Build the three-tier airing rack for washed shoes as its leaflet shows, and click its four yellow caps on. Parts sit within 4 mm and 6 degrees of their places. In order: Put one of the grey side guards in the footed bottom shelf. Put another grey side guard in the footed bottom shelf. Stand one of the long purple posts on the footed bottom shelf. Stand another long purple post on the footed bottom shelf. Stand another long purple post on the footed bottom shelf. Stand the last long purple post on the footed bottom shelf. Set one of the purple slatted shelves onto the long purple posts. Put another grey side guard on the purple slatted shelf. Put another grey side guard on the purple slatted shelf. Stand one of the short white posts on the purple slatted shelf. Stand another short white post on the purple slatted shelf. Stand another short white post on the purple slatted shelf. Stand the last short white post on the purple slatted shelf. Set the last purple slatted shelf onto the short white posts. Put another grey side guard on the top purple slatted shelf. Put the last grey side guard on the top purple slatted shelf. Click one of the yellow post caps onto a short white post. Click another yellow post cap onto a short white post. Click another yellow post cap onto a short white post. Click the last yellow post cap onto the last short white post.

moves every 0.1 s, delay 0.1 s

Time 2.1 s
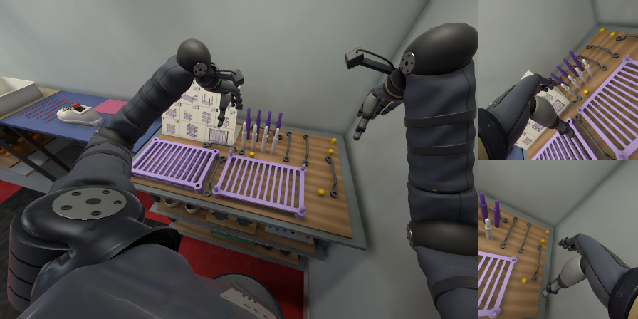C549 R583569345500600500553500585096t515488623i521606624m504606625r487607622l472604602e591579273 L493581374500600500447500415096t515512623i521394624m504394625r488393622l472396602e415577335 E532549

hold
R500492503e503490502
R499481508e508474504
R498467512e510458506
R497457515e508444507
R497450514e505438505
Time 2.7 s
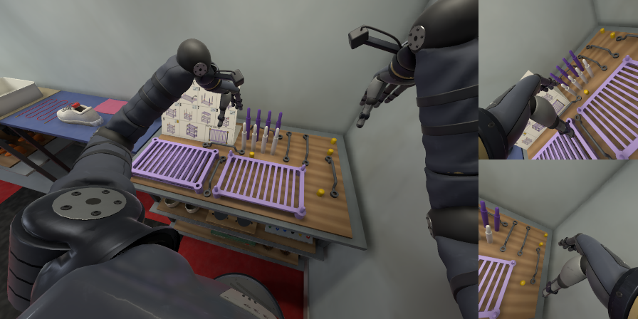C549 R583559349500600499553500585096t515488623i521606624m504606625r487607622l472604602e594569275 L493581374500600500447500415096t515512623i521394624m504394625r488393622l472396602e415576335 E532549

R498447510e503436500
R499446504e500439496
R500445500e497440492
R500446496e494442489
R500447493e492445485
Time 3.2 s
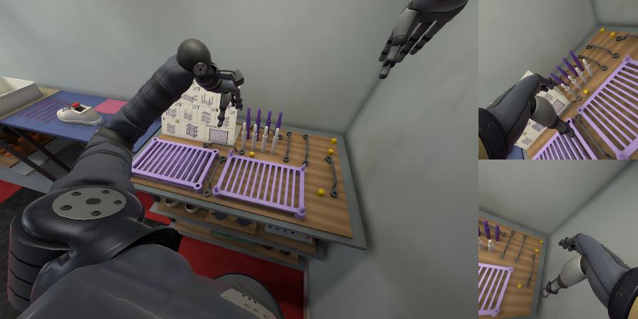C549 R582531352500600499553501584096t515488623i521606624m504606625r487607622l472604602e594536274 L493581374500600500447500415096t515512623i521394624m504394625r488393622l472396602e415577335 E532549

R502452488e492452484
R503459484e496462483
R504472485e499474485
R503483490e501484489
R502492495e501492493
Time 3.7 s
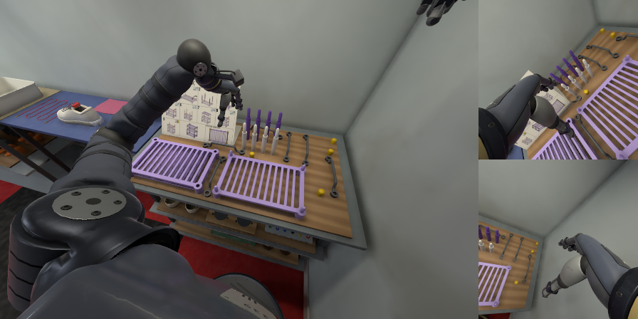C549 R583510346500600500553500584096t515488623i521606624m504606625r487607622l472604602e591513267 L493581374500600500447500415096t515512623i521394624m504394625r488393622l472396602e415577335 E532549

R500497498e501495496
R500499499e501497497
hold
hold
hold
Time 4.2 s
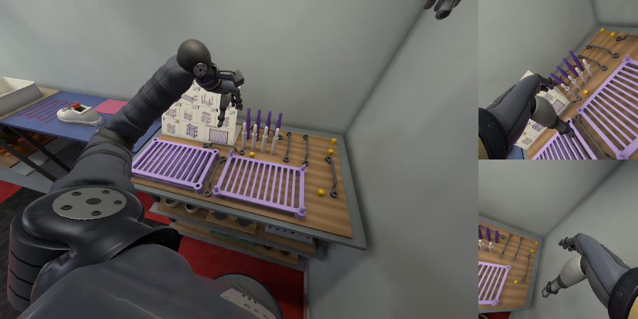C549 R583509345500600500553500585096t515488623i521606624m504606625r487607622l472604602e592510264 L493581374500600500447500415096t515512623i521394624m504394625r488393622l472396602e415577335 E532549

hold
B500500502
B500500507
B500500514
B500500521
R498500501 B500500527
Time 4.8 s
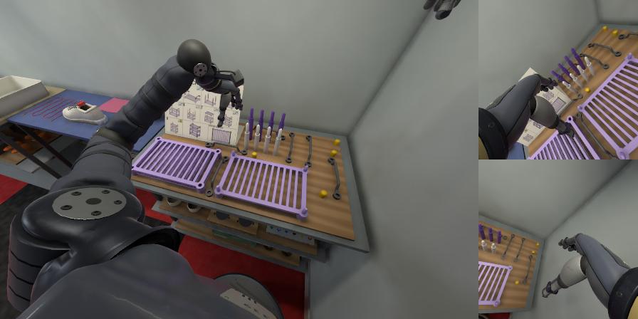C549 R583509345500600500553500585096t515488623i521606624m504606625r487607622l472604602e592510264 L493581374500600500447500415096t515512623i521394624m504394625r488393622l472396602e416577335 E532549

L499500500 B500500534
B500500541
B500500547
L498500500 B500500552
B500500557
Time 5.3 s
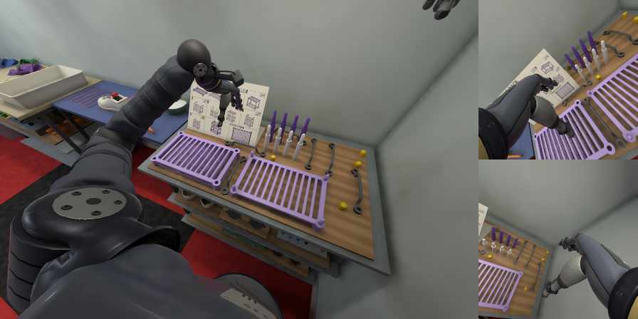C549 R583509345500600500553500584096t515488623i521606624m504606625r487607622l472604602e592510262 L493581374500600500447500415096t515512623i521394624m504394625r488393622l472396602e417577336 E532549

R498500500 B500500562
B500500567
L499499499 B500500571
B500500575
B500500578
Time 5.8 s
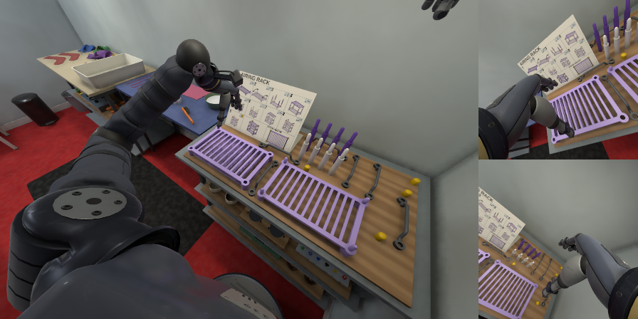C549 R583509345500600500553500585096t515488623i521606624m504606625r487607622l472604602e592510262 L492581374500600500447500416096t515512623i521394624m504394625r488393622l472396602e418576336 E532549

B500500581
R500499500 B500500584
B500500585
B500500586
B500500587
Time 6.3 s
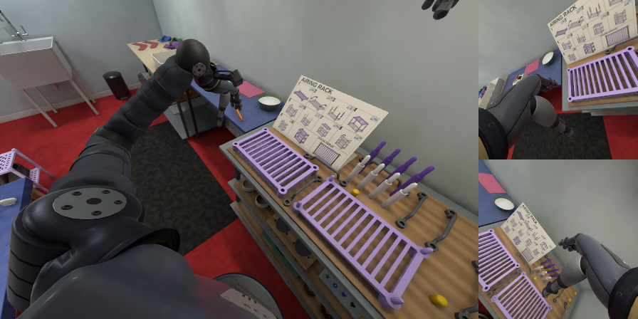C549 R583509345500600500553500585096t515488623i521606624m504606625r487607622l472604602e592510261 L492581374500600500447500415096t515512623i521394624m504394625r488393622l472396602e418576337 E532549

B500500587
B500500587
B500500585
B500500584
B500500581
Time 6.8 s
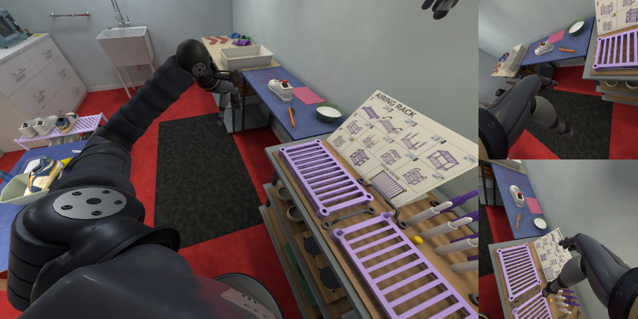C549 R583509345500600500553500585096t515488623i521606624m504606625r487607622l472604602e591510264 L492581374500600500447500415096t515512623i521394624m504394625r488393622l472396602e415576334 E532549

B500500579
B500500575
B500500572
B500500567
B500500563
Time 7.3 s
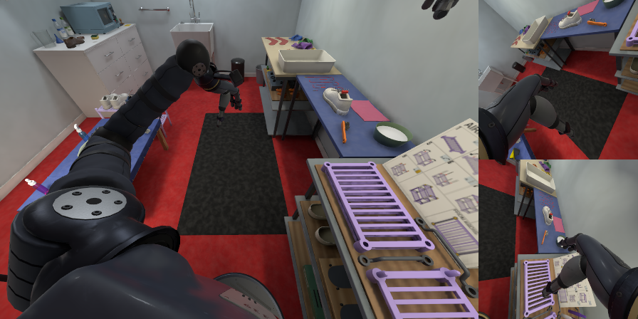C549 R583509345500600500553500585096t515488623i521606624m504606625r487607622l472604602e592510262 L492581374500600500447500415096t515512623i521394624m504394625r488393622l472396602e418576336 E532549

B500500558
L501500500 B500500552
R501500499 B500500546
B500500540
L501499499 B500500534
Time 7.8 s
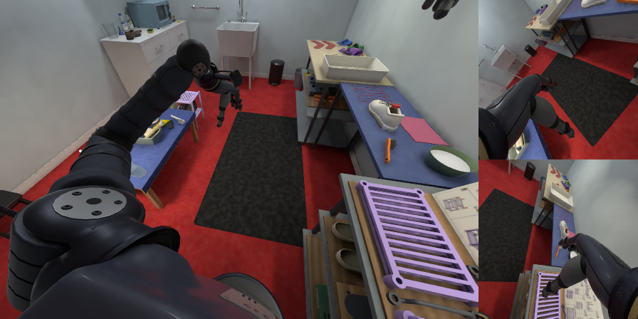C549 R583509345500600500553500585096t515488623i521606624m504606625r487607622l472604602e592510263 L493581374500600500447500415096t515512623i521394624m504394625r488393622l472396602e417577336 E532549

R501500499 B500500528
L501500499 B500500521
R501500499 B500500514
R502500498 L502500500 B500500507
B504500502
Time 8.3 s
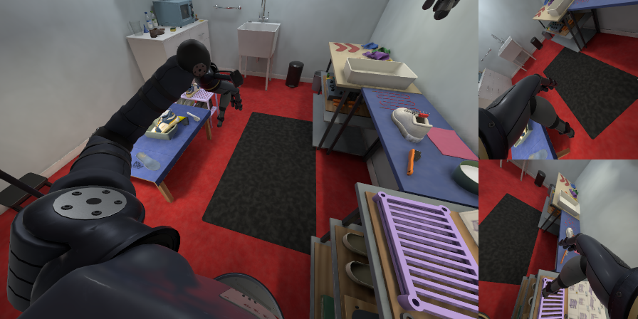C549 R583509345500600500553500585096t515488623i521606624m504606625r487607622l472604602e592510264 L493581374500600500447500415096t515512623i521394624m504394625r488393622l472396602e415577335 E532549

B514500500
B527500499
B540500499
B551500499
B558500499
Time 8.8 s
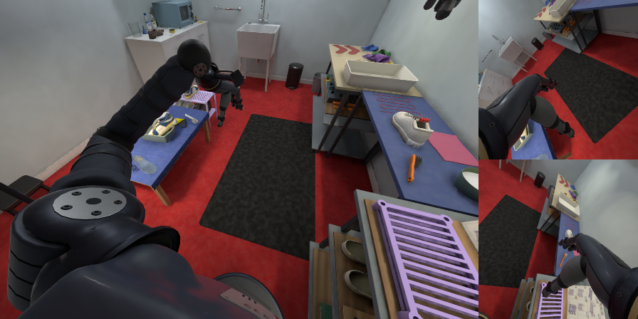C549 R584509345500600500553500584096t515488623i521606624m504606625r487607622l472604602e591510263 L493580374500600500447500415096t515512623i521394624m504394625r488393622l472396602e414577333 E532549

B562500499
B562500499
R499499499 B560500499
B554500499
B545500500
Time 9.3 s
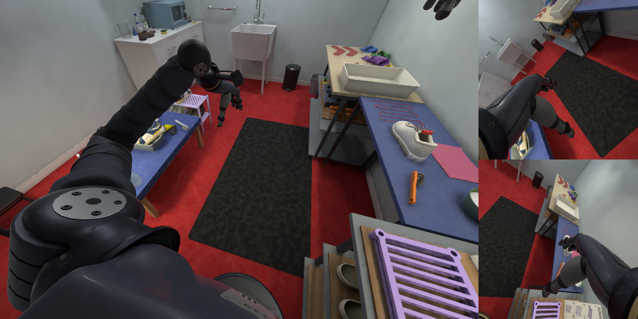C549 R583509345500600500553500585096t515488623i521606624m504606625r487607622l472604602e591510264 L493581374500600500447500415096t515512623i521394624m504394625r488393622l472396602e415577334 E532549

B533500500
B519500500
B507500499
B500500494
B499500485
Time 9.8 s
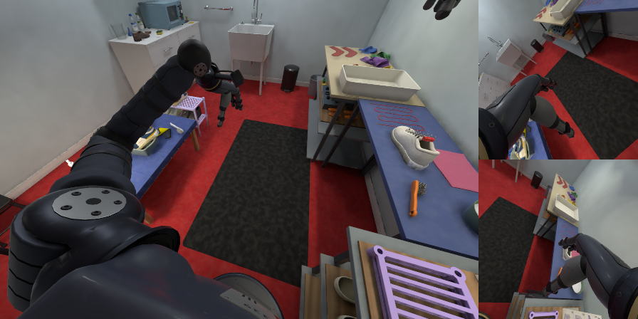C549 R583509345500600500553501585096t515488623i521606624m504606625r487607622l472604602e591510264 L493581374500600500447500415096t515512623i521394624m504394625r488393622l472396602e415577334 E532549

B499500474
L503501501 B500500465
R504501501 B500500457
L502499499 B500500450
R501499497 B500500443
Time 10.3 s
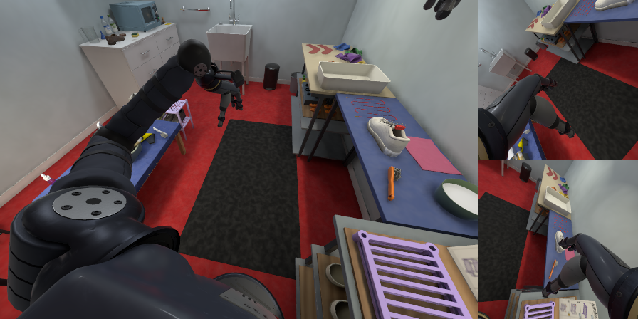C549 R584509345500600500554500584096t515488623i521606624m504606625r487607622l472604602e591510266 L493581374500600500447500415096t515512623i521394624m504394625r488393622l472396602e413577333 E532549

B500500436
L501500500 B500500430
L502500500 B500500425
B500500422
B500500419
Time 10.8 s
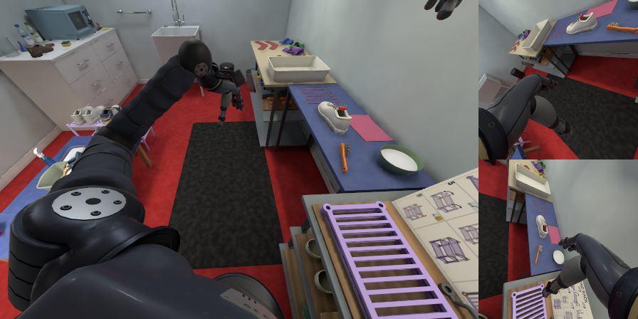C549 R584509345500600500553500585096t515488623i521606624m504606625r487607622l472604602e591510267 L494581374500600500447500416096t515512623i521394624m504394625r488393622l472396602e413577332 E532549

R500499498 B500500417
B500500416
B500500417
B500500418
B500500420
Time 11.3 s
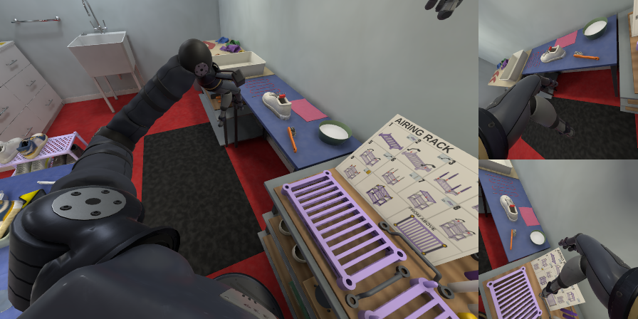C549 R584509345500600500553500585096t515488623i521606624m504606625r487607622l472604602e591510267 L494581374500600500447500415096t515512623i521394624m504394625r488393622l472396602e412577332 E532549

B500500424
B500500429
B500500434
R499500500 B500500440
B500500447
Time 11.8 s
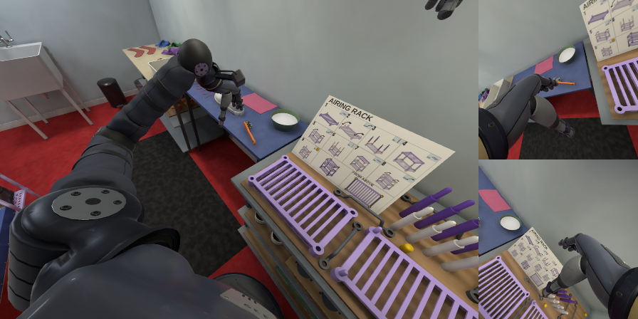C549 R584509345500600500553500585096t515488623i521606624m504606625r487607622l472604602e591510266 L494581374500600500447500415096t515512623i521394624m504394625r488393622l472396602e413577333 E532549

R499500500 L499500500 B500500455
B500500463
R498500501 L498500500 B500500472
B500500481
B500500490
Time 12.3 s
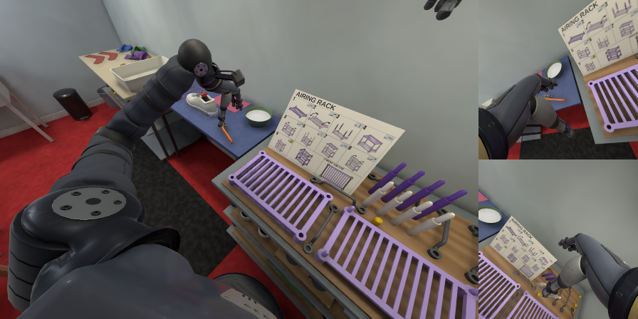C549 R584509345500600500553500585096t515488623i521606624m504606625r487607622l472604602e591510265 L493581374500600500447500415096t515512623i521394624m504394625r488393622l472396602e415577334 E532549

R498499500 L498500500
hold
hold
R500500500
hold
hold
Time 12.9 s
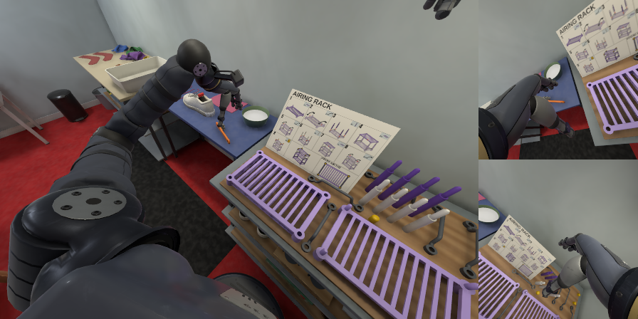C549 R583509345500600500553500584096t515488623i521606624m504606625r487607622l472604602e592510264 L493581374500600500447500416096t515512623i521394624m504394625r488393622l472396602e415577335 E532549

hold
hold
E490500
E467500
E433500
E400500
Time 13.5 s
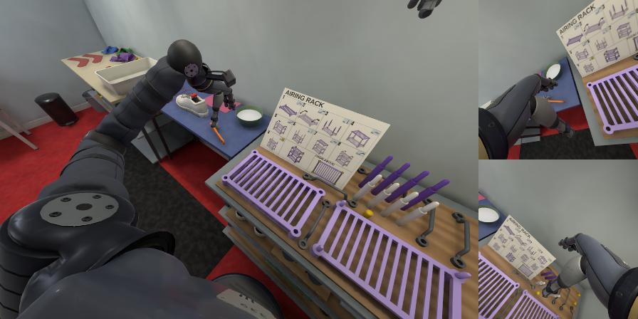C549 R575509351500600500547500588096t515488623i521606624m504606625r487607622l472604602e589510271 L483581373500600500453500412096t515512623i521394624m504394625r488393622l472396602e408577328 E528549

E376500
E368500
E376500
E399500
E434500
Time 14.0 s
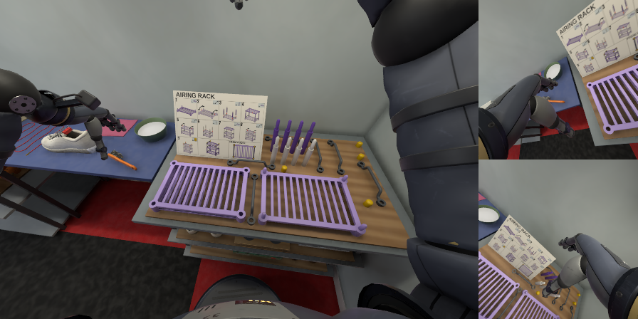C549 R491509372500600500486500599096t515488623i521606624m504606625r487607622l472604602e549510316 L403581336500600500514500401096t515512623i521394624m504394625r488393622l472396602e369577256 E492549

hold
hold
hold
hold
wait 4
Li501500500r500516501l500505502
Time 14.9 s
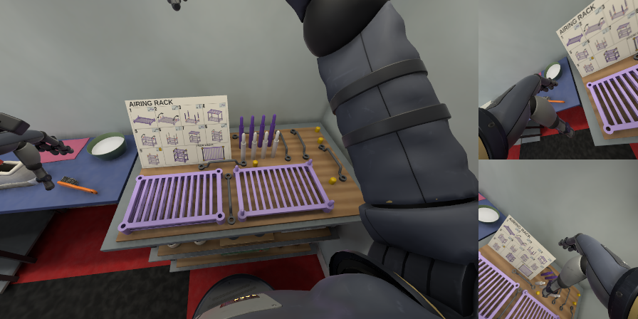C549 R467509368500600500470500595096t515488623i521606624m504606625r487607622l472604602e534510323 L387581318500600500530500405096t515512623i521394624m504394625r488393622l472396602e367577233 E482549

Li502500500m501500500r500543492l502529507
Li502500500m502500500r502562465l506558491
Lr503547448l507558463
Ll504531455
Lr501503481l501507471
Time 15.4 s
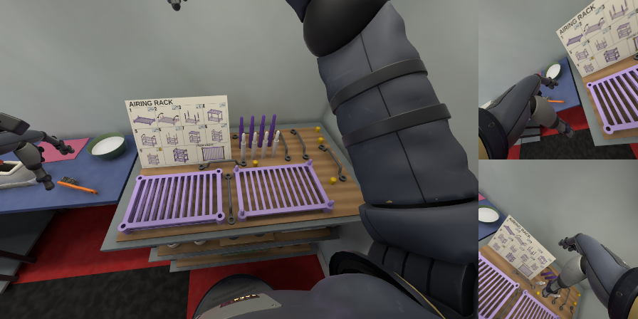C549 R467509368500600500470500595096t515488623i521606624m504606625r487607622l472604602e534510323 L387581318500600500530500405096t515512623i523394624m506394625r490460579l479461581e367577233 E482549

Ll500499488
L501500500t500498501i501504501m500502500r500499496l501500494
L509501500501506500500t500489501i501514501m500511500
L520503501502513500500t500489501i500514501m500512500
L530509503503518501500t500487500i500511500m500512500
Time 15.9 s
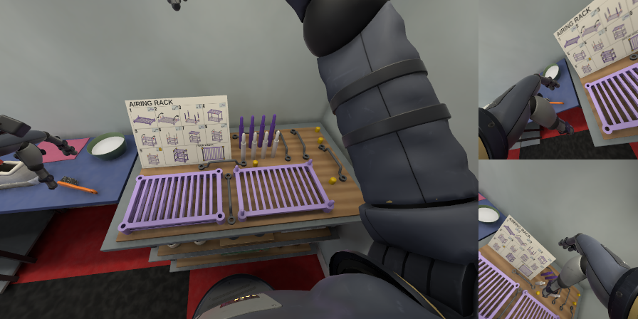C549 R467509368500600500470500595096t515488623i521606624m504606625r487607622l472604602e534510323 L389581318500600501525501403087t515505624i524405626m506401625r490460567l479461559e367577233 E482549

L537515504503520501500t500488500i500511500m500512500
L540518505503521500500t500487500i500511500m500512500
L541520505503522499500t500486500i500511500m500512500
L541520506503522499500t500498500i500501500m500505500
L541520505503521499500t501486499i499507499m500506499r500500498l500499499
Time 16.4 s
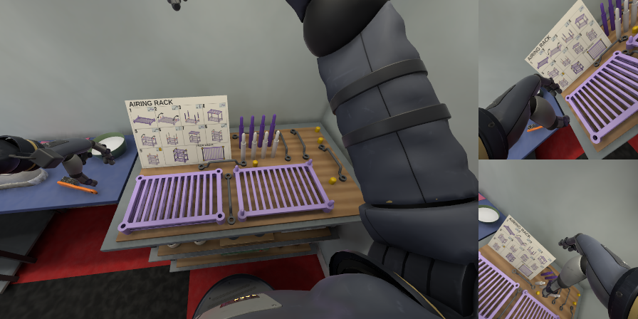C549 R467509368500600500470500595096t515488623i521606624m504606625r487607622l472604602e534510323 L411591321501600507483507402050t515486624i524421626m506420625r490460567l479461559e371585235 E482549

L541520505503521499500t500497500i500504500m500505500r500500499l500499500
L541520506503521499500t500497500l500500501
L541520506503520498500t500491498i500506499m500506499l500501500
L540521506503520498500t499500500i500500499m500501500l500500501
L540520507503521498500i500499500
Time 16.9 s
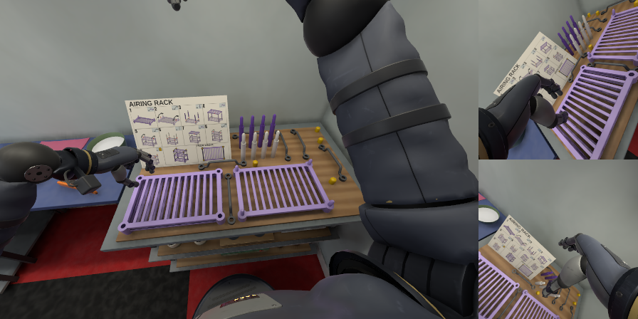C549 R467509368500600500470500595096t515488623i521606624m504606625r487607622l472604602e534510323 L433602324506599511448512416033t516476623i523428625m506427625r490460566l479461559e377594241 E482549

L541519507503521498500i500497501
L541519507502520498500
L542518508502520497500t500501500
L542518509502520497500
L542517509502520497500
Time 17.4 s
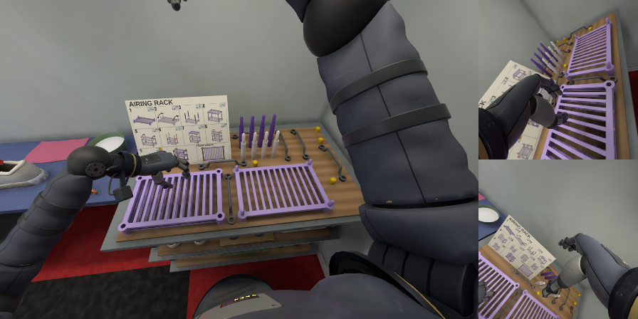C549 R467509368500600500470500595096t515488623i521606624m504606625r487607622l472604602e534510323 L454611328514598511423517439040t515481624i523425626m506425625r490460566l479461560e385600250 E482549

L542517510502519497500
L543516510502519497500
L542518510501519497500
L541520511501519497500
L535523509501517498500
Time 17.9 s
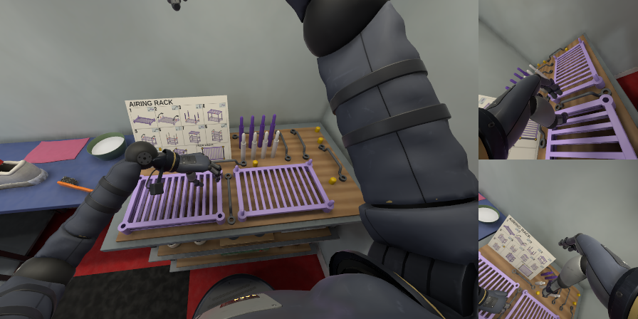C549 R467509368500600500470500595096t515488623i521606624m504606625r487607622l472604602e534510323 L476620333522597506407523470040t515481624i523425626m506425625r490460566l479461560e399605263 E482549

L528525507501515498500
L518523504501511498500
L510518501501506499500
L504510500
L501504500500501500500
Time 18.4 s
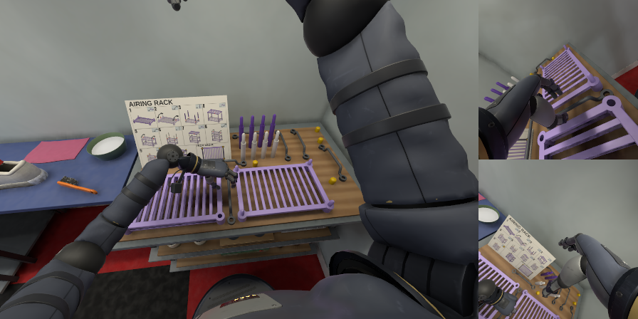C549 R467509368500600500470500595096t515488623i521606624m504606625r487607622l472604602e534510323 L488632335525597503404526490040t515481624i523425626m506425625r490460566l479461560e410608270 E482549

L500501500
hold
hold
L502510500t500495500i500506500m500505500
L504520500500499499500
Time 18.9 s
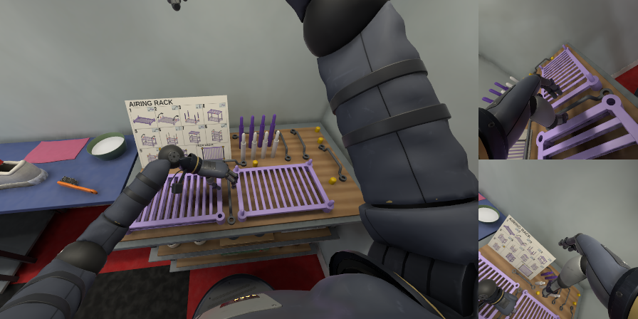C549 R467509368500600500470500595096t515488623i521606624m504606625r487607622l472604602e534510323 L488632336526597503404526491040t515481624i523426626m506426625r490460566l479461560e411608270 E482549

L505523500i500506500m500505500
L505520501t500496500i500506500m500505500
L504516500i500506500m500505500
L502512500t500498501i500506500m500505500
L501507500t500499501i500506500m500505500
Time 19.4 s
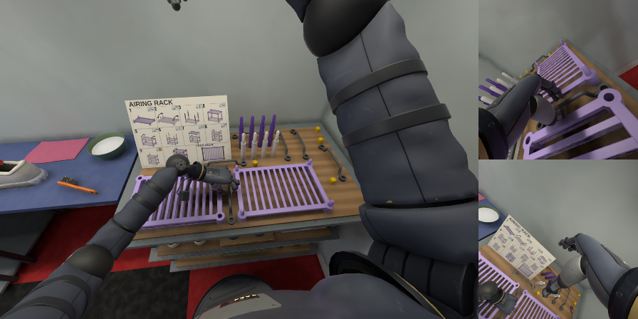C549 R467509368500600500470500595096t515488623i521606624m504606625r487607622l472604602e534510323 L490642336527596502404527490020t515470623i523436626m506434625r490460566l479461560e414612269 E482549

Lt500499501i500506500m500505500
L499501500t500497501i500506500m501505500
Lt500496500i500506500m501505500
Lt500495500i500507500m500505500
Lt500499500i500501499m500505500
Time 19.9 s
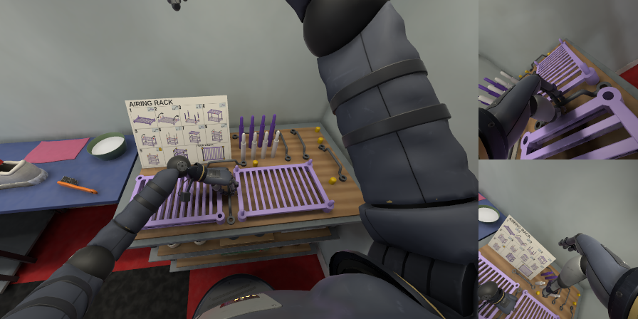C549 R467509368500600500470500595096t515488623i521606624m504606625r487607622l472604602e534510323 L490644336526596503404526490009t515467625i524444627m507442625r490460566l479461560e415612268 E482549

Lt500498500i499502499m500501500
Lt501493498i499506498m500502499l500500499
Lt501487496i499509498m499504498r500500497l500500497
Lt501484495i498510497m499506497l501500497
L500498500r500500497
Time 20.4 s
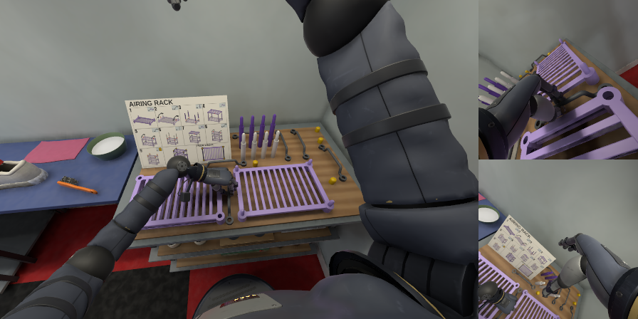C549 R467509368500600500470500595096t515488623i521606624m504606625r487607622l472604602e534510323 L490644336526596503404527490006t515466625i525446627m506444626r490460564l478461558e415612268 E482549

L500488500t502486495r500500497l501499498
L501475500l500500498
L506462501r500500497l500500498
L513456502r500500497l500500498
L520460505
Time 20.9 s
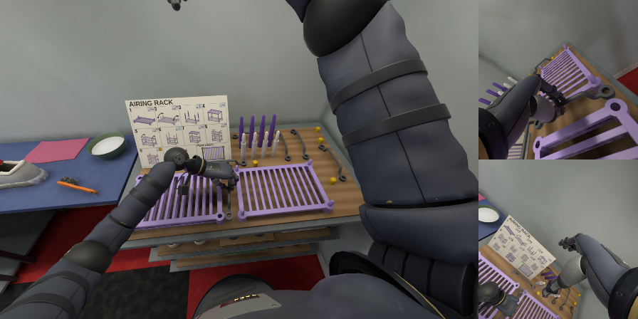C549 R467509368500600500470500595096t515488623i521606624m504606625r487607622l472604602e534510323 L493629336526596503404527490005t514466624i524446626m506444625r490460559l479460554e414608273 E482549

L523471507r500499498l500499498
L518489506
L509503503
L503507501r499499499l500499498
hold
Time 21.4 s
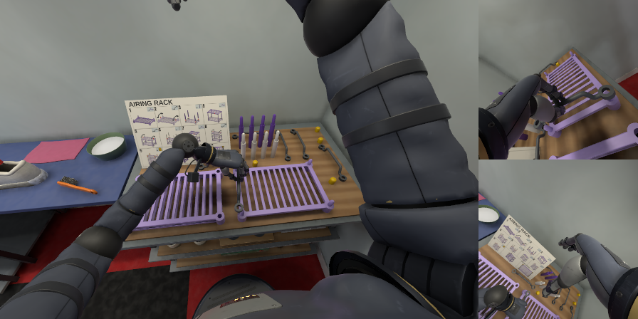C549 R467509368500600500470500595096t515488623i521606624m504606625r487607622l472604602e534510323 L500624339526596502404526490005t514466624i524446626m506444625r490459557l478459552e419605278 E482549

L500501500
Lr500499499
hold
hold
L500505500500495499500
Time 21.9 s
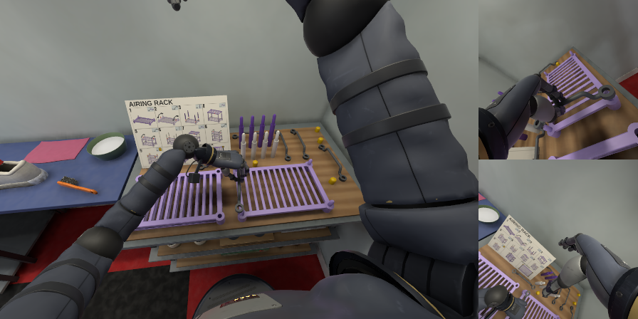C549 R467509368500600500470500595096t515488623i521606624m504606625r487607622l472604602e534510323 L500624339526596503404527490005t514466624i524446626m506444625r490458556l478458551e419606278 E482549

L501509499500492497500
L501512499500494497500
L500512500
L500514500
L500514500
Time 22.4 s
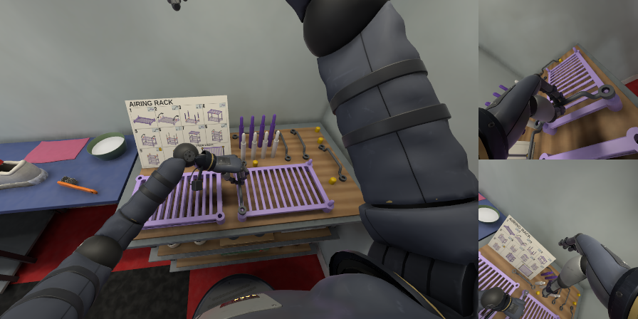C549 R467509368500600500470500595096t515488623i521606624m504606625r487607622l472604602e534510323 L501630339529596505406529482005t514466624i524446626m506444625r490458556l478458551e419610273 E482549

L500513500
L500511500
L500507500
hold
hold
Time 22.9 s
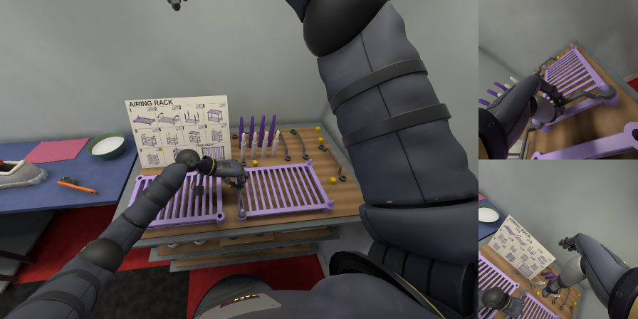C549 R467509368500600500470500595096t515488623i521606624m504606625r487607622l472604602e534510323 L501635339529596505406529482005t514466624i524446626m506444625r490458556l478458551e419611272 E482549

hold
hold
Ri501500500r500492501l500499501
Ri502500500m501500500r500462496l502480507
Rm502500500r502437471l505448498
Ri502500500m502500500r502448450l507438471
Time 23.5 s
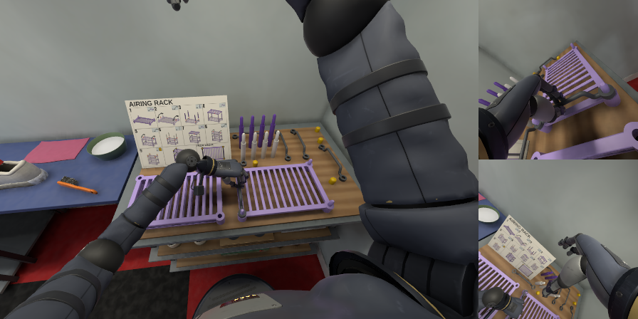C549 R467509368500600500470500595096t515488623i523605624m505606625r487565615l474579609e534510323 L501635339529596505406529482005t514466624i524446626m506444625r490458556l478458551e419611272 E482549

Rr502475452l505460452
Rr501496474l502487464 Lt504486496m500506497r500499500
Rl500500483
Rl500501496
Rt500508501i500489501m500492500r500500498l500501497 Lt501493498i499504498m500503498
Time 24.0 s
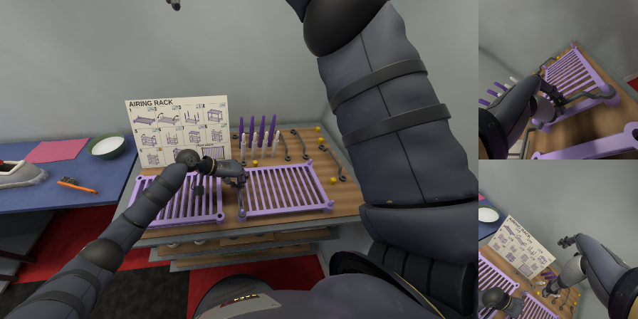C549 R467509368500600500470500595096t515488623i524605624m506606625r490540567l478538562e534510323 L501635339529596505406529482005t515466625i524446626m507444625r490457556l478458551e419611272 E482549

Rt500512501i500485501m500488500r500500499 L500499499t499500500i500499500m499500500r500501500
Rt500512501i500487500m500488500 Lt500501500i500498500m500498500
Rt500512500i500489500m500488500 Lt500502500i500497500m500497500
Rt500513500i500488500m500488500 Lt500503500i500497500m500496500
Rt500512500i500488500m500488500 Lt500507499i499490499m500493500r500501502l500501501
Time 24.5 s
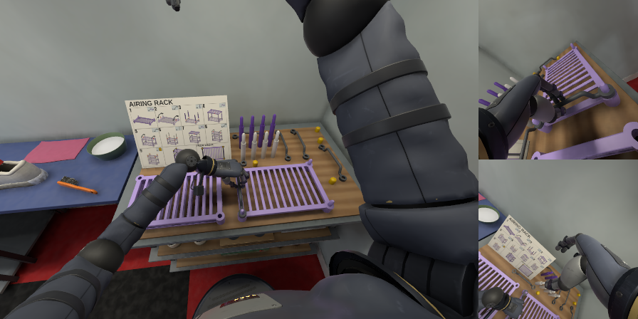C549 R467509368500600500470500595069t515504624i524586625m506590625r490540566l478539560e534510323 L501635339529596505406529482011t514468625i524443626m506441625r490458556l478458551e419611272 E482549

Rt500512500i500494500m500488500 Lt501508499i499487499m500490500l501502505
Rt500504500i500495500m500495500 Lt501505500i500490499r500501506l501502505
Rt500503500m500495500 Lm500496500r500501504l501502504
Rt500503500 Ll500500504
Ri500498500r500500499 Lr500500502
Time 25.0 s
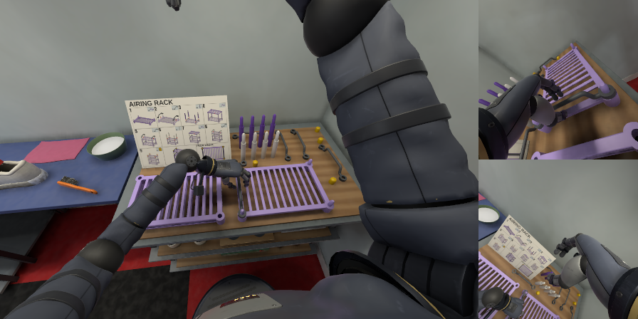C549 R467509368500600500470500595045t515516624i524575625m506577625r490540566l478539560e534510323 L501635339529596505406529482029t515476624i524431625m506431625r490460562l479461556e419611272 E482549

Rt501513498i499493499m500493498r500500498l501500498 Ll500500503
R504505504500502500500t500503500i500498500m500498500r500501500l501500500 L497492500r500500502
R510514511500505500500t500498500i500502500m500501500r500500501e514503505 L493478499i500501500r500500502
R517524519499509501500l500500501e520508509 L480474497r500500502
R523530524498512501500 L463483493r500500502
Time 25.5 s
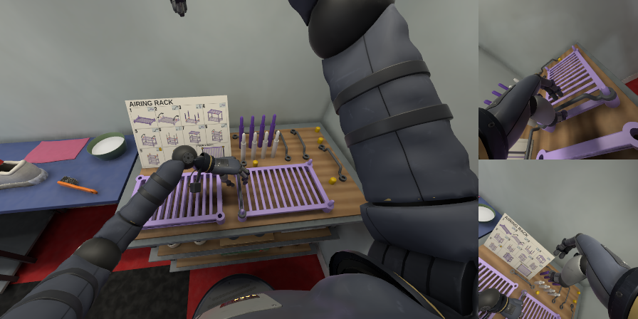C549 R470513372500600500474500597038t515521624i524573625m506574625r490540566l479539560e537511324 L499629338529596505406530483029t515475625i524431625m506431625r490460565l479461560e418610273 E482549

R525534527498513501500 L454496489
R525535526499513501500 L455504486
R526535523499513501500 L464507486499500500500
R530535521499514501500 L477506489
R532535519499514501500 L488504493
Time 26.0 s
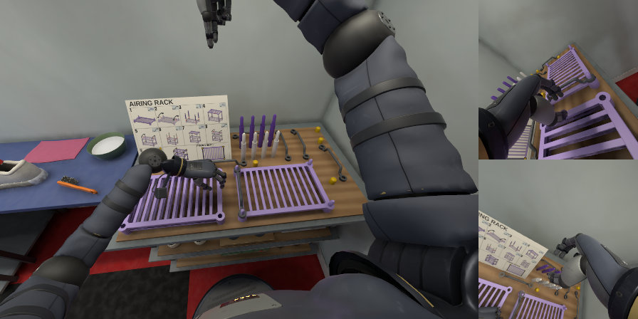C549 R484531385497600497498503600041t515519624i524575625m506575625r490540566l479539560e548521330 L478628332529596505406530482029t515475625i524432625m506431625r490460566l479461560e404609263 E482549

R533536518499513501500 L495503496
R532536516499513501500e527518504
R532536515499514501500
R533535514499514501500
R533535513499513501500
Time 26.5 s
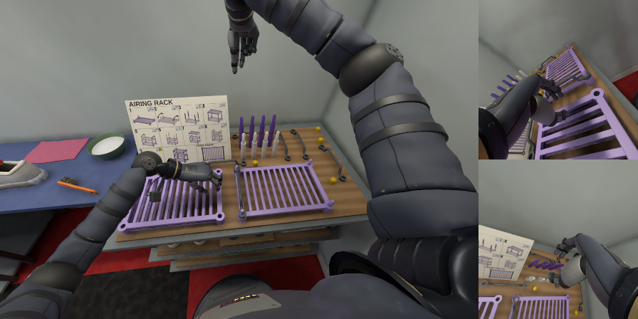C549 R501551393494600497524504597041t515519624i524575625m506575625r490540566l479539560e561532334 L475629331529596504406529482029t515475625i524432625m506431625r490460566l479461560e402610261 E482549

R534535512499513502500
R534535512500514502500
R535535511500514501500
R535535510500513501500
R534536510499513501500e519515496
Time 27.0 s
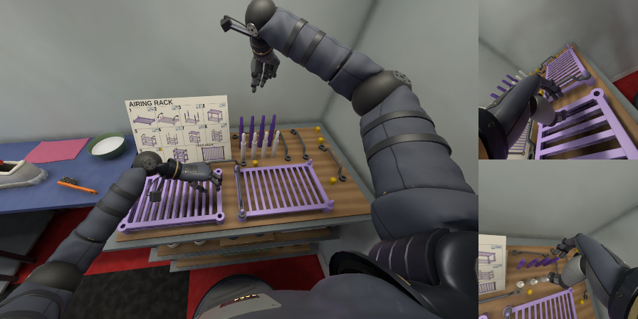C549 R519569400491600498547506588041t515519624i524575625m506575625r490540566l479539560e573543333 L475629331529596504406529482029t515475625i524432625m506431625r490460566l479461560e402610261 E482549

R535536510499514502500e520513494
R535535510500514502500
R535535509500514501500
R535534509500514501500
R535534509500514501500
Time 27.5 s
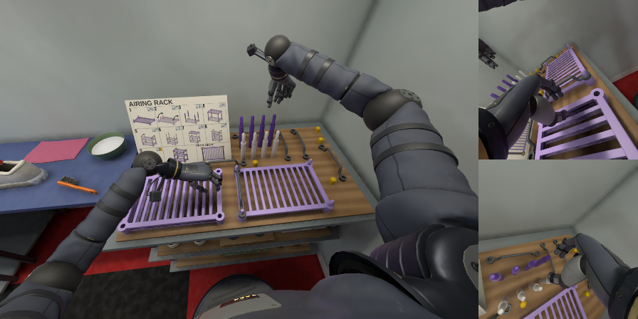C549 R537588405488599500567509574041t515519624i524575625m506575625r490540566l479539560e583551331 L475629331529596504406529482029t515475625i524432625m506431625r490460566l479461560e402610261 E482549

R535533509501514502500
R536533508501514502500
R536533508501514502500
R536533507500515501500
R536532506500516501500
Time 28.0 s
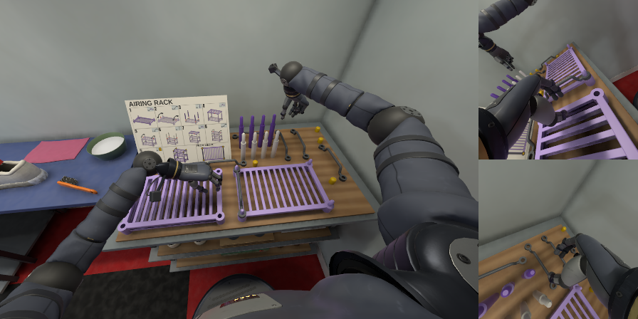C549 R558608410485599505585511551041t515519624i524575625m506575625r490540566l479539560e589561328 L475629331529596504406529482029t515475625i524432625m506431625r490460566l479461560e401610261 E482549

R537531505501516502500
R537529504502517502500
R537527503502518501500
R534526502501517501500
R528526501501515501500
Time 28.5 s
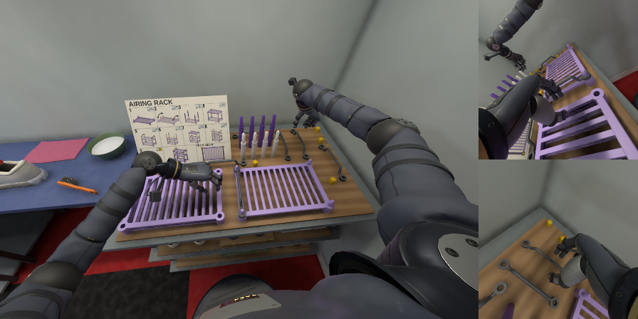C549 R576622412484598511596513526041t515519624i524575625m506575625r490540566l479539560e591566326 L475629331529596504406529482029t515475625i524432625m506431625r490460566l479461560e401610261 E482549

R519523501501511501500
R510519502501506500500
R503512502
R500506500
R500502500500500500500
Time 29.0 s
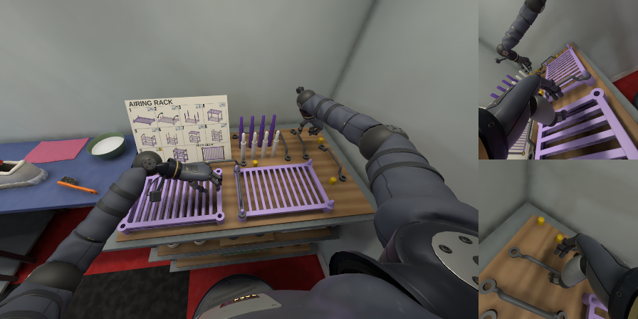C549 R583632413485598514598514513041t515519624i524575625m506575625r490540566l479539560e589571326 L475629331529596504406529482029t515475625i524432625m506431625r490460566l479461560e402610261 E482549

R500500500
hold
hold
hold
R498508501t500504500i500496500m500496500
R496517503t500505500i500495500
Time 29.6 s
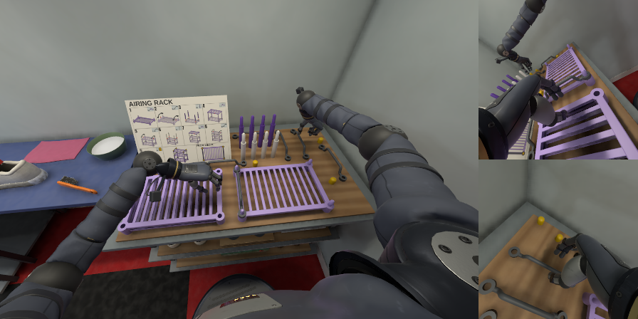C549 R583633413485598514598514512041t515519624i524575625m506575625r490540566l479539560e588571326 L475629331529596504406529482029t515475625i524432625m506431625r490460566l479461560e402610261 E482549

R496521503t500505500i500495500m500496500
R497520503t500504500i500495500m500496500
R498516502t500503500i500495500m500496500
R498511501500500500500t500503500i500495500m500496500
R499505500t500504500i500495500m500496500
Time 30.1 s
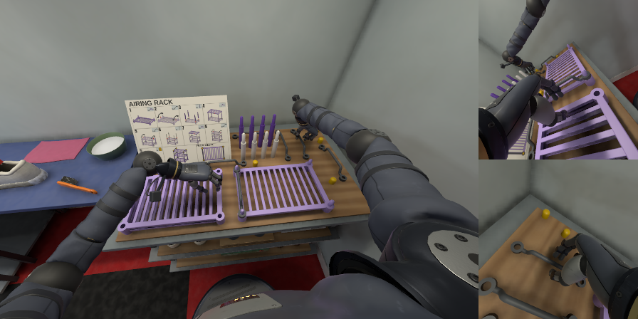C549 R581642415485598514598514512026t515526624i524566625m506568625r490540566l479539560e583575327 L475629331529596504406529482029t515475625i524432625m506431625r490460566l479461560e402610261 E482549

Ri500495500m500496500
Rt500504500i500495500m500496500
Rt500504500i500495500m500496500
Rt499504500i500495500m500496500
Rt499504500i500495500m500496500
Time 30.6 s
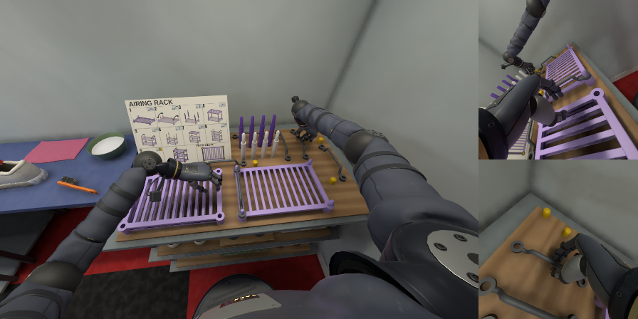C549 R581643415485598514598514512014t516531624i524559626m506561625r490540566l479539560e582576328 L475629331529596504406529482029t515475625i524432625m506431625r490460566l479461560e402610261 E482549

Rt500504500i500494500m500495500
Rt500499500i500499500m500495500
Rt500499500m500495500
Rm500495500
R500498500t500505499i499497499m500500499e501495501
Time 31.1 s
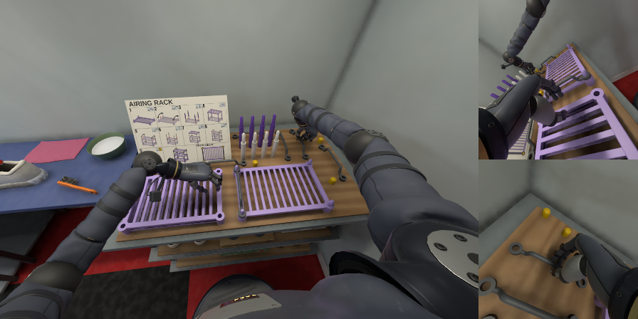C549 R581643415485598514598514512009t515531625i524556626m506555626r490540566l479539560e582576328 L475629331529596504406529482029t515475625i524432625m506431625r490460566l479461560e402610261 E482549

R500489499t501511497i499494498m500499498r500500498l500500499
R502479496t501515496i499493498m500496498r500500497l501500497
R505473484t501514496i499493498m500494498r500500497
R509473470m500493497r500500497l501501497
R511476458t502513496i498492497m499493496r500500497l501500497
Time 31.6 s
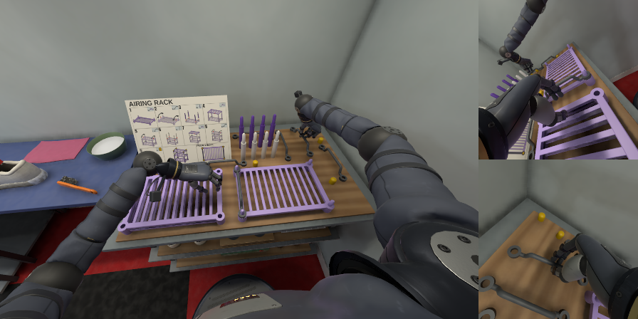C549 R582634410485598514598513512006t515534624i524554626m507556626r490540563l479539557e589572326 L475629331529596504406529482029t515475625i524432625m506431625r490460566l479461560e402610261 E482549

R510478452i498493497r500500497l500500498
R508480451r500500497l500500498
R506481451
R506482450m500494497r500501497l500501498e532482470
R505484449e529482469
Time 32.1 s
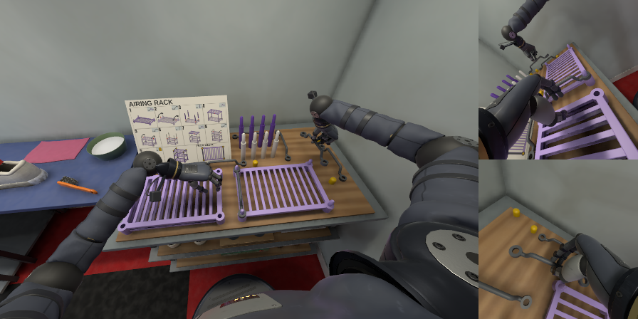C549 R587623386485598515598513513006t515533624i524554625m506555625r490540559l479540554e612566310 L475629331529596504406529482029t515475625i524432625m506431625r490460566l479461560e402610261 E482549

R503486448
R500489448r499501499l500501498
R495495450
R491501452
R489506459r500502499l500501500
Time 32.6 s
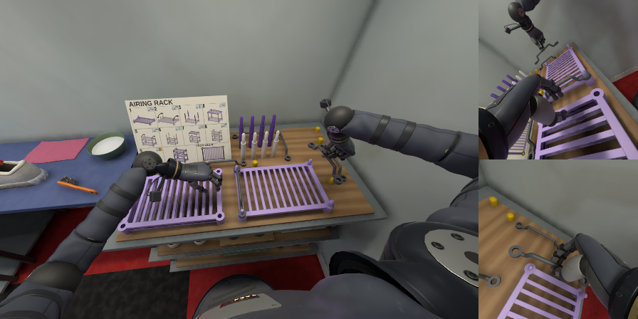C549 R586618359485598515598513513006t515533624i524554625m506555625r490541557l478541551e624558294 L475629331529596504406529482029t515475625i524432625m506431625r490460566l479461560e402610261 E482549

R489510468
R492512480
R497512491
R499509497
R500504500
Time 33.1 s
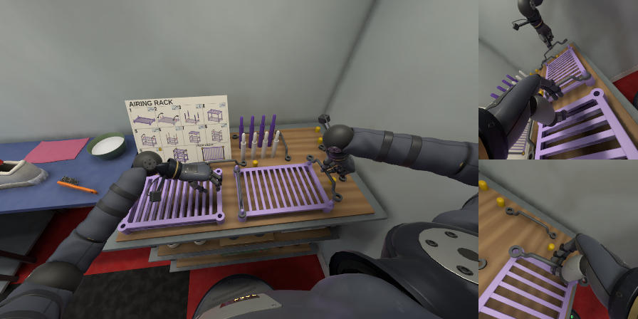C549 R583623347485598514598513512006t515534624i524554625m506555625r490543556l478542551e627557289 L475629331529596504406529482029t515475625i524432625m506431625r490460566l479461560e402610261 E482549

hold
R500500500
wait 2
R501504499503504501500
R503508499506507501500
R503511499504506500500
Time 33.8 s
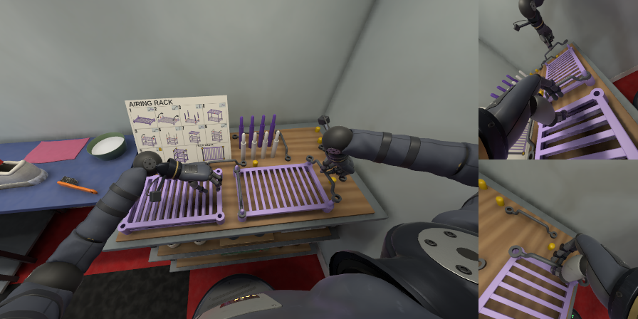C549 R583624347484597516598514511006t515533624i524554625m506555625r490543556l478542551e627557289 L475629331529596504406529482029t515475625i524432625m506431625r490460566l479461560e402610261 E482549

R501512499
R500514500
R499514500
R499513500
R500511499
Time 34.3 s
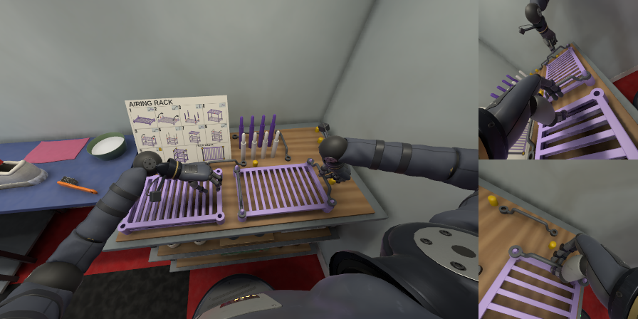C549 R584631347485597520599514506006t515534624i524554625m506555625r490543556l478542551e626559290 L475629331529596504406529482029t515475625i524432625m506431625r490460566l479461560e402610261 E482549

R501507499
R500502500
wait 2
Rt502510497i499495498m500496498
Rt501503499i500498499m500498499
R500499500t500499500i500501500m500501500
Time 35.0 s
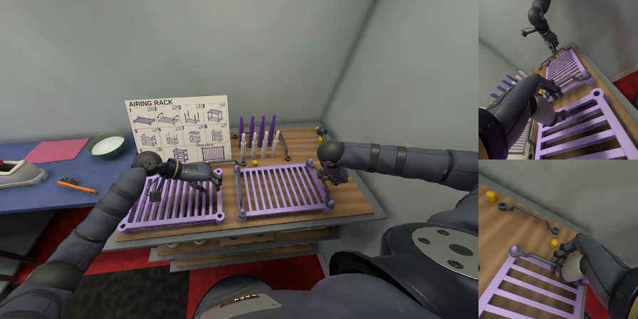C549 R584634347485597520599514506006t515533624i524554625m507555625r490543556l478542551e626560291 L475629331529596504406529482029t515475625i524432625m506431625r490460566l479461560e402610261 E482549

Rt500498500i500502500m500502500
Rt500497500i500503500m500503500
Rt500496500i500504500m500504500
Rt500490500i500515500m500513500r500498503l501498503
Rt500486500i500519500m500518500r500498506l500499503
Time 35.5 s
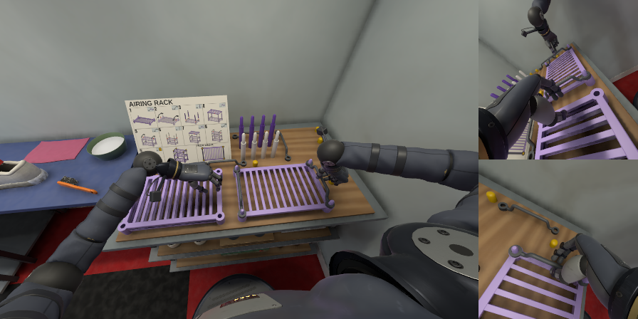C549 R584634347485597520599514506016t515528625i524558625m507560625r490543556l478542551e626560291 L475629331529596504406529482029t515475625i524432625m506431625r490460566l479461560e402610261 E482549

Rt500490500i499515500r500498506l500499504
Rr500500502l500499502
Rt500499500r500500502l500500502
Ri500501500r500500502l501498503
R500498499
R502486498r500500502l501499503
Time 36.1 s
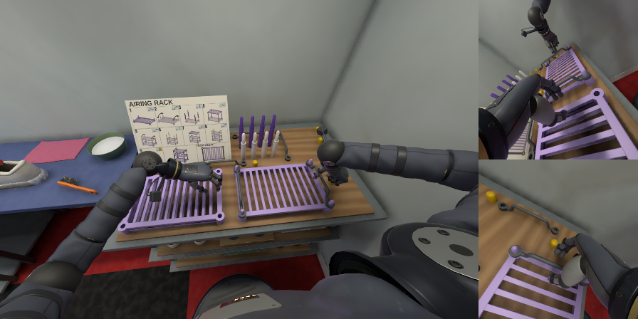C549 R584634347485597520599514506044t515517625i523576625m507576625r490541563l478540557e626560291 L475629331529596504406529482029t515475625i524432625m506431625r490460566l479461560e402610261 E482549

R504473500500499500500r500500502
R501472516499495499500
R495477535497491497500
R487481545496489497500
R480482546496489497500e479508534
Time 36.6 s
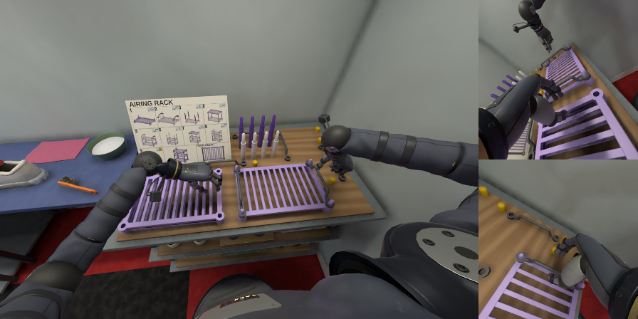C549 R584623354486597517598512512045t515517625i524576625m507576625r490541566l479539559e625559293 L475629331529596505406529482029t515475625i524432625m506431625r490460566l479461560e401610261 E482549

R477481543497489496500
R475480542497488496500
R475482541497488496500
R475482542497488496500
R474482542498488496500
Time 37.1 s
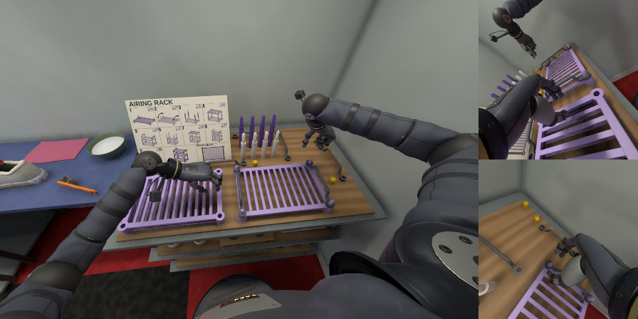C549 R571613379490599506594507534045t515517625i524576625m507576625r490541566l479539559e609563313 L475629331529596505406529482029t515475625i524432625m506431625r490460566l479461560e402610261 E482549

R473481541498489495500
R472481540499489495500
R471482539499489496500e463489525
R469483538499490496500
R467483536500491497500
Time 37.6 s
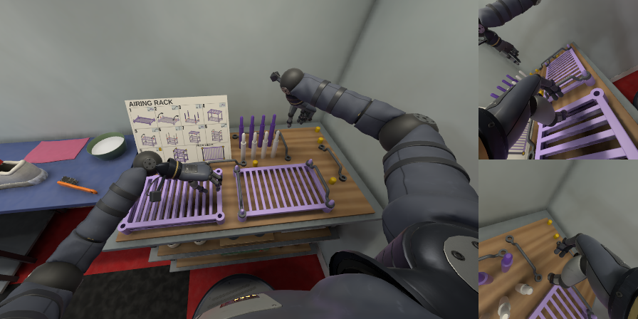C549 R558604398496600500586503551045t515517625i524576625m507576625r490541566l479539559e593560325 L475629331529596504406529482029t515475625i524432625m506431625r490460566l479461560e402610261 E482549

R465487529500494498500
R466492521
R476501512
R488507506
R496507502
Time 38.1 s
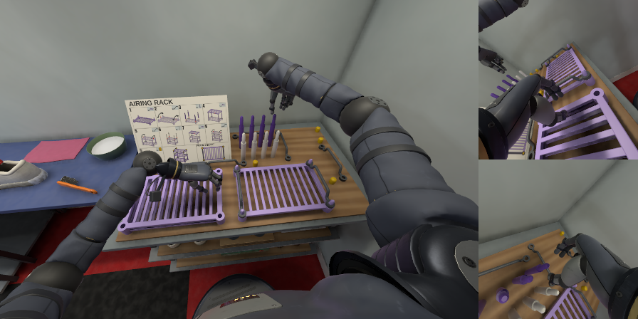C549 R542598412500600499581501559045t515517625i524576625m507576625r490541566l479539559e573557334 L475629331529596504406529482029t515475625i524432625m506431625r490460566l479461560e402609261 E482549

R499504500
hold
hold
hold
hold
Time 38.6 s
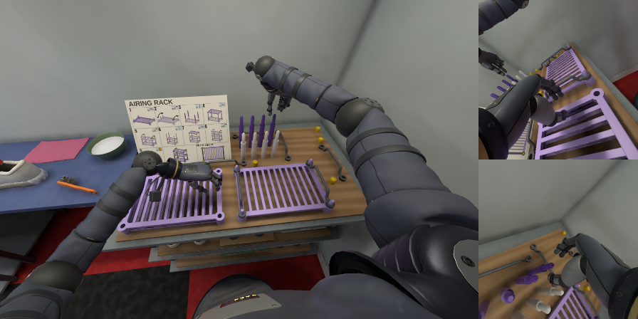C549 R540600412500600500581501559045t515517625i524576625m507576625r490541566l479539559e571558334 L475629331529596504406529482029t515475625i524432625m506431625r490460566l479461560e402610261 E482549

R500509500500499500500t500505500i500496500m500496500
R500518500t500506500i500495500m500495500
R500522500i500495500m500495500
R500520501501500499500t500505500i500495500m500495500
R500516500t500505500i500495500m500495500
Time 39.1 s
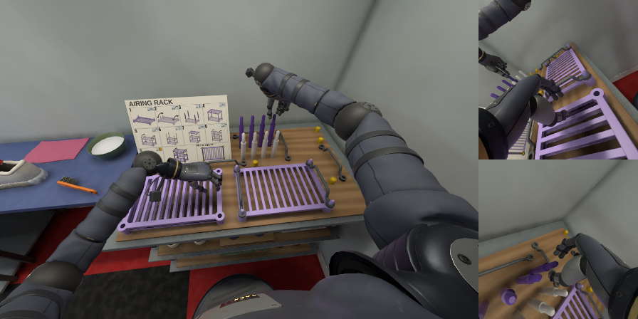C549 R540606412500600500580501559035t515522625i524572625m507572625r490541566l479539559e571561334 L475629331529596504406529482029t515475625i524432625m506431625r490460566l479461560e402610261 E482549

R500511500t500505500i500495500m500495500
Rt500505500i500495500m500495500
R500502500t500505500i500495500m500495500
Rt500505500i500495500m500495500
Rt500505500i500494500m500495500
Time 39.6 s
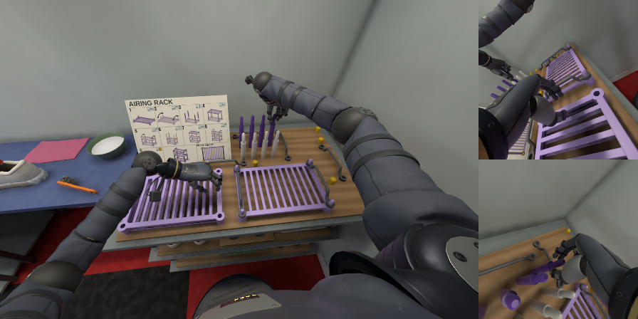C549 R541612413501600500580499559020t515529625i524564626m507564625r490541566l479539559e571563334 L475629331529596504406529482029t515475625i524432625m506431625r490460566l479461560e402610261 E482549

Rt500505500i500494500m500495500
Rt500505500i500494500m500495500
Rt500501500i500494500m499500500
Ri500494499
Rt500507498i499498499m500497499
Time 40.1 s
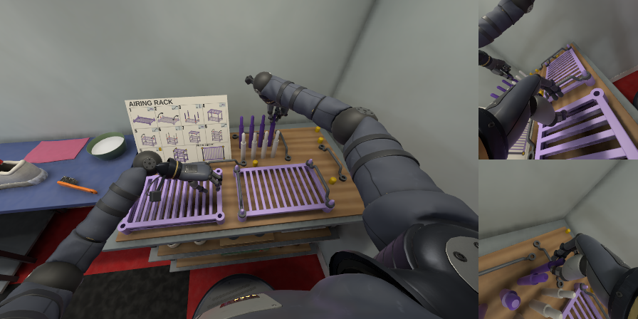C549 R541612413501600500580499559009t515533625i524556626m507559626r490541566l479539559e571563334 L475629331529596504406529482029t515475625i524432625m506431625r490460566l479461560e402610261 E482549

Rt501513496i499497498m500494498r500500498l500501498
R500498499i499497498r500500497l501500497
R500488499i499495498m500493498l501500497
R501476499m500493497r500500497l501500497e503485501
R505464494500498501500r500500497
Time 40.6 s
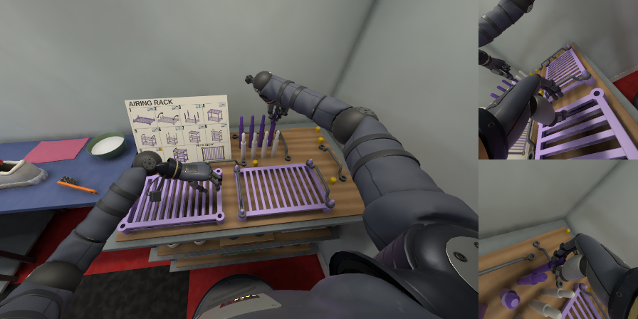C549 R541610412501600500580499559006t515536624i524554625m506559626r490541563l479539557e571563334 L475629331529596504406529482029t515475625i524432625m506431625r490460566l479461560e402610261 E482549

R512459487500496500500l500500498
R523466477500495500500r500500497l500500498
R532477468499496500500t501512496i499495498m499493497l500501498
R537486463499496500500t501514496i498494498m499492497r500501497l500501498
R538491461499495500500t501515495m499491496
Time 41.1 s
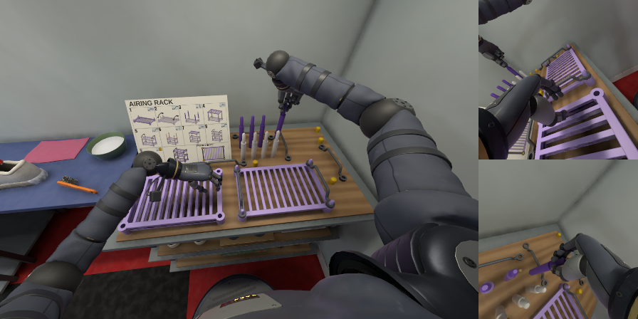C549 R549593403500600501577499564006t515536625i524554625m506559626r490540559l479540553e586556329 L475629331529596504406529482029t515475625i524432625m506431625r490460566l479461560e402610261 E482549

R538494461499495500500l500501499e549497468
R538496460499496500500r500501499l500501499e547495464
R538497461499495500500i499493497
R536497463499494500500
R531497470499493500500r499501499
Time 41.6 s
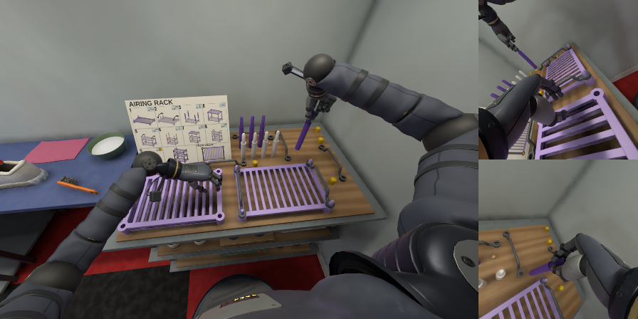C549 R571590381501600501570499571005t515536624i524554625m506558626r490542557l478541551e615554307 L475629331529596504406529482029t515475625i524432625m506431625r490460566l479461560e402610261 E482549

R524499477500492500500t501512496i499496498m500492496l500501500
R514505487500494500500t501510497i499497499m500493497
R506510494499497500500
R501509499t500510497
R500505501
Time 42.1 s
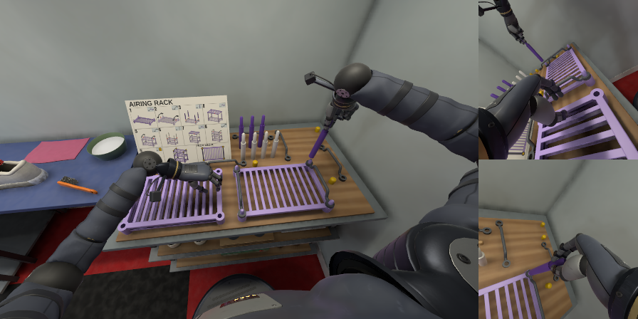C549 R580591372500600500563499578006t515536625i524554625m506558626r490543556l478542551e623554298 L475629331529596504406529482029t515475625i524432625m506431625r490460566l479461560e401610261 E482549

hold
hold
Rt500511496m500492496
Ri499496498
R500501500t501512496
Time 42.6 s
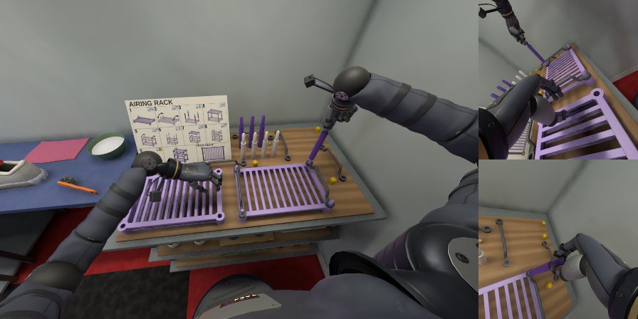C549 R580592372501600500563500578006t515536625i524554625m506558626r490543556l478542551e623554297 L475629331529596504406529482029t515475625i524432625m506431625r490460566l479461560e402610261 E482549

R500505500
R501509500501500499500t501513496i499496499
R501512500
R500513500m500491496
R500512500t501513496
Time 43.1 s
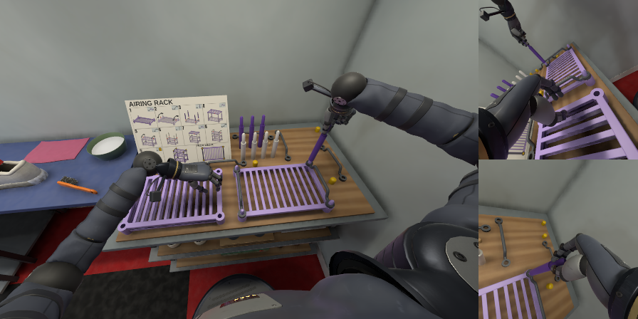C549 R580597373501600501563499578006t515536624i524554625m506558625r490543556l478542551e623555297 L475629331529596504406529482029t515475625i524432625m506431625r490460566l479461560e402610261 E482549

R500511500t501514496m499491496
R500506500
hold
Ri499495498
R500500499
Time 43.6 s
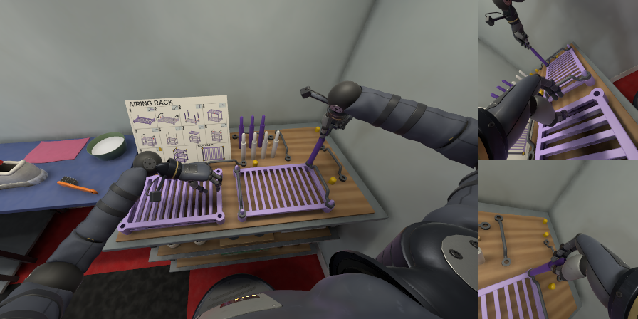C549 R580600373501600501563499578005t515536625i524554625m506558625r490543556l478542551e623555297 L475629331529596504406529482029t515475625i524432625m506431625r490460566l479461560e402610261 E482549

Rt500510497i499496499m500493497
R500500500t500503499i500499500m500498499
Rt500499500i500501500m500501500
Rt500498500i500502500m500502500
Rt500497500i500504500m500503500
Rt500496500i500505500m500504500
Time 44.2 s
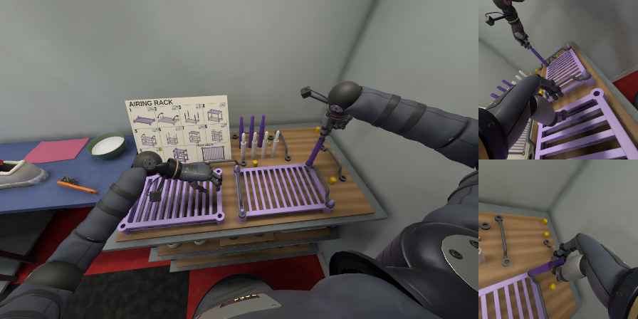C549 R580600373501600501563499578009t515534625i524555625m506560626r490543556l478542551e623555297 L475629331529596504406529482029t515475625i524432625m506431625r490460566l479461560e402610261 E482549

Rt500490500i500514500m500511500r500499502l501498503
Rt500485500i500518500m500515500r500498506l500499503
Rm500511500r500499504l500499504
Rl500499502
Rm501501500r500500502l501498504
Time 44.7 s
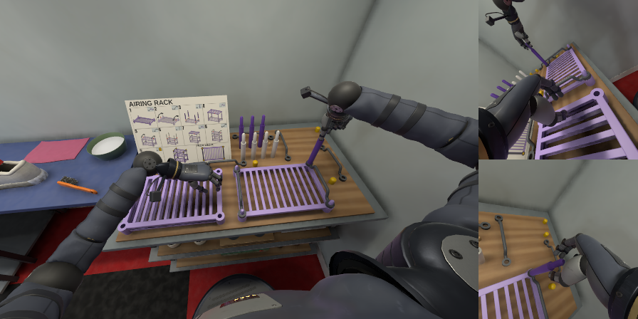C549 R580600373501600501563499578040t515520625i524574625m506575626r490541561l478541554e623555297 L475629331529596504406529482029t515475625i524432625m506431625r490460566l479461560e402610261 E482549

hold
Rr500500502
Rr500500502l500500502
R500497500r500500502
R500485500r500500502
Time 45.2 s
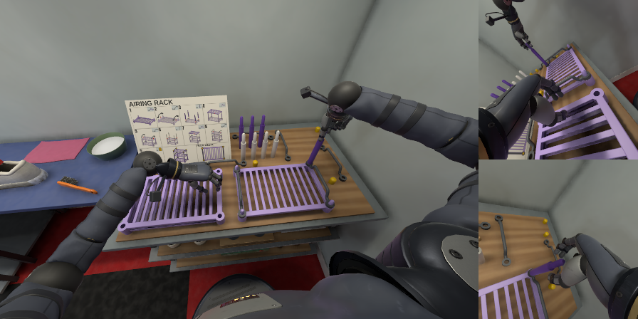C549 R580600373501600501563499578044t514517625i524576625m507576626r490541564l478539559e623555297 L475629331529596504406529482029t515475625i524432625m506431625r490460566l479461560e402610261 E482549

R498472500500498500500
R492471504500491500500r500499501l501500500
R485480509500483500500
R475492518500481500500
R466503525499482500500e485500523
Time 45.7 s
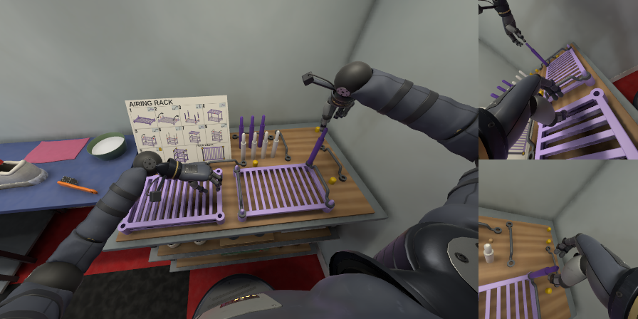C549 R574589377501600501546499589044t514517625i524576625m507576626r490540566l479539559e621554300 L475629331529596505406529482029t515475625i524432625m506431625r490460566l479461560e401610261 E482549

R460508530500485500500
R459507531501488501500
R458507531500490501500
R458507531500490500500
R458507532501490500500
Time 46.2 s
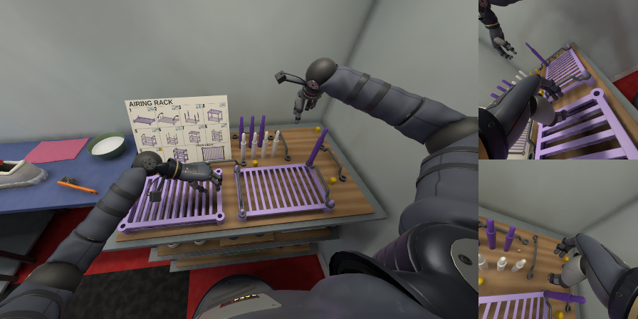C549 R555593391500600500526500596044t514517625i524576625m507576626r490540566l479539559e611556313 L475629331529596504406529482029t515475625i524432625m506431625r490460566l479461560e402610261 E482549

R459507532501490501500
R459506531500490501500
R460506529500488500500e465500521
R466506523501486500500
R474507516501485501500
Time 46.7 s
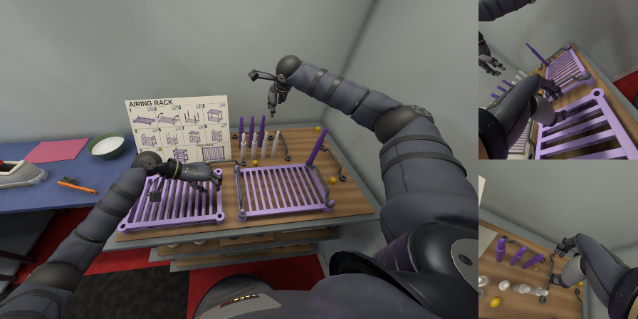C549 R533596408500600499506501600044t514517625i524576625m507576626r490540566l479539559e592558327 L475629331529596504406529482029t515475625i524432625m506431625r490460566l479461560e402610261 E482549

R486509509501488501500
R495510504501492501500
R500508501500496500500
R500504500500498500500
hold
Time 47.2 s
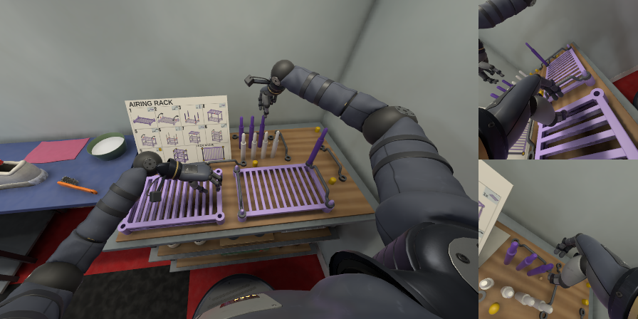C549 R528601411500600500489500599044t514517625i524576625m507576626r490540566l479539559e586560329 L475629331529596504406529482029t515475625i524432625m506431625r490460566l479461560e401610261 E482549

R500500499
hold
hold
R501509500t501505500i500496500m500495500
R501518499t501506500i500495500m500494500
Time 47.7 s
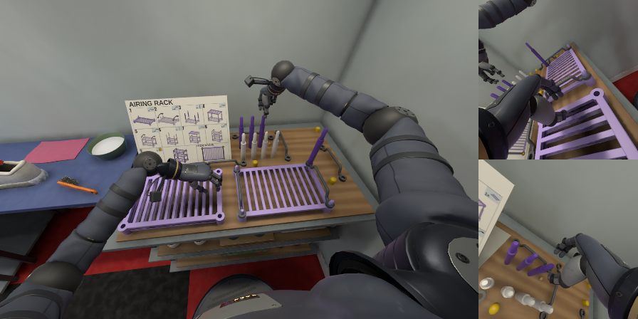C549 R528601411500600500489500599044t515517625i524576625m507576626r490540566l479539559e587560329 L475629331529596504406529482029t515475625i524432625m506431625r490460566l479461560e402610261 E482549

R501522499t500506500i500495500m500494500
R500520500t500505500i500495500m500494500
R500516500t500505500i500495500m500494500
R500511500t500505500i500495500m500494500
R500505500t500506500i500495500m500494500
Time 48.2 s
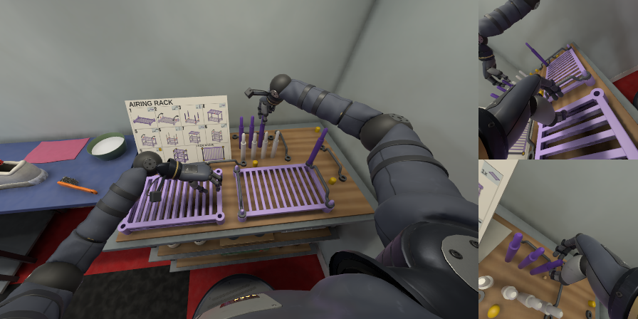C549 R528611411500600500489500599024t515526625i524566625m507565626r490540566l479539559e587565328 L475629331529596504406529482029t515475625i524432625m506431625r490460566l479461560e402610261 E482549

Rt500506500i500495500m500494500
Rt500506500i500495500m500494500
Rt500506500i500495500m500494500
Rt500506500i500495500m500494500
Rt500501499i500494500m500499499
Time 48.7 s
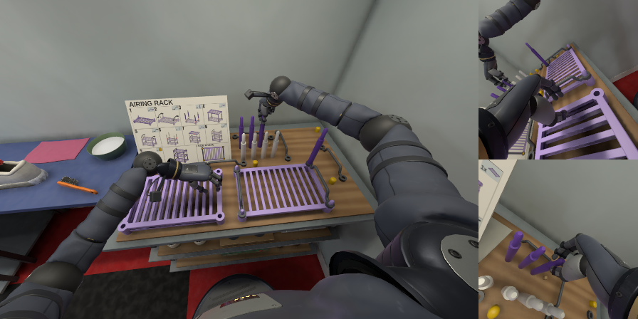C549 R528612411500600500489500599010t515533625i524559626m507557627r490540566l479539559e587565328 L475629331529596504406529482029t515475625i524432625m506431625r490460566l479461560e402610261 E482549

Ri500494500
Ri499494500
Rt500507499i499499499m499496499
Rt501513497i499498498m499494498r500501498l500501498
R500498499t501515496i499497498m499493498r500500497l501500497
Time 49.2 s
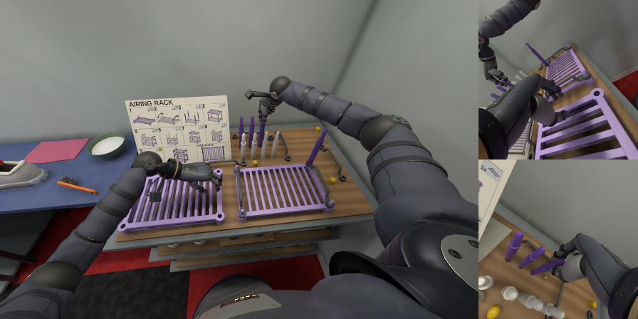C549 R528612411500600500489500599008t515533625i524555626m506557626r490540566l479539559e587565328 L475629331529596504406529482029t515475625i524432625m506431625r490460566l479461560e402610261 E482549

R500488500t501513496i499495498r500500497l501500497
R500476500t501511497m500493497r500500497l501500497
R500462499r500500497e501482502
R499452498t500512497r500500497l500500498e499478503
R498446497t500513496i498494498r500501497l500500498e497478503
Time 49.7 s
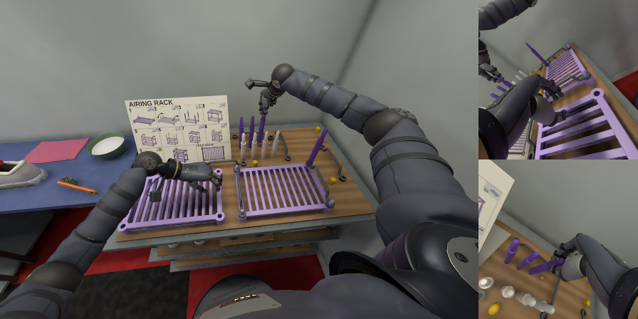C549 R528597411500600500489500599006t516535625i524555625m506557626r490540560l479539555e587558329 L475629331529596504406529482029t515475625i524432625m506431625r490460566l479461560e402610261 E482549

R495446495500499500500m500493497l500500498e496477504
R491448490500497500500r500501497l500501498
R487453483500495500500t500514495m500492496
R479466473500491500500r500501498l500501499
R474481465499487500500m499492496l500501499
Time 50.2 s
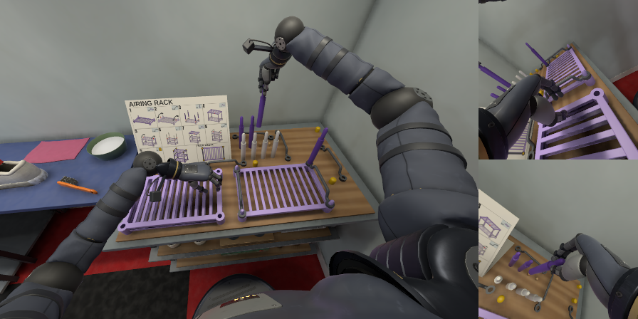C549 R522572403499600501481499598006t516535625i524555626m507557626r490541557l478540552e586548329 L475629331529596504406529482029t515475625i524432625m506431625r490460566l479461560e402610261 E482549

R473492462499484499500t500515495i499493497r500501499l500501499
R473498461500483500500m499491496r500501499
R473502460500483500500
R474503458499485500500e504499498
R474505456499488500500
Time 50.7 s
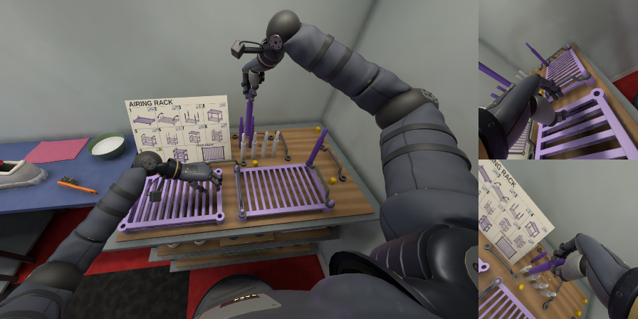C549 R509571385500600501456500590006t515535625i524555625m506556626r490543556l478541551e588549329 L475629331529596504406529482029t515475625i524432625m506431625r490460566l479461560e402610261 E482549

R476508455500491500500
R480521461499493500500
R485533470499495501500
R491538483499496501500
R496535492499496500500 L500500500
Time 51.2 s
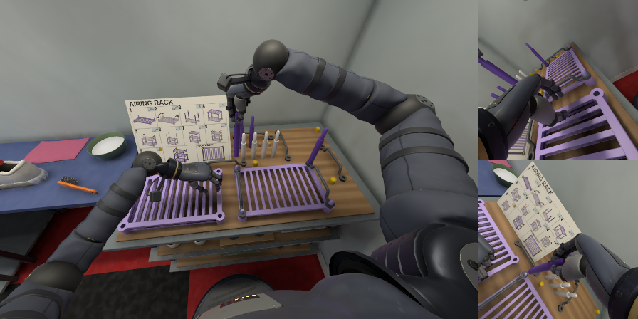C549 R498583364500600500443500582006t515535625i524555625m506557626r490543556l478541551e589554328 L475629331529596504406529482029t515475625i524432625m506431625r490460566l479461560e402610261 E482549

R499527497
R500518499500499500500
R500510500
R500504500
R500501500
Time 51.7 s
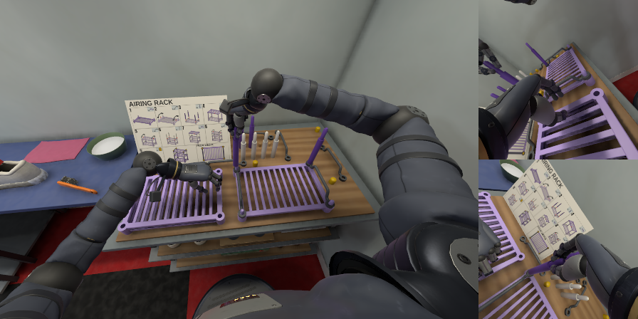C549 R498592364500600500441500581006t515535625i524555625m506557626r490543556l478541551e590559327 L475629331529596504406529482029t515475625i524432625m506431625r490460566l479461560e402610261 E482549

hold
hold
R501505501501500500500
R502510502502500499500
R502513501
R501512500
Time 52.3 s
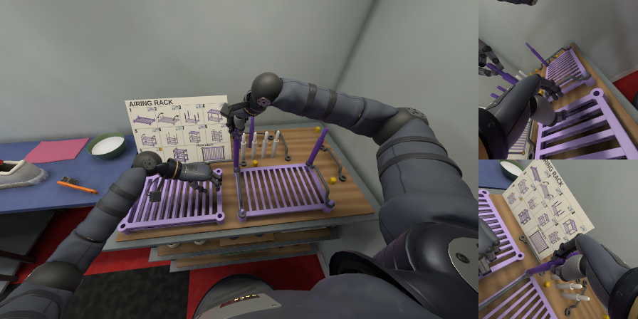C549 R498594364501600501441500581006t515535625i524555625m506557626r490543556l478541551e591560327 L475629331529596504406529482029t515475625i524432625m506431625r490460566l479461560e402610261 E482549

R500512500
R500511500e501503499
R500507500e502501499
Re500499500
hold
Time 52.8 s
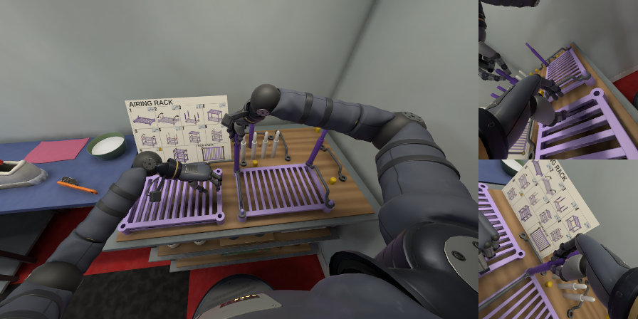C549 R498600364501600501441499581006t515535625i524555625m506556626r490543556l478541551e591562326 L475629331529596504406529482029t515475625i524432625m506431625r490460566l479461560e402610261 E482549

R500501500
Rt500512496i498495498m500494497
Rt500504499i499498499m500498499
Rt500499500i500501500m500501500
R500500500t500498500i500502500m500502500
Rt500497500i500503500m500503500
Rt500496500i500504500m500504500
Rt500490499i500513500m500512499r500500503l500500503
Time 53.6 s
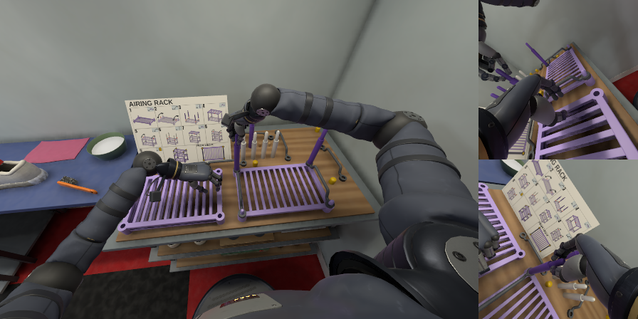C549 R498600364501600501441500581011t515532625i524557625m507559626r490543556l478541551e591561327 L475629331529596504406529482029t515475625i524432625m506431625r490460566l479461560e402610261 E482549

Rt500485499i500518500m500517499r500499503l500499503
Rt500488500m500513500r500498507l501498506
R500500500t500494500r500499504l500499504
Rl500500503
Rr500500502l500500502
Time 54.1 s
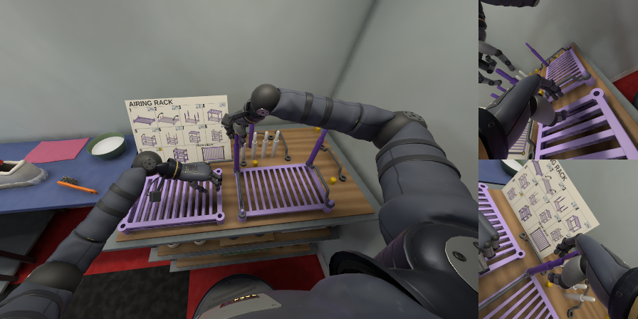C549 R498600364501600501441499581044t515517624i524576625m507576626r490541562l478540556e591561327 L475629331529596504406529482029t515475625i524432625m506431625r490460566l479461560e402610261 E482549

R500497500
R500485499r500500502
R500473502r500500502l501500501
R501469513500497500500
R503474527500493500500
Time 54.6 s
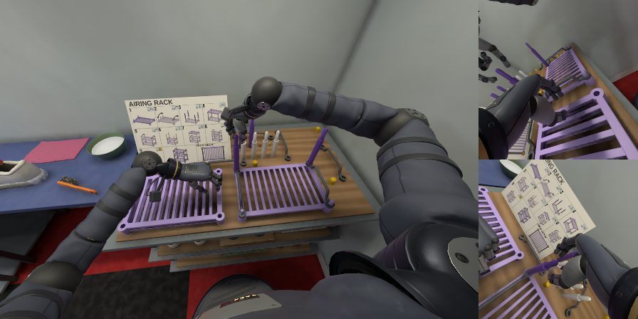C549 R498594365501600501441499581044t515517624i524576625m507576626r490541565l478540559e591559327 L475629331529596504406529482029t515475625i524432625m506431625r490460566l479461560e401610261 E482549

R508487540500492500500r500499501
R513501548499492501500
R517510549499493501500
R518512548500493500500e493503503
R519513547501493500500e489503505
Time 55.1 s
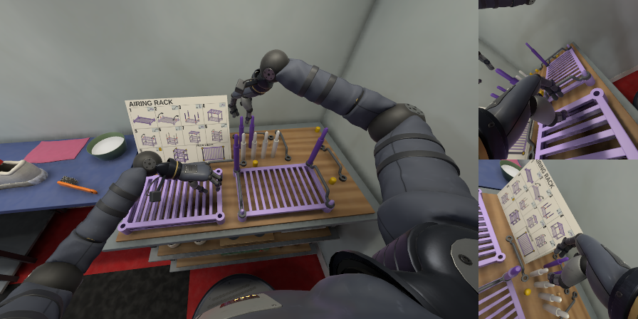C549 R503589385500600500431500573044t515517624i524576625m507576626r490540566l479540559e588558328 L475629331529596504406529482029t515475625i524432625m506431625r490460566l479461560e402610261 E482549

R519513546501493501500e486504506
R519514540500494501500
R519514532500495500500
R513514520
R506513508501498500500
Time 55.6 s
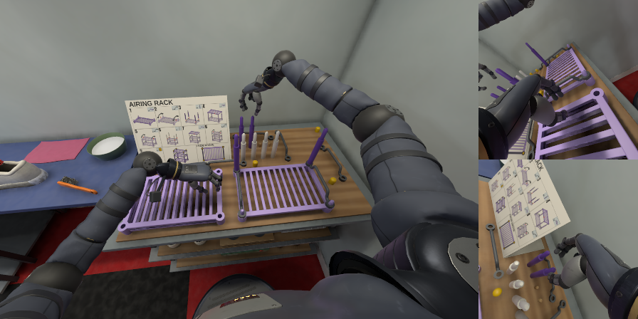C549 R513597407499600499423500564044t515517624i524576625m507576626r490540566l479540559e581560331 L475629331529596504406529482029t515475625i524432625m506431625r490460566l479461560e402610260 E482549

R502508502
R501503500
hold
R500500500
R500500500
hold
R500501500t500504500i500496500m500495499
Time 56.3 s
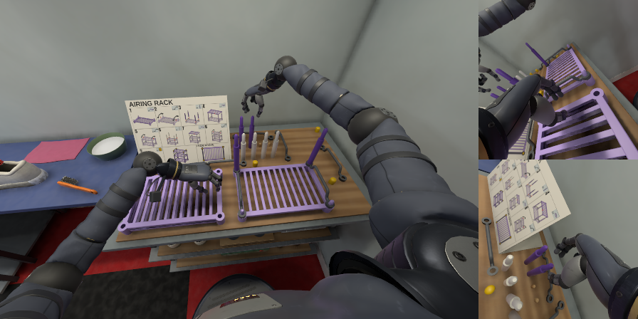C549 R515601410499600500422500562044t515517624i524576625m507576626r490540566l479540559e580562331 L475629331529596504406529482029t515475625i524432625m506431625r490460566l479461560e402610261 E482549

R500509500t500505500
R500518500500500499500i500496500m500495500
R500522500t500504500i500496500m500496500
R500520500t500503500i500496500m500496500
R500516500t500504500i500496500m500495500
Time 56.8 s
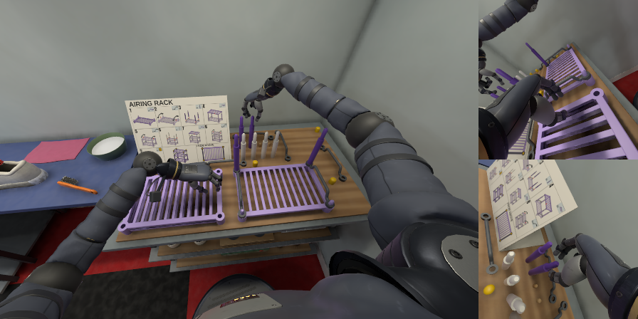C549 R515609410500600500422500563031t515523624i524570625m507569625r490540566l479540559e579566331 L475629331529596504406529482029t515475625i524432625m506431625r490460566l479461560e402610261 E482549

R500511500t500504500i500496500m500495500
R500505500t500504500i500496500m500495500
Rt500504500i500496500m500495500
Rt499504500i500496500m500495500
R500500499t499504500i500496500m500495500
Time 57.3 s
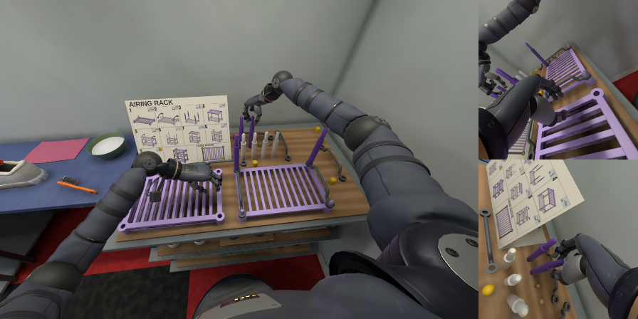C549 R515612410500600500422500563020t516529624i524564625m507562625r490540566l479540559e579567331 L475629331529596504406529482029t515475625i524432625m506431625r490460566l479461560e402610261 E482549

Rt500504500i500496500m500495500
Rt500504500i500496500m500495500
Rt500504500i500495500m500495500
Rt500499500i500495500m500499500
Rt500499500i499495500
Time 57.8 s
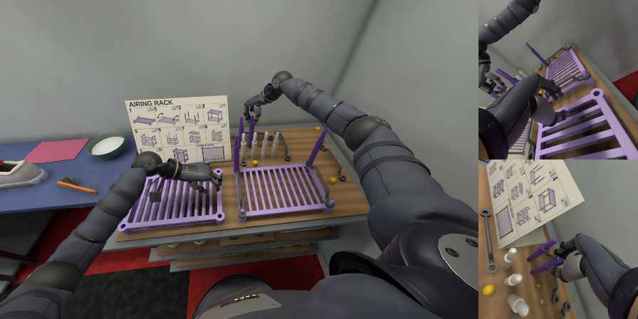C549 R515612410500600500422500563009t515533625i524558625m507556626r490540566l479540559e579567331 L475629331529596504406529482029t515475625i524432625m506431625r490460566l479461560e402610261 E482549

Ri499495500
R500498500t500506499i499499500m499497499
R500488500t501512497i499498499m499495498r500501498l500500499
R500475500t502517495i499495497m499493497r500500497l500500497
R500460499500498500500t501514496e500481503
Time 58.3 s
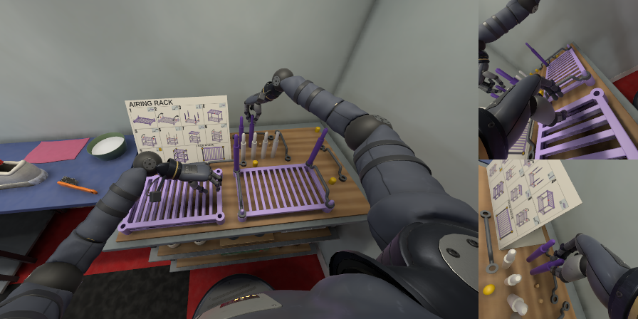C549 R515609410500600500422500563007t515533625i524556626m506555625r490540565l479540559e579567331 L475629331529596504406529482029t515475625i524432625m506431625r490460566l479461560e402610260 E482549

R499450498500496500500t501510497i499495498m500495498r500500497l501500498e498475504
R499445495500494500500r500500497l501501498
R499445490500492500500l500501498
R498448483500491500500t500509497i499494498r500500497l500500498
R497454474500491500500l500500498
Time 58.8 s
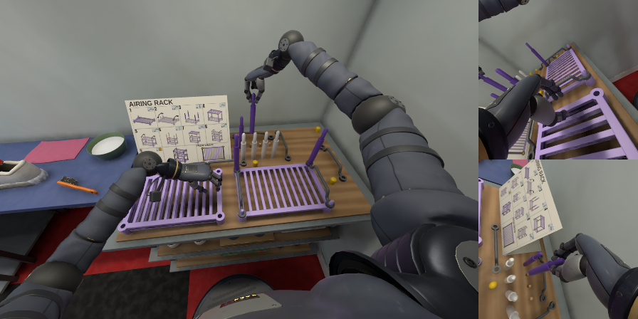C549 R515582407500600500416500554007t515534624i524556626m506555625r491540561l479541555e579555332 L475629331529596504406529482029t515475625i524432625m506431625r490460566l479461560e402610261 E482549

R496468462500491500500r499500497l500500498
R495483452499491500500t500511497r499501498l500501498e526496489
R494495448499489500500t501513496i498494498m500494497r500501498
R493501448499486500500t501514495i498493497m500493496l500501499
R492506449499483500500r500501499l500501499
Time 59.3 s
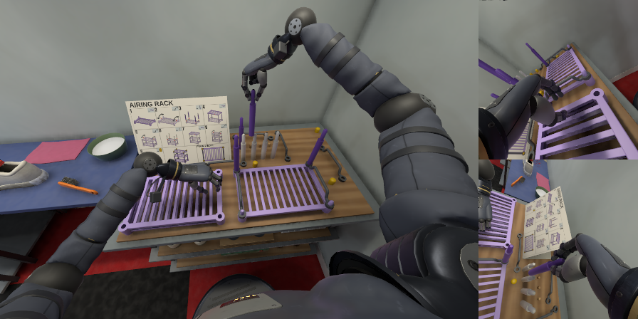C549 R512572382500600501406500535006t515534624i524556625m506554625r490541557l478541552e590553328 L475630331529596504406529482029t515475625i524432625m506431625r490460566l479461560e402610261 E482549

R492508452499481500500t501514496m499493497
R492509454499479500500r499501499
R491509454499478500500
R491509455499478500500
R491509456499477500500r500502499e502504499
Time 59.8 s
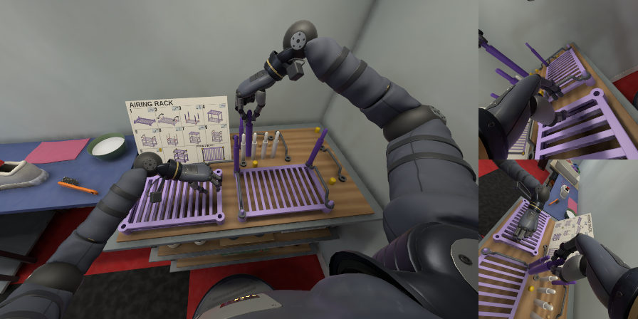C549 R508575359500600501400500502006t515534624i524556625m506554625r490542556l478542551e595556325 L475630331529596504406529482029t515475625i524432625m506431625r490460566l479461560e402610260 E482549

R492511456499477500500
R492511456499478500500
R492511455499479500500
R494513454499481500500t500511496i499494498m500494497
R496514452499483500500t500513496i498493498
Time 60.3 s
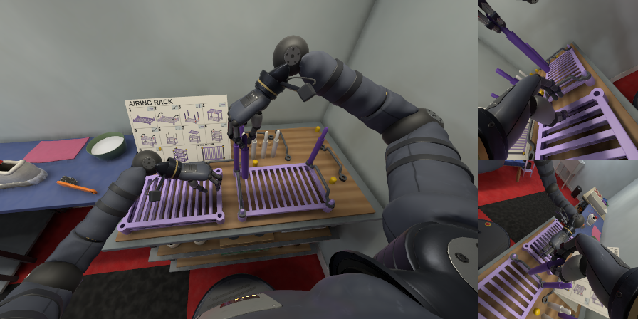C549 R504579336500600501407501463006t515534624i524556625m506554625r490543555l478542551e595558325 L475628331529596504406529482029t515475625i524432625m506431625r490460566l479461560e401609261 E482549

R497516452499486500500
R499517459499488500500e504506497
R500518468500490500500i499493497
R500517481500494500500
R500516492499497500500t500509497i499495498m500495498
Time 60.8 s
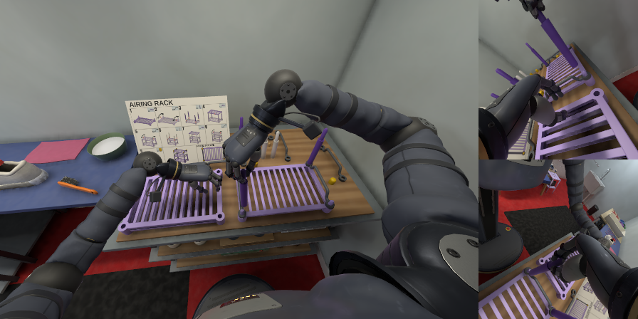C549 R503590314500600501418501442006t515534624i524555625m506554625r490543555l478542551e596564324 L475630331529596504406529482029t515475625i524432625m506431625r490460566l479461560e402610261 E482549

R500510499
hold
R500500500500499500500t500510497
hold
hold
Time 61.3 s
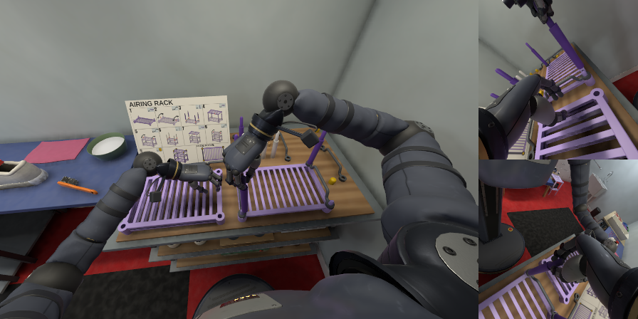C549 R503593314500600500419500441007t515533624i524556625m506554625r490543555l478542551e596565323 L475629331529596504406529482029t515475625i524432625m506431625r490460566l479461560e402610261 E482549

hold
R497505500500500502500
R496509500
R497512500501500502500
R499512500
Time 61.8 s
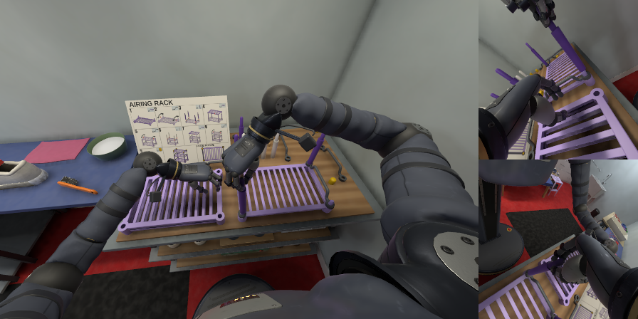C549 R502595314498600500419499441007t515533624i524556625m506554625r490543555l478542551e596567323 L475629331529596504406529482029t515475625i524432625m506431625r490460566l479461560e402610261 E482549

R500513500
R500511500
R500507500
hold
hold
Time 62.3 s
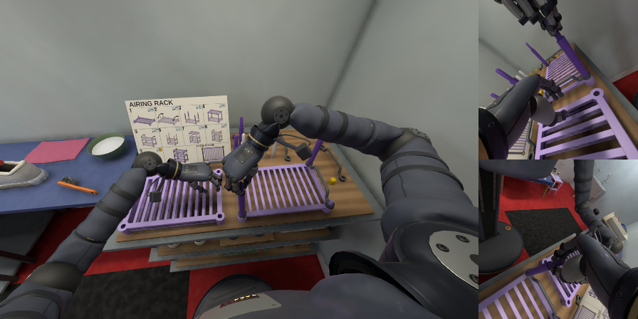C549 R502600314497600501419499441007t515533624i524556625m506554625r490543555l478542551e597569322 L475629331529596504406529482029t515475625i524432625m506431625r490460566l479461560e402610261 E482549

Rt500508498i499496499m500496498
Rt500503499i500499499m500499499
R500500500t500499500i500501500m500501500
Rt500498500i500502500m500502500
Rt500497500i500503500m500503500
Rt500496500i500504500m500504500
Rt500489500i500513500m500515500r500498504l501498503
Rt500486500i500517500m500519500l500499503
Rt500490500m500515500r500498507l501498505
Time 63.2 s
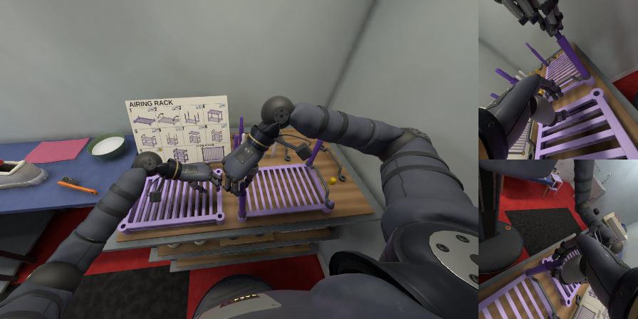C549 R502600314498600501419499441020t515527624i524563625m507562625r490543556l478542552e597569322 L475629331529596504406529482029t515475625i524432625m506431625r490460566l479461560e402610261 E482549

Rr500500504l500499503
Rr500500502
Rr500500502l500500502
R500497500
R500485500r500500502
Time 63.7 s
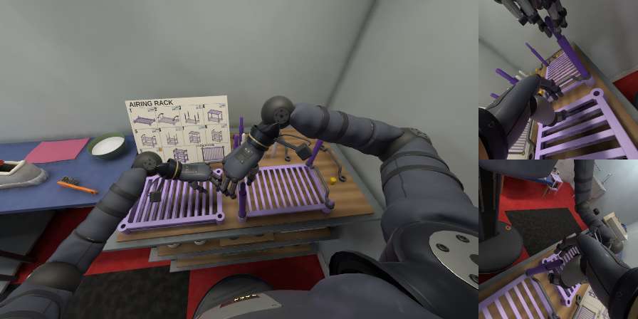C549 R502600314498600501419499441045t514517624i524576625m507577626r490541563l478540557e597569322 L475629331529596504406529482029t515475625i524432625m506431625r490460566l479461560e402610261 E482549

R500473501500501500500r500500502l500500502
R498469510500506500500
R495473522499512499500r500499501
R493486533499517499500r500499501l501499501
R493498539500520500500e500494501
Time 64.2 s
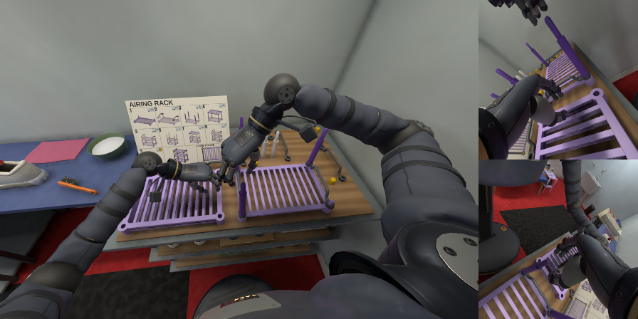C549 R501589319498600501414499448045t514517624i524576625m507577626r490541566l478540559e595564324 L475629331529596504406529482029t515475625i524432625m506431625r490460566l479461560e402610261 E482549

R496504542500521500500e501495500
R498505544500520500500
R499505545501519500500
R500505545501518500500
R502504546500517500500
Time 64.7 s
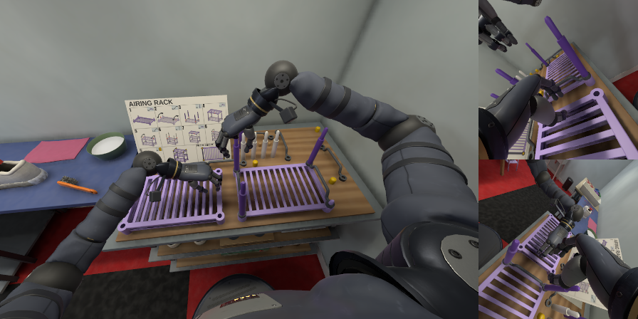C549 R499589341499600501402499482045t514517624i524576625m507577626r490540566l479539560e595562324 L475629331529596504406529482029t515475625i524432625m506431625r490460566l479461560e401610261 E482549

R503504546500517500500
R503504546501517500500
R503504547501517500500e492495505
R503504547500517500500
R503504547501517500500
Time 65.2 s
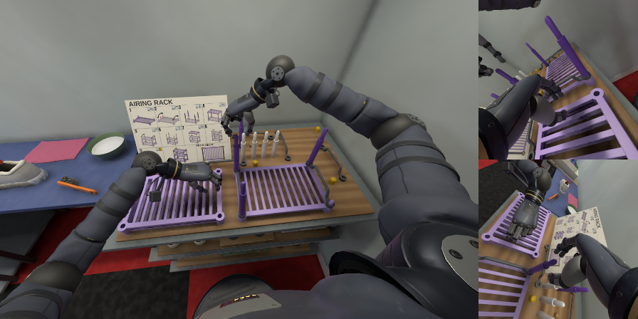C549 R500591366499600500401499513045t514517624i524576625m507577626r490540566l479539560e591562326 L475629331529596504406529482029t515475625i524432625m506431625r490460566l479461560e401610261 E482549

R503504546501517500500
R503504546501518500500
R503504545500518500500
R502504544500519500500
R502505541501521500500
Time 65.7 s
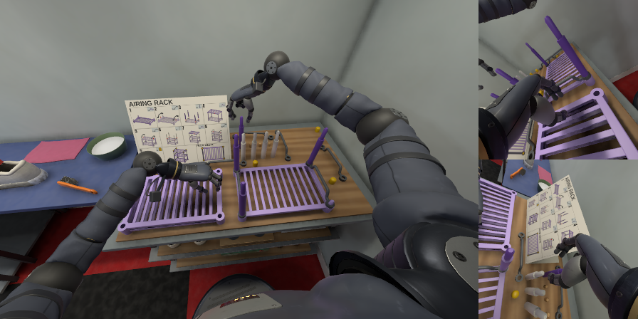C549 R502594393499600500412500547045t514517624i524576625m507577626r490540566l479539560e581561331 L475629331529596504406529482029t515475625i524432625m506431625r490460566l479461560e401610261 E482549

R501507537501522499500
R500509528501523500500e486497505
R499510519501521500500e491497503
R499510509501515500500
R500509503501509500500
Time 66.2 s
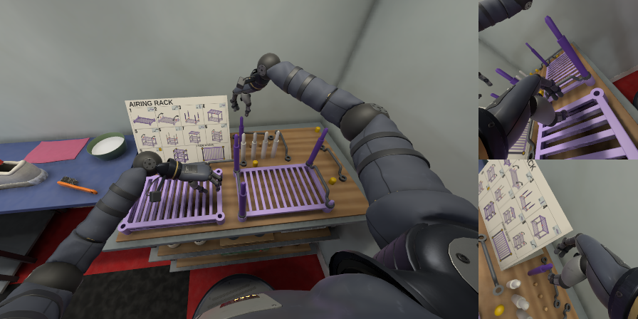C549 R503598408500600500434500575045t514517624i524576625m507577626r490540566l479539560e575560333 L475629331529596504406529482029t515475625i524432625m506431625r490460566l479461560e402610261 E482549

R500507500500505500500
hold
R499501500
hold
hold
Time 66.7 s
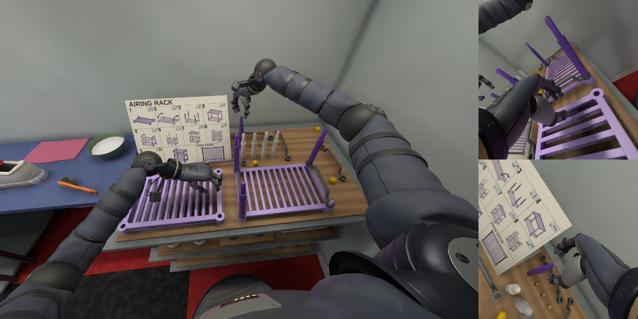C549 R503601409500600500441500581045t514517624i524576625m507577626r490540566l479539560e574561333 L475629331529596504406529482029t515475625i524432625m506431625r490460566l479461560e402610261 E482549

hold
R500509499t501505500i500495500m500495500
R501518499501499500500
R501522499t500505500i500495500m500495500
R501520500t500504500i500495500m500494500
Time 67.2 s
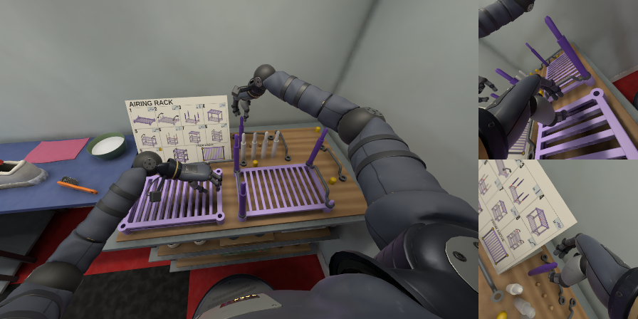C549 R503606408500600501441499581036t515521624i524572625m507572626r490540566l479539560e574563333 L475629331529596504406529482029t515475625i524432625m506431625r490460566l479461560e402610261 E482549

R500516500t500504500i500495500m500495500
R500511500t500504500i500495500m500494500
Rt500505500i500495500m500494500
R500502500t500505500i500495500m500494500
Rt500505500i500495500m500494500
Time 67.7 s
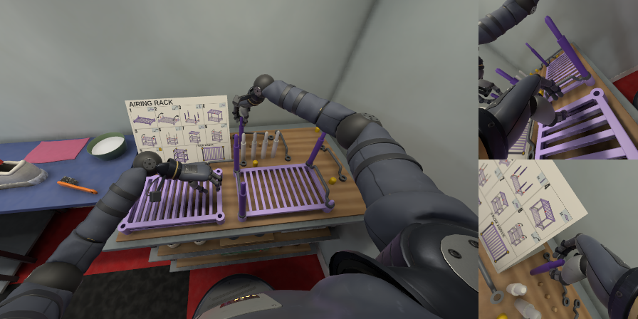C549 R503612408500600501441499581022t515527625i524564625m507563626r490540566l479539560e575566332 L475629331529596504406529482029t515475625i524432625m506431625r490460566l479461560e402610261 E482549

Rt500505500i500495500m500494500
Rt500505500i500495500m500494500
Rt500505500i500495500m500494500
Rt500501500i500495500m500499500
Ri500495500
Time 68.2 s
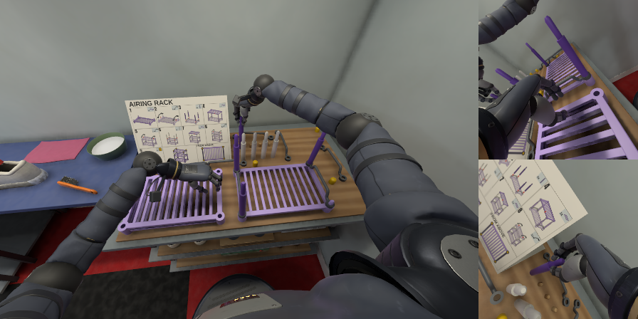C549 R503612408500600501441499581009t515532625i524557626m507556626r490540566l479539560e574566333 L475629331529596504406529482029t515475625i524432625m506431625r490460566l479461560e402610261 E482549

Ri500494500
Rt500509498i499498499m499494498r500500499l500500499
R500498500t501514496i498497498m499492497r500500497l500500497
R500489500t501514496l501500497
R499477498i499496498r500500497
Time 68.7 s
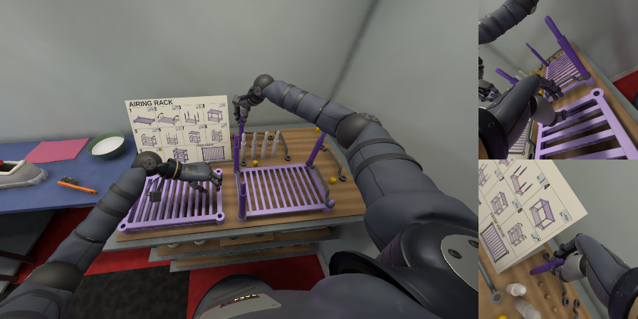C549 R503611408500600501441499581007t515534625i524555626m506555626r490540564l479539558e574566332 L475629331529596504406529482029t515475625i524432625m506431625r490460566l479461560e402610261 E482549

R496470488i499495498r500500497l501501497
R491469476r500500497e510485499
R487480463r500500497l500500498e514489497
R485493453t501513496i498494498m500492497r500500497l500500498
R492501449499498500500t501515495i498493497m500492496l500500498
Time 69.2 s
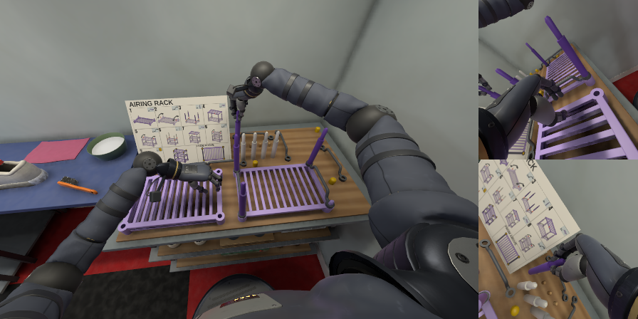C549 R499599397500600501441499581006t515534625i524555626m506555626r490540560l479539554e578561332 L475629331529596504406529482029t515475625i524432625m506431625r490460566l479461560e402610261 E482549

R502501449499496500500m500491496r500501498l500501498
R516499452499494500500
R527497456499492500500r500501499l500501499
R536495461499491500500r499501499l500501499e543494475
R540494465499491500500e544490471
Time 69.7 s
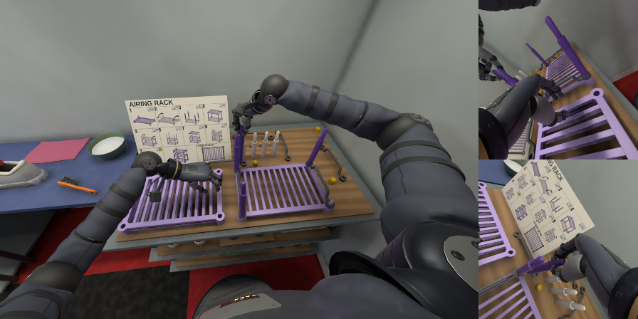C549 R505599371500600501433499574006t516534625i523555625m507555626r490541557l479541552e594562325 L475629331529596504406529482029t515475625i524432625m506431625r490460566l479461560e402610261 E482549

R542493468499490500500
R543493470499490500500r500501499l500501499
R544492472499490500500
R545493473499490499500
R546493475500490500500
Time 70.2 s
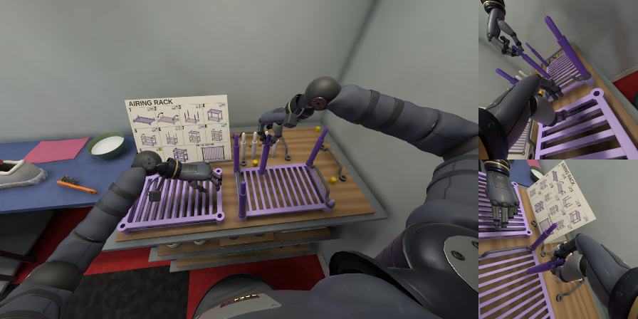C549 R527594355500600501421499562006t516534625i523555625m507555626r490542556l478542551e616557307 L475629331529596504406529482029t515475625i524432625m506431625r490460566l479461560e401609261 E482549

R546492476500490500500
R546492475499490500500
R546492475499490500500
R547492476499490500500
R547492476500490500500
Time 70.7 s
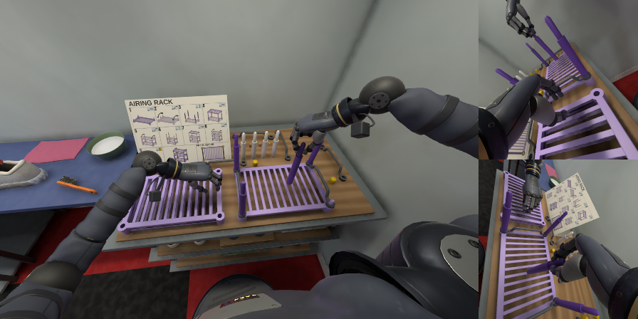C549 R554590340500600501411500545006t516534625i523555625m507555626r490542556l478542551e632550275 L475629331529596504406529482029t515475625i524432625m506431625r490460566l479461560e401609261 E482549

R547493476500490500500
R546493476500489500500
R545494476499489500500
R544496476499490500500e501499463
R536501480500489500500e500503473
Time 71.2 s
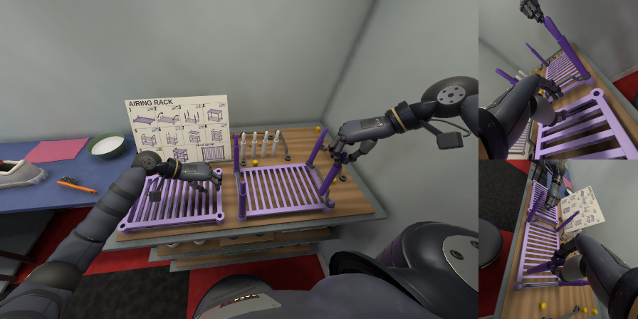C549 R575588328500600500405500530006t516534625i523555625m507555626r490542556l478542551e635546256 L475629331529596504406529482029t515475625i524432625m506431625r490460566l479461560e401610261 E482549

R527506485500489500500
R515510492499491500500t499515495i499494498m499491495r500501500
R506511498499495500500
R501508501
R500504500500499499500
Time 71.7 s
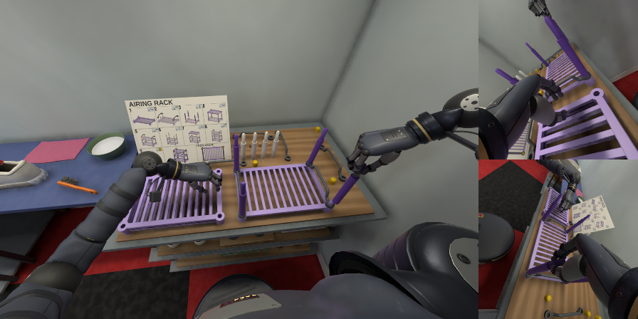C549 R585592322499600500401499516006t515534624i524555625m507555626r490543556l478542551e634547248 L475629331529596504406529482029t515475625i524432625m506431625r490460566l479461560e401610261 E482549

hold
hold
hold
R500505503502500501500
R501510504504500501500
R501512502
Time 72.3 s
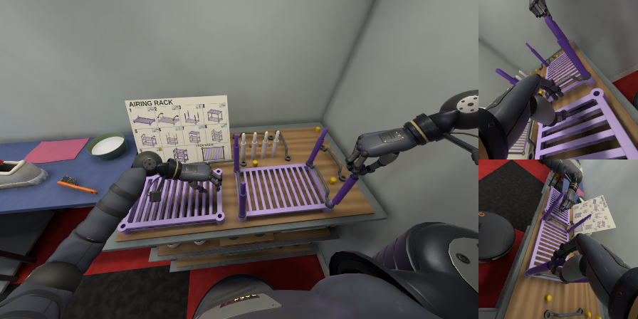C549 R584593323500600501401499515006t515534624i524555625m507555626r490543556l478542551e635547248 L475629331529596504406529482029t515475625i524432625m506431625r490460566l479461560e402610261 E482549

R500513500
R500513500
R500512500
R500507500
hold
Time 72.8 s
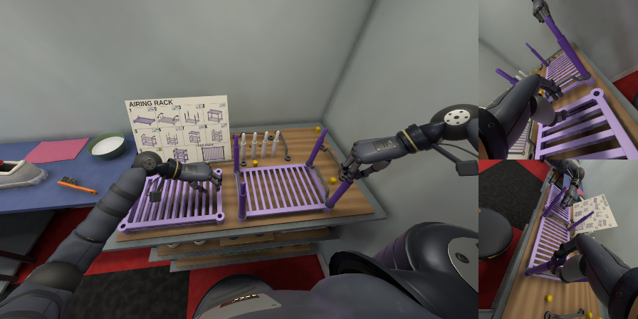C549 R585600324499600504401499515006t515534624i524555625m507555626r490543556l478542551e634547247 L475629331529596504406529482029t515475625i524432625m506431625r490460566l479461560e402610261 E482549

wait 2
Rt500508498i499497499m499495498
Rt500499500i500499500m500499500
Rt500498500i500502500m500501500
Rt500498500i500503500m500503500
Rt500497500i500505500m500504500
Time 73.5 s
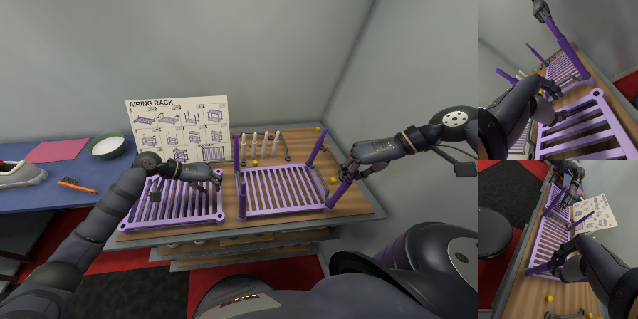C549 R585600324499600504401499515009t515532625i524555626m507556626r490543556l478542551e635547248 L475629331529596504406529482029t515475625i524432625m506431625r490460566l479461560e402610261 E482549

Rt500493500i500510500m500511500r500499502l500499501
Rt500486500i500517500m500517500r500499504l501497503
Rt500480499i500522500m500522499l500499504
Rt500476499i500525500m500524499r500499506l500499503
Rt500476500i500524500m500523500l501499505
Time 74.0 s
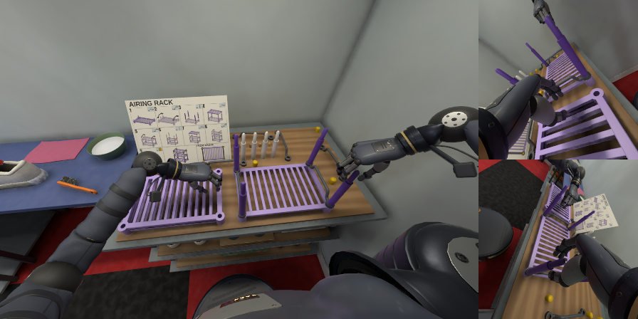C549 R585601324499600504401499515042t515518625i524574626m507575626r490542559l478540554e634547248 L475629331529596504406529482029t515475625i524432625m506431625r490460566l479461560e402610261 E482549

Rt500486500r500499505
Rr500500502l501500504
Rr500500502l500500502
hold
R500491500 L496493499
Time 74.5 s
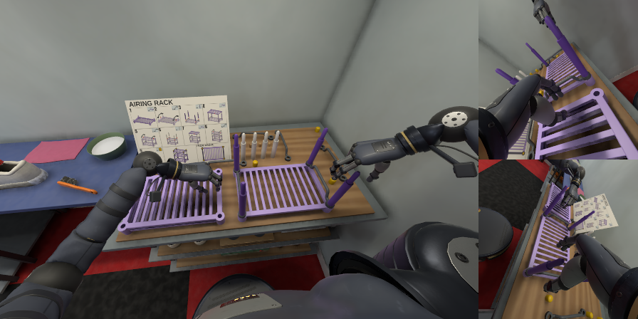C549 R585601324499600504401499515086t515496624i524598626m507597626r490541565l479539559e634547248 L475629331529596504406529482029t515475625i524432625m506431625r490460566l479461560e402610261 E482549

R500476499 L489482498
R493465498 L482470496
R479462498500499500500 L478461491
R464472499500497500500 L476457487
R452488500499497500500 L475457484
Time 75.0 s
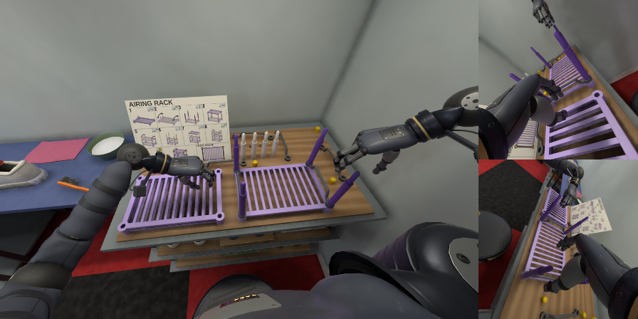C549 R581588323499600504401499515086t515496624i524598626m507597626r490540566l479539560e634547249 L469618329529596505406529482029t515475625i524432625m506431625r490460566l479461560e396605261 E482549

R446502501499497500500 L476457483
R444510501499497500500 L477457481
R444513501500497501500 L477457480
R445514501500497501500 L477458480
R445516501500497500500 L477458480
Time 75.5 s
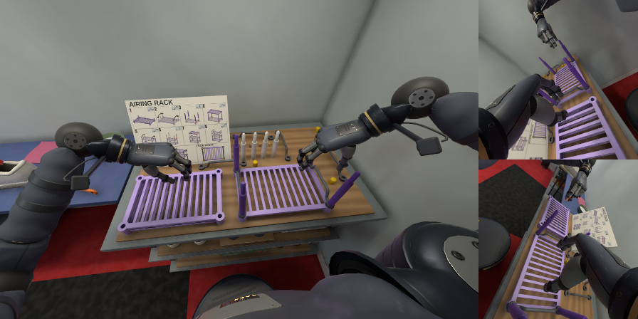C549 R553588323499600502400499509086t515496624i524598626m507597626r490540566l479539560e634548268 L456594319529596505406529482029t515475625i524432625m506431625r490460566l479461560e386596257 E482549

R445517502500497500500 L477458480
R445518503 L478458480
R446518503500498501500e471515554 L478457479
R446518502500497501500e466514552 L479457479
R446518502e462514549 L479458478
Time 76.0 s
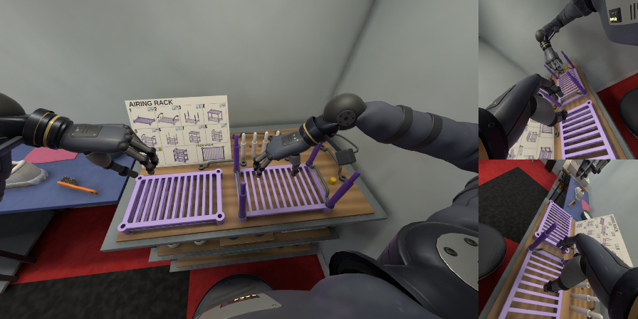C549 R525597324499600501400499504086t515496624i524598626m507597626r490540566l479539560e623556297 L444572308529596505406529482029t515475625i524432625m506431625r490460566l479461560e377585254 E482549

R446519502501498500500e458514546 L481461480
R446519504501498500500e453516542 L484465482
R446519504500498500500e452516537 L489472486
R447520503500498500500 L492480490
R447520504500498500500 L496489493
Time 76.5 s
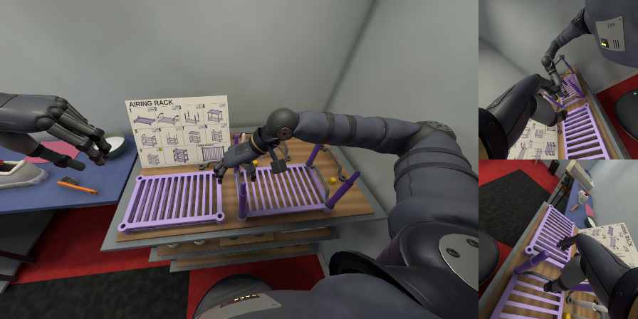C549 R493608326499600501400499499086t515496624i524598626m507597626r490540566l479539560e594565325 L435551298529596505406529482029t515475625i524432625m506431625r490460566l479461560e372573253 E482549

R447520504500498500500 L498495497
R446520504501497500500 L499498499
R447520504
R447521505500498500500e448511509
R448521506500497501500e448510505
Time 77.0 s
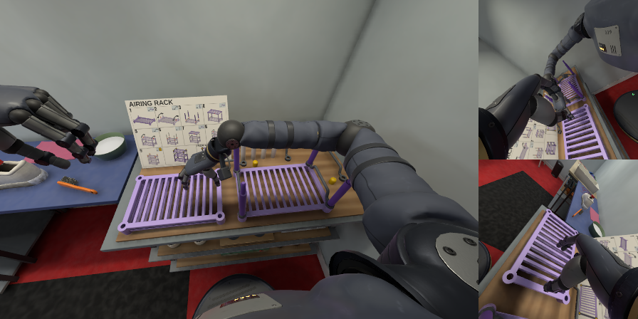C549 R467617327500600501400500495086t515496624i524598626m507597626r490540566l479539560e571572332 L434549296529596504406529482029t515475625i524432625m506431625r490460566l479461560e372572253 E482549

R452522507501497501500e452510501
R460524509501497500500
R472523509
R486521507500499500500
R496515505
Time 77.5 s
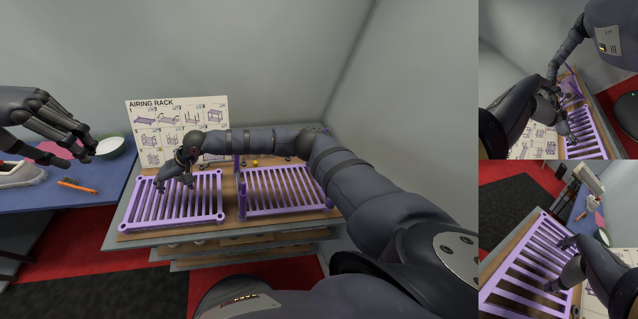C549 R444629330500600500400500490086t515496624i524598626m507597626r490540566l479539560e547577333 L434549297529596504406529482029t515475625i524432625m506431625r490460566l479461560e372573253 E482549

R501508503
hold
hold
R500500500
hold
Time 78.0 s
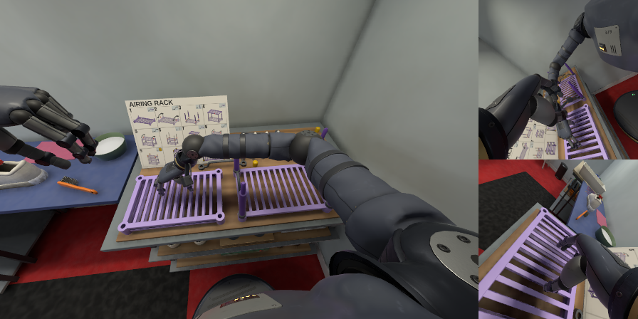C549 R443633332500600500401500490086t515496624i524598626m507597626r490540566l479539560e546579332 L434549297529596504406529482029t515475625i524432625m506431625r490460566l479461560e372573253 E482549

hold
R500509500500499500500
R500518500
R500522500
R500520500
R500516499
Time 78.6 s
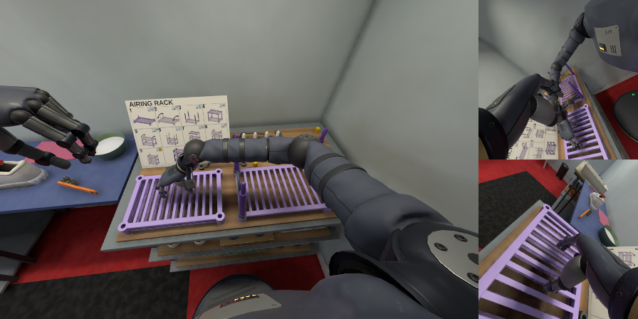C549 R443639332500600500401500489086t515496624i524598626m507597626r490540566l479539560e545583331 L434549297529596504406529482029t515475625i524432625m506431625r490460566l479461560e372573253 E482549

R500510500
R500506500
R500502500
hold
Rm499501500
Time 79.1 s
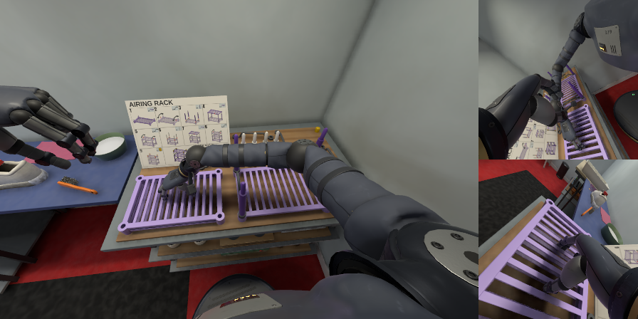C549 R443643332499600500401499489087t515495624i524597625m506598626r490540566l479539560e545585330 L434549297529596504406529482029t515475625i524432625m506431625r490460566l479461560e372573253 E482549

Ri500496500
R500501500
R500502500t500506501i500499500m500498500
Rt501518502i499494502m500493500r500500498l500501498
Rt501529501i499488502m500487499r500500497l501500497
Rt501532500i499485502m500485499l501500497
R500501500i499485501r500500497l501500497
Rm500485499r500500497
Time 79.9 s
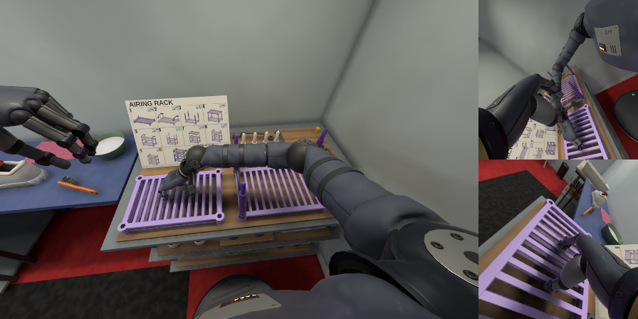C549 R443644332500600500401500489084t515498625i524597626m507597625r490540563l479539556e545585330 L434549297529596504406529482029t515475625i524432625m506431625r490460566l479461560e372573253 E482549

Rr500500497l500500498
R500499500r500500497l500500498
R500490500
R501477500r500501497l500501498
R501461500e503479509
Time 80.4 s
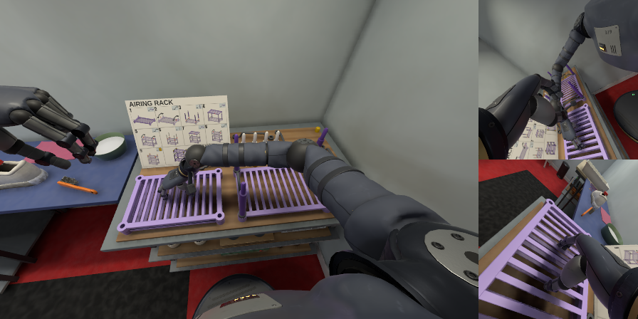C549 R443641331500600500401500489084t515498625i524596626m507596625r490540559l479539553e545585330 L434549297529596504406529482029t515475625i524432625m506431625r490460566l479461560e372573252 E482549

R502451499e504473510
R503445500r499501499l500501499
R505444500
R509446499
R512447499r500501499l500501499
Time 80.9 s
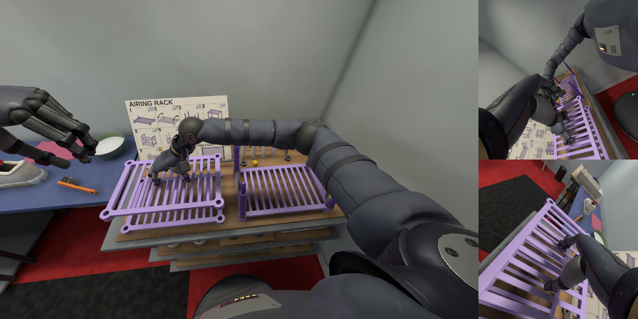C549 R445615332500600500401500489083t515498625i524596626m507596625r490542557l478541552e548572334 L434549297529596504406529482029t515475625i524432625m506431625r490460566l479461560e372573253 E482549

R517448499e513472505
R522450499e518472504
R529455498
R536461497
R543468498
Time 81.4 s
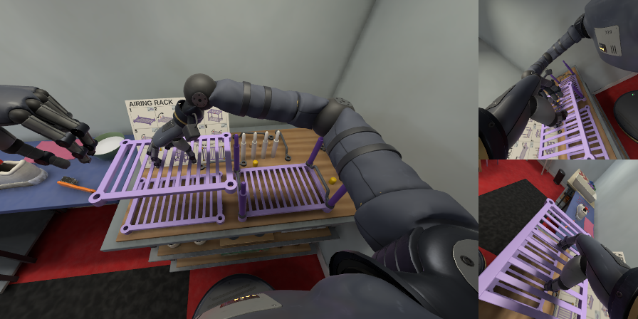C549 R457589331500600500401500489083t515498625i524596626m507596625r490543556l478542551e557559336 L434549297529596504406529482029t515475625i524432625m506431625r490460566l479461560e372572253 E482549

R549476498
R552481500
R553485502e547495487
R553489504e548496483 Le498498497
R553491506e546498480
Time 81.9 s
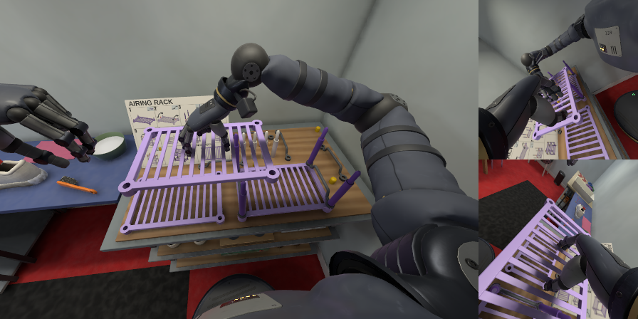C549 R483578331500600500401500489083t515498625i524596626m507596625r490543556l478542551e579554332 L434548297529596504406529482029t515475625i524432625m506431625r490460566l479461560e372572253 E482549

R553493508
R554497508
R554499510
R554500511
R554501511
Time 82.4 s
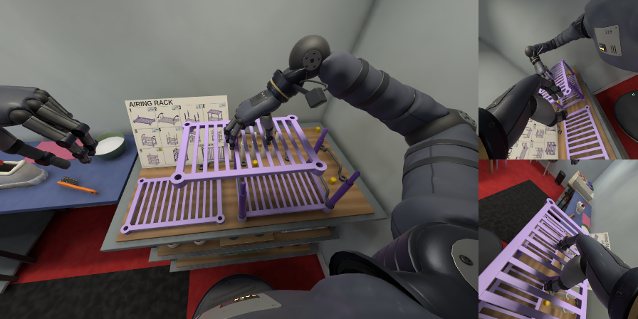C549 R511576335499600500401499489083t515498625i524596626m507596625r490543556l478542551e603555319 L434549297529596504406529482029t515475625i524432625m506431625r490460566l479461560e371572252 E482549

R553502511
R551505511
R548509511
R541513509 L500500500
R532515508
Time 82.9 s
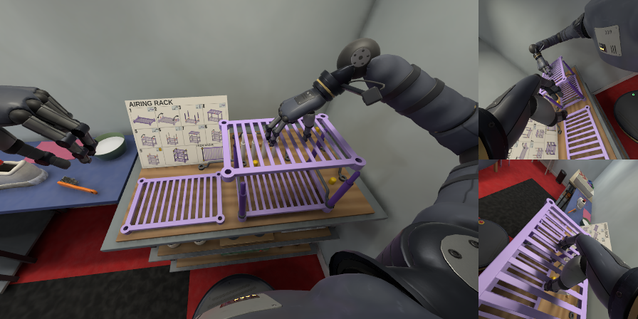C549 R538579341499600500401499489083t515498625i524596626m507596625r490543556l478542551e620555302 L434549297529596504406529482029t515475625i524432625m506431625r490460566l479461560e371572252 E482549

R518516505
R507514502
R501508500
R500503500
hold
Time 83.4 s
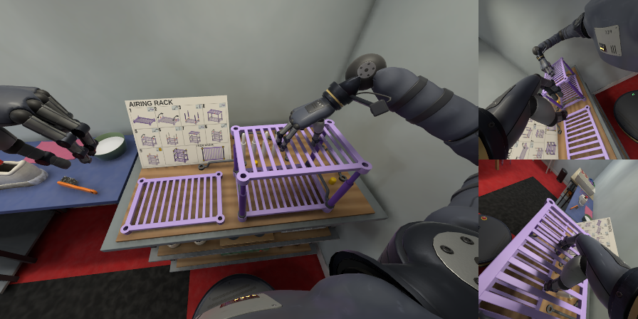C549 R545586342500600500401500489083t515498625i524596626m507596625r490543556l478542551e624555295 L434549297529596504406529482029t515475625i524432625m506431625r490460566l479461560e372572252 E482549

Rt501530500i500486502m499485500
hold
hold
R500504499502500500500
R501510498503500501500
R501514498
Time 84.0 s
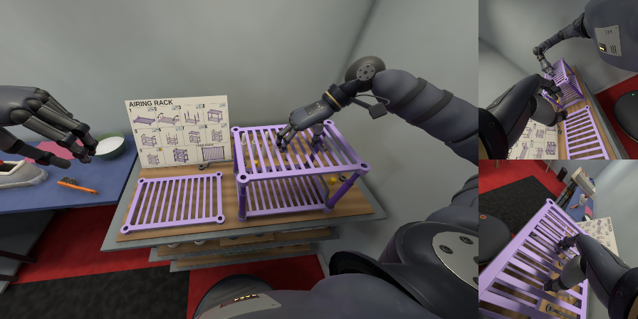C549 R545588342500600502401500489084t515498625i524597626m506597626r490543556l478542551e624555295 L434549297529596504406529482029t515475625i524432625m506431625r490460566l479461560e372572252 E482549

R501514499
R500514500
R500513500
R499513500
R500513499
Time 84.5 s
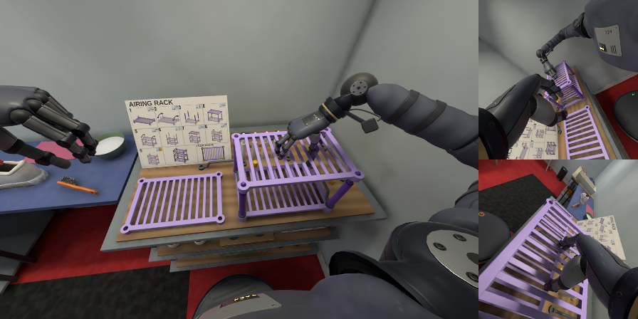C549 R545596342499600502401499489084t515498625i524597626m506597626r490543556l478542551e625556293 L434549297529596504406529482029t515475625i524432625m506431625r490460566l479461560e372572252 E482549

R500513499
R500512500
hold
R500502500
hold
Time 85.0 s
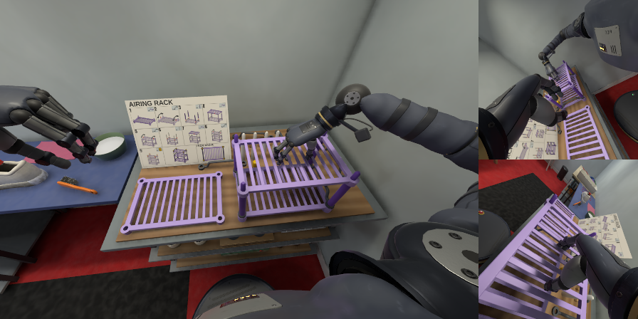C549 R545601342499600502401499489084t515498625i524597626m506597626r490543556l478542551e625557292 L434549297529596504406529482029t515475625i524432625m506431625r490460566l479461560e371572252 E482549

R500499499
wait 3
Rt500515501i499493501m500492500
Rt501500500i500499500m500499500
R500493500t500501500i501500500m500499500
R500481499t500501500i500499500m500499500
R500471499i500499500m500499500
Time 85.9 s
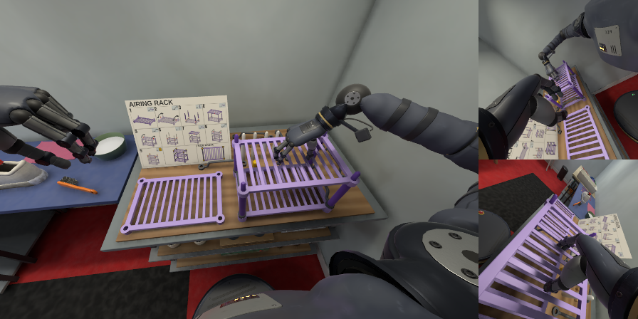C549 R545601342499600502401499489087t515496624i524597626m506597626r490543556l478542551e625557292 L434549297529596504406529482029t515475625i524432625m506431625r490460566l479461560e371572252 E482549

R500466499
R500473499t500499500m500501500r500498503l500499501
R500487500i500501500r500498506l501498505
Rr500498506l500498504
Rr500500503l501498506
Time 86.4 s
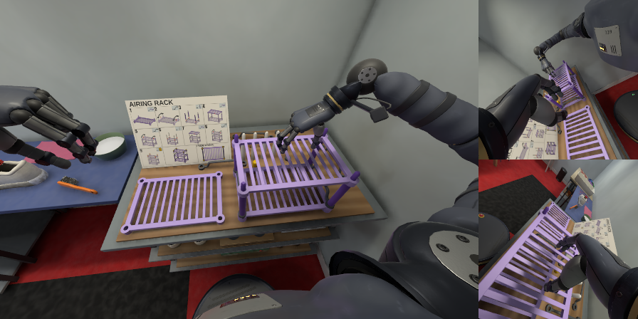C549 R545588342499600503401499489085t515497624i524597626m506597626r490541559l478541552e625555294 L434549297529596504406529482029t515475625i524432625m506431625r490460566l479461560e372572252 E482549

Rr500500502
R501502505501500498500t500508500i499493500m500492500r500500504l501500504e499498504
R504504514503500494500t500512500i499490500m500489500l500500502e495498510
R506506527504501491500t500511500i500490500m500489500
R506509539504501490500t500511500i500490500m500488500
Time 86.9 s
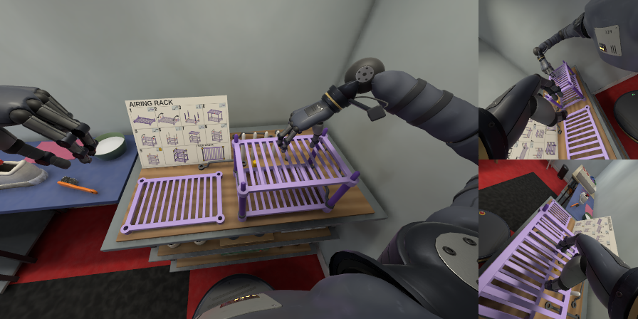C549 R547589346505600505401505489069t515505625i523589626m506588626r490540566l479539559e622555298 L434549297529596505406529482029t515475625i524432625m506431625r490460566l479461560e371572252 E482549

R505510546505501490500t500511500i500490500m500488500
R504509548505501490500t500510500i500490500m500494500
R503509548505501490500t500502500i500495500m500496500
R501511548505501491500t500502500i500496500
R497512548505501492500t500504499i500496499m500495499
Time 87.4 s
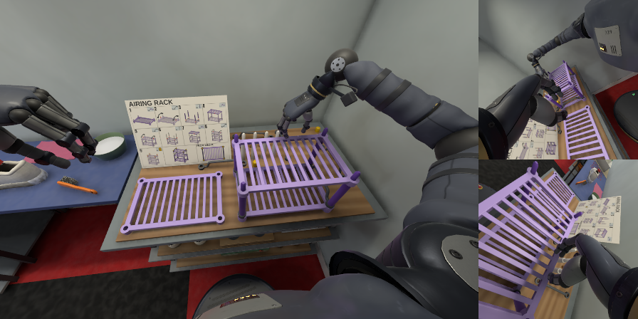C549 R549593368521597511403521492044t515517625i524576626m506577626r490540566l478539560e613558310 L434549297529596504406529482029t515475625i524432625m506431625r490460566l479461560e371572252 E482549

R493512549504501493500t500502500i500499500m500499500
R490515548503500494500
R488520546503500495500i500501500m500501500e461500526
R491527541
R498535534502500498500
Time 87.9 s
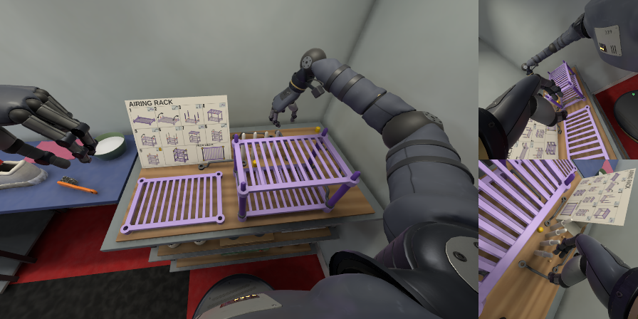C549 R546601394532593516406533495041t515519625i524575626m506575626r490540566l478539560e594559325 L434549297529596504406529482029t515475625i524432625m506431625r490460566l479461560e372572252 E482549

R506544527502500498500
R511547522502500498500
R514545516
R513540512502500499500
R511531508
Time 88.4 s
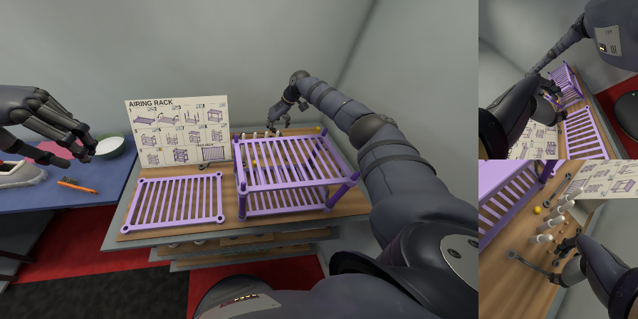C549 R549623408535592517407536495041t515519625i524575625m506574625r490540566l478539560e581566330 L434549297529596504406529482029t515475625i524432625m506431625r490460566l479461560e371572252 E482549

R508522505
R505513503
R502507501
R501502500
hold
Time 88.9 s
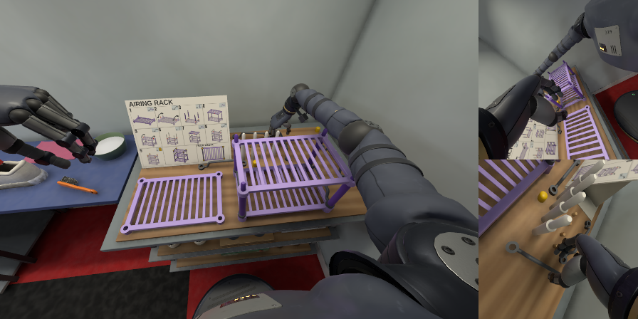C549 R553633410536592518407537496041t515519625i524575625m506574625r490540566l478539560e577571331 L434549297529596504406529482029t515475625i524432625m506431625r490460566l479461560e371572252 E482549

hold
hold
R503508502t500506500i500495500m500495500
R506516503500501500500
R507520504t500506500i500495500m500495500
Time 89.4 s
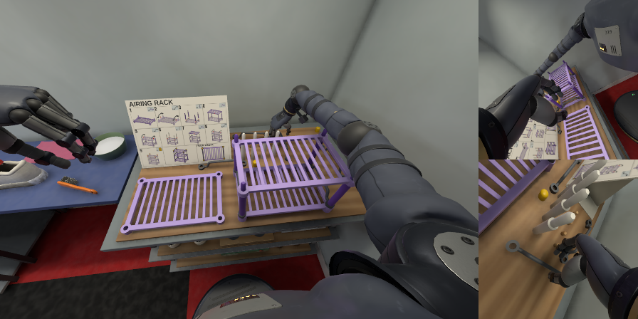C549 R554636411536592518407537496036t515521625i524572625m506572625r490540566l478539560e577571331 L434549297529596504406529482029t515475625i524432625m506431625r490460566l479461560e371572252 E482549

R508518504t500505500i500495500m500495500
R505514503t500505500i500495500m500495500
R504510502t500505500i500495500m500495500
Rt500505500i500495500m500495500
R501501500t500505500i500495500m500495500
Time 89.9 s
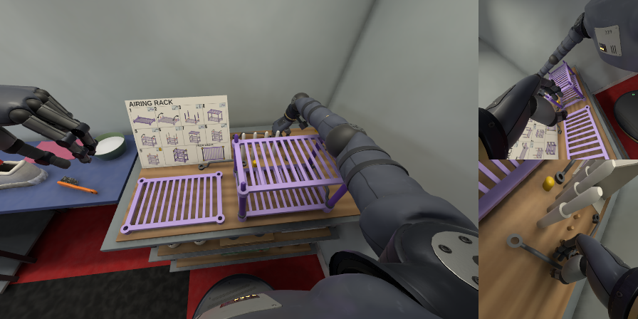C549 R557643412536592518407537497020t515529625i524564626m506564625r490540566l478539560e570574332 L434549297529596504406529482029t515475625i524432625m506431625r490460566l479461560e372572252 E482549

Rt500505500i500495500m500495500
Rt500505500i500494500m500495500
Rt500505500i500494500m500495500
Rt500501500i500494500m500499500
Rt500504499i500498499m500498499
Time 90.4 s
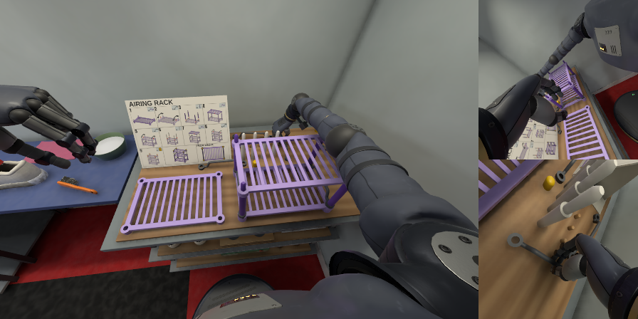C549 R557643412536592518407537497008t515534625i524557626m506558626r490540566l478539560e570574332 L434549297529596504406529482029t515475625i524432625m506431625r490460566l479461560e372572252 E482549

Rt501510497i499497498m500496498r500500499l500500499
Rt501515495i498495497m500494497r500500497l501500497
Rt501515495
R500498500i499493498m499493497r500500497l501501497
R500488500r500500497l501501497
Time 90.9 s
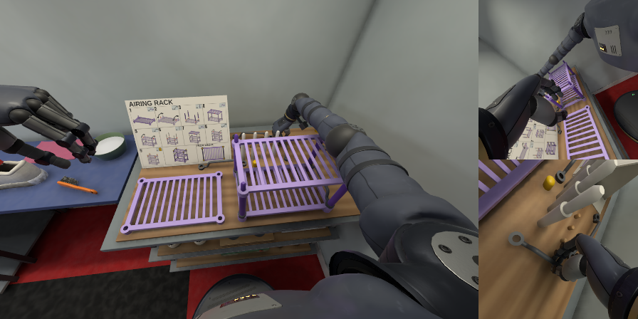C549 R557643412536592518407537497006t515536625i524557625m507558626r490540563l479539557e570574332 L434549297529596504406529482029t515475625i524432625m506431625r490460566l479461560e372572252 E482549

R500476500
R500462499r500500497l500500498
R500452498e518477501
R501446498i498493497r500501497l500500498
R501445496
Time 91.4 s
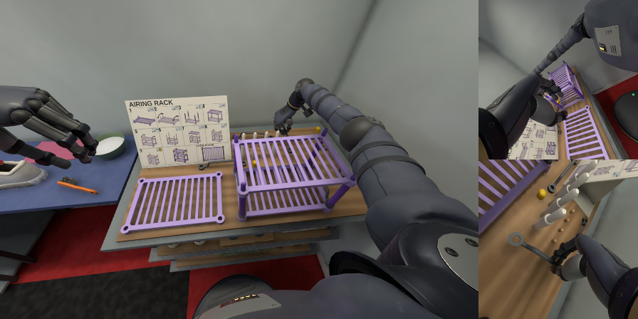C549 R557626412536591518407537497006t515536625i524557626m506557626r490540559l479540554e577568331 L434549297529596504406529482029t515475625i524432625m506431625r490460566l479461560e371572252 E482549

R501445494499500500500
R501445493m500494497r499501499l500501499
R501447488
R503449482
R507456471r500501499l500501499e531485486
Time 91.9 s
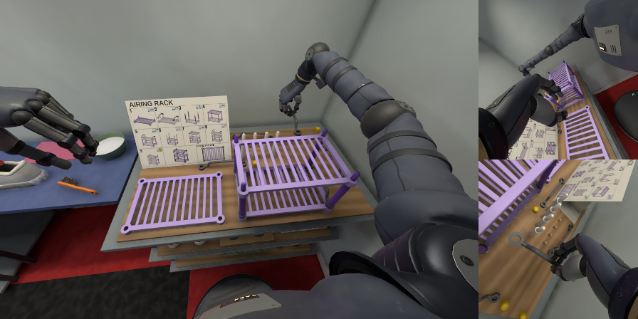C549 R558598408536592518407537497006t515536625i524556625m506557625r490541557l478541552e584557330 L434550297529596504406529482029t515475625i524432625m506431625r490460566l479461560e372572252 E482549

R512465462e539490478
R518475455e543496474
R521481453e542498470
R523488451
R524492451
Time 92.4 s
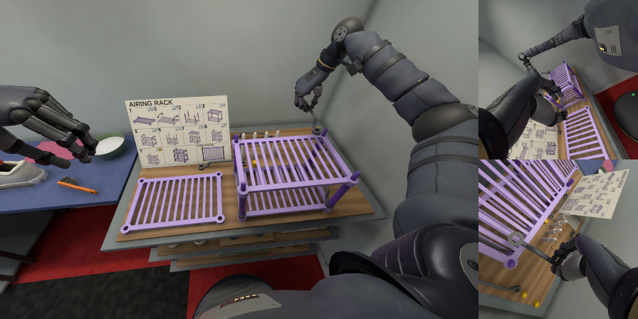C549 R566581386536591519407537497006t515536625i524556625m506557625r490542556l478542551e604552318 L434549297529596504406529482029t515475625i524432625m506431625r490460566l479461560e371572252 E482549

R524493451
R524493450
R522494450
R520495452
R515497457
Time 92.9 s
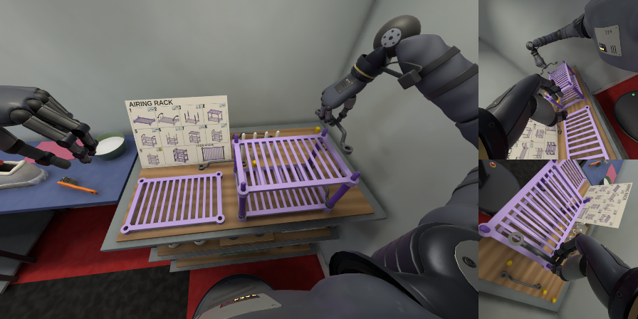C549 R578578360536591519407537497006t515536625i524556625m506557625r490542556l478542551e623552297 L434549297529596504406529482029t515475625i524432625m506431625r490460566l479461560e371572252 E482549

R510502464
R505508479
R502512492
R500509499
R500505500
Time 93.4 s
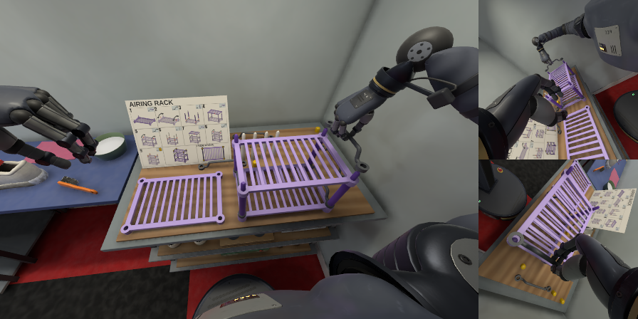C549 R582580347536592518407537497006t515536625i524556625m506557625r490542556l478542551e630551283 L434549297529596504406529482029t515475625i524432625m506431625r490460566l479461560e371572252 E482549

hold
hold
hold
hold
R500505500502498501500
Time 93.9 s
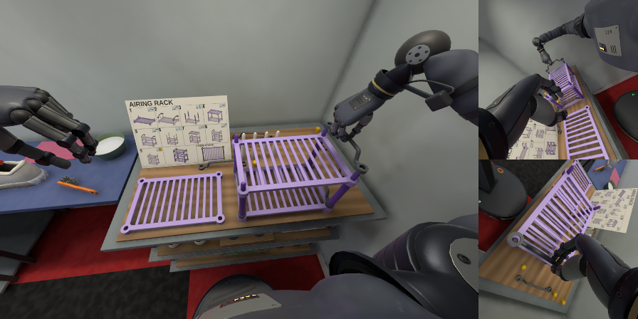C549 R582581347536592518407537497006t515536625i524556625m506557625r490542556l478542551e630551282 L434549297529596504406529482029t515475625i524432625m506431625r490460566l479461560e371572252 E482549

R500509499503497501500
R501512498503498501500
R501512499
R500513500
R499512500
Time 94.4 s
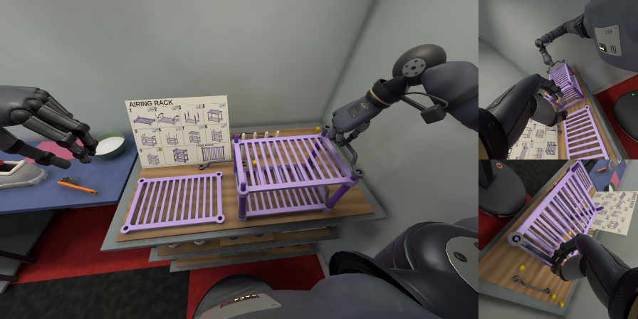C549 R582587347534591522407536495006t515536625i524556625m506557625r490542556l478542551e631550279 L434549297529596504406529482029t515475625i524432625m506431625r490460566l479461560e371572252 E482549

R500512500
R500511500
R500507499
hold
hold
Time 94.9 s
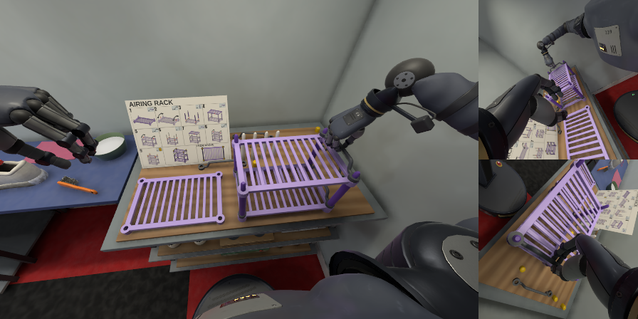C549 R582592347534591522407536495006t515536625i524556625m506557625r490542556l478542551e632550277 L434549297529596504406529482029t515475625i524432625m506431625r490460566l479461560e371572252 E482549

hold
hold
hold
Rt501507498i499497499m500497499
R500499500t499500500i500499500m500499500
Rt500498500i500501500m500501500
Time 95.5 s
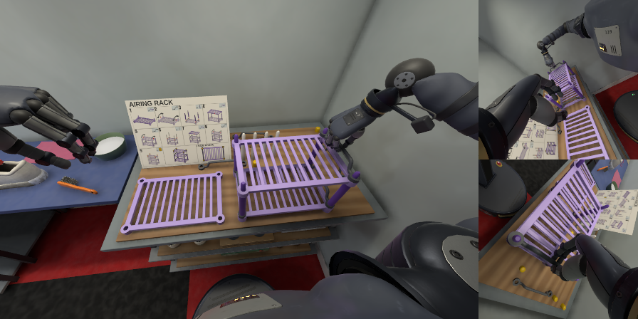C549 R582592347534591522407536495007t515536625i524557625m507558625r490542556l478542551e632550277 L434549297529596504406529482029t515475625i524432625m506431625r490460566l479461560e371572252 E482549

Rt500497500i500503500m500503500
Rt500497500i500504500m500504500
Rt500493500i500508500m500508500r500499502l500499501
Rt500486500i500515500m500515500r500497503l501497503
Rm500512500r500499506l501498505
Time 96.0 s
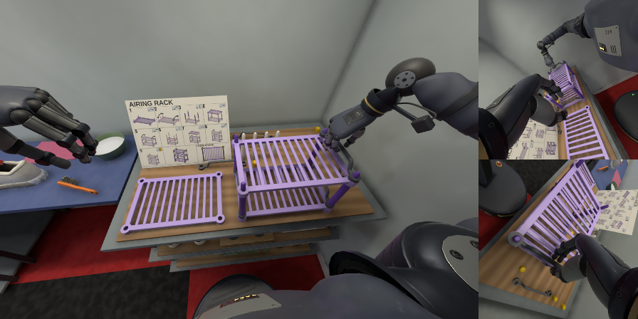C549 R582591347534591522407536495017t515530625i524562626m507563626r490542557l478541551e632550277 L434549297529596504406529482029t515475625i524432625m506431625r490460566l479461560e371572252 E482549

Rr500500504
Rr500500503l500500502
Rr500500502l500500502
Rr500500502
Rr500500502
Rr500500502l500500502
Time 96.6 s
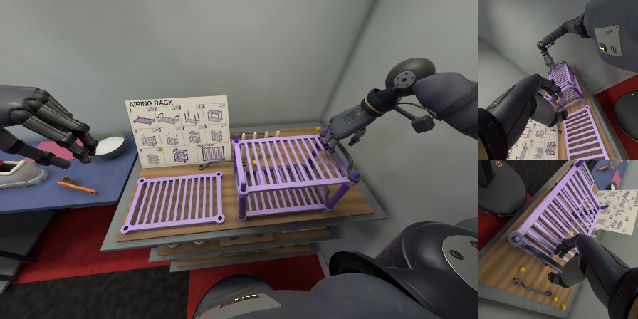C549 R582591347534591522407536495041t515518625i524575626m507575626r490540564l478539557e632550277 L434549297529596504406529482029t515475625i524432625m506431625r490460566l479461560e371572252 E482549

R497493499r500500502
R492481496499502500500
R486478500499509502500l501500501
R481485509498519504500
R478497519497524505500
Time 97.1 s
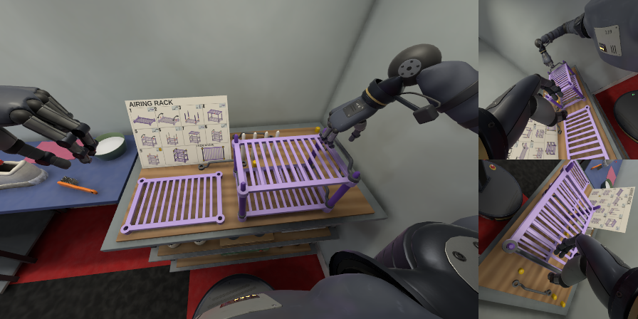C549 R578585347534592518406534503042t515518625i524575626m507575626r490540566l479539559e631550280 L434549297529596504406529482029t515475625i524432625m506431625r490460566l479461560e371572252 E482549

R476507528498524506500
R476514535499521505500
R477517538499518504500e484505531 Le500501500
R477518539500517504500
R477518540501516504500
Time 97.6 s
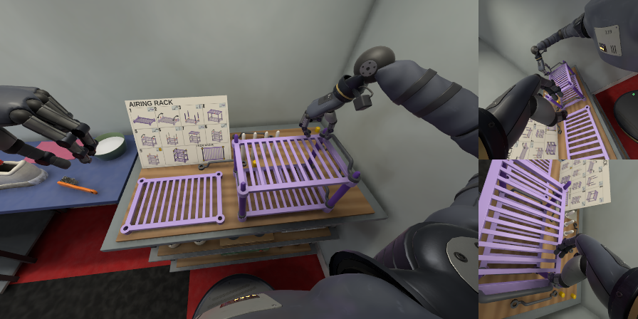C549 R565590363530596501412527539042t515518625i524575626m507575626r490540566l479539560e624553295 L434549297529596505406529482029t515475625i524432625m506431625r490460566l479461560e371572252 E482549

R477520540501515504500
R478521541501514504500
R478521541501514503500
R478521541502514503500
R477521541502513503500e473507524
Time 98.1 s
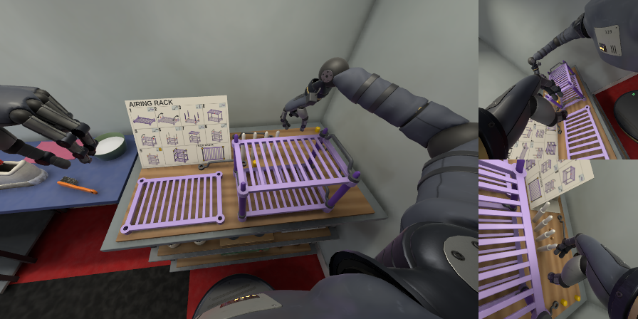C549 R553601384522597494424521562042t515518625i524575626m507575626r490540566l479539560e612558311 L434549297529596504406529482029t515475625i524432625m506431625r490460566l479461560e371572252 E482549

R477521541502514503500
R478520541503514503500
R478522540503515503500
R478521539503515503500
R477521538503516503500
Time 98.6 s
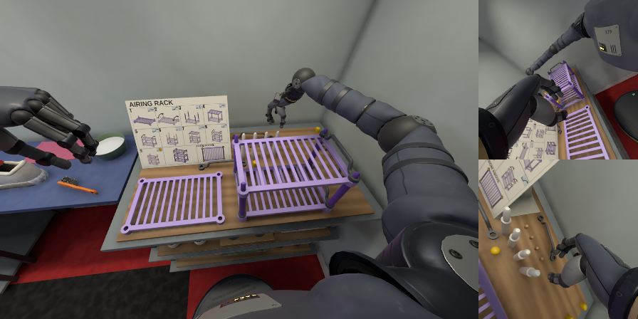C549 R541612405515599492442515580042t515518625i524575626m507575626r490540566l479539560e595563324 L434549297529596504406529482029t515475625i524432625m506431625r490460566l479461560e372572252 E482549

R477521536503517503500
R476521534504519503500
R476520529505521503500e461505512
R476518523506524504500
R478516517506525504500
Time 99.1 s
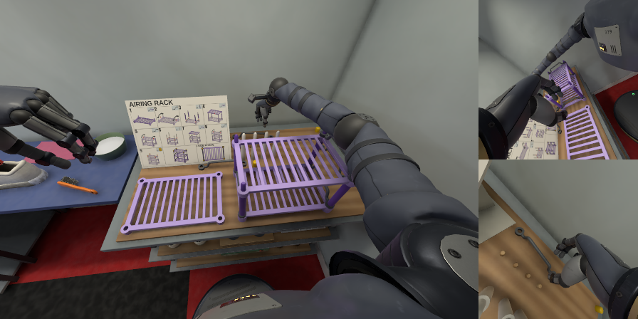C549 R527623423506600493473508596042t515518625i524575626m507575626r490540566l479539560e573567333 L434549297529596504406529482029t515475625i524432625m506431625r490460566l479461560e372572252 E482549

R481518512505523503500
R487517508505517501500
R493515504503510500500
R497512501502505500500
R499507500
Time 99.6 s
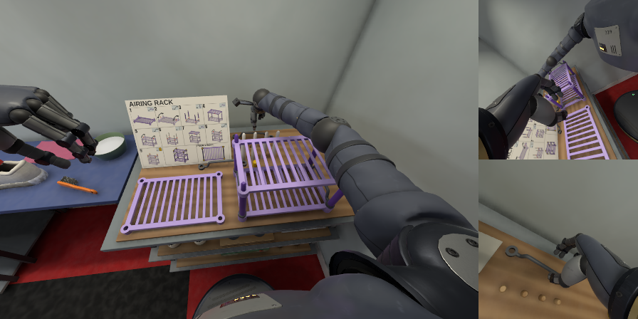C549 R520632428500600500504500600042t515518625i524575626m507575626r490540566l479539560e559571334 L434549297529596504406529482029t515475625i524432625m506431625r490460566l479461560e372572252 E482549

hold
R501500500500500500500
R500500500
hold
hold
R501509500t500507500i500494500m500494500
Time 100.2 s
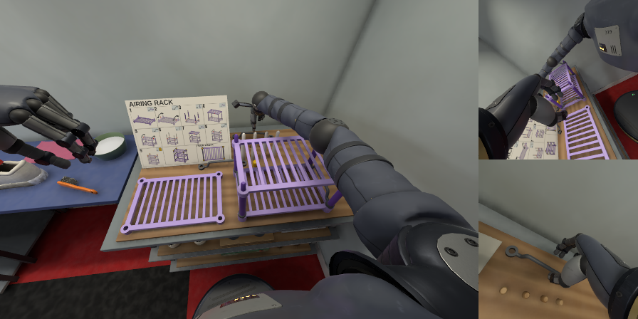C549 R520632428500600500504500600042t515518625i524575626m507575626r490540566l479539560e559571334 L434549297529596504406529482029t515475625i524432625m506431625r490460566l479461560e372572252 E482549

R501518499
R500522499500501500500t500506500i500494500m500494500
R500520500t500506500i500494500m500494500
R500516500t500505500i500494500m500494500
R500511499t500506500i500494500m500494500
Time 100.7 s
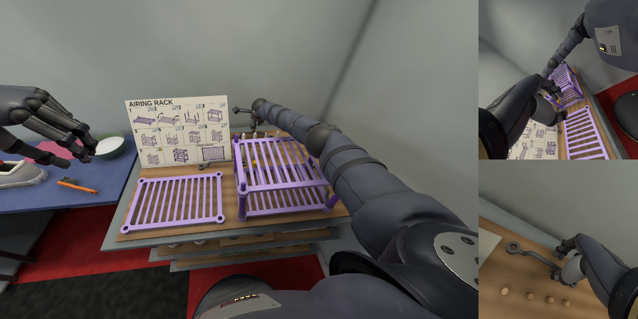C549 R520641428500600500505500600024t515527625i524566626m507566626r490540566l479539560e555576333 L434549297529596504406529482029t515475625i524432625m506431625r490460566l479461560e372572252 E482549

R501506500t500506500i500494500m500494500
Rt500506500i500494500m500494500
R500500500t500506499i500494499m500494499
Rt500506499i500494499m500493499
Rt500503499i500498499m500498499
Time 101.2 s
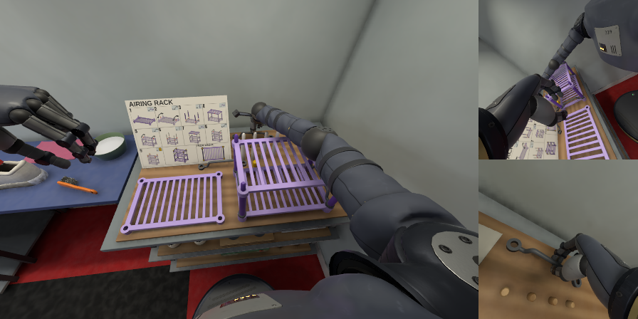C549 R520644428500600500505500600009t515534625i524558626m507558626r490540566l479539560e554577333 L434549297529596504406529482029t515475625i524432625m506431625r490460566l479461560e372572252 E482549

Rt500508497i499497499m499497498r500500499l500500499
Rt501513495i498496498m499496497r500500497l500500497
Rt501515495i498494498m499494497
Rr500500497l501500497
Rt501513496i499493498m500493497r500500497l501501498
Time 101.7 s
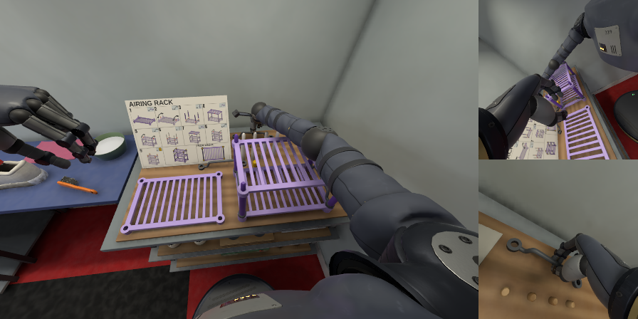C549 R520644428500600500505500600007t515536624i523557625m506557625r490540563l479539557e554577333 L434549297529596504406529482029t515475625i524432625m506431625r490460566l479461560e372572252 E482549

R500498500l501501498
R500488500r500500497l500500498
R500476500500499500500
R500463499500497501500r500501497l500500498e519481504
R500454497500496500500
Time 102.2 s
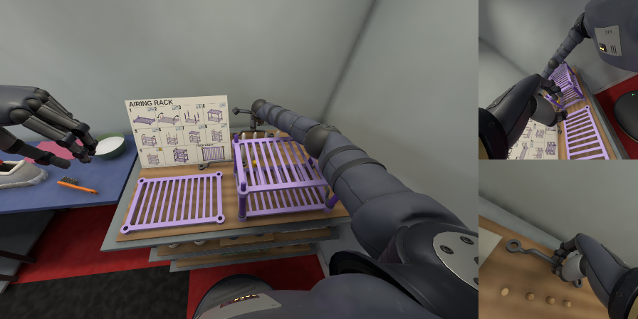C549 R520639428500600500505500600006t515536624i524557625m507557625r490540560l479540554e557575333 L434549297529596504406529482029t515475625i524432625m506431625r490460566l479461560e372572252 E482549

R501448496500495500500
R500448495499493500500r500501498l500501499
R500448493499492500500
R500449490500490500500
R500451486500488500500t502513496r499501499l500501499e522478497
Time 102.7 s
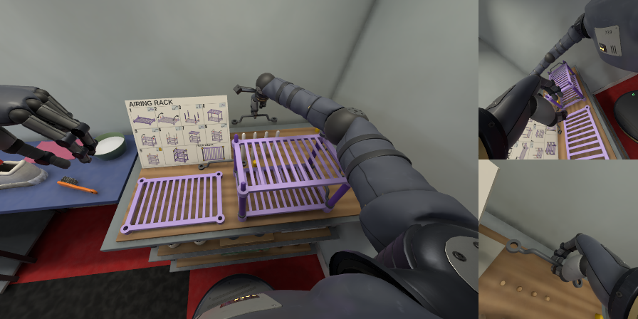C549 R520613425500600500494500600006t515536624i524557625m507557625r490542557l479541552e568563335 L434549297529596504406529482029t515475625i524432625m506431625r490460566l479461560e372572252 E482549

R501454482499486500500
R501460476499484500500
R500467471500481501500
R499475467500479500500
R498480464499478500500
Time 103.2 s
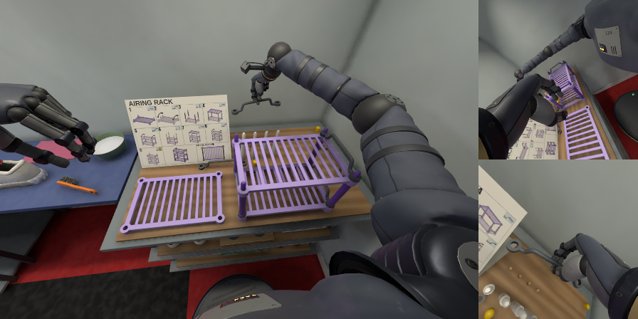C549 R520589415500600501467499594006t515536624i524557625m507557625r490542556l478542551e581554332 L434549297529596504406529482029t515475625i524432625m506431625r490460566l479461560e372572252 E482549

R495483462499478500500
R493486461499478500500
R490487460499479500500
R488489459499480500500e513497493
R486491458499481501500e511497494
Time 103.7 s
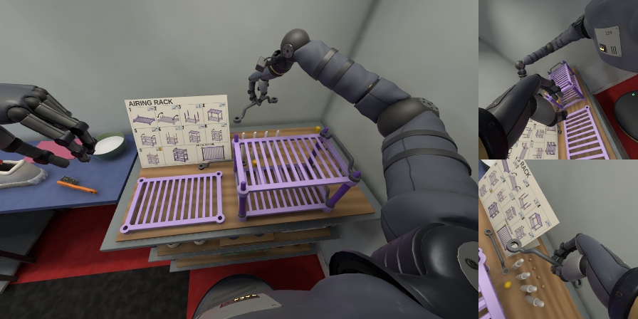C549 R517580395501600501433500574006t515536624i524557625m507557625r490542556l478542551e592554327 L434549297529596504406529482029t515475625i524432625m506431625r490460566l479461560e372572252 E482549

R484492458499481501500e507499496
R483494458499481500500e505501497
R482494458499481500500e502499499
R482496458499482500500
R484496458499481500500
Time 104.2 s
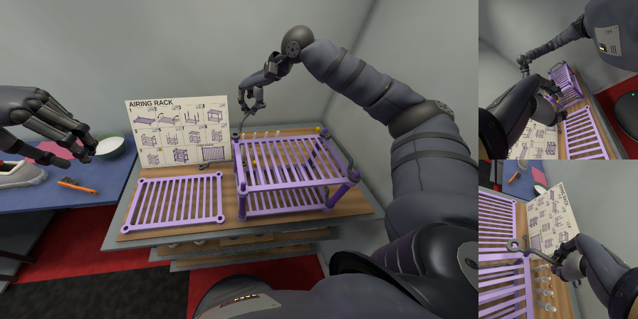C549 R509576372500600501412500547006t515536624i524557625m507557625r490542556l478542551e596553324 L434549297529596504406529482029t515475625i524432625m506431625r490460566l479461560e372572252 E482549

R486496457499480500500
R489497458499480500500
R491500459499479500500
R493502461499479500500
R495505467499482500500
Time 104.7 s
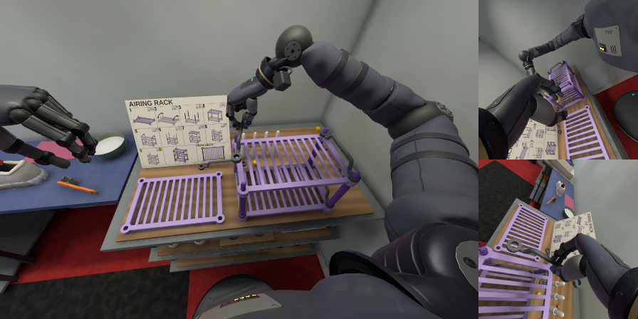C549 R502575350500600501401500512006t515536624i524557625m507557625r490542556l478542551e596554324 L434549297529596504406529482029t515475625i524432625m506431625r490460566l479461560e372572252 E482549

R496509475499485500500
R497512486499491501500
R499513494500496501500
R500509499500499500500
R500504500
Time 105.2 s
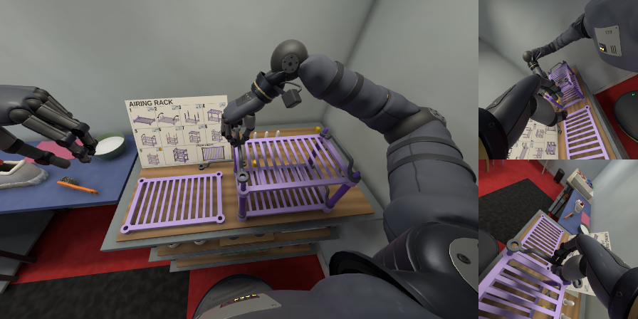C549 R500580339500600500401500490006t515536624i524557625m507557625r490542556l478542551e596558324 L434549297529596504406529482029t515475625i524432625m506431625r490460566l479461560e372572252 E482549

hold
hold
hold
R502504500499499504500
R503509500499498507500e513507491
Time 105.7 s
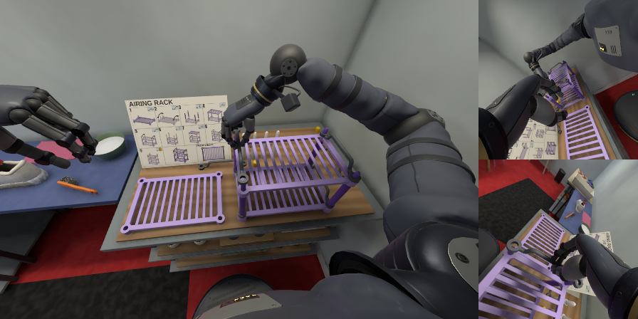C549 R500581339500600500401500490006t515536624i524557625m507557625r490542556l478542551e596558324 L434549297529596504406529482029t515475625i524432625m506431625r490460566l479461560e372572252 E482549

R503512500499498506500e511506492
R501513499
R500513499
R499513500
R500513500
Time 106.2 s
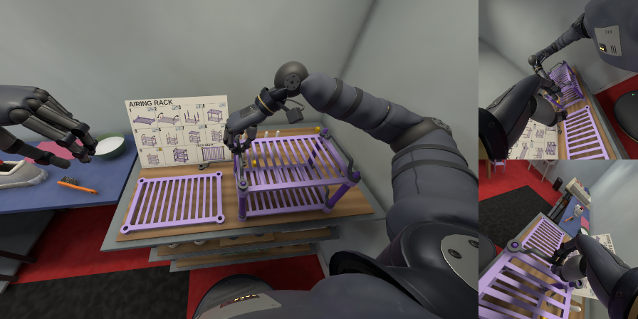C549 R500588339493600499401493487006t515536624i524557626m507557625r490542556l478542551e600562321 L434549297529596504406529482029t515475625i524432625m506431625r490460566l479461560e372572252 E482549

R500512500
R500507500t501513496m499495498r500501500
hold
hold
Rt500509497i499494498m500496498
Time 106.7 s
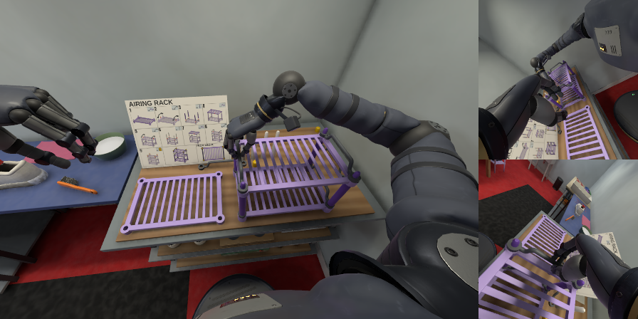C549 R500591339493600499401493487006t515536624i524557626m506557625r490543556l478542551e600563321 L434549297529596504406529482029t515475625i524432625m506431625r490460566l479461560e372572252 E482549

Rt500503499i500498499m500498499
Rt500499500i500501500m500501500
Rt500498500i500502500m500502500
Rt500497500i500504500m500504500
Rt500496500i500504500m500504500
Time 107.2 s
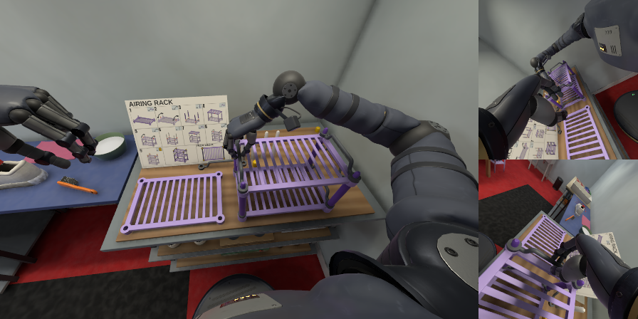C549 R500591339493600499401493487011t515533624i524559626m506559626r490543556l478542551e600563321 L434549297529596504406529482029t515475625i524432625m506431625r490460566l479461560e372572252 E482549

Rt500492500i500510500m500510500r500498503l500499504
Rr500499503l500499503
Rr500498506l501498506
Rr500499504l501499503
Rl500500503
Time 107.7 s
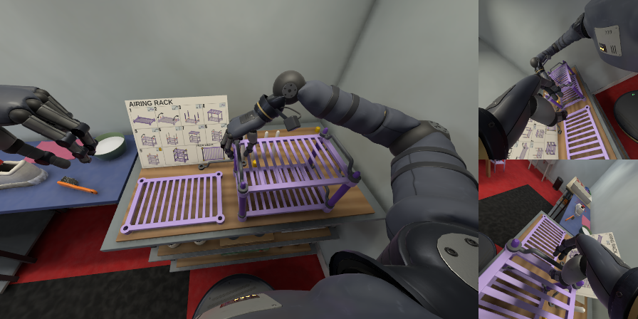C549 R500591339493600499401493487029t515525624i524569626m506569625r490541561l478540556e600563321 L434549297529596504406529482029t515475625i524432625m506431625r490460566l479461560e372572252 E482549

Rr500500502l500500502
R501497500r500500502
R501487500r500500502
R500475499500499500500r500500502l501500501
R492469494500495498500
R483468490501492496500
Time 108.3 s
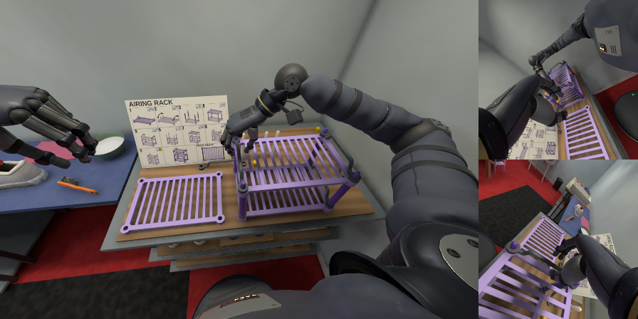C549 R501586339493600499401493487029t515525624i524569626m506569625r490541565l478539559e599562321 L434549297529596504406529482029t515475625i524432625m506431625r490460566l479461560e371572252 E482549

R478474487501490496500
R478481486501491497500
R484488488501493497500
R491493492501495498500e485492507
R495497496500497499500e494495503
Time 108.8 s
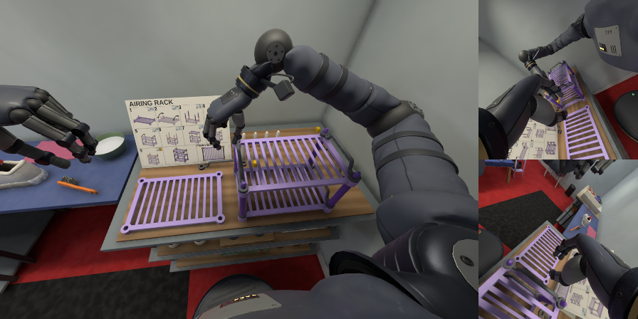C549 R491574332499600500404499472029t515525624i524569626m506569625r490541565l479539559e586556329 L434549297529596504406529482029t515475625i524432625m506431625r490460566l479461560e372572252 E482549

R498498498
hold
hold
hold
B500500499
B500500491
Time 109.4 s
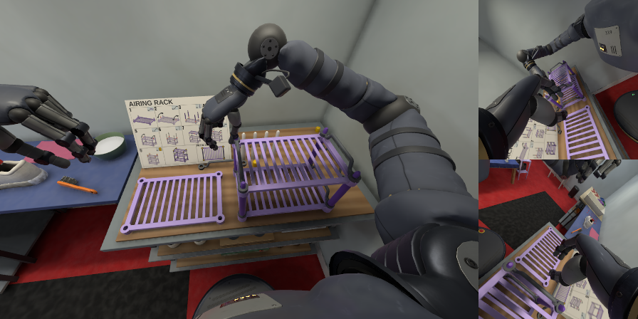C549 R490573331500600500405500469029t515525624i524569626m506569625r490541565l479539559e584554330 L434549297529596504406529482029t515475625i524432625m506431625r490460566l479461560e372572252 E482549

B500500477
B500500461
R503500501 L503500501 B500500447
B500500437
B500500431
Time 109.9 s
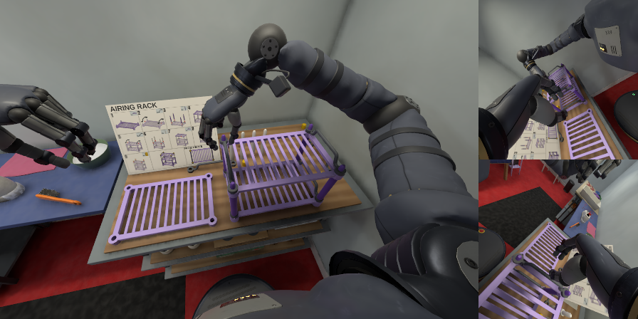C549 R490573331500600500405500470029t515525624i524569626m506569625r490541565l479539559e585554330 L434549297529596505406529482029t515475625i524432625m506431625r490460566l479461560e372572252 E482549

L501499500 B500500429
B500500430
B500500436
B500500447
L499500499 B500500460
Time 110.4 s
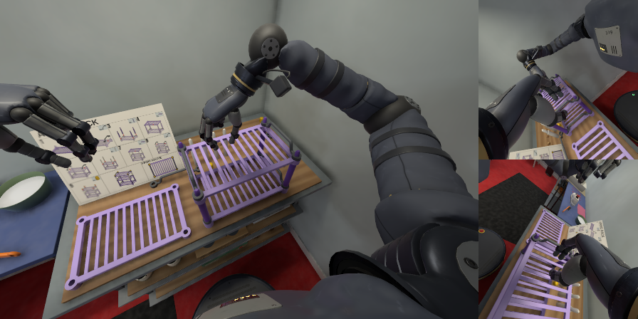C549 R490573331500600500405500470029t515525624i524569626m506569625r490541565l479539559e584554330 L434549297529596504406529482029t515475625i524432625m506431625r490460566l479461560e372572253 E482549

B500500476
R498500499
R497500499 L498500499
L498500499
hold
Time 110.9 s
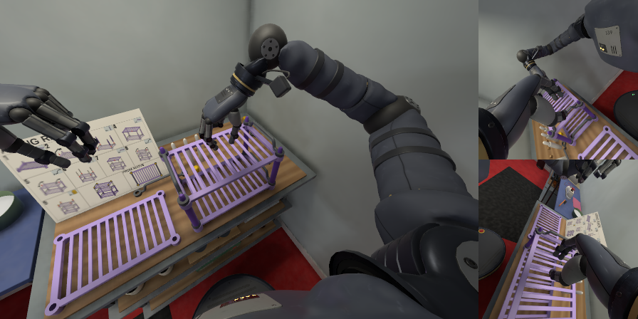C549 R490573331500600500405500470029t515525624i524569626m506569625r490541565l479539559e584554330 L434549297529596504406529482029t515475625i524432625m506431625r490460566l479461560e372572253 E482549

hold
R498502508500506500500t500498500i500501500m500501500
R494506517500513500500t500492500i500507500m500507500
R491512529500515500500
R491517537500513500500t500495500
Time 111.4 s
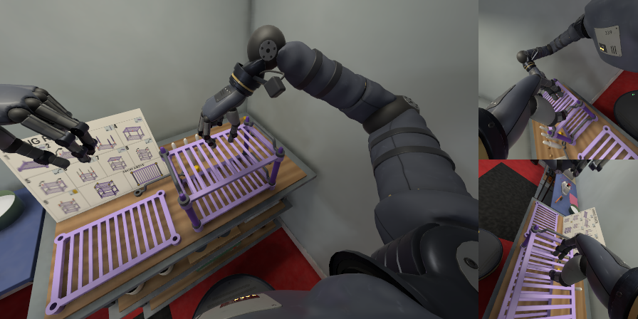C549 R489574335500600500402500478034t515522624i524571626m506571626r490541565l479539559e584554331 L434549297529596504406529482029t515475625i524432625m506431625r490460566l479461560e371572252 E482549

R491519543500511500500
R491519544501510500500
R488518544501509500500e485503505
R485517544501509500500
R482515543501508500500
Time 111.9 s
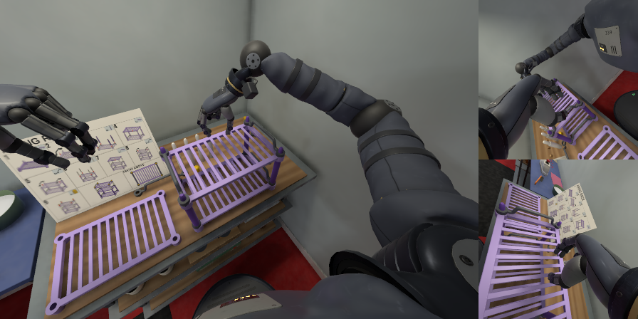C549 R483583356500600499400500499044t515518624i524576626m506576626r490541565l479539559e578557332 L434549297529596504406529482029t515475625i524432625m506431625r490460566l479461560e371572252 E482549

R480515543501508501500
R478515542501508501500
R478516542501509500500
R478519539501508500500
R480523536501507500500e463503502
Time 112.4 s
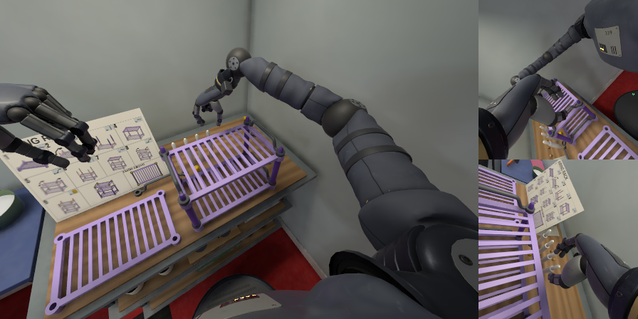C549 R473592379500600499401500514044t515518624i524576626m506576626r490541565l479539559e561559336 L434548297529596504406529482029t515475625i524432625m506431625r490460566l479461560e372572252 E482549

R484527528501506500500e471506499
R489528519501505500500e480508498
R495524509
R498516504
R500509501
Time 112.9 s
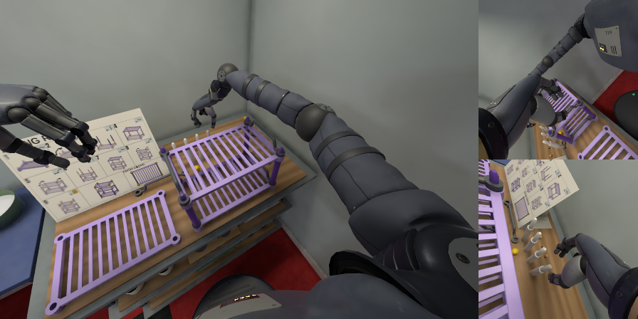C549 R466605392501600499403501524044t515518624i524576626m506576626r490541565l479539559e548563336 L434549297529596504406529482029t515475625i524432625m506431625r490460566l479461560e372572252 E482549

R500504500
R500501500
hold
hold
hold
R501508499501501500500t500507500i500494500m500495500
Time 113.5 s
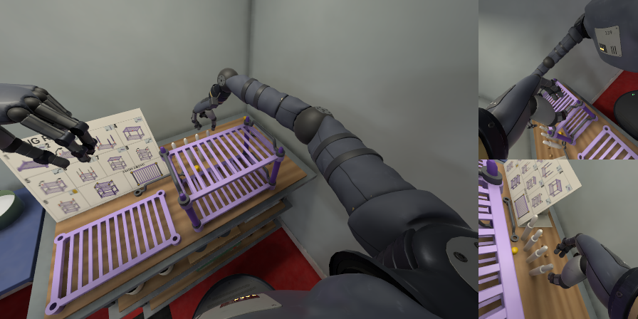C549 R466608393500600500403500523044t515518624i524576626m506576626r490541565l479539559e547564336 L434549297529596504406529482029t515475625i524432625m506431625r490460566l479461560e372572252 E482549

R501517499
R501522499i500494500m500495500
R500521500500500501500t500504500i500494500m500494500
R500516500t500504500i500494500m500495500
R500511500t500504500i500494500m500494500
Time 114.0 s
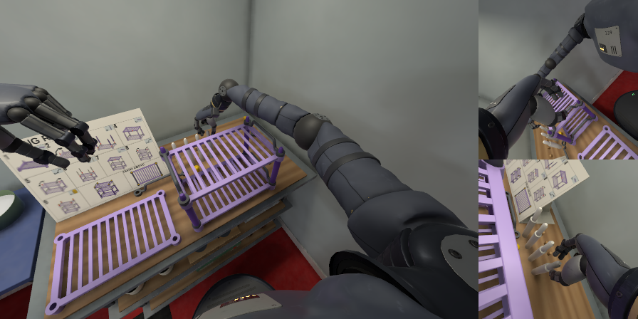C549 R466617392500600500403499524028t515525624i524567626m506568626r490541565l479539559e548568335 L434549297529596504406529482029t515475625i524432625m506431625r490460566l479461560e372572252 E482549

R500505500t500504500i500494500m500494500
Rt500504500i500494500m500494500
Rt500504500i500494500m500494500
Rt500505500i500494500m500494500
Rt500505500i500494500m500494500
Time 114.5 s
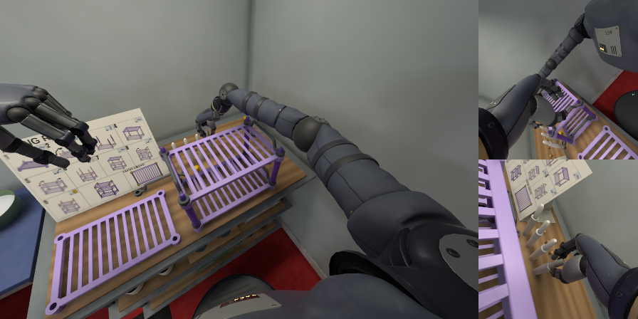C549 R466619392499600501403499524013t515531625i524558626m506559626r490541565l479539559e548570335 L434549297529596504406529482029t515475625i524432625m506431625r490460566l479461560e372572252 E482549

Rt500505500i500493500m500494500
Rt500504499i499497499m500498499
Rt501510497i498496498m500496497r500500498l500500498
Rt501516494i498495496m499494495r500500497
Rt502514495i499498497m499495497l501500497
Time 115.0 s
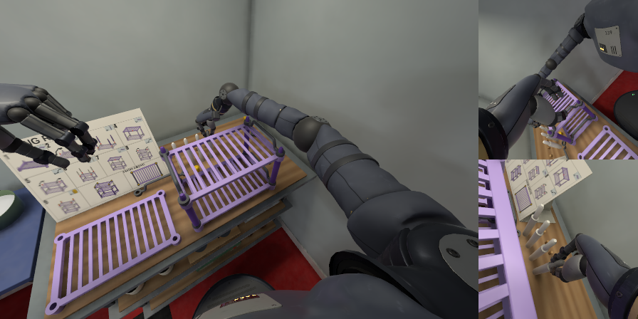C549 R466619392499600501403499524007t515532625i523552626m507556625r490541564l479539558e548570335 L434549297529596504406529482029t515475625i524432625m506431625r490460566l479461560e372572252 E482549

R500498499t501511497m500496498r500500497
R500489499t501508497m500495498r500500497l501501498
R501477500l500500498
R504463500r500500497l500500498
R508455500e509476504
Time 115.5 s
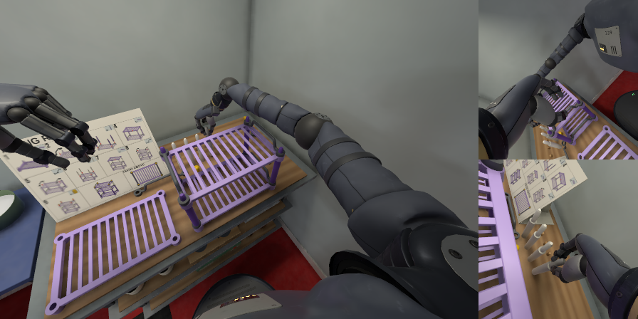C549 R466612392499600501403499524007t516534624i524555625m506557625r490541560l479540555e548568335 L434549297529596504406529482029t515475625i524432625m506431625r490460566l479461560e372572252 E482549

R517453500i499496499r500501497l500501498e516474504
R526454499
R531456498
R532456497t500510497i499495498r500501499l500501498
R533458496t500511497i499494498m500494497
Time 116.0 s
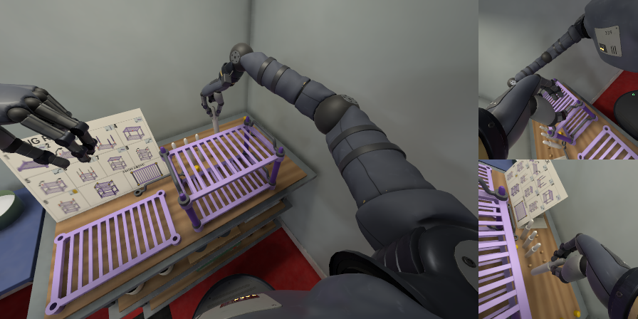C549 R478588392499600501403499525007t516534624i524555625m506557625r490541557l478541552e558557336 L434549297529596504406529482029t515475625i524432625m506431625r490460566l479461560e372572252 E482549

R533458496t500513496m500493497r499501499
R533459496r499501499
R533459497t499510497i498495498m500494497e520479495
R534459498t499508497i499496498
R533461498t499508498m499495498
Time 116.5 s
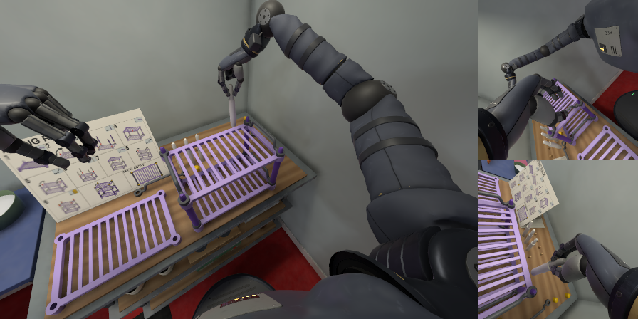C549 R497564390499600501403499525006t515534624i524554625m507557625r490543556l478542551e572546334 L434549297529596504406529482029t515475625i524432625m506431625r490460566l479461560e372572252 E482549

R530468499
R525477502i499497499
R516492502
R507505501
R502508500
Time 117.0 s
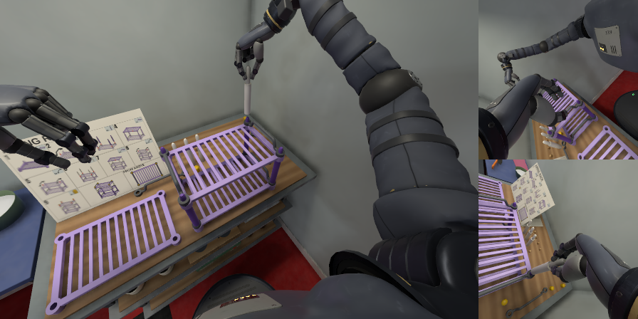C549 R508555390499600501403499524006t515534624i524555625m506557625r490543556l478542551e577542332 L434549297529596504406529482029t515475625i524432625m506431625r490460566l479461560e372572252 E482549

R500504500
R500501500
hold
Rt500509497i499495499m500494497
hold
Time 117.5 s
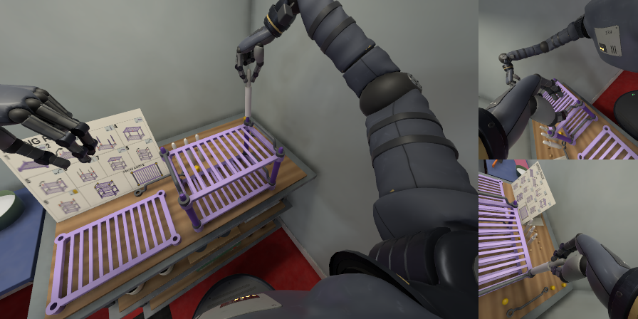C549 R508557390499600501403499524006t515535624i524555625m506557625r490543556l478542551e577543332 L434549297529596504406529482029t515475625i524432625m506431625r490460566l479461560e372572252 E482549

Rt500510497
R500504502
R501509504t500511497m500494497
R501512504
R500513502
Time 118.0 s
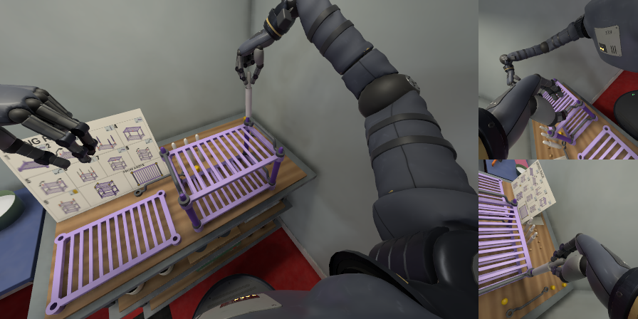C549 R509559391500600500403499524006t515535624i524554626m506557625r490543556l478542551e577544333 L434549297529596504406529482029t515475625i524432625m506431625r490460566l479461560e372572252 E482549

R500513500
R501517500500500499500t501512496i498495498m500493497
R501514501m500494498
hold
Rt501508497i499496498m500496498
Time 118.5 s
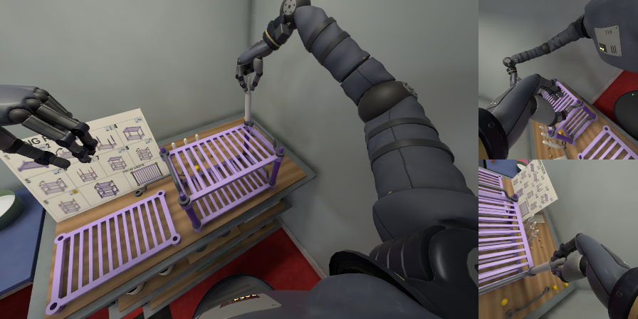C549 R509565391500600501403500524006t514535624i524555626m506556625r490543556l478542551e579547332 L434549297529596504406529482029t515475625i524432625m506431625r490460566l479461560e372572252 E482549

hold
hold
Rm500496499
Rt501504499i499498499m500498499
Rt500500501i500500501m500499500
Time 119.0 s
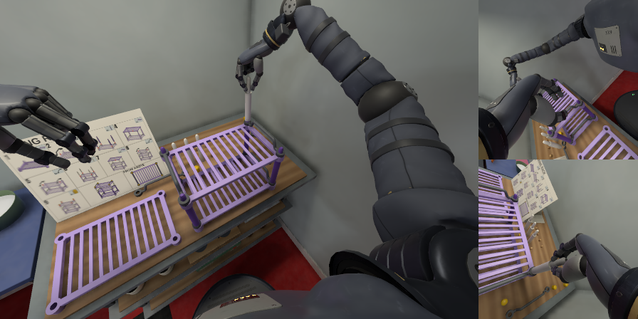C549 R509565391500600501403499524006t514534624i524555625m506556625r490543556l478542551e579547332 L434549297529596504406529482029t515475625i524432625m506431625r490460566l479461560e372572252 E482549

Rt500498500i500501500m500501500
Rt500498500i500503500m500503500
Rt500497499i500504499m500504499
Rt500492500i501512500m500510500r500499502l500499501
Rt500484500i500519500m500517501r501497503l501498505
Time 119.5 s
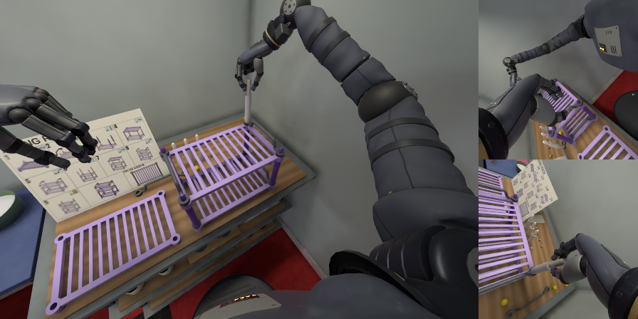C549 R509565391500600501403499524014t514531624i524559625m506560624r490543556l478542551e579547332 L434549297529596504406529482029t515475625i524432625m506431625r490460566l479461560e372572252 E482549

Rt501488500r500498506l500499504
Rt501493500r500499504l501498504
Rl501499504
Rr500500502l501499504
Rr500500502
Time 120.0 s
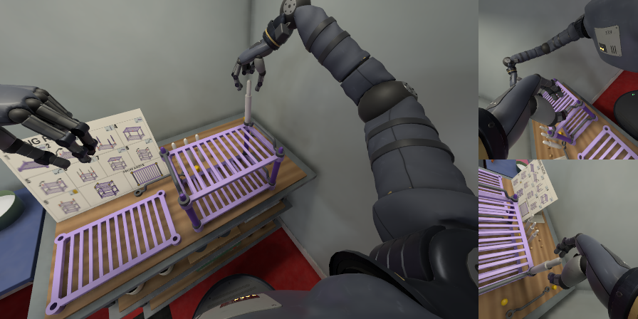C549 R509565391500600501403499524044t515517624i524577625m506576625r490540562l479539557e579547332 L434549297529596504406529482029t515475625i524432625m506431625r490460566l479461560e372572252 E482549

R500491500r500500502
R500477500r500500502
R493471495r500500502
R480478486r500500502e490485502
R468495483e489494503
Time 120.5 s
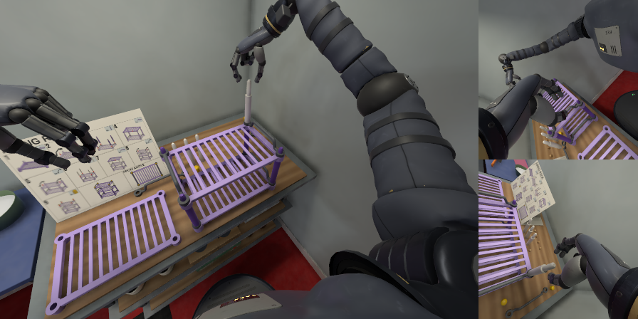C549 R506556390500600501403499524044t515517624i524577625m506576625r490540565l479539559e576544333 L434549297529596504406529482029t515475625i524432625m506431625r490460566l479461560e371572252 E482549

R461517485e487506505
R458532488499500500500e486513505
R458537491
R458537492
R459539493500500500500
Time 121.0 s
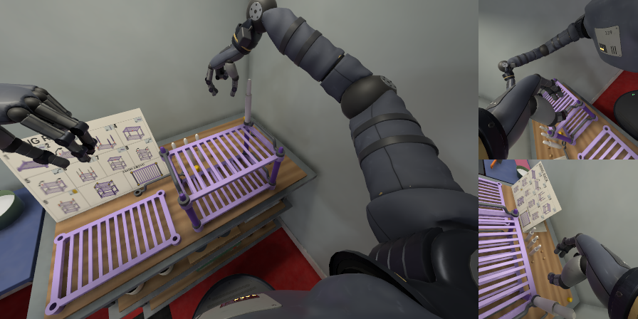C549 R485567383500600500403500524044t515517624i524577625m506576625r490540566l479539559e569546335 L434549297529596504406529482029t515475625i524432625m506431625r490460566l479461560e372572252 E482549

R460539495
R461540498
R463542502
R466544506e469515501
R470543508
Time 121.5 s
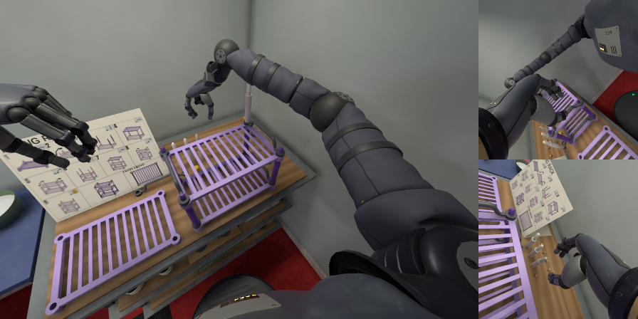C549 R465589382500600500403501524044t515517624i524577625m506576625r490540566l479539559e555555337 L434549297529596504406529482029t515475625i524432625m506431625r490460566l479461560e372572252 E482549

R476540509
R485534507
R493524504
R498514502
R499507500
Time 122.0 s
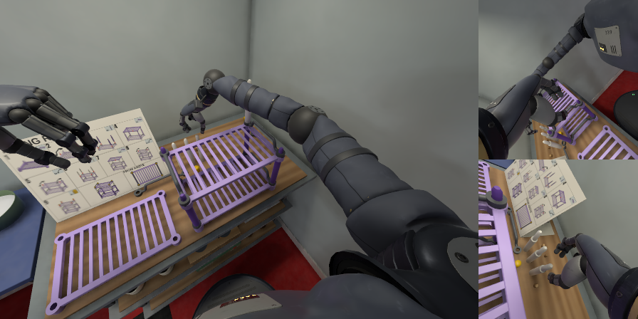C549 R456607386500600500403500524044t515517624i524577625m506576625r490540566l479539559e543563335 L434549297529596504406529482029t515475625i524432625m506431625r490460566l479461560e372572252 E482549

R500502500
hold
hold
hold
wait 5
R501509500t500505500i500495500m500495500
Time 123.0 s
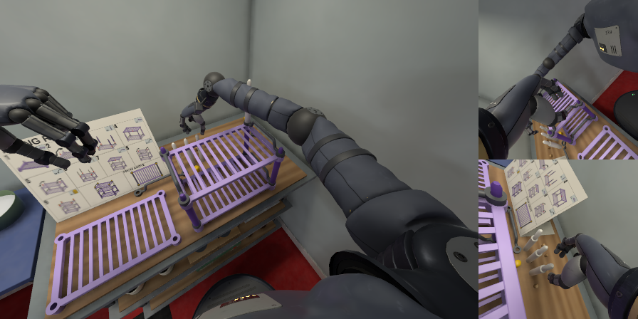C549 R455608386500600500403500524044t515517624i524577625m506576625r490540566l479539559e543564335 L434549297529596504406529482029t515475625i524432625m506431625r490460566l479461560e372572252 E482549

R501518500
R501522500499499500500i500495500m500495500
R500520500t500503500i500495500m500495500
R500516499500500500500t500503500i500495500m500495500
R500512499t500503500i500495500m500495500
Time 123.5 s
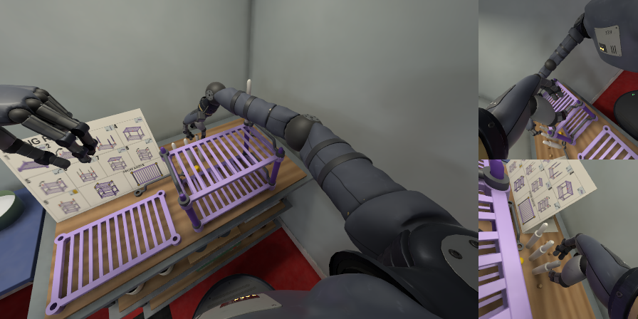C549 R456618386500600499403500524030t515523624i524569625m506568625r490540566l479539559e542570334 L434549297529596504406529482029t515475625i524432625m506431625r490460566l479461560e372572252 E482549

Rt500503500i500495500m500495500
Rt500504500i500495500m500495500
R500500500i500495500m500495500
Rt500504500i500495500m500495500
Rt500504500i500495500m500495500
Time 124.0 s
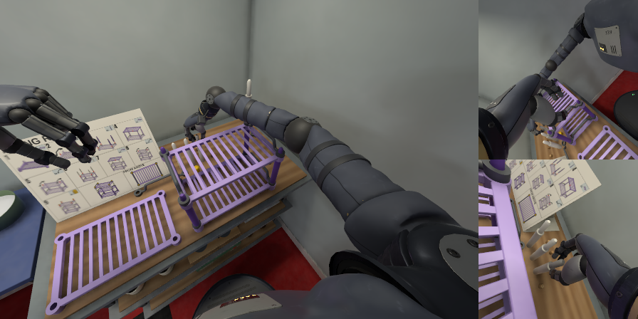C549 R455619386500600500403500524019t515527624i524562625m506561626r490540566l479539559e542570334 L434549297529596504406529482029t515475625i524432625m506431625r490460566l479461560e372572252 E482549

Rt500504500i500494500m500494500
Rt500504500i499494500m500494500
Rt500504500i499494500m500494500
Rt500501500i500498500m500498499
Rt500507498i499498498m500497497r500500499
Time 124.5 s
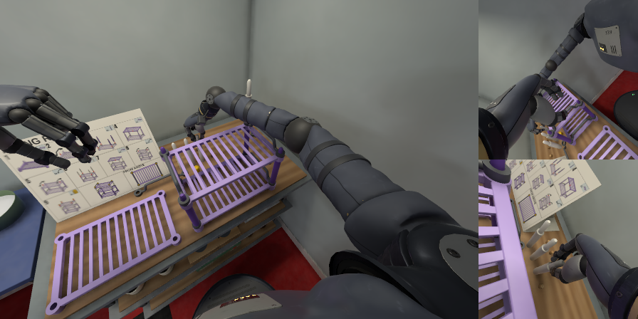C549 R455619386500600500403500524009t516530625i524554626m506555627r490540566l479539559e542570334 L434549297529596504406529482029t515475625i524432625m506431625r490460566l479461560e372572252 E482549

Rt501513496i499496497m500495496r500500497l500500498
Rt500511496i499497498l501500497
R500494500t500510497i499496499m499494498r500500497
R500483500r500500497l501501497
R499470497r500500497e504483504
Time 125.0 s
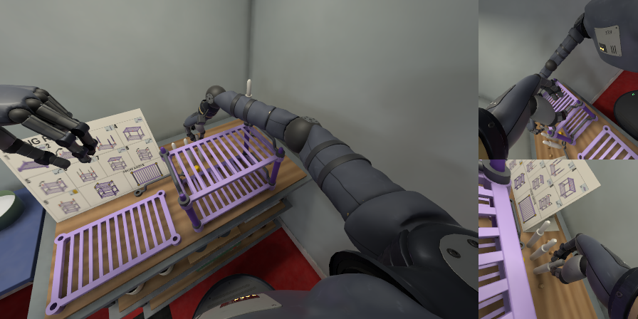C549 R455616386500600500403500524007t516532624i523554625m506555626r490540562l479539556e542569334 L434549297529596504406529482029t515475625i524432625m506431625r490460566l479461560e372572252 E482549

R497460491m500494497r500500497l500500498e507478504
R493455483r500501497l500500498e505477504
R488455476
R486457473
R485456473t500511497i499495498m500493497r500501498l500501499
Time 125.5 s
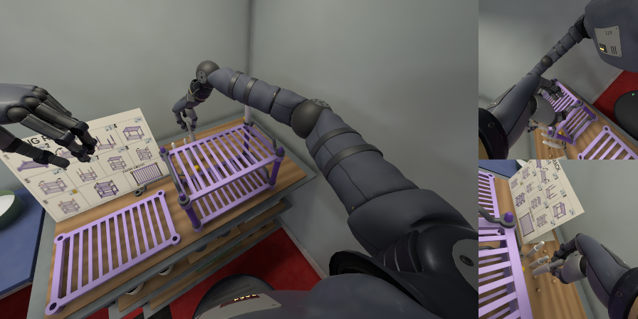C549 R452596378500600500403500524007t516532624i523553625m506555626r490541558l479539553e544559336 L434549297529596504406529482029t515475625i524432625m506431625r490460566l479461560e372572252 E482549

R484455475t500512497
R484454476t499509497i499496498m500494497l500501499
R484454476i499497499r499501499l500501499e488472497
R485454476e487470496
R486455475r500501499l500501499
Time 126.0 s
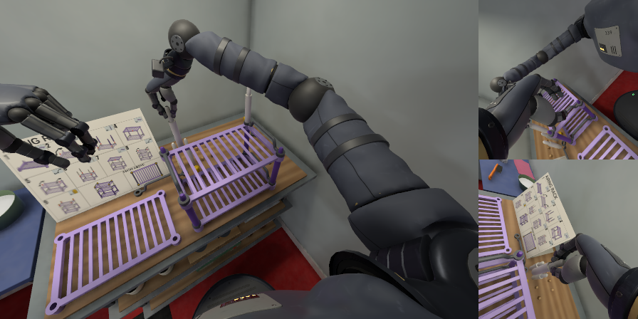C549 R443572365500600500403500524007t516532624i523553625m507555626r490542557l478541551e540547336 L434549297529596504406529482029t515475625i524432625m506431625r490460566l479461560e372572252 E482549

R487458473
R490465470
R494476469
R497490475
R499502486
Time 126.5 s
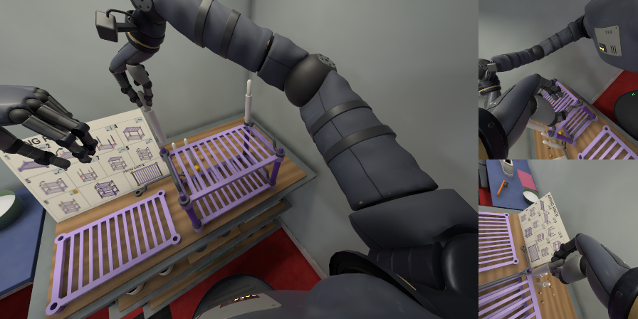C549 R438555350500600500403500524007t516532624i523553625m507555626r490543556l478542551e535536333 L434549297529596504406529482029t515475625i524432625m506431625r490460566l479461560e372572252 E482549

R500508496
R500506500
R500502500
hold
hold
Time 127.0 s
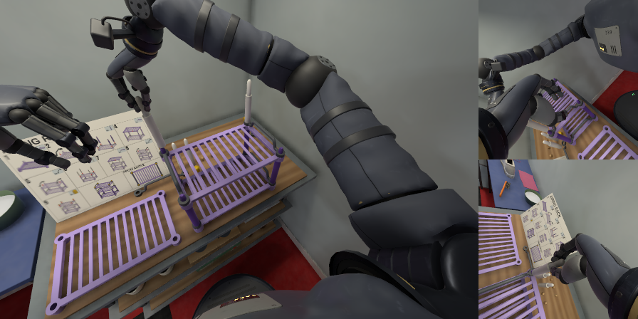C549 R438557347500600500403500524007t516532624i523553625m507555626r490543556l478542551e535537333 L434549297529596504406529482029t515475625i524432625m506431625r490460566l479461560e372572252 E482549

hold
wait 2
R499505501500500501500
R497510501501500501500
R498513501e503504501
R499513500
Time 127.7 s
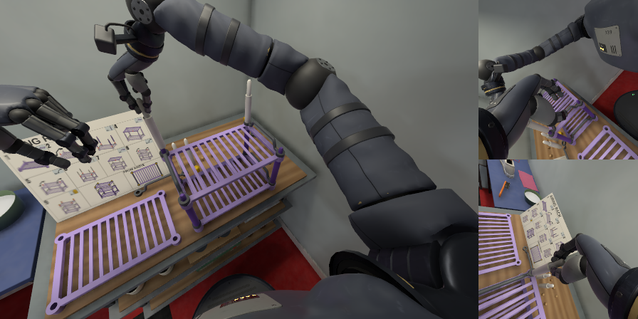C549 R437559348499600500403499524007t516532624i523553625m507555626r490543556l478542551e536538334 L434549297529596504406529482029t515475625i524432625m506431625r490460566l479461560e372572252 E482549

R500512500
R501511500
R501507500
hold
hold
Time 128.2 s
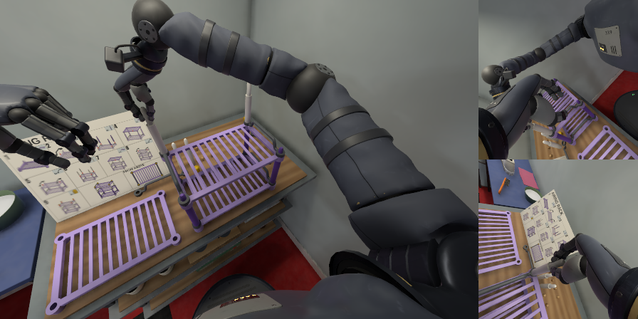C549 R437565348499600500403499524007t516532624i523553625m507555626r490543556l478542551e537540334 L434549297529596504406529482029t515475625i524432625m506431625r490460566l479461560e372572252 E482549

Rt500507498i500498499
R500500500t500502500i500499500m500498500
Rt500499500i500501500m500501500
Rt500498500i500502500m500502500
R500500500t500497500i500504500m500504500
Rt500496500i500505500m500505500
Rt500489500i500516500m500515499r500500503l500498504
Rt500486500i500519500m500518499r500499504l500499503
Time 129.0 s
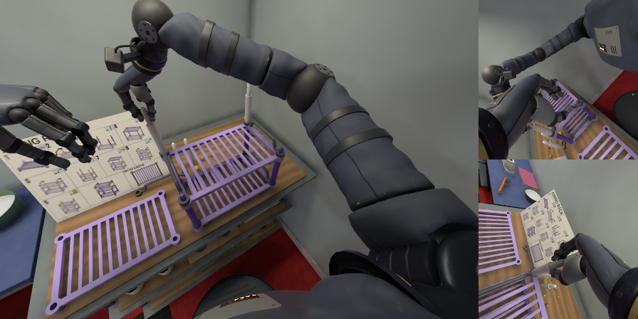C549 R437565348499600500403499524017t516527624i523558625m507560626r490543556l478542551e537540334 L434549297529596504406529482029t515475625i524432625m506431625r490460566l479461560e372572252 E482549

Rt500491500r500498507l501498506
Rt499497500r500499504l501500503
Rr500500504l500500503
Rr500500502l500500502
R500497500r500500502 L499500501500499500500
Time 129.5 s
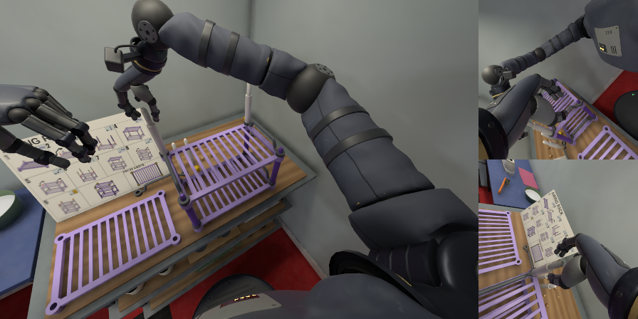C549 R437564348499600500403499524045t515517624i523576625m507577625r490541563l478540557e537540334 L434549297529596504406529482029t515475625i524432625m506431625r490460566l479461560e372572252 E482549

R500486500r500500502 L492501504500495502500
R501476501500499500500l500500501 L484502508499489505500
R501480507500495500500r500499501 L480503511497483508500
R500494515500490500500 L479503512496478510500
R498518521500490500500l501499501 L481503513496475511500
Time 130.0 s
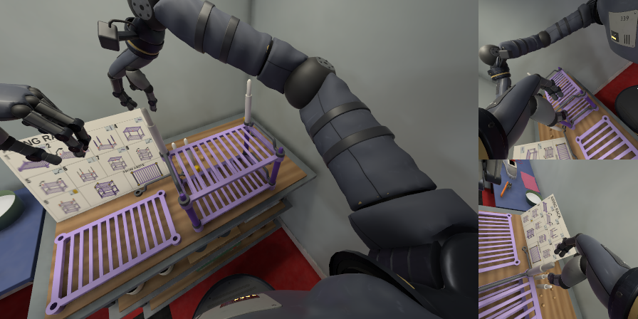C549 R437557351500600500401499517045t515517624i523576625m507577625r490540566l478540559e534538334 L425550301518598506411518459029t515475625i524432625m506431625r490460566l479461560e369568249 E482549

R497537524500492500500 L482504513495474511500
R495546522500494500500 L482505511495477509500
R494547521500494500500e491522500 L481504509495482507500
R494547520500495500500 L485503506497488505500
R495547520500495500500 L489503504498492503500
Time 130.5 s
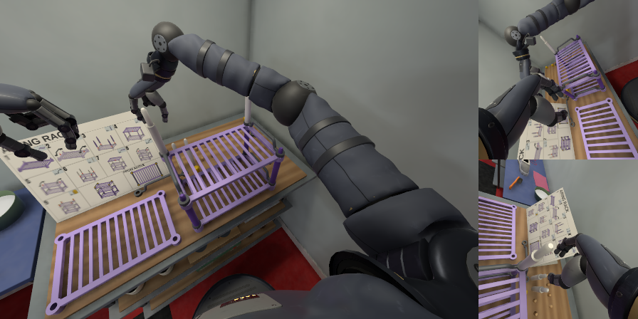C549 R435578362500600500400500505045t515517624i523576625m507577625r490540566l479539560e530548334 L416553306502600501429502430029t515475625i524432625m506431625r490460566l479461560e367563245 E482549

R497548520500496500500 L495502502
R498546520501497500500 L498500501
R500541517501498500500 L500500500500500500500
R502535513
R502526508500499500500
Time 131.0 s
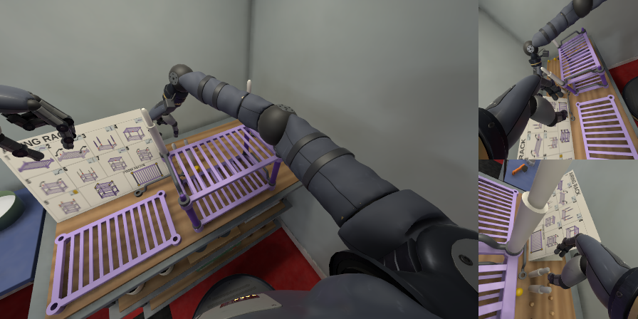C549 R434602371500600500400500499045t515517624i523576625m507577625r490540566l479539560e523560331 L413554307500600500433500426029t515475625i524432625m506431625r490460566l479461560e367562245 E482549

R501518503 L501499500
R500509501
R500504500
hold
hold
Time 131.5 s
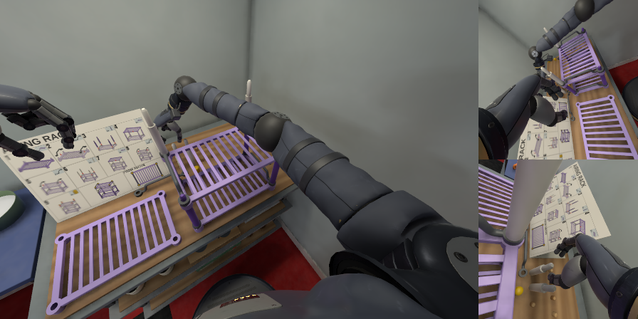C549 R434609373500600500400500498045t515517624i523576625m507577625r490540566l479539560e521564330 L414553307500600500433500426029t515475625i524432625m506431625r490460566l479461560e367562245 E482549

hold
R501509500t500505500i500496500m499496500
R501518500501500501500
R500522500i500496500m500496500
R500521500500500500500t500504500i500496500m500496500
R500516500i500496500m500496500
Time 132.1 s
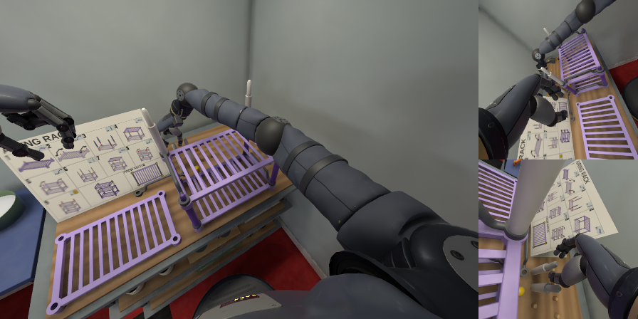C549 R434615373499600500400499498036t515521624i523572625m506573625r490540566l479539560e522568329 L414553307500600500433500426029t515475625i524432625m506431625r490460566l479461560e367562245 E482549

R500511500t500504500i500496500m500496500
R500505499t500504500i500496500m500496500
Rt500504500i500496500m500496500
Rt500504500i500496500m500496500
Rt500504500i500496500m500496500
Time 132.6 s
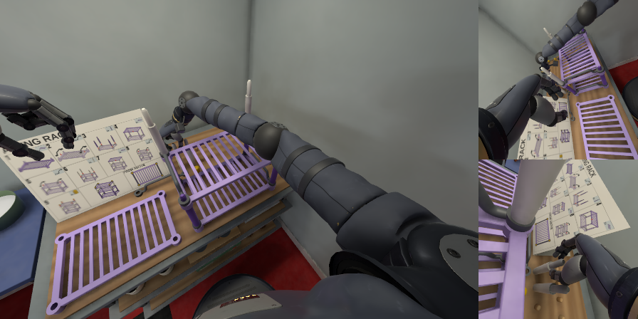C549 R434620373500600500400500498025t515527624i523566625m506567625r490540566l479539560e521570329 L414553307500600500433500426029t515475625i524432625m506431625r490460566l479461560e367562245 E482549

Rt500504500i500496500m500496500
Rt500504500i500496500m500496500
Rt500504500i500496500m500496500
Rt500504500i500496500m500496500
Rt500504500i500495500m500496500
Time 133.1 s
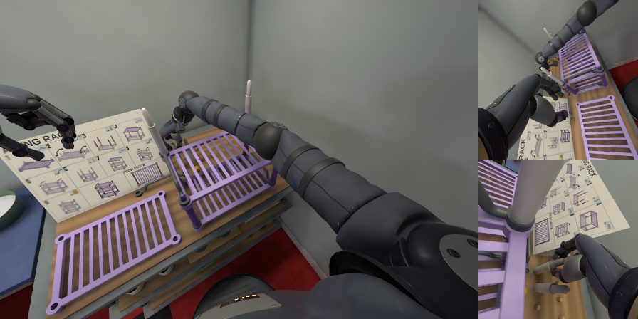C549 R434620373500600500400500498013t515533624i523560625m506560625r490540566l479539560e521570329 L414553307500600500433500426029t515475625i524432625m506431625r490460566l479461560e367562245 E482549

Rt500502500i500495500m500495500
Rt500501500i500498500m500499500
Rt500507498i499498499m500498499l500500499
R500498500t501513496i499497498m500497498r500500497l500500498
R500488500t502516494i499494497m500494496l501500497e503492503
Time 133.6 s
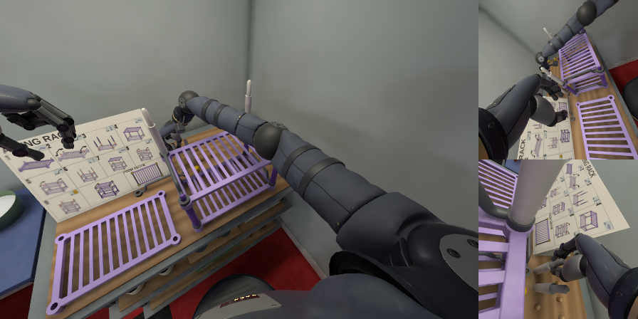C549 R434620373500600500400500498009t515533625i524556626m506558626r490540566l479539560e521570329 L414553307500600500433500426029t515475625i524432625m506431625r490460566l479461560e367562245 E482549

R500475500r500500497e504485505
R501461500i499493498m499492497r500500497l501501497e504481505
R501452499t501513496r500500497e504476504
R502446497r500500497l500500498e503471505
R504445496r500500497l500500498
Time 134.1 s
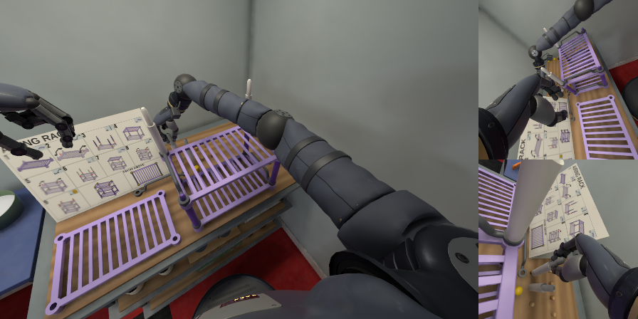C549 R434604373499600500400499498006t516536624i524556625m506558625r491540561l480540555e523561331 L414553307500600500433500426029t515475625i524432625m506431625r490460566l479461560e367562245 E482549

R506445494
R510446490r499501498l500501498
R515449484
R521455478
R526464470r500501499l500501499e538486507
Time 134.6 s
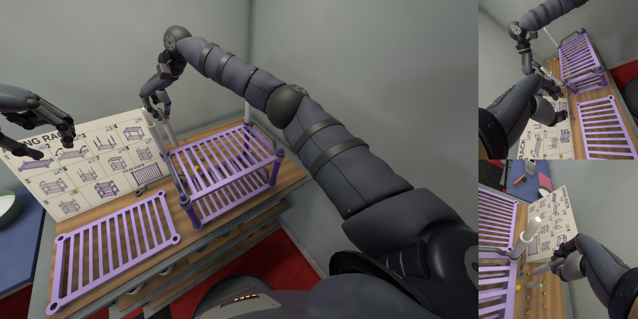C549 R439576368500600501400500498005t515536624i524555625m506558625r490540558l479540552e529548333 L414553307500600500433500426029t515475625i524432625m506431625r490460566l479461560e367562245 E482549

R529473463
R527479457
R523481452r500501499l500501499
R519484449
R517487448e521492500
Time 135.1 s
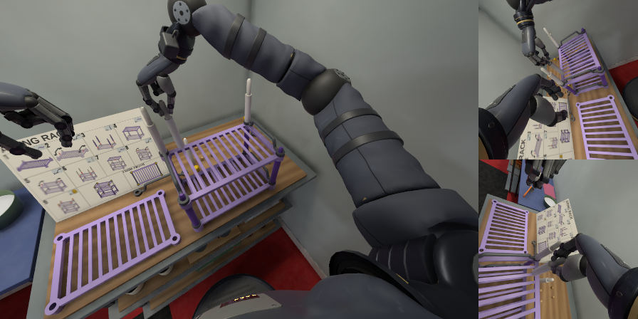C549 R452560348499600501400499498005t515536624i524555625m506558625r490541557l478541551e547543336 L414552307500600500433500426029t515475625i524432625m506431625r490460566l479461560e367561245 E482549

R515488448m500492496r499501499e516490499
R514488447e512488498
R513489447e508489498
R512490449e504486497
R510495455
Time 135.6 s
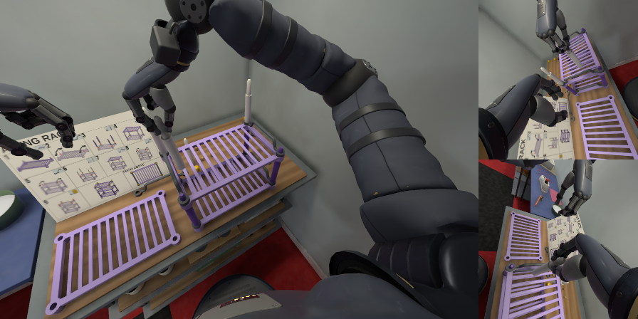C549 R461554318499600501400499498005t516536624i524555625m506557625r489543556l478542551e556536335 L414553307500600500433500426029t515475625i524432625m506431625r490460566l479461560e367562245 E482549

R508501463
R505507478
R502511492
R500510499
R500505500
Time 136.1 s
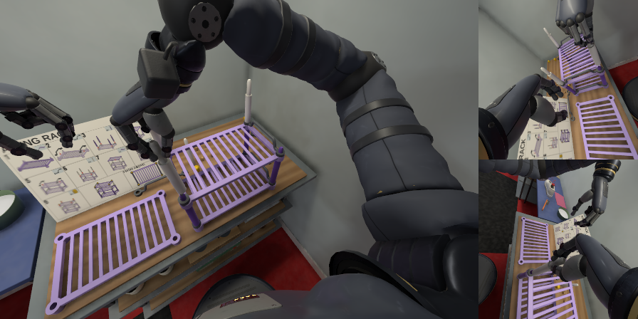C549 R464555305500600501400500498005t516536624i524555625m506557625r489543556l478542551e557536335 L414553307500600500433500426029t515475625i524432625m506431625r490460566l479461560e367562245 E482549

hold
hold
R500505500500500502500
R500510500500500504500
R501513500
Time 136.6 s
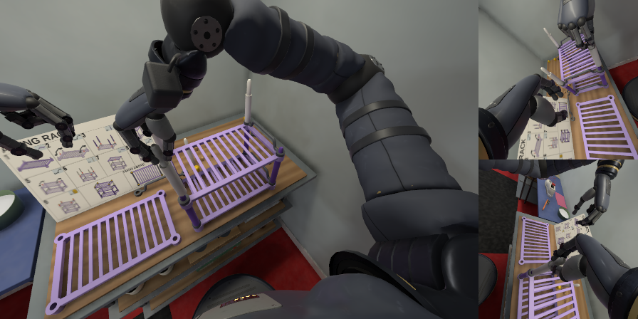C549 R463557305499600500400499498005t516536624i524555625m506557625r489543556l478542551e558537335 L414553307500600500433500426029t515475625i524432625m506431625r490460566l479461560e367562245 E482549

R501513499
R500512499
R500511499
R500507500
Rt500513496i498493497r500501500
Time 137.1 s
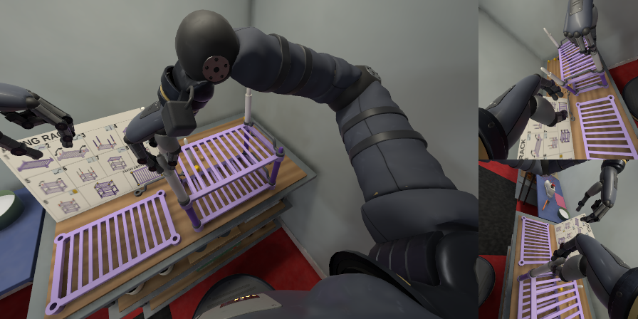C549 R463564304496600500400496498005t516536624i524555625m506557625r489543556l478542551e559542336 L414553307500600500433500426029t515475625i524432625m506431625r490460566l479461560e367562245 E482549

hold
hold
Rt500510497i499495498m500494497
R500500500t500503499i500499499m500498499
Rt500499500i500501500m500501500
Rt500498500i500502500m500502500
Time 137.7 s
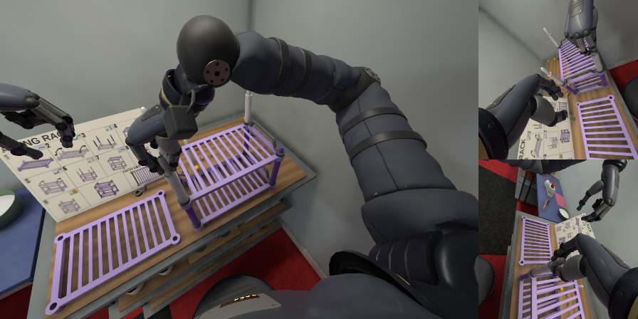C549 R464564304496600500400496498007t515535624i524556625m506558625r490543556l478542551e560542336 L414553307500600500433500426029t515475625i524432625m506431625r490460566l479461560e367562245 E482549

R500500500t500497500i500503500m500503500
Rt500496500i500504500m500504500
Rt500488500i500514500m500512500r500498503l501498503
Rt500485500i500517500m500515500r500499503l500499503
Rr500498506l501498505
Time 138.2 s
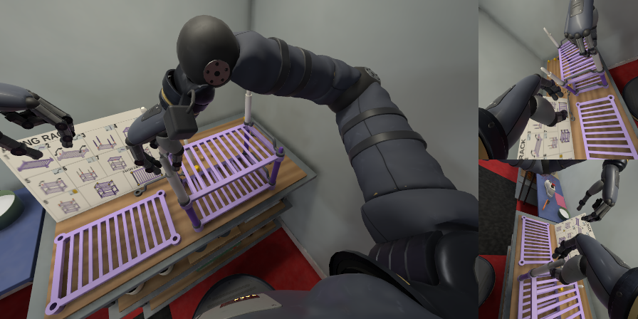C549 R463564304496600500400496498026t515526624i524566625m506567625r490542557l478541552e560542336 L414553307500600500433500426029t515475625i524432625m506431625r490460566l479461560e367562245 E482549

Rt500494500l500499503
hold
Rr500500502l500500502
R500497500r500500502
R501485500r500500502
R501473502500501500500r500500502l501500502
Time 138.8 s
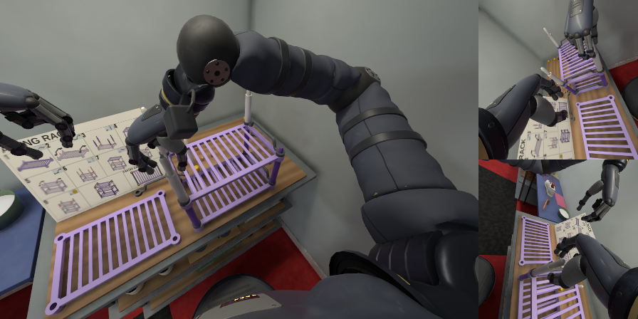C549 R463564304496600500400496498044t515517624i524576625m506576625r490541563l478540557e559542336 L414553307500600500433500426029t515475625i524432625m506431625r490460566l479461560e367562245 E482549

R501474515500503500500r500500502
R500483531500506500500
R499496544500507499500e508501500
R498508550500507499500e507505500
R496518550500507500500
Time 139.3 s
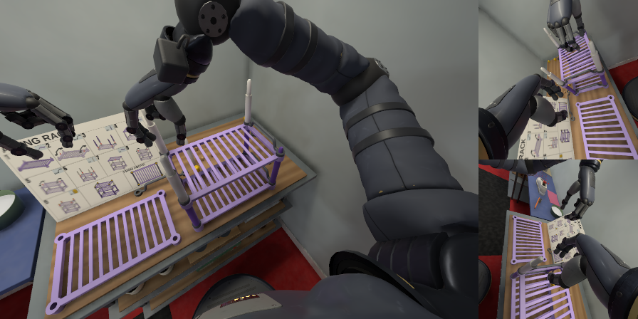C549 R464555316497600500400497505044t515517624i524576625m506576625r490541566l479540559e561538335 L414553307500600500433500426029t515475625i524432625m506431625r490460566l479461560e367562245 E482549

R495523548500508500500
R493526546500508500500
R492529543501507499500
R491532541501507499500
R490533540501507500500
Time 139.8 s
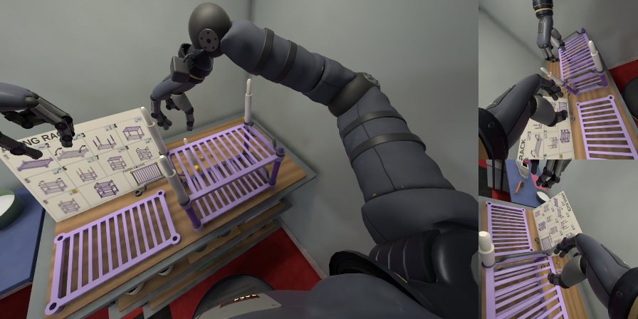C549 R461567341498600500402498519044t515517624i524576625m506576625r490541566l479540559e561545336 L414552307500600500433500426029t515475625i524432625m506431625r490460566l479461560e367561245 E482549

R489534540500508500500e492513501
R488534539500508500500
R487534537501508500500
R486535535501508500500
R483536534500509500500
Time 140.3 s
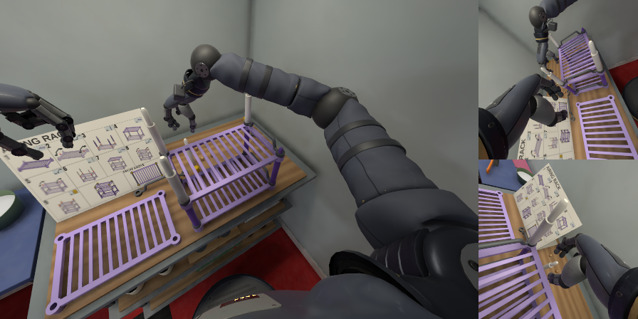C549 R455585362499600500405499532044t515517624i524576625m506576625r490541566l479540559e554554337 L414553307500600500433500426029t515475625i524432625m506431625r490460566l479461560e367562245 E482549

R481535532500510500500
R481533527501509500500
R484529521501507500500
R490523512501505500500
R495516506
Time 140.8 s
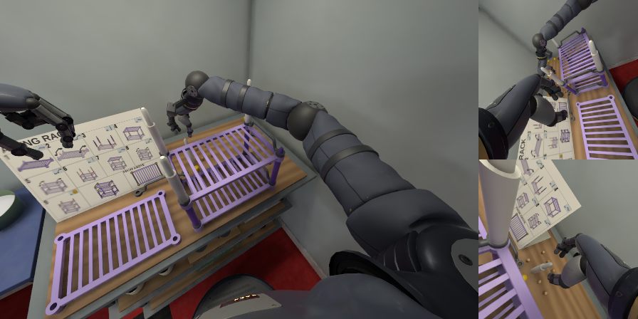C549 R446603378500600500411500546044t515517624i524576625m506576625r490541566l479540559e541561335 L414553307500600500433500426029t515475625i524432625m506431625r490460566l479461560e367562245 E482549

R498509502
hold
R500501499500500500500
hold
hold
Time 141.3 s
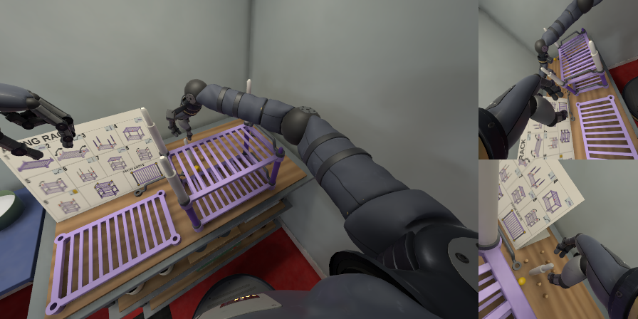C549 R445608380500600500412500548044t515517624i524576625m506576625r490541566l479540559e539563335 L414553307500600500433500426029t515475625i524432625m506431625r490460566l479461560e367562245 E482549

hold
R500508500t500505500i499497501m500496500e500501500
R500518500i499496501m500495500e500506499
R500522500500501500500t500505500i500496500m500495500e499508499 L500500500
R500521500t500505500i500494500m500495500
R500516500t500504500i500494500m500495500
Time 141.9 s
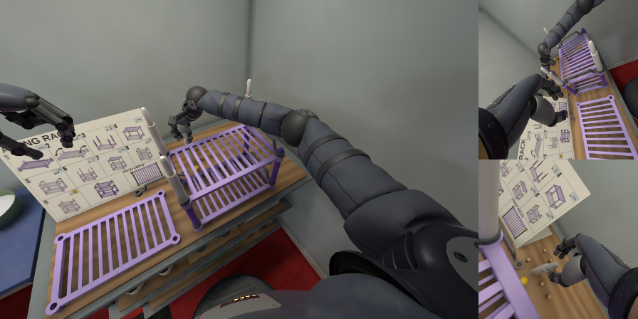C549 R445614379500600500413500549035t515522624i524572626m506571625r490541566l479540559e539565335 L414553307500600500433500426029t515475625i524432625m506431625r490460566l479461560e367562245 E482549

R500511500t500504500i500495500m500495500
R500505500t500505500i500494500m500495500
Rt500505500i500494500m500495500
Rt500505500i500494500m500495500
Rt500505500i500494500m500495500
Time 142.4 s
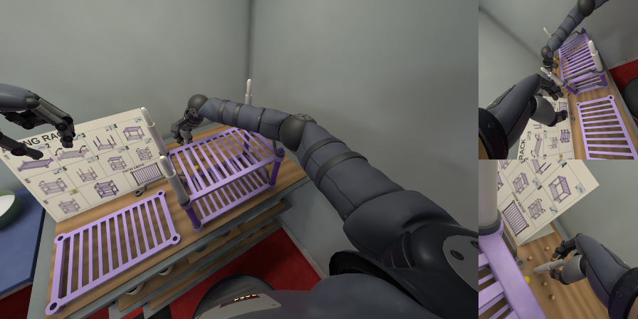C549 R445619380500600500413500549020t515529625i524563626m506563625r490541566l479540559e538568334 L414553307500600500433500426029t515475625i524432625m506431625r490460566l479461560e367562245 E482549

Rt500505500i500494500m501495500
Rt500505500i500494500m501495500
Rt499505500i500493500m500495500
Rt500504499i499497499m500498499
Rt500510497i499496498m499497498r500500498l500500499
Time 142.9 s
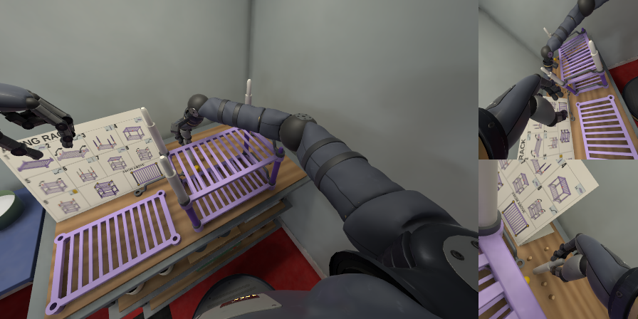C549 R445619380500600500413500549008t515533625i524555627m507557626r490541566l479540559e538568334 L414553307500600500433500426029t515475625i524432625m506431625r490460566l479461560e367562245 E482549

Rt501515494i498495496m499494496r500500497l500500497
Rt502515495i499497497m500495497
Rt502511496i499497497m500496498r500500497l501501498
R500494500t502509497m500495498r500500497l501501498
R500483500t501509497i499495498l501501498
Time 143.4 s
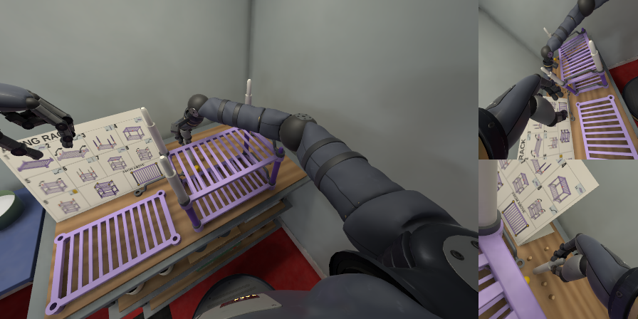C549 R445619380500600500413500549006t515536624i524555626m506558625r490541563l479540556e538568334 L414553307500600500433500426029t515475625i524432625m506431625r490460566l479461560e367562245 E482549

R500469500i499494498r500500497l500500498
R501458499499499500500
R502451500499498500500r500501497l500500498
R503448500499497501500
R506447501498496501500e501473502
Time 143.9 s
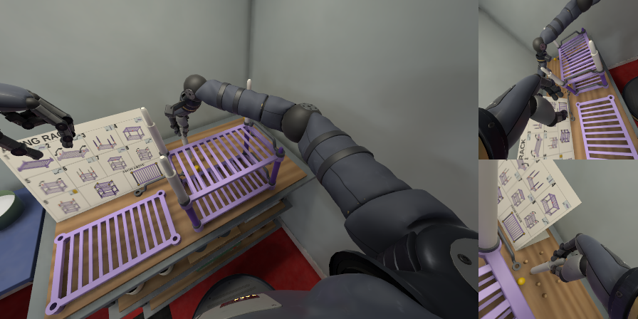C549 R445602380500600500412500548006t516535624i524555625m506558625r490541559l479541553e539560335 L414553307500600500433500426029t515475625i524432625m506431625r490460566l479461560e367562245 E482549

R510448502496495501500r500501498l500501498e501473501 Le500500500
R515450503494494502500
R520455502492492503500
R527461500491491504500
R536468495492492504500t500510497m500494497r500501500
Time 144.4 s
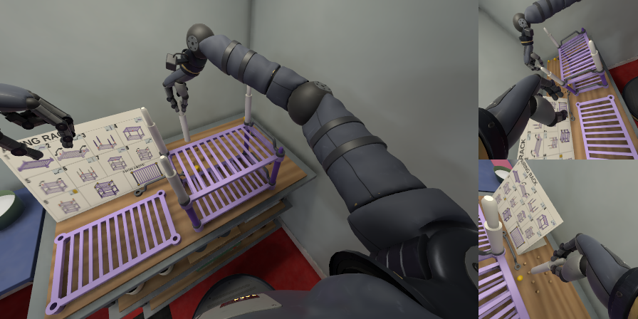C549 R451575380497600491408500538006t516535624i524555625m506558625r490542556l478542551e540548336 L414553307500600500433500426029t515475625i524432625m506431625r490460566l479461560e367562245 E482549

R543475490494494504500t500512496i498494497m500493497
R546480485496496504500t501513496i498493497e547502501
R547484480497497503500
R547486477498498503500m499493497
R547488476498499503500
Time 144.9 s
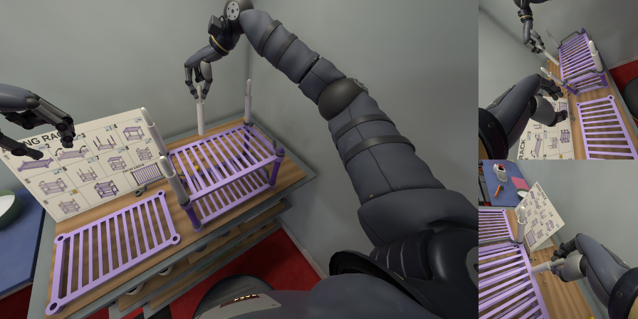C549 R475561372490598481404496528006t516536624i524555625m507557625r490543556l478542551e565549336 L414553307500600500433500426029t515475625i524432625m506431625r490460566l479461560e367562245 E482549

R547489476499500503500
R547491475500500503500
R547491474500500503500e549504481
R547491474501499502500e548503478
R547492475501498501500e543502477
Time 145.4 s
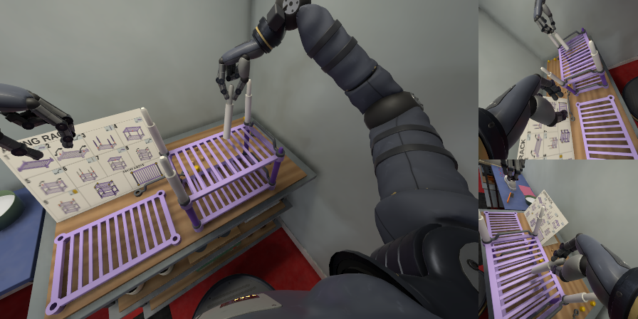C549 R497556361485597482405490528005t516536624i524555625m506557625r490543556l478542551e587552329 L414553307500600500433500426029t515475625i524432625m506431625r490460566l479461560e367562245 E482549

R547493476502497500500
R547493478503496499500
R544494481505492497500
R540497486507488494500
R532501491509486491500
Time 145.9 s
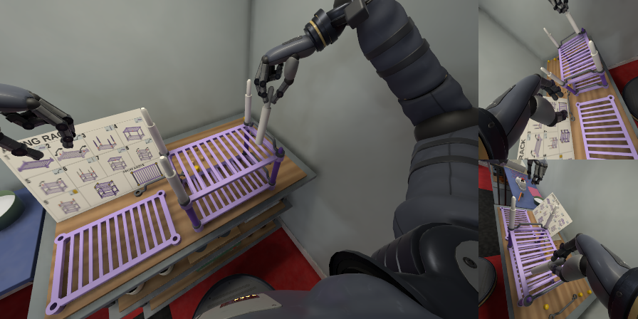C549 R524552348487598488402489518005t516536624i524555625m506557625r490543556l478542551e608552315 L414553307500600500433500426029t515475625i524432625m506431625r490460566l479461560e367562245 E482549

R523505496510486491500
R515509499508489493500
R508512500504494496500
R503511500
R500507500500499499500
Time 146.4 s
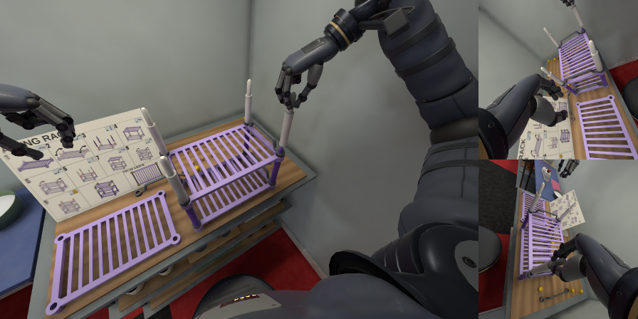C549 R534555347499600500400499499005t516536624i524555625m506557625r490543556l478542551e611552313 L414553307500600500433500426029t515475625i524432625m506431625r490460566l479461560e367562245 E482549

hold
hold
hold
hold
R501505500502500501500
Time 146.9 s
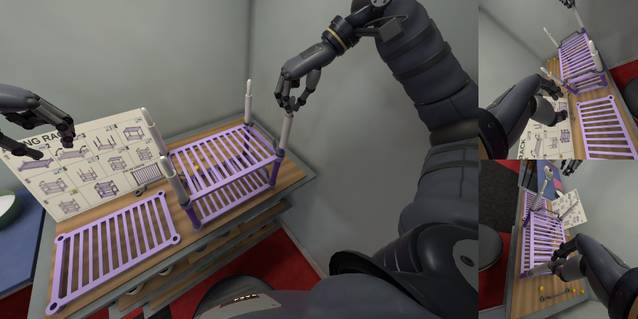C549 R534557347500600500400500498005t516536624i524555625m506557625r490543556l478542551e611553313 L414553307500600500433500426029t515475625i524432625m506431625r490460566l479461560e367562245 E482549

R502509501503500502500t500512496m500492496
R502512501
R501512500501500501500
R500512500
R500511500
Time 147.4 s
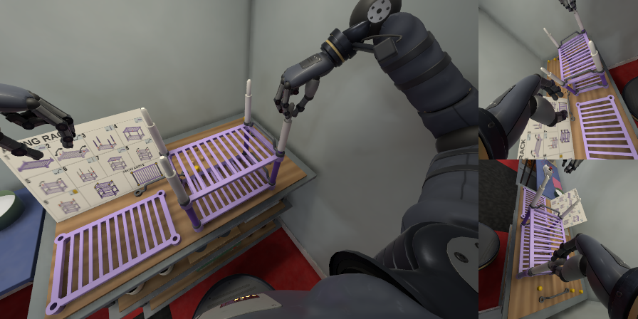C549 R535562348498600503400498498005t516536624i524554625m506557625r490543556l478542551e613555310 L414553307500600500433500426029t515475625i524432625m506431625r490460566l479461560e367562245 E482549

R500507499
hold
R500500500
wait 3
Rt500506498i499497499m500496498 Lt500508500i500491500m500492500
Rt500499500i500499500m500499500 Lt500516500i500483500m500483500
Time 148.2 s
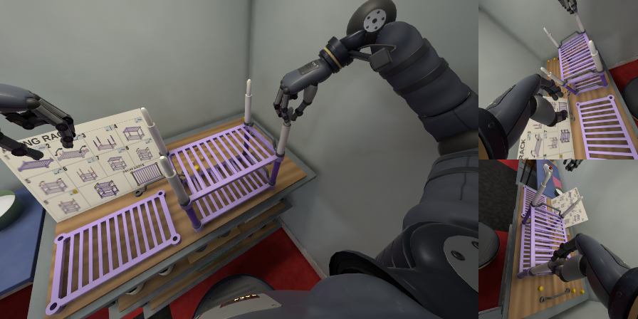C549 R535565347498600503400498498005t516536624i524554625m506557625r490543556l478542551e614555309 L414553307500600500433500426029t515475625i524432625m506431625r490460566l479461560e367562245 E482549

R500499500t500499500i500502500m500502500 Lt500523500i500477500m500477500
Rt500498500i500503500m500503500 Lt500522500i500479500m500479500
Rt500497500i500504500m500504500
Rt500492500i501510500m500508500r500499502l500499501
Rt500492500i500511500m500509500r500498504l501497503
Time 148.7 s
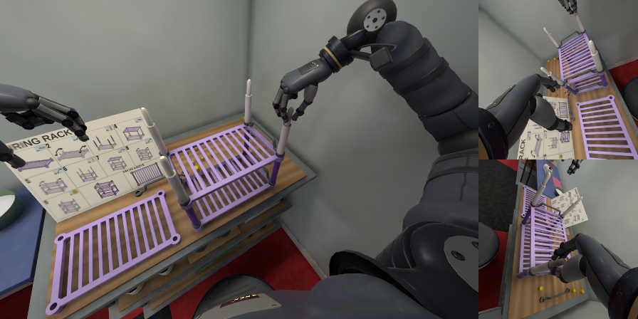C549 R535564348498600503400498498013t516532624i524559625m506561625r490543556l478542551e614555309 L414553307500600500433500426086t515504625i524403625m507403625r490460566l479461560e367562245 E482549

Rr500499503l501498505
Rt499497500i499504500r500499506
Rl500500502
R500492499r500499505l500500502 L500507499500502500500
R500477499r500500502e496491506 L500519499500506500500
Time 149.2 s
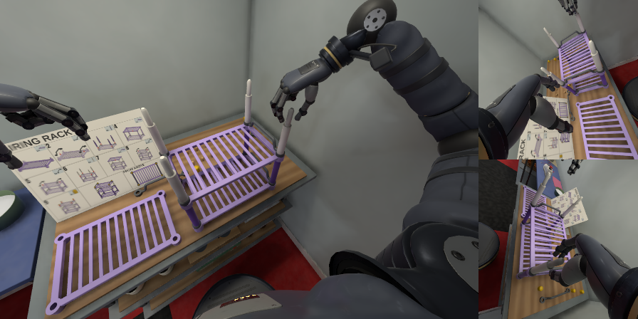C549 R535564348498600503400498498030t515524624i524569625m506569625r490541563l479539556e614555309 L414553307500600500433500426087t515505625i524402625m507402625r490460566l479461560e367562245 E482549

R503464502500503500500r500500502l500500502 L497533497500509500500
R508457508500508500500l500500502 L492544495500509500500
R516460516500513499500 L488549493500508500500
R523468524500517499500l501500502 L487551492500507500500
R527477528499520500500 L487551492500506500500
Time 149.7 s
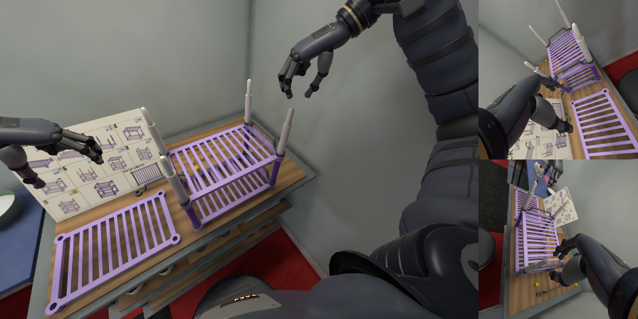C549 R538547351499600503400498509030t515524624i524569625m506569625r490540566l478539559e611549313 L411571305500600500423500436087t515505625i524402625m507402625r490460566l479461560e366570235 E482549

R527481528499523500500 L487551491500506500500
R525483527499525500500 L487551491500505500500
R523485527499526499500 L487551490500504500500e500498469
R522489526499525499500 L487551489500504500500
R520494523500523500500 L487551488
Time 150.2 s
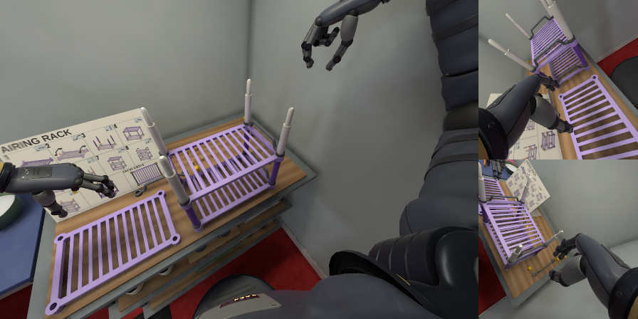C549 R552537366499600501413499549030t515524624i524569625m506569625r490540566l479539560e610544313 L404598300500600500417500444087t515505625i524402625m507402625r490460566l479461560e365573217 E482549

R517499519500519500500 L488552488501502501500
R513501514500514500500 L489551487501502501500
R507502508500508499500 L490548488
R503501504 L491543489500501500500
L494534492
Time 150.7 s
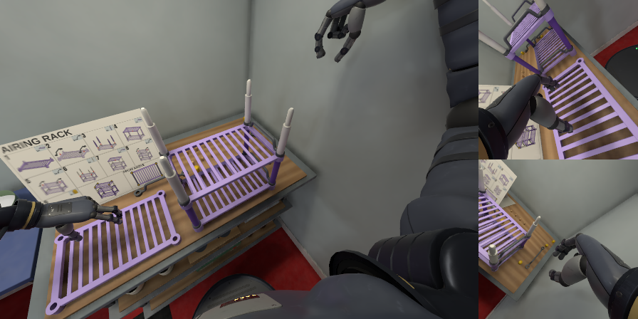C549 R560536375500600500432500573030t515524624i524569625m506569625r490540566l479539560e610543313 L397628294500600500415500448087t515505625i524402625m507402625r490460566l479461560e366573206 E482549

L497524496
L499514498
R500500500500501500500 L500507499
hold
hold
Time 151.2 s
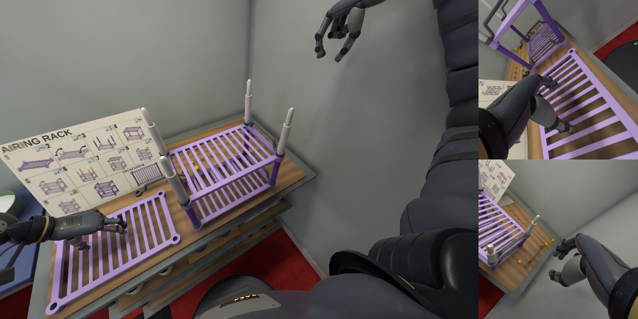C549 R560535375500600500432500574030t515524624i524569625m506569625r490540566l479539560e610543313 L396637292500600500415500448087t515505625i524402625m507402625r490460566l479461560e367575205 E482549

hold
L499509500499501500500
L499519500
L500523500
L500521500
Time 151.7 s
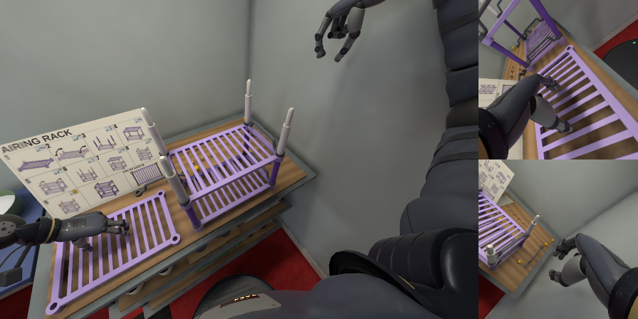C549 R560535375500600500433500574030t515524624i524569625m506569625r490540566l479539560e609543313 L396643292500600499414500449087t515505625i524402625m507402625r490460566l479461560e368578206 E482549

L500516500
L500510500
L500505500i500501500
Lt500495501i500504501m500502500r500500499l500500499
Lt500490501i499506501m500504500r500500497l501500497
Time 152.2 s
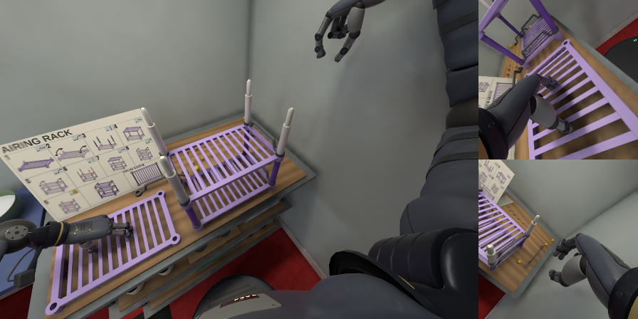C549 R560535375500600500433500574030t515524624i524569625m506569625r490540566l479539560e609543313 L395648292500600500414500449087t515504625i524402625m507402625r490460566l479461560e369582207 E482549

hold
R500500500 Lt500490501i499506501m500505500r500500497l501499497
Lt500480502i500510502m500510501r500500497l500500497
L500502499t501471501i499515502m499514500
Lt501471501m499515500r500500497l500500498
L500502500t501470500i499516501l501499498
Lm500515499r499500497
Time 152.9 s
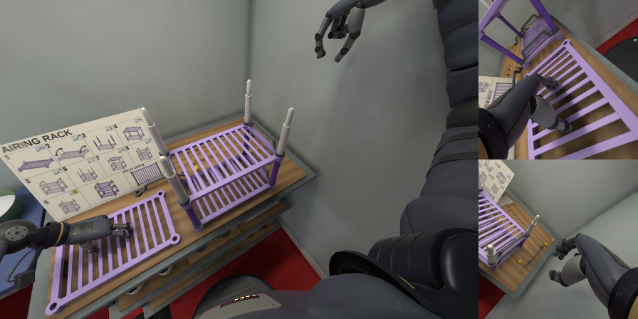C549 R560535375500600500433500574030t515524624i524569625m506569625r490540566l479539560e610543313 L395648292500600500414500449083t515502625i523403626m506403625r491460560l479461554e369582206 E482549

Lr499499498l500499498
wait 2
L500490500i499515501r500499499l500499499
L500477500
L500461501
L501450499r500499499
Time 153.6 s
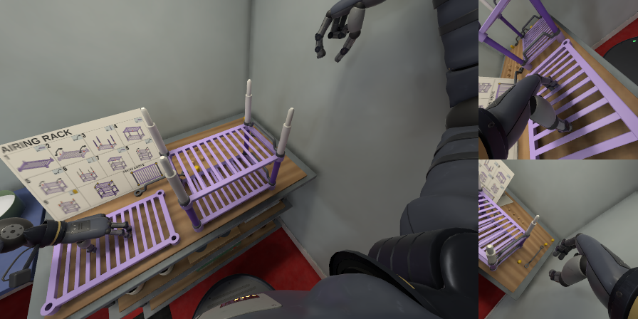C549 R560535375500600500433500574030t515524624i524569625m506569625r490540566l479539560e610543313 L396644292500600500414500449083t515502625i523404626m506404625r490458557l478459551e369580206 E482549

L501444500
L501444500
L502445501
L502445501
L503445501
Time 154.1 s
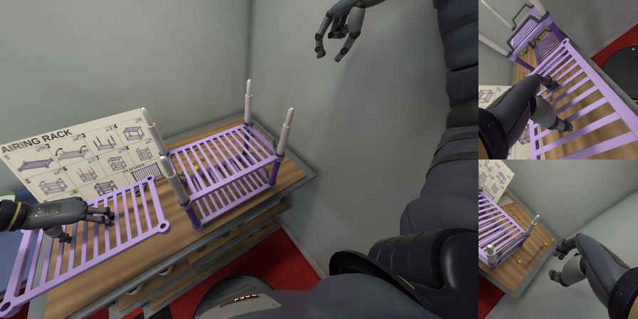C549 R560535375500600500433500574030t515524624i524569625m506569625r490540566l479539560e610543313 L396617292499600500414499449083t515502625i523404626m506404625r490458556l478459551e365567205 E482549

L504445501
L505445501
L506445502e497503519
Re502499497 L507445503
L509445503
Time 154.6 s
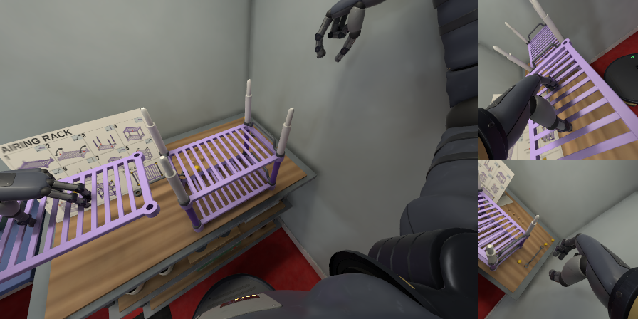C549 R560535375500600500433500574030t515524624i524569625m506569625r490540566l479539560e610542313 L399584293499600500414499449083t515502625i523404626m506404625r490458556l478459551e364566214 E482549

L512446504
L515448505
L522451507
L530456509e504483542
L539466513e506478540
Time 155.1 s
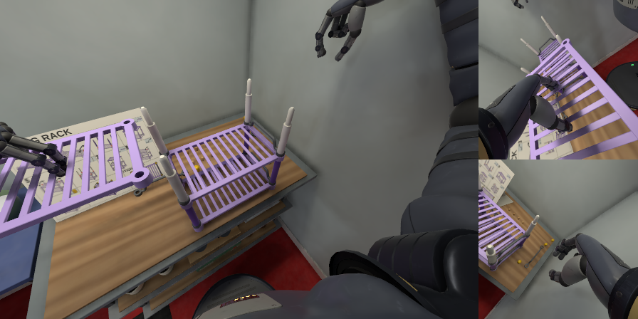C549 R560535375500600500433500574030t515524624i524569625m506569625r490540566l479539560e610542312 L406559295500600499414499449083t515502625i523404626m506404625r490458556l478459551e365565232 E482549

L545476518e509484541
L547484522
L546488527
L545492530
L545495531
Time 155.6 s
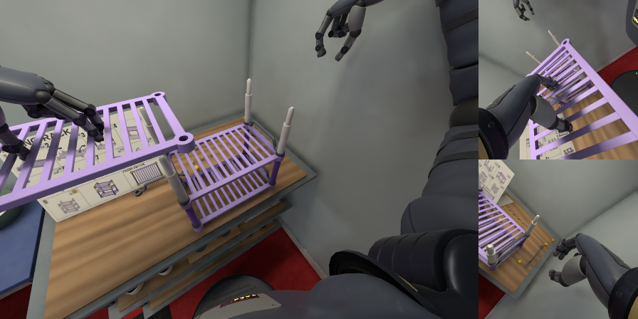C549 R560535375500600500433500574030t515524624i524569625m506569625r490540566l479539560e610542312 L428547305499600499414499449083t515502625i523404626m506404625r490458556l478459551e371556256 E482549

L544497532
L543498534
L542499535
L542500535
L542500534
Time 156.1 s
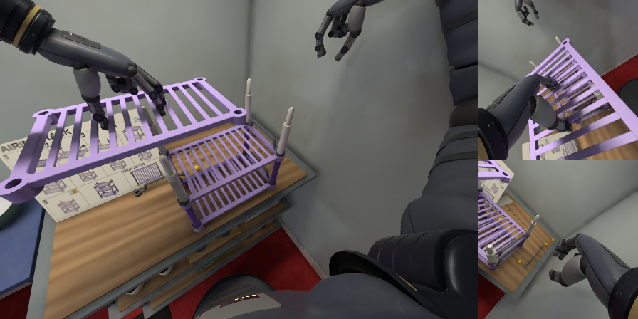C549 R560535375500600500433500574030t515524624i524569625m506569625r490540566l479539560e610542312 L452546323499600498414499449083t515502625i523404626m506404625r490458556l478459551e386551277 E482549

L543499532
L544498530
L544498528
L538501523
L530505518e522496511
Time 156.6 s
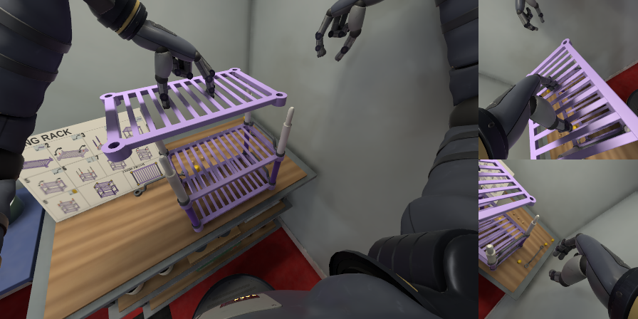C549 R560535375500600500433500574030t515524624i524569625m506569625r490540566l479539560e610542312 L475546339499600498414499449083t515502625i523404626m506404625r490458556l478459551e405546292 E482549

L517509510e510501505
L506511504
L500509500
L499504500
hold
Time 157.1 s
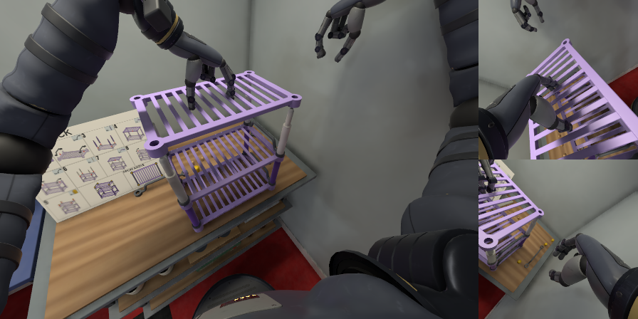C549 R560535375500600500433500574030t515524624i524569625m506569625r490540566l479539560e610542312 L484551345500600499414499449083t515502625i523404626m506404625r490458556l478459551e411547295 E482549

hold
hold
hold
hold
hold
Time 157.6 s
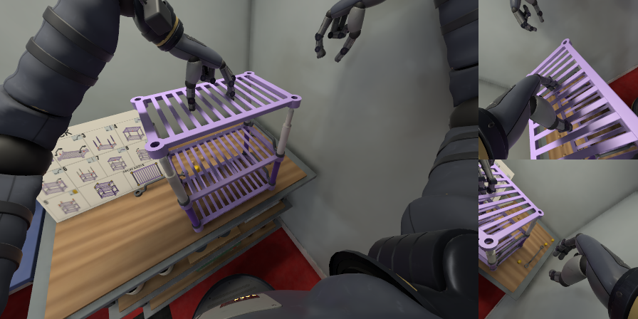C549 R560535375500600500433500574030t515524624i524569625m506569625r490540566l479539560e610542312 L484551345500600499414499449083t515502625i523404626m506404625r490458556l478459551e411547295 E482549

L500504499503500500500t500470500i500514501
L500510499505500501500
L500513499
L500513499
L500513499
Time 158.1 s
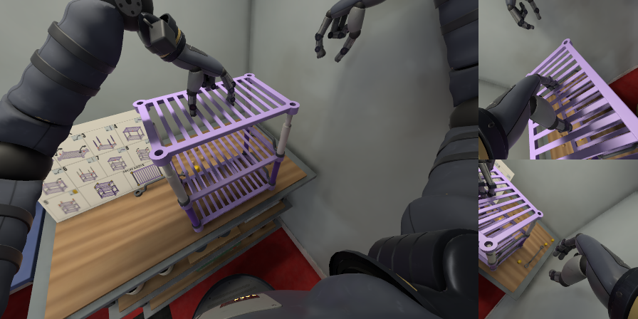C549 R560535375500600500433500574030t515524624i524569625m506569625r490540566l479539560e610542312 L484556345499600504414501449083t514502625i524404625m507404625r490458556l478459551e409550294 E482549

L500513499
L500513499
L500513499
L500513500
L500512500
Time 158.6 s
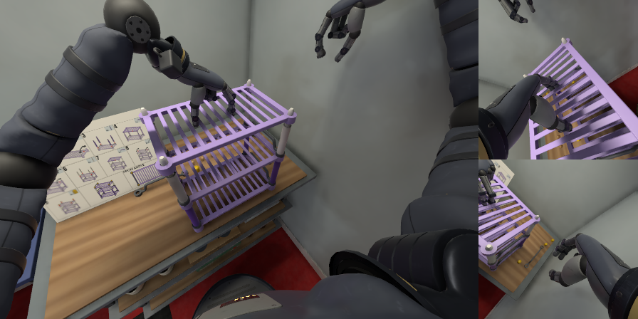C549 R560535375500600500433500574030t515524624i524569625m506569625r490540566l479539560e610542312 L484563345499600503414501449083t514502625i524404625m507404625r490458556l478459551e407555293 E482549

L500507499
L500502499
Lt502470500r500499499
hold
L500499500t501478501i500511501m499511500
Lt500493501i500504501m500504500r500501500
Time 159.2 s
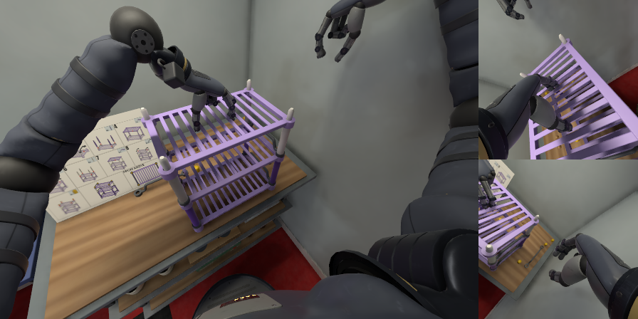C549 R560535375500600500433500574030t515524624i524569625m506569625r490540566l479539560e610542312 L484566345499600504414501449083t515502625i524404625m507404625r490457556l478459551e407557293 E482549

L500497500t499500500i500499500m500499500
L500486499
L500475498i500501500m500501500
L501468498
L501469498t501500500i500499500m500499500r500502503l500500503
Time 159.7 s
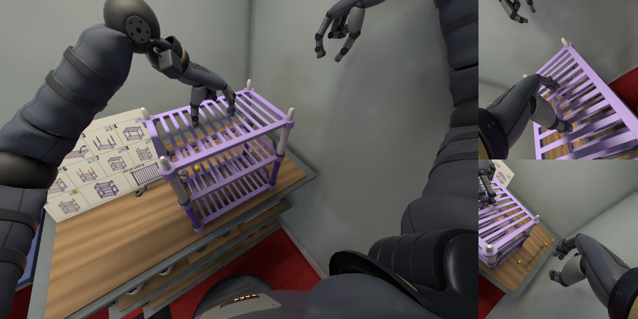C549 R560535375500600500433500574030t515524624i524569625m506569625r490540566l479539560e610542312 L484561345499600504414501449085t514503625i524403625m506403625r490458556l478459551e408554294 E482549

L500480499m500499500r500502506l500501503
L500493499t501501500r500501505l501502506
Lr500500503
Lr500500502l500500503
R500501500500501500500t500496500i500505500m500504500 L498501499500501500500r500500502l500500502
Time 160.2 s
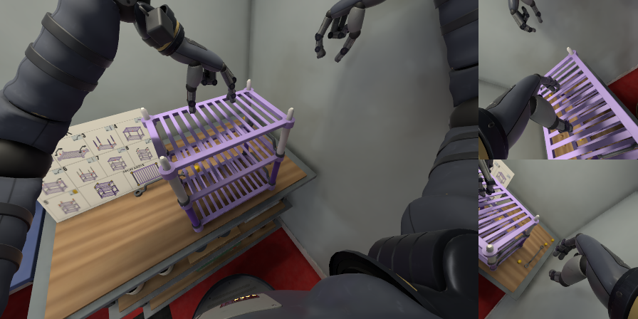C549 R560535375500600500433500574030t515524624i524569625m506569625r490540566l479539560e610542312 L484552344499600504414501449086t515504625i524402625m507402625r490460562l479461557e410549294 E482549

R498505504499508501500t500495500i500506500m500505500 L487505496500503500500r500500502l500500502
R496510508498516501500 L475510490500505500500r500500502
R493519512498522501500m500502500 L465511479499506500500r500500502e469513483
R491527514498525500500 L461509468499506500500r500500502
R492532514497526501500 L462506461499506500500
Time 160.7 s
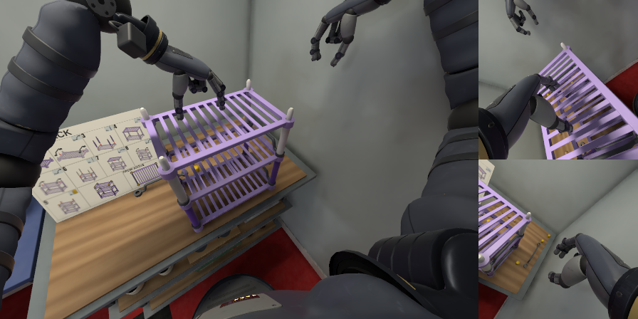C549 R558540378498600498449501586040t515519624i524575625m506574625r490540566l479539560e610543312 L475555339499600503411501454086t515504625i524402625m507402625r490460565l479461559e402553290 E482549

R493533513497526502500 L464505459499505500500
R495534513498526502500 L465505458498505500500
R494534513498526502500 L465505458498505500500
R493534513498526502500 L464506459498504500500
R493534513498526502500 L462507459498504500500
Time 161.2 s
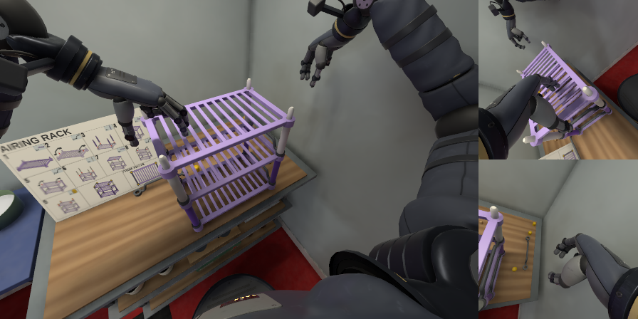C549 R555557385494600494494505600041t515519624i524575625m506575625r490540566l479539560e609548314 L456558318500600502407501463086t515504625i524402625m507402625r490460566l479461559e384560275 E482549

R493534514499525502500e492507508 L462509460499504500500
R493535514499524503500e490506509 L461511462499504500500
R493537514499523503500 L460515465
R492539515499523502500 L460519469498502500500
R491539516500522502500 L462519475
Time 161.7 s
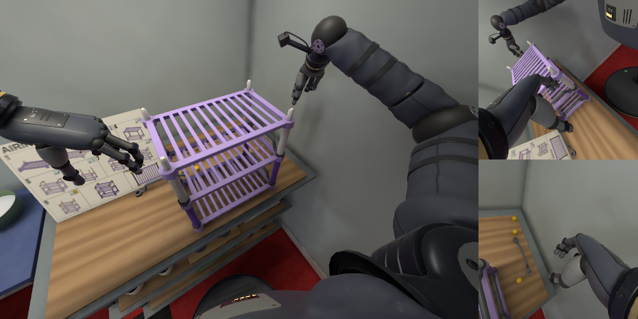C549 R551577393487599496538509592041t515519624i524575625m506575625r490540566l479539560e604553319 L435564298500600502405500469086t515504625i524402625m507402625r490460566l479461559e369567250 E482549

R490540517500520502500 L467519481
R490542517500518502500 L476515487
R489543518500516502500 L485509491
R488544519501515502500e476514512 L492504496
R487545519501513501500 L496502499
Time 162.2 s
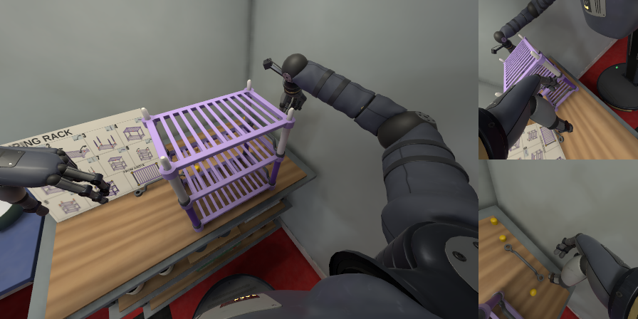C549 R545599402482598500568512572041t515519624i524575625m506575625r490540566l479539560e593561326 L421573289500600500405500470086t515504625i524402625m507402625r490460566l479461559e364568228 E482549

R487546518501511501500
R487547516501510501500
R488544512501507501500
R490539508500505501500
R494529505
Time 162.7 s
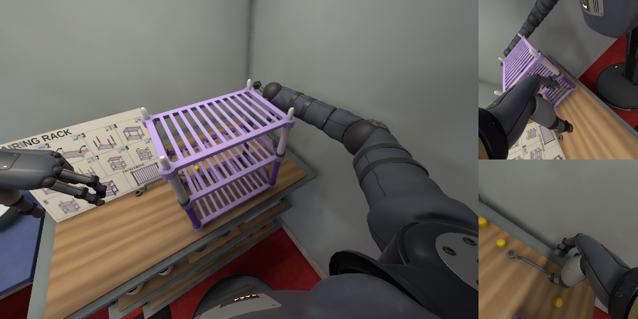C549 R539623411480598505580513558041t515519624i524575625m506575625r490540566l479539560e579570330 L419573288500600500405500470086t515504625i524402625m507402625r490460566l479461559e364568226 E482549

R496519502
R498510501501500500500
hold
R500501500
hold
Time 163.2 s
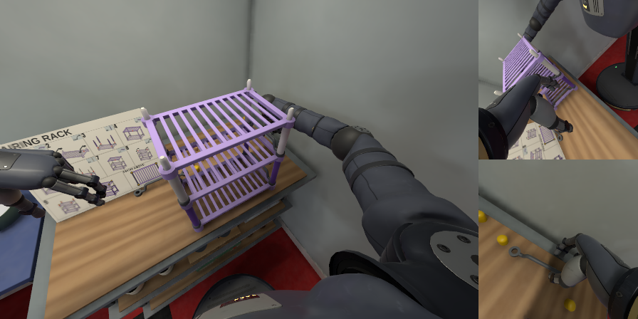C549 R536632412480598506582513556041t515519624i524575625m506575625r490540566l479539560e574575331 L419573288500600500405500470086t515504625i524402625m507402625r490460566l479461559e364568226 E482549

hold
hold
R501509502496499505500t500505500i500495500m500495500
R501518505493499510500e496502499
R499522504495499508500t500505500i500495500m500495500
R496519502t500504500i500495500m500495500
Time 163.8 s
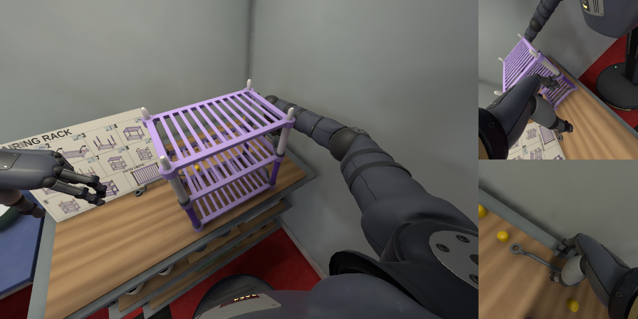C549 R536637413472596500580524556032t515523624i524570625m506570625r490540566l479539560e573576331 L419573288500600500405500470086t515504625i524402625m507402625r490460566l479461559e364568226 E482549

R494515499t500504500i500495500m500495500
R496510499500500500500t500504500i500495500m500495500
Rt500504500i500495500m500495500
Rt500504500i500495500m500495500
Rt500504500i500495500m500495500
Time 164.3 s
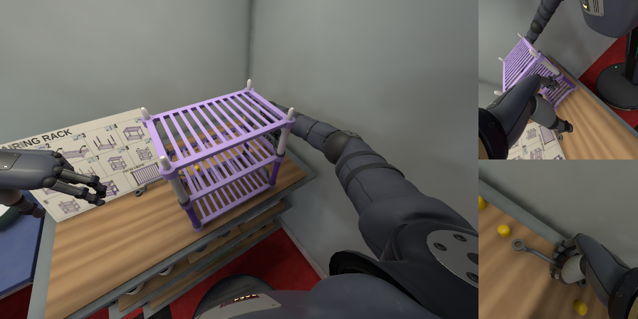C549 R535643413471596499579525556019t515529624i524563625m506563625r490540566l479539560e570578331 L419573288500600500405500470086t515504625i524402625m507402625r490460566l479461559e364568226 E482549

R500500500t500504500i500495500m500495500
Rt500504500i500495500m500495500
Rt500504500i500495500m500495500
Rt499500500i500498500m500495500
Rt500504499i499498499m500499499
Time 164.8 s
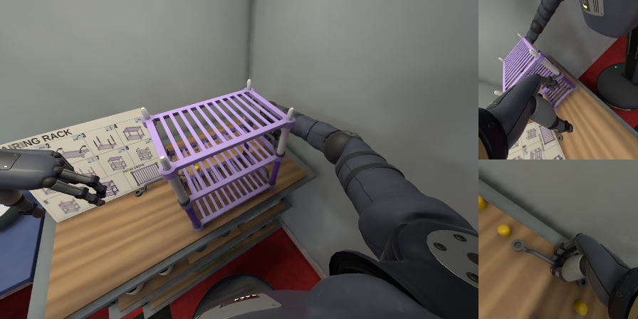C549 R535643413471596499579525556008t515533625i524557626m506556626r490540566l479539560e570578331 L419573288500600500405500470086t515504625i524402625m507402625r490460566l479461559e364568226 E482549

Rt501509497i499497498m500498498r500500498l500500498
Rt501515495i499495498m499496497r500500497l500500497
R500499500i499494498m499494497
R500494500r500500497l501500497e500494500 L500495499e499492498
R500486500i498493498r500500497e501486500 L500487499e499484498
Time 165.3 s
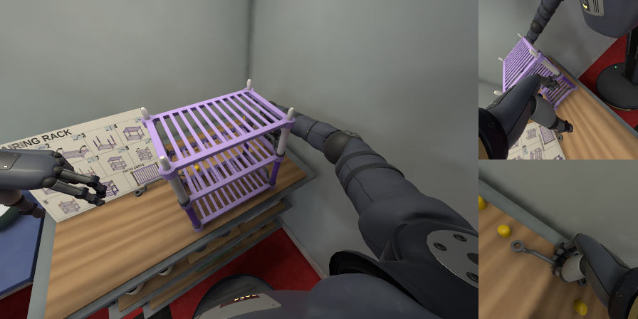C549 R534643413471596499579525556006t515535624i524556625m506556625r491540563l479539557e570578331 L419573288500600500405500470086t515504625i524402625m507402625r490460566l479461559e364568226 E482549

R500478500l501500498e501480500 L500479500e500480501
R500475499r499500497l500500498e501478500 L500475500e500479503
R500476500e501478500 L500475500e500478503
R501480500r500501497l500500498e501480500 L500479500e500480501
R501484500e500482499 L500484500e500482498
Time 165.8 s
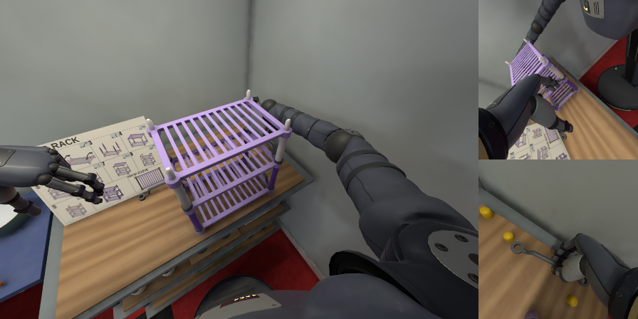C549 R534641413471596499579525556006t515535624i523556626m506556625r490540559l479539554e570578331 L419571288500600500405500470086t515504625i524402625m507402625r490460566l479461559e364567227 E482549

R500491500r500501498l500501498e498487499 L501491500e500485496
hold
hold
Rr500501499l500501499
L499499500
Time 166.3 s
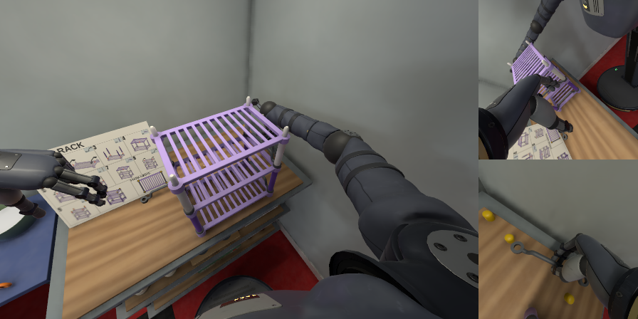C549 R534644413471596499579525556006t515535624i523556626m506556625r490541557l479540552e570578331 L420573288500600500405500470086t515504625i524402625m507402625r490460566l479461559e364567226 E482549

R500498500
R500490499r499502499l500501500
R500479499
R500466499
R500456497
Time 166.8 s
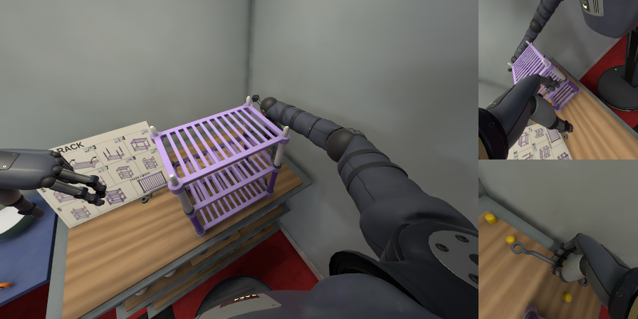C549 R534638413471596499579525556006t515535624i523556626m506556625r490543556l478542551e571576331 L419573288500600500405500470086t515504625i524402625m507402625r490460566l479461559e364566226 E482549

R500449493
R500447489499499499500e514476501
R500447484498498498500
R499449480498498498500
R499454473498498497500
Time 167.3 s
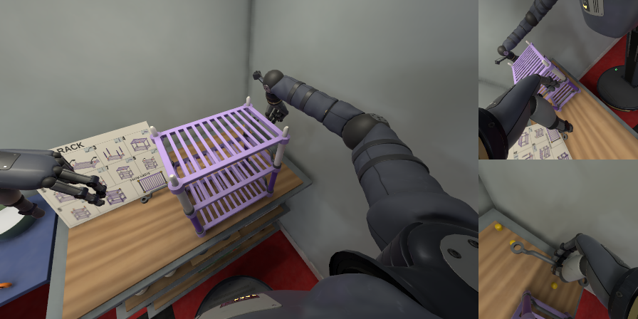C549 R534611408472596498579524557006t515535624i523556626m506556625r490543556l478542551e578566331 L419573288500600500405500470086t515504625i524402625m507402625r490460566l479461559e364567226 E482549

R498457467498498496500
R498460463497497497500
R497460463497497498500e513482496
R495458467e511471497
R493455473498501502500e507462497
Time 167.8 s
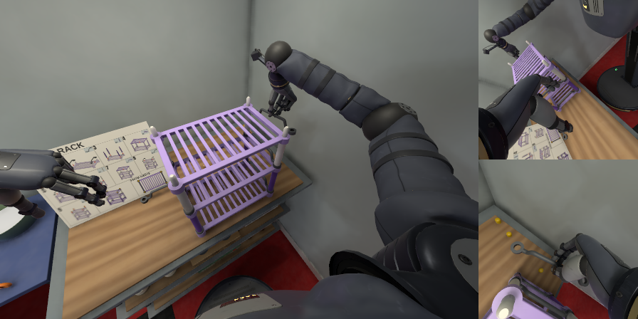C549 R533589390477597494577522559006t515535624i523556626m506556625r490543556l478542551e586558330 L419573288500600500405500470086t515504625i524402625m507402625r490460566l479461559e364567225 E482549

R490453481498503505500e501459498
R487452489499504508500e498459497
R484455487500504507500e497460495
R484460477502504504500e498458492
R486470469503503500500e501464490
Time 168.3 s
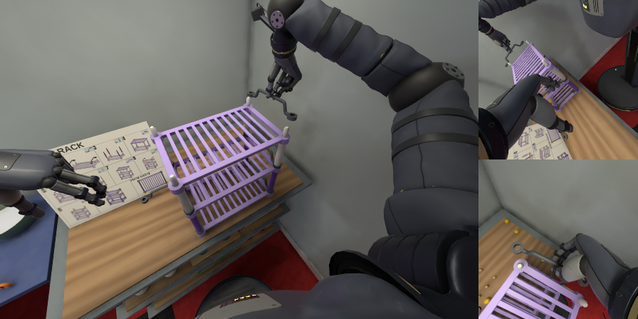C549 R526564380468595495579529555006t515535624i523556626m506556625r490543556l478542551e587537327 L419573288500600500405500470086t515504625i524402625m507402625r490460566l479461559e364567225 E482549

R488480467502502498500e500469490
R492494476501501498500e501480492
R496505488e502491495
R499508497e501496498
R500505500e500495498
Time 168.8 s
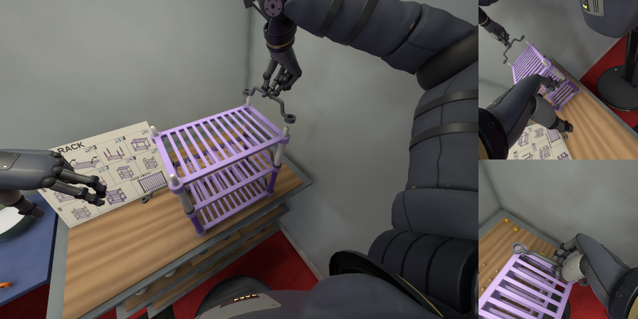C549 R522559369470595500581526553006t515535624i523556626m506556625r490543556l478542551e588524323 L419573288500600500405500470086t515504625i524402625m507402625r490460566l479461559e364567226 E482549

R501502500500500500500t502511497i499493497
hold
hold
hold
hold
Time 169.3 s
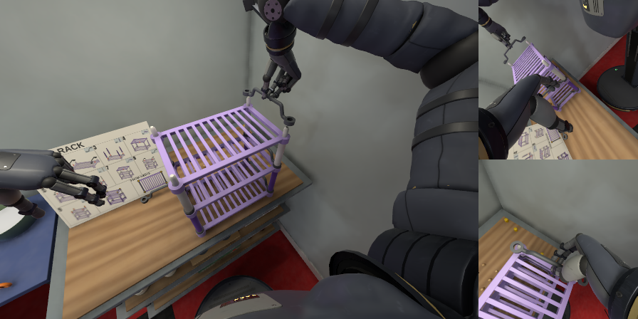C549 R522560369470595500581526553006t515534624i524555625m506556625r490543556l478542551e588523323 L419573288500600500405500470086t515504625i524402625m507402625r490460566l479461559e364567226 E482549

hold
R501505500500503500500
R501510499501506500500e499497499
R501513500e500496498
R500512500e501498499
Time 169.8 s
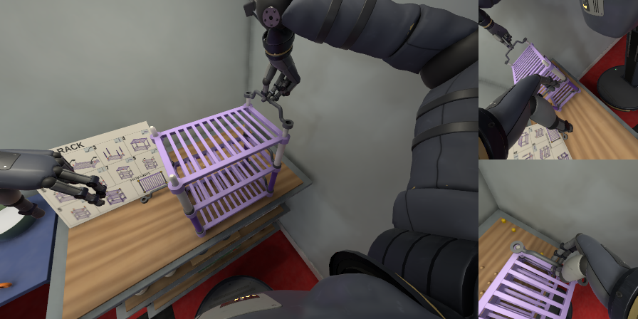C549 R522563369470595502583525549006t515534624i524555625m506556625r490543556l478542551e588523322 L419573288500600500405500470086t515504625i524402625m507402625r490460566l479461559e364567225 E482549

R500513500e501501500
R501513500
R501513500
R500511500
R500507499
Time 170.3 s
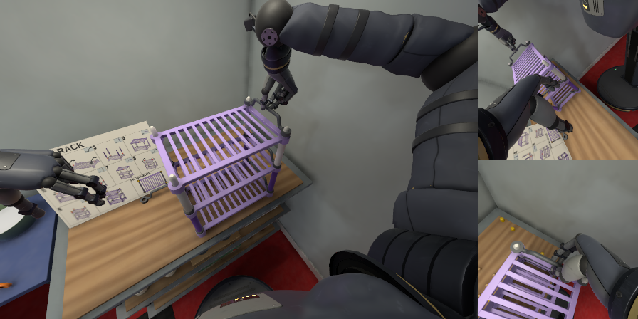C549 R522570369470595502583525549006t515534624i524555625m506556625r490543556l478542551e589523322 L419573288500600500405500470086t515504625i524402625m507402625r490460566l479461559e364567226 E482549

R500503499
hold
hold
Rt501510497i499496499m500496498
R500499500t500503499i500499499m500499499
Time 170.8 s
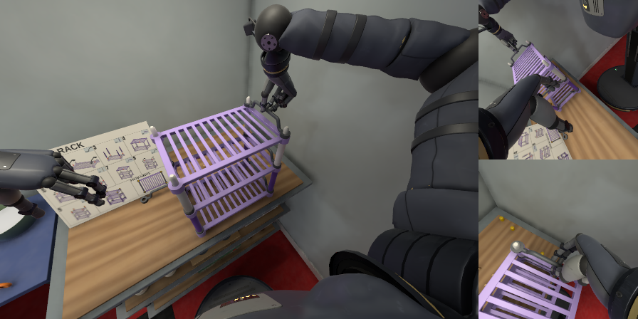C549 R522571369470595502583525549006t515534624i524555625m506555625r490543556l478542551e589524323 L419573288500600500405500470086t515504625i524402625m507402625r490460566l479461559e364567226 E482549

Rt500499500i500501500m500501500
R500499500t500498500i500502500m500502500
Rt500497500i500503500m500503500
Rt500496500i500504500m500504500
Rt500492500i500510500m500510500r500498504l501498503
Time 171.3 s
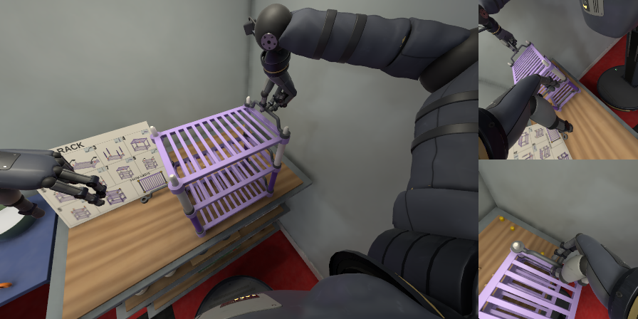C549 R522571369470595502583525549013t514531624i524559625m506559625r490543556l478542551e589524323 L419573288500600500405500470086t515504625i524402625m507402625r490460566l479461559e364567226 E482549

Rt501494500m500509500r500499503l500499503
Rr500498507l501498505
Ri500503500r500499504l500499503
R501498500m500501500r500500504
R505486500r500500502l500500502
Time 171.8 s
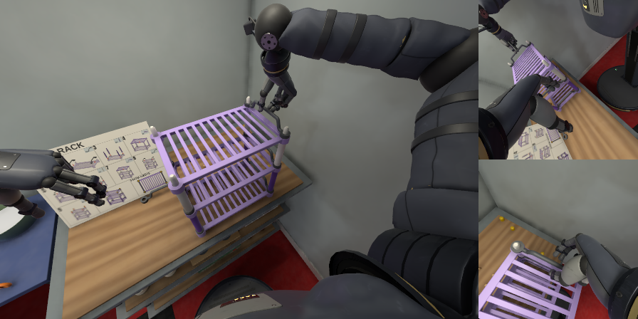C549 R522571369470595502583525549029t515525624i524568625m506568625r490541562l478539556e589524323 L419573288500600500405500470086t515504625i524402625m507402625r490460566l479461559e364567226 E482549

R510473501500501500500r500500502
R518463505r500500502l501500502e506487491
R525459510r500500502e508480486
R531460511r500499501l501500501e511481483
R535463510r500499501l500500501e512482482
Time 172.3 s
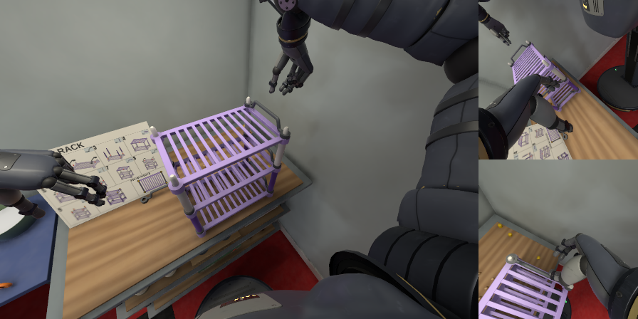C549 R531555372470595502584525548030t515524624i524569625m506569625r490541565l479539559e592519319 L419573288500600500405500470086t515504625i524402625m507402625r490460566l479461559e364567225 E482549

R534468509e512487484
R530474508
R523484506
R516491505 L500500500
R509496503
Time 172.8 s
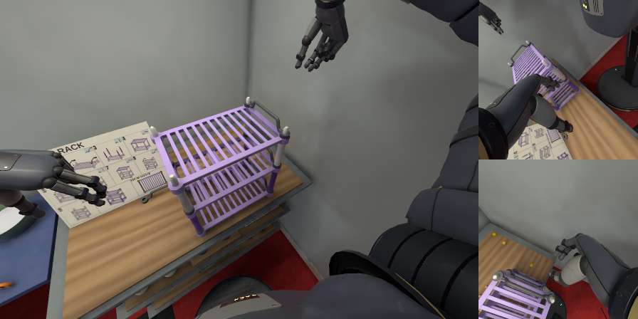C549 R546541376470595502584526549030t515524624i524569625m506569625r490540566l478539559e597514312 L419573288500600500405500470086t515504625i524402625m507402625r490460566l479461559e364567225 E482549

hold
hold
R500500500
hold
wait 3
R500501500 L500502500
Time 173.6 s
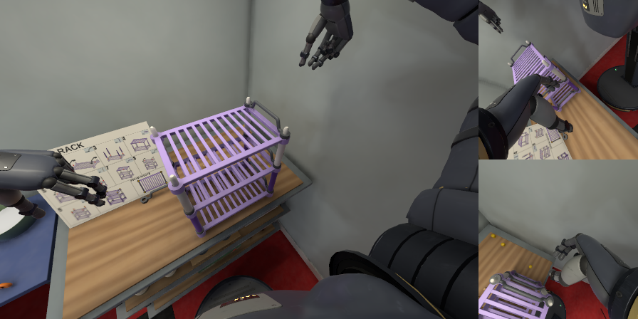C549 R548541376470595502584525548030t515524624i524569625m506569625r490540566l478539559e598514311 L419573288500600500405500470086t515504625i524402625m507402625r490460566l479461559e364567225 E482549

R500506500e499506499 L500507500e500509502
R500514500e499513499 L500514500e500516502
R500521500e500520500 L500520500e500522501
R499525500e501523501 L500525500e500522498
R500527500e502524501 L500527500e500523497
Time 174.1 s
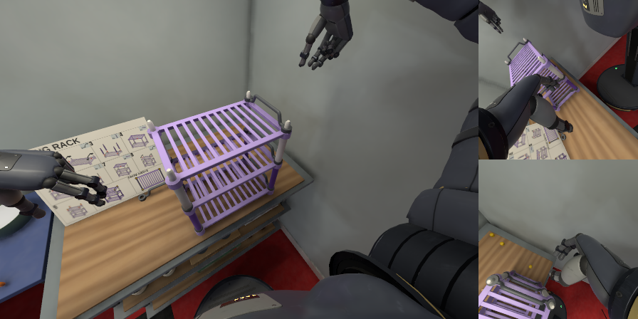C549 R548541376470595502584525548030t515524624i524569625m506569625r490540566l478539559e598513311 L419574288500600500405500470086t515504625i524402625m507402625r490460566l479461559e364566225 E482549

R500522500e501521500 L500522500e500520499
R500519499e500519500 L501518500e500519500
R500519499e500519500 L500519499e500519500
R500519500e500520500 L500520500e500520500
R501519500e499520500 L500519500e500520501
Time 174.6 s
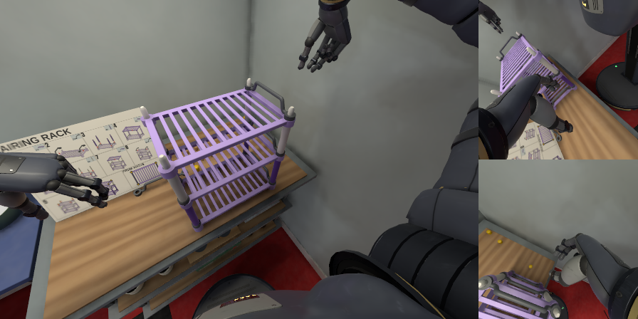C549 R548543376470595502584525548030t515524624i524569625m506569625r490540566l478539559e598513311 L419575288500600500405500470086t515504625i524402625m507402625r490460566l479461559e364566225 E482549

R500520500e500521500 L500520500e500521501
R500521500e500521500 L500520500e500521500
R500520500e500520500 L500520500e500520500
R500516500e499518500 L500516500e500519502
R500509500e498513500 L500510500e500515504
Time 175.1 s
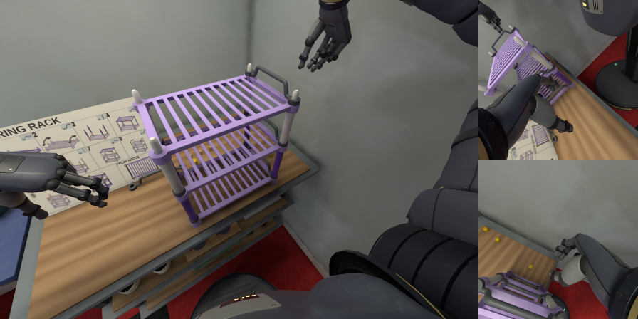C549 R548542376470595502584525548030t515524624i524569625m506569625r490540566l478539559e598513311 L419575288500600500405500470086t515504625i524402625m507402625r490460566l479461559e364566225 E482549

hold
hold
L500500499
hold
hold
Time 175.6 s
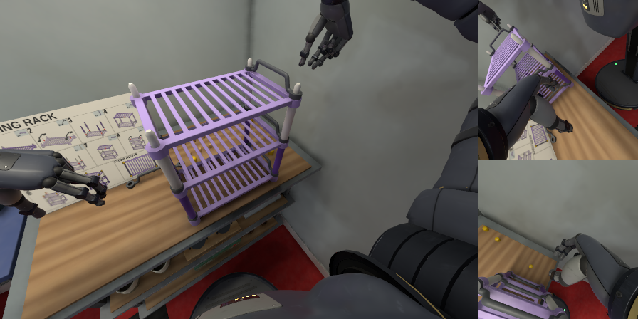C549 R548540376470595502584525549030t515524624i524569625m506569625r490540566l478539559e598514311 L419573288500600500405500470086t515504625i524402625m507402625r490460566l479461559e364567226 E482549

L505507507503495503500t500494499i499508500m500508500
L510515513506490506500t500490499i499512500m500512500
L514522519508484508500t500490500i500512500m500512500
L516525523509482509500t500488500i500512500m500512500
L514528528511489510500t500488500i500512500m500512500
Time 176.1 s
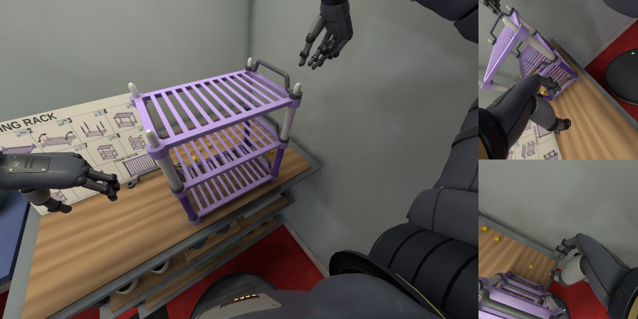C549 R548541376470595502584525548030t515524624i524569625m506569625r490540566l478539559e598514311 L423580295490599508412495453064t515494624i524414625m506415625r490460566l479461559e364568226 E482549

L511530531512498511500t500490500i500505500m500505500
L506530531512507511500t500497500i500505500m500504500
L502528530511514510500t500498500m500502500
L498526528511520508500
L496524526510523506500t501488498i500506499m500506498r500500498l500500499
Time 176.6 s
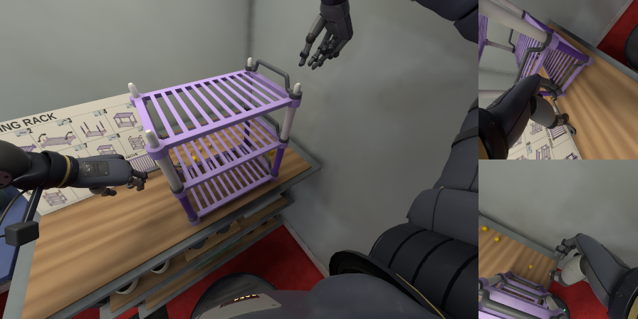C549 R548541376470595502584525548030t515524624i524569625m506569625r490540566l478539559e598514311 L426595311474592529410488459043t515483625i524425626m506425625r490460566l479461559e367576235 E482549

L494522526508524505500t500497500i500502500m500502500r499500500l500501500
L493520527506525503500t500501500i500499500m500499500
L492518527502527502500m500497501r500500501
L491516528499528501500i500498500
L491513529496528501500
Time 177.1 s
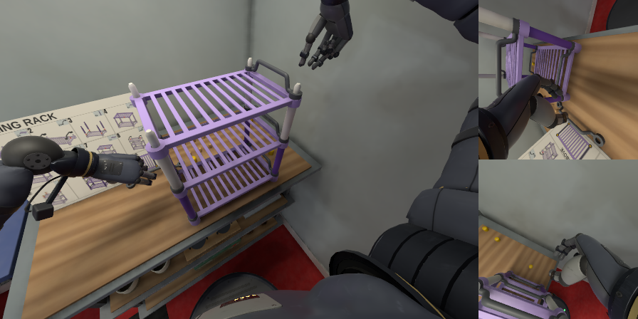C549 R548541376470595502584525549030t515524624i524569625m506569625r490540566l478539559e598514311 L423606326487588547401485502040t515480624i524426625m506426625r490460566l478461559e371583240 E482549

L491511529493528502500
L491508528490528503500
L491507528489528504500
L492507527489528506500
L493508526489528508500e534473554
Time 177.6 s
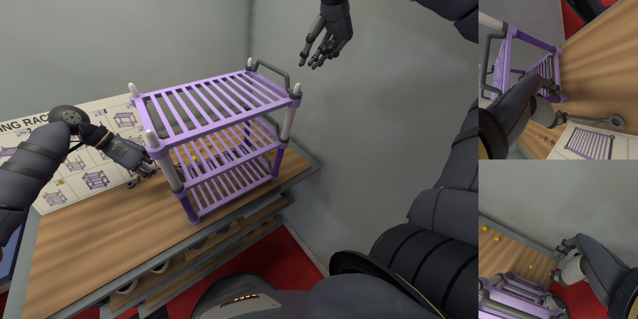C549 R548541376470595502584525548030t515524624i524569625m506569625r490540566l478539559e598514311 L419611341506594534416486553040t515481624i524426625m506425625r490460566l478461559e382581264 E482549

L494508522492526508500e530468544
L494507518495522507500e528471536
L495507511497516505500e521482521
L497507505499510502500e512492511
L499505502500504501500
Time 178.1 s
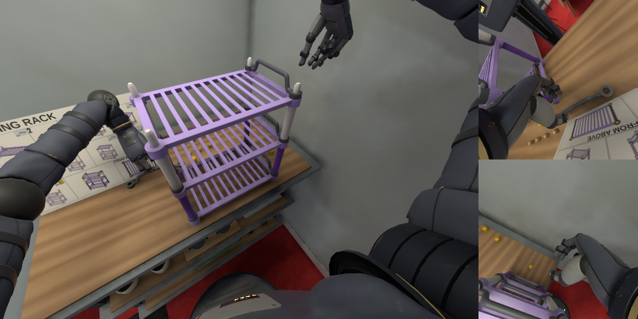C549 R548540376470595502584525548030t515524624i524569625m506569625r490540566l478539559e598514311 L417615349506598520445487583040t515481624i524426625m506425625r490460566l478461559e397568285 E482549

L500503501
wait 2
L500500500
hold
L499501500t500496500i500504500m500504500
L500509502t500495500i500505500m500505500
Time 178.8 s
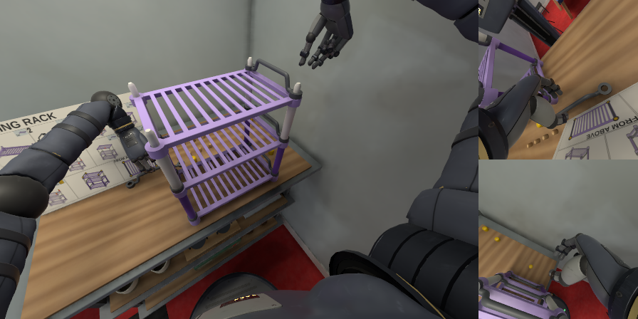C549 R548540376470595502584525548030t515524624i524569625m506569625r490540566l478539559e598514311 L416617350506598520447486584039t515480624i524426625m506426625r490460566l478461559e398567286 E482549

L500518503500501500500t500495500i500505500m500505500
L501522504t500496500i500505500m500505500
L501520504t500497500i500505500m500505500
L501515503t500497500i500505500m500505500
L501510502t500496500i500505500m500505500
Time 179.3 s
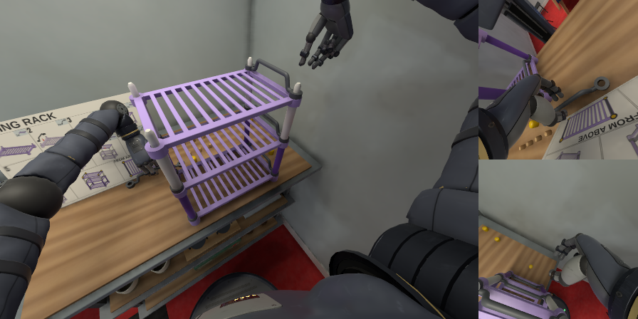C549 R548540376470595502584525548030t515524624i524569625m506569625r490540566l478539559e598514311 L417626351507598520448487584025t515474624i524434625m506434625r490460566l478461559e402570288 E482549

L500505501i500505500m500505500
Lt499496500i500505500m500505500
Lt499496500i500505500m500505500
Lt500496500i500505500m500505500
Lt500496500i500505500m500505500
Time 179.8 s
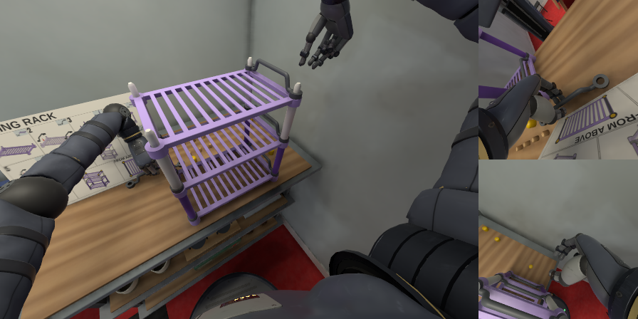C549 R548540376470595502584525548030t515524624i524569625m506569625r490540566l478539559e598514311 L417628352506598520448486584012t515469624i524442626m506442625r490460566l478461559e403571289 E482549

Lt500496500i500506500m500505500
Lt500501500i500506500m500501500
Lt501495498i499502498m500502498
Lt501489496i499503497m499504497r500500497l501499498
Lt502484495i499503497m499506497l501499497
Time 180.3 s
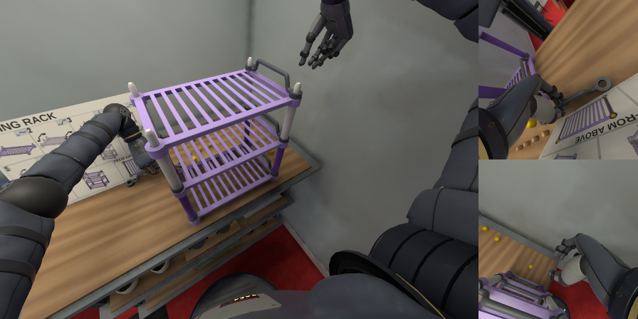C549 R548540376470595502584525548030t515524624i524569625m506569625r490540566l478539559e598514311 L417627352506598520448486584007t515468624i524447626m507445625r490460566l478461559e403571289 E482549

L500498500t501487496r500500497
L500489499500498500500i498505499r500500497l501500498
L500479498501495500500t501489497i498506498r500500497l500500498
L497470495506489498500r500500497l500500498
L495466490510483496500
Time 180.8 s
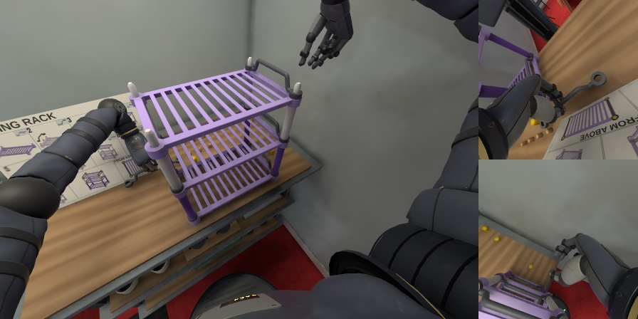C549 R548540376470595502584525548030t515524624i524569625m506569625r490540566l478539559e598514311 L417622352505597522443485581005t515466624i523446625m506445625r490460561l479460555e401570287 E482549

L493464484513480495500r500499497l500499498e453501457
L494464481515479494500e456502453
L497462482514480494500e464499456
L501459484512480495500t500489496r500499498l500499498
L505457487509481496500
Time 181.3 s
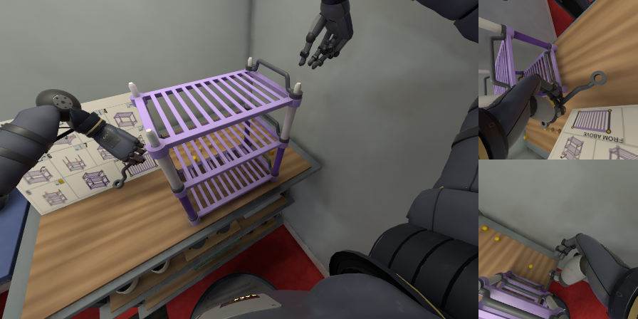C549 R548540376470595502584525549030t515524624i524569625m506569625r490540566l478539559e598514311 L414602345501589546417475550005t515466624i523446625m506445625r490459558l478459553e380571267 E482549

L508456489506482496500
L510455491504484495500r499498499
L511455491502484495500
L512454492502485495500
L513454493501485495500e498479502
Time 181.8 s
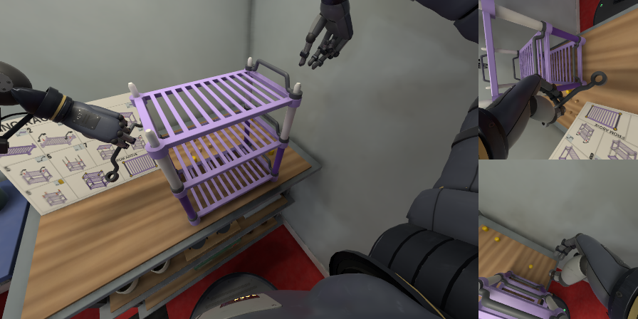C549 R548540376470595502584525548030t515524624i524569625m506569625r490540566l478539559e598514311 L419578339491585553404478519005t515466624i523446625m506445625r490457556l478459551e373565258 E482549

L515454494500485495500
L516454493500485496500
L517455493499485496500
L518456493498485496500
L520457493496485497500
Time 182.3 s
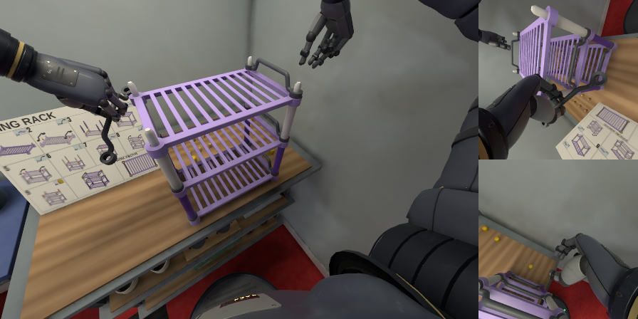C549 R548540376470595502584525548030t515524624i524569625m506569625r490540566l478539559e598514311 L427553335484586549401486492005t515466624i523446625m506445625r490457556l478459551e373553261 E482549

L523458492495484497500
L526461492492483497500
L528465492489483496500
L530470492487483496500e523464518
L530475492486484496500
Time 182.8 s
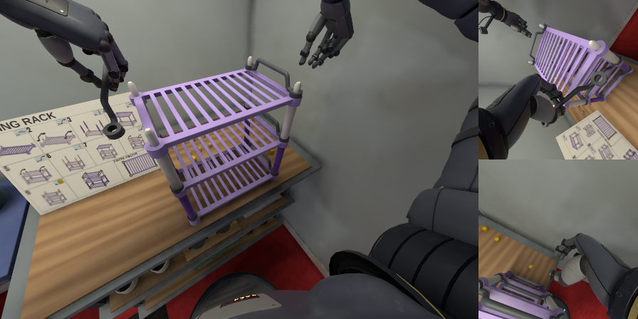C549 R548540376470595502584525548030t515524624i524569625m506569625r490540566l478539559e598514311 L440533331477593530407489465005t515466624i523446625m506445625r490457556l478459551e381537270 E482549

L527481492487485495500
L523489494489487495500
L514500496493492497500
L506508498497497499500
L501509499499499499500
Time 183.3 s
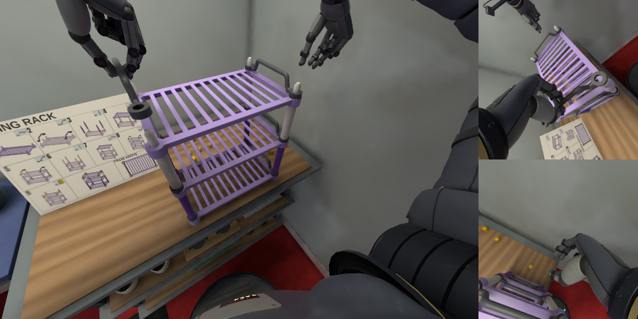C549 R548540376470595502584525548030t515524624i524569625m506569625r490540566l478539559e598514311 L451527326479598507416486448005t515466624i523446625m506445625r490457556l478459551e391526277 E482549

L499504500
hold
hold
L501506499501504501500
L501512498502506502500t499489497
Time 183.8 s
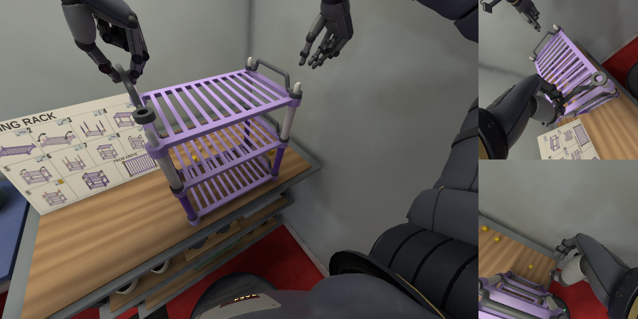C549 R548540376470595502584525548030t515524624i524569625m506569625r490540566l478539559e598514311 L451529326480598507416486448005t515466624i523446625m506445625r490457556l478459551e390528277 E482549

L500514498502505502500
L500514499
L500514500
L501514500
L500514500
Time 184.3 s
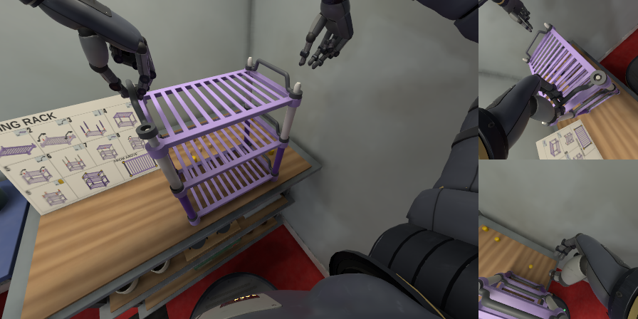C549 R548540376470595502584525548030t515524624i524569625m506569625r490540566l478539559e598514311 L452538326478597510413485453005t514466624i523446625m506445625r490457556l478459551e388533276 E482549

L500513500
L499508500
hold
L500501500
hold
Lt500492498i500504499m500504498
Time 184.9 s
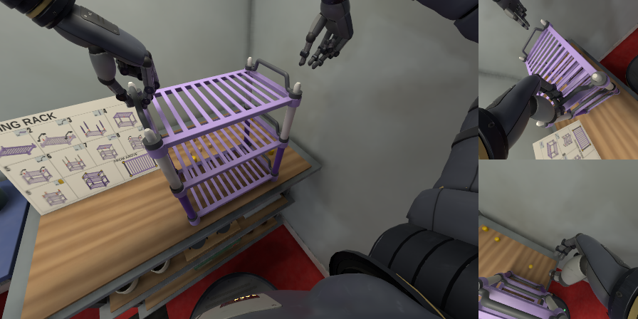C549 R548540376470595502584525548030t515524624i524569625m506569625r490540566l478539559e598514311 L451541326478597510413485453004t514465624i523447625m506445625r490457556l478459551e387535276 E482549

Lt500497499i500501499m500501499
L500500500t500501500i500499500m500499500
Lt500502500i500497500m500498500
Lt500503500i500496500m500497500
Lt500504500i500495500m500495500
Lt500512500i500486500m500486500r500502504l500500503
Lt501519501i500479501m500479501l500501503
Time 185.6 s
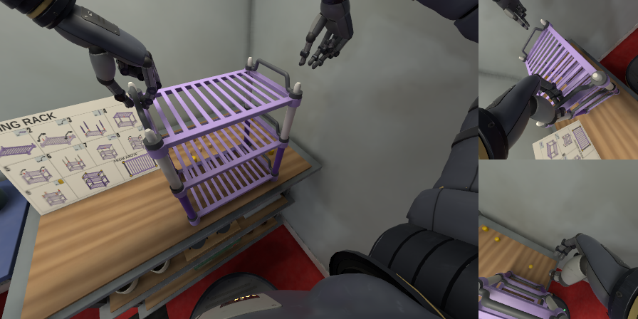C549 R548540376470595502584525548030t515524624i524569625m506569625r490540566l478539559e598514311 L451541326478597510413485453012t514469624i523442625m506441625r490457556l478459551e387535276 E482549

Lt501516500i500480500m500481500r500502507l501502506
Li500488500m500489500r500500504l501501503
Lr500500504l500500503
Lt500501500l500500502
Lr500500502
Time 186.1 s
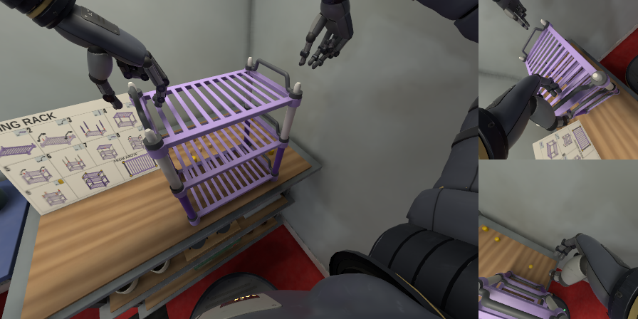C549 R548540376470595502584525548030t515524624i524569625m506569625r490540566l478539559e598514311 L452541326478597510413485453053t515487624i523419625m506419625r490459563l478460557e387535276 E482549

Lr500500502
L500497500l501500501
L502486499500501499500r500501501
L502474502500502496500
L491476515500505492500l500501501e503496502
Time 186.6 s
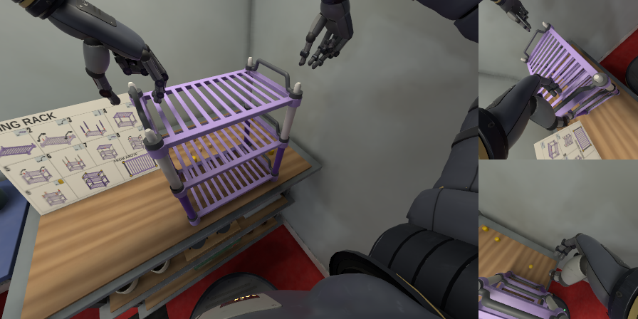C549 R548540376470595502584525548030t515524624i524569625m506569625r490540566l478539559e598514311 L452537326480597510412486454054t515488624i524419625m506419625r490460566l479460559e388534276 E482549

L478486530500509488500e501506503
L472501540499511485500e501517506
L473511542499511484500e504521509
L475517543499509486500
L477520543499507489500
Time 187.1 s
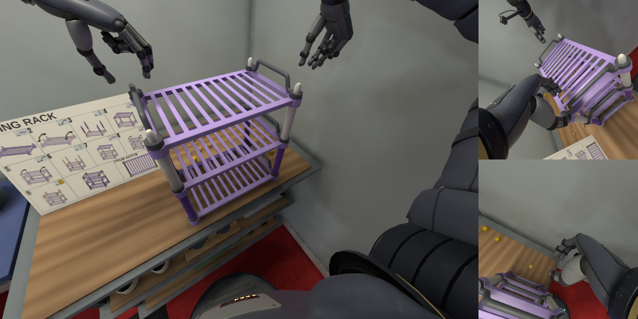C549 R548540376470595502584525548030t515524624i524569625m506569625r490540566l478539559e598514311 L441536346508599509405511470054t515488624i524419625m506419625r490460566l479461560e391540281 E482549

L483530538499505492500
L489541532499503494500
L495549524500502496500
L501553518500502498500
L506555513500501499500e501529501
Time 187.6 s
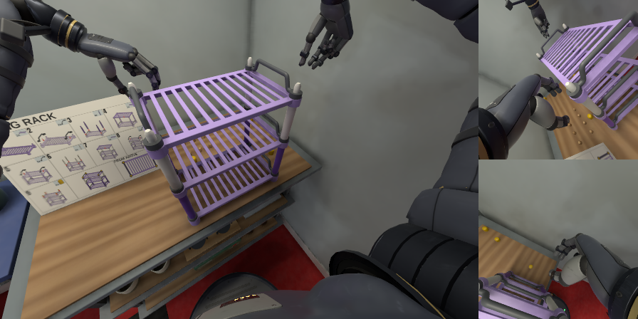C549 R548540376470595502584525548030t515524624i524569625m506569625r490540566l478539559e598514311 L436555361519598507405520476054t515488624i523419625m506419625r490460566l479461560e396548286 E482549

L508555511500501498500e500528498
L509555509
L510555508500501499500
L511556506500501499500
L511555506
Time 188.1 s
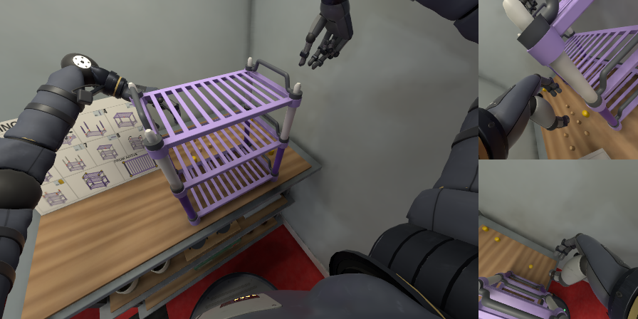C549 R548540376470595502584525549030t515524624i524569625m506569625r490540566l478539559e598514311 L441585366522597506405522478054t515488624i523419625m506419625r490460566l479461560e398563287 E482549

L512555505500500499500
L512554504
L512550503e510521500
L510544503e510517500
L508533502e508512501
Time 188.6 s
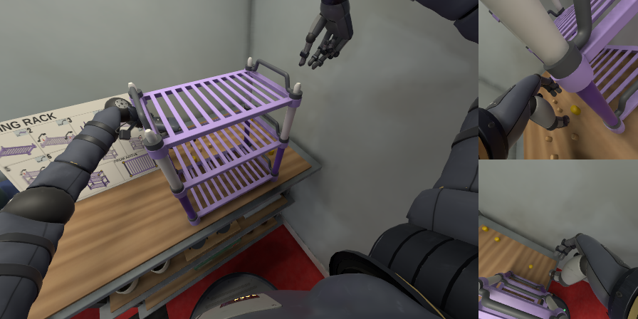C549 R548540376470595502584525548030t515524624i524569625m506569625r490540566l478539559e598514311 L447613368523597505405524478054t515488624i523419625m506419625r490460566l479461560e403577287 E482549

L505522501
L502510501
L501504500500500499500
hold
hold
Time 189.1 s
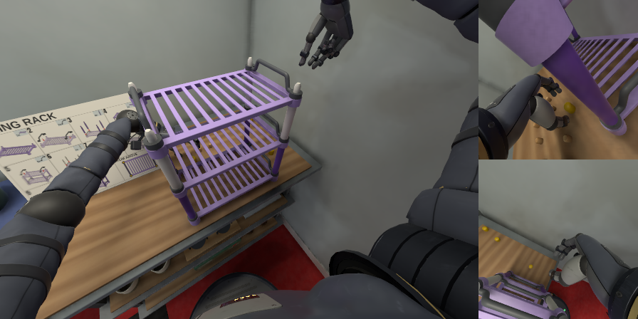C549 R548540376470595502584525548030t515524624i524569625m506569625r490540566l478539559e598514311 L449621369524597505406524478054t515488624i523419625m506419625r490460566l479461560e406581287 E482549

hold
L502509500t500495500i500505500m500505500
L505517500500501501500
L506521500t500495500i500505500m500505500
L505519501t500496500i500505500m500505500
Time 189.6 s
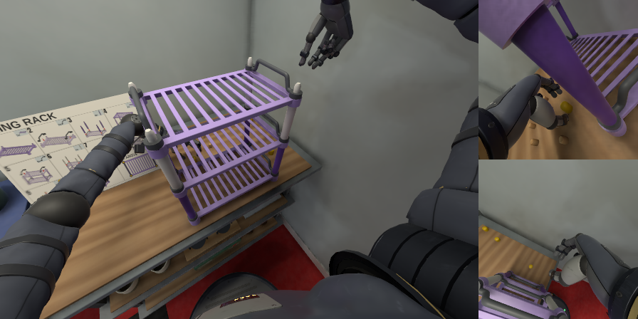C549 R548540376470595502584525548030t515524624i524569625m506569625r490540566l478539559e598514311 L450626369523597505405524479045t515484624i523423625m506423625r490460566l479461560e408583287 E482549

L503516501t500496500i500505500m500505500
L502511500t500496500i500504500m500505500
L501505500t500496500i500504500m500505500
Lt500496500i500504500m500505500
Lt500496500i500504500m500505500
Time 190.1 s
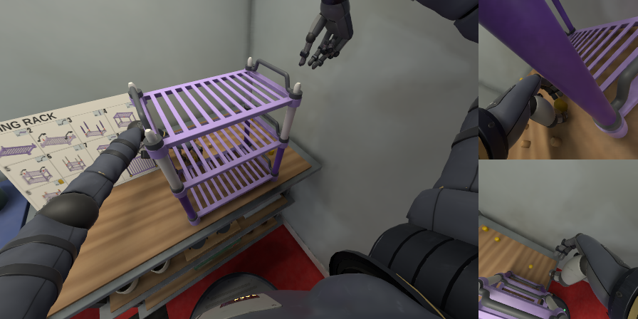C549 R548540376470595502584525549030t515524624i524569625m506569625r490540566l478539559e598514311 L452632369523597505405523479033t515478624i523430625m506431625r490460566l479461560e411585288 E482549

Lt500496500i500504500m500505500
Lt500496500i500504500m500505500
Lt500496500i500504500m500505500
Lt500496500i500505500m500505500
Lt500501500i500505500m501500500
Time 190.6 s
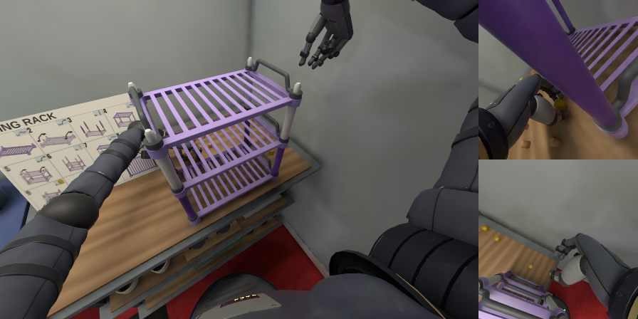C549 R548540376470595502584525548030t515524624i524569625m506569625r490540566l478539559e598514311 L452632369523597505405524479022t515474625i523436625m506437626r490460566l479461560e411585288 E482549

Li500505500m500499499
Lt500498500i500501500m500502499
L500499500t501488498i499502499m500506498r500500499l500499499
L500489500t501482496i499505498m500509497r500500497l501500497
L500476500t501482495i499507498m499509497l501499497
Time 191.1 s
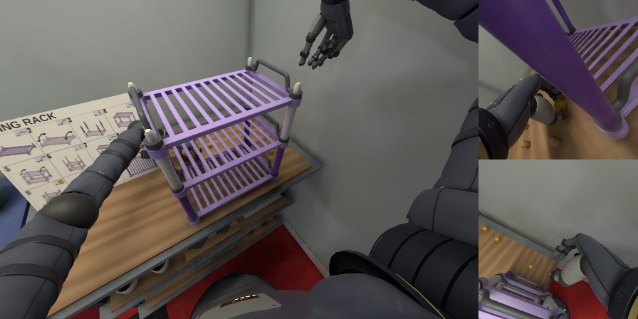C549 R548540376470595502584525548030t515524624i524569625m506569625r490540566l478539559e598514311 L452632369523597505405523479019t515473625i523440625m507438625r490460566l478461559e411585288 E482549

L499462500t501482494i499507497m499510496r500500497
L499453499t501483495r500500497l501500497
L500447500l500500498e489478501
L500447499i499506498r500500497l500500498e490475503
L500446500r500499497l500500498e493473504
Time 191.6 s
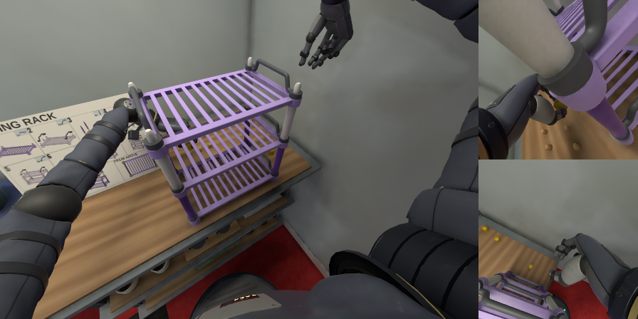C549 R548540376470595502584525548030t515524624i524569625m506569625r490540566l478539559e598514311 L451609369523597506405524479016t516471624i523441624m506438625r490460561l479460555e406578288 E482549

L499446500
L498445500500499500500r500499497l500499498
L498445499
L498445499
L498446499501500499500r500499499l500499499
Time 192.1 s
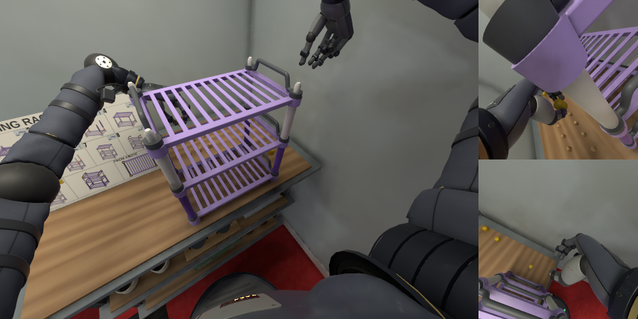C549 R548540376470595502584525548030t515524624i524569625m506569625r490540566l478539559e598514311 L451577369523597506405523478016t516471624i524441624m506438625r490459557l478459552e404560291 E482549

L497446499501499499500
L495446499e505464502
L492446498501498500500t500483495r499498499
L488449494502497500500
L485455483
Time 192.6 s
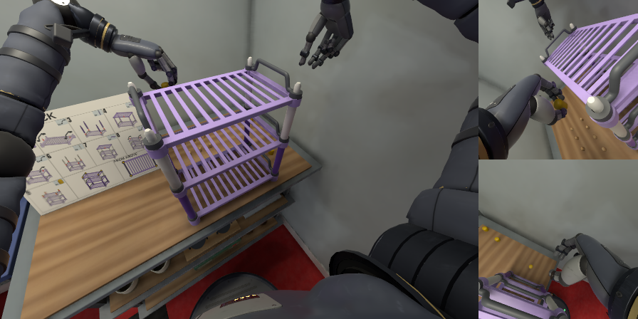C549 R548540376470595502584525548030t515524624i524569625m506569625r490540566l478539559e598514311 L448551369524597508406525476016t515471624i524441624m506438625r490457556l478459551e406546293 E482549

L483462471501498500500
L484471460
L486480453499499500500t500482494m500511495e464506474
L492486449t501480493i499507498m500512494e466507474
L499489447498501500500t501478492i499508498m500514494e471509475
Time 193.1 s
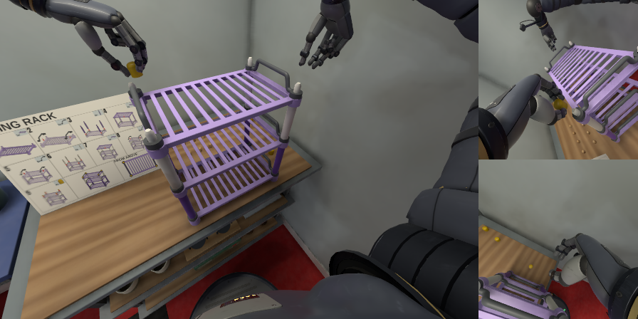C549 R548540376470595502584525549030t515524624i524569625m506569625r490540566l478539559e598514311 L440535350523597510407525473016t515471624i524441624m506438625r489457556l478459551e394542284 E482549

L509490448498502500500t501477492i498508497m499514494e477506478
L517491450498502500500e482505481
L524493452498502500500
L530495455498502500500
L534497458499503500500
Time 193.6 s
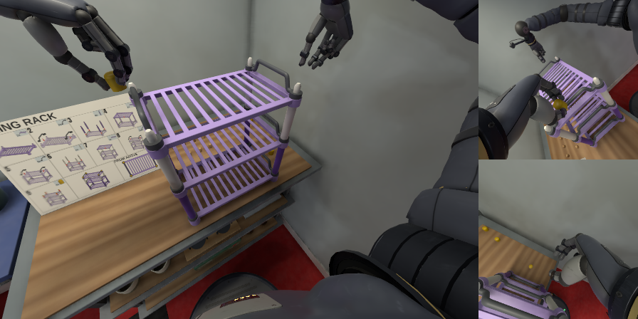C549 R548540376470595502584525548030t515524624i524569625m506569625r490540566l478539559e598514311 L449530321522597507406523475016t515471624i523441624m506439625r489457556l478459551e381546272 E482549

L534498461499503499500
L530502467499502499500
L524506473e498499497
L515510484499501499500
L506511493
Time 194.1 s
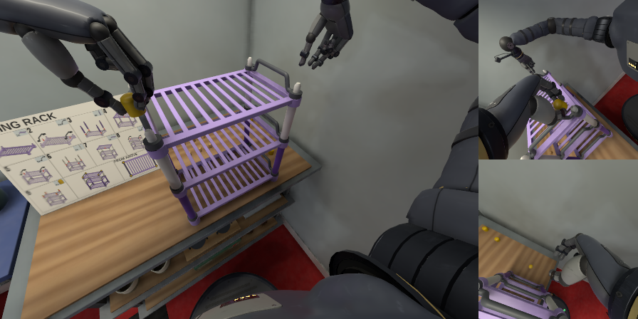C549 R548540376470595502584525548030t515524624i524569625m506569625r490540566l478539559e598514311 L462531305523597506405523478016t515471624i523441624m506439625r489457556l478459551e380545271 E482549

L501509499t500483495i500504499m500511495
L500504500t500484495
hold
hold
L500500500
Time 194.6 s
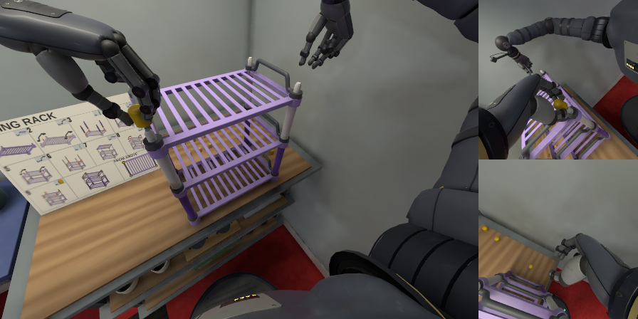C549 R548540376470595502584525549030t515524624i524569625m506569625r490540566l478539559e598514311 L463534305523597505405524478016t515471624i524441625m506439625r489457556l478459551e380547270 E482549

L500501500500500501500t500482495
L501505499502500504500i499505499
L501508498503500506500t500481494i499505498
L501511497502500505500m499512495
L501512498501500502500t501480493i499506498m499512494
L500512500m500513494
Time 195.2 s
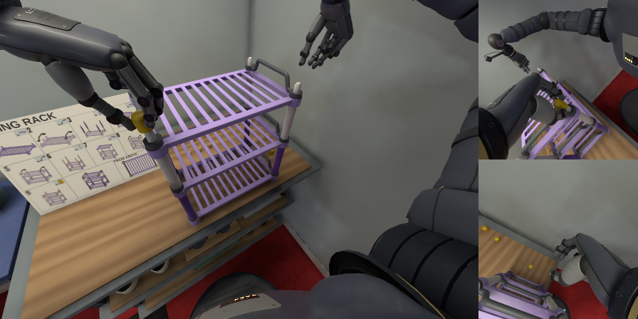C549 R548540376470595502584525548030t515524624i524569625m506569625r490540566l478539559e598514311 L464537304517598508404518479016t515471624i524441624m506439625r489457556l478459551e380547270 E482549

L499511500t501480493m500513494
L500507500t501479493i498506498
hold
hold
L500500500t501478493m499514494
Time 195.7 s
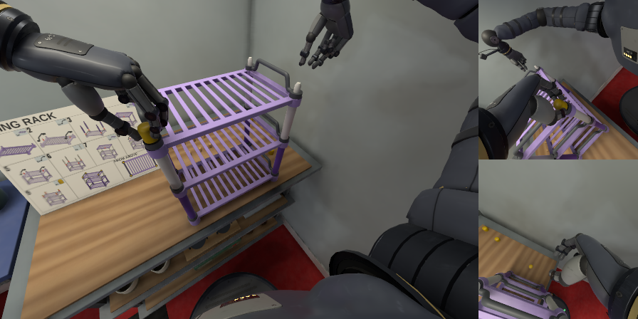C549 R548540376470595502584525548030t515524624i524569625m506569625r490540566l478539559e598514311 L464541304517598508404518479016t515471624i523441625m506439625r489457556l478459551e379550269 E482549

L500501500t501476492i499508497m499515493
L500504500t502475491
L500508500
L499512500t502473490i498509497m500516492
L499515500m500517492
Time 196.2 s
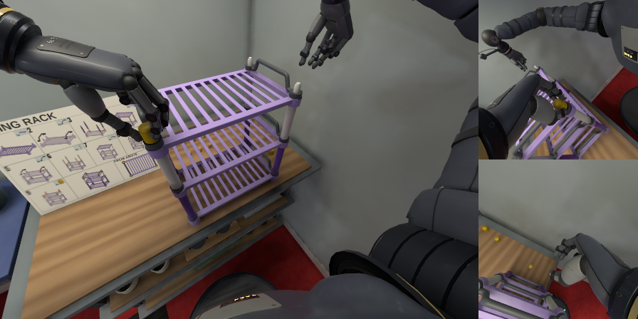C549 R548540376470595502584525549030t515524624i524569625m506569625r490540566l478539559e598514311 L464542304517598509404519479015t515470624i524442624m505439625r489457556l478459551e379550269 E482549

hold
Lt503474490i498510496m500515494
L500505502
L500499502
L500496502
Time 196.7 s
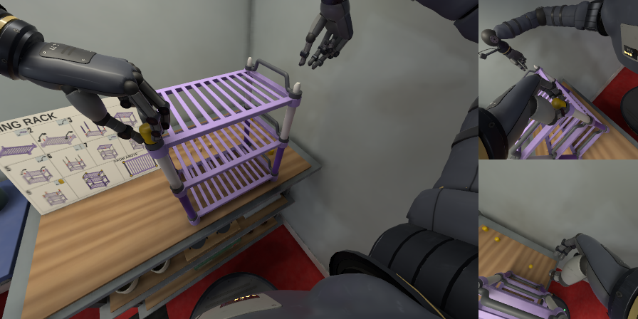C549 R548540376470595502584525549030t515524624i524569625m506569625r490540566l478539559e598514312 L464543304517598509404519479014t516469623i524442624m506437625r489457556l478459551e378551269 E482549

L500495501
L500494499t501482494i498507497m500512495
Li498506498
hold
hold
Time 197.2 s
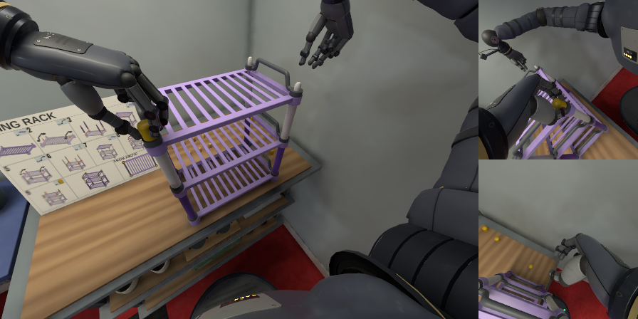C549 R548540376470595502584525548030t515524624i524569625m506569625r490540566l478539559e598514311 L464541304517598508404518479015t516469624i523442624m506437625r489457556l478459551e379550270 E482549

L500502500t502478492i499509496m500514494
L500504500t501482494i499507497m500512495
hold
Lt501479493i498507498m499513495
Lt502477492i498509497m499515494
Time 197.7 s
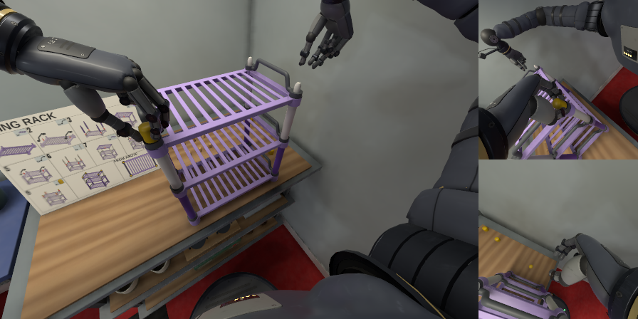C549 R548540376470595502584525549030t515524624i524569625m506569625r490540566l478539559e598514311 L464542304517598508404518479015t516469624i524442624m506437625r489457556l478459551e379550269 E482549

Lt501482494i498506498m500512495
hold
Rt500495500i500505500m500506500 Lt500487496i499505498m500509497
Rt500488500i500512500m500513500 Lt500496499i500502499m499503499
Lt500501500i500499500m499499500
Lt500502500i500498500m500498500
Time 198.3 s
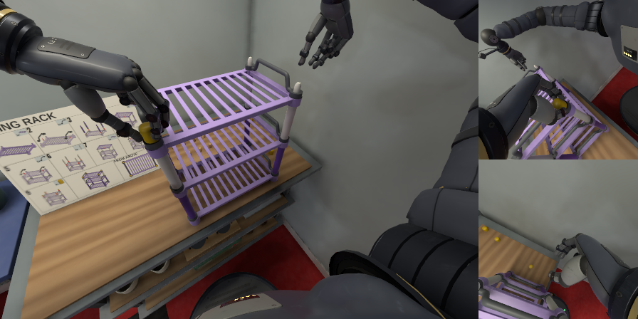C549 R548540376470595502584525548040t515520624i524574625m506575625r490540566l478539559e598514311 L464542304517598508404518479016t516470624i524441625m506437626r489457556l478459551e379550269 E482549

Lt500502500i500497500m500497500
Lt500504500i500495500m500496500
Lt500508500i500488500m500492499r500501502l501501504
Lt500506500r500502506l500501503
Lr500501504l501503504
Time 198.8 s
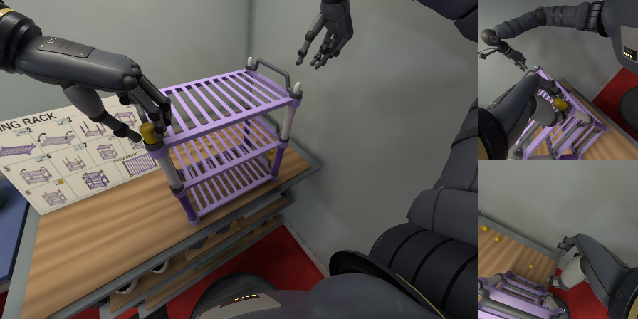C549 R548540376470595502584525548054t515512624i524581625m506582625r490540566l478539559e598514311 L464542304517598508404518479028t516475624i524434625m505431626r490457556l478459552e379550269 E482549

Lm501499500r500501506l501501504
Lr500501505l501501504
Lr500502503
R500501500500498500500 L500497499r500500502l500500502
R498502501500489499500 L498486498r500500501
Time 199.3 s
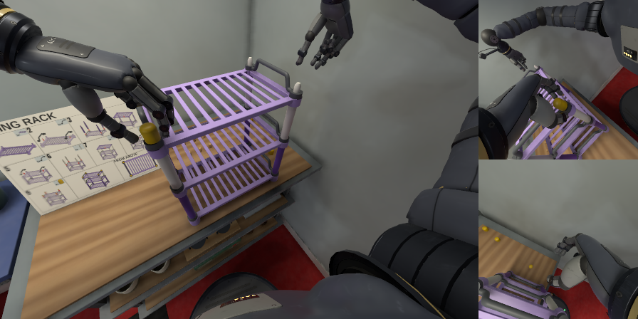C549 R548540376470595502584525548054t515512624i524581625m506582625r490540566l478539559e598514311 L464542304517598508404518479037t515479624i524427625m506427625r490460565l479461558e379550269 E482549

R496505503500480497500 L494477496
R492509506500473497500 L484478491499499503500e496484493
R489513508501469497500 L474486486497498505500e491485485
R487515509502467496500 L465496485496496507500
R486516509502467496500 L462504486496496508500
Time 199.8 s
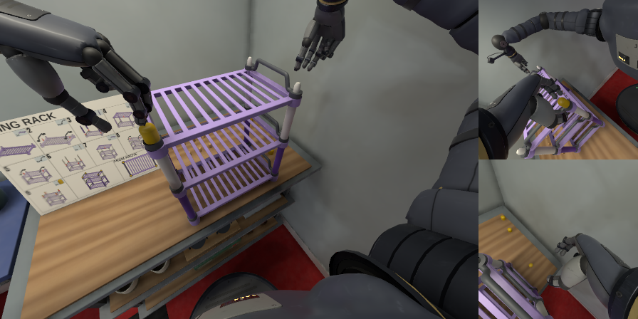C549 R545544378475597492561522576054t515512624i524581625m506582625r490540566l478539559e599517312 L457534300513599507404514477037t515479624i524427625m506427625r490460566l478461560e377544267 E482549

R487519510502468497500e504510502 L465507488496497507500
R488521510503469498500 L472506491497497506500
R490524509503469498500 L480504494498498505500
R492525508503469498500 L488503496498499504500
R494527508503470499500 L494502498
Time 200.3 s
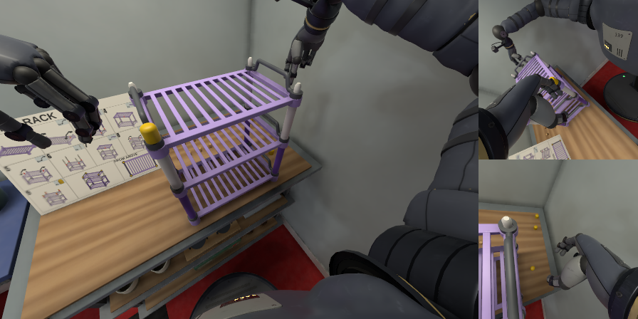C549 R539555383489598485509516598054t515512624i524581625m506582625r490540566l478539559e601523314 L440536295502600502404502471037t515479624i524427625m506427625r490460566l478461560e372545257 E482549

R494528508503470499500
R495529508504470499500e504516503 L499500500
R496530508504471500500e503515503
R497531507503471500500e502516503
R497532506503471500500e500518505
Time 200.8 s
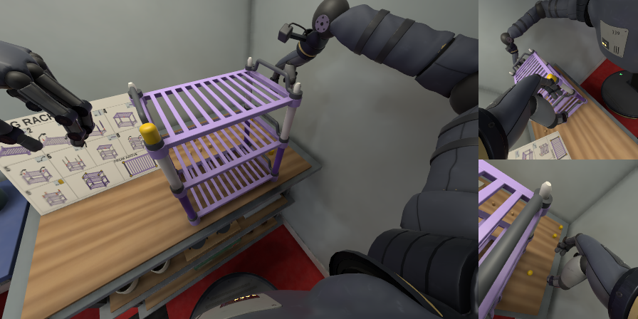C549 R536570388499599487456511589054t515512624i524581625m506582625r490540566l478539559e603532316 L438537294500600500404500470037t515479624i524427625m506427625r490460566l478461560e371545256 E482549

R498533505504471501500e500518505
R498534503504472502500
R499536501503473502500
R499537499503473501500
R500538496503474501500
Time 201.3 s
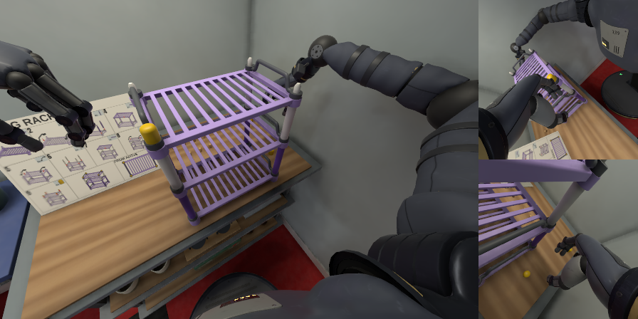C549 R535588390502600493417506555054t515512624i524581625m506582625r490540566l478539559e603542319 L438537294500600500404500470037t515479624i524427625m506427625r490460566l478461560e371545256 E482549

R501539492503475502500
R502541488502476502500
R503542486502478502500e500516501
R502539486502482502500
R502533489501486501500
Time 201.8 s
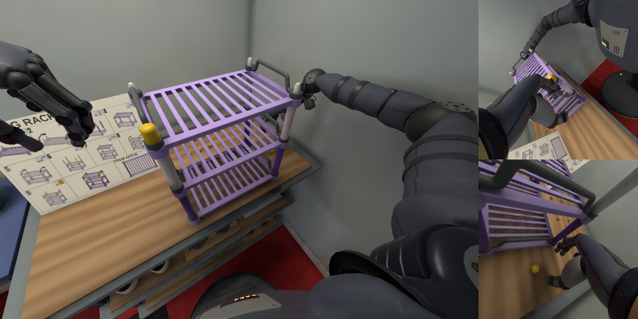C549 R536609386501600499401501514054t515512624i524581625m506582625r490540566l478539559e602553320 L438537294500600500404500470037t515479624i524427625m506427625r490460566l478461560e371545256 E482549

R502525493501490501500
R500517496
R500510498500498500500
R500504499
hold
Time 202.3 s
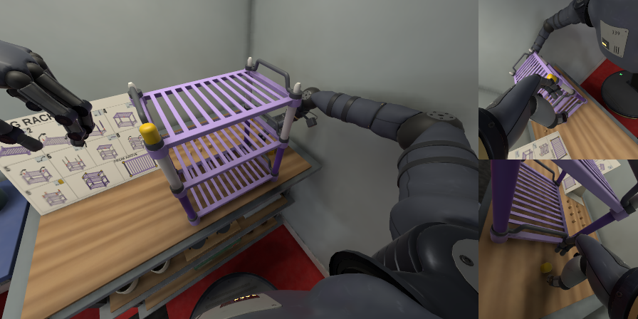C549 R536622382500600500400500498054t515512624i524581625m506582625r490540566l478539559e601558320 L438537294500600500404500470037t515479624i524427625m506427625r490460566l478461560e371545256 E482549

R500500500
hold
hold
R500508500t500506500i500495500m500495500
R501516499
R501521499i500495500m500495500
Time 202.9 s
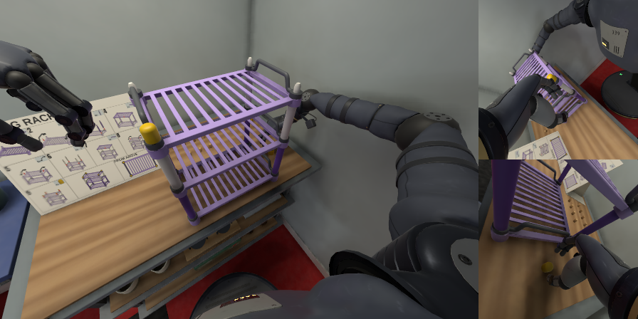C549 R536624382500600500400500498049t515515624i524578625m506579625r490540566l478539559e601559321 L438537294500600500404500470037t515479624i524427625m506427625r490460566l478461560e371545256 E482549

R501520500t500504500i500495500m500495500
R500516500t500504500i500495500m500495500
R499511500i500495500m500495500
Rt500504500i500496500m500495500
R500501500t500504500i500496500m500495500
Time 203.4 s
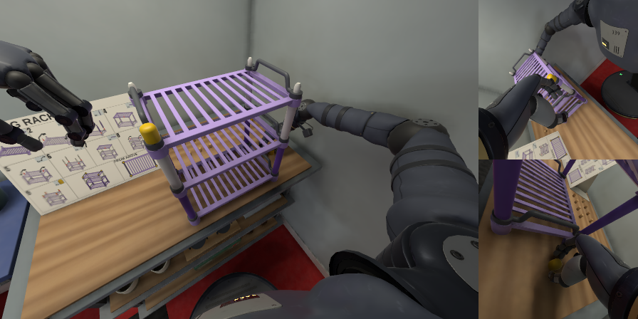C549 R536633382500600500400500498035t515521624i524571625m506571625r490540566l478539559e600563321 L438537294500600500404500470037t515479624i524427625m506427625r490460566l478461560e371545256 E482549

Rt500504500i500496500m500495500
Rt500504500i500496500m500495500
R500500500t500504500i500496500m500495500
Rt500505500i500495500m500495500
Rt499505500i500495500m500495500
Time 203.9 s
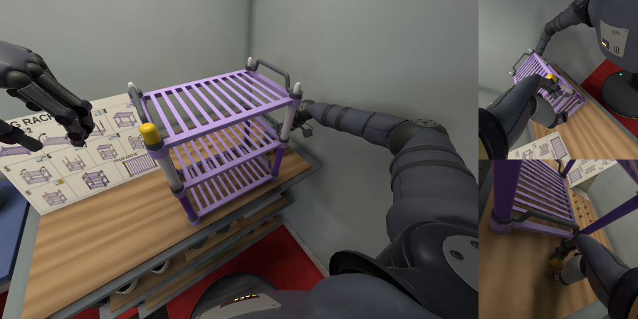C549 R536633382500600500400500498022t516527624i524564625m506563625r490540566l478539559e600563321 L438537294500600500404500470037t515479624i524427625m506427625r490460566l478461560e371545256 E482549

Rt499500500i500495500m501500500
Rt500506498i499498499m500498498
Rt502516495i499495498m500494497r500500497l501500498
R500498500t502519494i498494497m499492496
R500488500i499493497m500492497r500500497l501501497e501491501
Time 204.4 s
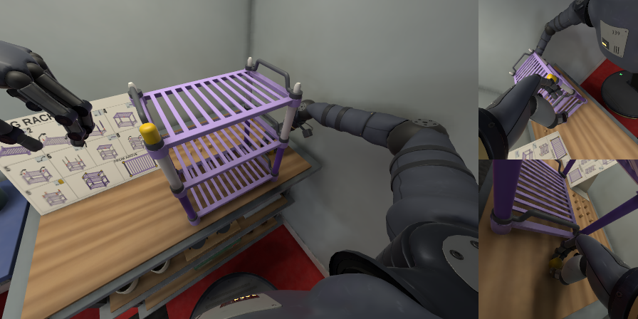C549 R536633382500600500400500498018t516530624i524562625m506562625r490540565l479539558e599563321 L438537294500600500404500470037t515479624i524427625m506427625r490460566l478461560e371545256 E482549

R500474500i498491497m500491497r500500497
R500460499r500500497l501500498
R500451499t501517495r500500497l500500498
R501445499r500500497l500500498
R500443499m499491496l500500498e503478498 Le500500500
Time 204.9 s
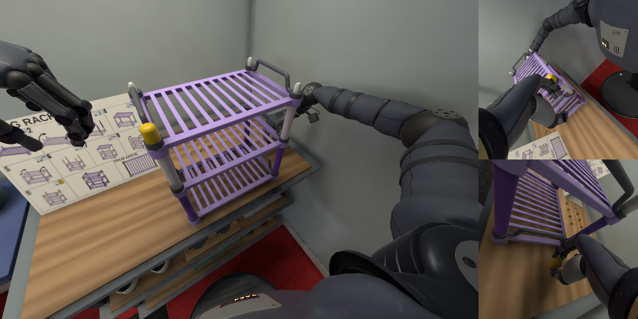C549 R536614382500600501400500498017t516530624i523562625m506561625r490540560l479540555e602556320 L438537294500600500404500470037t515479624i524427625m506427625r490460566l478461560e371545256 E482549

R500443499t501518494i499490497r500501497l500501498e501476499
R500443498499499500500t501520494m500490496l500501498
R500443498m500490496l500501498
R500443498t501521493i498489497r500501499
R501444497t501522492i498489496m499489495l500501499
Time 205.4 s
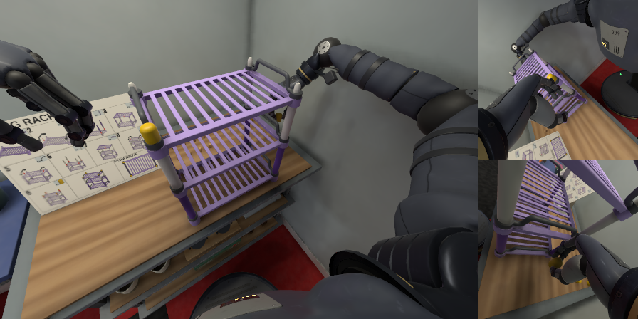C549 R537584381500600500400500497016t516531624i524562625m506561625r490541557l478541552e603546319 L438537294500600500404500470037t515479624i524427625m506427625r490460566l478461560e371545256 E482549

R501444495500499499500r500501499e494477500
R501443494500498499500r500501499e492475500
R502444492500498500500e492477500
R502446486499497500500
R503450479499496500500
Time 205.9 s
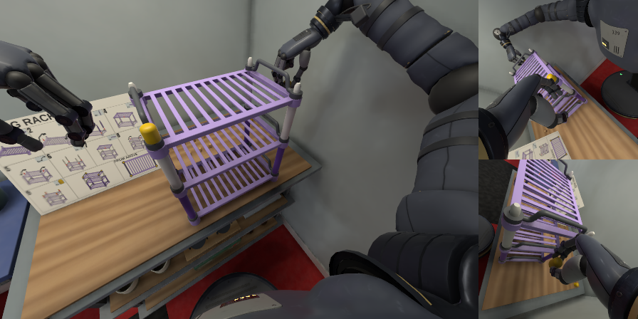C549 R537554378500600500400500495016t516531624i524562625m505561625r490542556l478542551e599534320 L438537294500600500404500470037t515479624i524427625m506427625r490460566l478461560e371545256 E482549

R502457469500495500500
R499464460500493500500
R493471455500492500500e509491490
R488478454500492500500e508492491
R490486459499491500500e507495492
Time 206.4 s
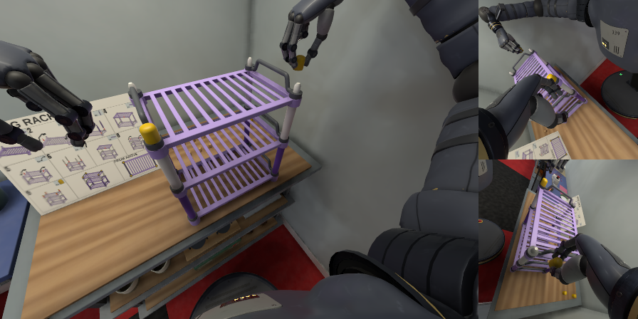C549 R536534359500600501401500483016t516531624i524562625m505561625r490542556l478542551e601528316 L438537294500600500404500470037t515479624i524427625m506427625r490460566l478461560e371545256 E482549

R496494467499491500500
R500504481499494500500
R500510493499497500500
R500510499
hold
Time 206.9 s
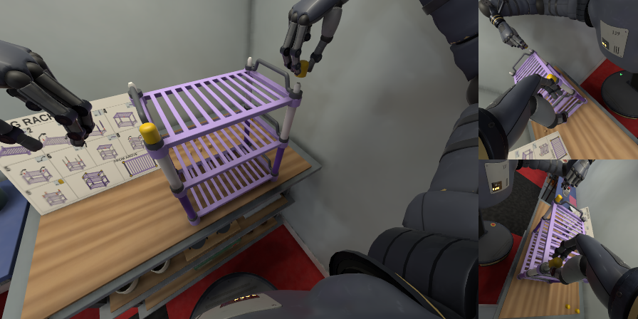C549 R534534347500600500404500473016t516531624i524562625m505561625r490542556l478542551e605528313 L438537294500600500404500470037t515479624i524427625m506427625r490460566l478461560e371545256 E482549

hold
R500500500
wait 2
Rt500521492i498488496r499501500
hold
R500503500501500501500
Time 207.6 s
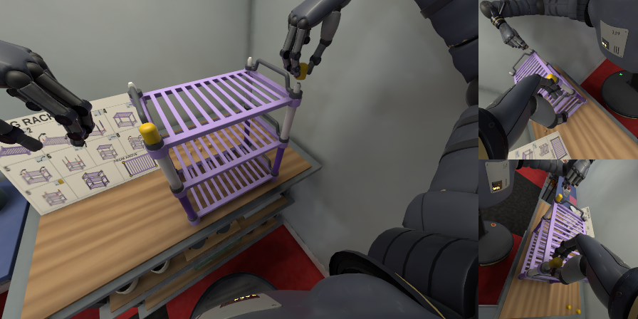C549 R534534347500600500404500473016t516531624i524562625m505561625r490542556l478542551e605528313 L438537294500600500404500470037t515479624i524427625m506427625r490460566l478461560e371545256 E482549

R501507500502500502500
R502511501502500502500
R502512501
R500512500
R499512500
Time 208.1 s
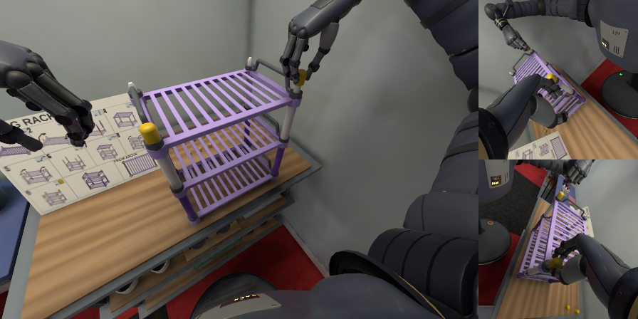C549 R535539347498600502404499473016t515531624i524561625m505561625r490543556l478542551e607531312 L438537294500600500404500470037t515479624i524427625m506427625r490460566l478461560e371545256 E482549

R500509500
hold
R500501500
hold
hold
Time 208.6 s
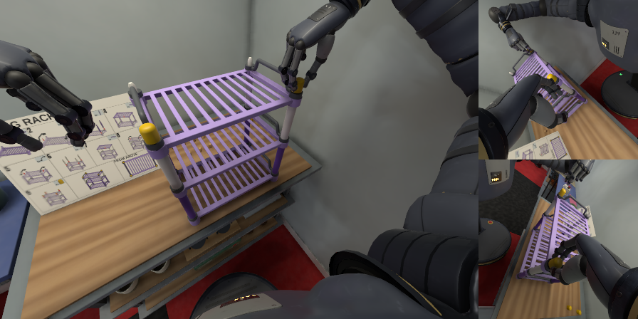C549 R535542347498600502404498473016t515531624i524561625m505561625r490543556l478542551e609533311 L438537294500600500404500470037t515479624i524427625m506427625r490460566l478461560e371545256 E482549

hold
hold
R500501500
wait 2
R500505501t501523492i497487496m500488495
R500510500t501525491i497487495m500487494
R500513500
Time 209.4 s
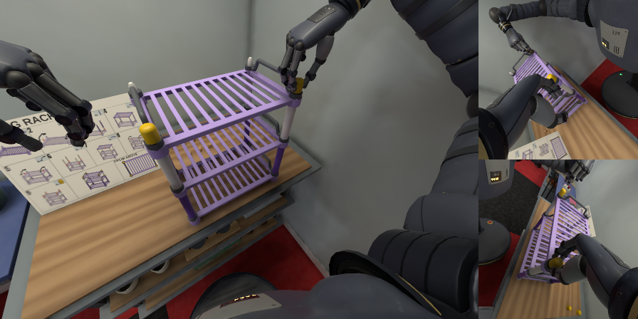C549 R535543348497600502404498473015t515531624i524561625m505561625r490543556l478542551e609533311 L438537294500600500404500470037t515479624i524427625m506427625r490460566l478461560e371545256 E482549

R500516501i498487495
Rt503527490i498488496
R501513503
R501507503
R501502503e499496500
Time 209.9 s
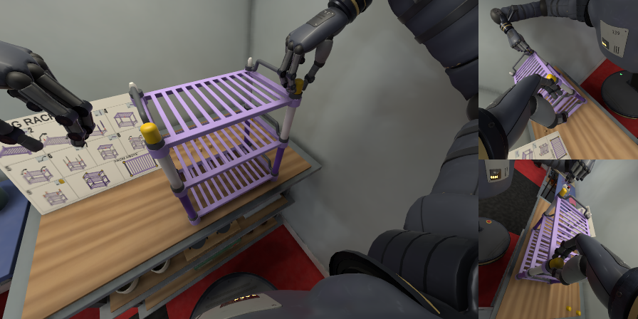C549 R534544348497600503404498473015t514530624i524560624m505560624r490543556l478542551e610534312 L438537294500600501404500470037t515479624i524427625m506427625r490460566l478461560e371545257 E482549

R501499502
R501497501
R500496500
hold
hold
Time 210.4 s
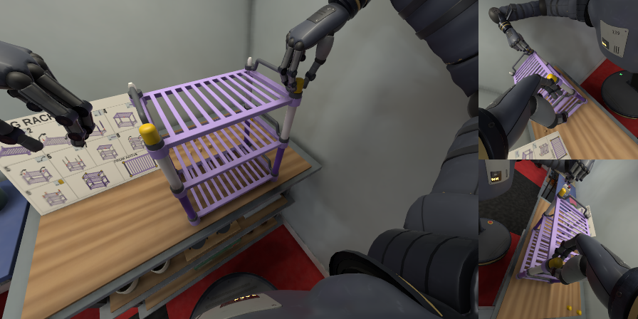C549 R534542347498600502404498472015t515531624i524561625m505561624r490543556l478542551e609533311 L438537294500600500404500470037t515479624i524427625m506427625r490460566l478461560e371545256 E482549

hold
R500496500
R500494500
hold
hold
hold
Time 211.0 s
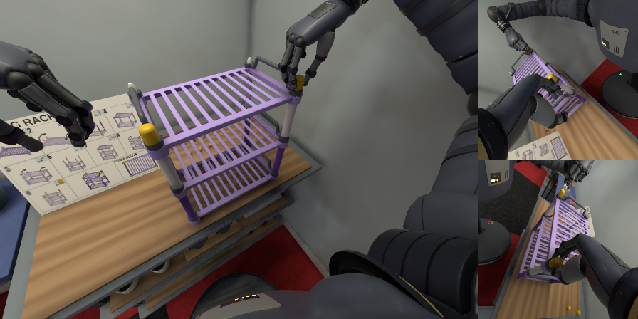C549 R534541348498600502404498473015t515531624i524561625m505561624r490543556l478542551e608532311 L438537294500600500404500470037t515479624i524427625m506427625r490460566l478461560e371545256 E482549

R501500500t501526490
R501502500
R500504499
R500504499
R500503500
R500501500
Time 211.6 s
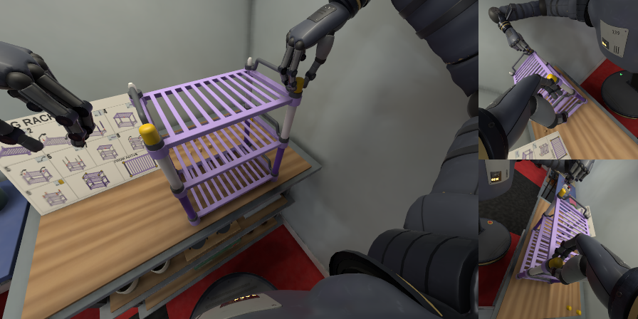C549 R535543347498600502404498473015t515531624i524561625m505561624r490543556l478542551e609533311 L438537294500600500404500470037t515479624i524427625m506427625r490460566l478461560e371545256 E482549

hold
hold
hold
R500498499
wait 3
Rt500513496i499493498m500493498
Rt500499500i500499500m500499500
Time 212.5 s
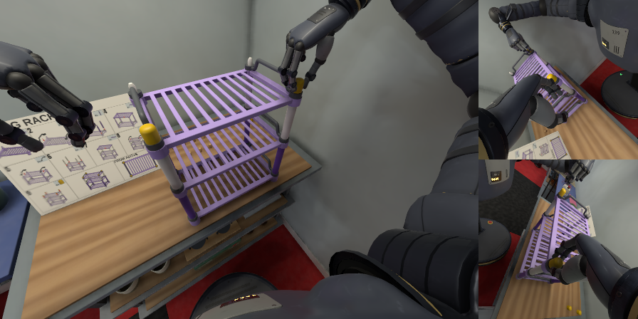C549 R535543347498600502404498473015t515531624i524561625m505561624r490543556l478542551e609533311 L438537294500600500404500470037t515479624i524427625m506427625r490460566l478461560e371545256 E482549

Rt500499500i500502500m500501500
Rt500498500i500503500m500503500
Rt500498500i500504500m500504500
Rt500493500i500508500m500508500r500499502l500499501
Rt500493500i500508500m500508500r500500504l501498505
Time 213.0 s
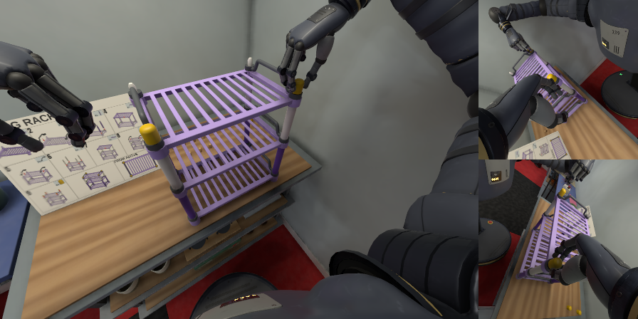C549 R535543347498600502404498473022t515527624i524565625m505564625r490543556l478542551e609533311 L438537294500600500404500470037t515479624i524427625m506427625r490460566l478461560e371545256 E482549

Rm501506500r500499504l500499503
Rt500498500m501503500r501497504l501498505
Rr500498504l501499504
Rr500499505
hold
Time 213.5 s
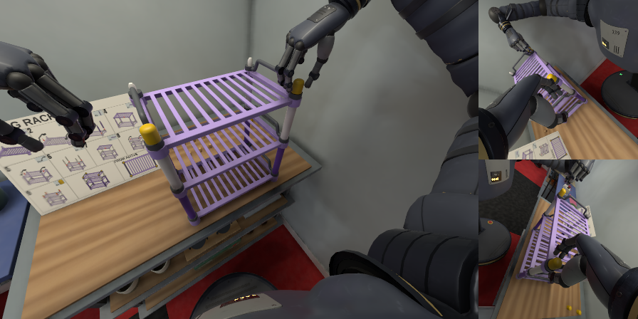C549 R535542347498600502404499473037t515520624i524573625m506572625r490540562l479539557e609533311 L438537294500600500404500470037t515479624i524427625m506427625r490460566l478461560e371545256 E482549

R500492499l500500502
R501477499r500500501
R497468497500506500500
R490468494500516500500e496484497
R483475489500525499500e500483492
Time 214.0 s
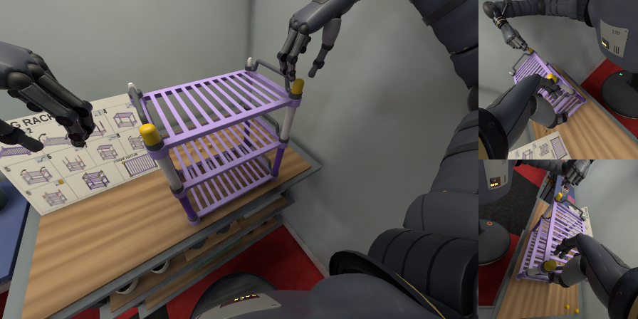C549 R534535347498600502403498476037t515520624i524573625m506572625r490540566l478539560e607530312 L438537294500600500404500470037t515479624i524427625m506427625r490460566l478461560e371545256 E482549

R478483485500528499500e502485491
R475490482500529500500e502487492
R475494481500530501500e501487492
R476495480500530501500e499485492
R477495479499530500500e495481493
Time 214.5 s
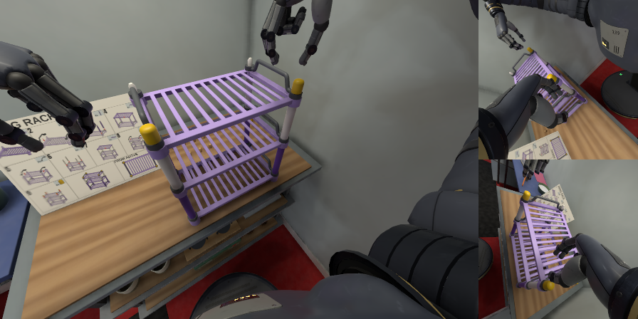C549 R523526339500600502403499525037t515520624i524573625m506572625r490540566l478539560e607522308 L438537294500600500404500470037t515479624i524427625m506427625r490460566l478461560e371545256 E482549

R477495477499530500500e491477493
R478496477499530500500e487473493
R478496477500529501500
R478496477500529501500
R477495476499529500500
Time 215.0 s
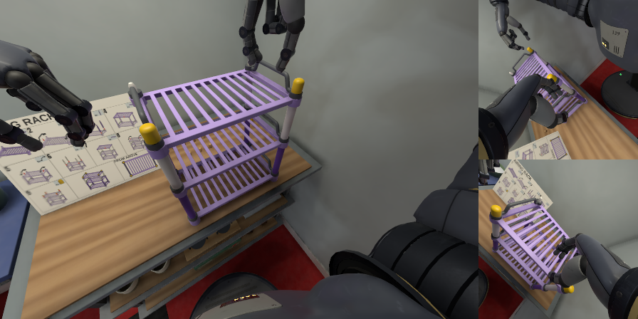C549 R511524328501600501430500572037t515520624i524573625m506572625r490540566l478539560e601509304 L438537294500600500404500470037t515479624i524427625m506427625r490460566l478461560e371545256 E482549

R476495476499529500500
R476494477500527500500e466463484
R477493478500523501500e466466482
R482493482499518501500e472475485
R490496489499513500500
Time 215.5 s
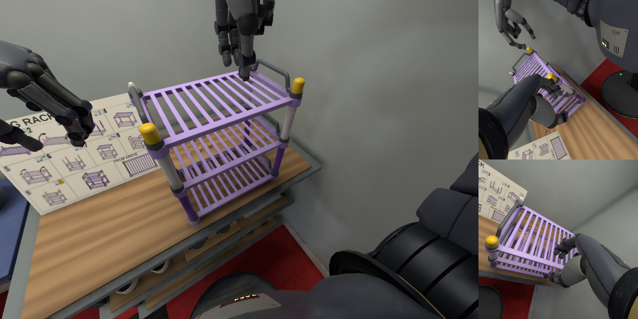C549 R498520314500600501476499597037t515520624i524573625m506572625r490540566l478539560e582488296 L438537294500600500404500470037t515479624i524427625m506427625r490460566l478461560e371545256 E482549

R496498495500508500500
R499499498500504500500
hold
hold
hold
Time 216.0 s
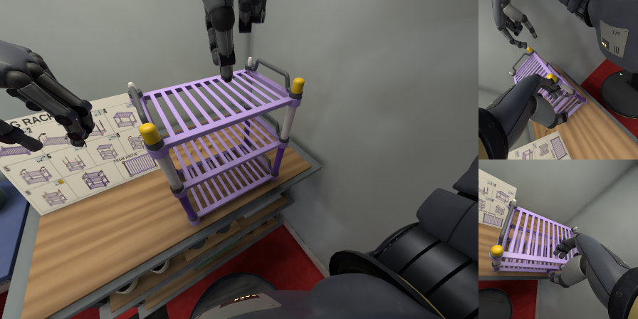C549 R496519312500600500487500599037t515520624i524573625m506572625r490540566l478539560e579485294 L438537294500600500404500470037t515479624i524427625m506427625r490460566l478461560e371545256 E482549

B500500501
B500500505
B500500511
B500500518
B500500524
R498500500 L499500499500499500500 B500500529
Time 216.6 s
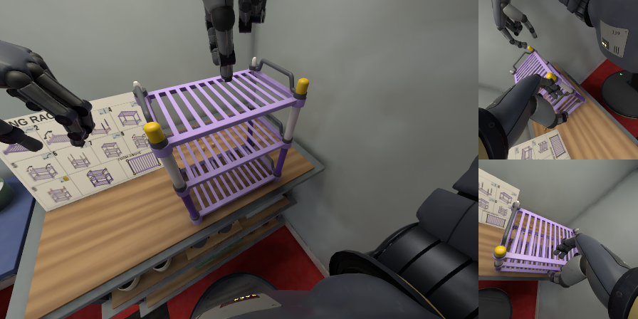C549 R496519312500600500487500599037t515520624i524573625m506572625r490540566l478539560e579485294 L438537294500600500404500470037t515479624i524427625m506427625r490460566l478461560e371545256 E482549

B500500534
B500500540
B500500545
B500500550
B500500555
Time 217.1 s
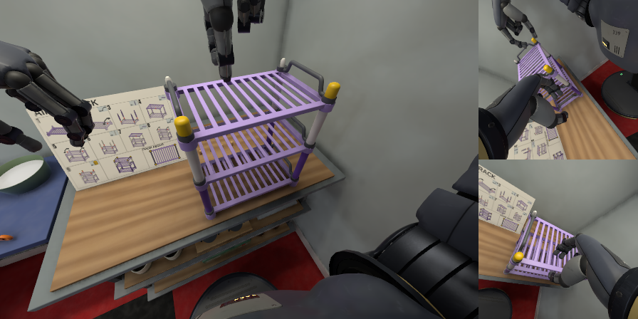C549 R495520312500600500486500599037t515520624i524573625m506572625r490540566l478539560e578485294 L438537294500600500405500470037t515479624i524427625m506427625r490460566l478461560e371545256 E482549

B500500560
B500500564
B500500568
B500500572
B500500575
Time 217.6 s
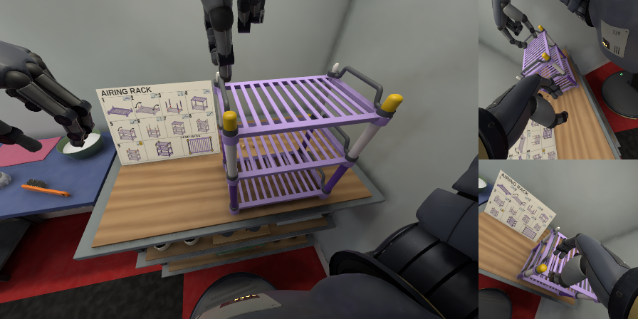C549 R495520312500600500486500599037t515520624i524573625m506572625r490540566l478539560e578485294 L438537294500600500405500470037t515479624i524427625m506427625r490460566l478461560e371545256 E482549

B500500578
L500500499 B500500580
B500500582
B500500584
B500500586
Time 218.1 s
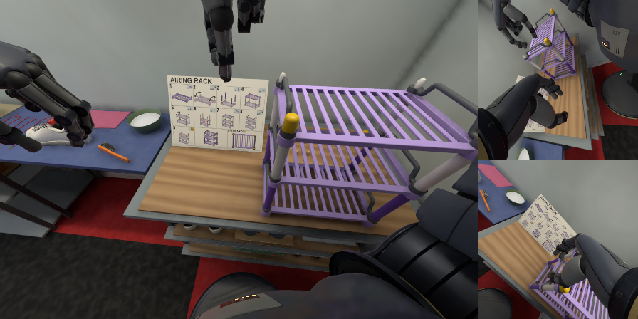C549 R495520312500600500486500599037t515520624i524573625m506572625r490540566l478539560e578485294 L438537294500600500405500470037t515479624i524427625m506427625r490460566l478461560e371545256 E482549

R499500499 B500500588
B500500588
B500500588
B500500588
L500499499 B500500588
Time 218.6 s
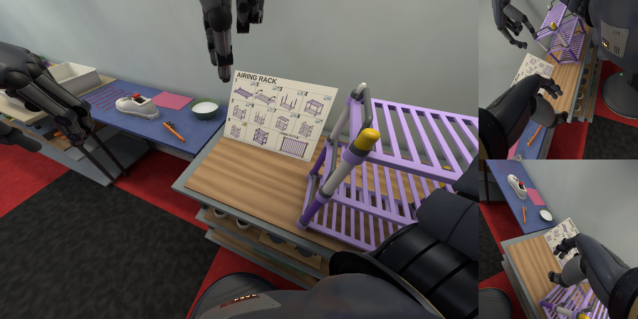C549 R495520312500600500486500599037t515520624i524573625m506572625r490540566l478539560e578485294 L438537294500600500405500470037t515479624i524427625m506427625r490460566l478461560e371545256 E482549

B500500587
B500500585
L500500500 B500500583
R501499500 B500500581
B500500579
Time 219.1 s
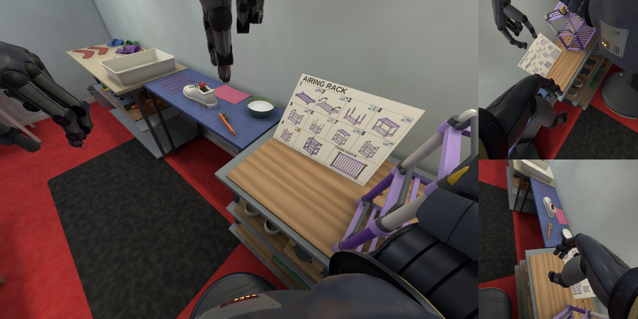C549 R495520312500600500486500599037t515520624i524573625m506572625r490540566l478539560e578485294 L438537294500600500405500470037t515479624i524427625m506427625r490460566l478461560e371545256 E482549

B500500576
B500500572
B500500568
L501500500 B500500564
B500500560
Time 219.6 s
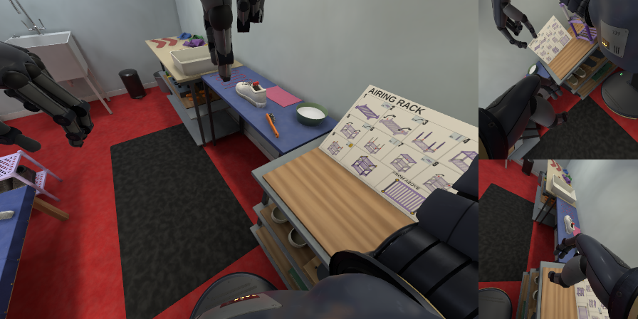C549 R495519312500600500486500599037t515520624i524573625m506572625r490540566l478539560e578485295 L438537294500600500405500470037t515479624i524427625m506427625r490460566l478461560e371545256 E482549

B500500556
B500500551
R501500500 B500500546
B500501541
B500501535
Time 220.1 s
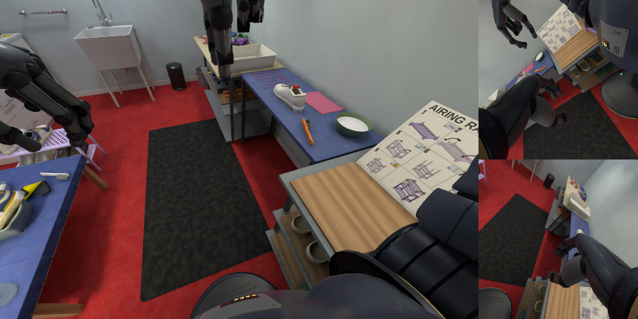C549 R495519312500600500486500599037t515520624i524573625m506572625r490540566l478539560e578485295 L438537294500600500405500470037t515479624i524427625m506427625r490460566l478461560e371545256 E482549

B500501529
B500501524
R501500500 L501500501 B500501518
B500501512
B500501506
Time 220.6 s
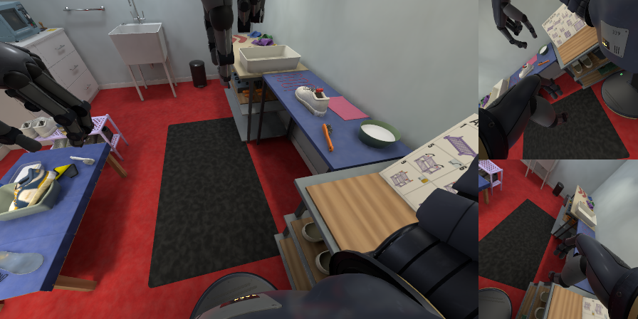C549 R495519312500600500486500599037t515520624i524573625m506572625r490540566l478539560e578485295 L438537294500600500405500470037t515479624i524427625m506427625r490460566l478461560e371545256 E482549

R501500500 L501499500 B494501502
B481501500
B466500501
B455500505
B452500505
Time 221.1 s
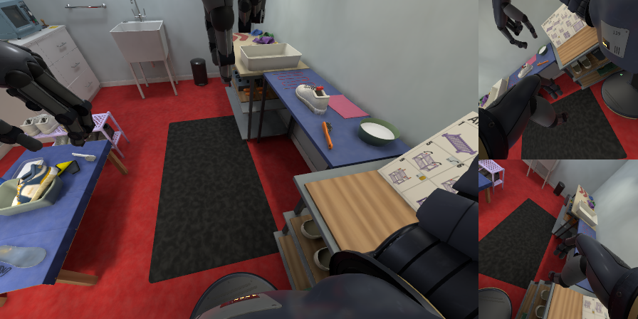C549 R496520312501600499487501599037t515520624i524573625m506572625r490540566l478539560e579485293 L438537294500600499405500470037t515479624i524427625m506427625r490460566l478461560e372544254 E482549

B458500503
B472500503
hold
B499500497
L498502505 B501500487
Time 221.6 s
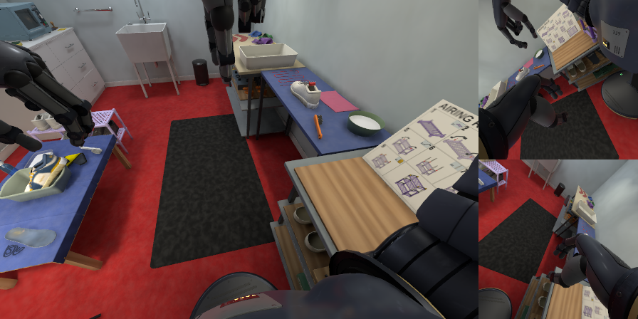C549 R495519312500600501486499599037t515520624i524573625m506572625r490540566l478539560e578485295 L438537294500600501405500470037t516479624i524427625m506427625r490460566l478461560e371545257 E482549

B500500477
B500500470
R504499497 L503499498 B500500464
B500500458
B500500452
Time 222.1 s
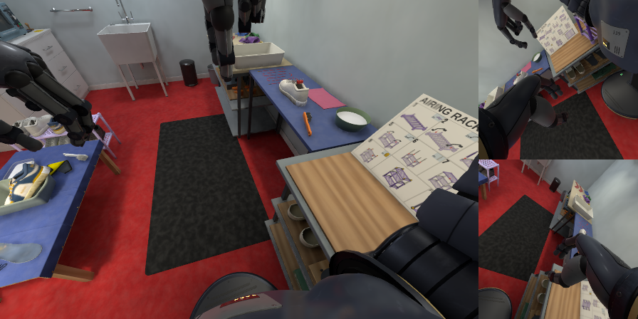C549 R496519312500600500486500599037t515520624i524573625m506572625r490540566l478539560e578485295 L438537294500600500405500470037t516479624i524427625m506427625r490460566l478461560e371545257 E482549

L500500501500501500500 B500500447
B500500441
L502499499 B500500436
B500500431
B501500427
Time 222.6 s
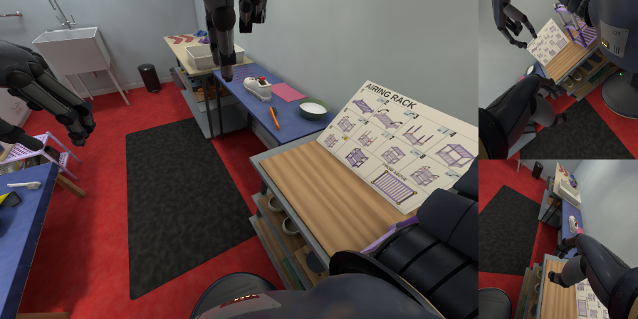C549 R496519312500600500486500599037t515520624i524573625m506572625r490540566l478539560e579485295 L439537294500600500404500470037t516479624i524427625m506427625r490460566l478461560e371545256 E482549

B501500423
B500500420
L501500500 B500500417
B500500416
B500500415
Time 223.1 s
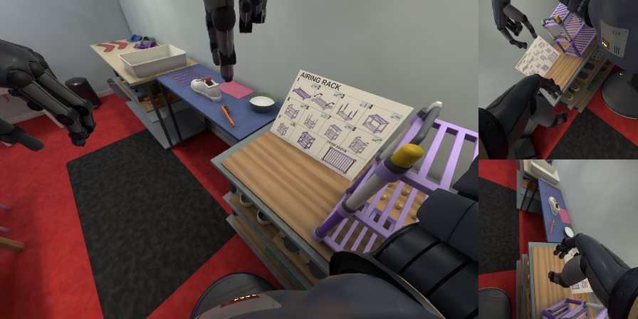C549 R496520312500600500486500599037t515520624i524573625m506572625r490540566l478539560e579485294 L439537294500600500404500470037t516479624i524427625m506427625r490460566l478461560e371545256 E482549

B500500414
B501500414
R501500500 B501500414
B500500416
B500500418
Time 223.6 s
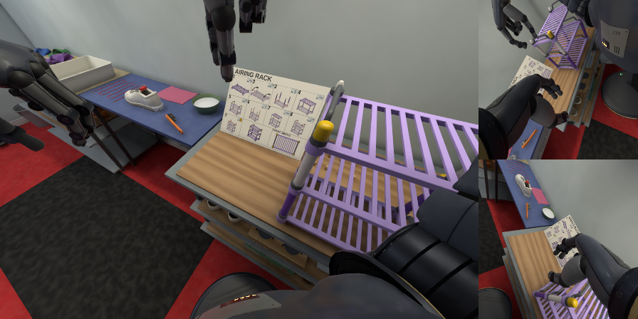C549 R496520312500600500486500599037t515520624i524573625m506572625r490540566l478539560e581485292 L439537294500600500404500470037t516479624i524427625m506427625r490460566l478461560e373545260 E482549

B500500421
B500500424
B500500428
B501500433
B501500438
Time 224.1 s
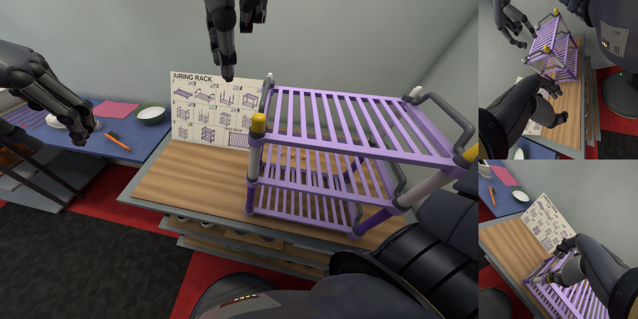C549 R496520312500600500486500599037t515520624i524573625m506572625r490540566l478539560e579485295 L439537294500600500404500470037t516479624i524427625m506427625r490460566l478461560e371545256 E482549

B500500443
B500500449
R499499499 B500500455
B500500462
L499500500 B500500469
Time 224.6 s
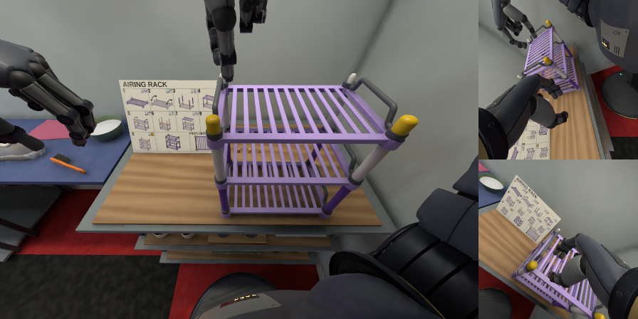C549 R496519312500600500486500599037t515520624i524573625m506572625r490540566l478539560e579485295 L439537294500600500404500470037t516479624i524427625m506427625r490460566l478461560e371545256 E482549

L499500499 B500500476
B500500483
R499500499 L499500499 B500500491
hold
hold
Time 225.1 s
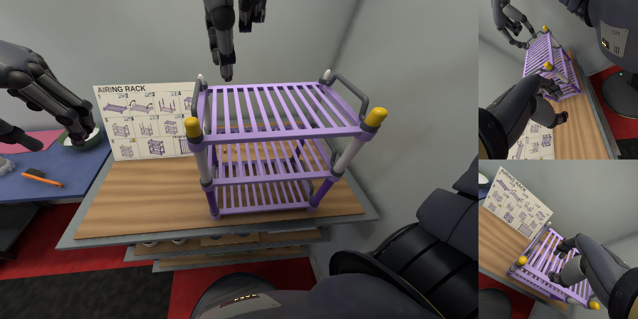C549 R496519312500600500486500599037t515520624i524573625m506572625r490540566l478539560e578485295 L439537294500600500404500470037t516479624i524427625m506427625r490460566l478461560e371545256 E482549

hold
hold
hold
R506501508500507500500t500493500i500508500m500508500
R513502517500514500500t500492500i500509500m500509500
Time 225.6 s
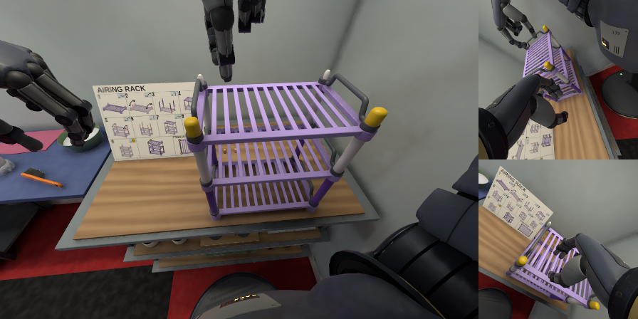C549 R496519312500600500487500599038t515520624i524573625m506573625r490540566l478539560e578485295 L438537294500600500404500470037t516479624i524427625m506427625r490460566l478461560e371545256 E482549

R520505527500517500500
R526509535500515500500
R530513540500512500500e518514508
R532516542500508500500e521517509
R532517542500505500500e523519510
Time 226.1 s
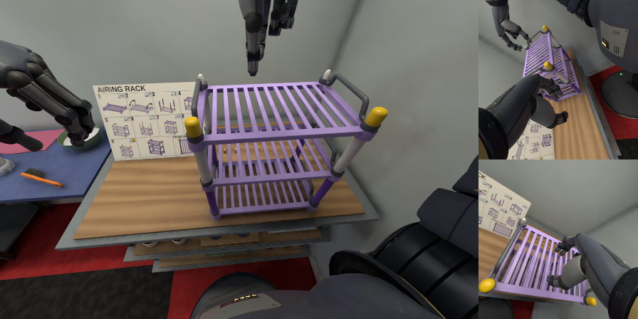C549 R508524329500600500513500599054t515513624i524581625m506581625r490540566l478539560e583489297 L438537294500600500404500470037t516479624i524427625m506427625r490460566l478461560e371545256 E482549

R531517541501503500500e522521510
R531517541501503500500e521522509
R531517542e519522508
R531518542500502500500e518521507
R531518541
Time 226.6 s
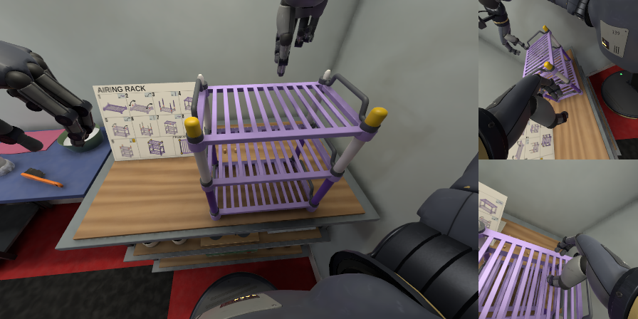C549 R525533352500600499518501598054t515513624i524581625m506581625r490540566l478539560e595500302 L438537294500600500404500470037t516479624i524427625m506427625r490460566l478461560e371545256 E482549

R532518541501502500500
R532518541
R533518540501502499500
R533519540501502499500e509515503
R533519539501502500500e508514502
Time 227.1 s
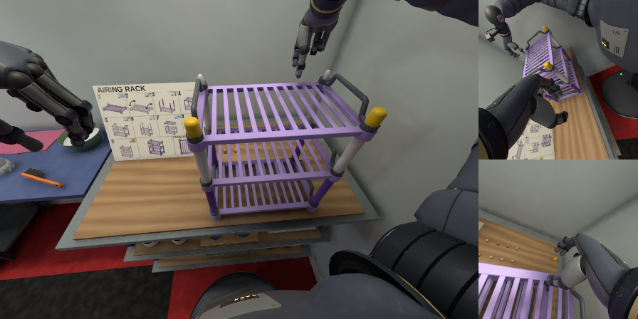C549 R544544376500600500522500598054t515513624i524581625m506581625r490540566l478539560e603513306 L438537294500600500404500470037t516479624i524427625m506427625r490460566l478461560e371545256 E482549

R534519537500503500500e506514504
R536520536500504500500e506514504
R537521535501504500500e505513504
R538521533501504500500e504513504
R538521531501505500500e502513505
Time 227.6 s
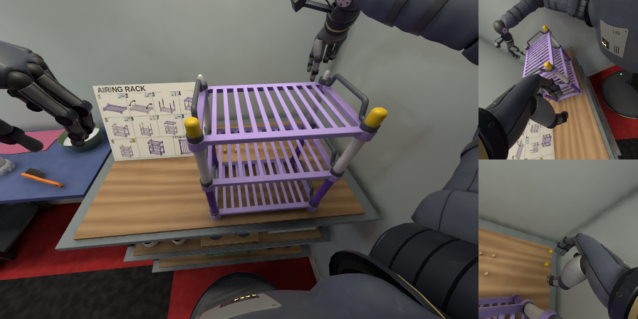C549 R561554393500600499527501596054t515513624i524581625m506581625r490540566l478539560e606519308 L438537294500600500404500470037t516479624i524427625m506427625r490460566l478461560e371545256 E482549

R538524529501505500500
R536529526501505500500e504520507
R532536521501505500500
R528543517501505500500
R522547514501504500500
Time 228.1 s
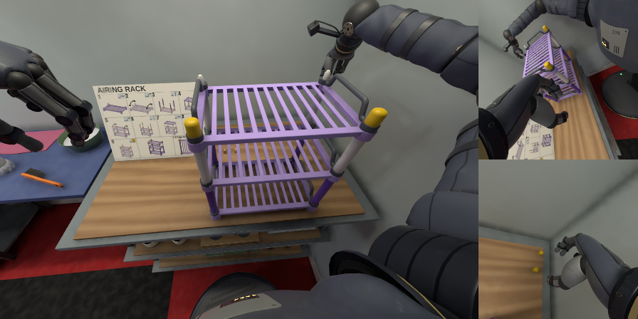C549 R580570407500600500536500593054t515513624i524581625m506581625r490540566l478539560e607528311 L438537294500600500404500470037t516479624i524427625m506427625r490460566l478461560e371545256 E482549

R516550511500503500500
R512552508500503500500
R510554506
R507554504501502500500
R505553503
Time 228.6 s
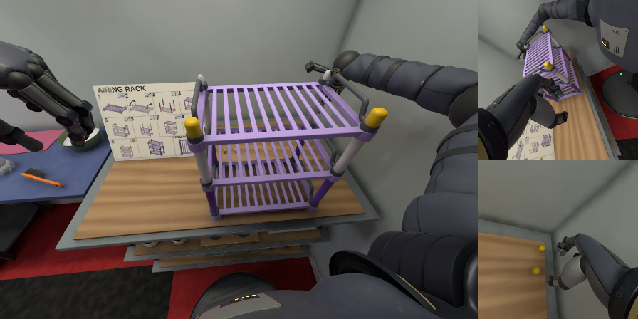C549 R588598412500600499541501591054t515513624i524581625m506581625r490540566l478539560e608538314 L438537294500600500404500470037t516479624i524427625m506427625r490460566l478461560e371545256 E482549

R502549502
R501542501500501500500
R500531500
R500520500
R500510500
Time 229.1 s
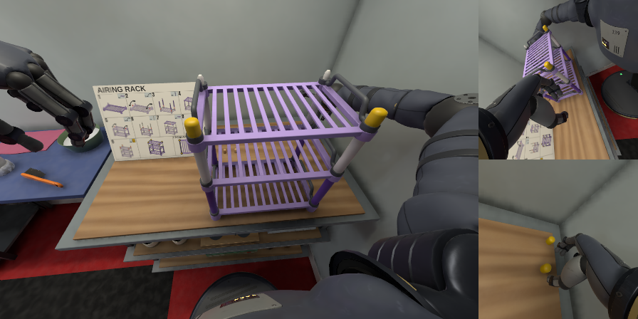C549 R589620412500600499542500591054t515513624i524581625m506581625r490540566l478539560e605547317 L438537294500600500404500470037t516479624i524427625m506427625r490460566l478461560e371545256 E482549

R500504500
hold
hold
hold
R501509498t500506500i499495500m500495500
R501518498
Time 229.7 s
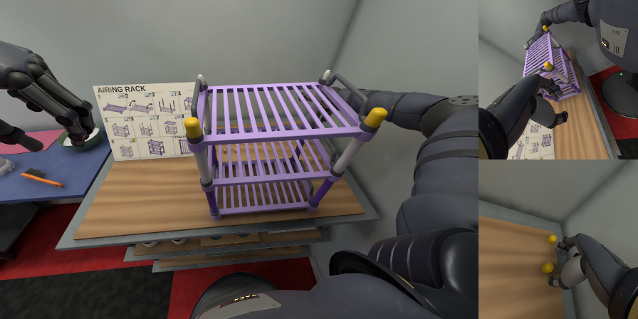C549 R589622412500600500542500591054t515513624i524581625m506581625r490540566l478539560e605548318 L438537294500600500404500470037t516479624i524427625m506427625r490460566l478461560e371545256 E482549

R501522499i500495500m500495500
R500520500t500504500i500495500m500496500e495504503
R500516500t500504500i500495500m500496500
R500510500t500504500i500495500m500496500
R500505499t500504500i500495500m500496500
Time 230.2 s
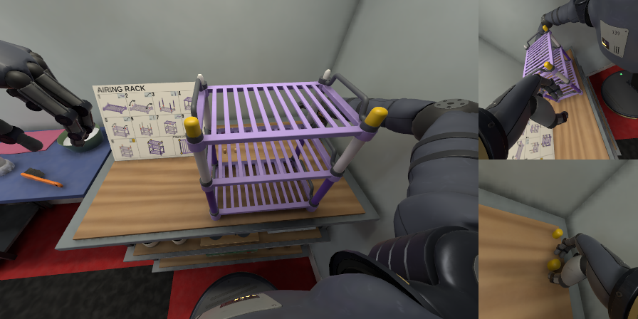C549 R589631412500600500542500591039t515520624i524573625m506574625r490540566l478539560e603550319 L438537294500600500404500470037t516479624i524427625m506427625r490460566l478461560e371545256 E482549

Rt500504500i500495500m500496500
R500500500t500504500i500495500m500496500
Rt500504500i500495500m500496500
Rt500505500i500495500m500496500
Rt500505500i500495500m500496500
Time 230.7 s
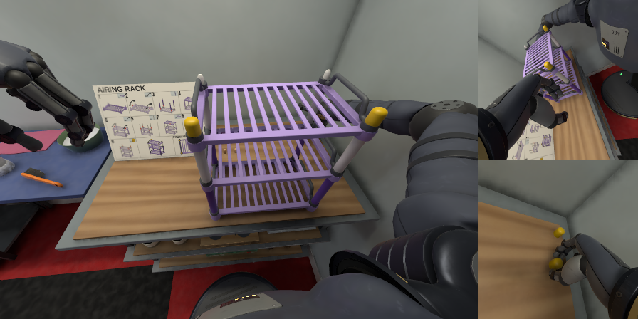C549 R589633412500600500542500591026t515526625i524566625m506568625r490540566l478539560e603551319 L438537294500600500404500470037t516479624i524427625m506427625r490460566l478461560e371545256 E482549

Rt500505500i500495500m500496500
Rt499500500i500500499m500496500
Rt500502499i500498499m501500500
Rt501512497i499495499m500497499r500500499l500500499
R500498500t502520494i499491498m499494497r500500497l501500497
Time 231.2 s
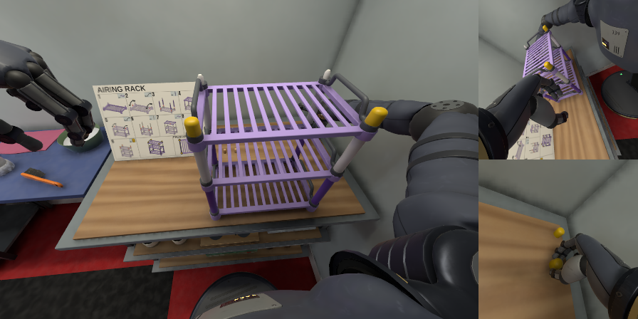C549 R589632412500600500542500591020t515528625i524562625m506563625r490540566l478539560e603551320 L438537294500600500404500470037t516479624i524427625m506427625r490460566l478461560e371545256 E482549

R500489500t502516495i499492498
R498478500501498500500t502516495i498491497m500492496r500500497l501501497
R492466500500494500500m500491496r500500497l501500498
R486459501500489500500t501516495i498491497l500500498
R481457502500486500500t501517495r500500497l500500498e504485496
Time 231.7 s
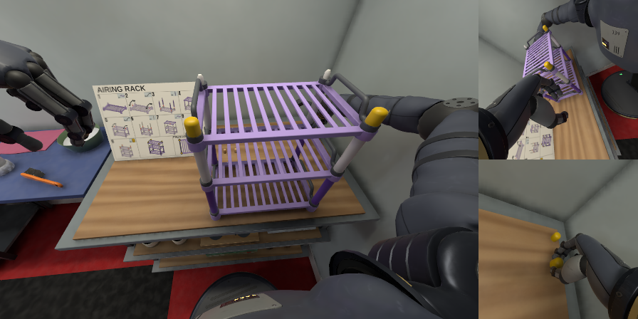C549 R588624412500600500539500592016t515531624i524561625m506564625r490540562l479540556e605548318 L438537294500600500404500470037t516479624i524427625m506427625r490460566l478461560e371545256 E482549

R478458503500484500500l500500498e502484496
R476459502500483500500t502518494m500491496r500501497l500501498
R475461501500482500500i498491497m500490496l500501498
R473462498499483500500t502519494r500501498l500501498
R470463495499483500500r500501498
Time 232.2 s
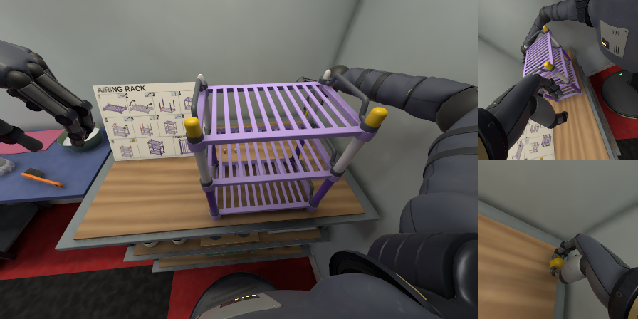C549 R576602413500600501510499599016t515531624i524560625m506564625r490541558l478541553e607541315 L438537294500600500404500470037t516479624i524427625m506427625r490460566l478461560e371545256 E482549

R468465492500484501500t502519493i498490496l500501499
R467466491500484501500t502520493m500489496r500501499e497487499
R466467489500485500500r499502499
R465467487500485500500t502521493
R464469485500486500500t502521492m500489495
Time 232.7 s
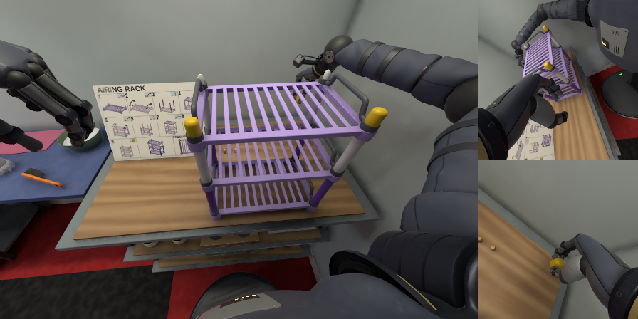C549 R558582408500600500478500598015t515532624i524560625m506564625r490543556l478542551e604535316 L438537294500600500404500470037t516479624i524427625m506427625r490460566l478461560e371545256 E482549

R464470485500486500500i498489496
R463471484499486500500t502522492m499488495
R463471483499487500500e489487504
R462471483500487500500e488486504
R462472482500487500500e487486504
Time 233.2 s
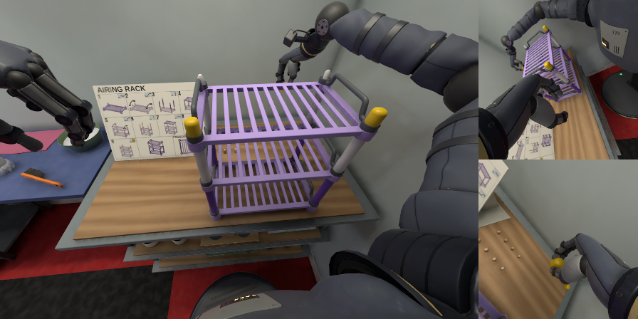C549 R538566400500600500454500589015t515532624i524560625m505564625r490543556l478542551e599528318 L438537294500600500404500470037t516479624i524427625m506427625r490460566l478461560e371545256 E482549

R462472481500487501500e486487505
R462472481500488501500e485488505
R462473480499489500500e483487505
R462473479499489500500e481486505
R462473478500490500500e481486504
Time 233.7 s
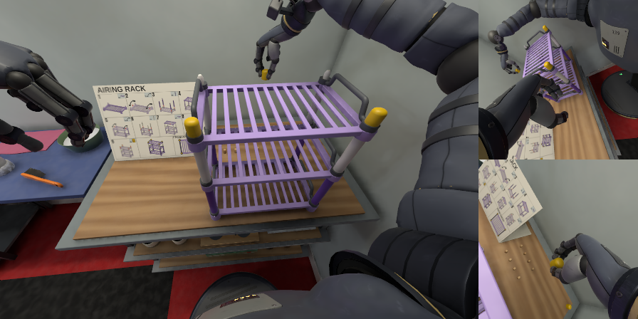C549 R518552390500600500436500576015t515532624i524560625m505564625r490543556l478542551e591521320 L438537294500600500404500470037t516479624i524427625m506427625r490460566l478461560e371545256 E482549

R461473477500491500500e480486503
R461474475500492500500e478484503
R461474474500493501500e478484501
R462476471500495501500e478483500
R462478470500497500500e478482498
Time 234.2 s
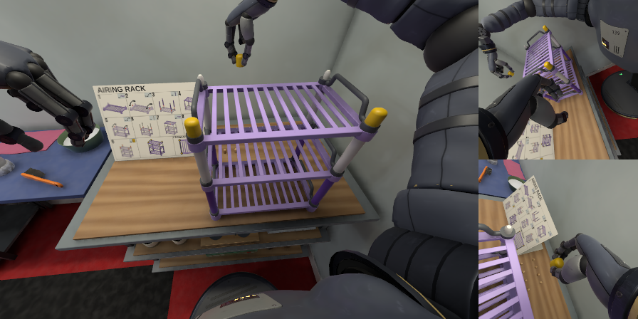C549 R497537377500600500425500566015t515532624i524560625m505564625r490543556l478542551e579513321 L438537294500600500404500470037t516479624i524427625m506427625r490460566l478461560e371545256 E482549

R462481468e477482497
R464485468e478484496
R468494472e482488497
R475502478e487492499
R486510487e495499501
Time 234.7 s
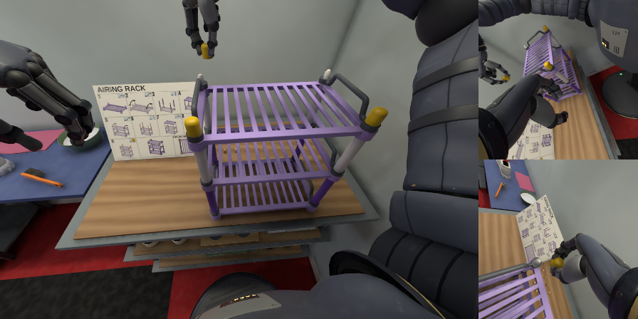C549 R480530362500600500424500564015t515532624i524560625m505564625r490543556l478542551e570506320 L438537294500600500404500470037t516479624i524427625m506427625r490460566l478461560e371545256 E482549

R495512495e501503502
R500510499e502503501
hold
R500501500
hold
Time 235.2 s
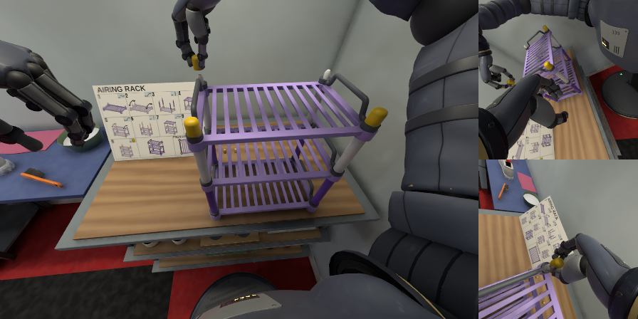C549 R476534359500600500424500565015t515532624i524560625m505564625r490543556l478542551e569506320 L438537294500600500404500470037t516479624i524427625m506427625r490460566l478461560e371545256 E482549

hold
hold
Rt501521492m501488494
hold
R501502499
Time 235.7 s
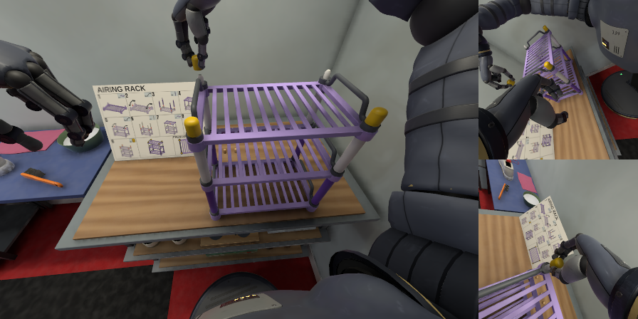C549 R476534359500600500424500565015t515532624i524560625m506563625r490543556l478542551e569506320 L438537294500600500404500470037t516479624i524427625m506427625r490460566l478461560e371545256 E482549

R501507497
R501511497
R501512498
R501512499
R500512500
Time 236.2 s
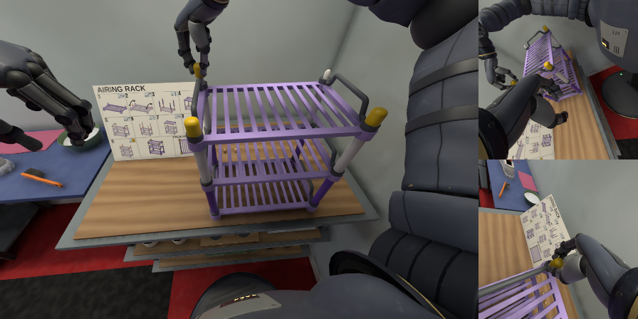C549 R476539358500600500424500565015t515531624i524560625m507563624r490543556l478542551e571507321 L438537294500600500404500470037t516479624i524427625m506427625r490460566l478461560e371545256 E482549

R500509500
hold
hold
hold
R500504500t503525490i498489496m499486494
R500509500t503526490i498488496
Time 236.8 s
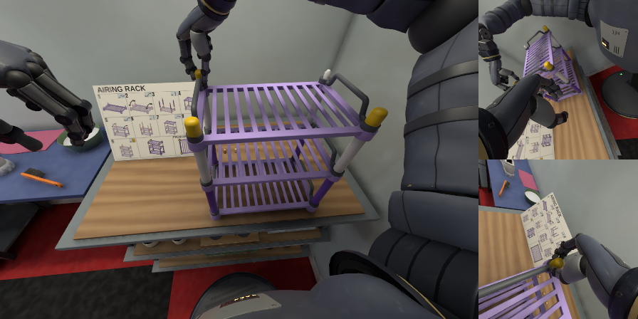C549 R476542358500600500424500565015t515531624i524560625m507564624r490543556l478542551e571509322 L438537294500600500404500470037t516479624i524427625m506427625r490460566l478461560e371545256 E482549

R500511500
R500514500
R500515501
R500513501t503527490m499488496
R501507501e499498499
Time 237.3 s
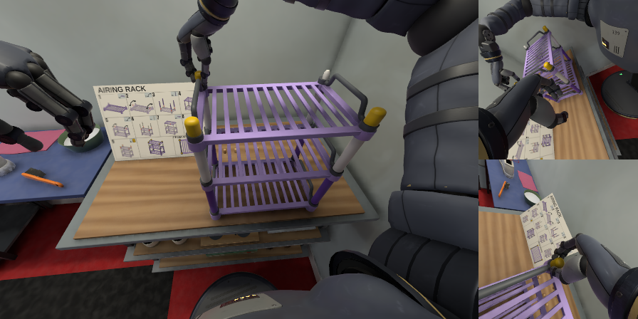C549 R476543358499600501424498565014t515532624i524559625m507563624r490543556l478542551e572510323 L438537294500600501404500470037t516479624i524427625m506427625r490460566l478461560e371545257 E482549

R500501501
R500498502
R500497501
R500496500
R500496499i497487495m499486494
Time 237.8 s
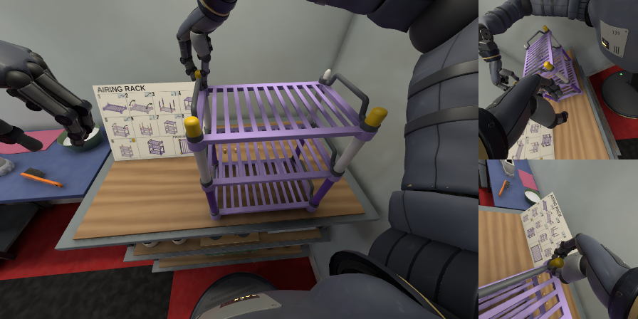C549 R476542358500600500424500565015t515533624i524559625m506564625r490543556l478542551e572509321 L438537294500600500404500470037t516479624i524427625m506427625r490460566l478461560e371545256 E482549

hold
hold
hold
R501496500
R501494500
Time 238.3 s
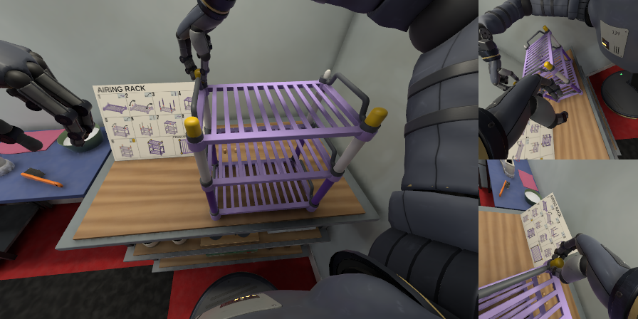C549 R476542358500600500424500564014t515532624i524559625m505564625r490543556l478542551e571508321 L438537294500600500404500470037t516479624i524427625m506427625r490460566l478461560e371545256 E482549

R500495499
hold
R500498500
hold
hold
hold
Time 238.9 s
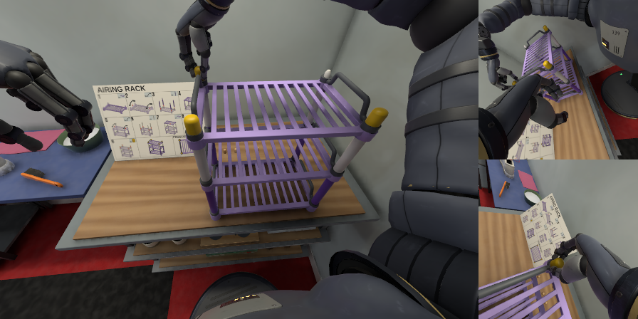C549 R476540358500600500424500564014t515532624i524559625m505564625r490543556l478542551e571508321 L438537294500600500404500470037t516479624i524427625m506427625r490460566l478461560e371545256 E482549

R500502499
R500504500
R500505500
R500505500
hold
hold
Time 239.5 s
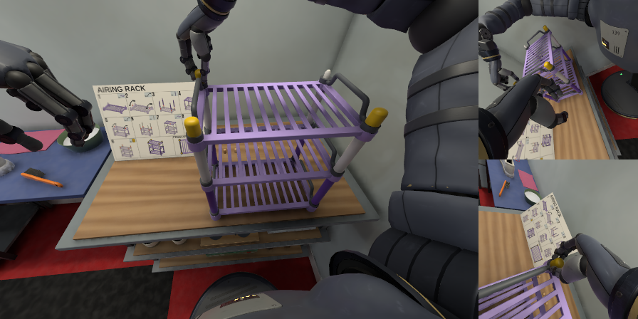C549 R476542358500600500424500565014t515532624i524559625m505564625r490543556l478542551e572509322 L438537294500600500404500470037t516479624i524427625m506427625r490460566l478461560e371545256 E482549

hold
Rt501513496i499494498m500493498
Rt500500499i500499500m500499500
Rt500499500i500502500m500501500
Rt500498500i500503500m500503500
Rt500498500i500504500m500504500
Rt500492500i500509500m500508500r500499502l500499501
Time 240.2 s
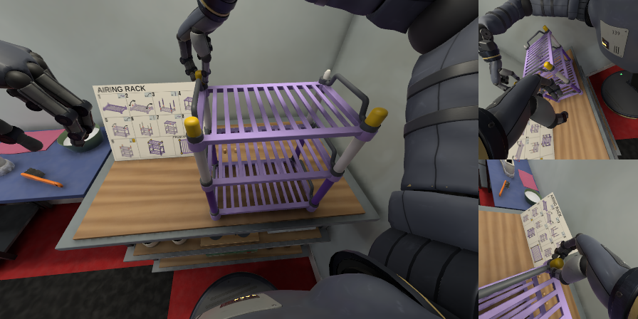C549 R476542358500600500424500565020t514529624i524562625m505566625r490543556l478542551e572509322 L438537294500600500404500470037t516479624i524427625m506427625r490460566l478461560e371545256 E482549

Rt501485500i500517500m500515500r501497503l500500503
Rt501485500i500516500m501513500r500498506l500499504
Rm501507500r500499504l501497504
Rt500496500l501498505
Rr500500502
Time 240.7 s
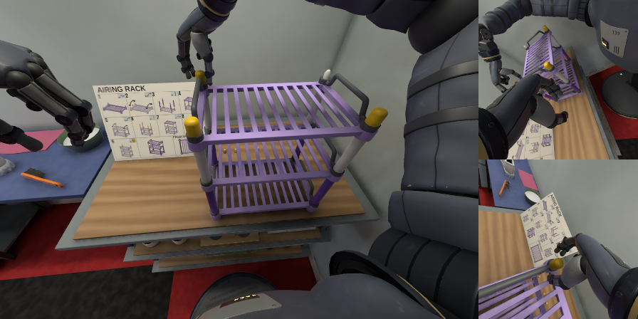C549 R476542358500600500424500565053t515513624i524580625m506581625r490540561l478540555e571509322 L438537294500600500404500470037t516479624i524427625m506427625r490460566l478461560e371545256 E482549

Rr500500502
Ri499500500r500500502l501500502
Rr500500502
R500492500r500500502
R500478500r500500502
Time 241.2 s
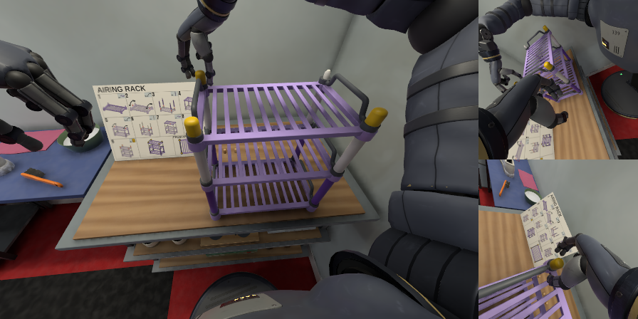C549 R476542358500600500424500565054t515512624i523581625m506581625r490540564l479539560e571509322 L438537294500600500404500470037t516479624i524427625m506427625r490460566l478461560e371545256 E482549

R507476507
R520489519500501500500e510501498
R532506530500503501500e520509500
R538516535501504501500e525516501
R539522533501504501500e526519502
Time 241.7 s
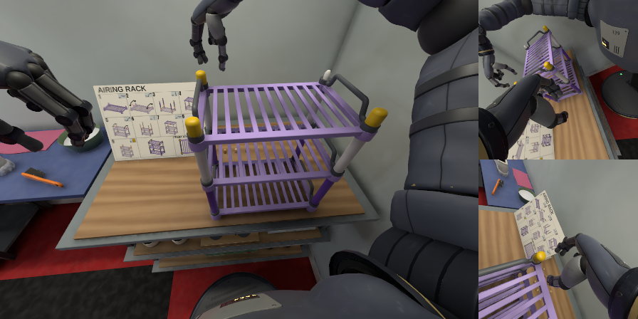C549 R486538367499600500425499567054t515512624i523581625m506581625r490540566l479539560e575509321 L438537294500600500404500470037t516479624i524427625m506427625r490460566l478461560e371545256 E482549

R538524530501504501500e526519500
R539524527501504501500e526518498
R540524527501504501500
R541524527501505501500
R541524527502505501500
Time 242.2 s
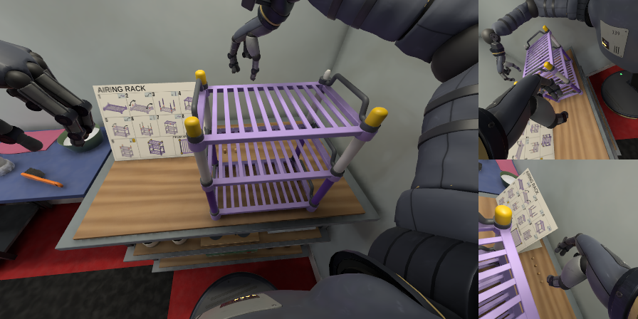C549 R506550383497600502431497572054t515512624i523581625m506581625r490540566l479539560e588519321 L438537294500600500404500470037t516479624i524427625m506427625r490460566l478461560e371545256 E482549

R540524526502505501500
R540524525501505501500e518515494
R540524525501505501500e516514494
R541524525502505501500e515515495
R541525525502505501500e514516495
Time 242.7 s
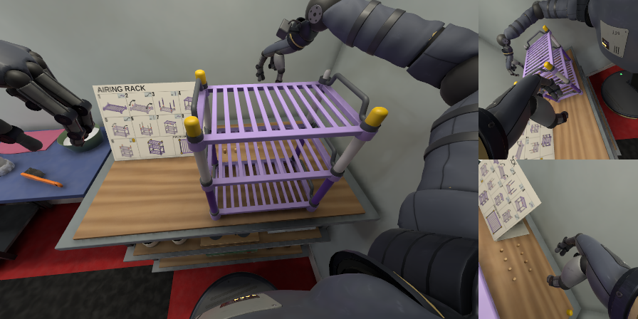C549 R528563397495600505438493578054t515512624i523581625m506581625r490540566l479539560e599528318 L438537294500600500404500470037t516479624i524427625m506427625r490460566l478461560e371545256 E482549

R541525524502506501500e512515496
R541526523502506501500e510514497
R541526523502506501500
R541526522502507501500
R540526522502507501500
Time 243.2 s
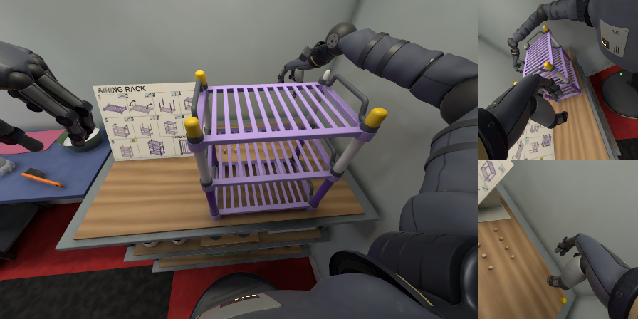C549 R550577409494599509446489584054t515512624i523581625m506581625r490540566l479539560e605537316 L438537294500600500404500470037t516479624i524427625m506427625r490460566l478461560e371545256 E482549

R541527521502507501500
R541527520502508501500
R540527518503508501500e503511498
R540528517504509501500e502509500
R539530516504510501500e501511501
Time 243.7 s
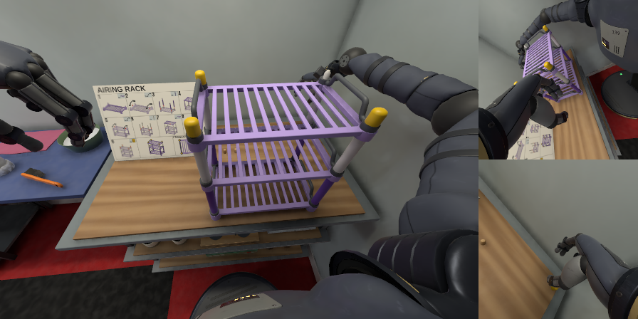C549 R571591420493599513459485590054t515512624i523581625m506581625r490540566l479539560e606544316 L438537294500600500404500470037t516479624i524427625m506427625r490460566l478461560e371545256 E482549

R538531515503511501500e500515500
R535534514504512501500e499518503
R531537514504513501500e496517504
R524537513504512500500e492515507
R516534512504511500500
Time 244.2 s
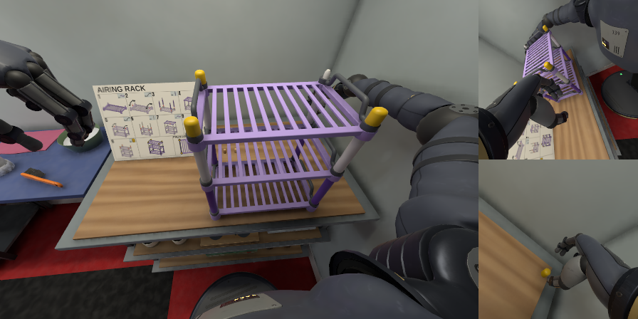C549 R590609428495598521479479595054t515512624i523581625m506581625r490540566l479539560e606552317 L438537294500600500404500470037t516479624i524427625m506427625r490460566l478461560e371545256 E482549

R508529509504509500500
R503522506502506500500
R501513504501503500500
R500505502
R499502500
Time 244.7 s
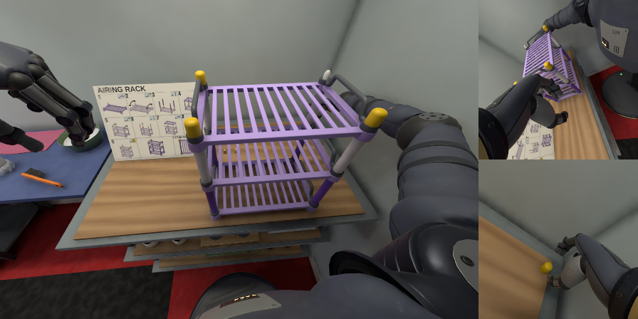C549 R594622432497597525491475596054t515512624i523581625m506581625r490540566l479539560e601559320 L438537294500600500404500470037t516479624i524427625m506427625r490460566l478461560e371545256 E482549

hold
R500500500
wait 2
R500508502501501500500t500505500i500495500m500495500
R500517505501502499500
R500521506t500505500i500495500m500495500
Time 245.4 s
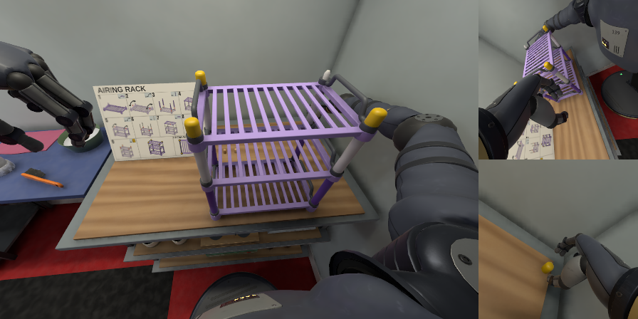C549 R593624433498597526491474596049t515514624i523578625m506579625r490540566l479539560e600560321 L438537294500600500404500470037t516479624i524427625m506427625r490460566l478461560e371545256 E482549

R500520506t500504500i500495500m500495500
R500516504t500504500i500495500m500495500
R500511502t500504500i500495500m500495500
R500505501t500504500i500495500m500495500
R500501500500500500500t500504500i500495500m500495500
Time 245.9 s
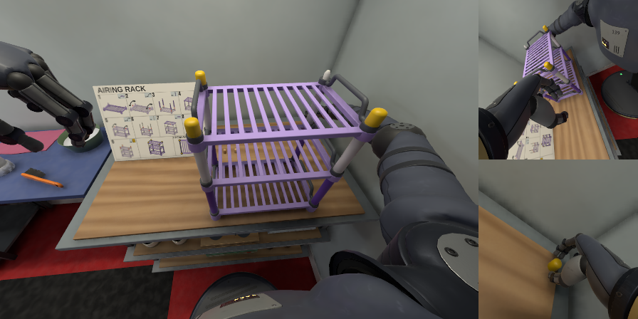C549 R593632435498597526492474596035t515521624i523571625m506571625r490540566l479539560e594567324 L438537294500600500404500470037t516479624i524427625m506427625r490460566l478461560e371545256 E482549

Rt500504500i500495500m500495500
R500501501t500504500i500495500m500495500
Rt500504500i500495500m500495500
R500500500t500504500i500495500m500495500
Rt500505500i500495500m500495500
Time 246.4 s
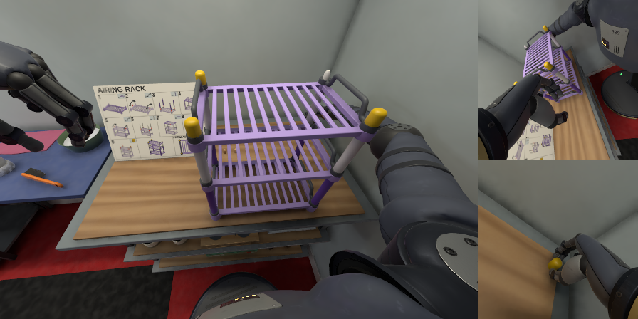C549 R594633435498597526492474596022t515526624i523563625m506563625r490540566l479539560e594568324 L438537294500600500404500470037t516479624i524427625m506427625r490460566l478461560e371545256 E482549

Rt499500500i500497500m500500499
Rt500509498i500496499m500496498r500500499l500500499
Rt501519494i499493497m500492496r500500497l500500497
R500498500t503526491i498489495m499489495
R500490500500501500500t503524492r500500497l501500497
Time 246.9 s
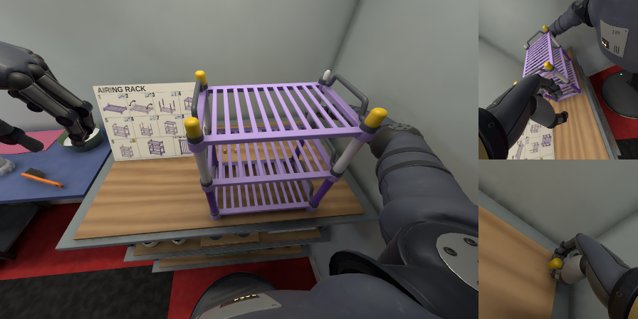C549 R594633435498597526492474596017t515529624i524560625m506561625r490540564l479539558e593568324 L438537294500600500404500470037t516479624i524427625m506427625r490460566l478461560e371545256 E482549

R500480501500502500500t503524492i498488496m499488495r500500497l501501497
R501467504500505500500
R502458507500508500500m500489496r500500497l500500498e501467504
R500451509500510500500l500500498
R498448509500510500500r500501497l500500498
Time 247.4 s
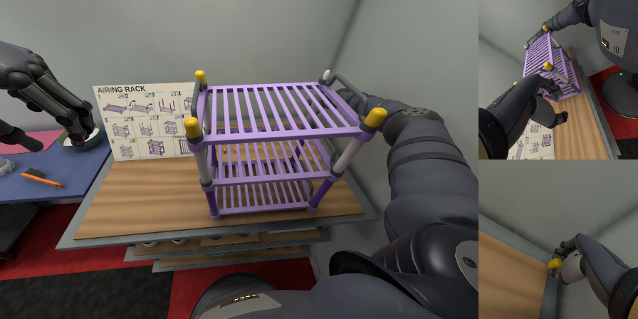C549 R594614438501597526502474596016t515529624i524560625m505560625r490540559l479540554e595554325 L438537294500600500404500470037t516479624i524427625m506427625r490460566l478461560e371545256 E482549

R492449504500511500500
R487452498500512500500r500501498l500501498e503473497
R483453493500514500500e504476495
R480454490500515500500
R477455488500515500500r499501499l500501499
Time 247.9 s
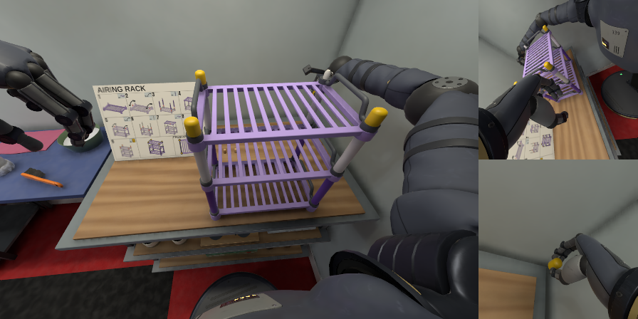C549 R588591437506596526522474594016t515529624i524560625m505560625r490541557l478541551e596542324 L438537294500600500404500470037t516479624i524427625m506427625r490460566l478461560e371545256 E482549

R475457486500515500500
R474458484499515500500
R474459481499515500500e488474498
R475460477499513500500e490474497
R477461472499512500500e493476495
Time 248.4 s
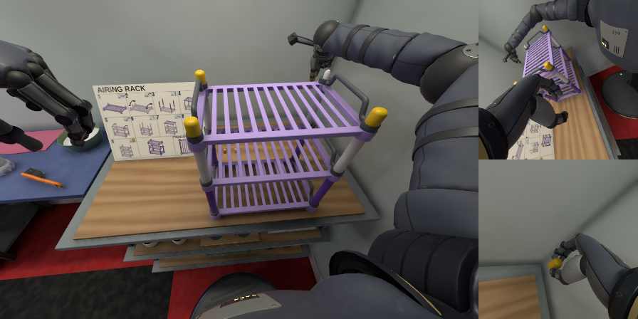C549 R576568428513596524546473584016t515529624i524560625m505560625r490542556l478542551e593529322 L438537294500600500404500470037t516479624i524427625m506427625r490460566l478461560e371545256 E482549

R479463468499510501500e497478492
R481465464499509501500e500479490
R483466460499507500500e504480487
R485468457498505500500e506482486
R487471455498503500500e510485484
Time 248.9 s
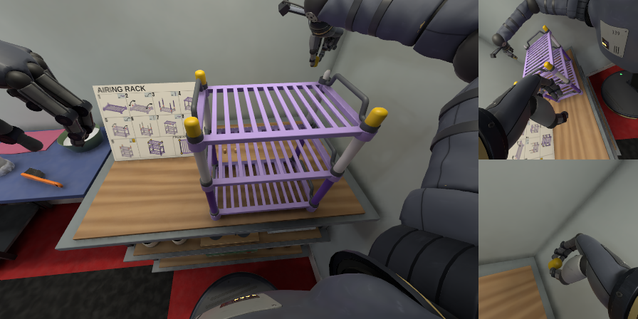C549 R566549410517596522560473575016t515529624i524560625m505560625r490542556l478542551e592517317 L438537294500600500404500470037t516479624i524427625m506427625r490460566l478461560e371545256 E482549

R489473453498502500500e512486483
R491475451e514488481
R492476449e514490481
R492479449e513492482
R492482450e511490481
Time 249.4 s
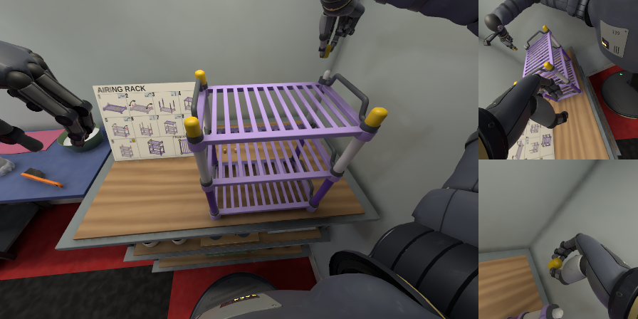C549 R561534385517596521562473574016t515529624i524560625m505560625r490542556l478542551e599510307 L438537294500600500404500470037t516479624i524427625m506427625r490460566l478461560e371545256 E482549

R493489455e509491483
R494497462
R495507477
R498513491
R499511498
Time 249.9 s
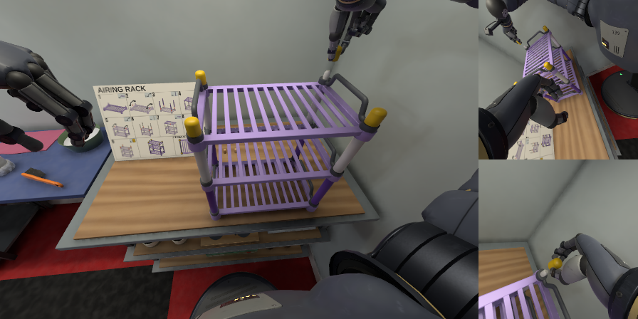C549 R559532366517596521562473574016t515529624i524560625m505560625r490542556l478542551e604508300 L438537294500600500404500470037t516479624i524427625m506427625r490460566l478461560e371545256 E482549

R499506499
hold
hold
R500500500
hold
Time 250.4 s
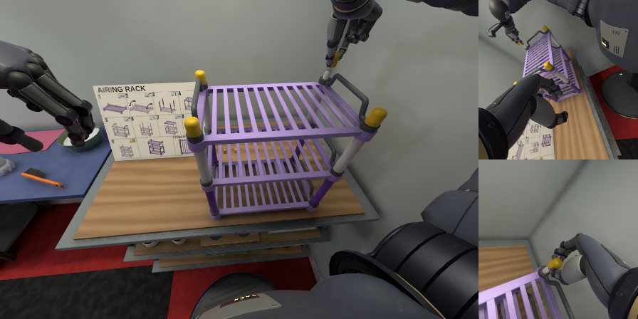C549 R558534366517597520562474574016t515529624i524560625m505560625r490542556l478542551e605509301 L438537294500600500404500470037t516479624i524427625m506427625r490460566l478461560e371545256 E482549

hold
hold
R500504500497501502500i497488495m501490496r500501500
R500509501495501504500
R501512502496500503500
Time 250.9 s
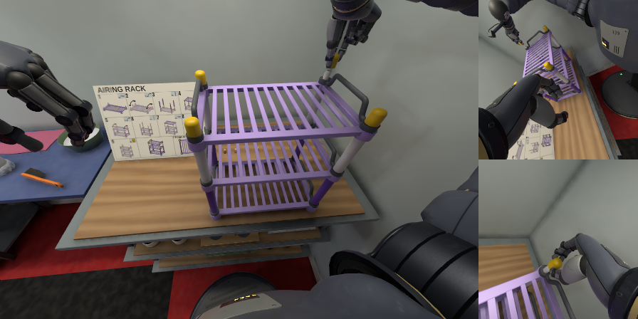C549 R558535366515597517563477574016t515529624i523560625m506560625r490542556l478542551e605509301 L438537294500600500404500470037t516479624i524427625m506427625r490460566l478461560e371545256 E482549

R501513501
R500512500
R500511499
hold
R500502500
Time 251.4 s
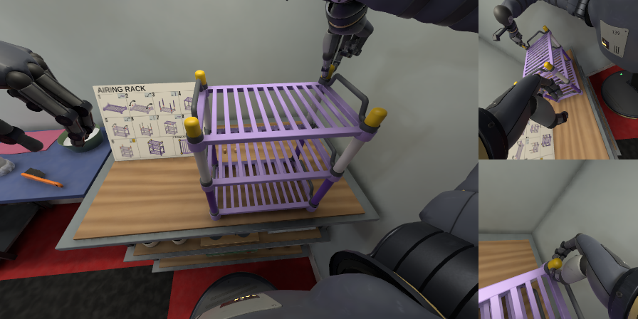C549 R558542366514598514563480575016t515529624i523560625m507561625r490543556l478542551e606512302 L438537294500600500404500470037t516479624i524427625m506427625r490460566l478461560e371545256 E482549

hold
hold
R500504500t503528489i498487495m499489495
R500509500e501501499
R500512500t504528489i498486495m499488495e501502500
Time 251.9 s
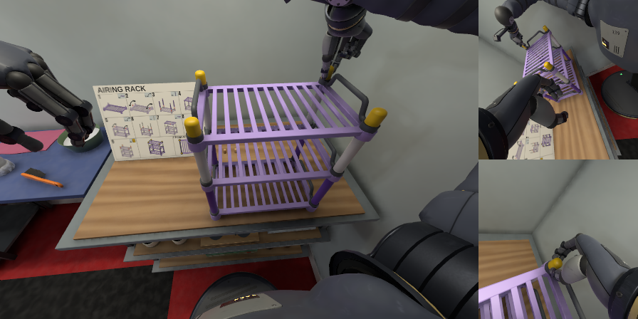C549 R558542366514598515563480575016t515530624i523560625m507561625r490543556l478542551e606512302 L438537294500600500404500470037t516479624i524427625m506427625r490460566l478461560e371545256 E482549

R500515501e502504501
R501515502
R501513502t503526490i497486495m499486494
R501507502
R501501502
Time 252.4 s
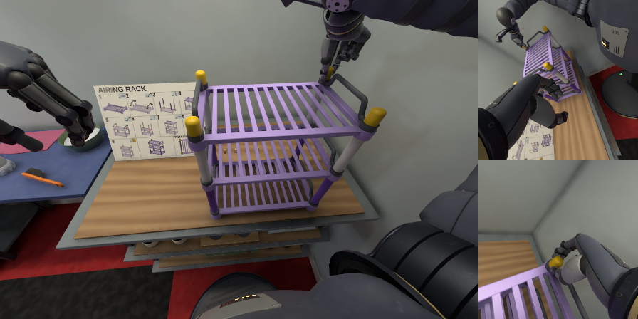C549 R558543366514598516563479575015t515532623i524562625m506562625r490543556l478542551e607512303 L438537294500600501404500470037t516479624i524427625m506427625r490460566l478461560e371545257 E482549

R501498502
R501496501
R501496500
R500496500
hold
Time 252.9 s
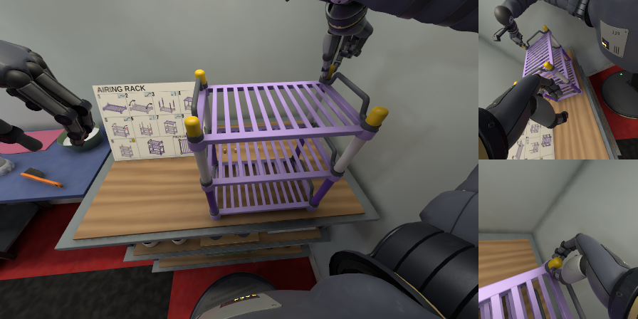C549 R558542366514598514563480575016t515531624i523561625m506562625r490543556l478542551e606512302 L438537294500600500404500470037t516479624i524427625m506427625r490460566l478461560e371545256 E482549

R500498500500500500500
hold
hold
R500501499
R500503499
R500503500
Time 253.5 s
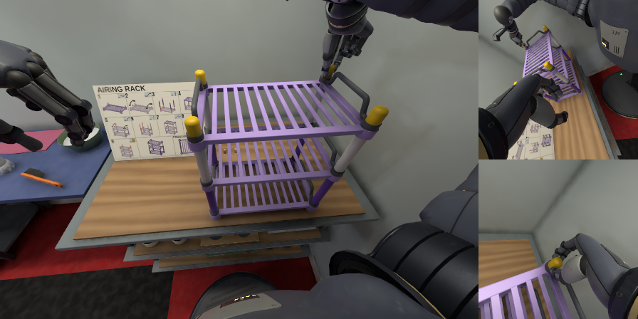C549 R558542366513598514563481575016t515531624i523561625m506562625r490543556l478542551e606512302 L438537294500600500404500470037t516479624i524427625m506427625r490460566l478461560e371545256 E482549

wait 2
Rt501520493i499489497m500490496
Rt500507498i500496499m500496499
R500499500t500499500i500501500m500501500
Rt500498500i499502500m500502500
Rt500498500i499504500m500503500
Rt500497500i499504500m500504500
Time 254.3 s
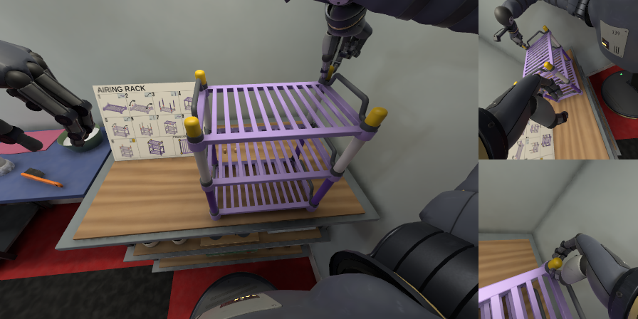C549 R558542366513598514563480575021t515528624i524563626m506564626r490543556l478542551e606512302 L438537294500600500404500470037t516479624i524427625m506427625r490460566l478461560e371545256 E482549

Rt500492500i500509500m500509500r500500503l500498504
Rt500493500r500499504l500499503
Rt500496501r500498507l501498506
hold
Rr500500503l500500503
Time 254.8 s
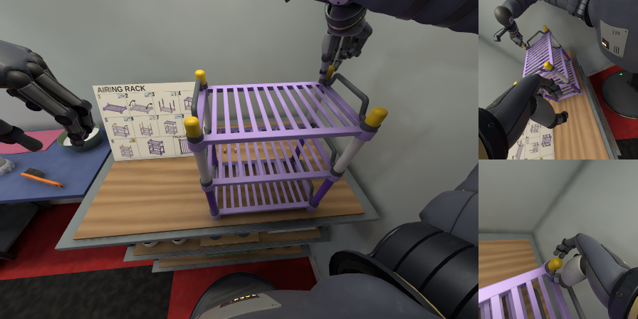C549 R558542366514598514563480575037t515520625i523573626m506573626r490541562l478539556e606512302 L438537294500600500404500470037t516479624i524427625m506427625r490460566l478461560e371545256 E482549

Rr500500502l500500502
R500498499r500500502
R498485497
R498470496l501500501e494486495
R508460498r500499501e497486491
R521456501e503492488
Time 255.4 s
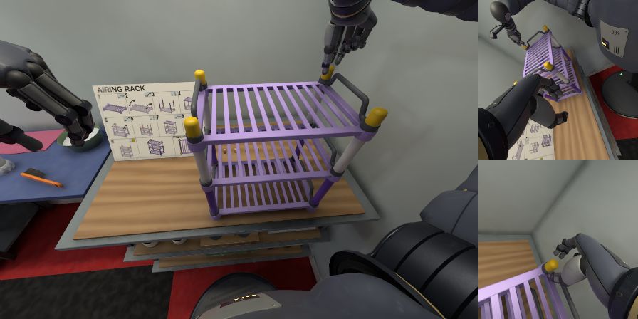C549 R558536365513598514563481575037t515521625i524573626m506573626r490541565l478539559e605509301 L438537294500600500404500470037t516479624i524427625m506427625r490460566l478461560e371545256 E482549

R532457505e506497489
R538461510e506498490
R537467513
R531473512
R522482510
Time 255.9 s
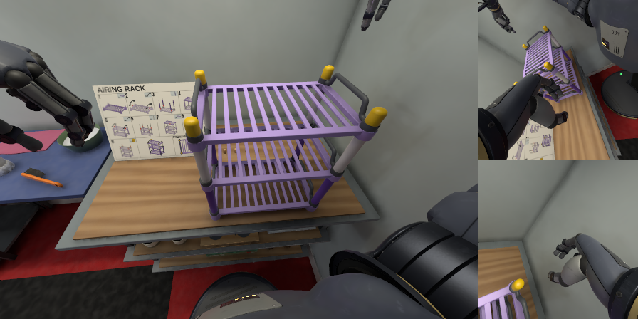C549 R573515369513598514563481575037t515521625i524573626m506573626r490540566l479539559e607507296 L438537294500600500404500470037t516479624i524427625m506427625r490460566l478461560e371545256 E482549

R515489508
R508495505
R503498503
R501499501
hold
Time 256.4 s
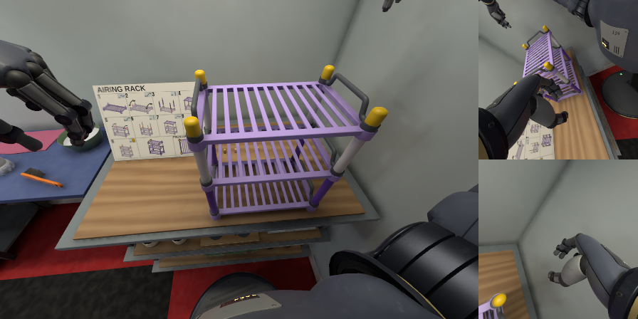C549 R581509373513598514563481575037t515521625i524573626m506573626r490540566l479539559e607506296 L438537294500600500404500470037t516479624i524427625m506427625r490460566l478461560e371545256 E482549

hold
hold
hold
hold
hold
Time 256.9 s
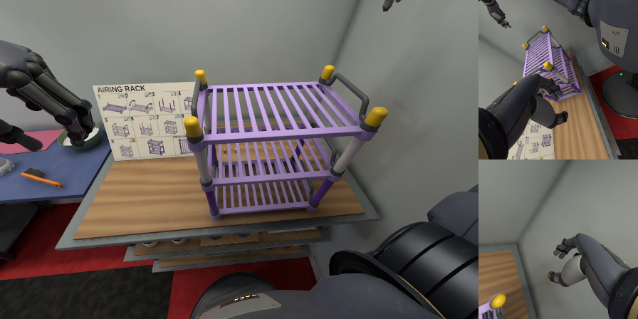C549 R581509373514598514563480575037t515521625i524573626m506573626r490540566l479539559e607506296 L438537294500600500404500470037t516479624i524427625m506427625r490460566l478461560e371545256 E482549

hold
hold
hold
hold
hold
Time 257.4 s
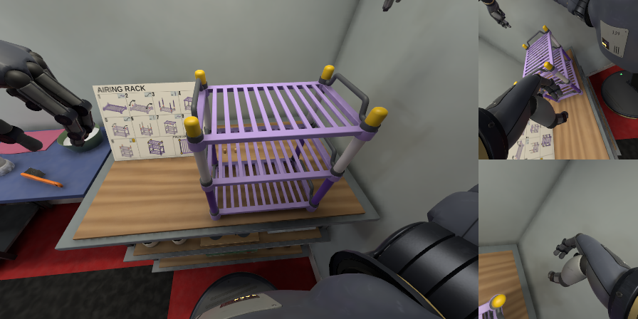C549 R581509373514598514563480575037t515521625i524573626m506573626r490540566l479539559e607506296 L438537294500600500404500470037t516479624i524427625m506427625r490460566l478461560e371545256 E482549

done
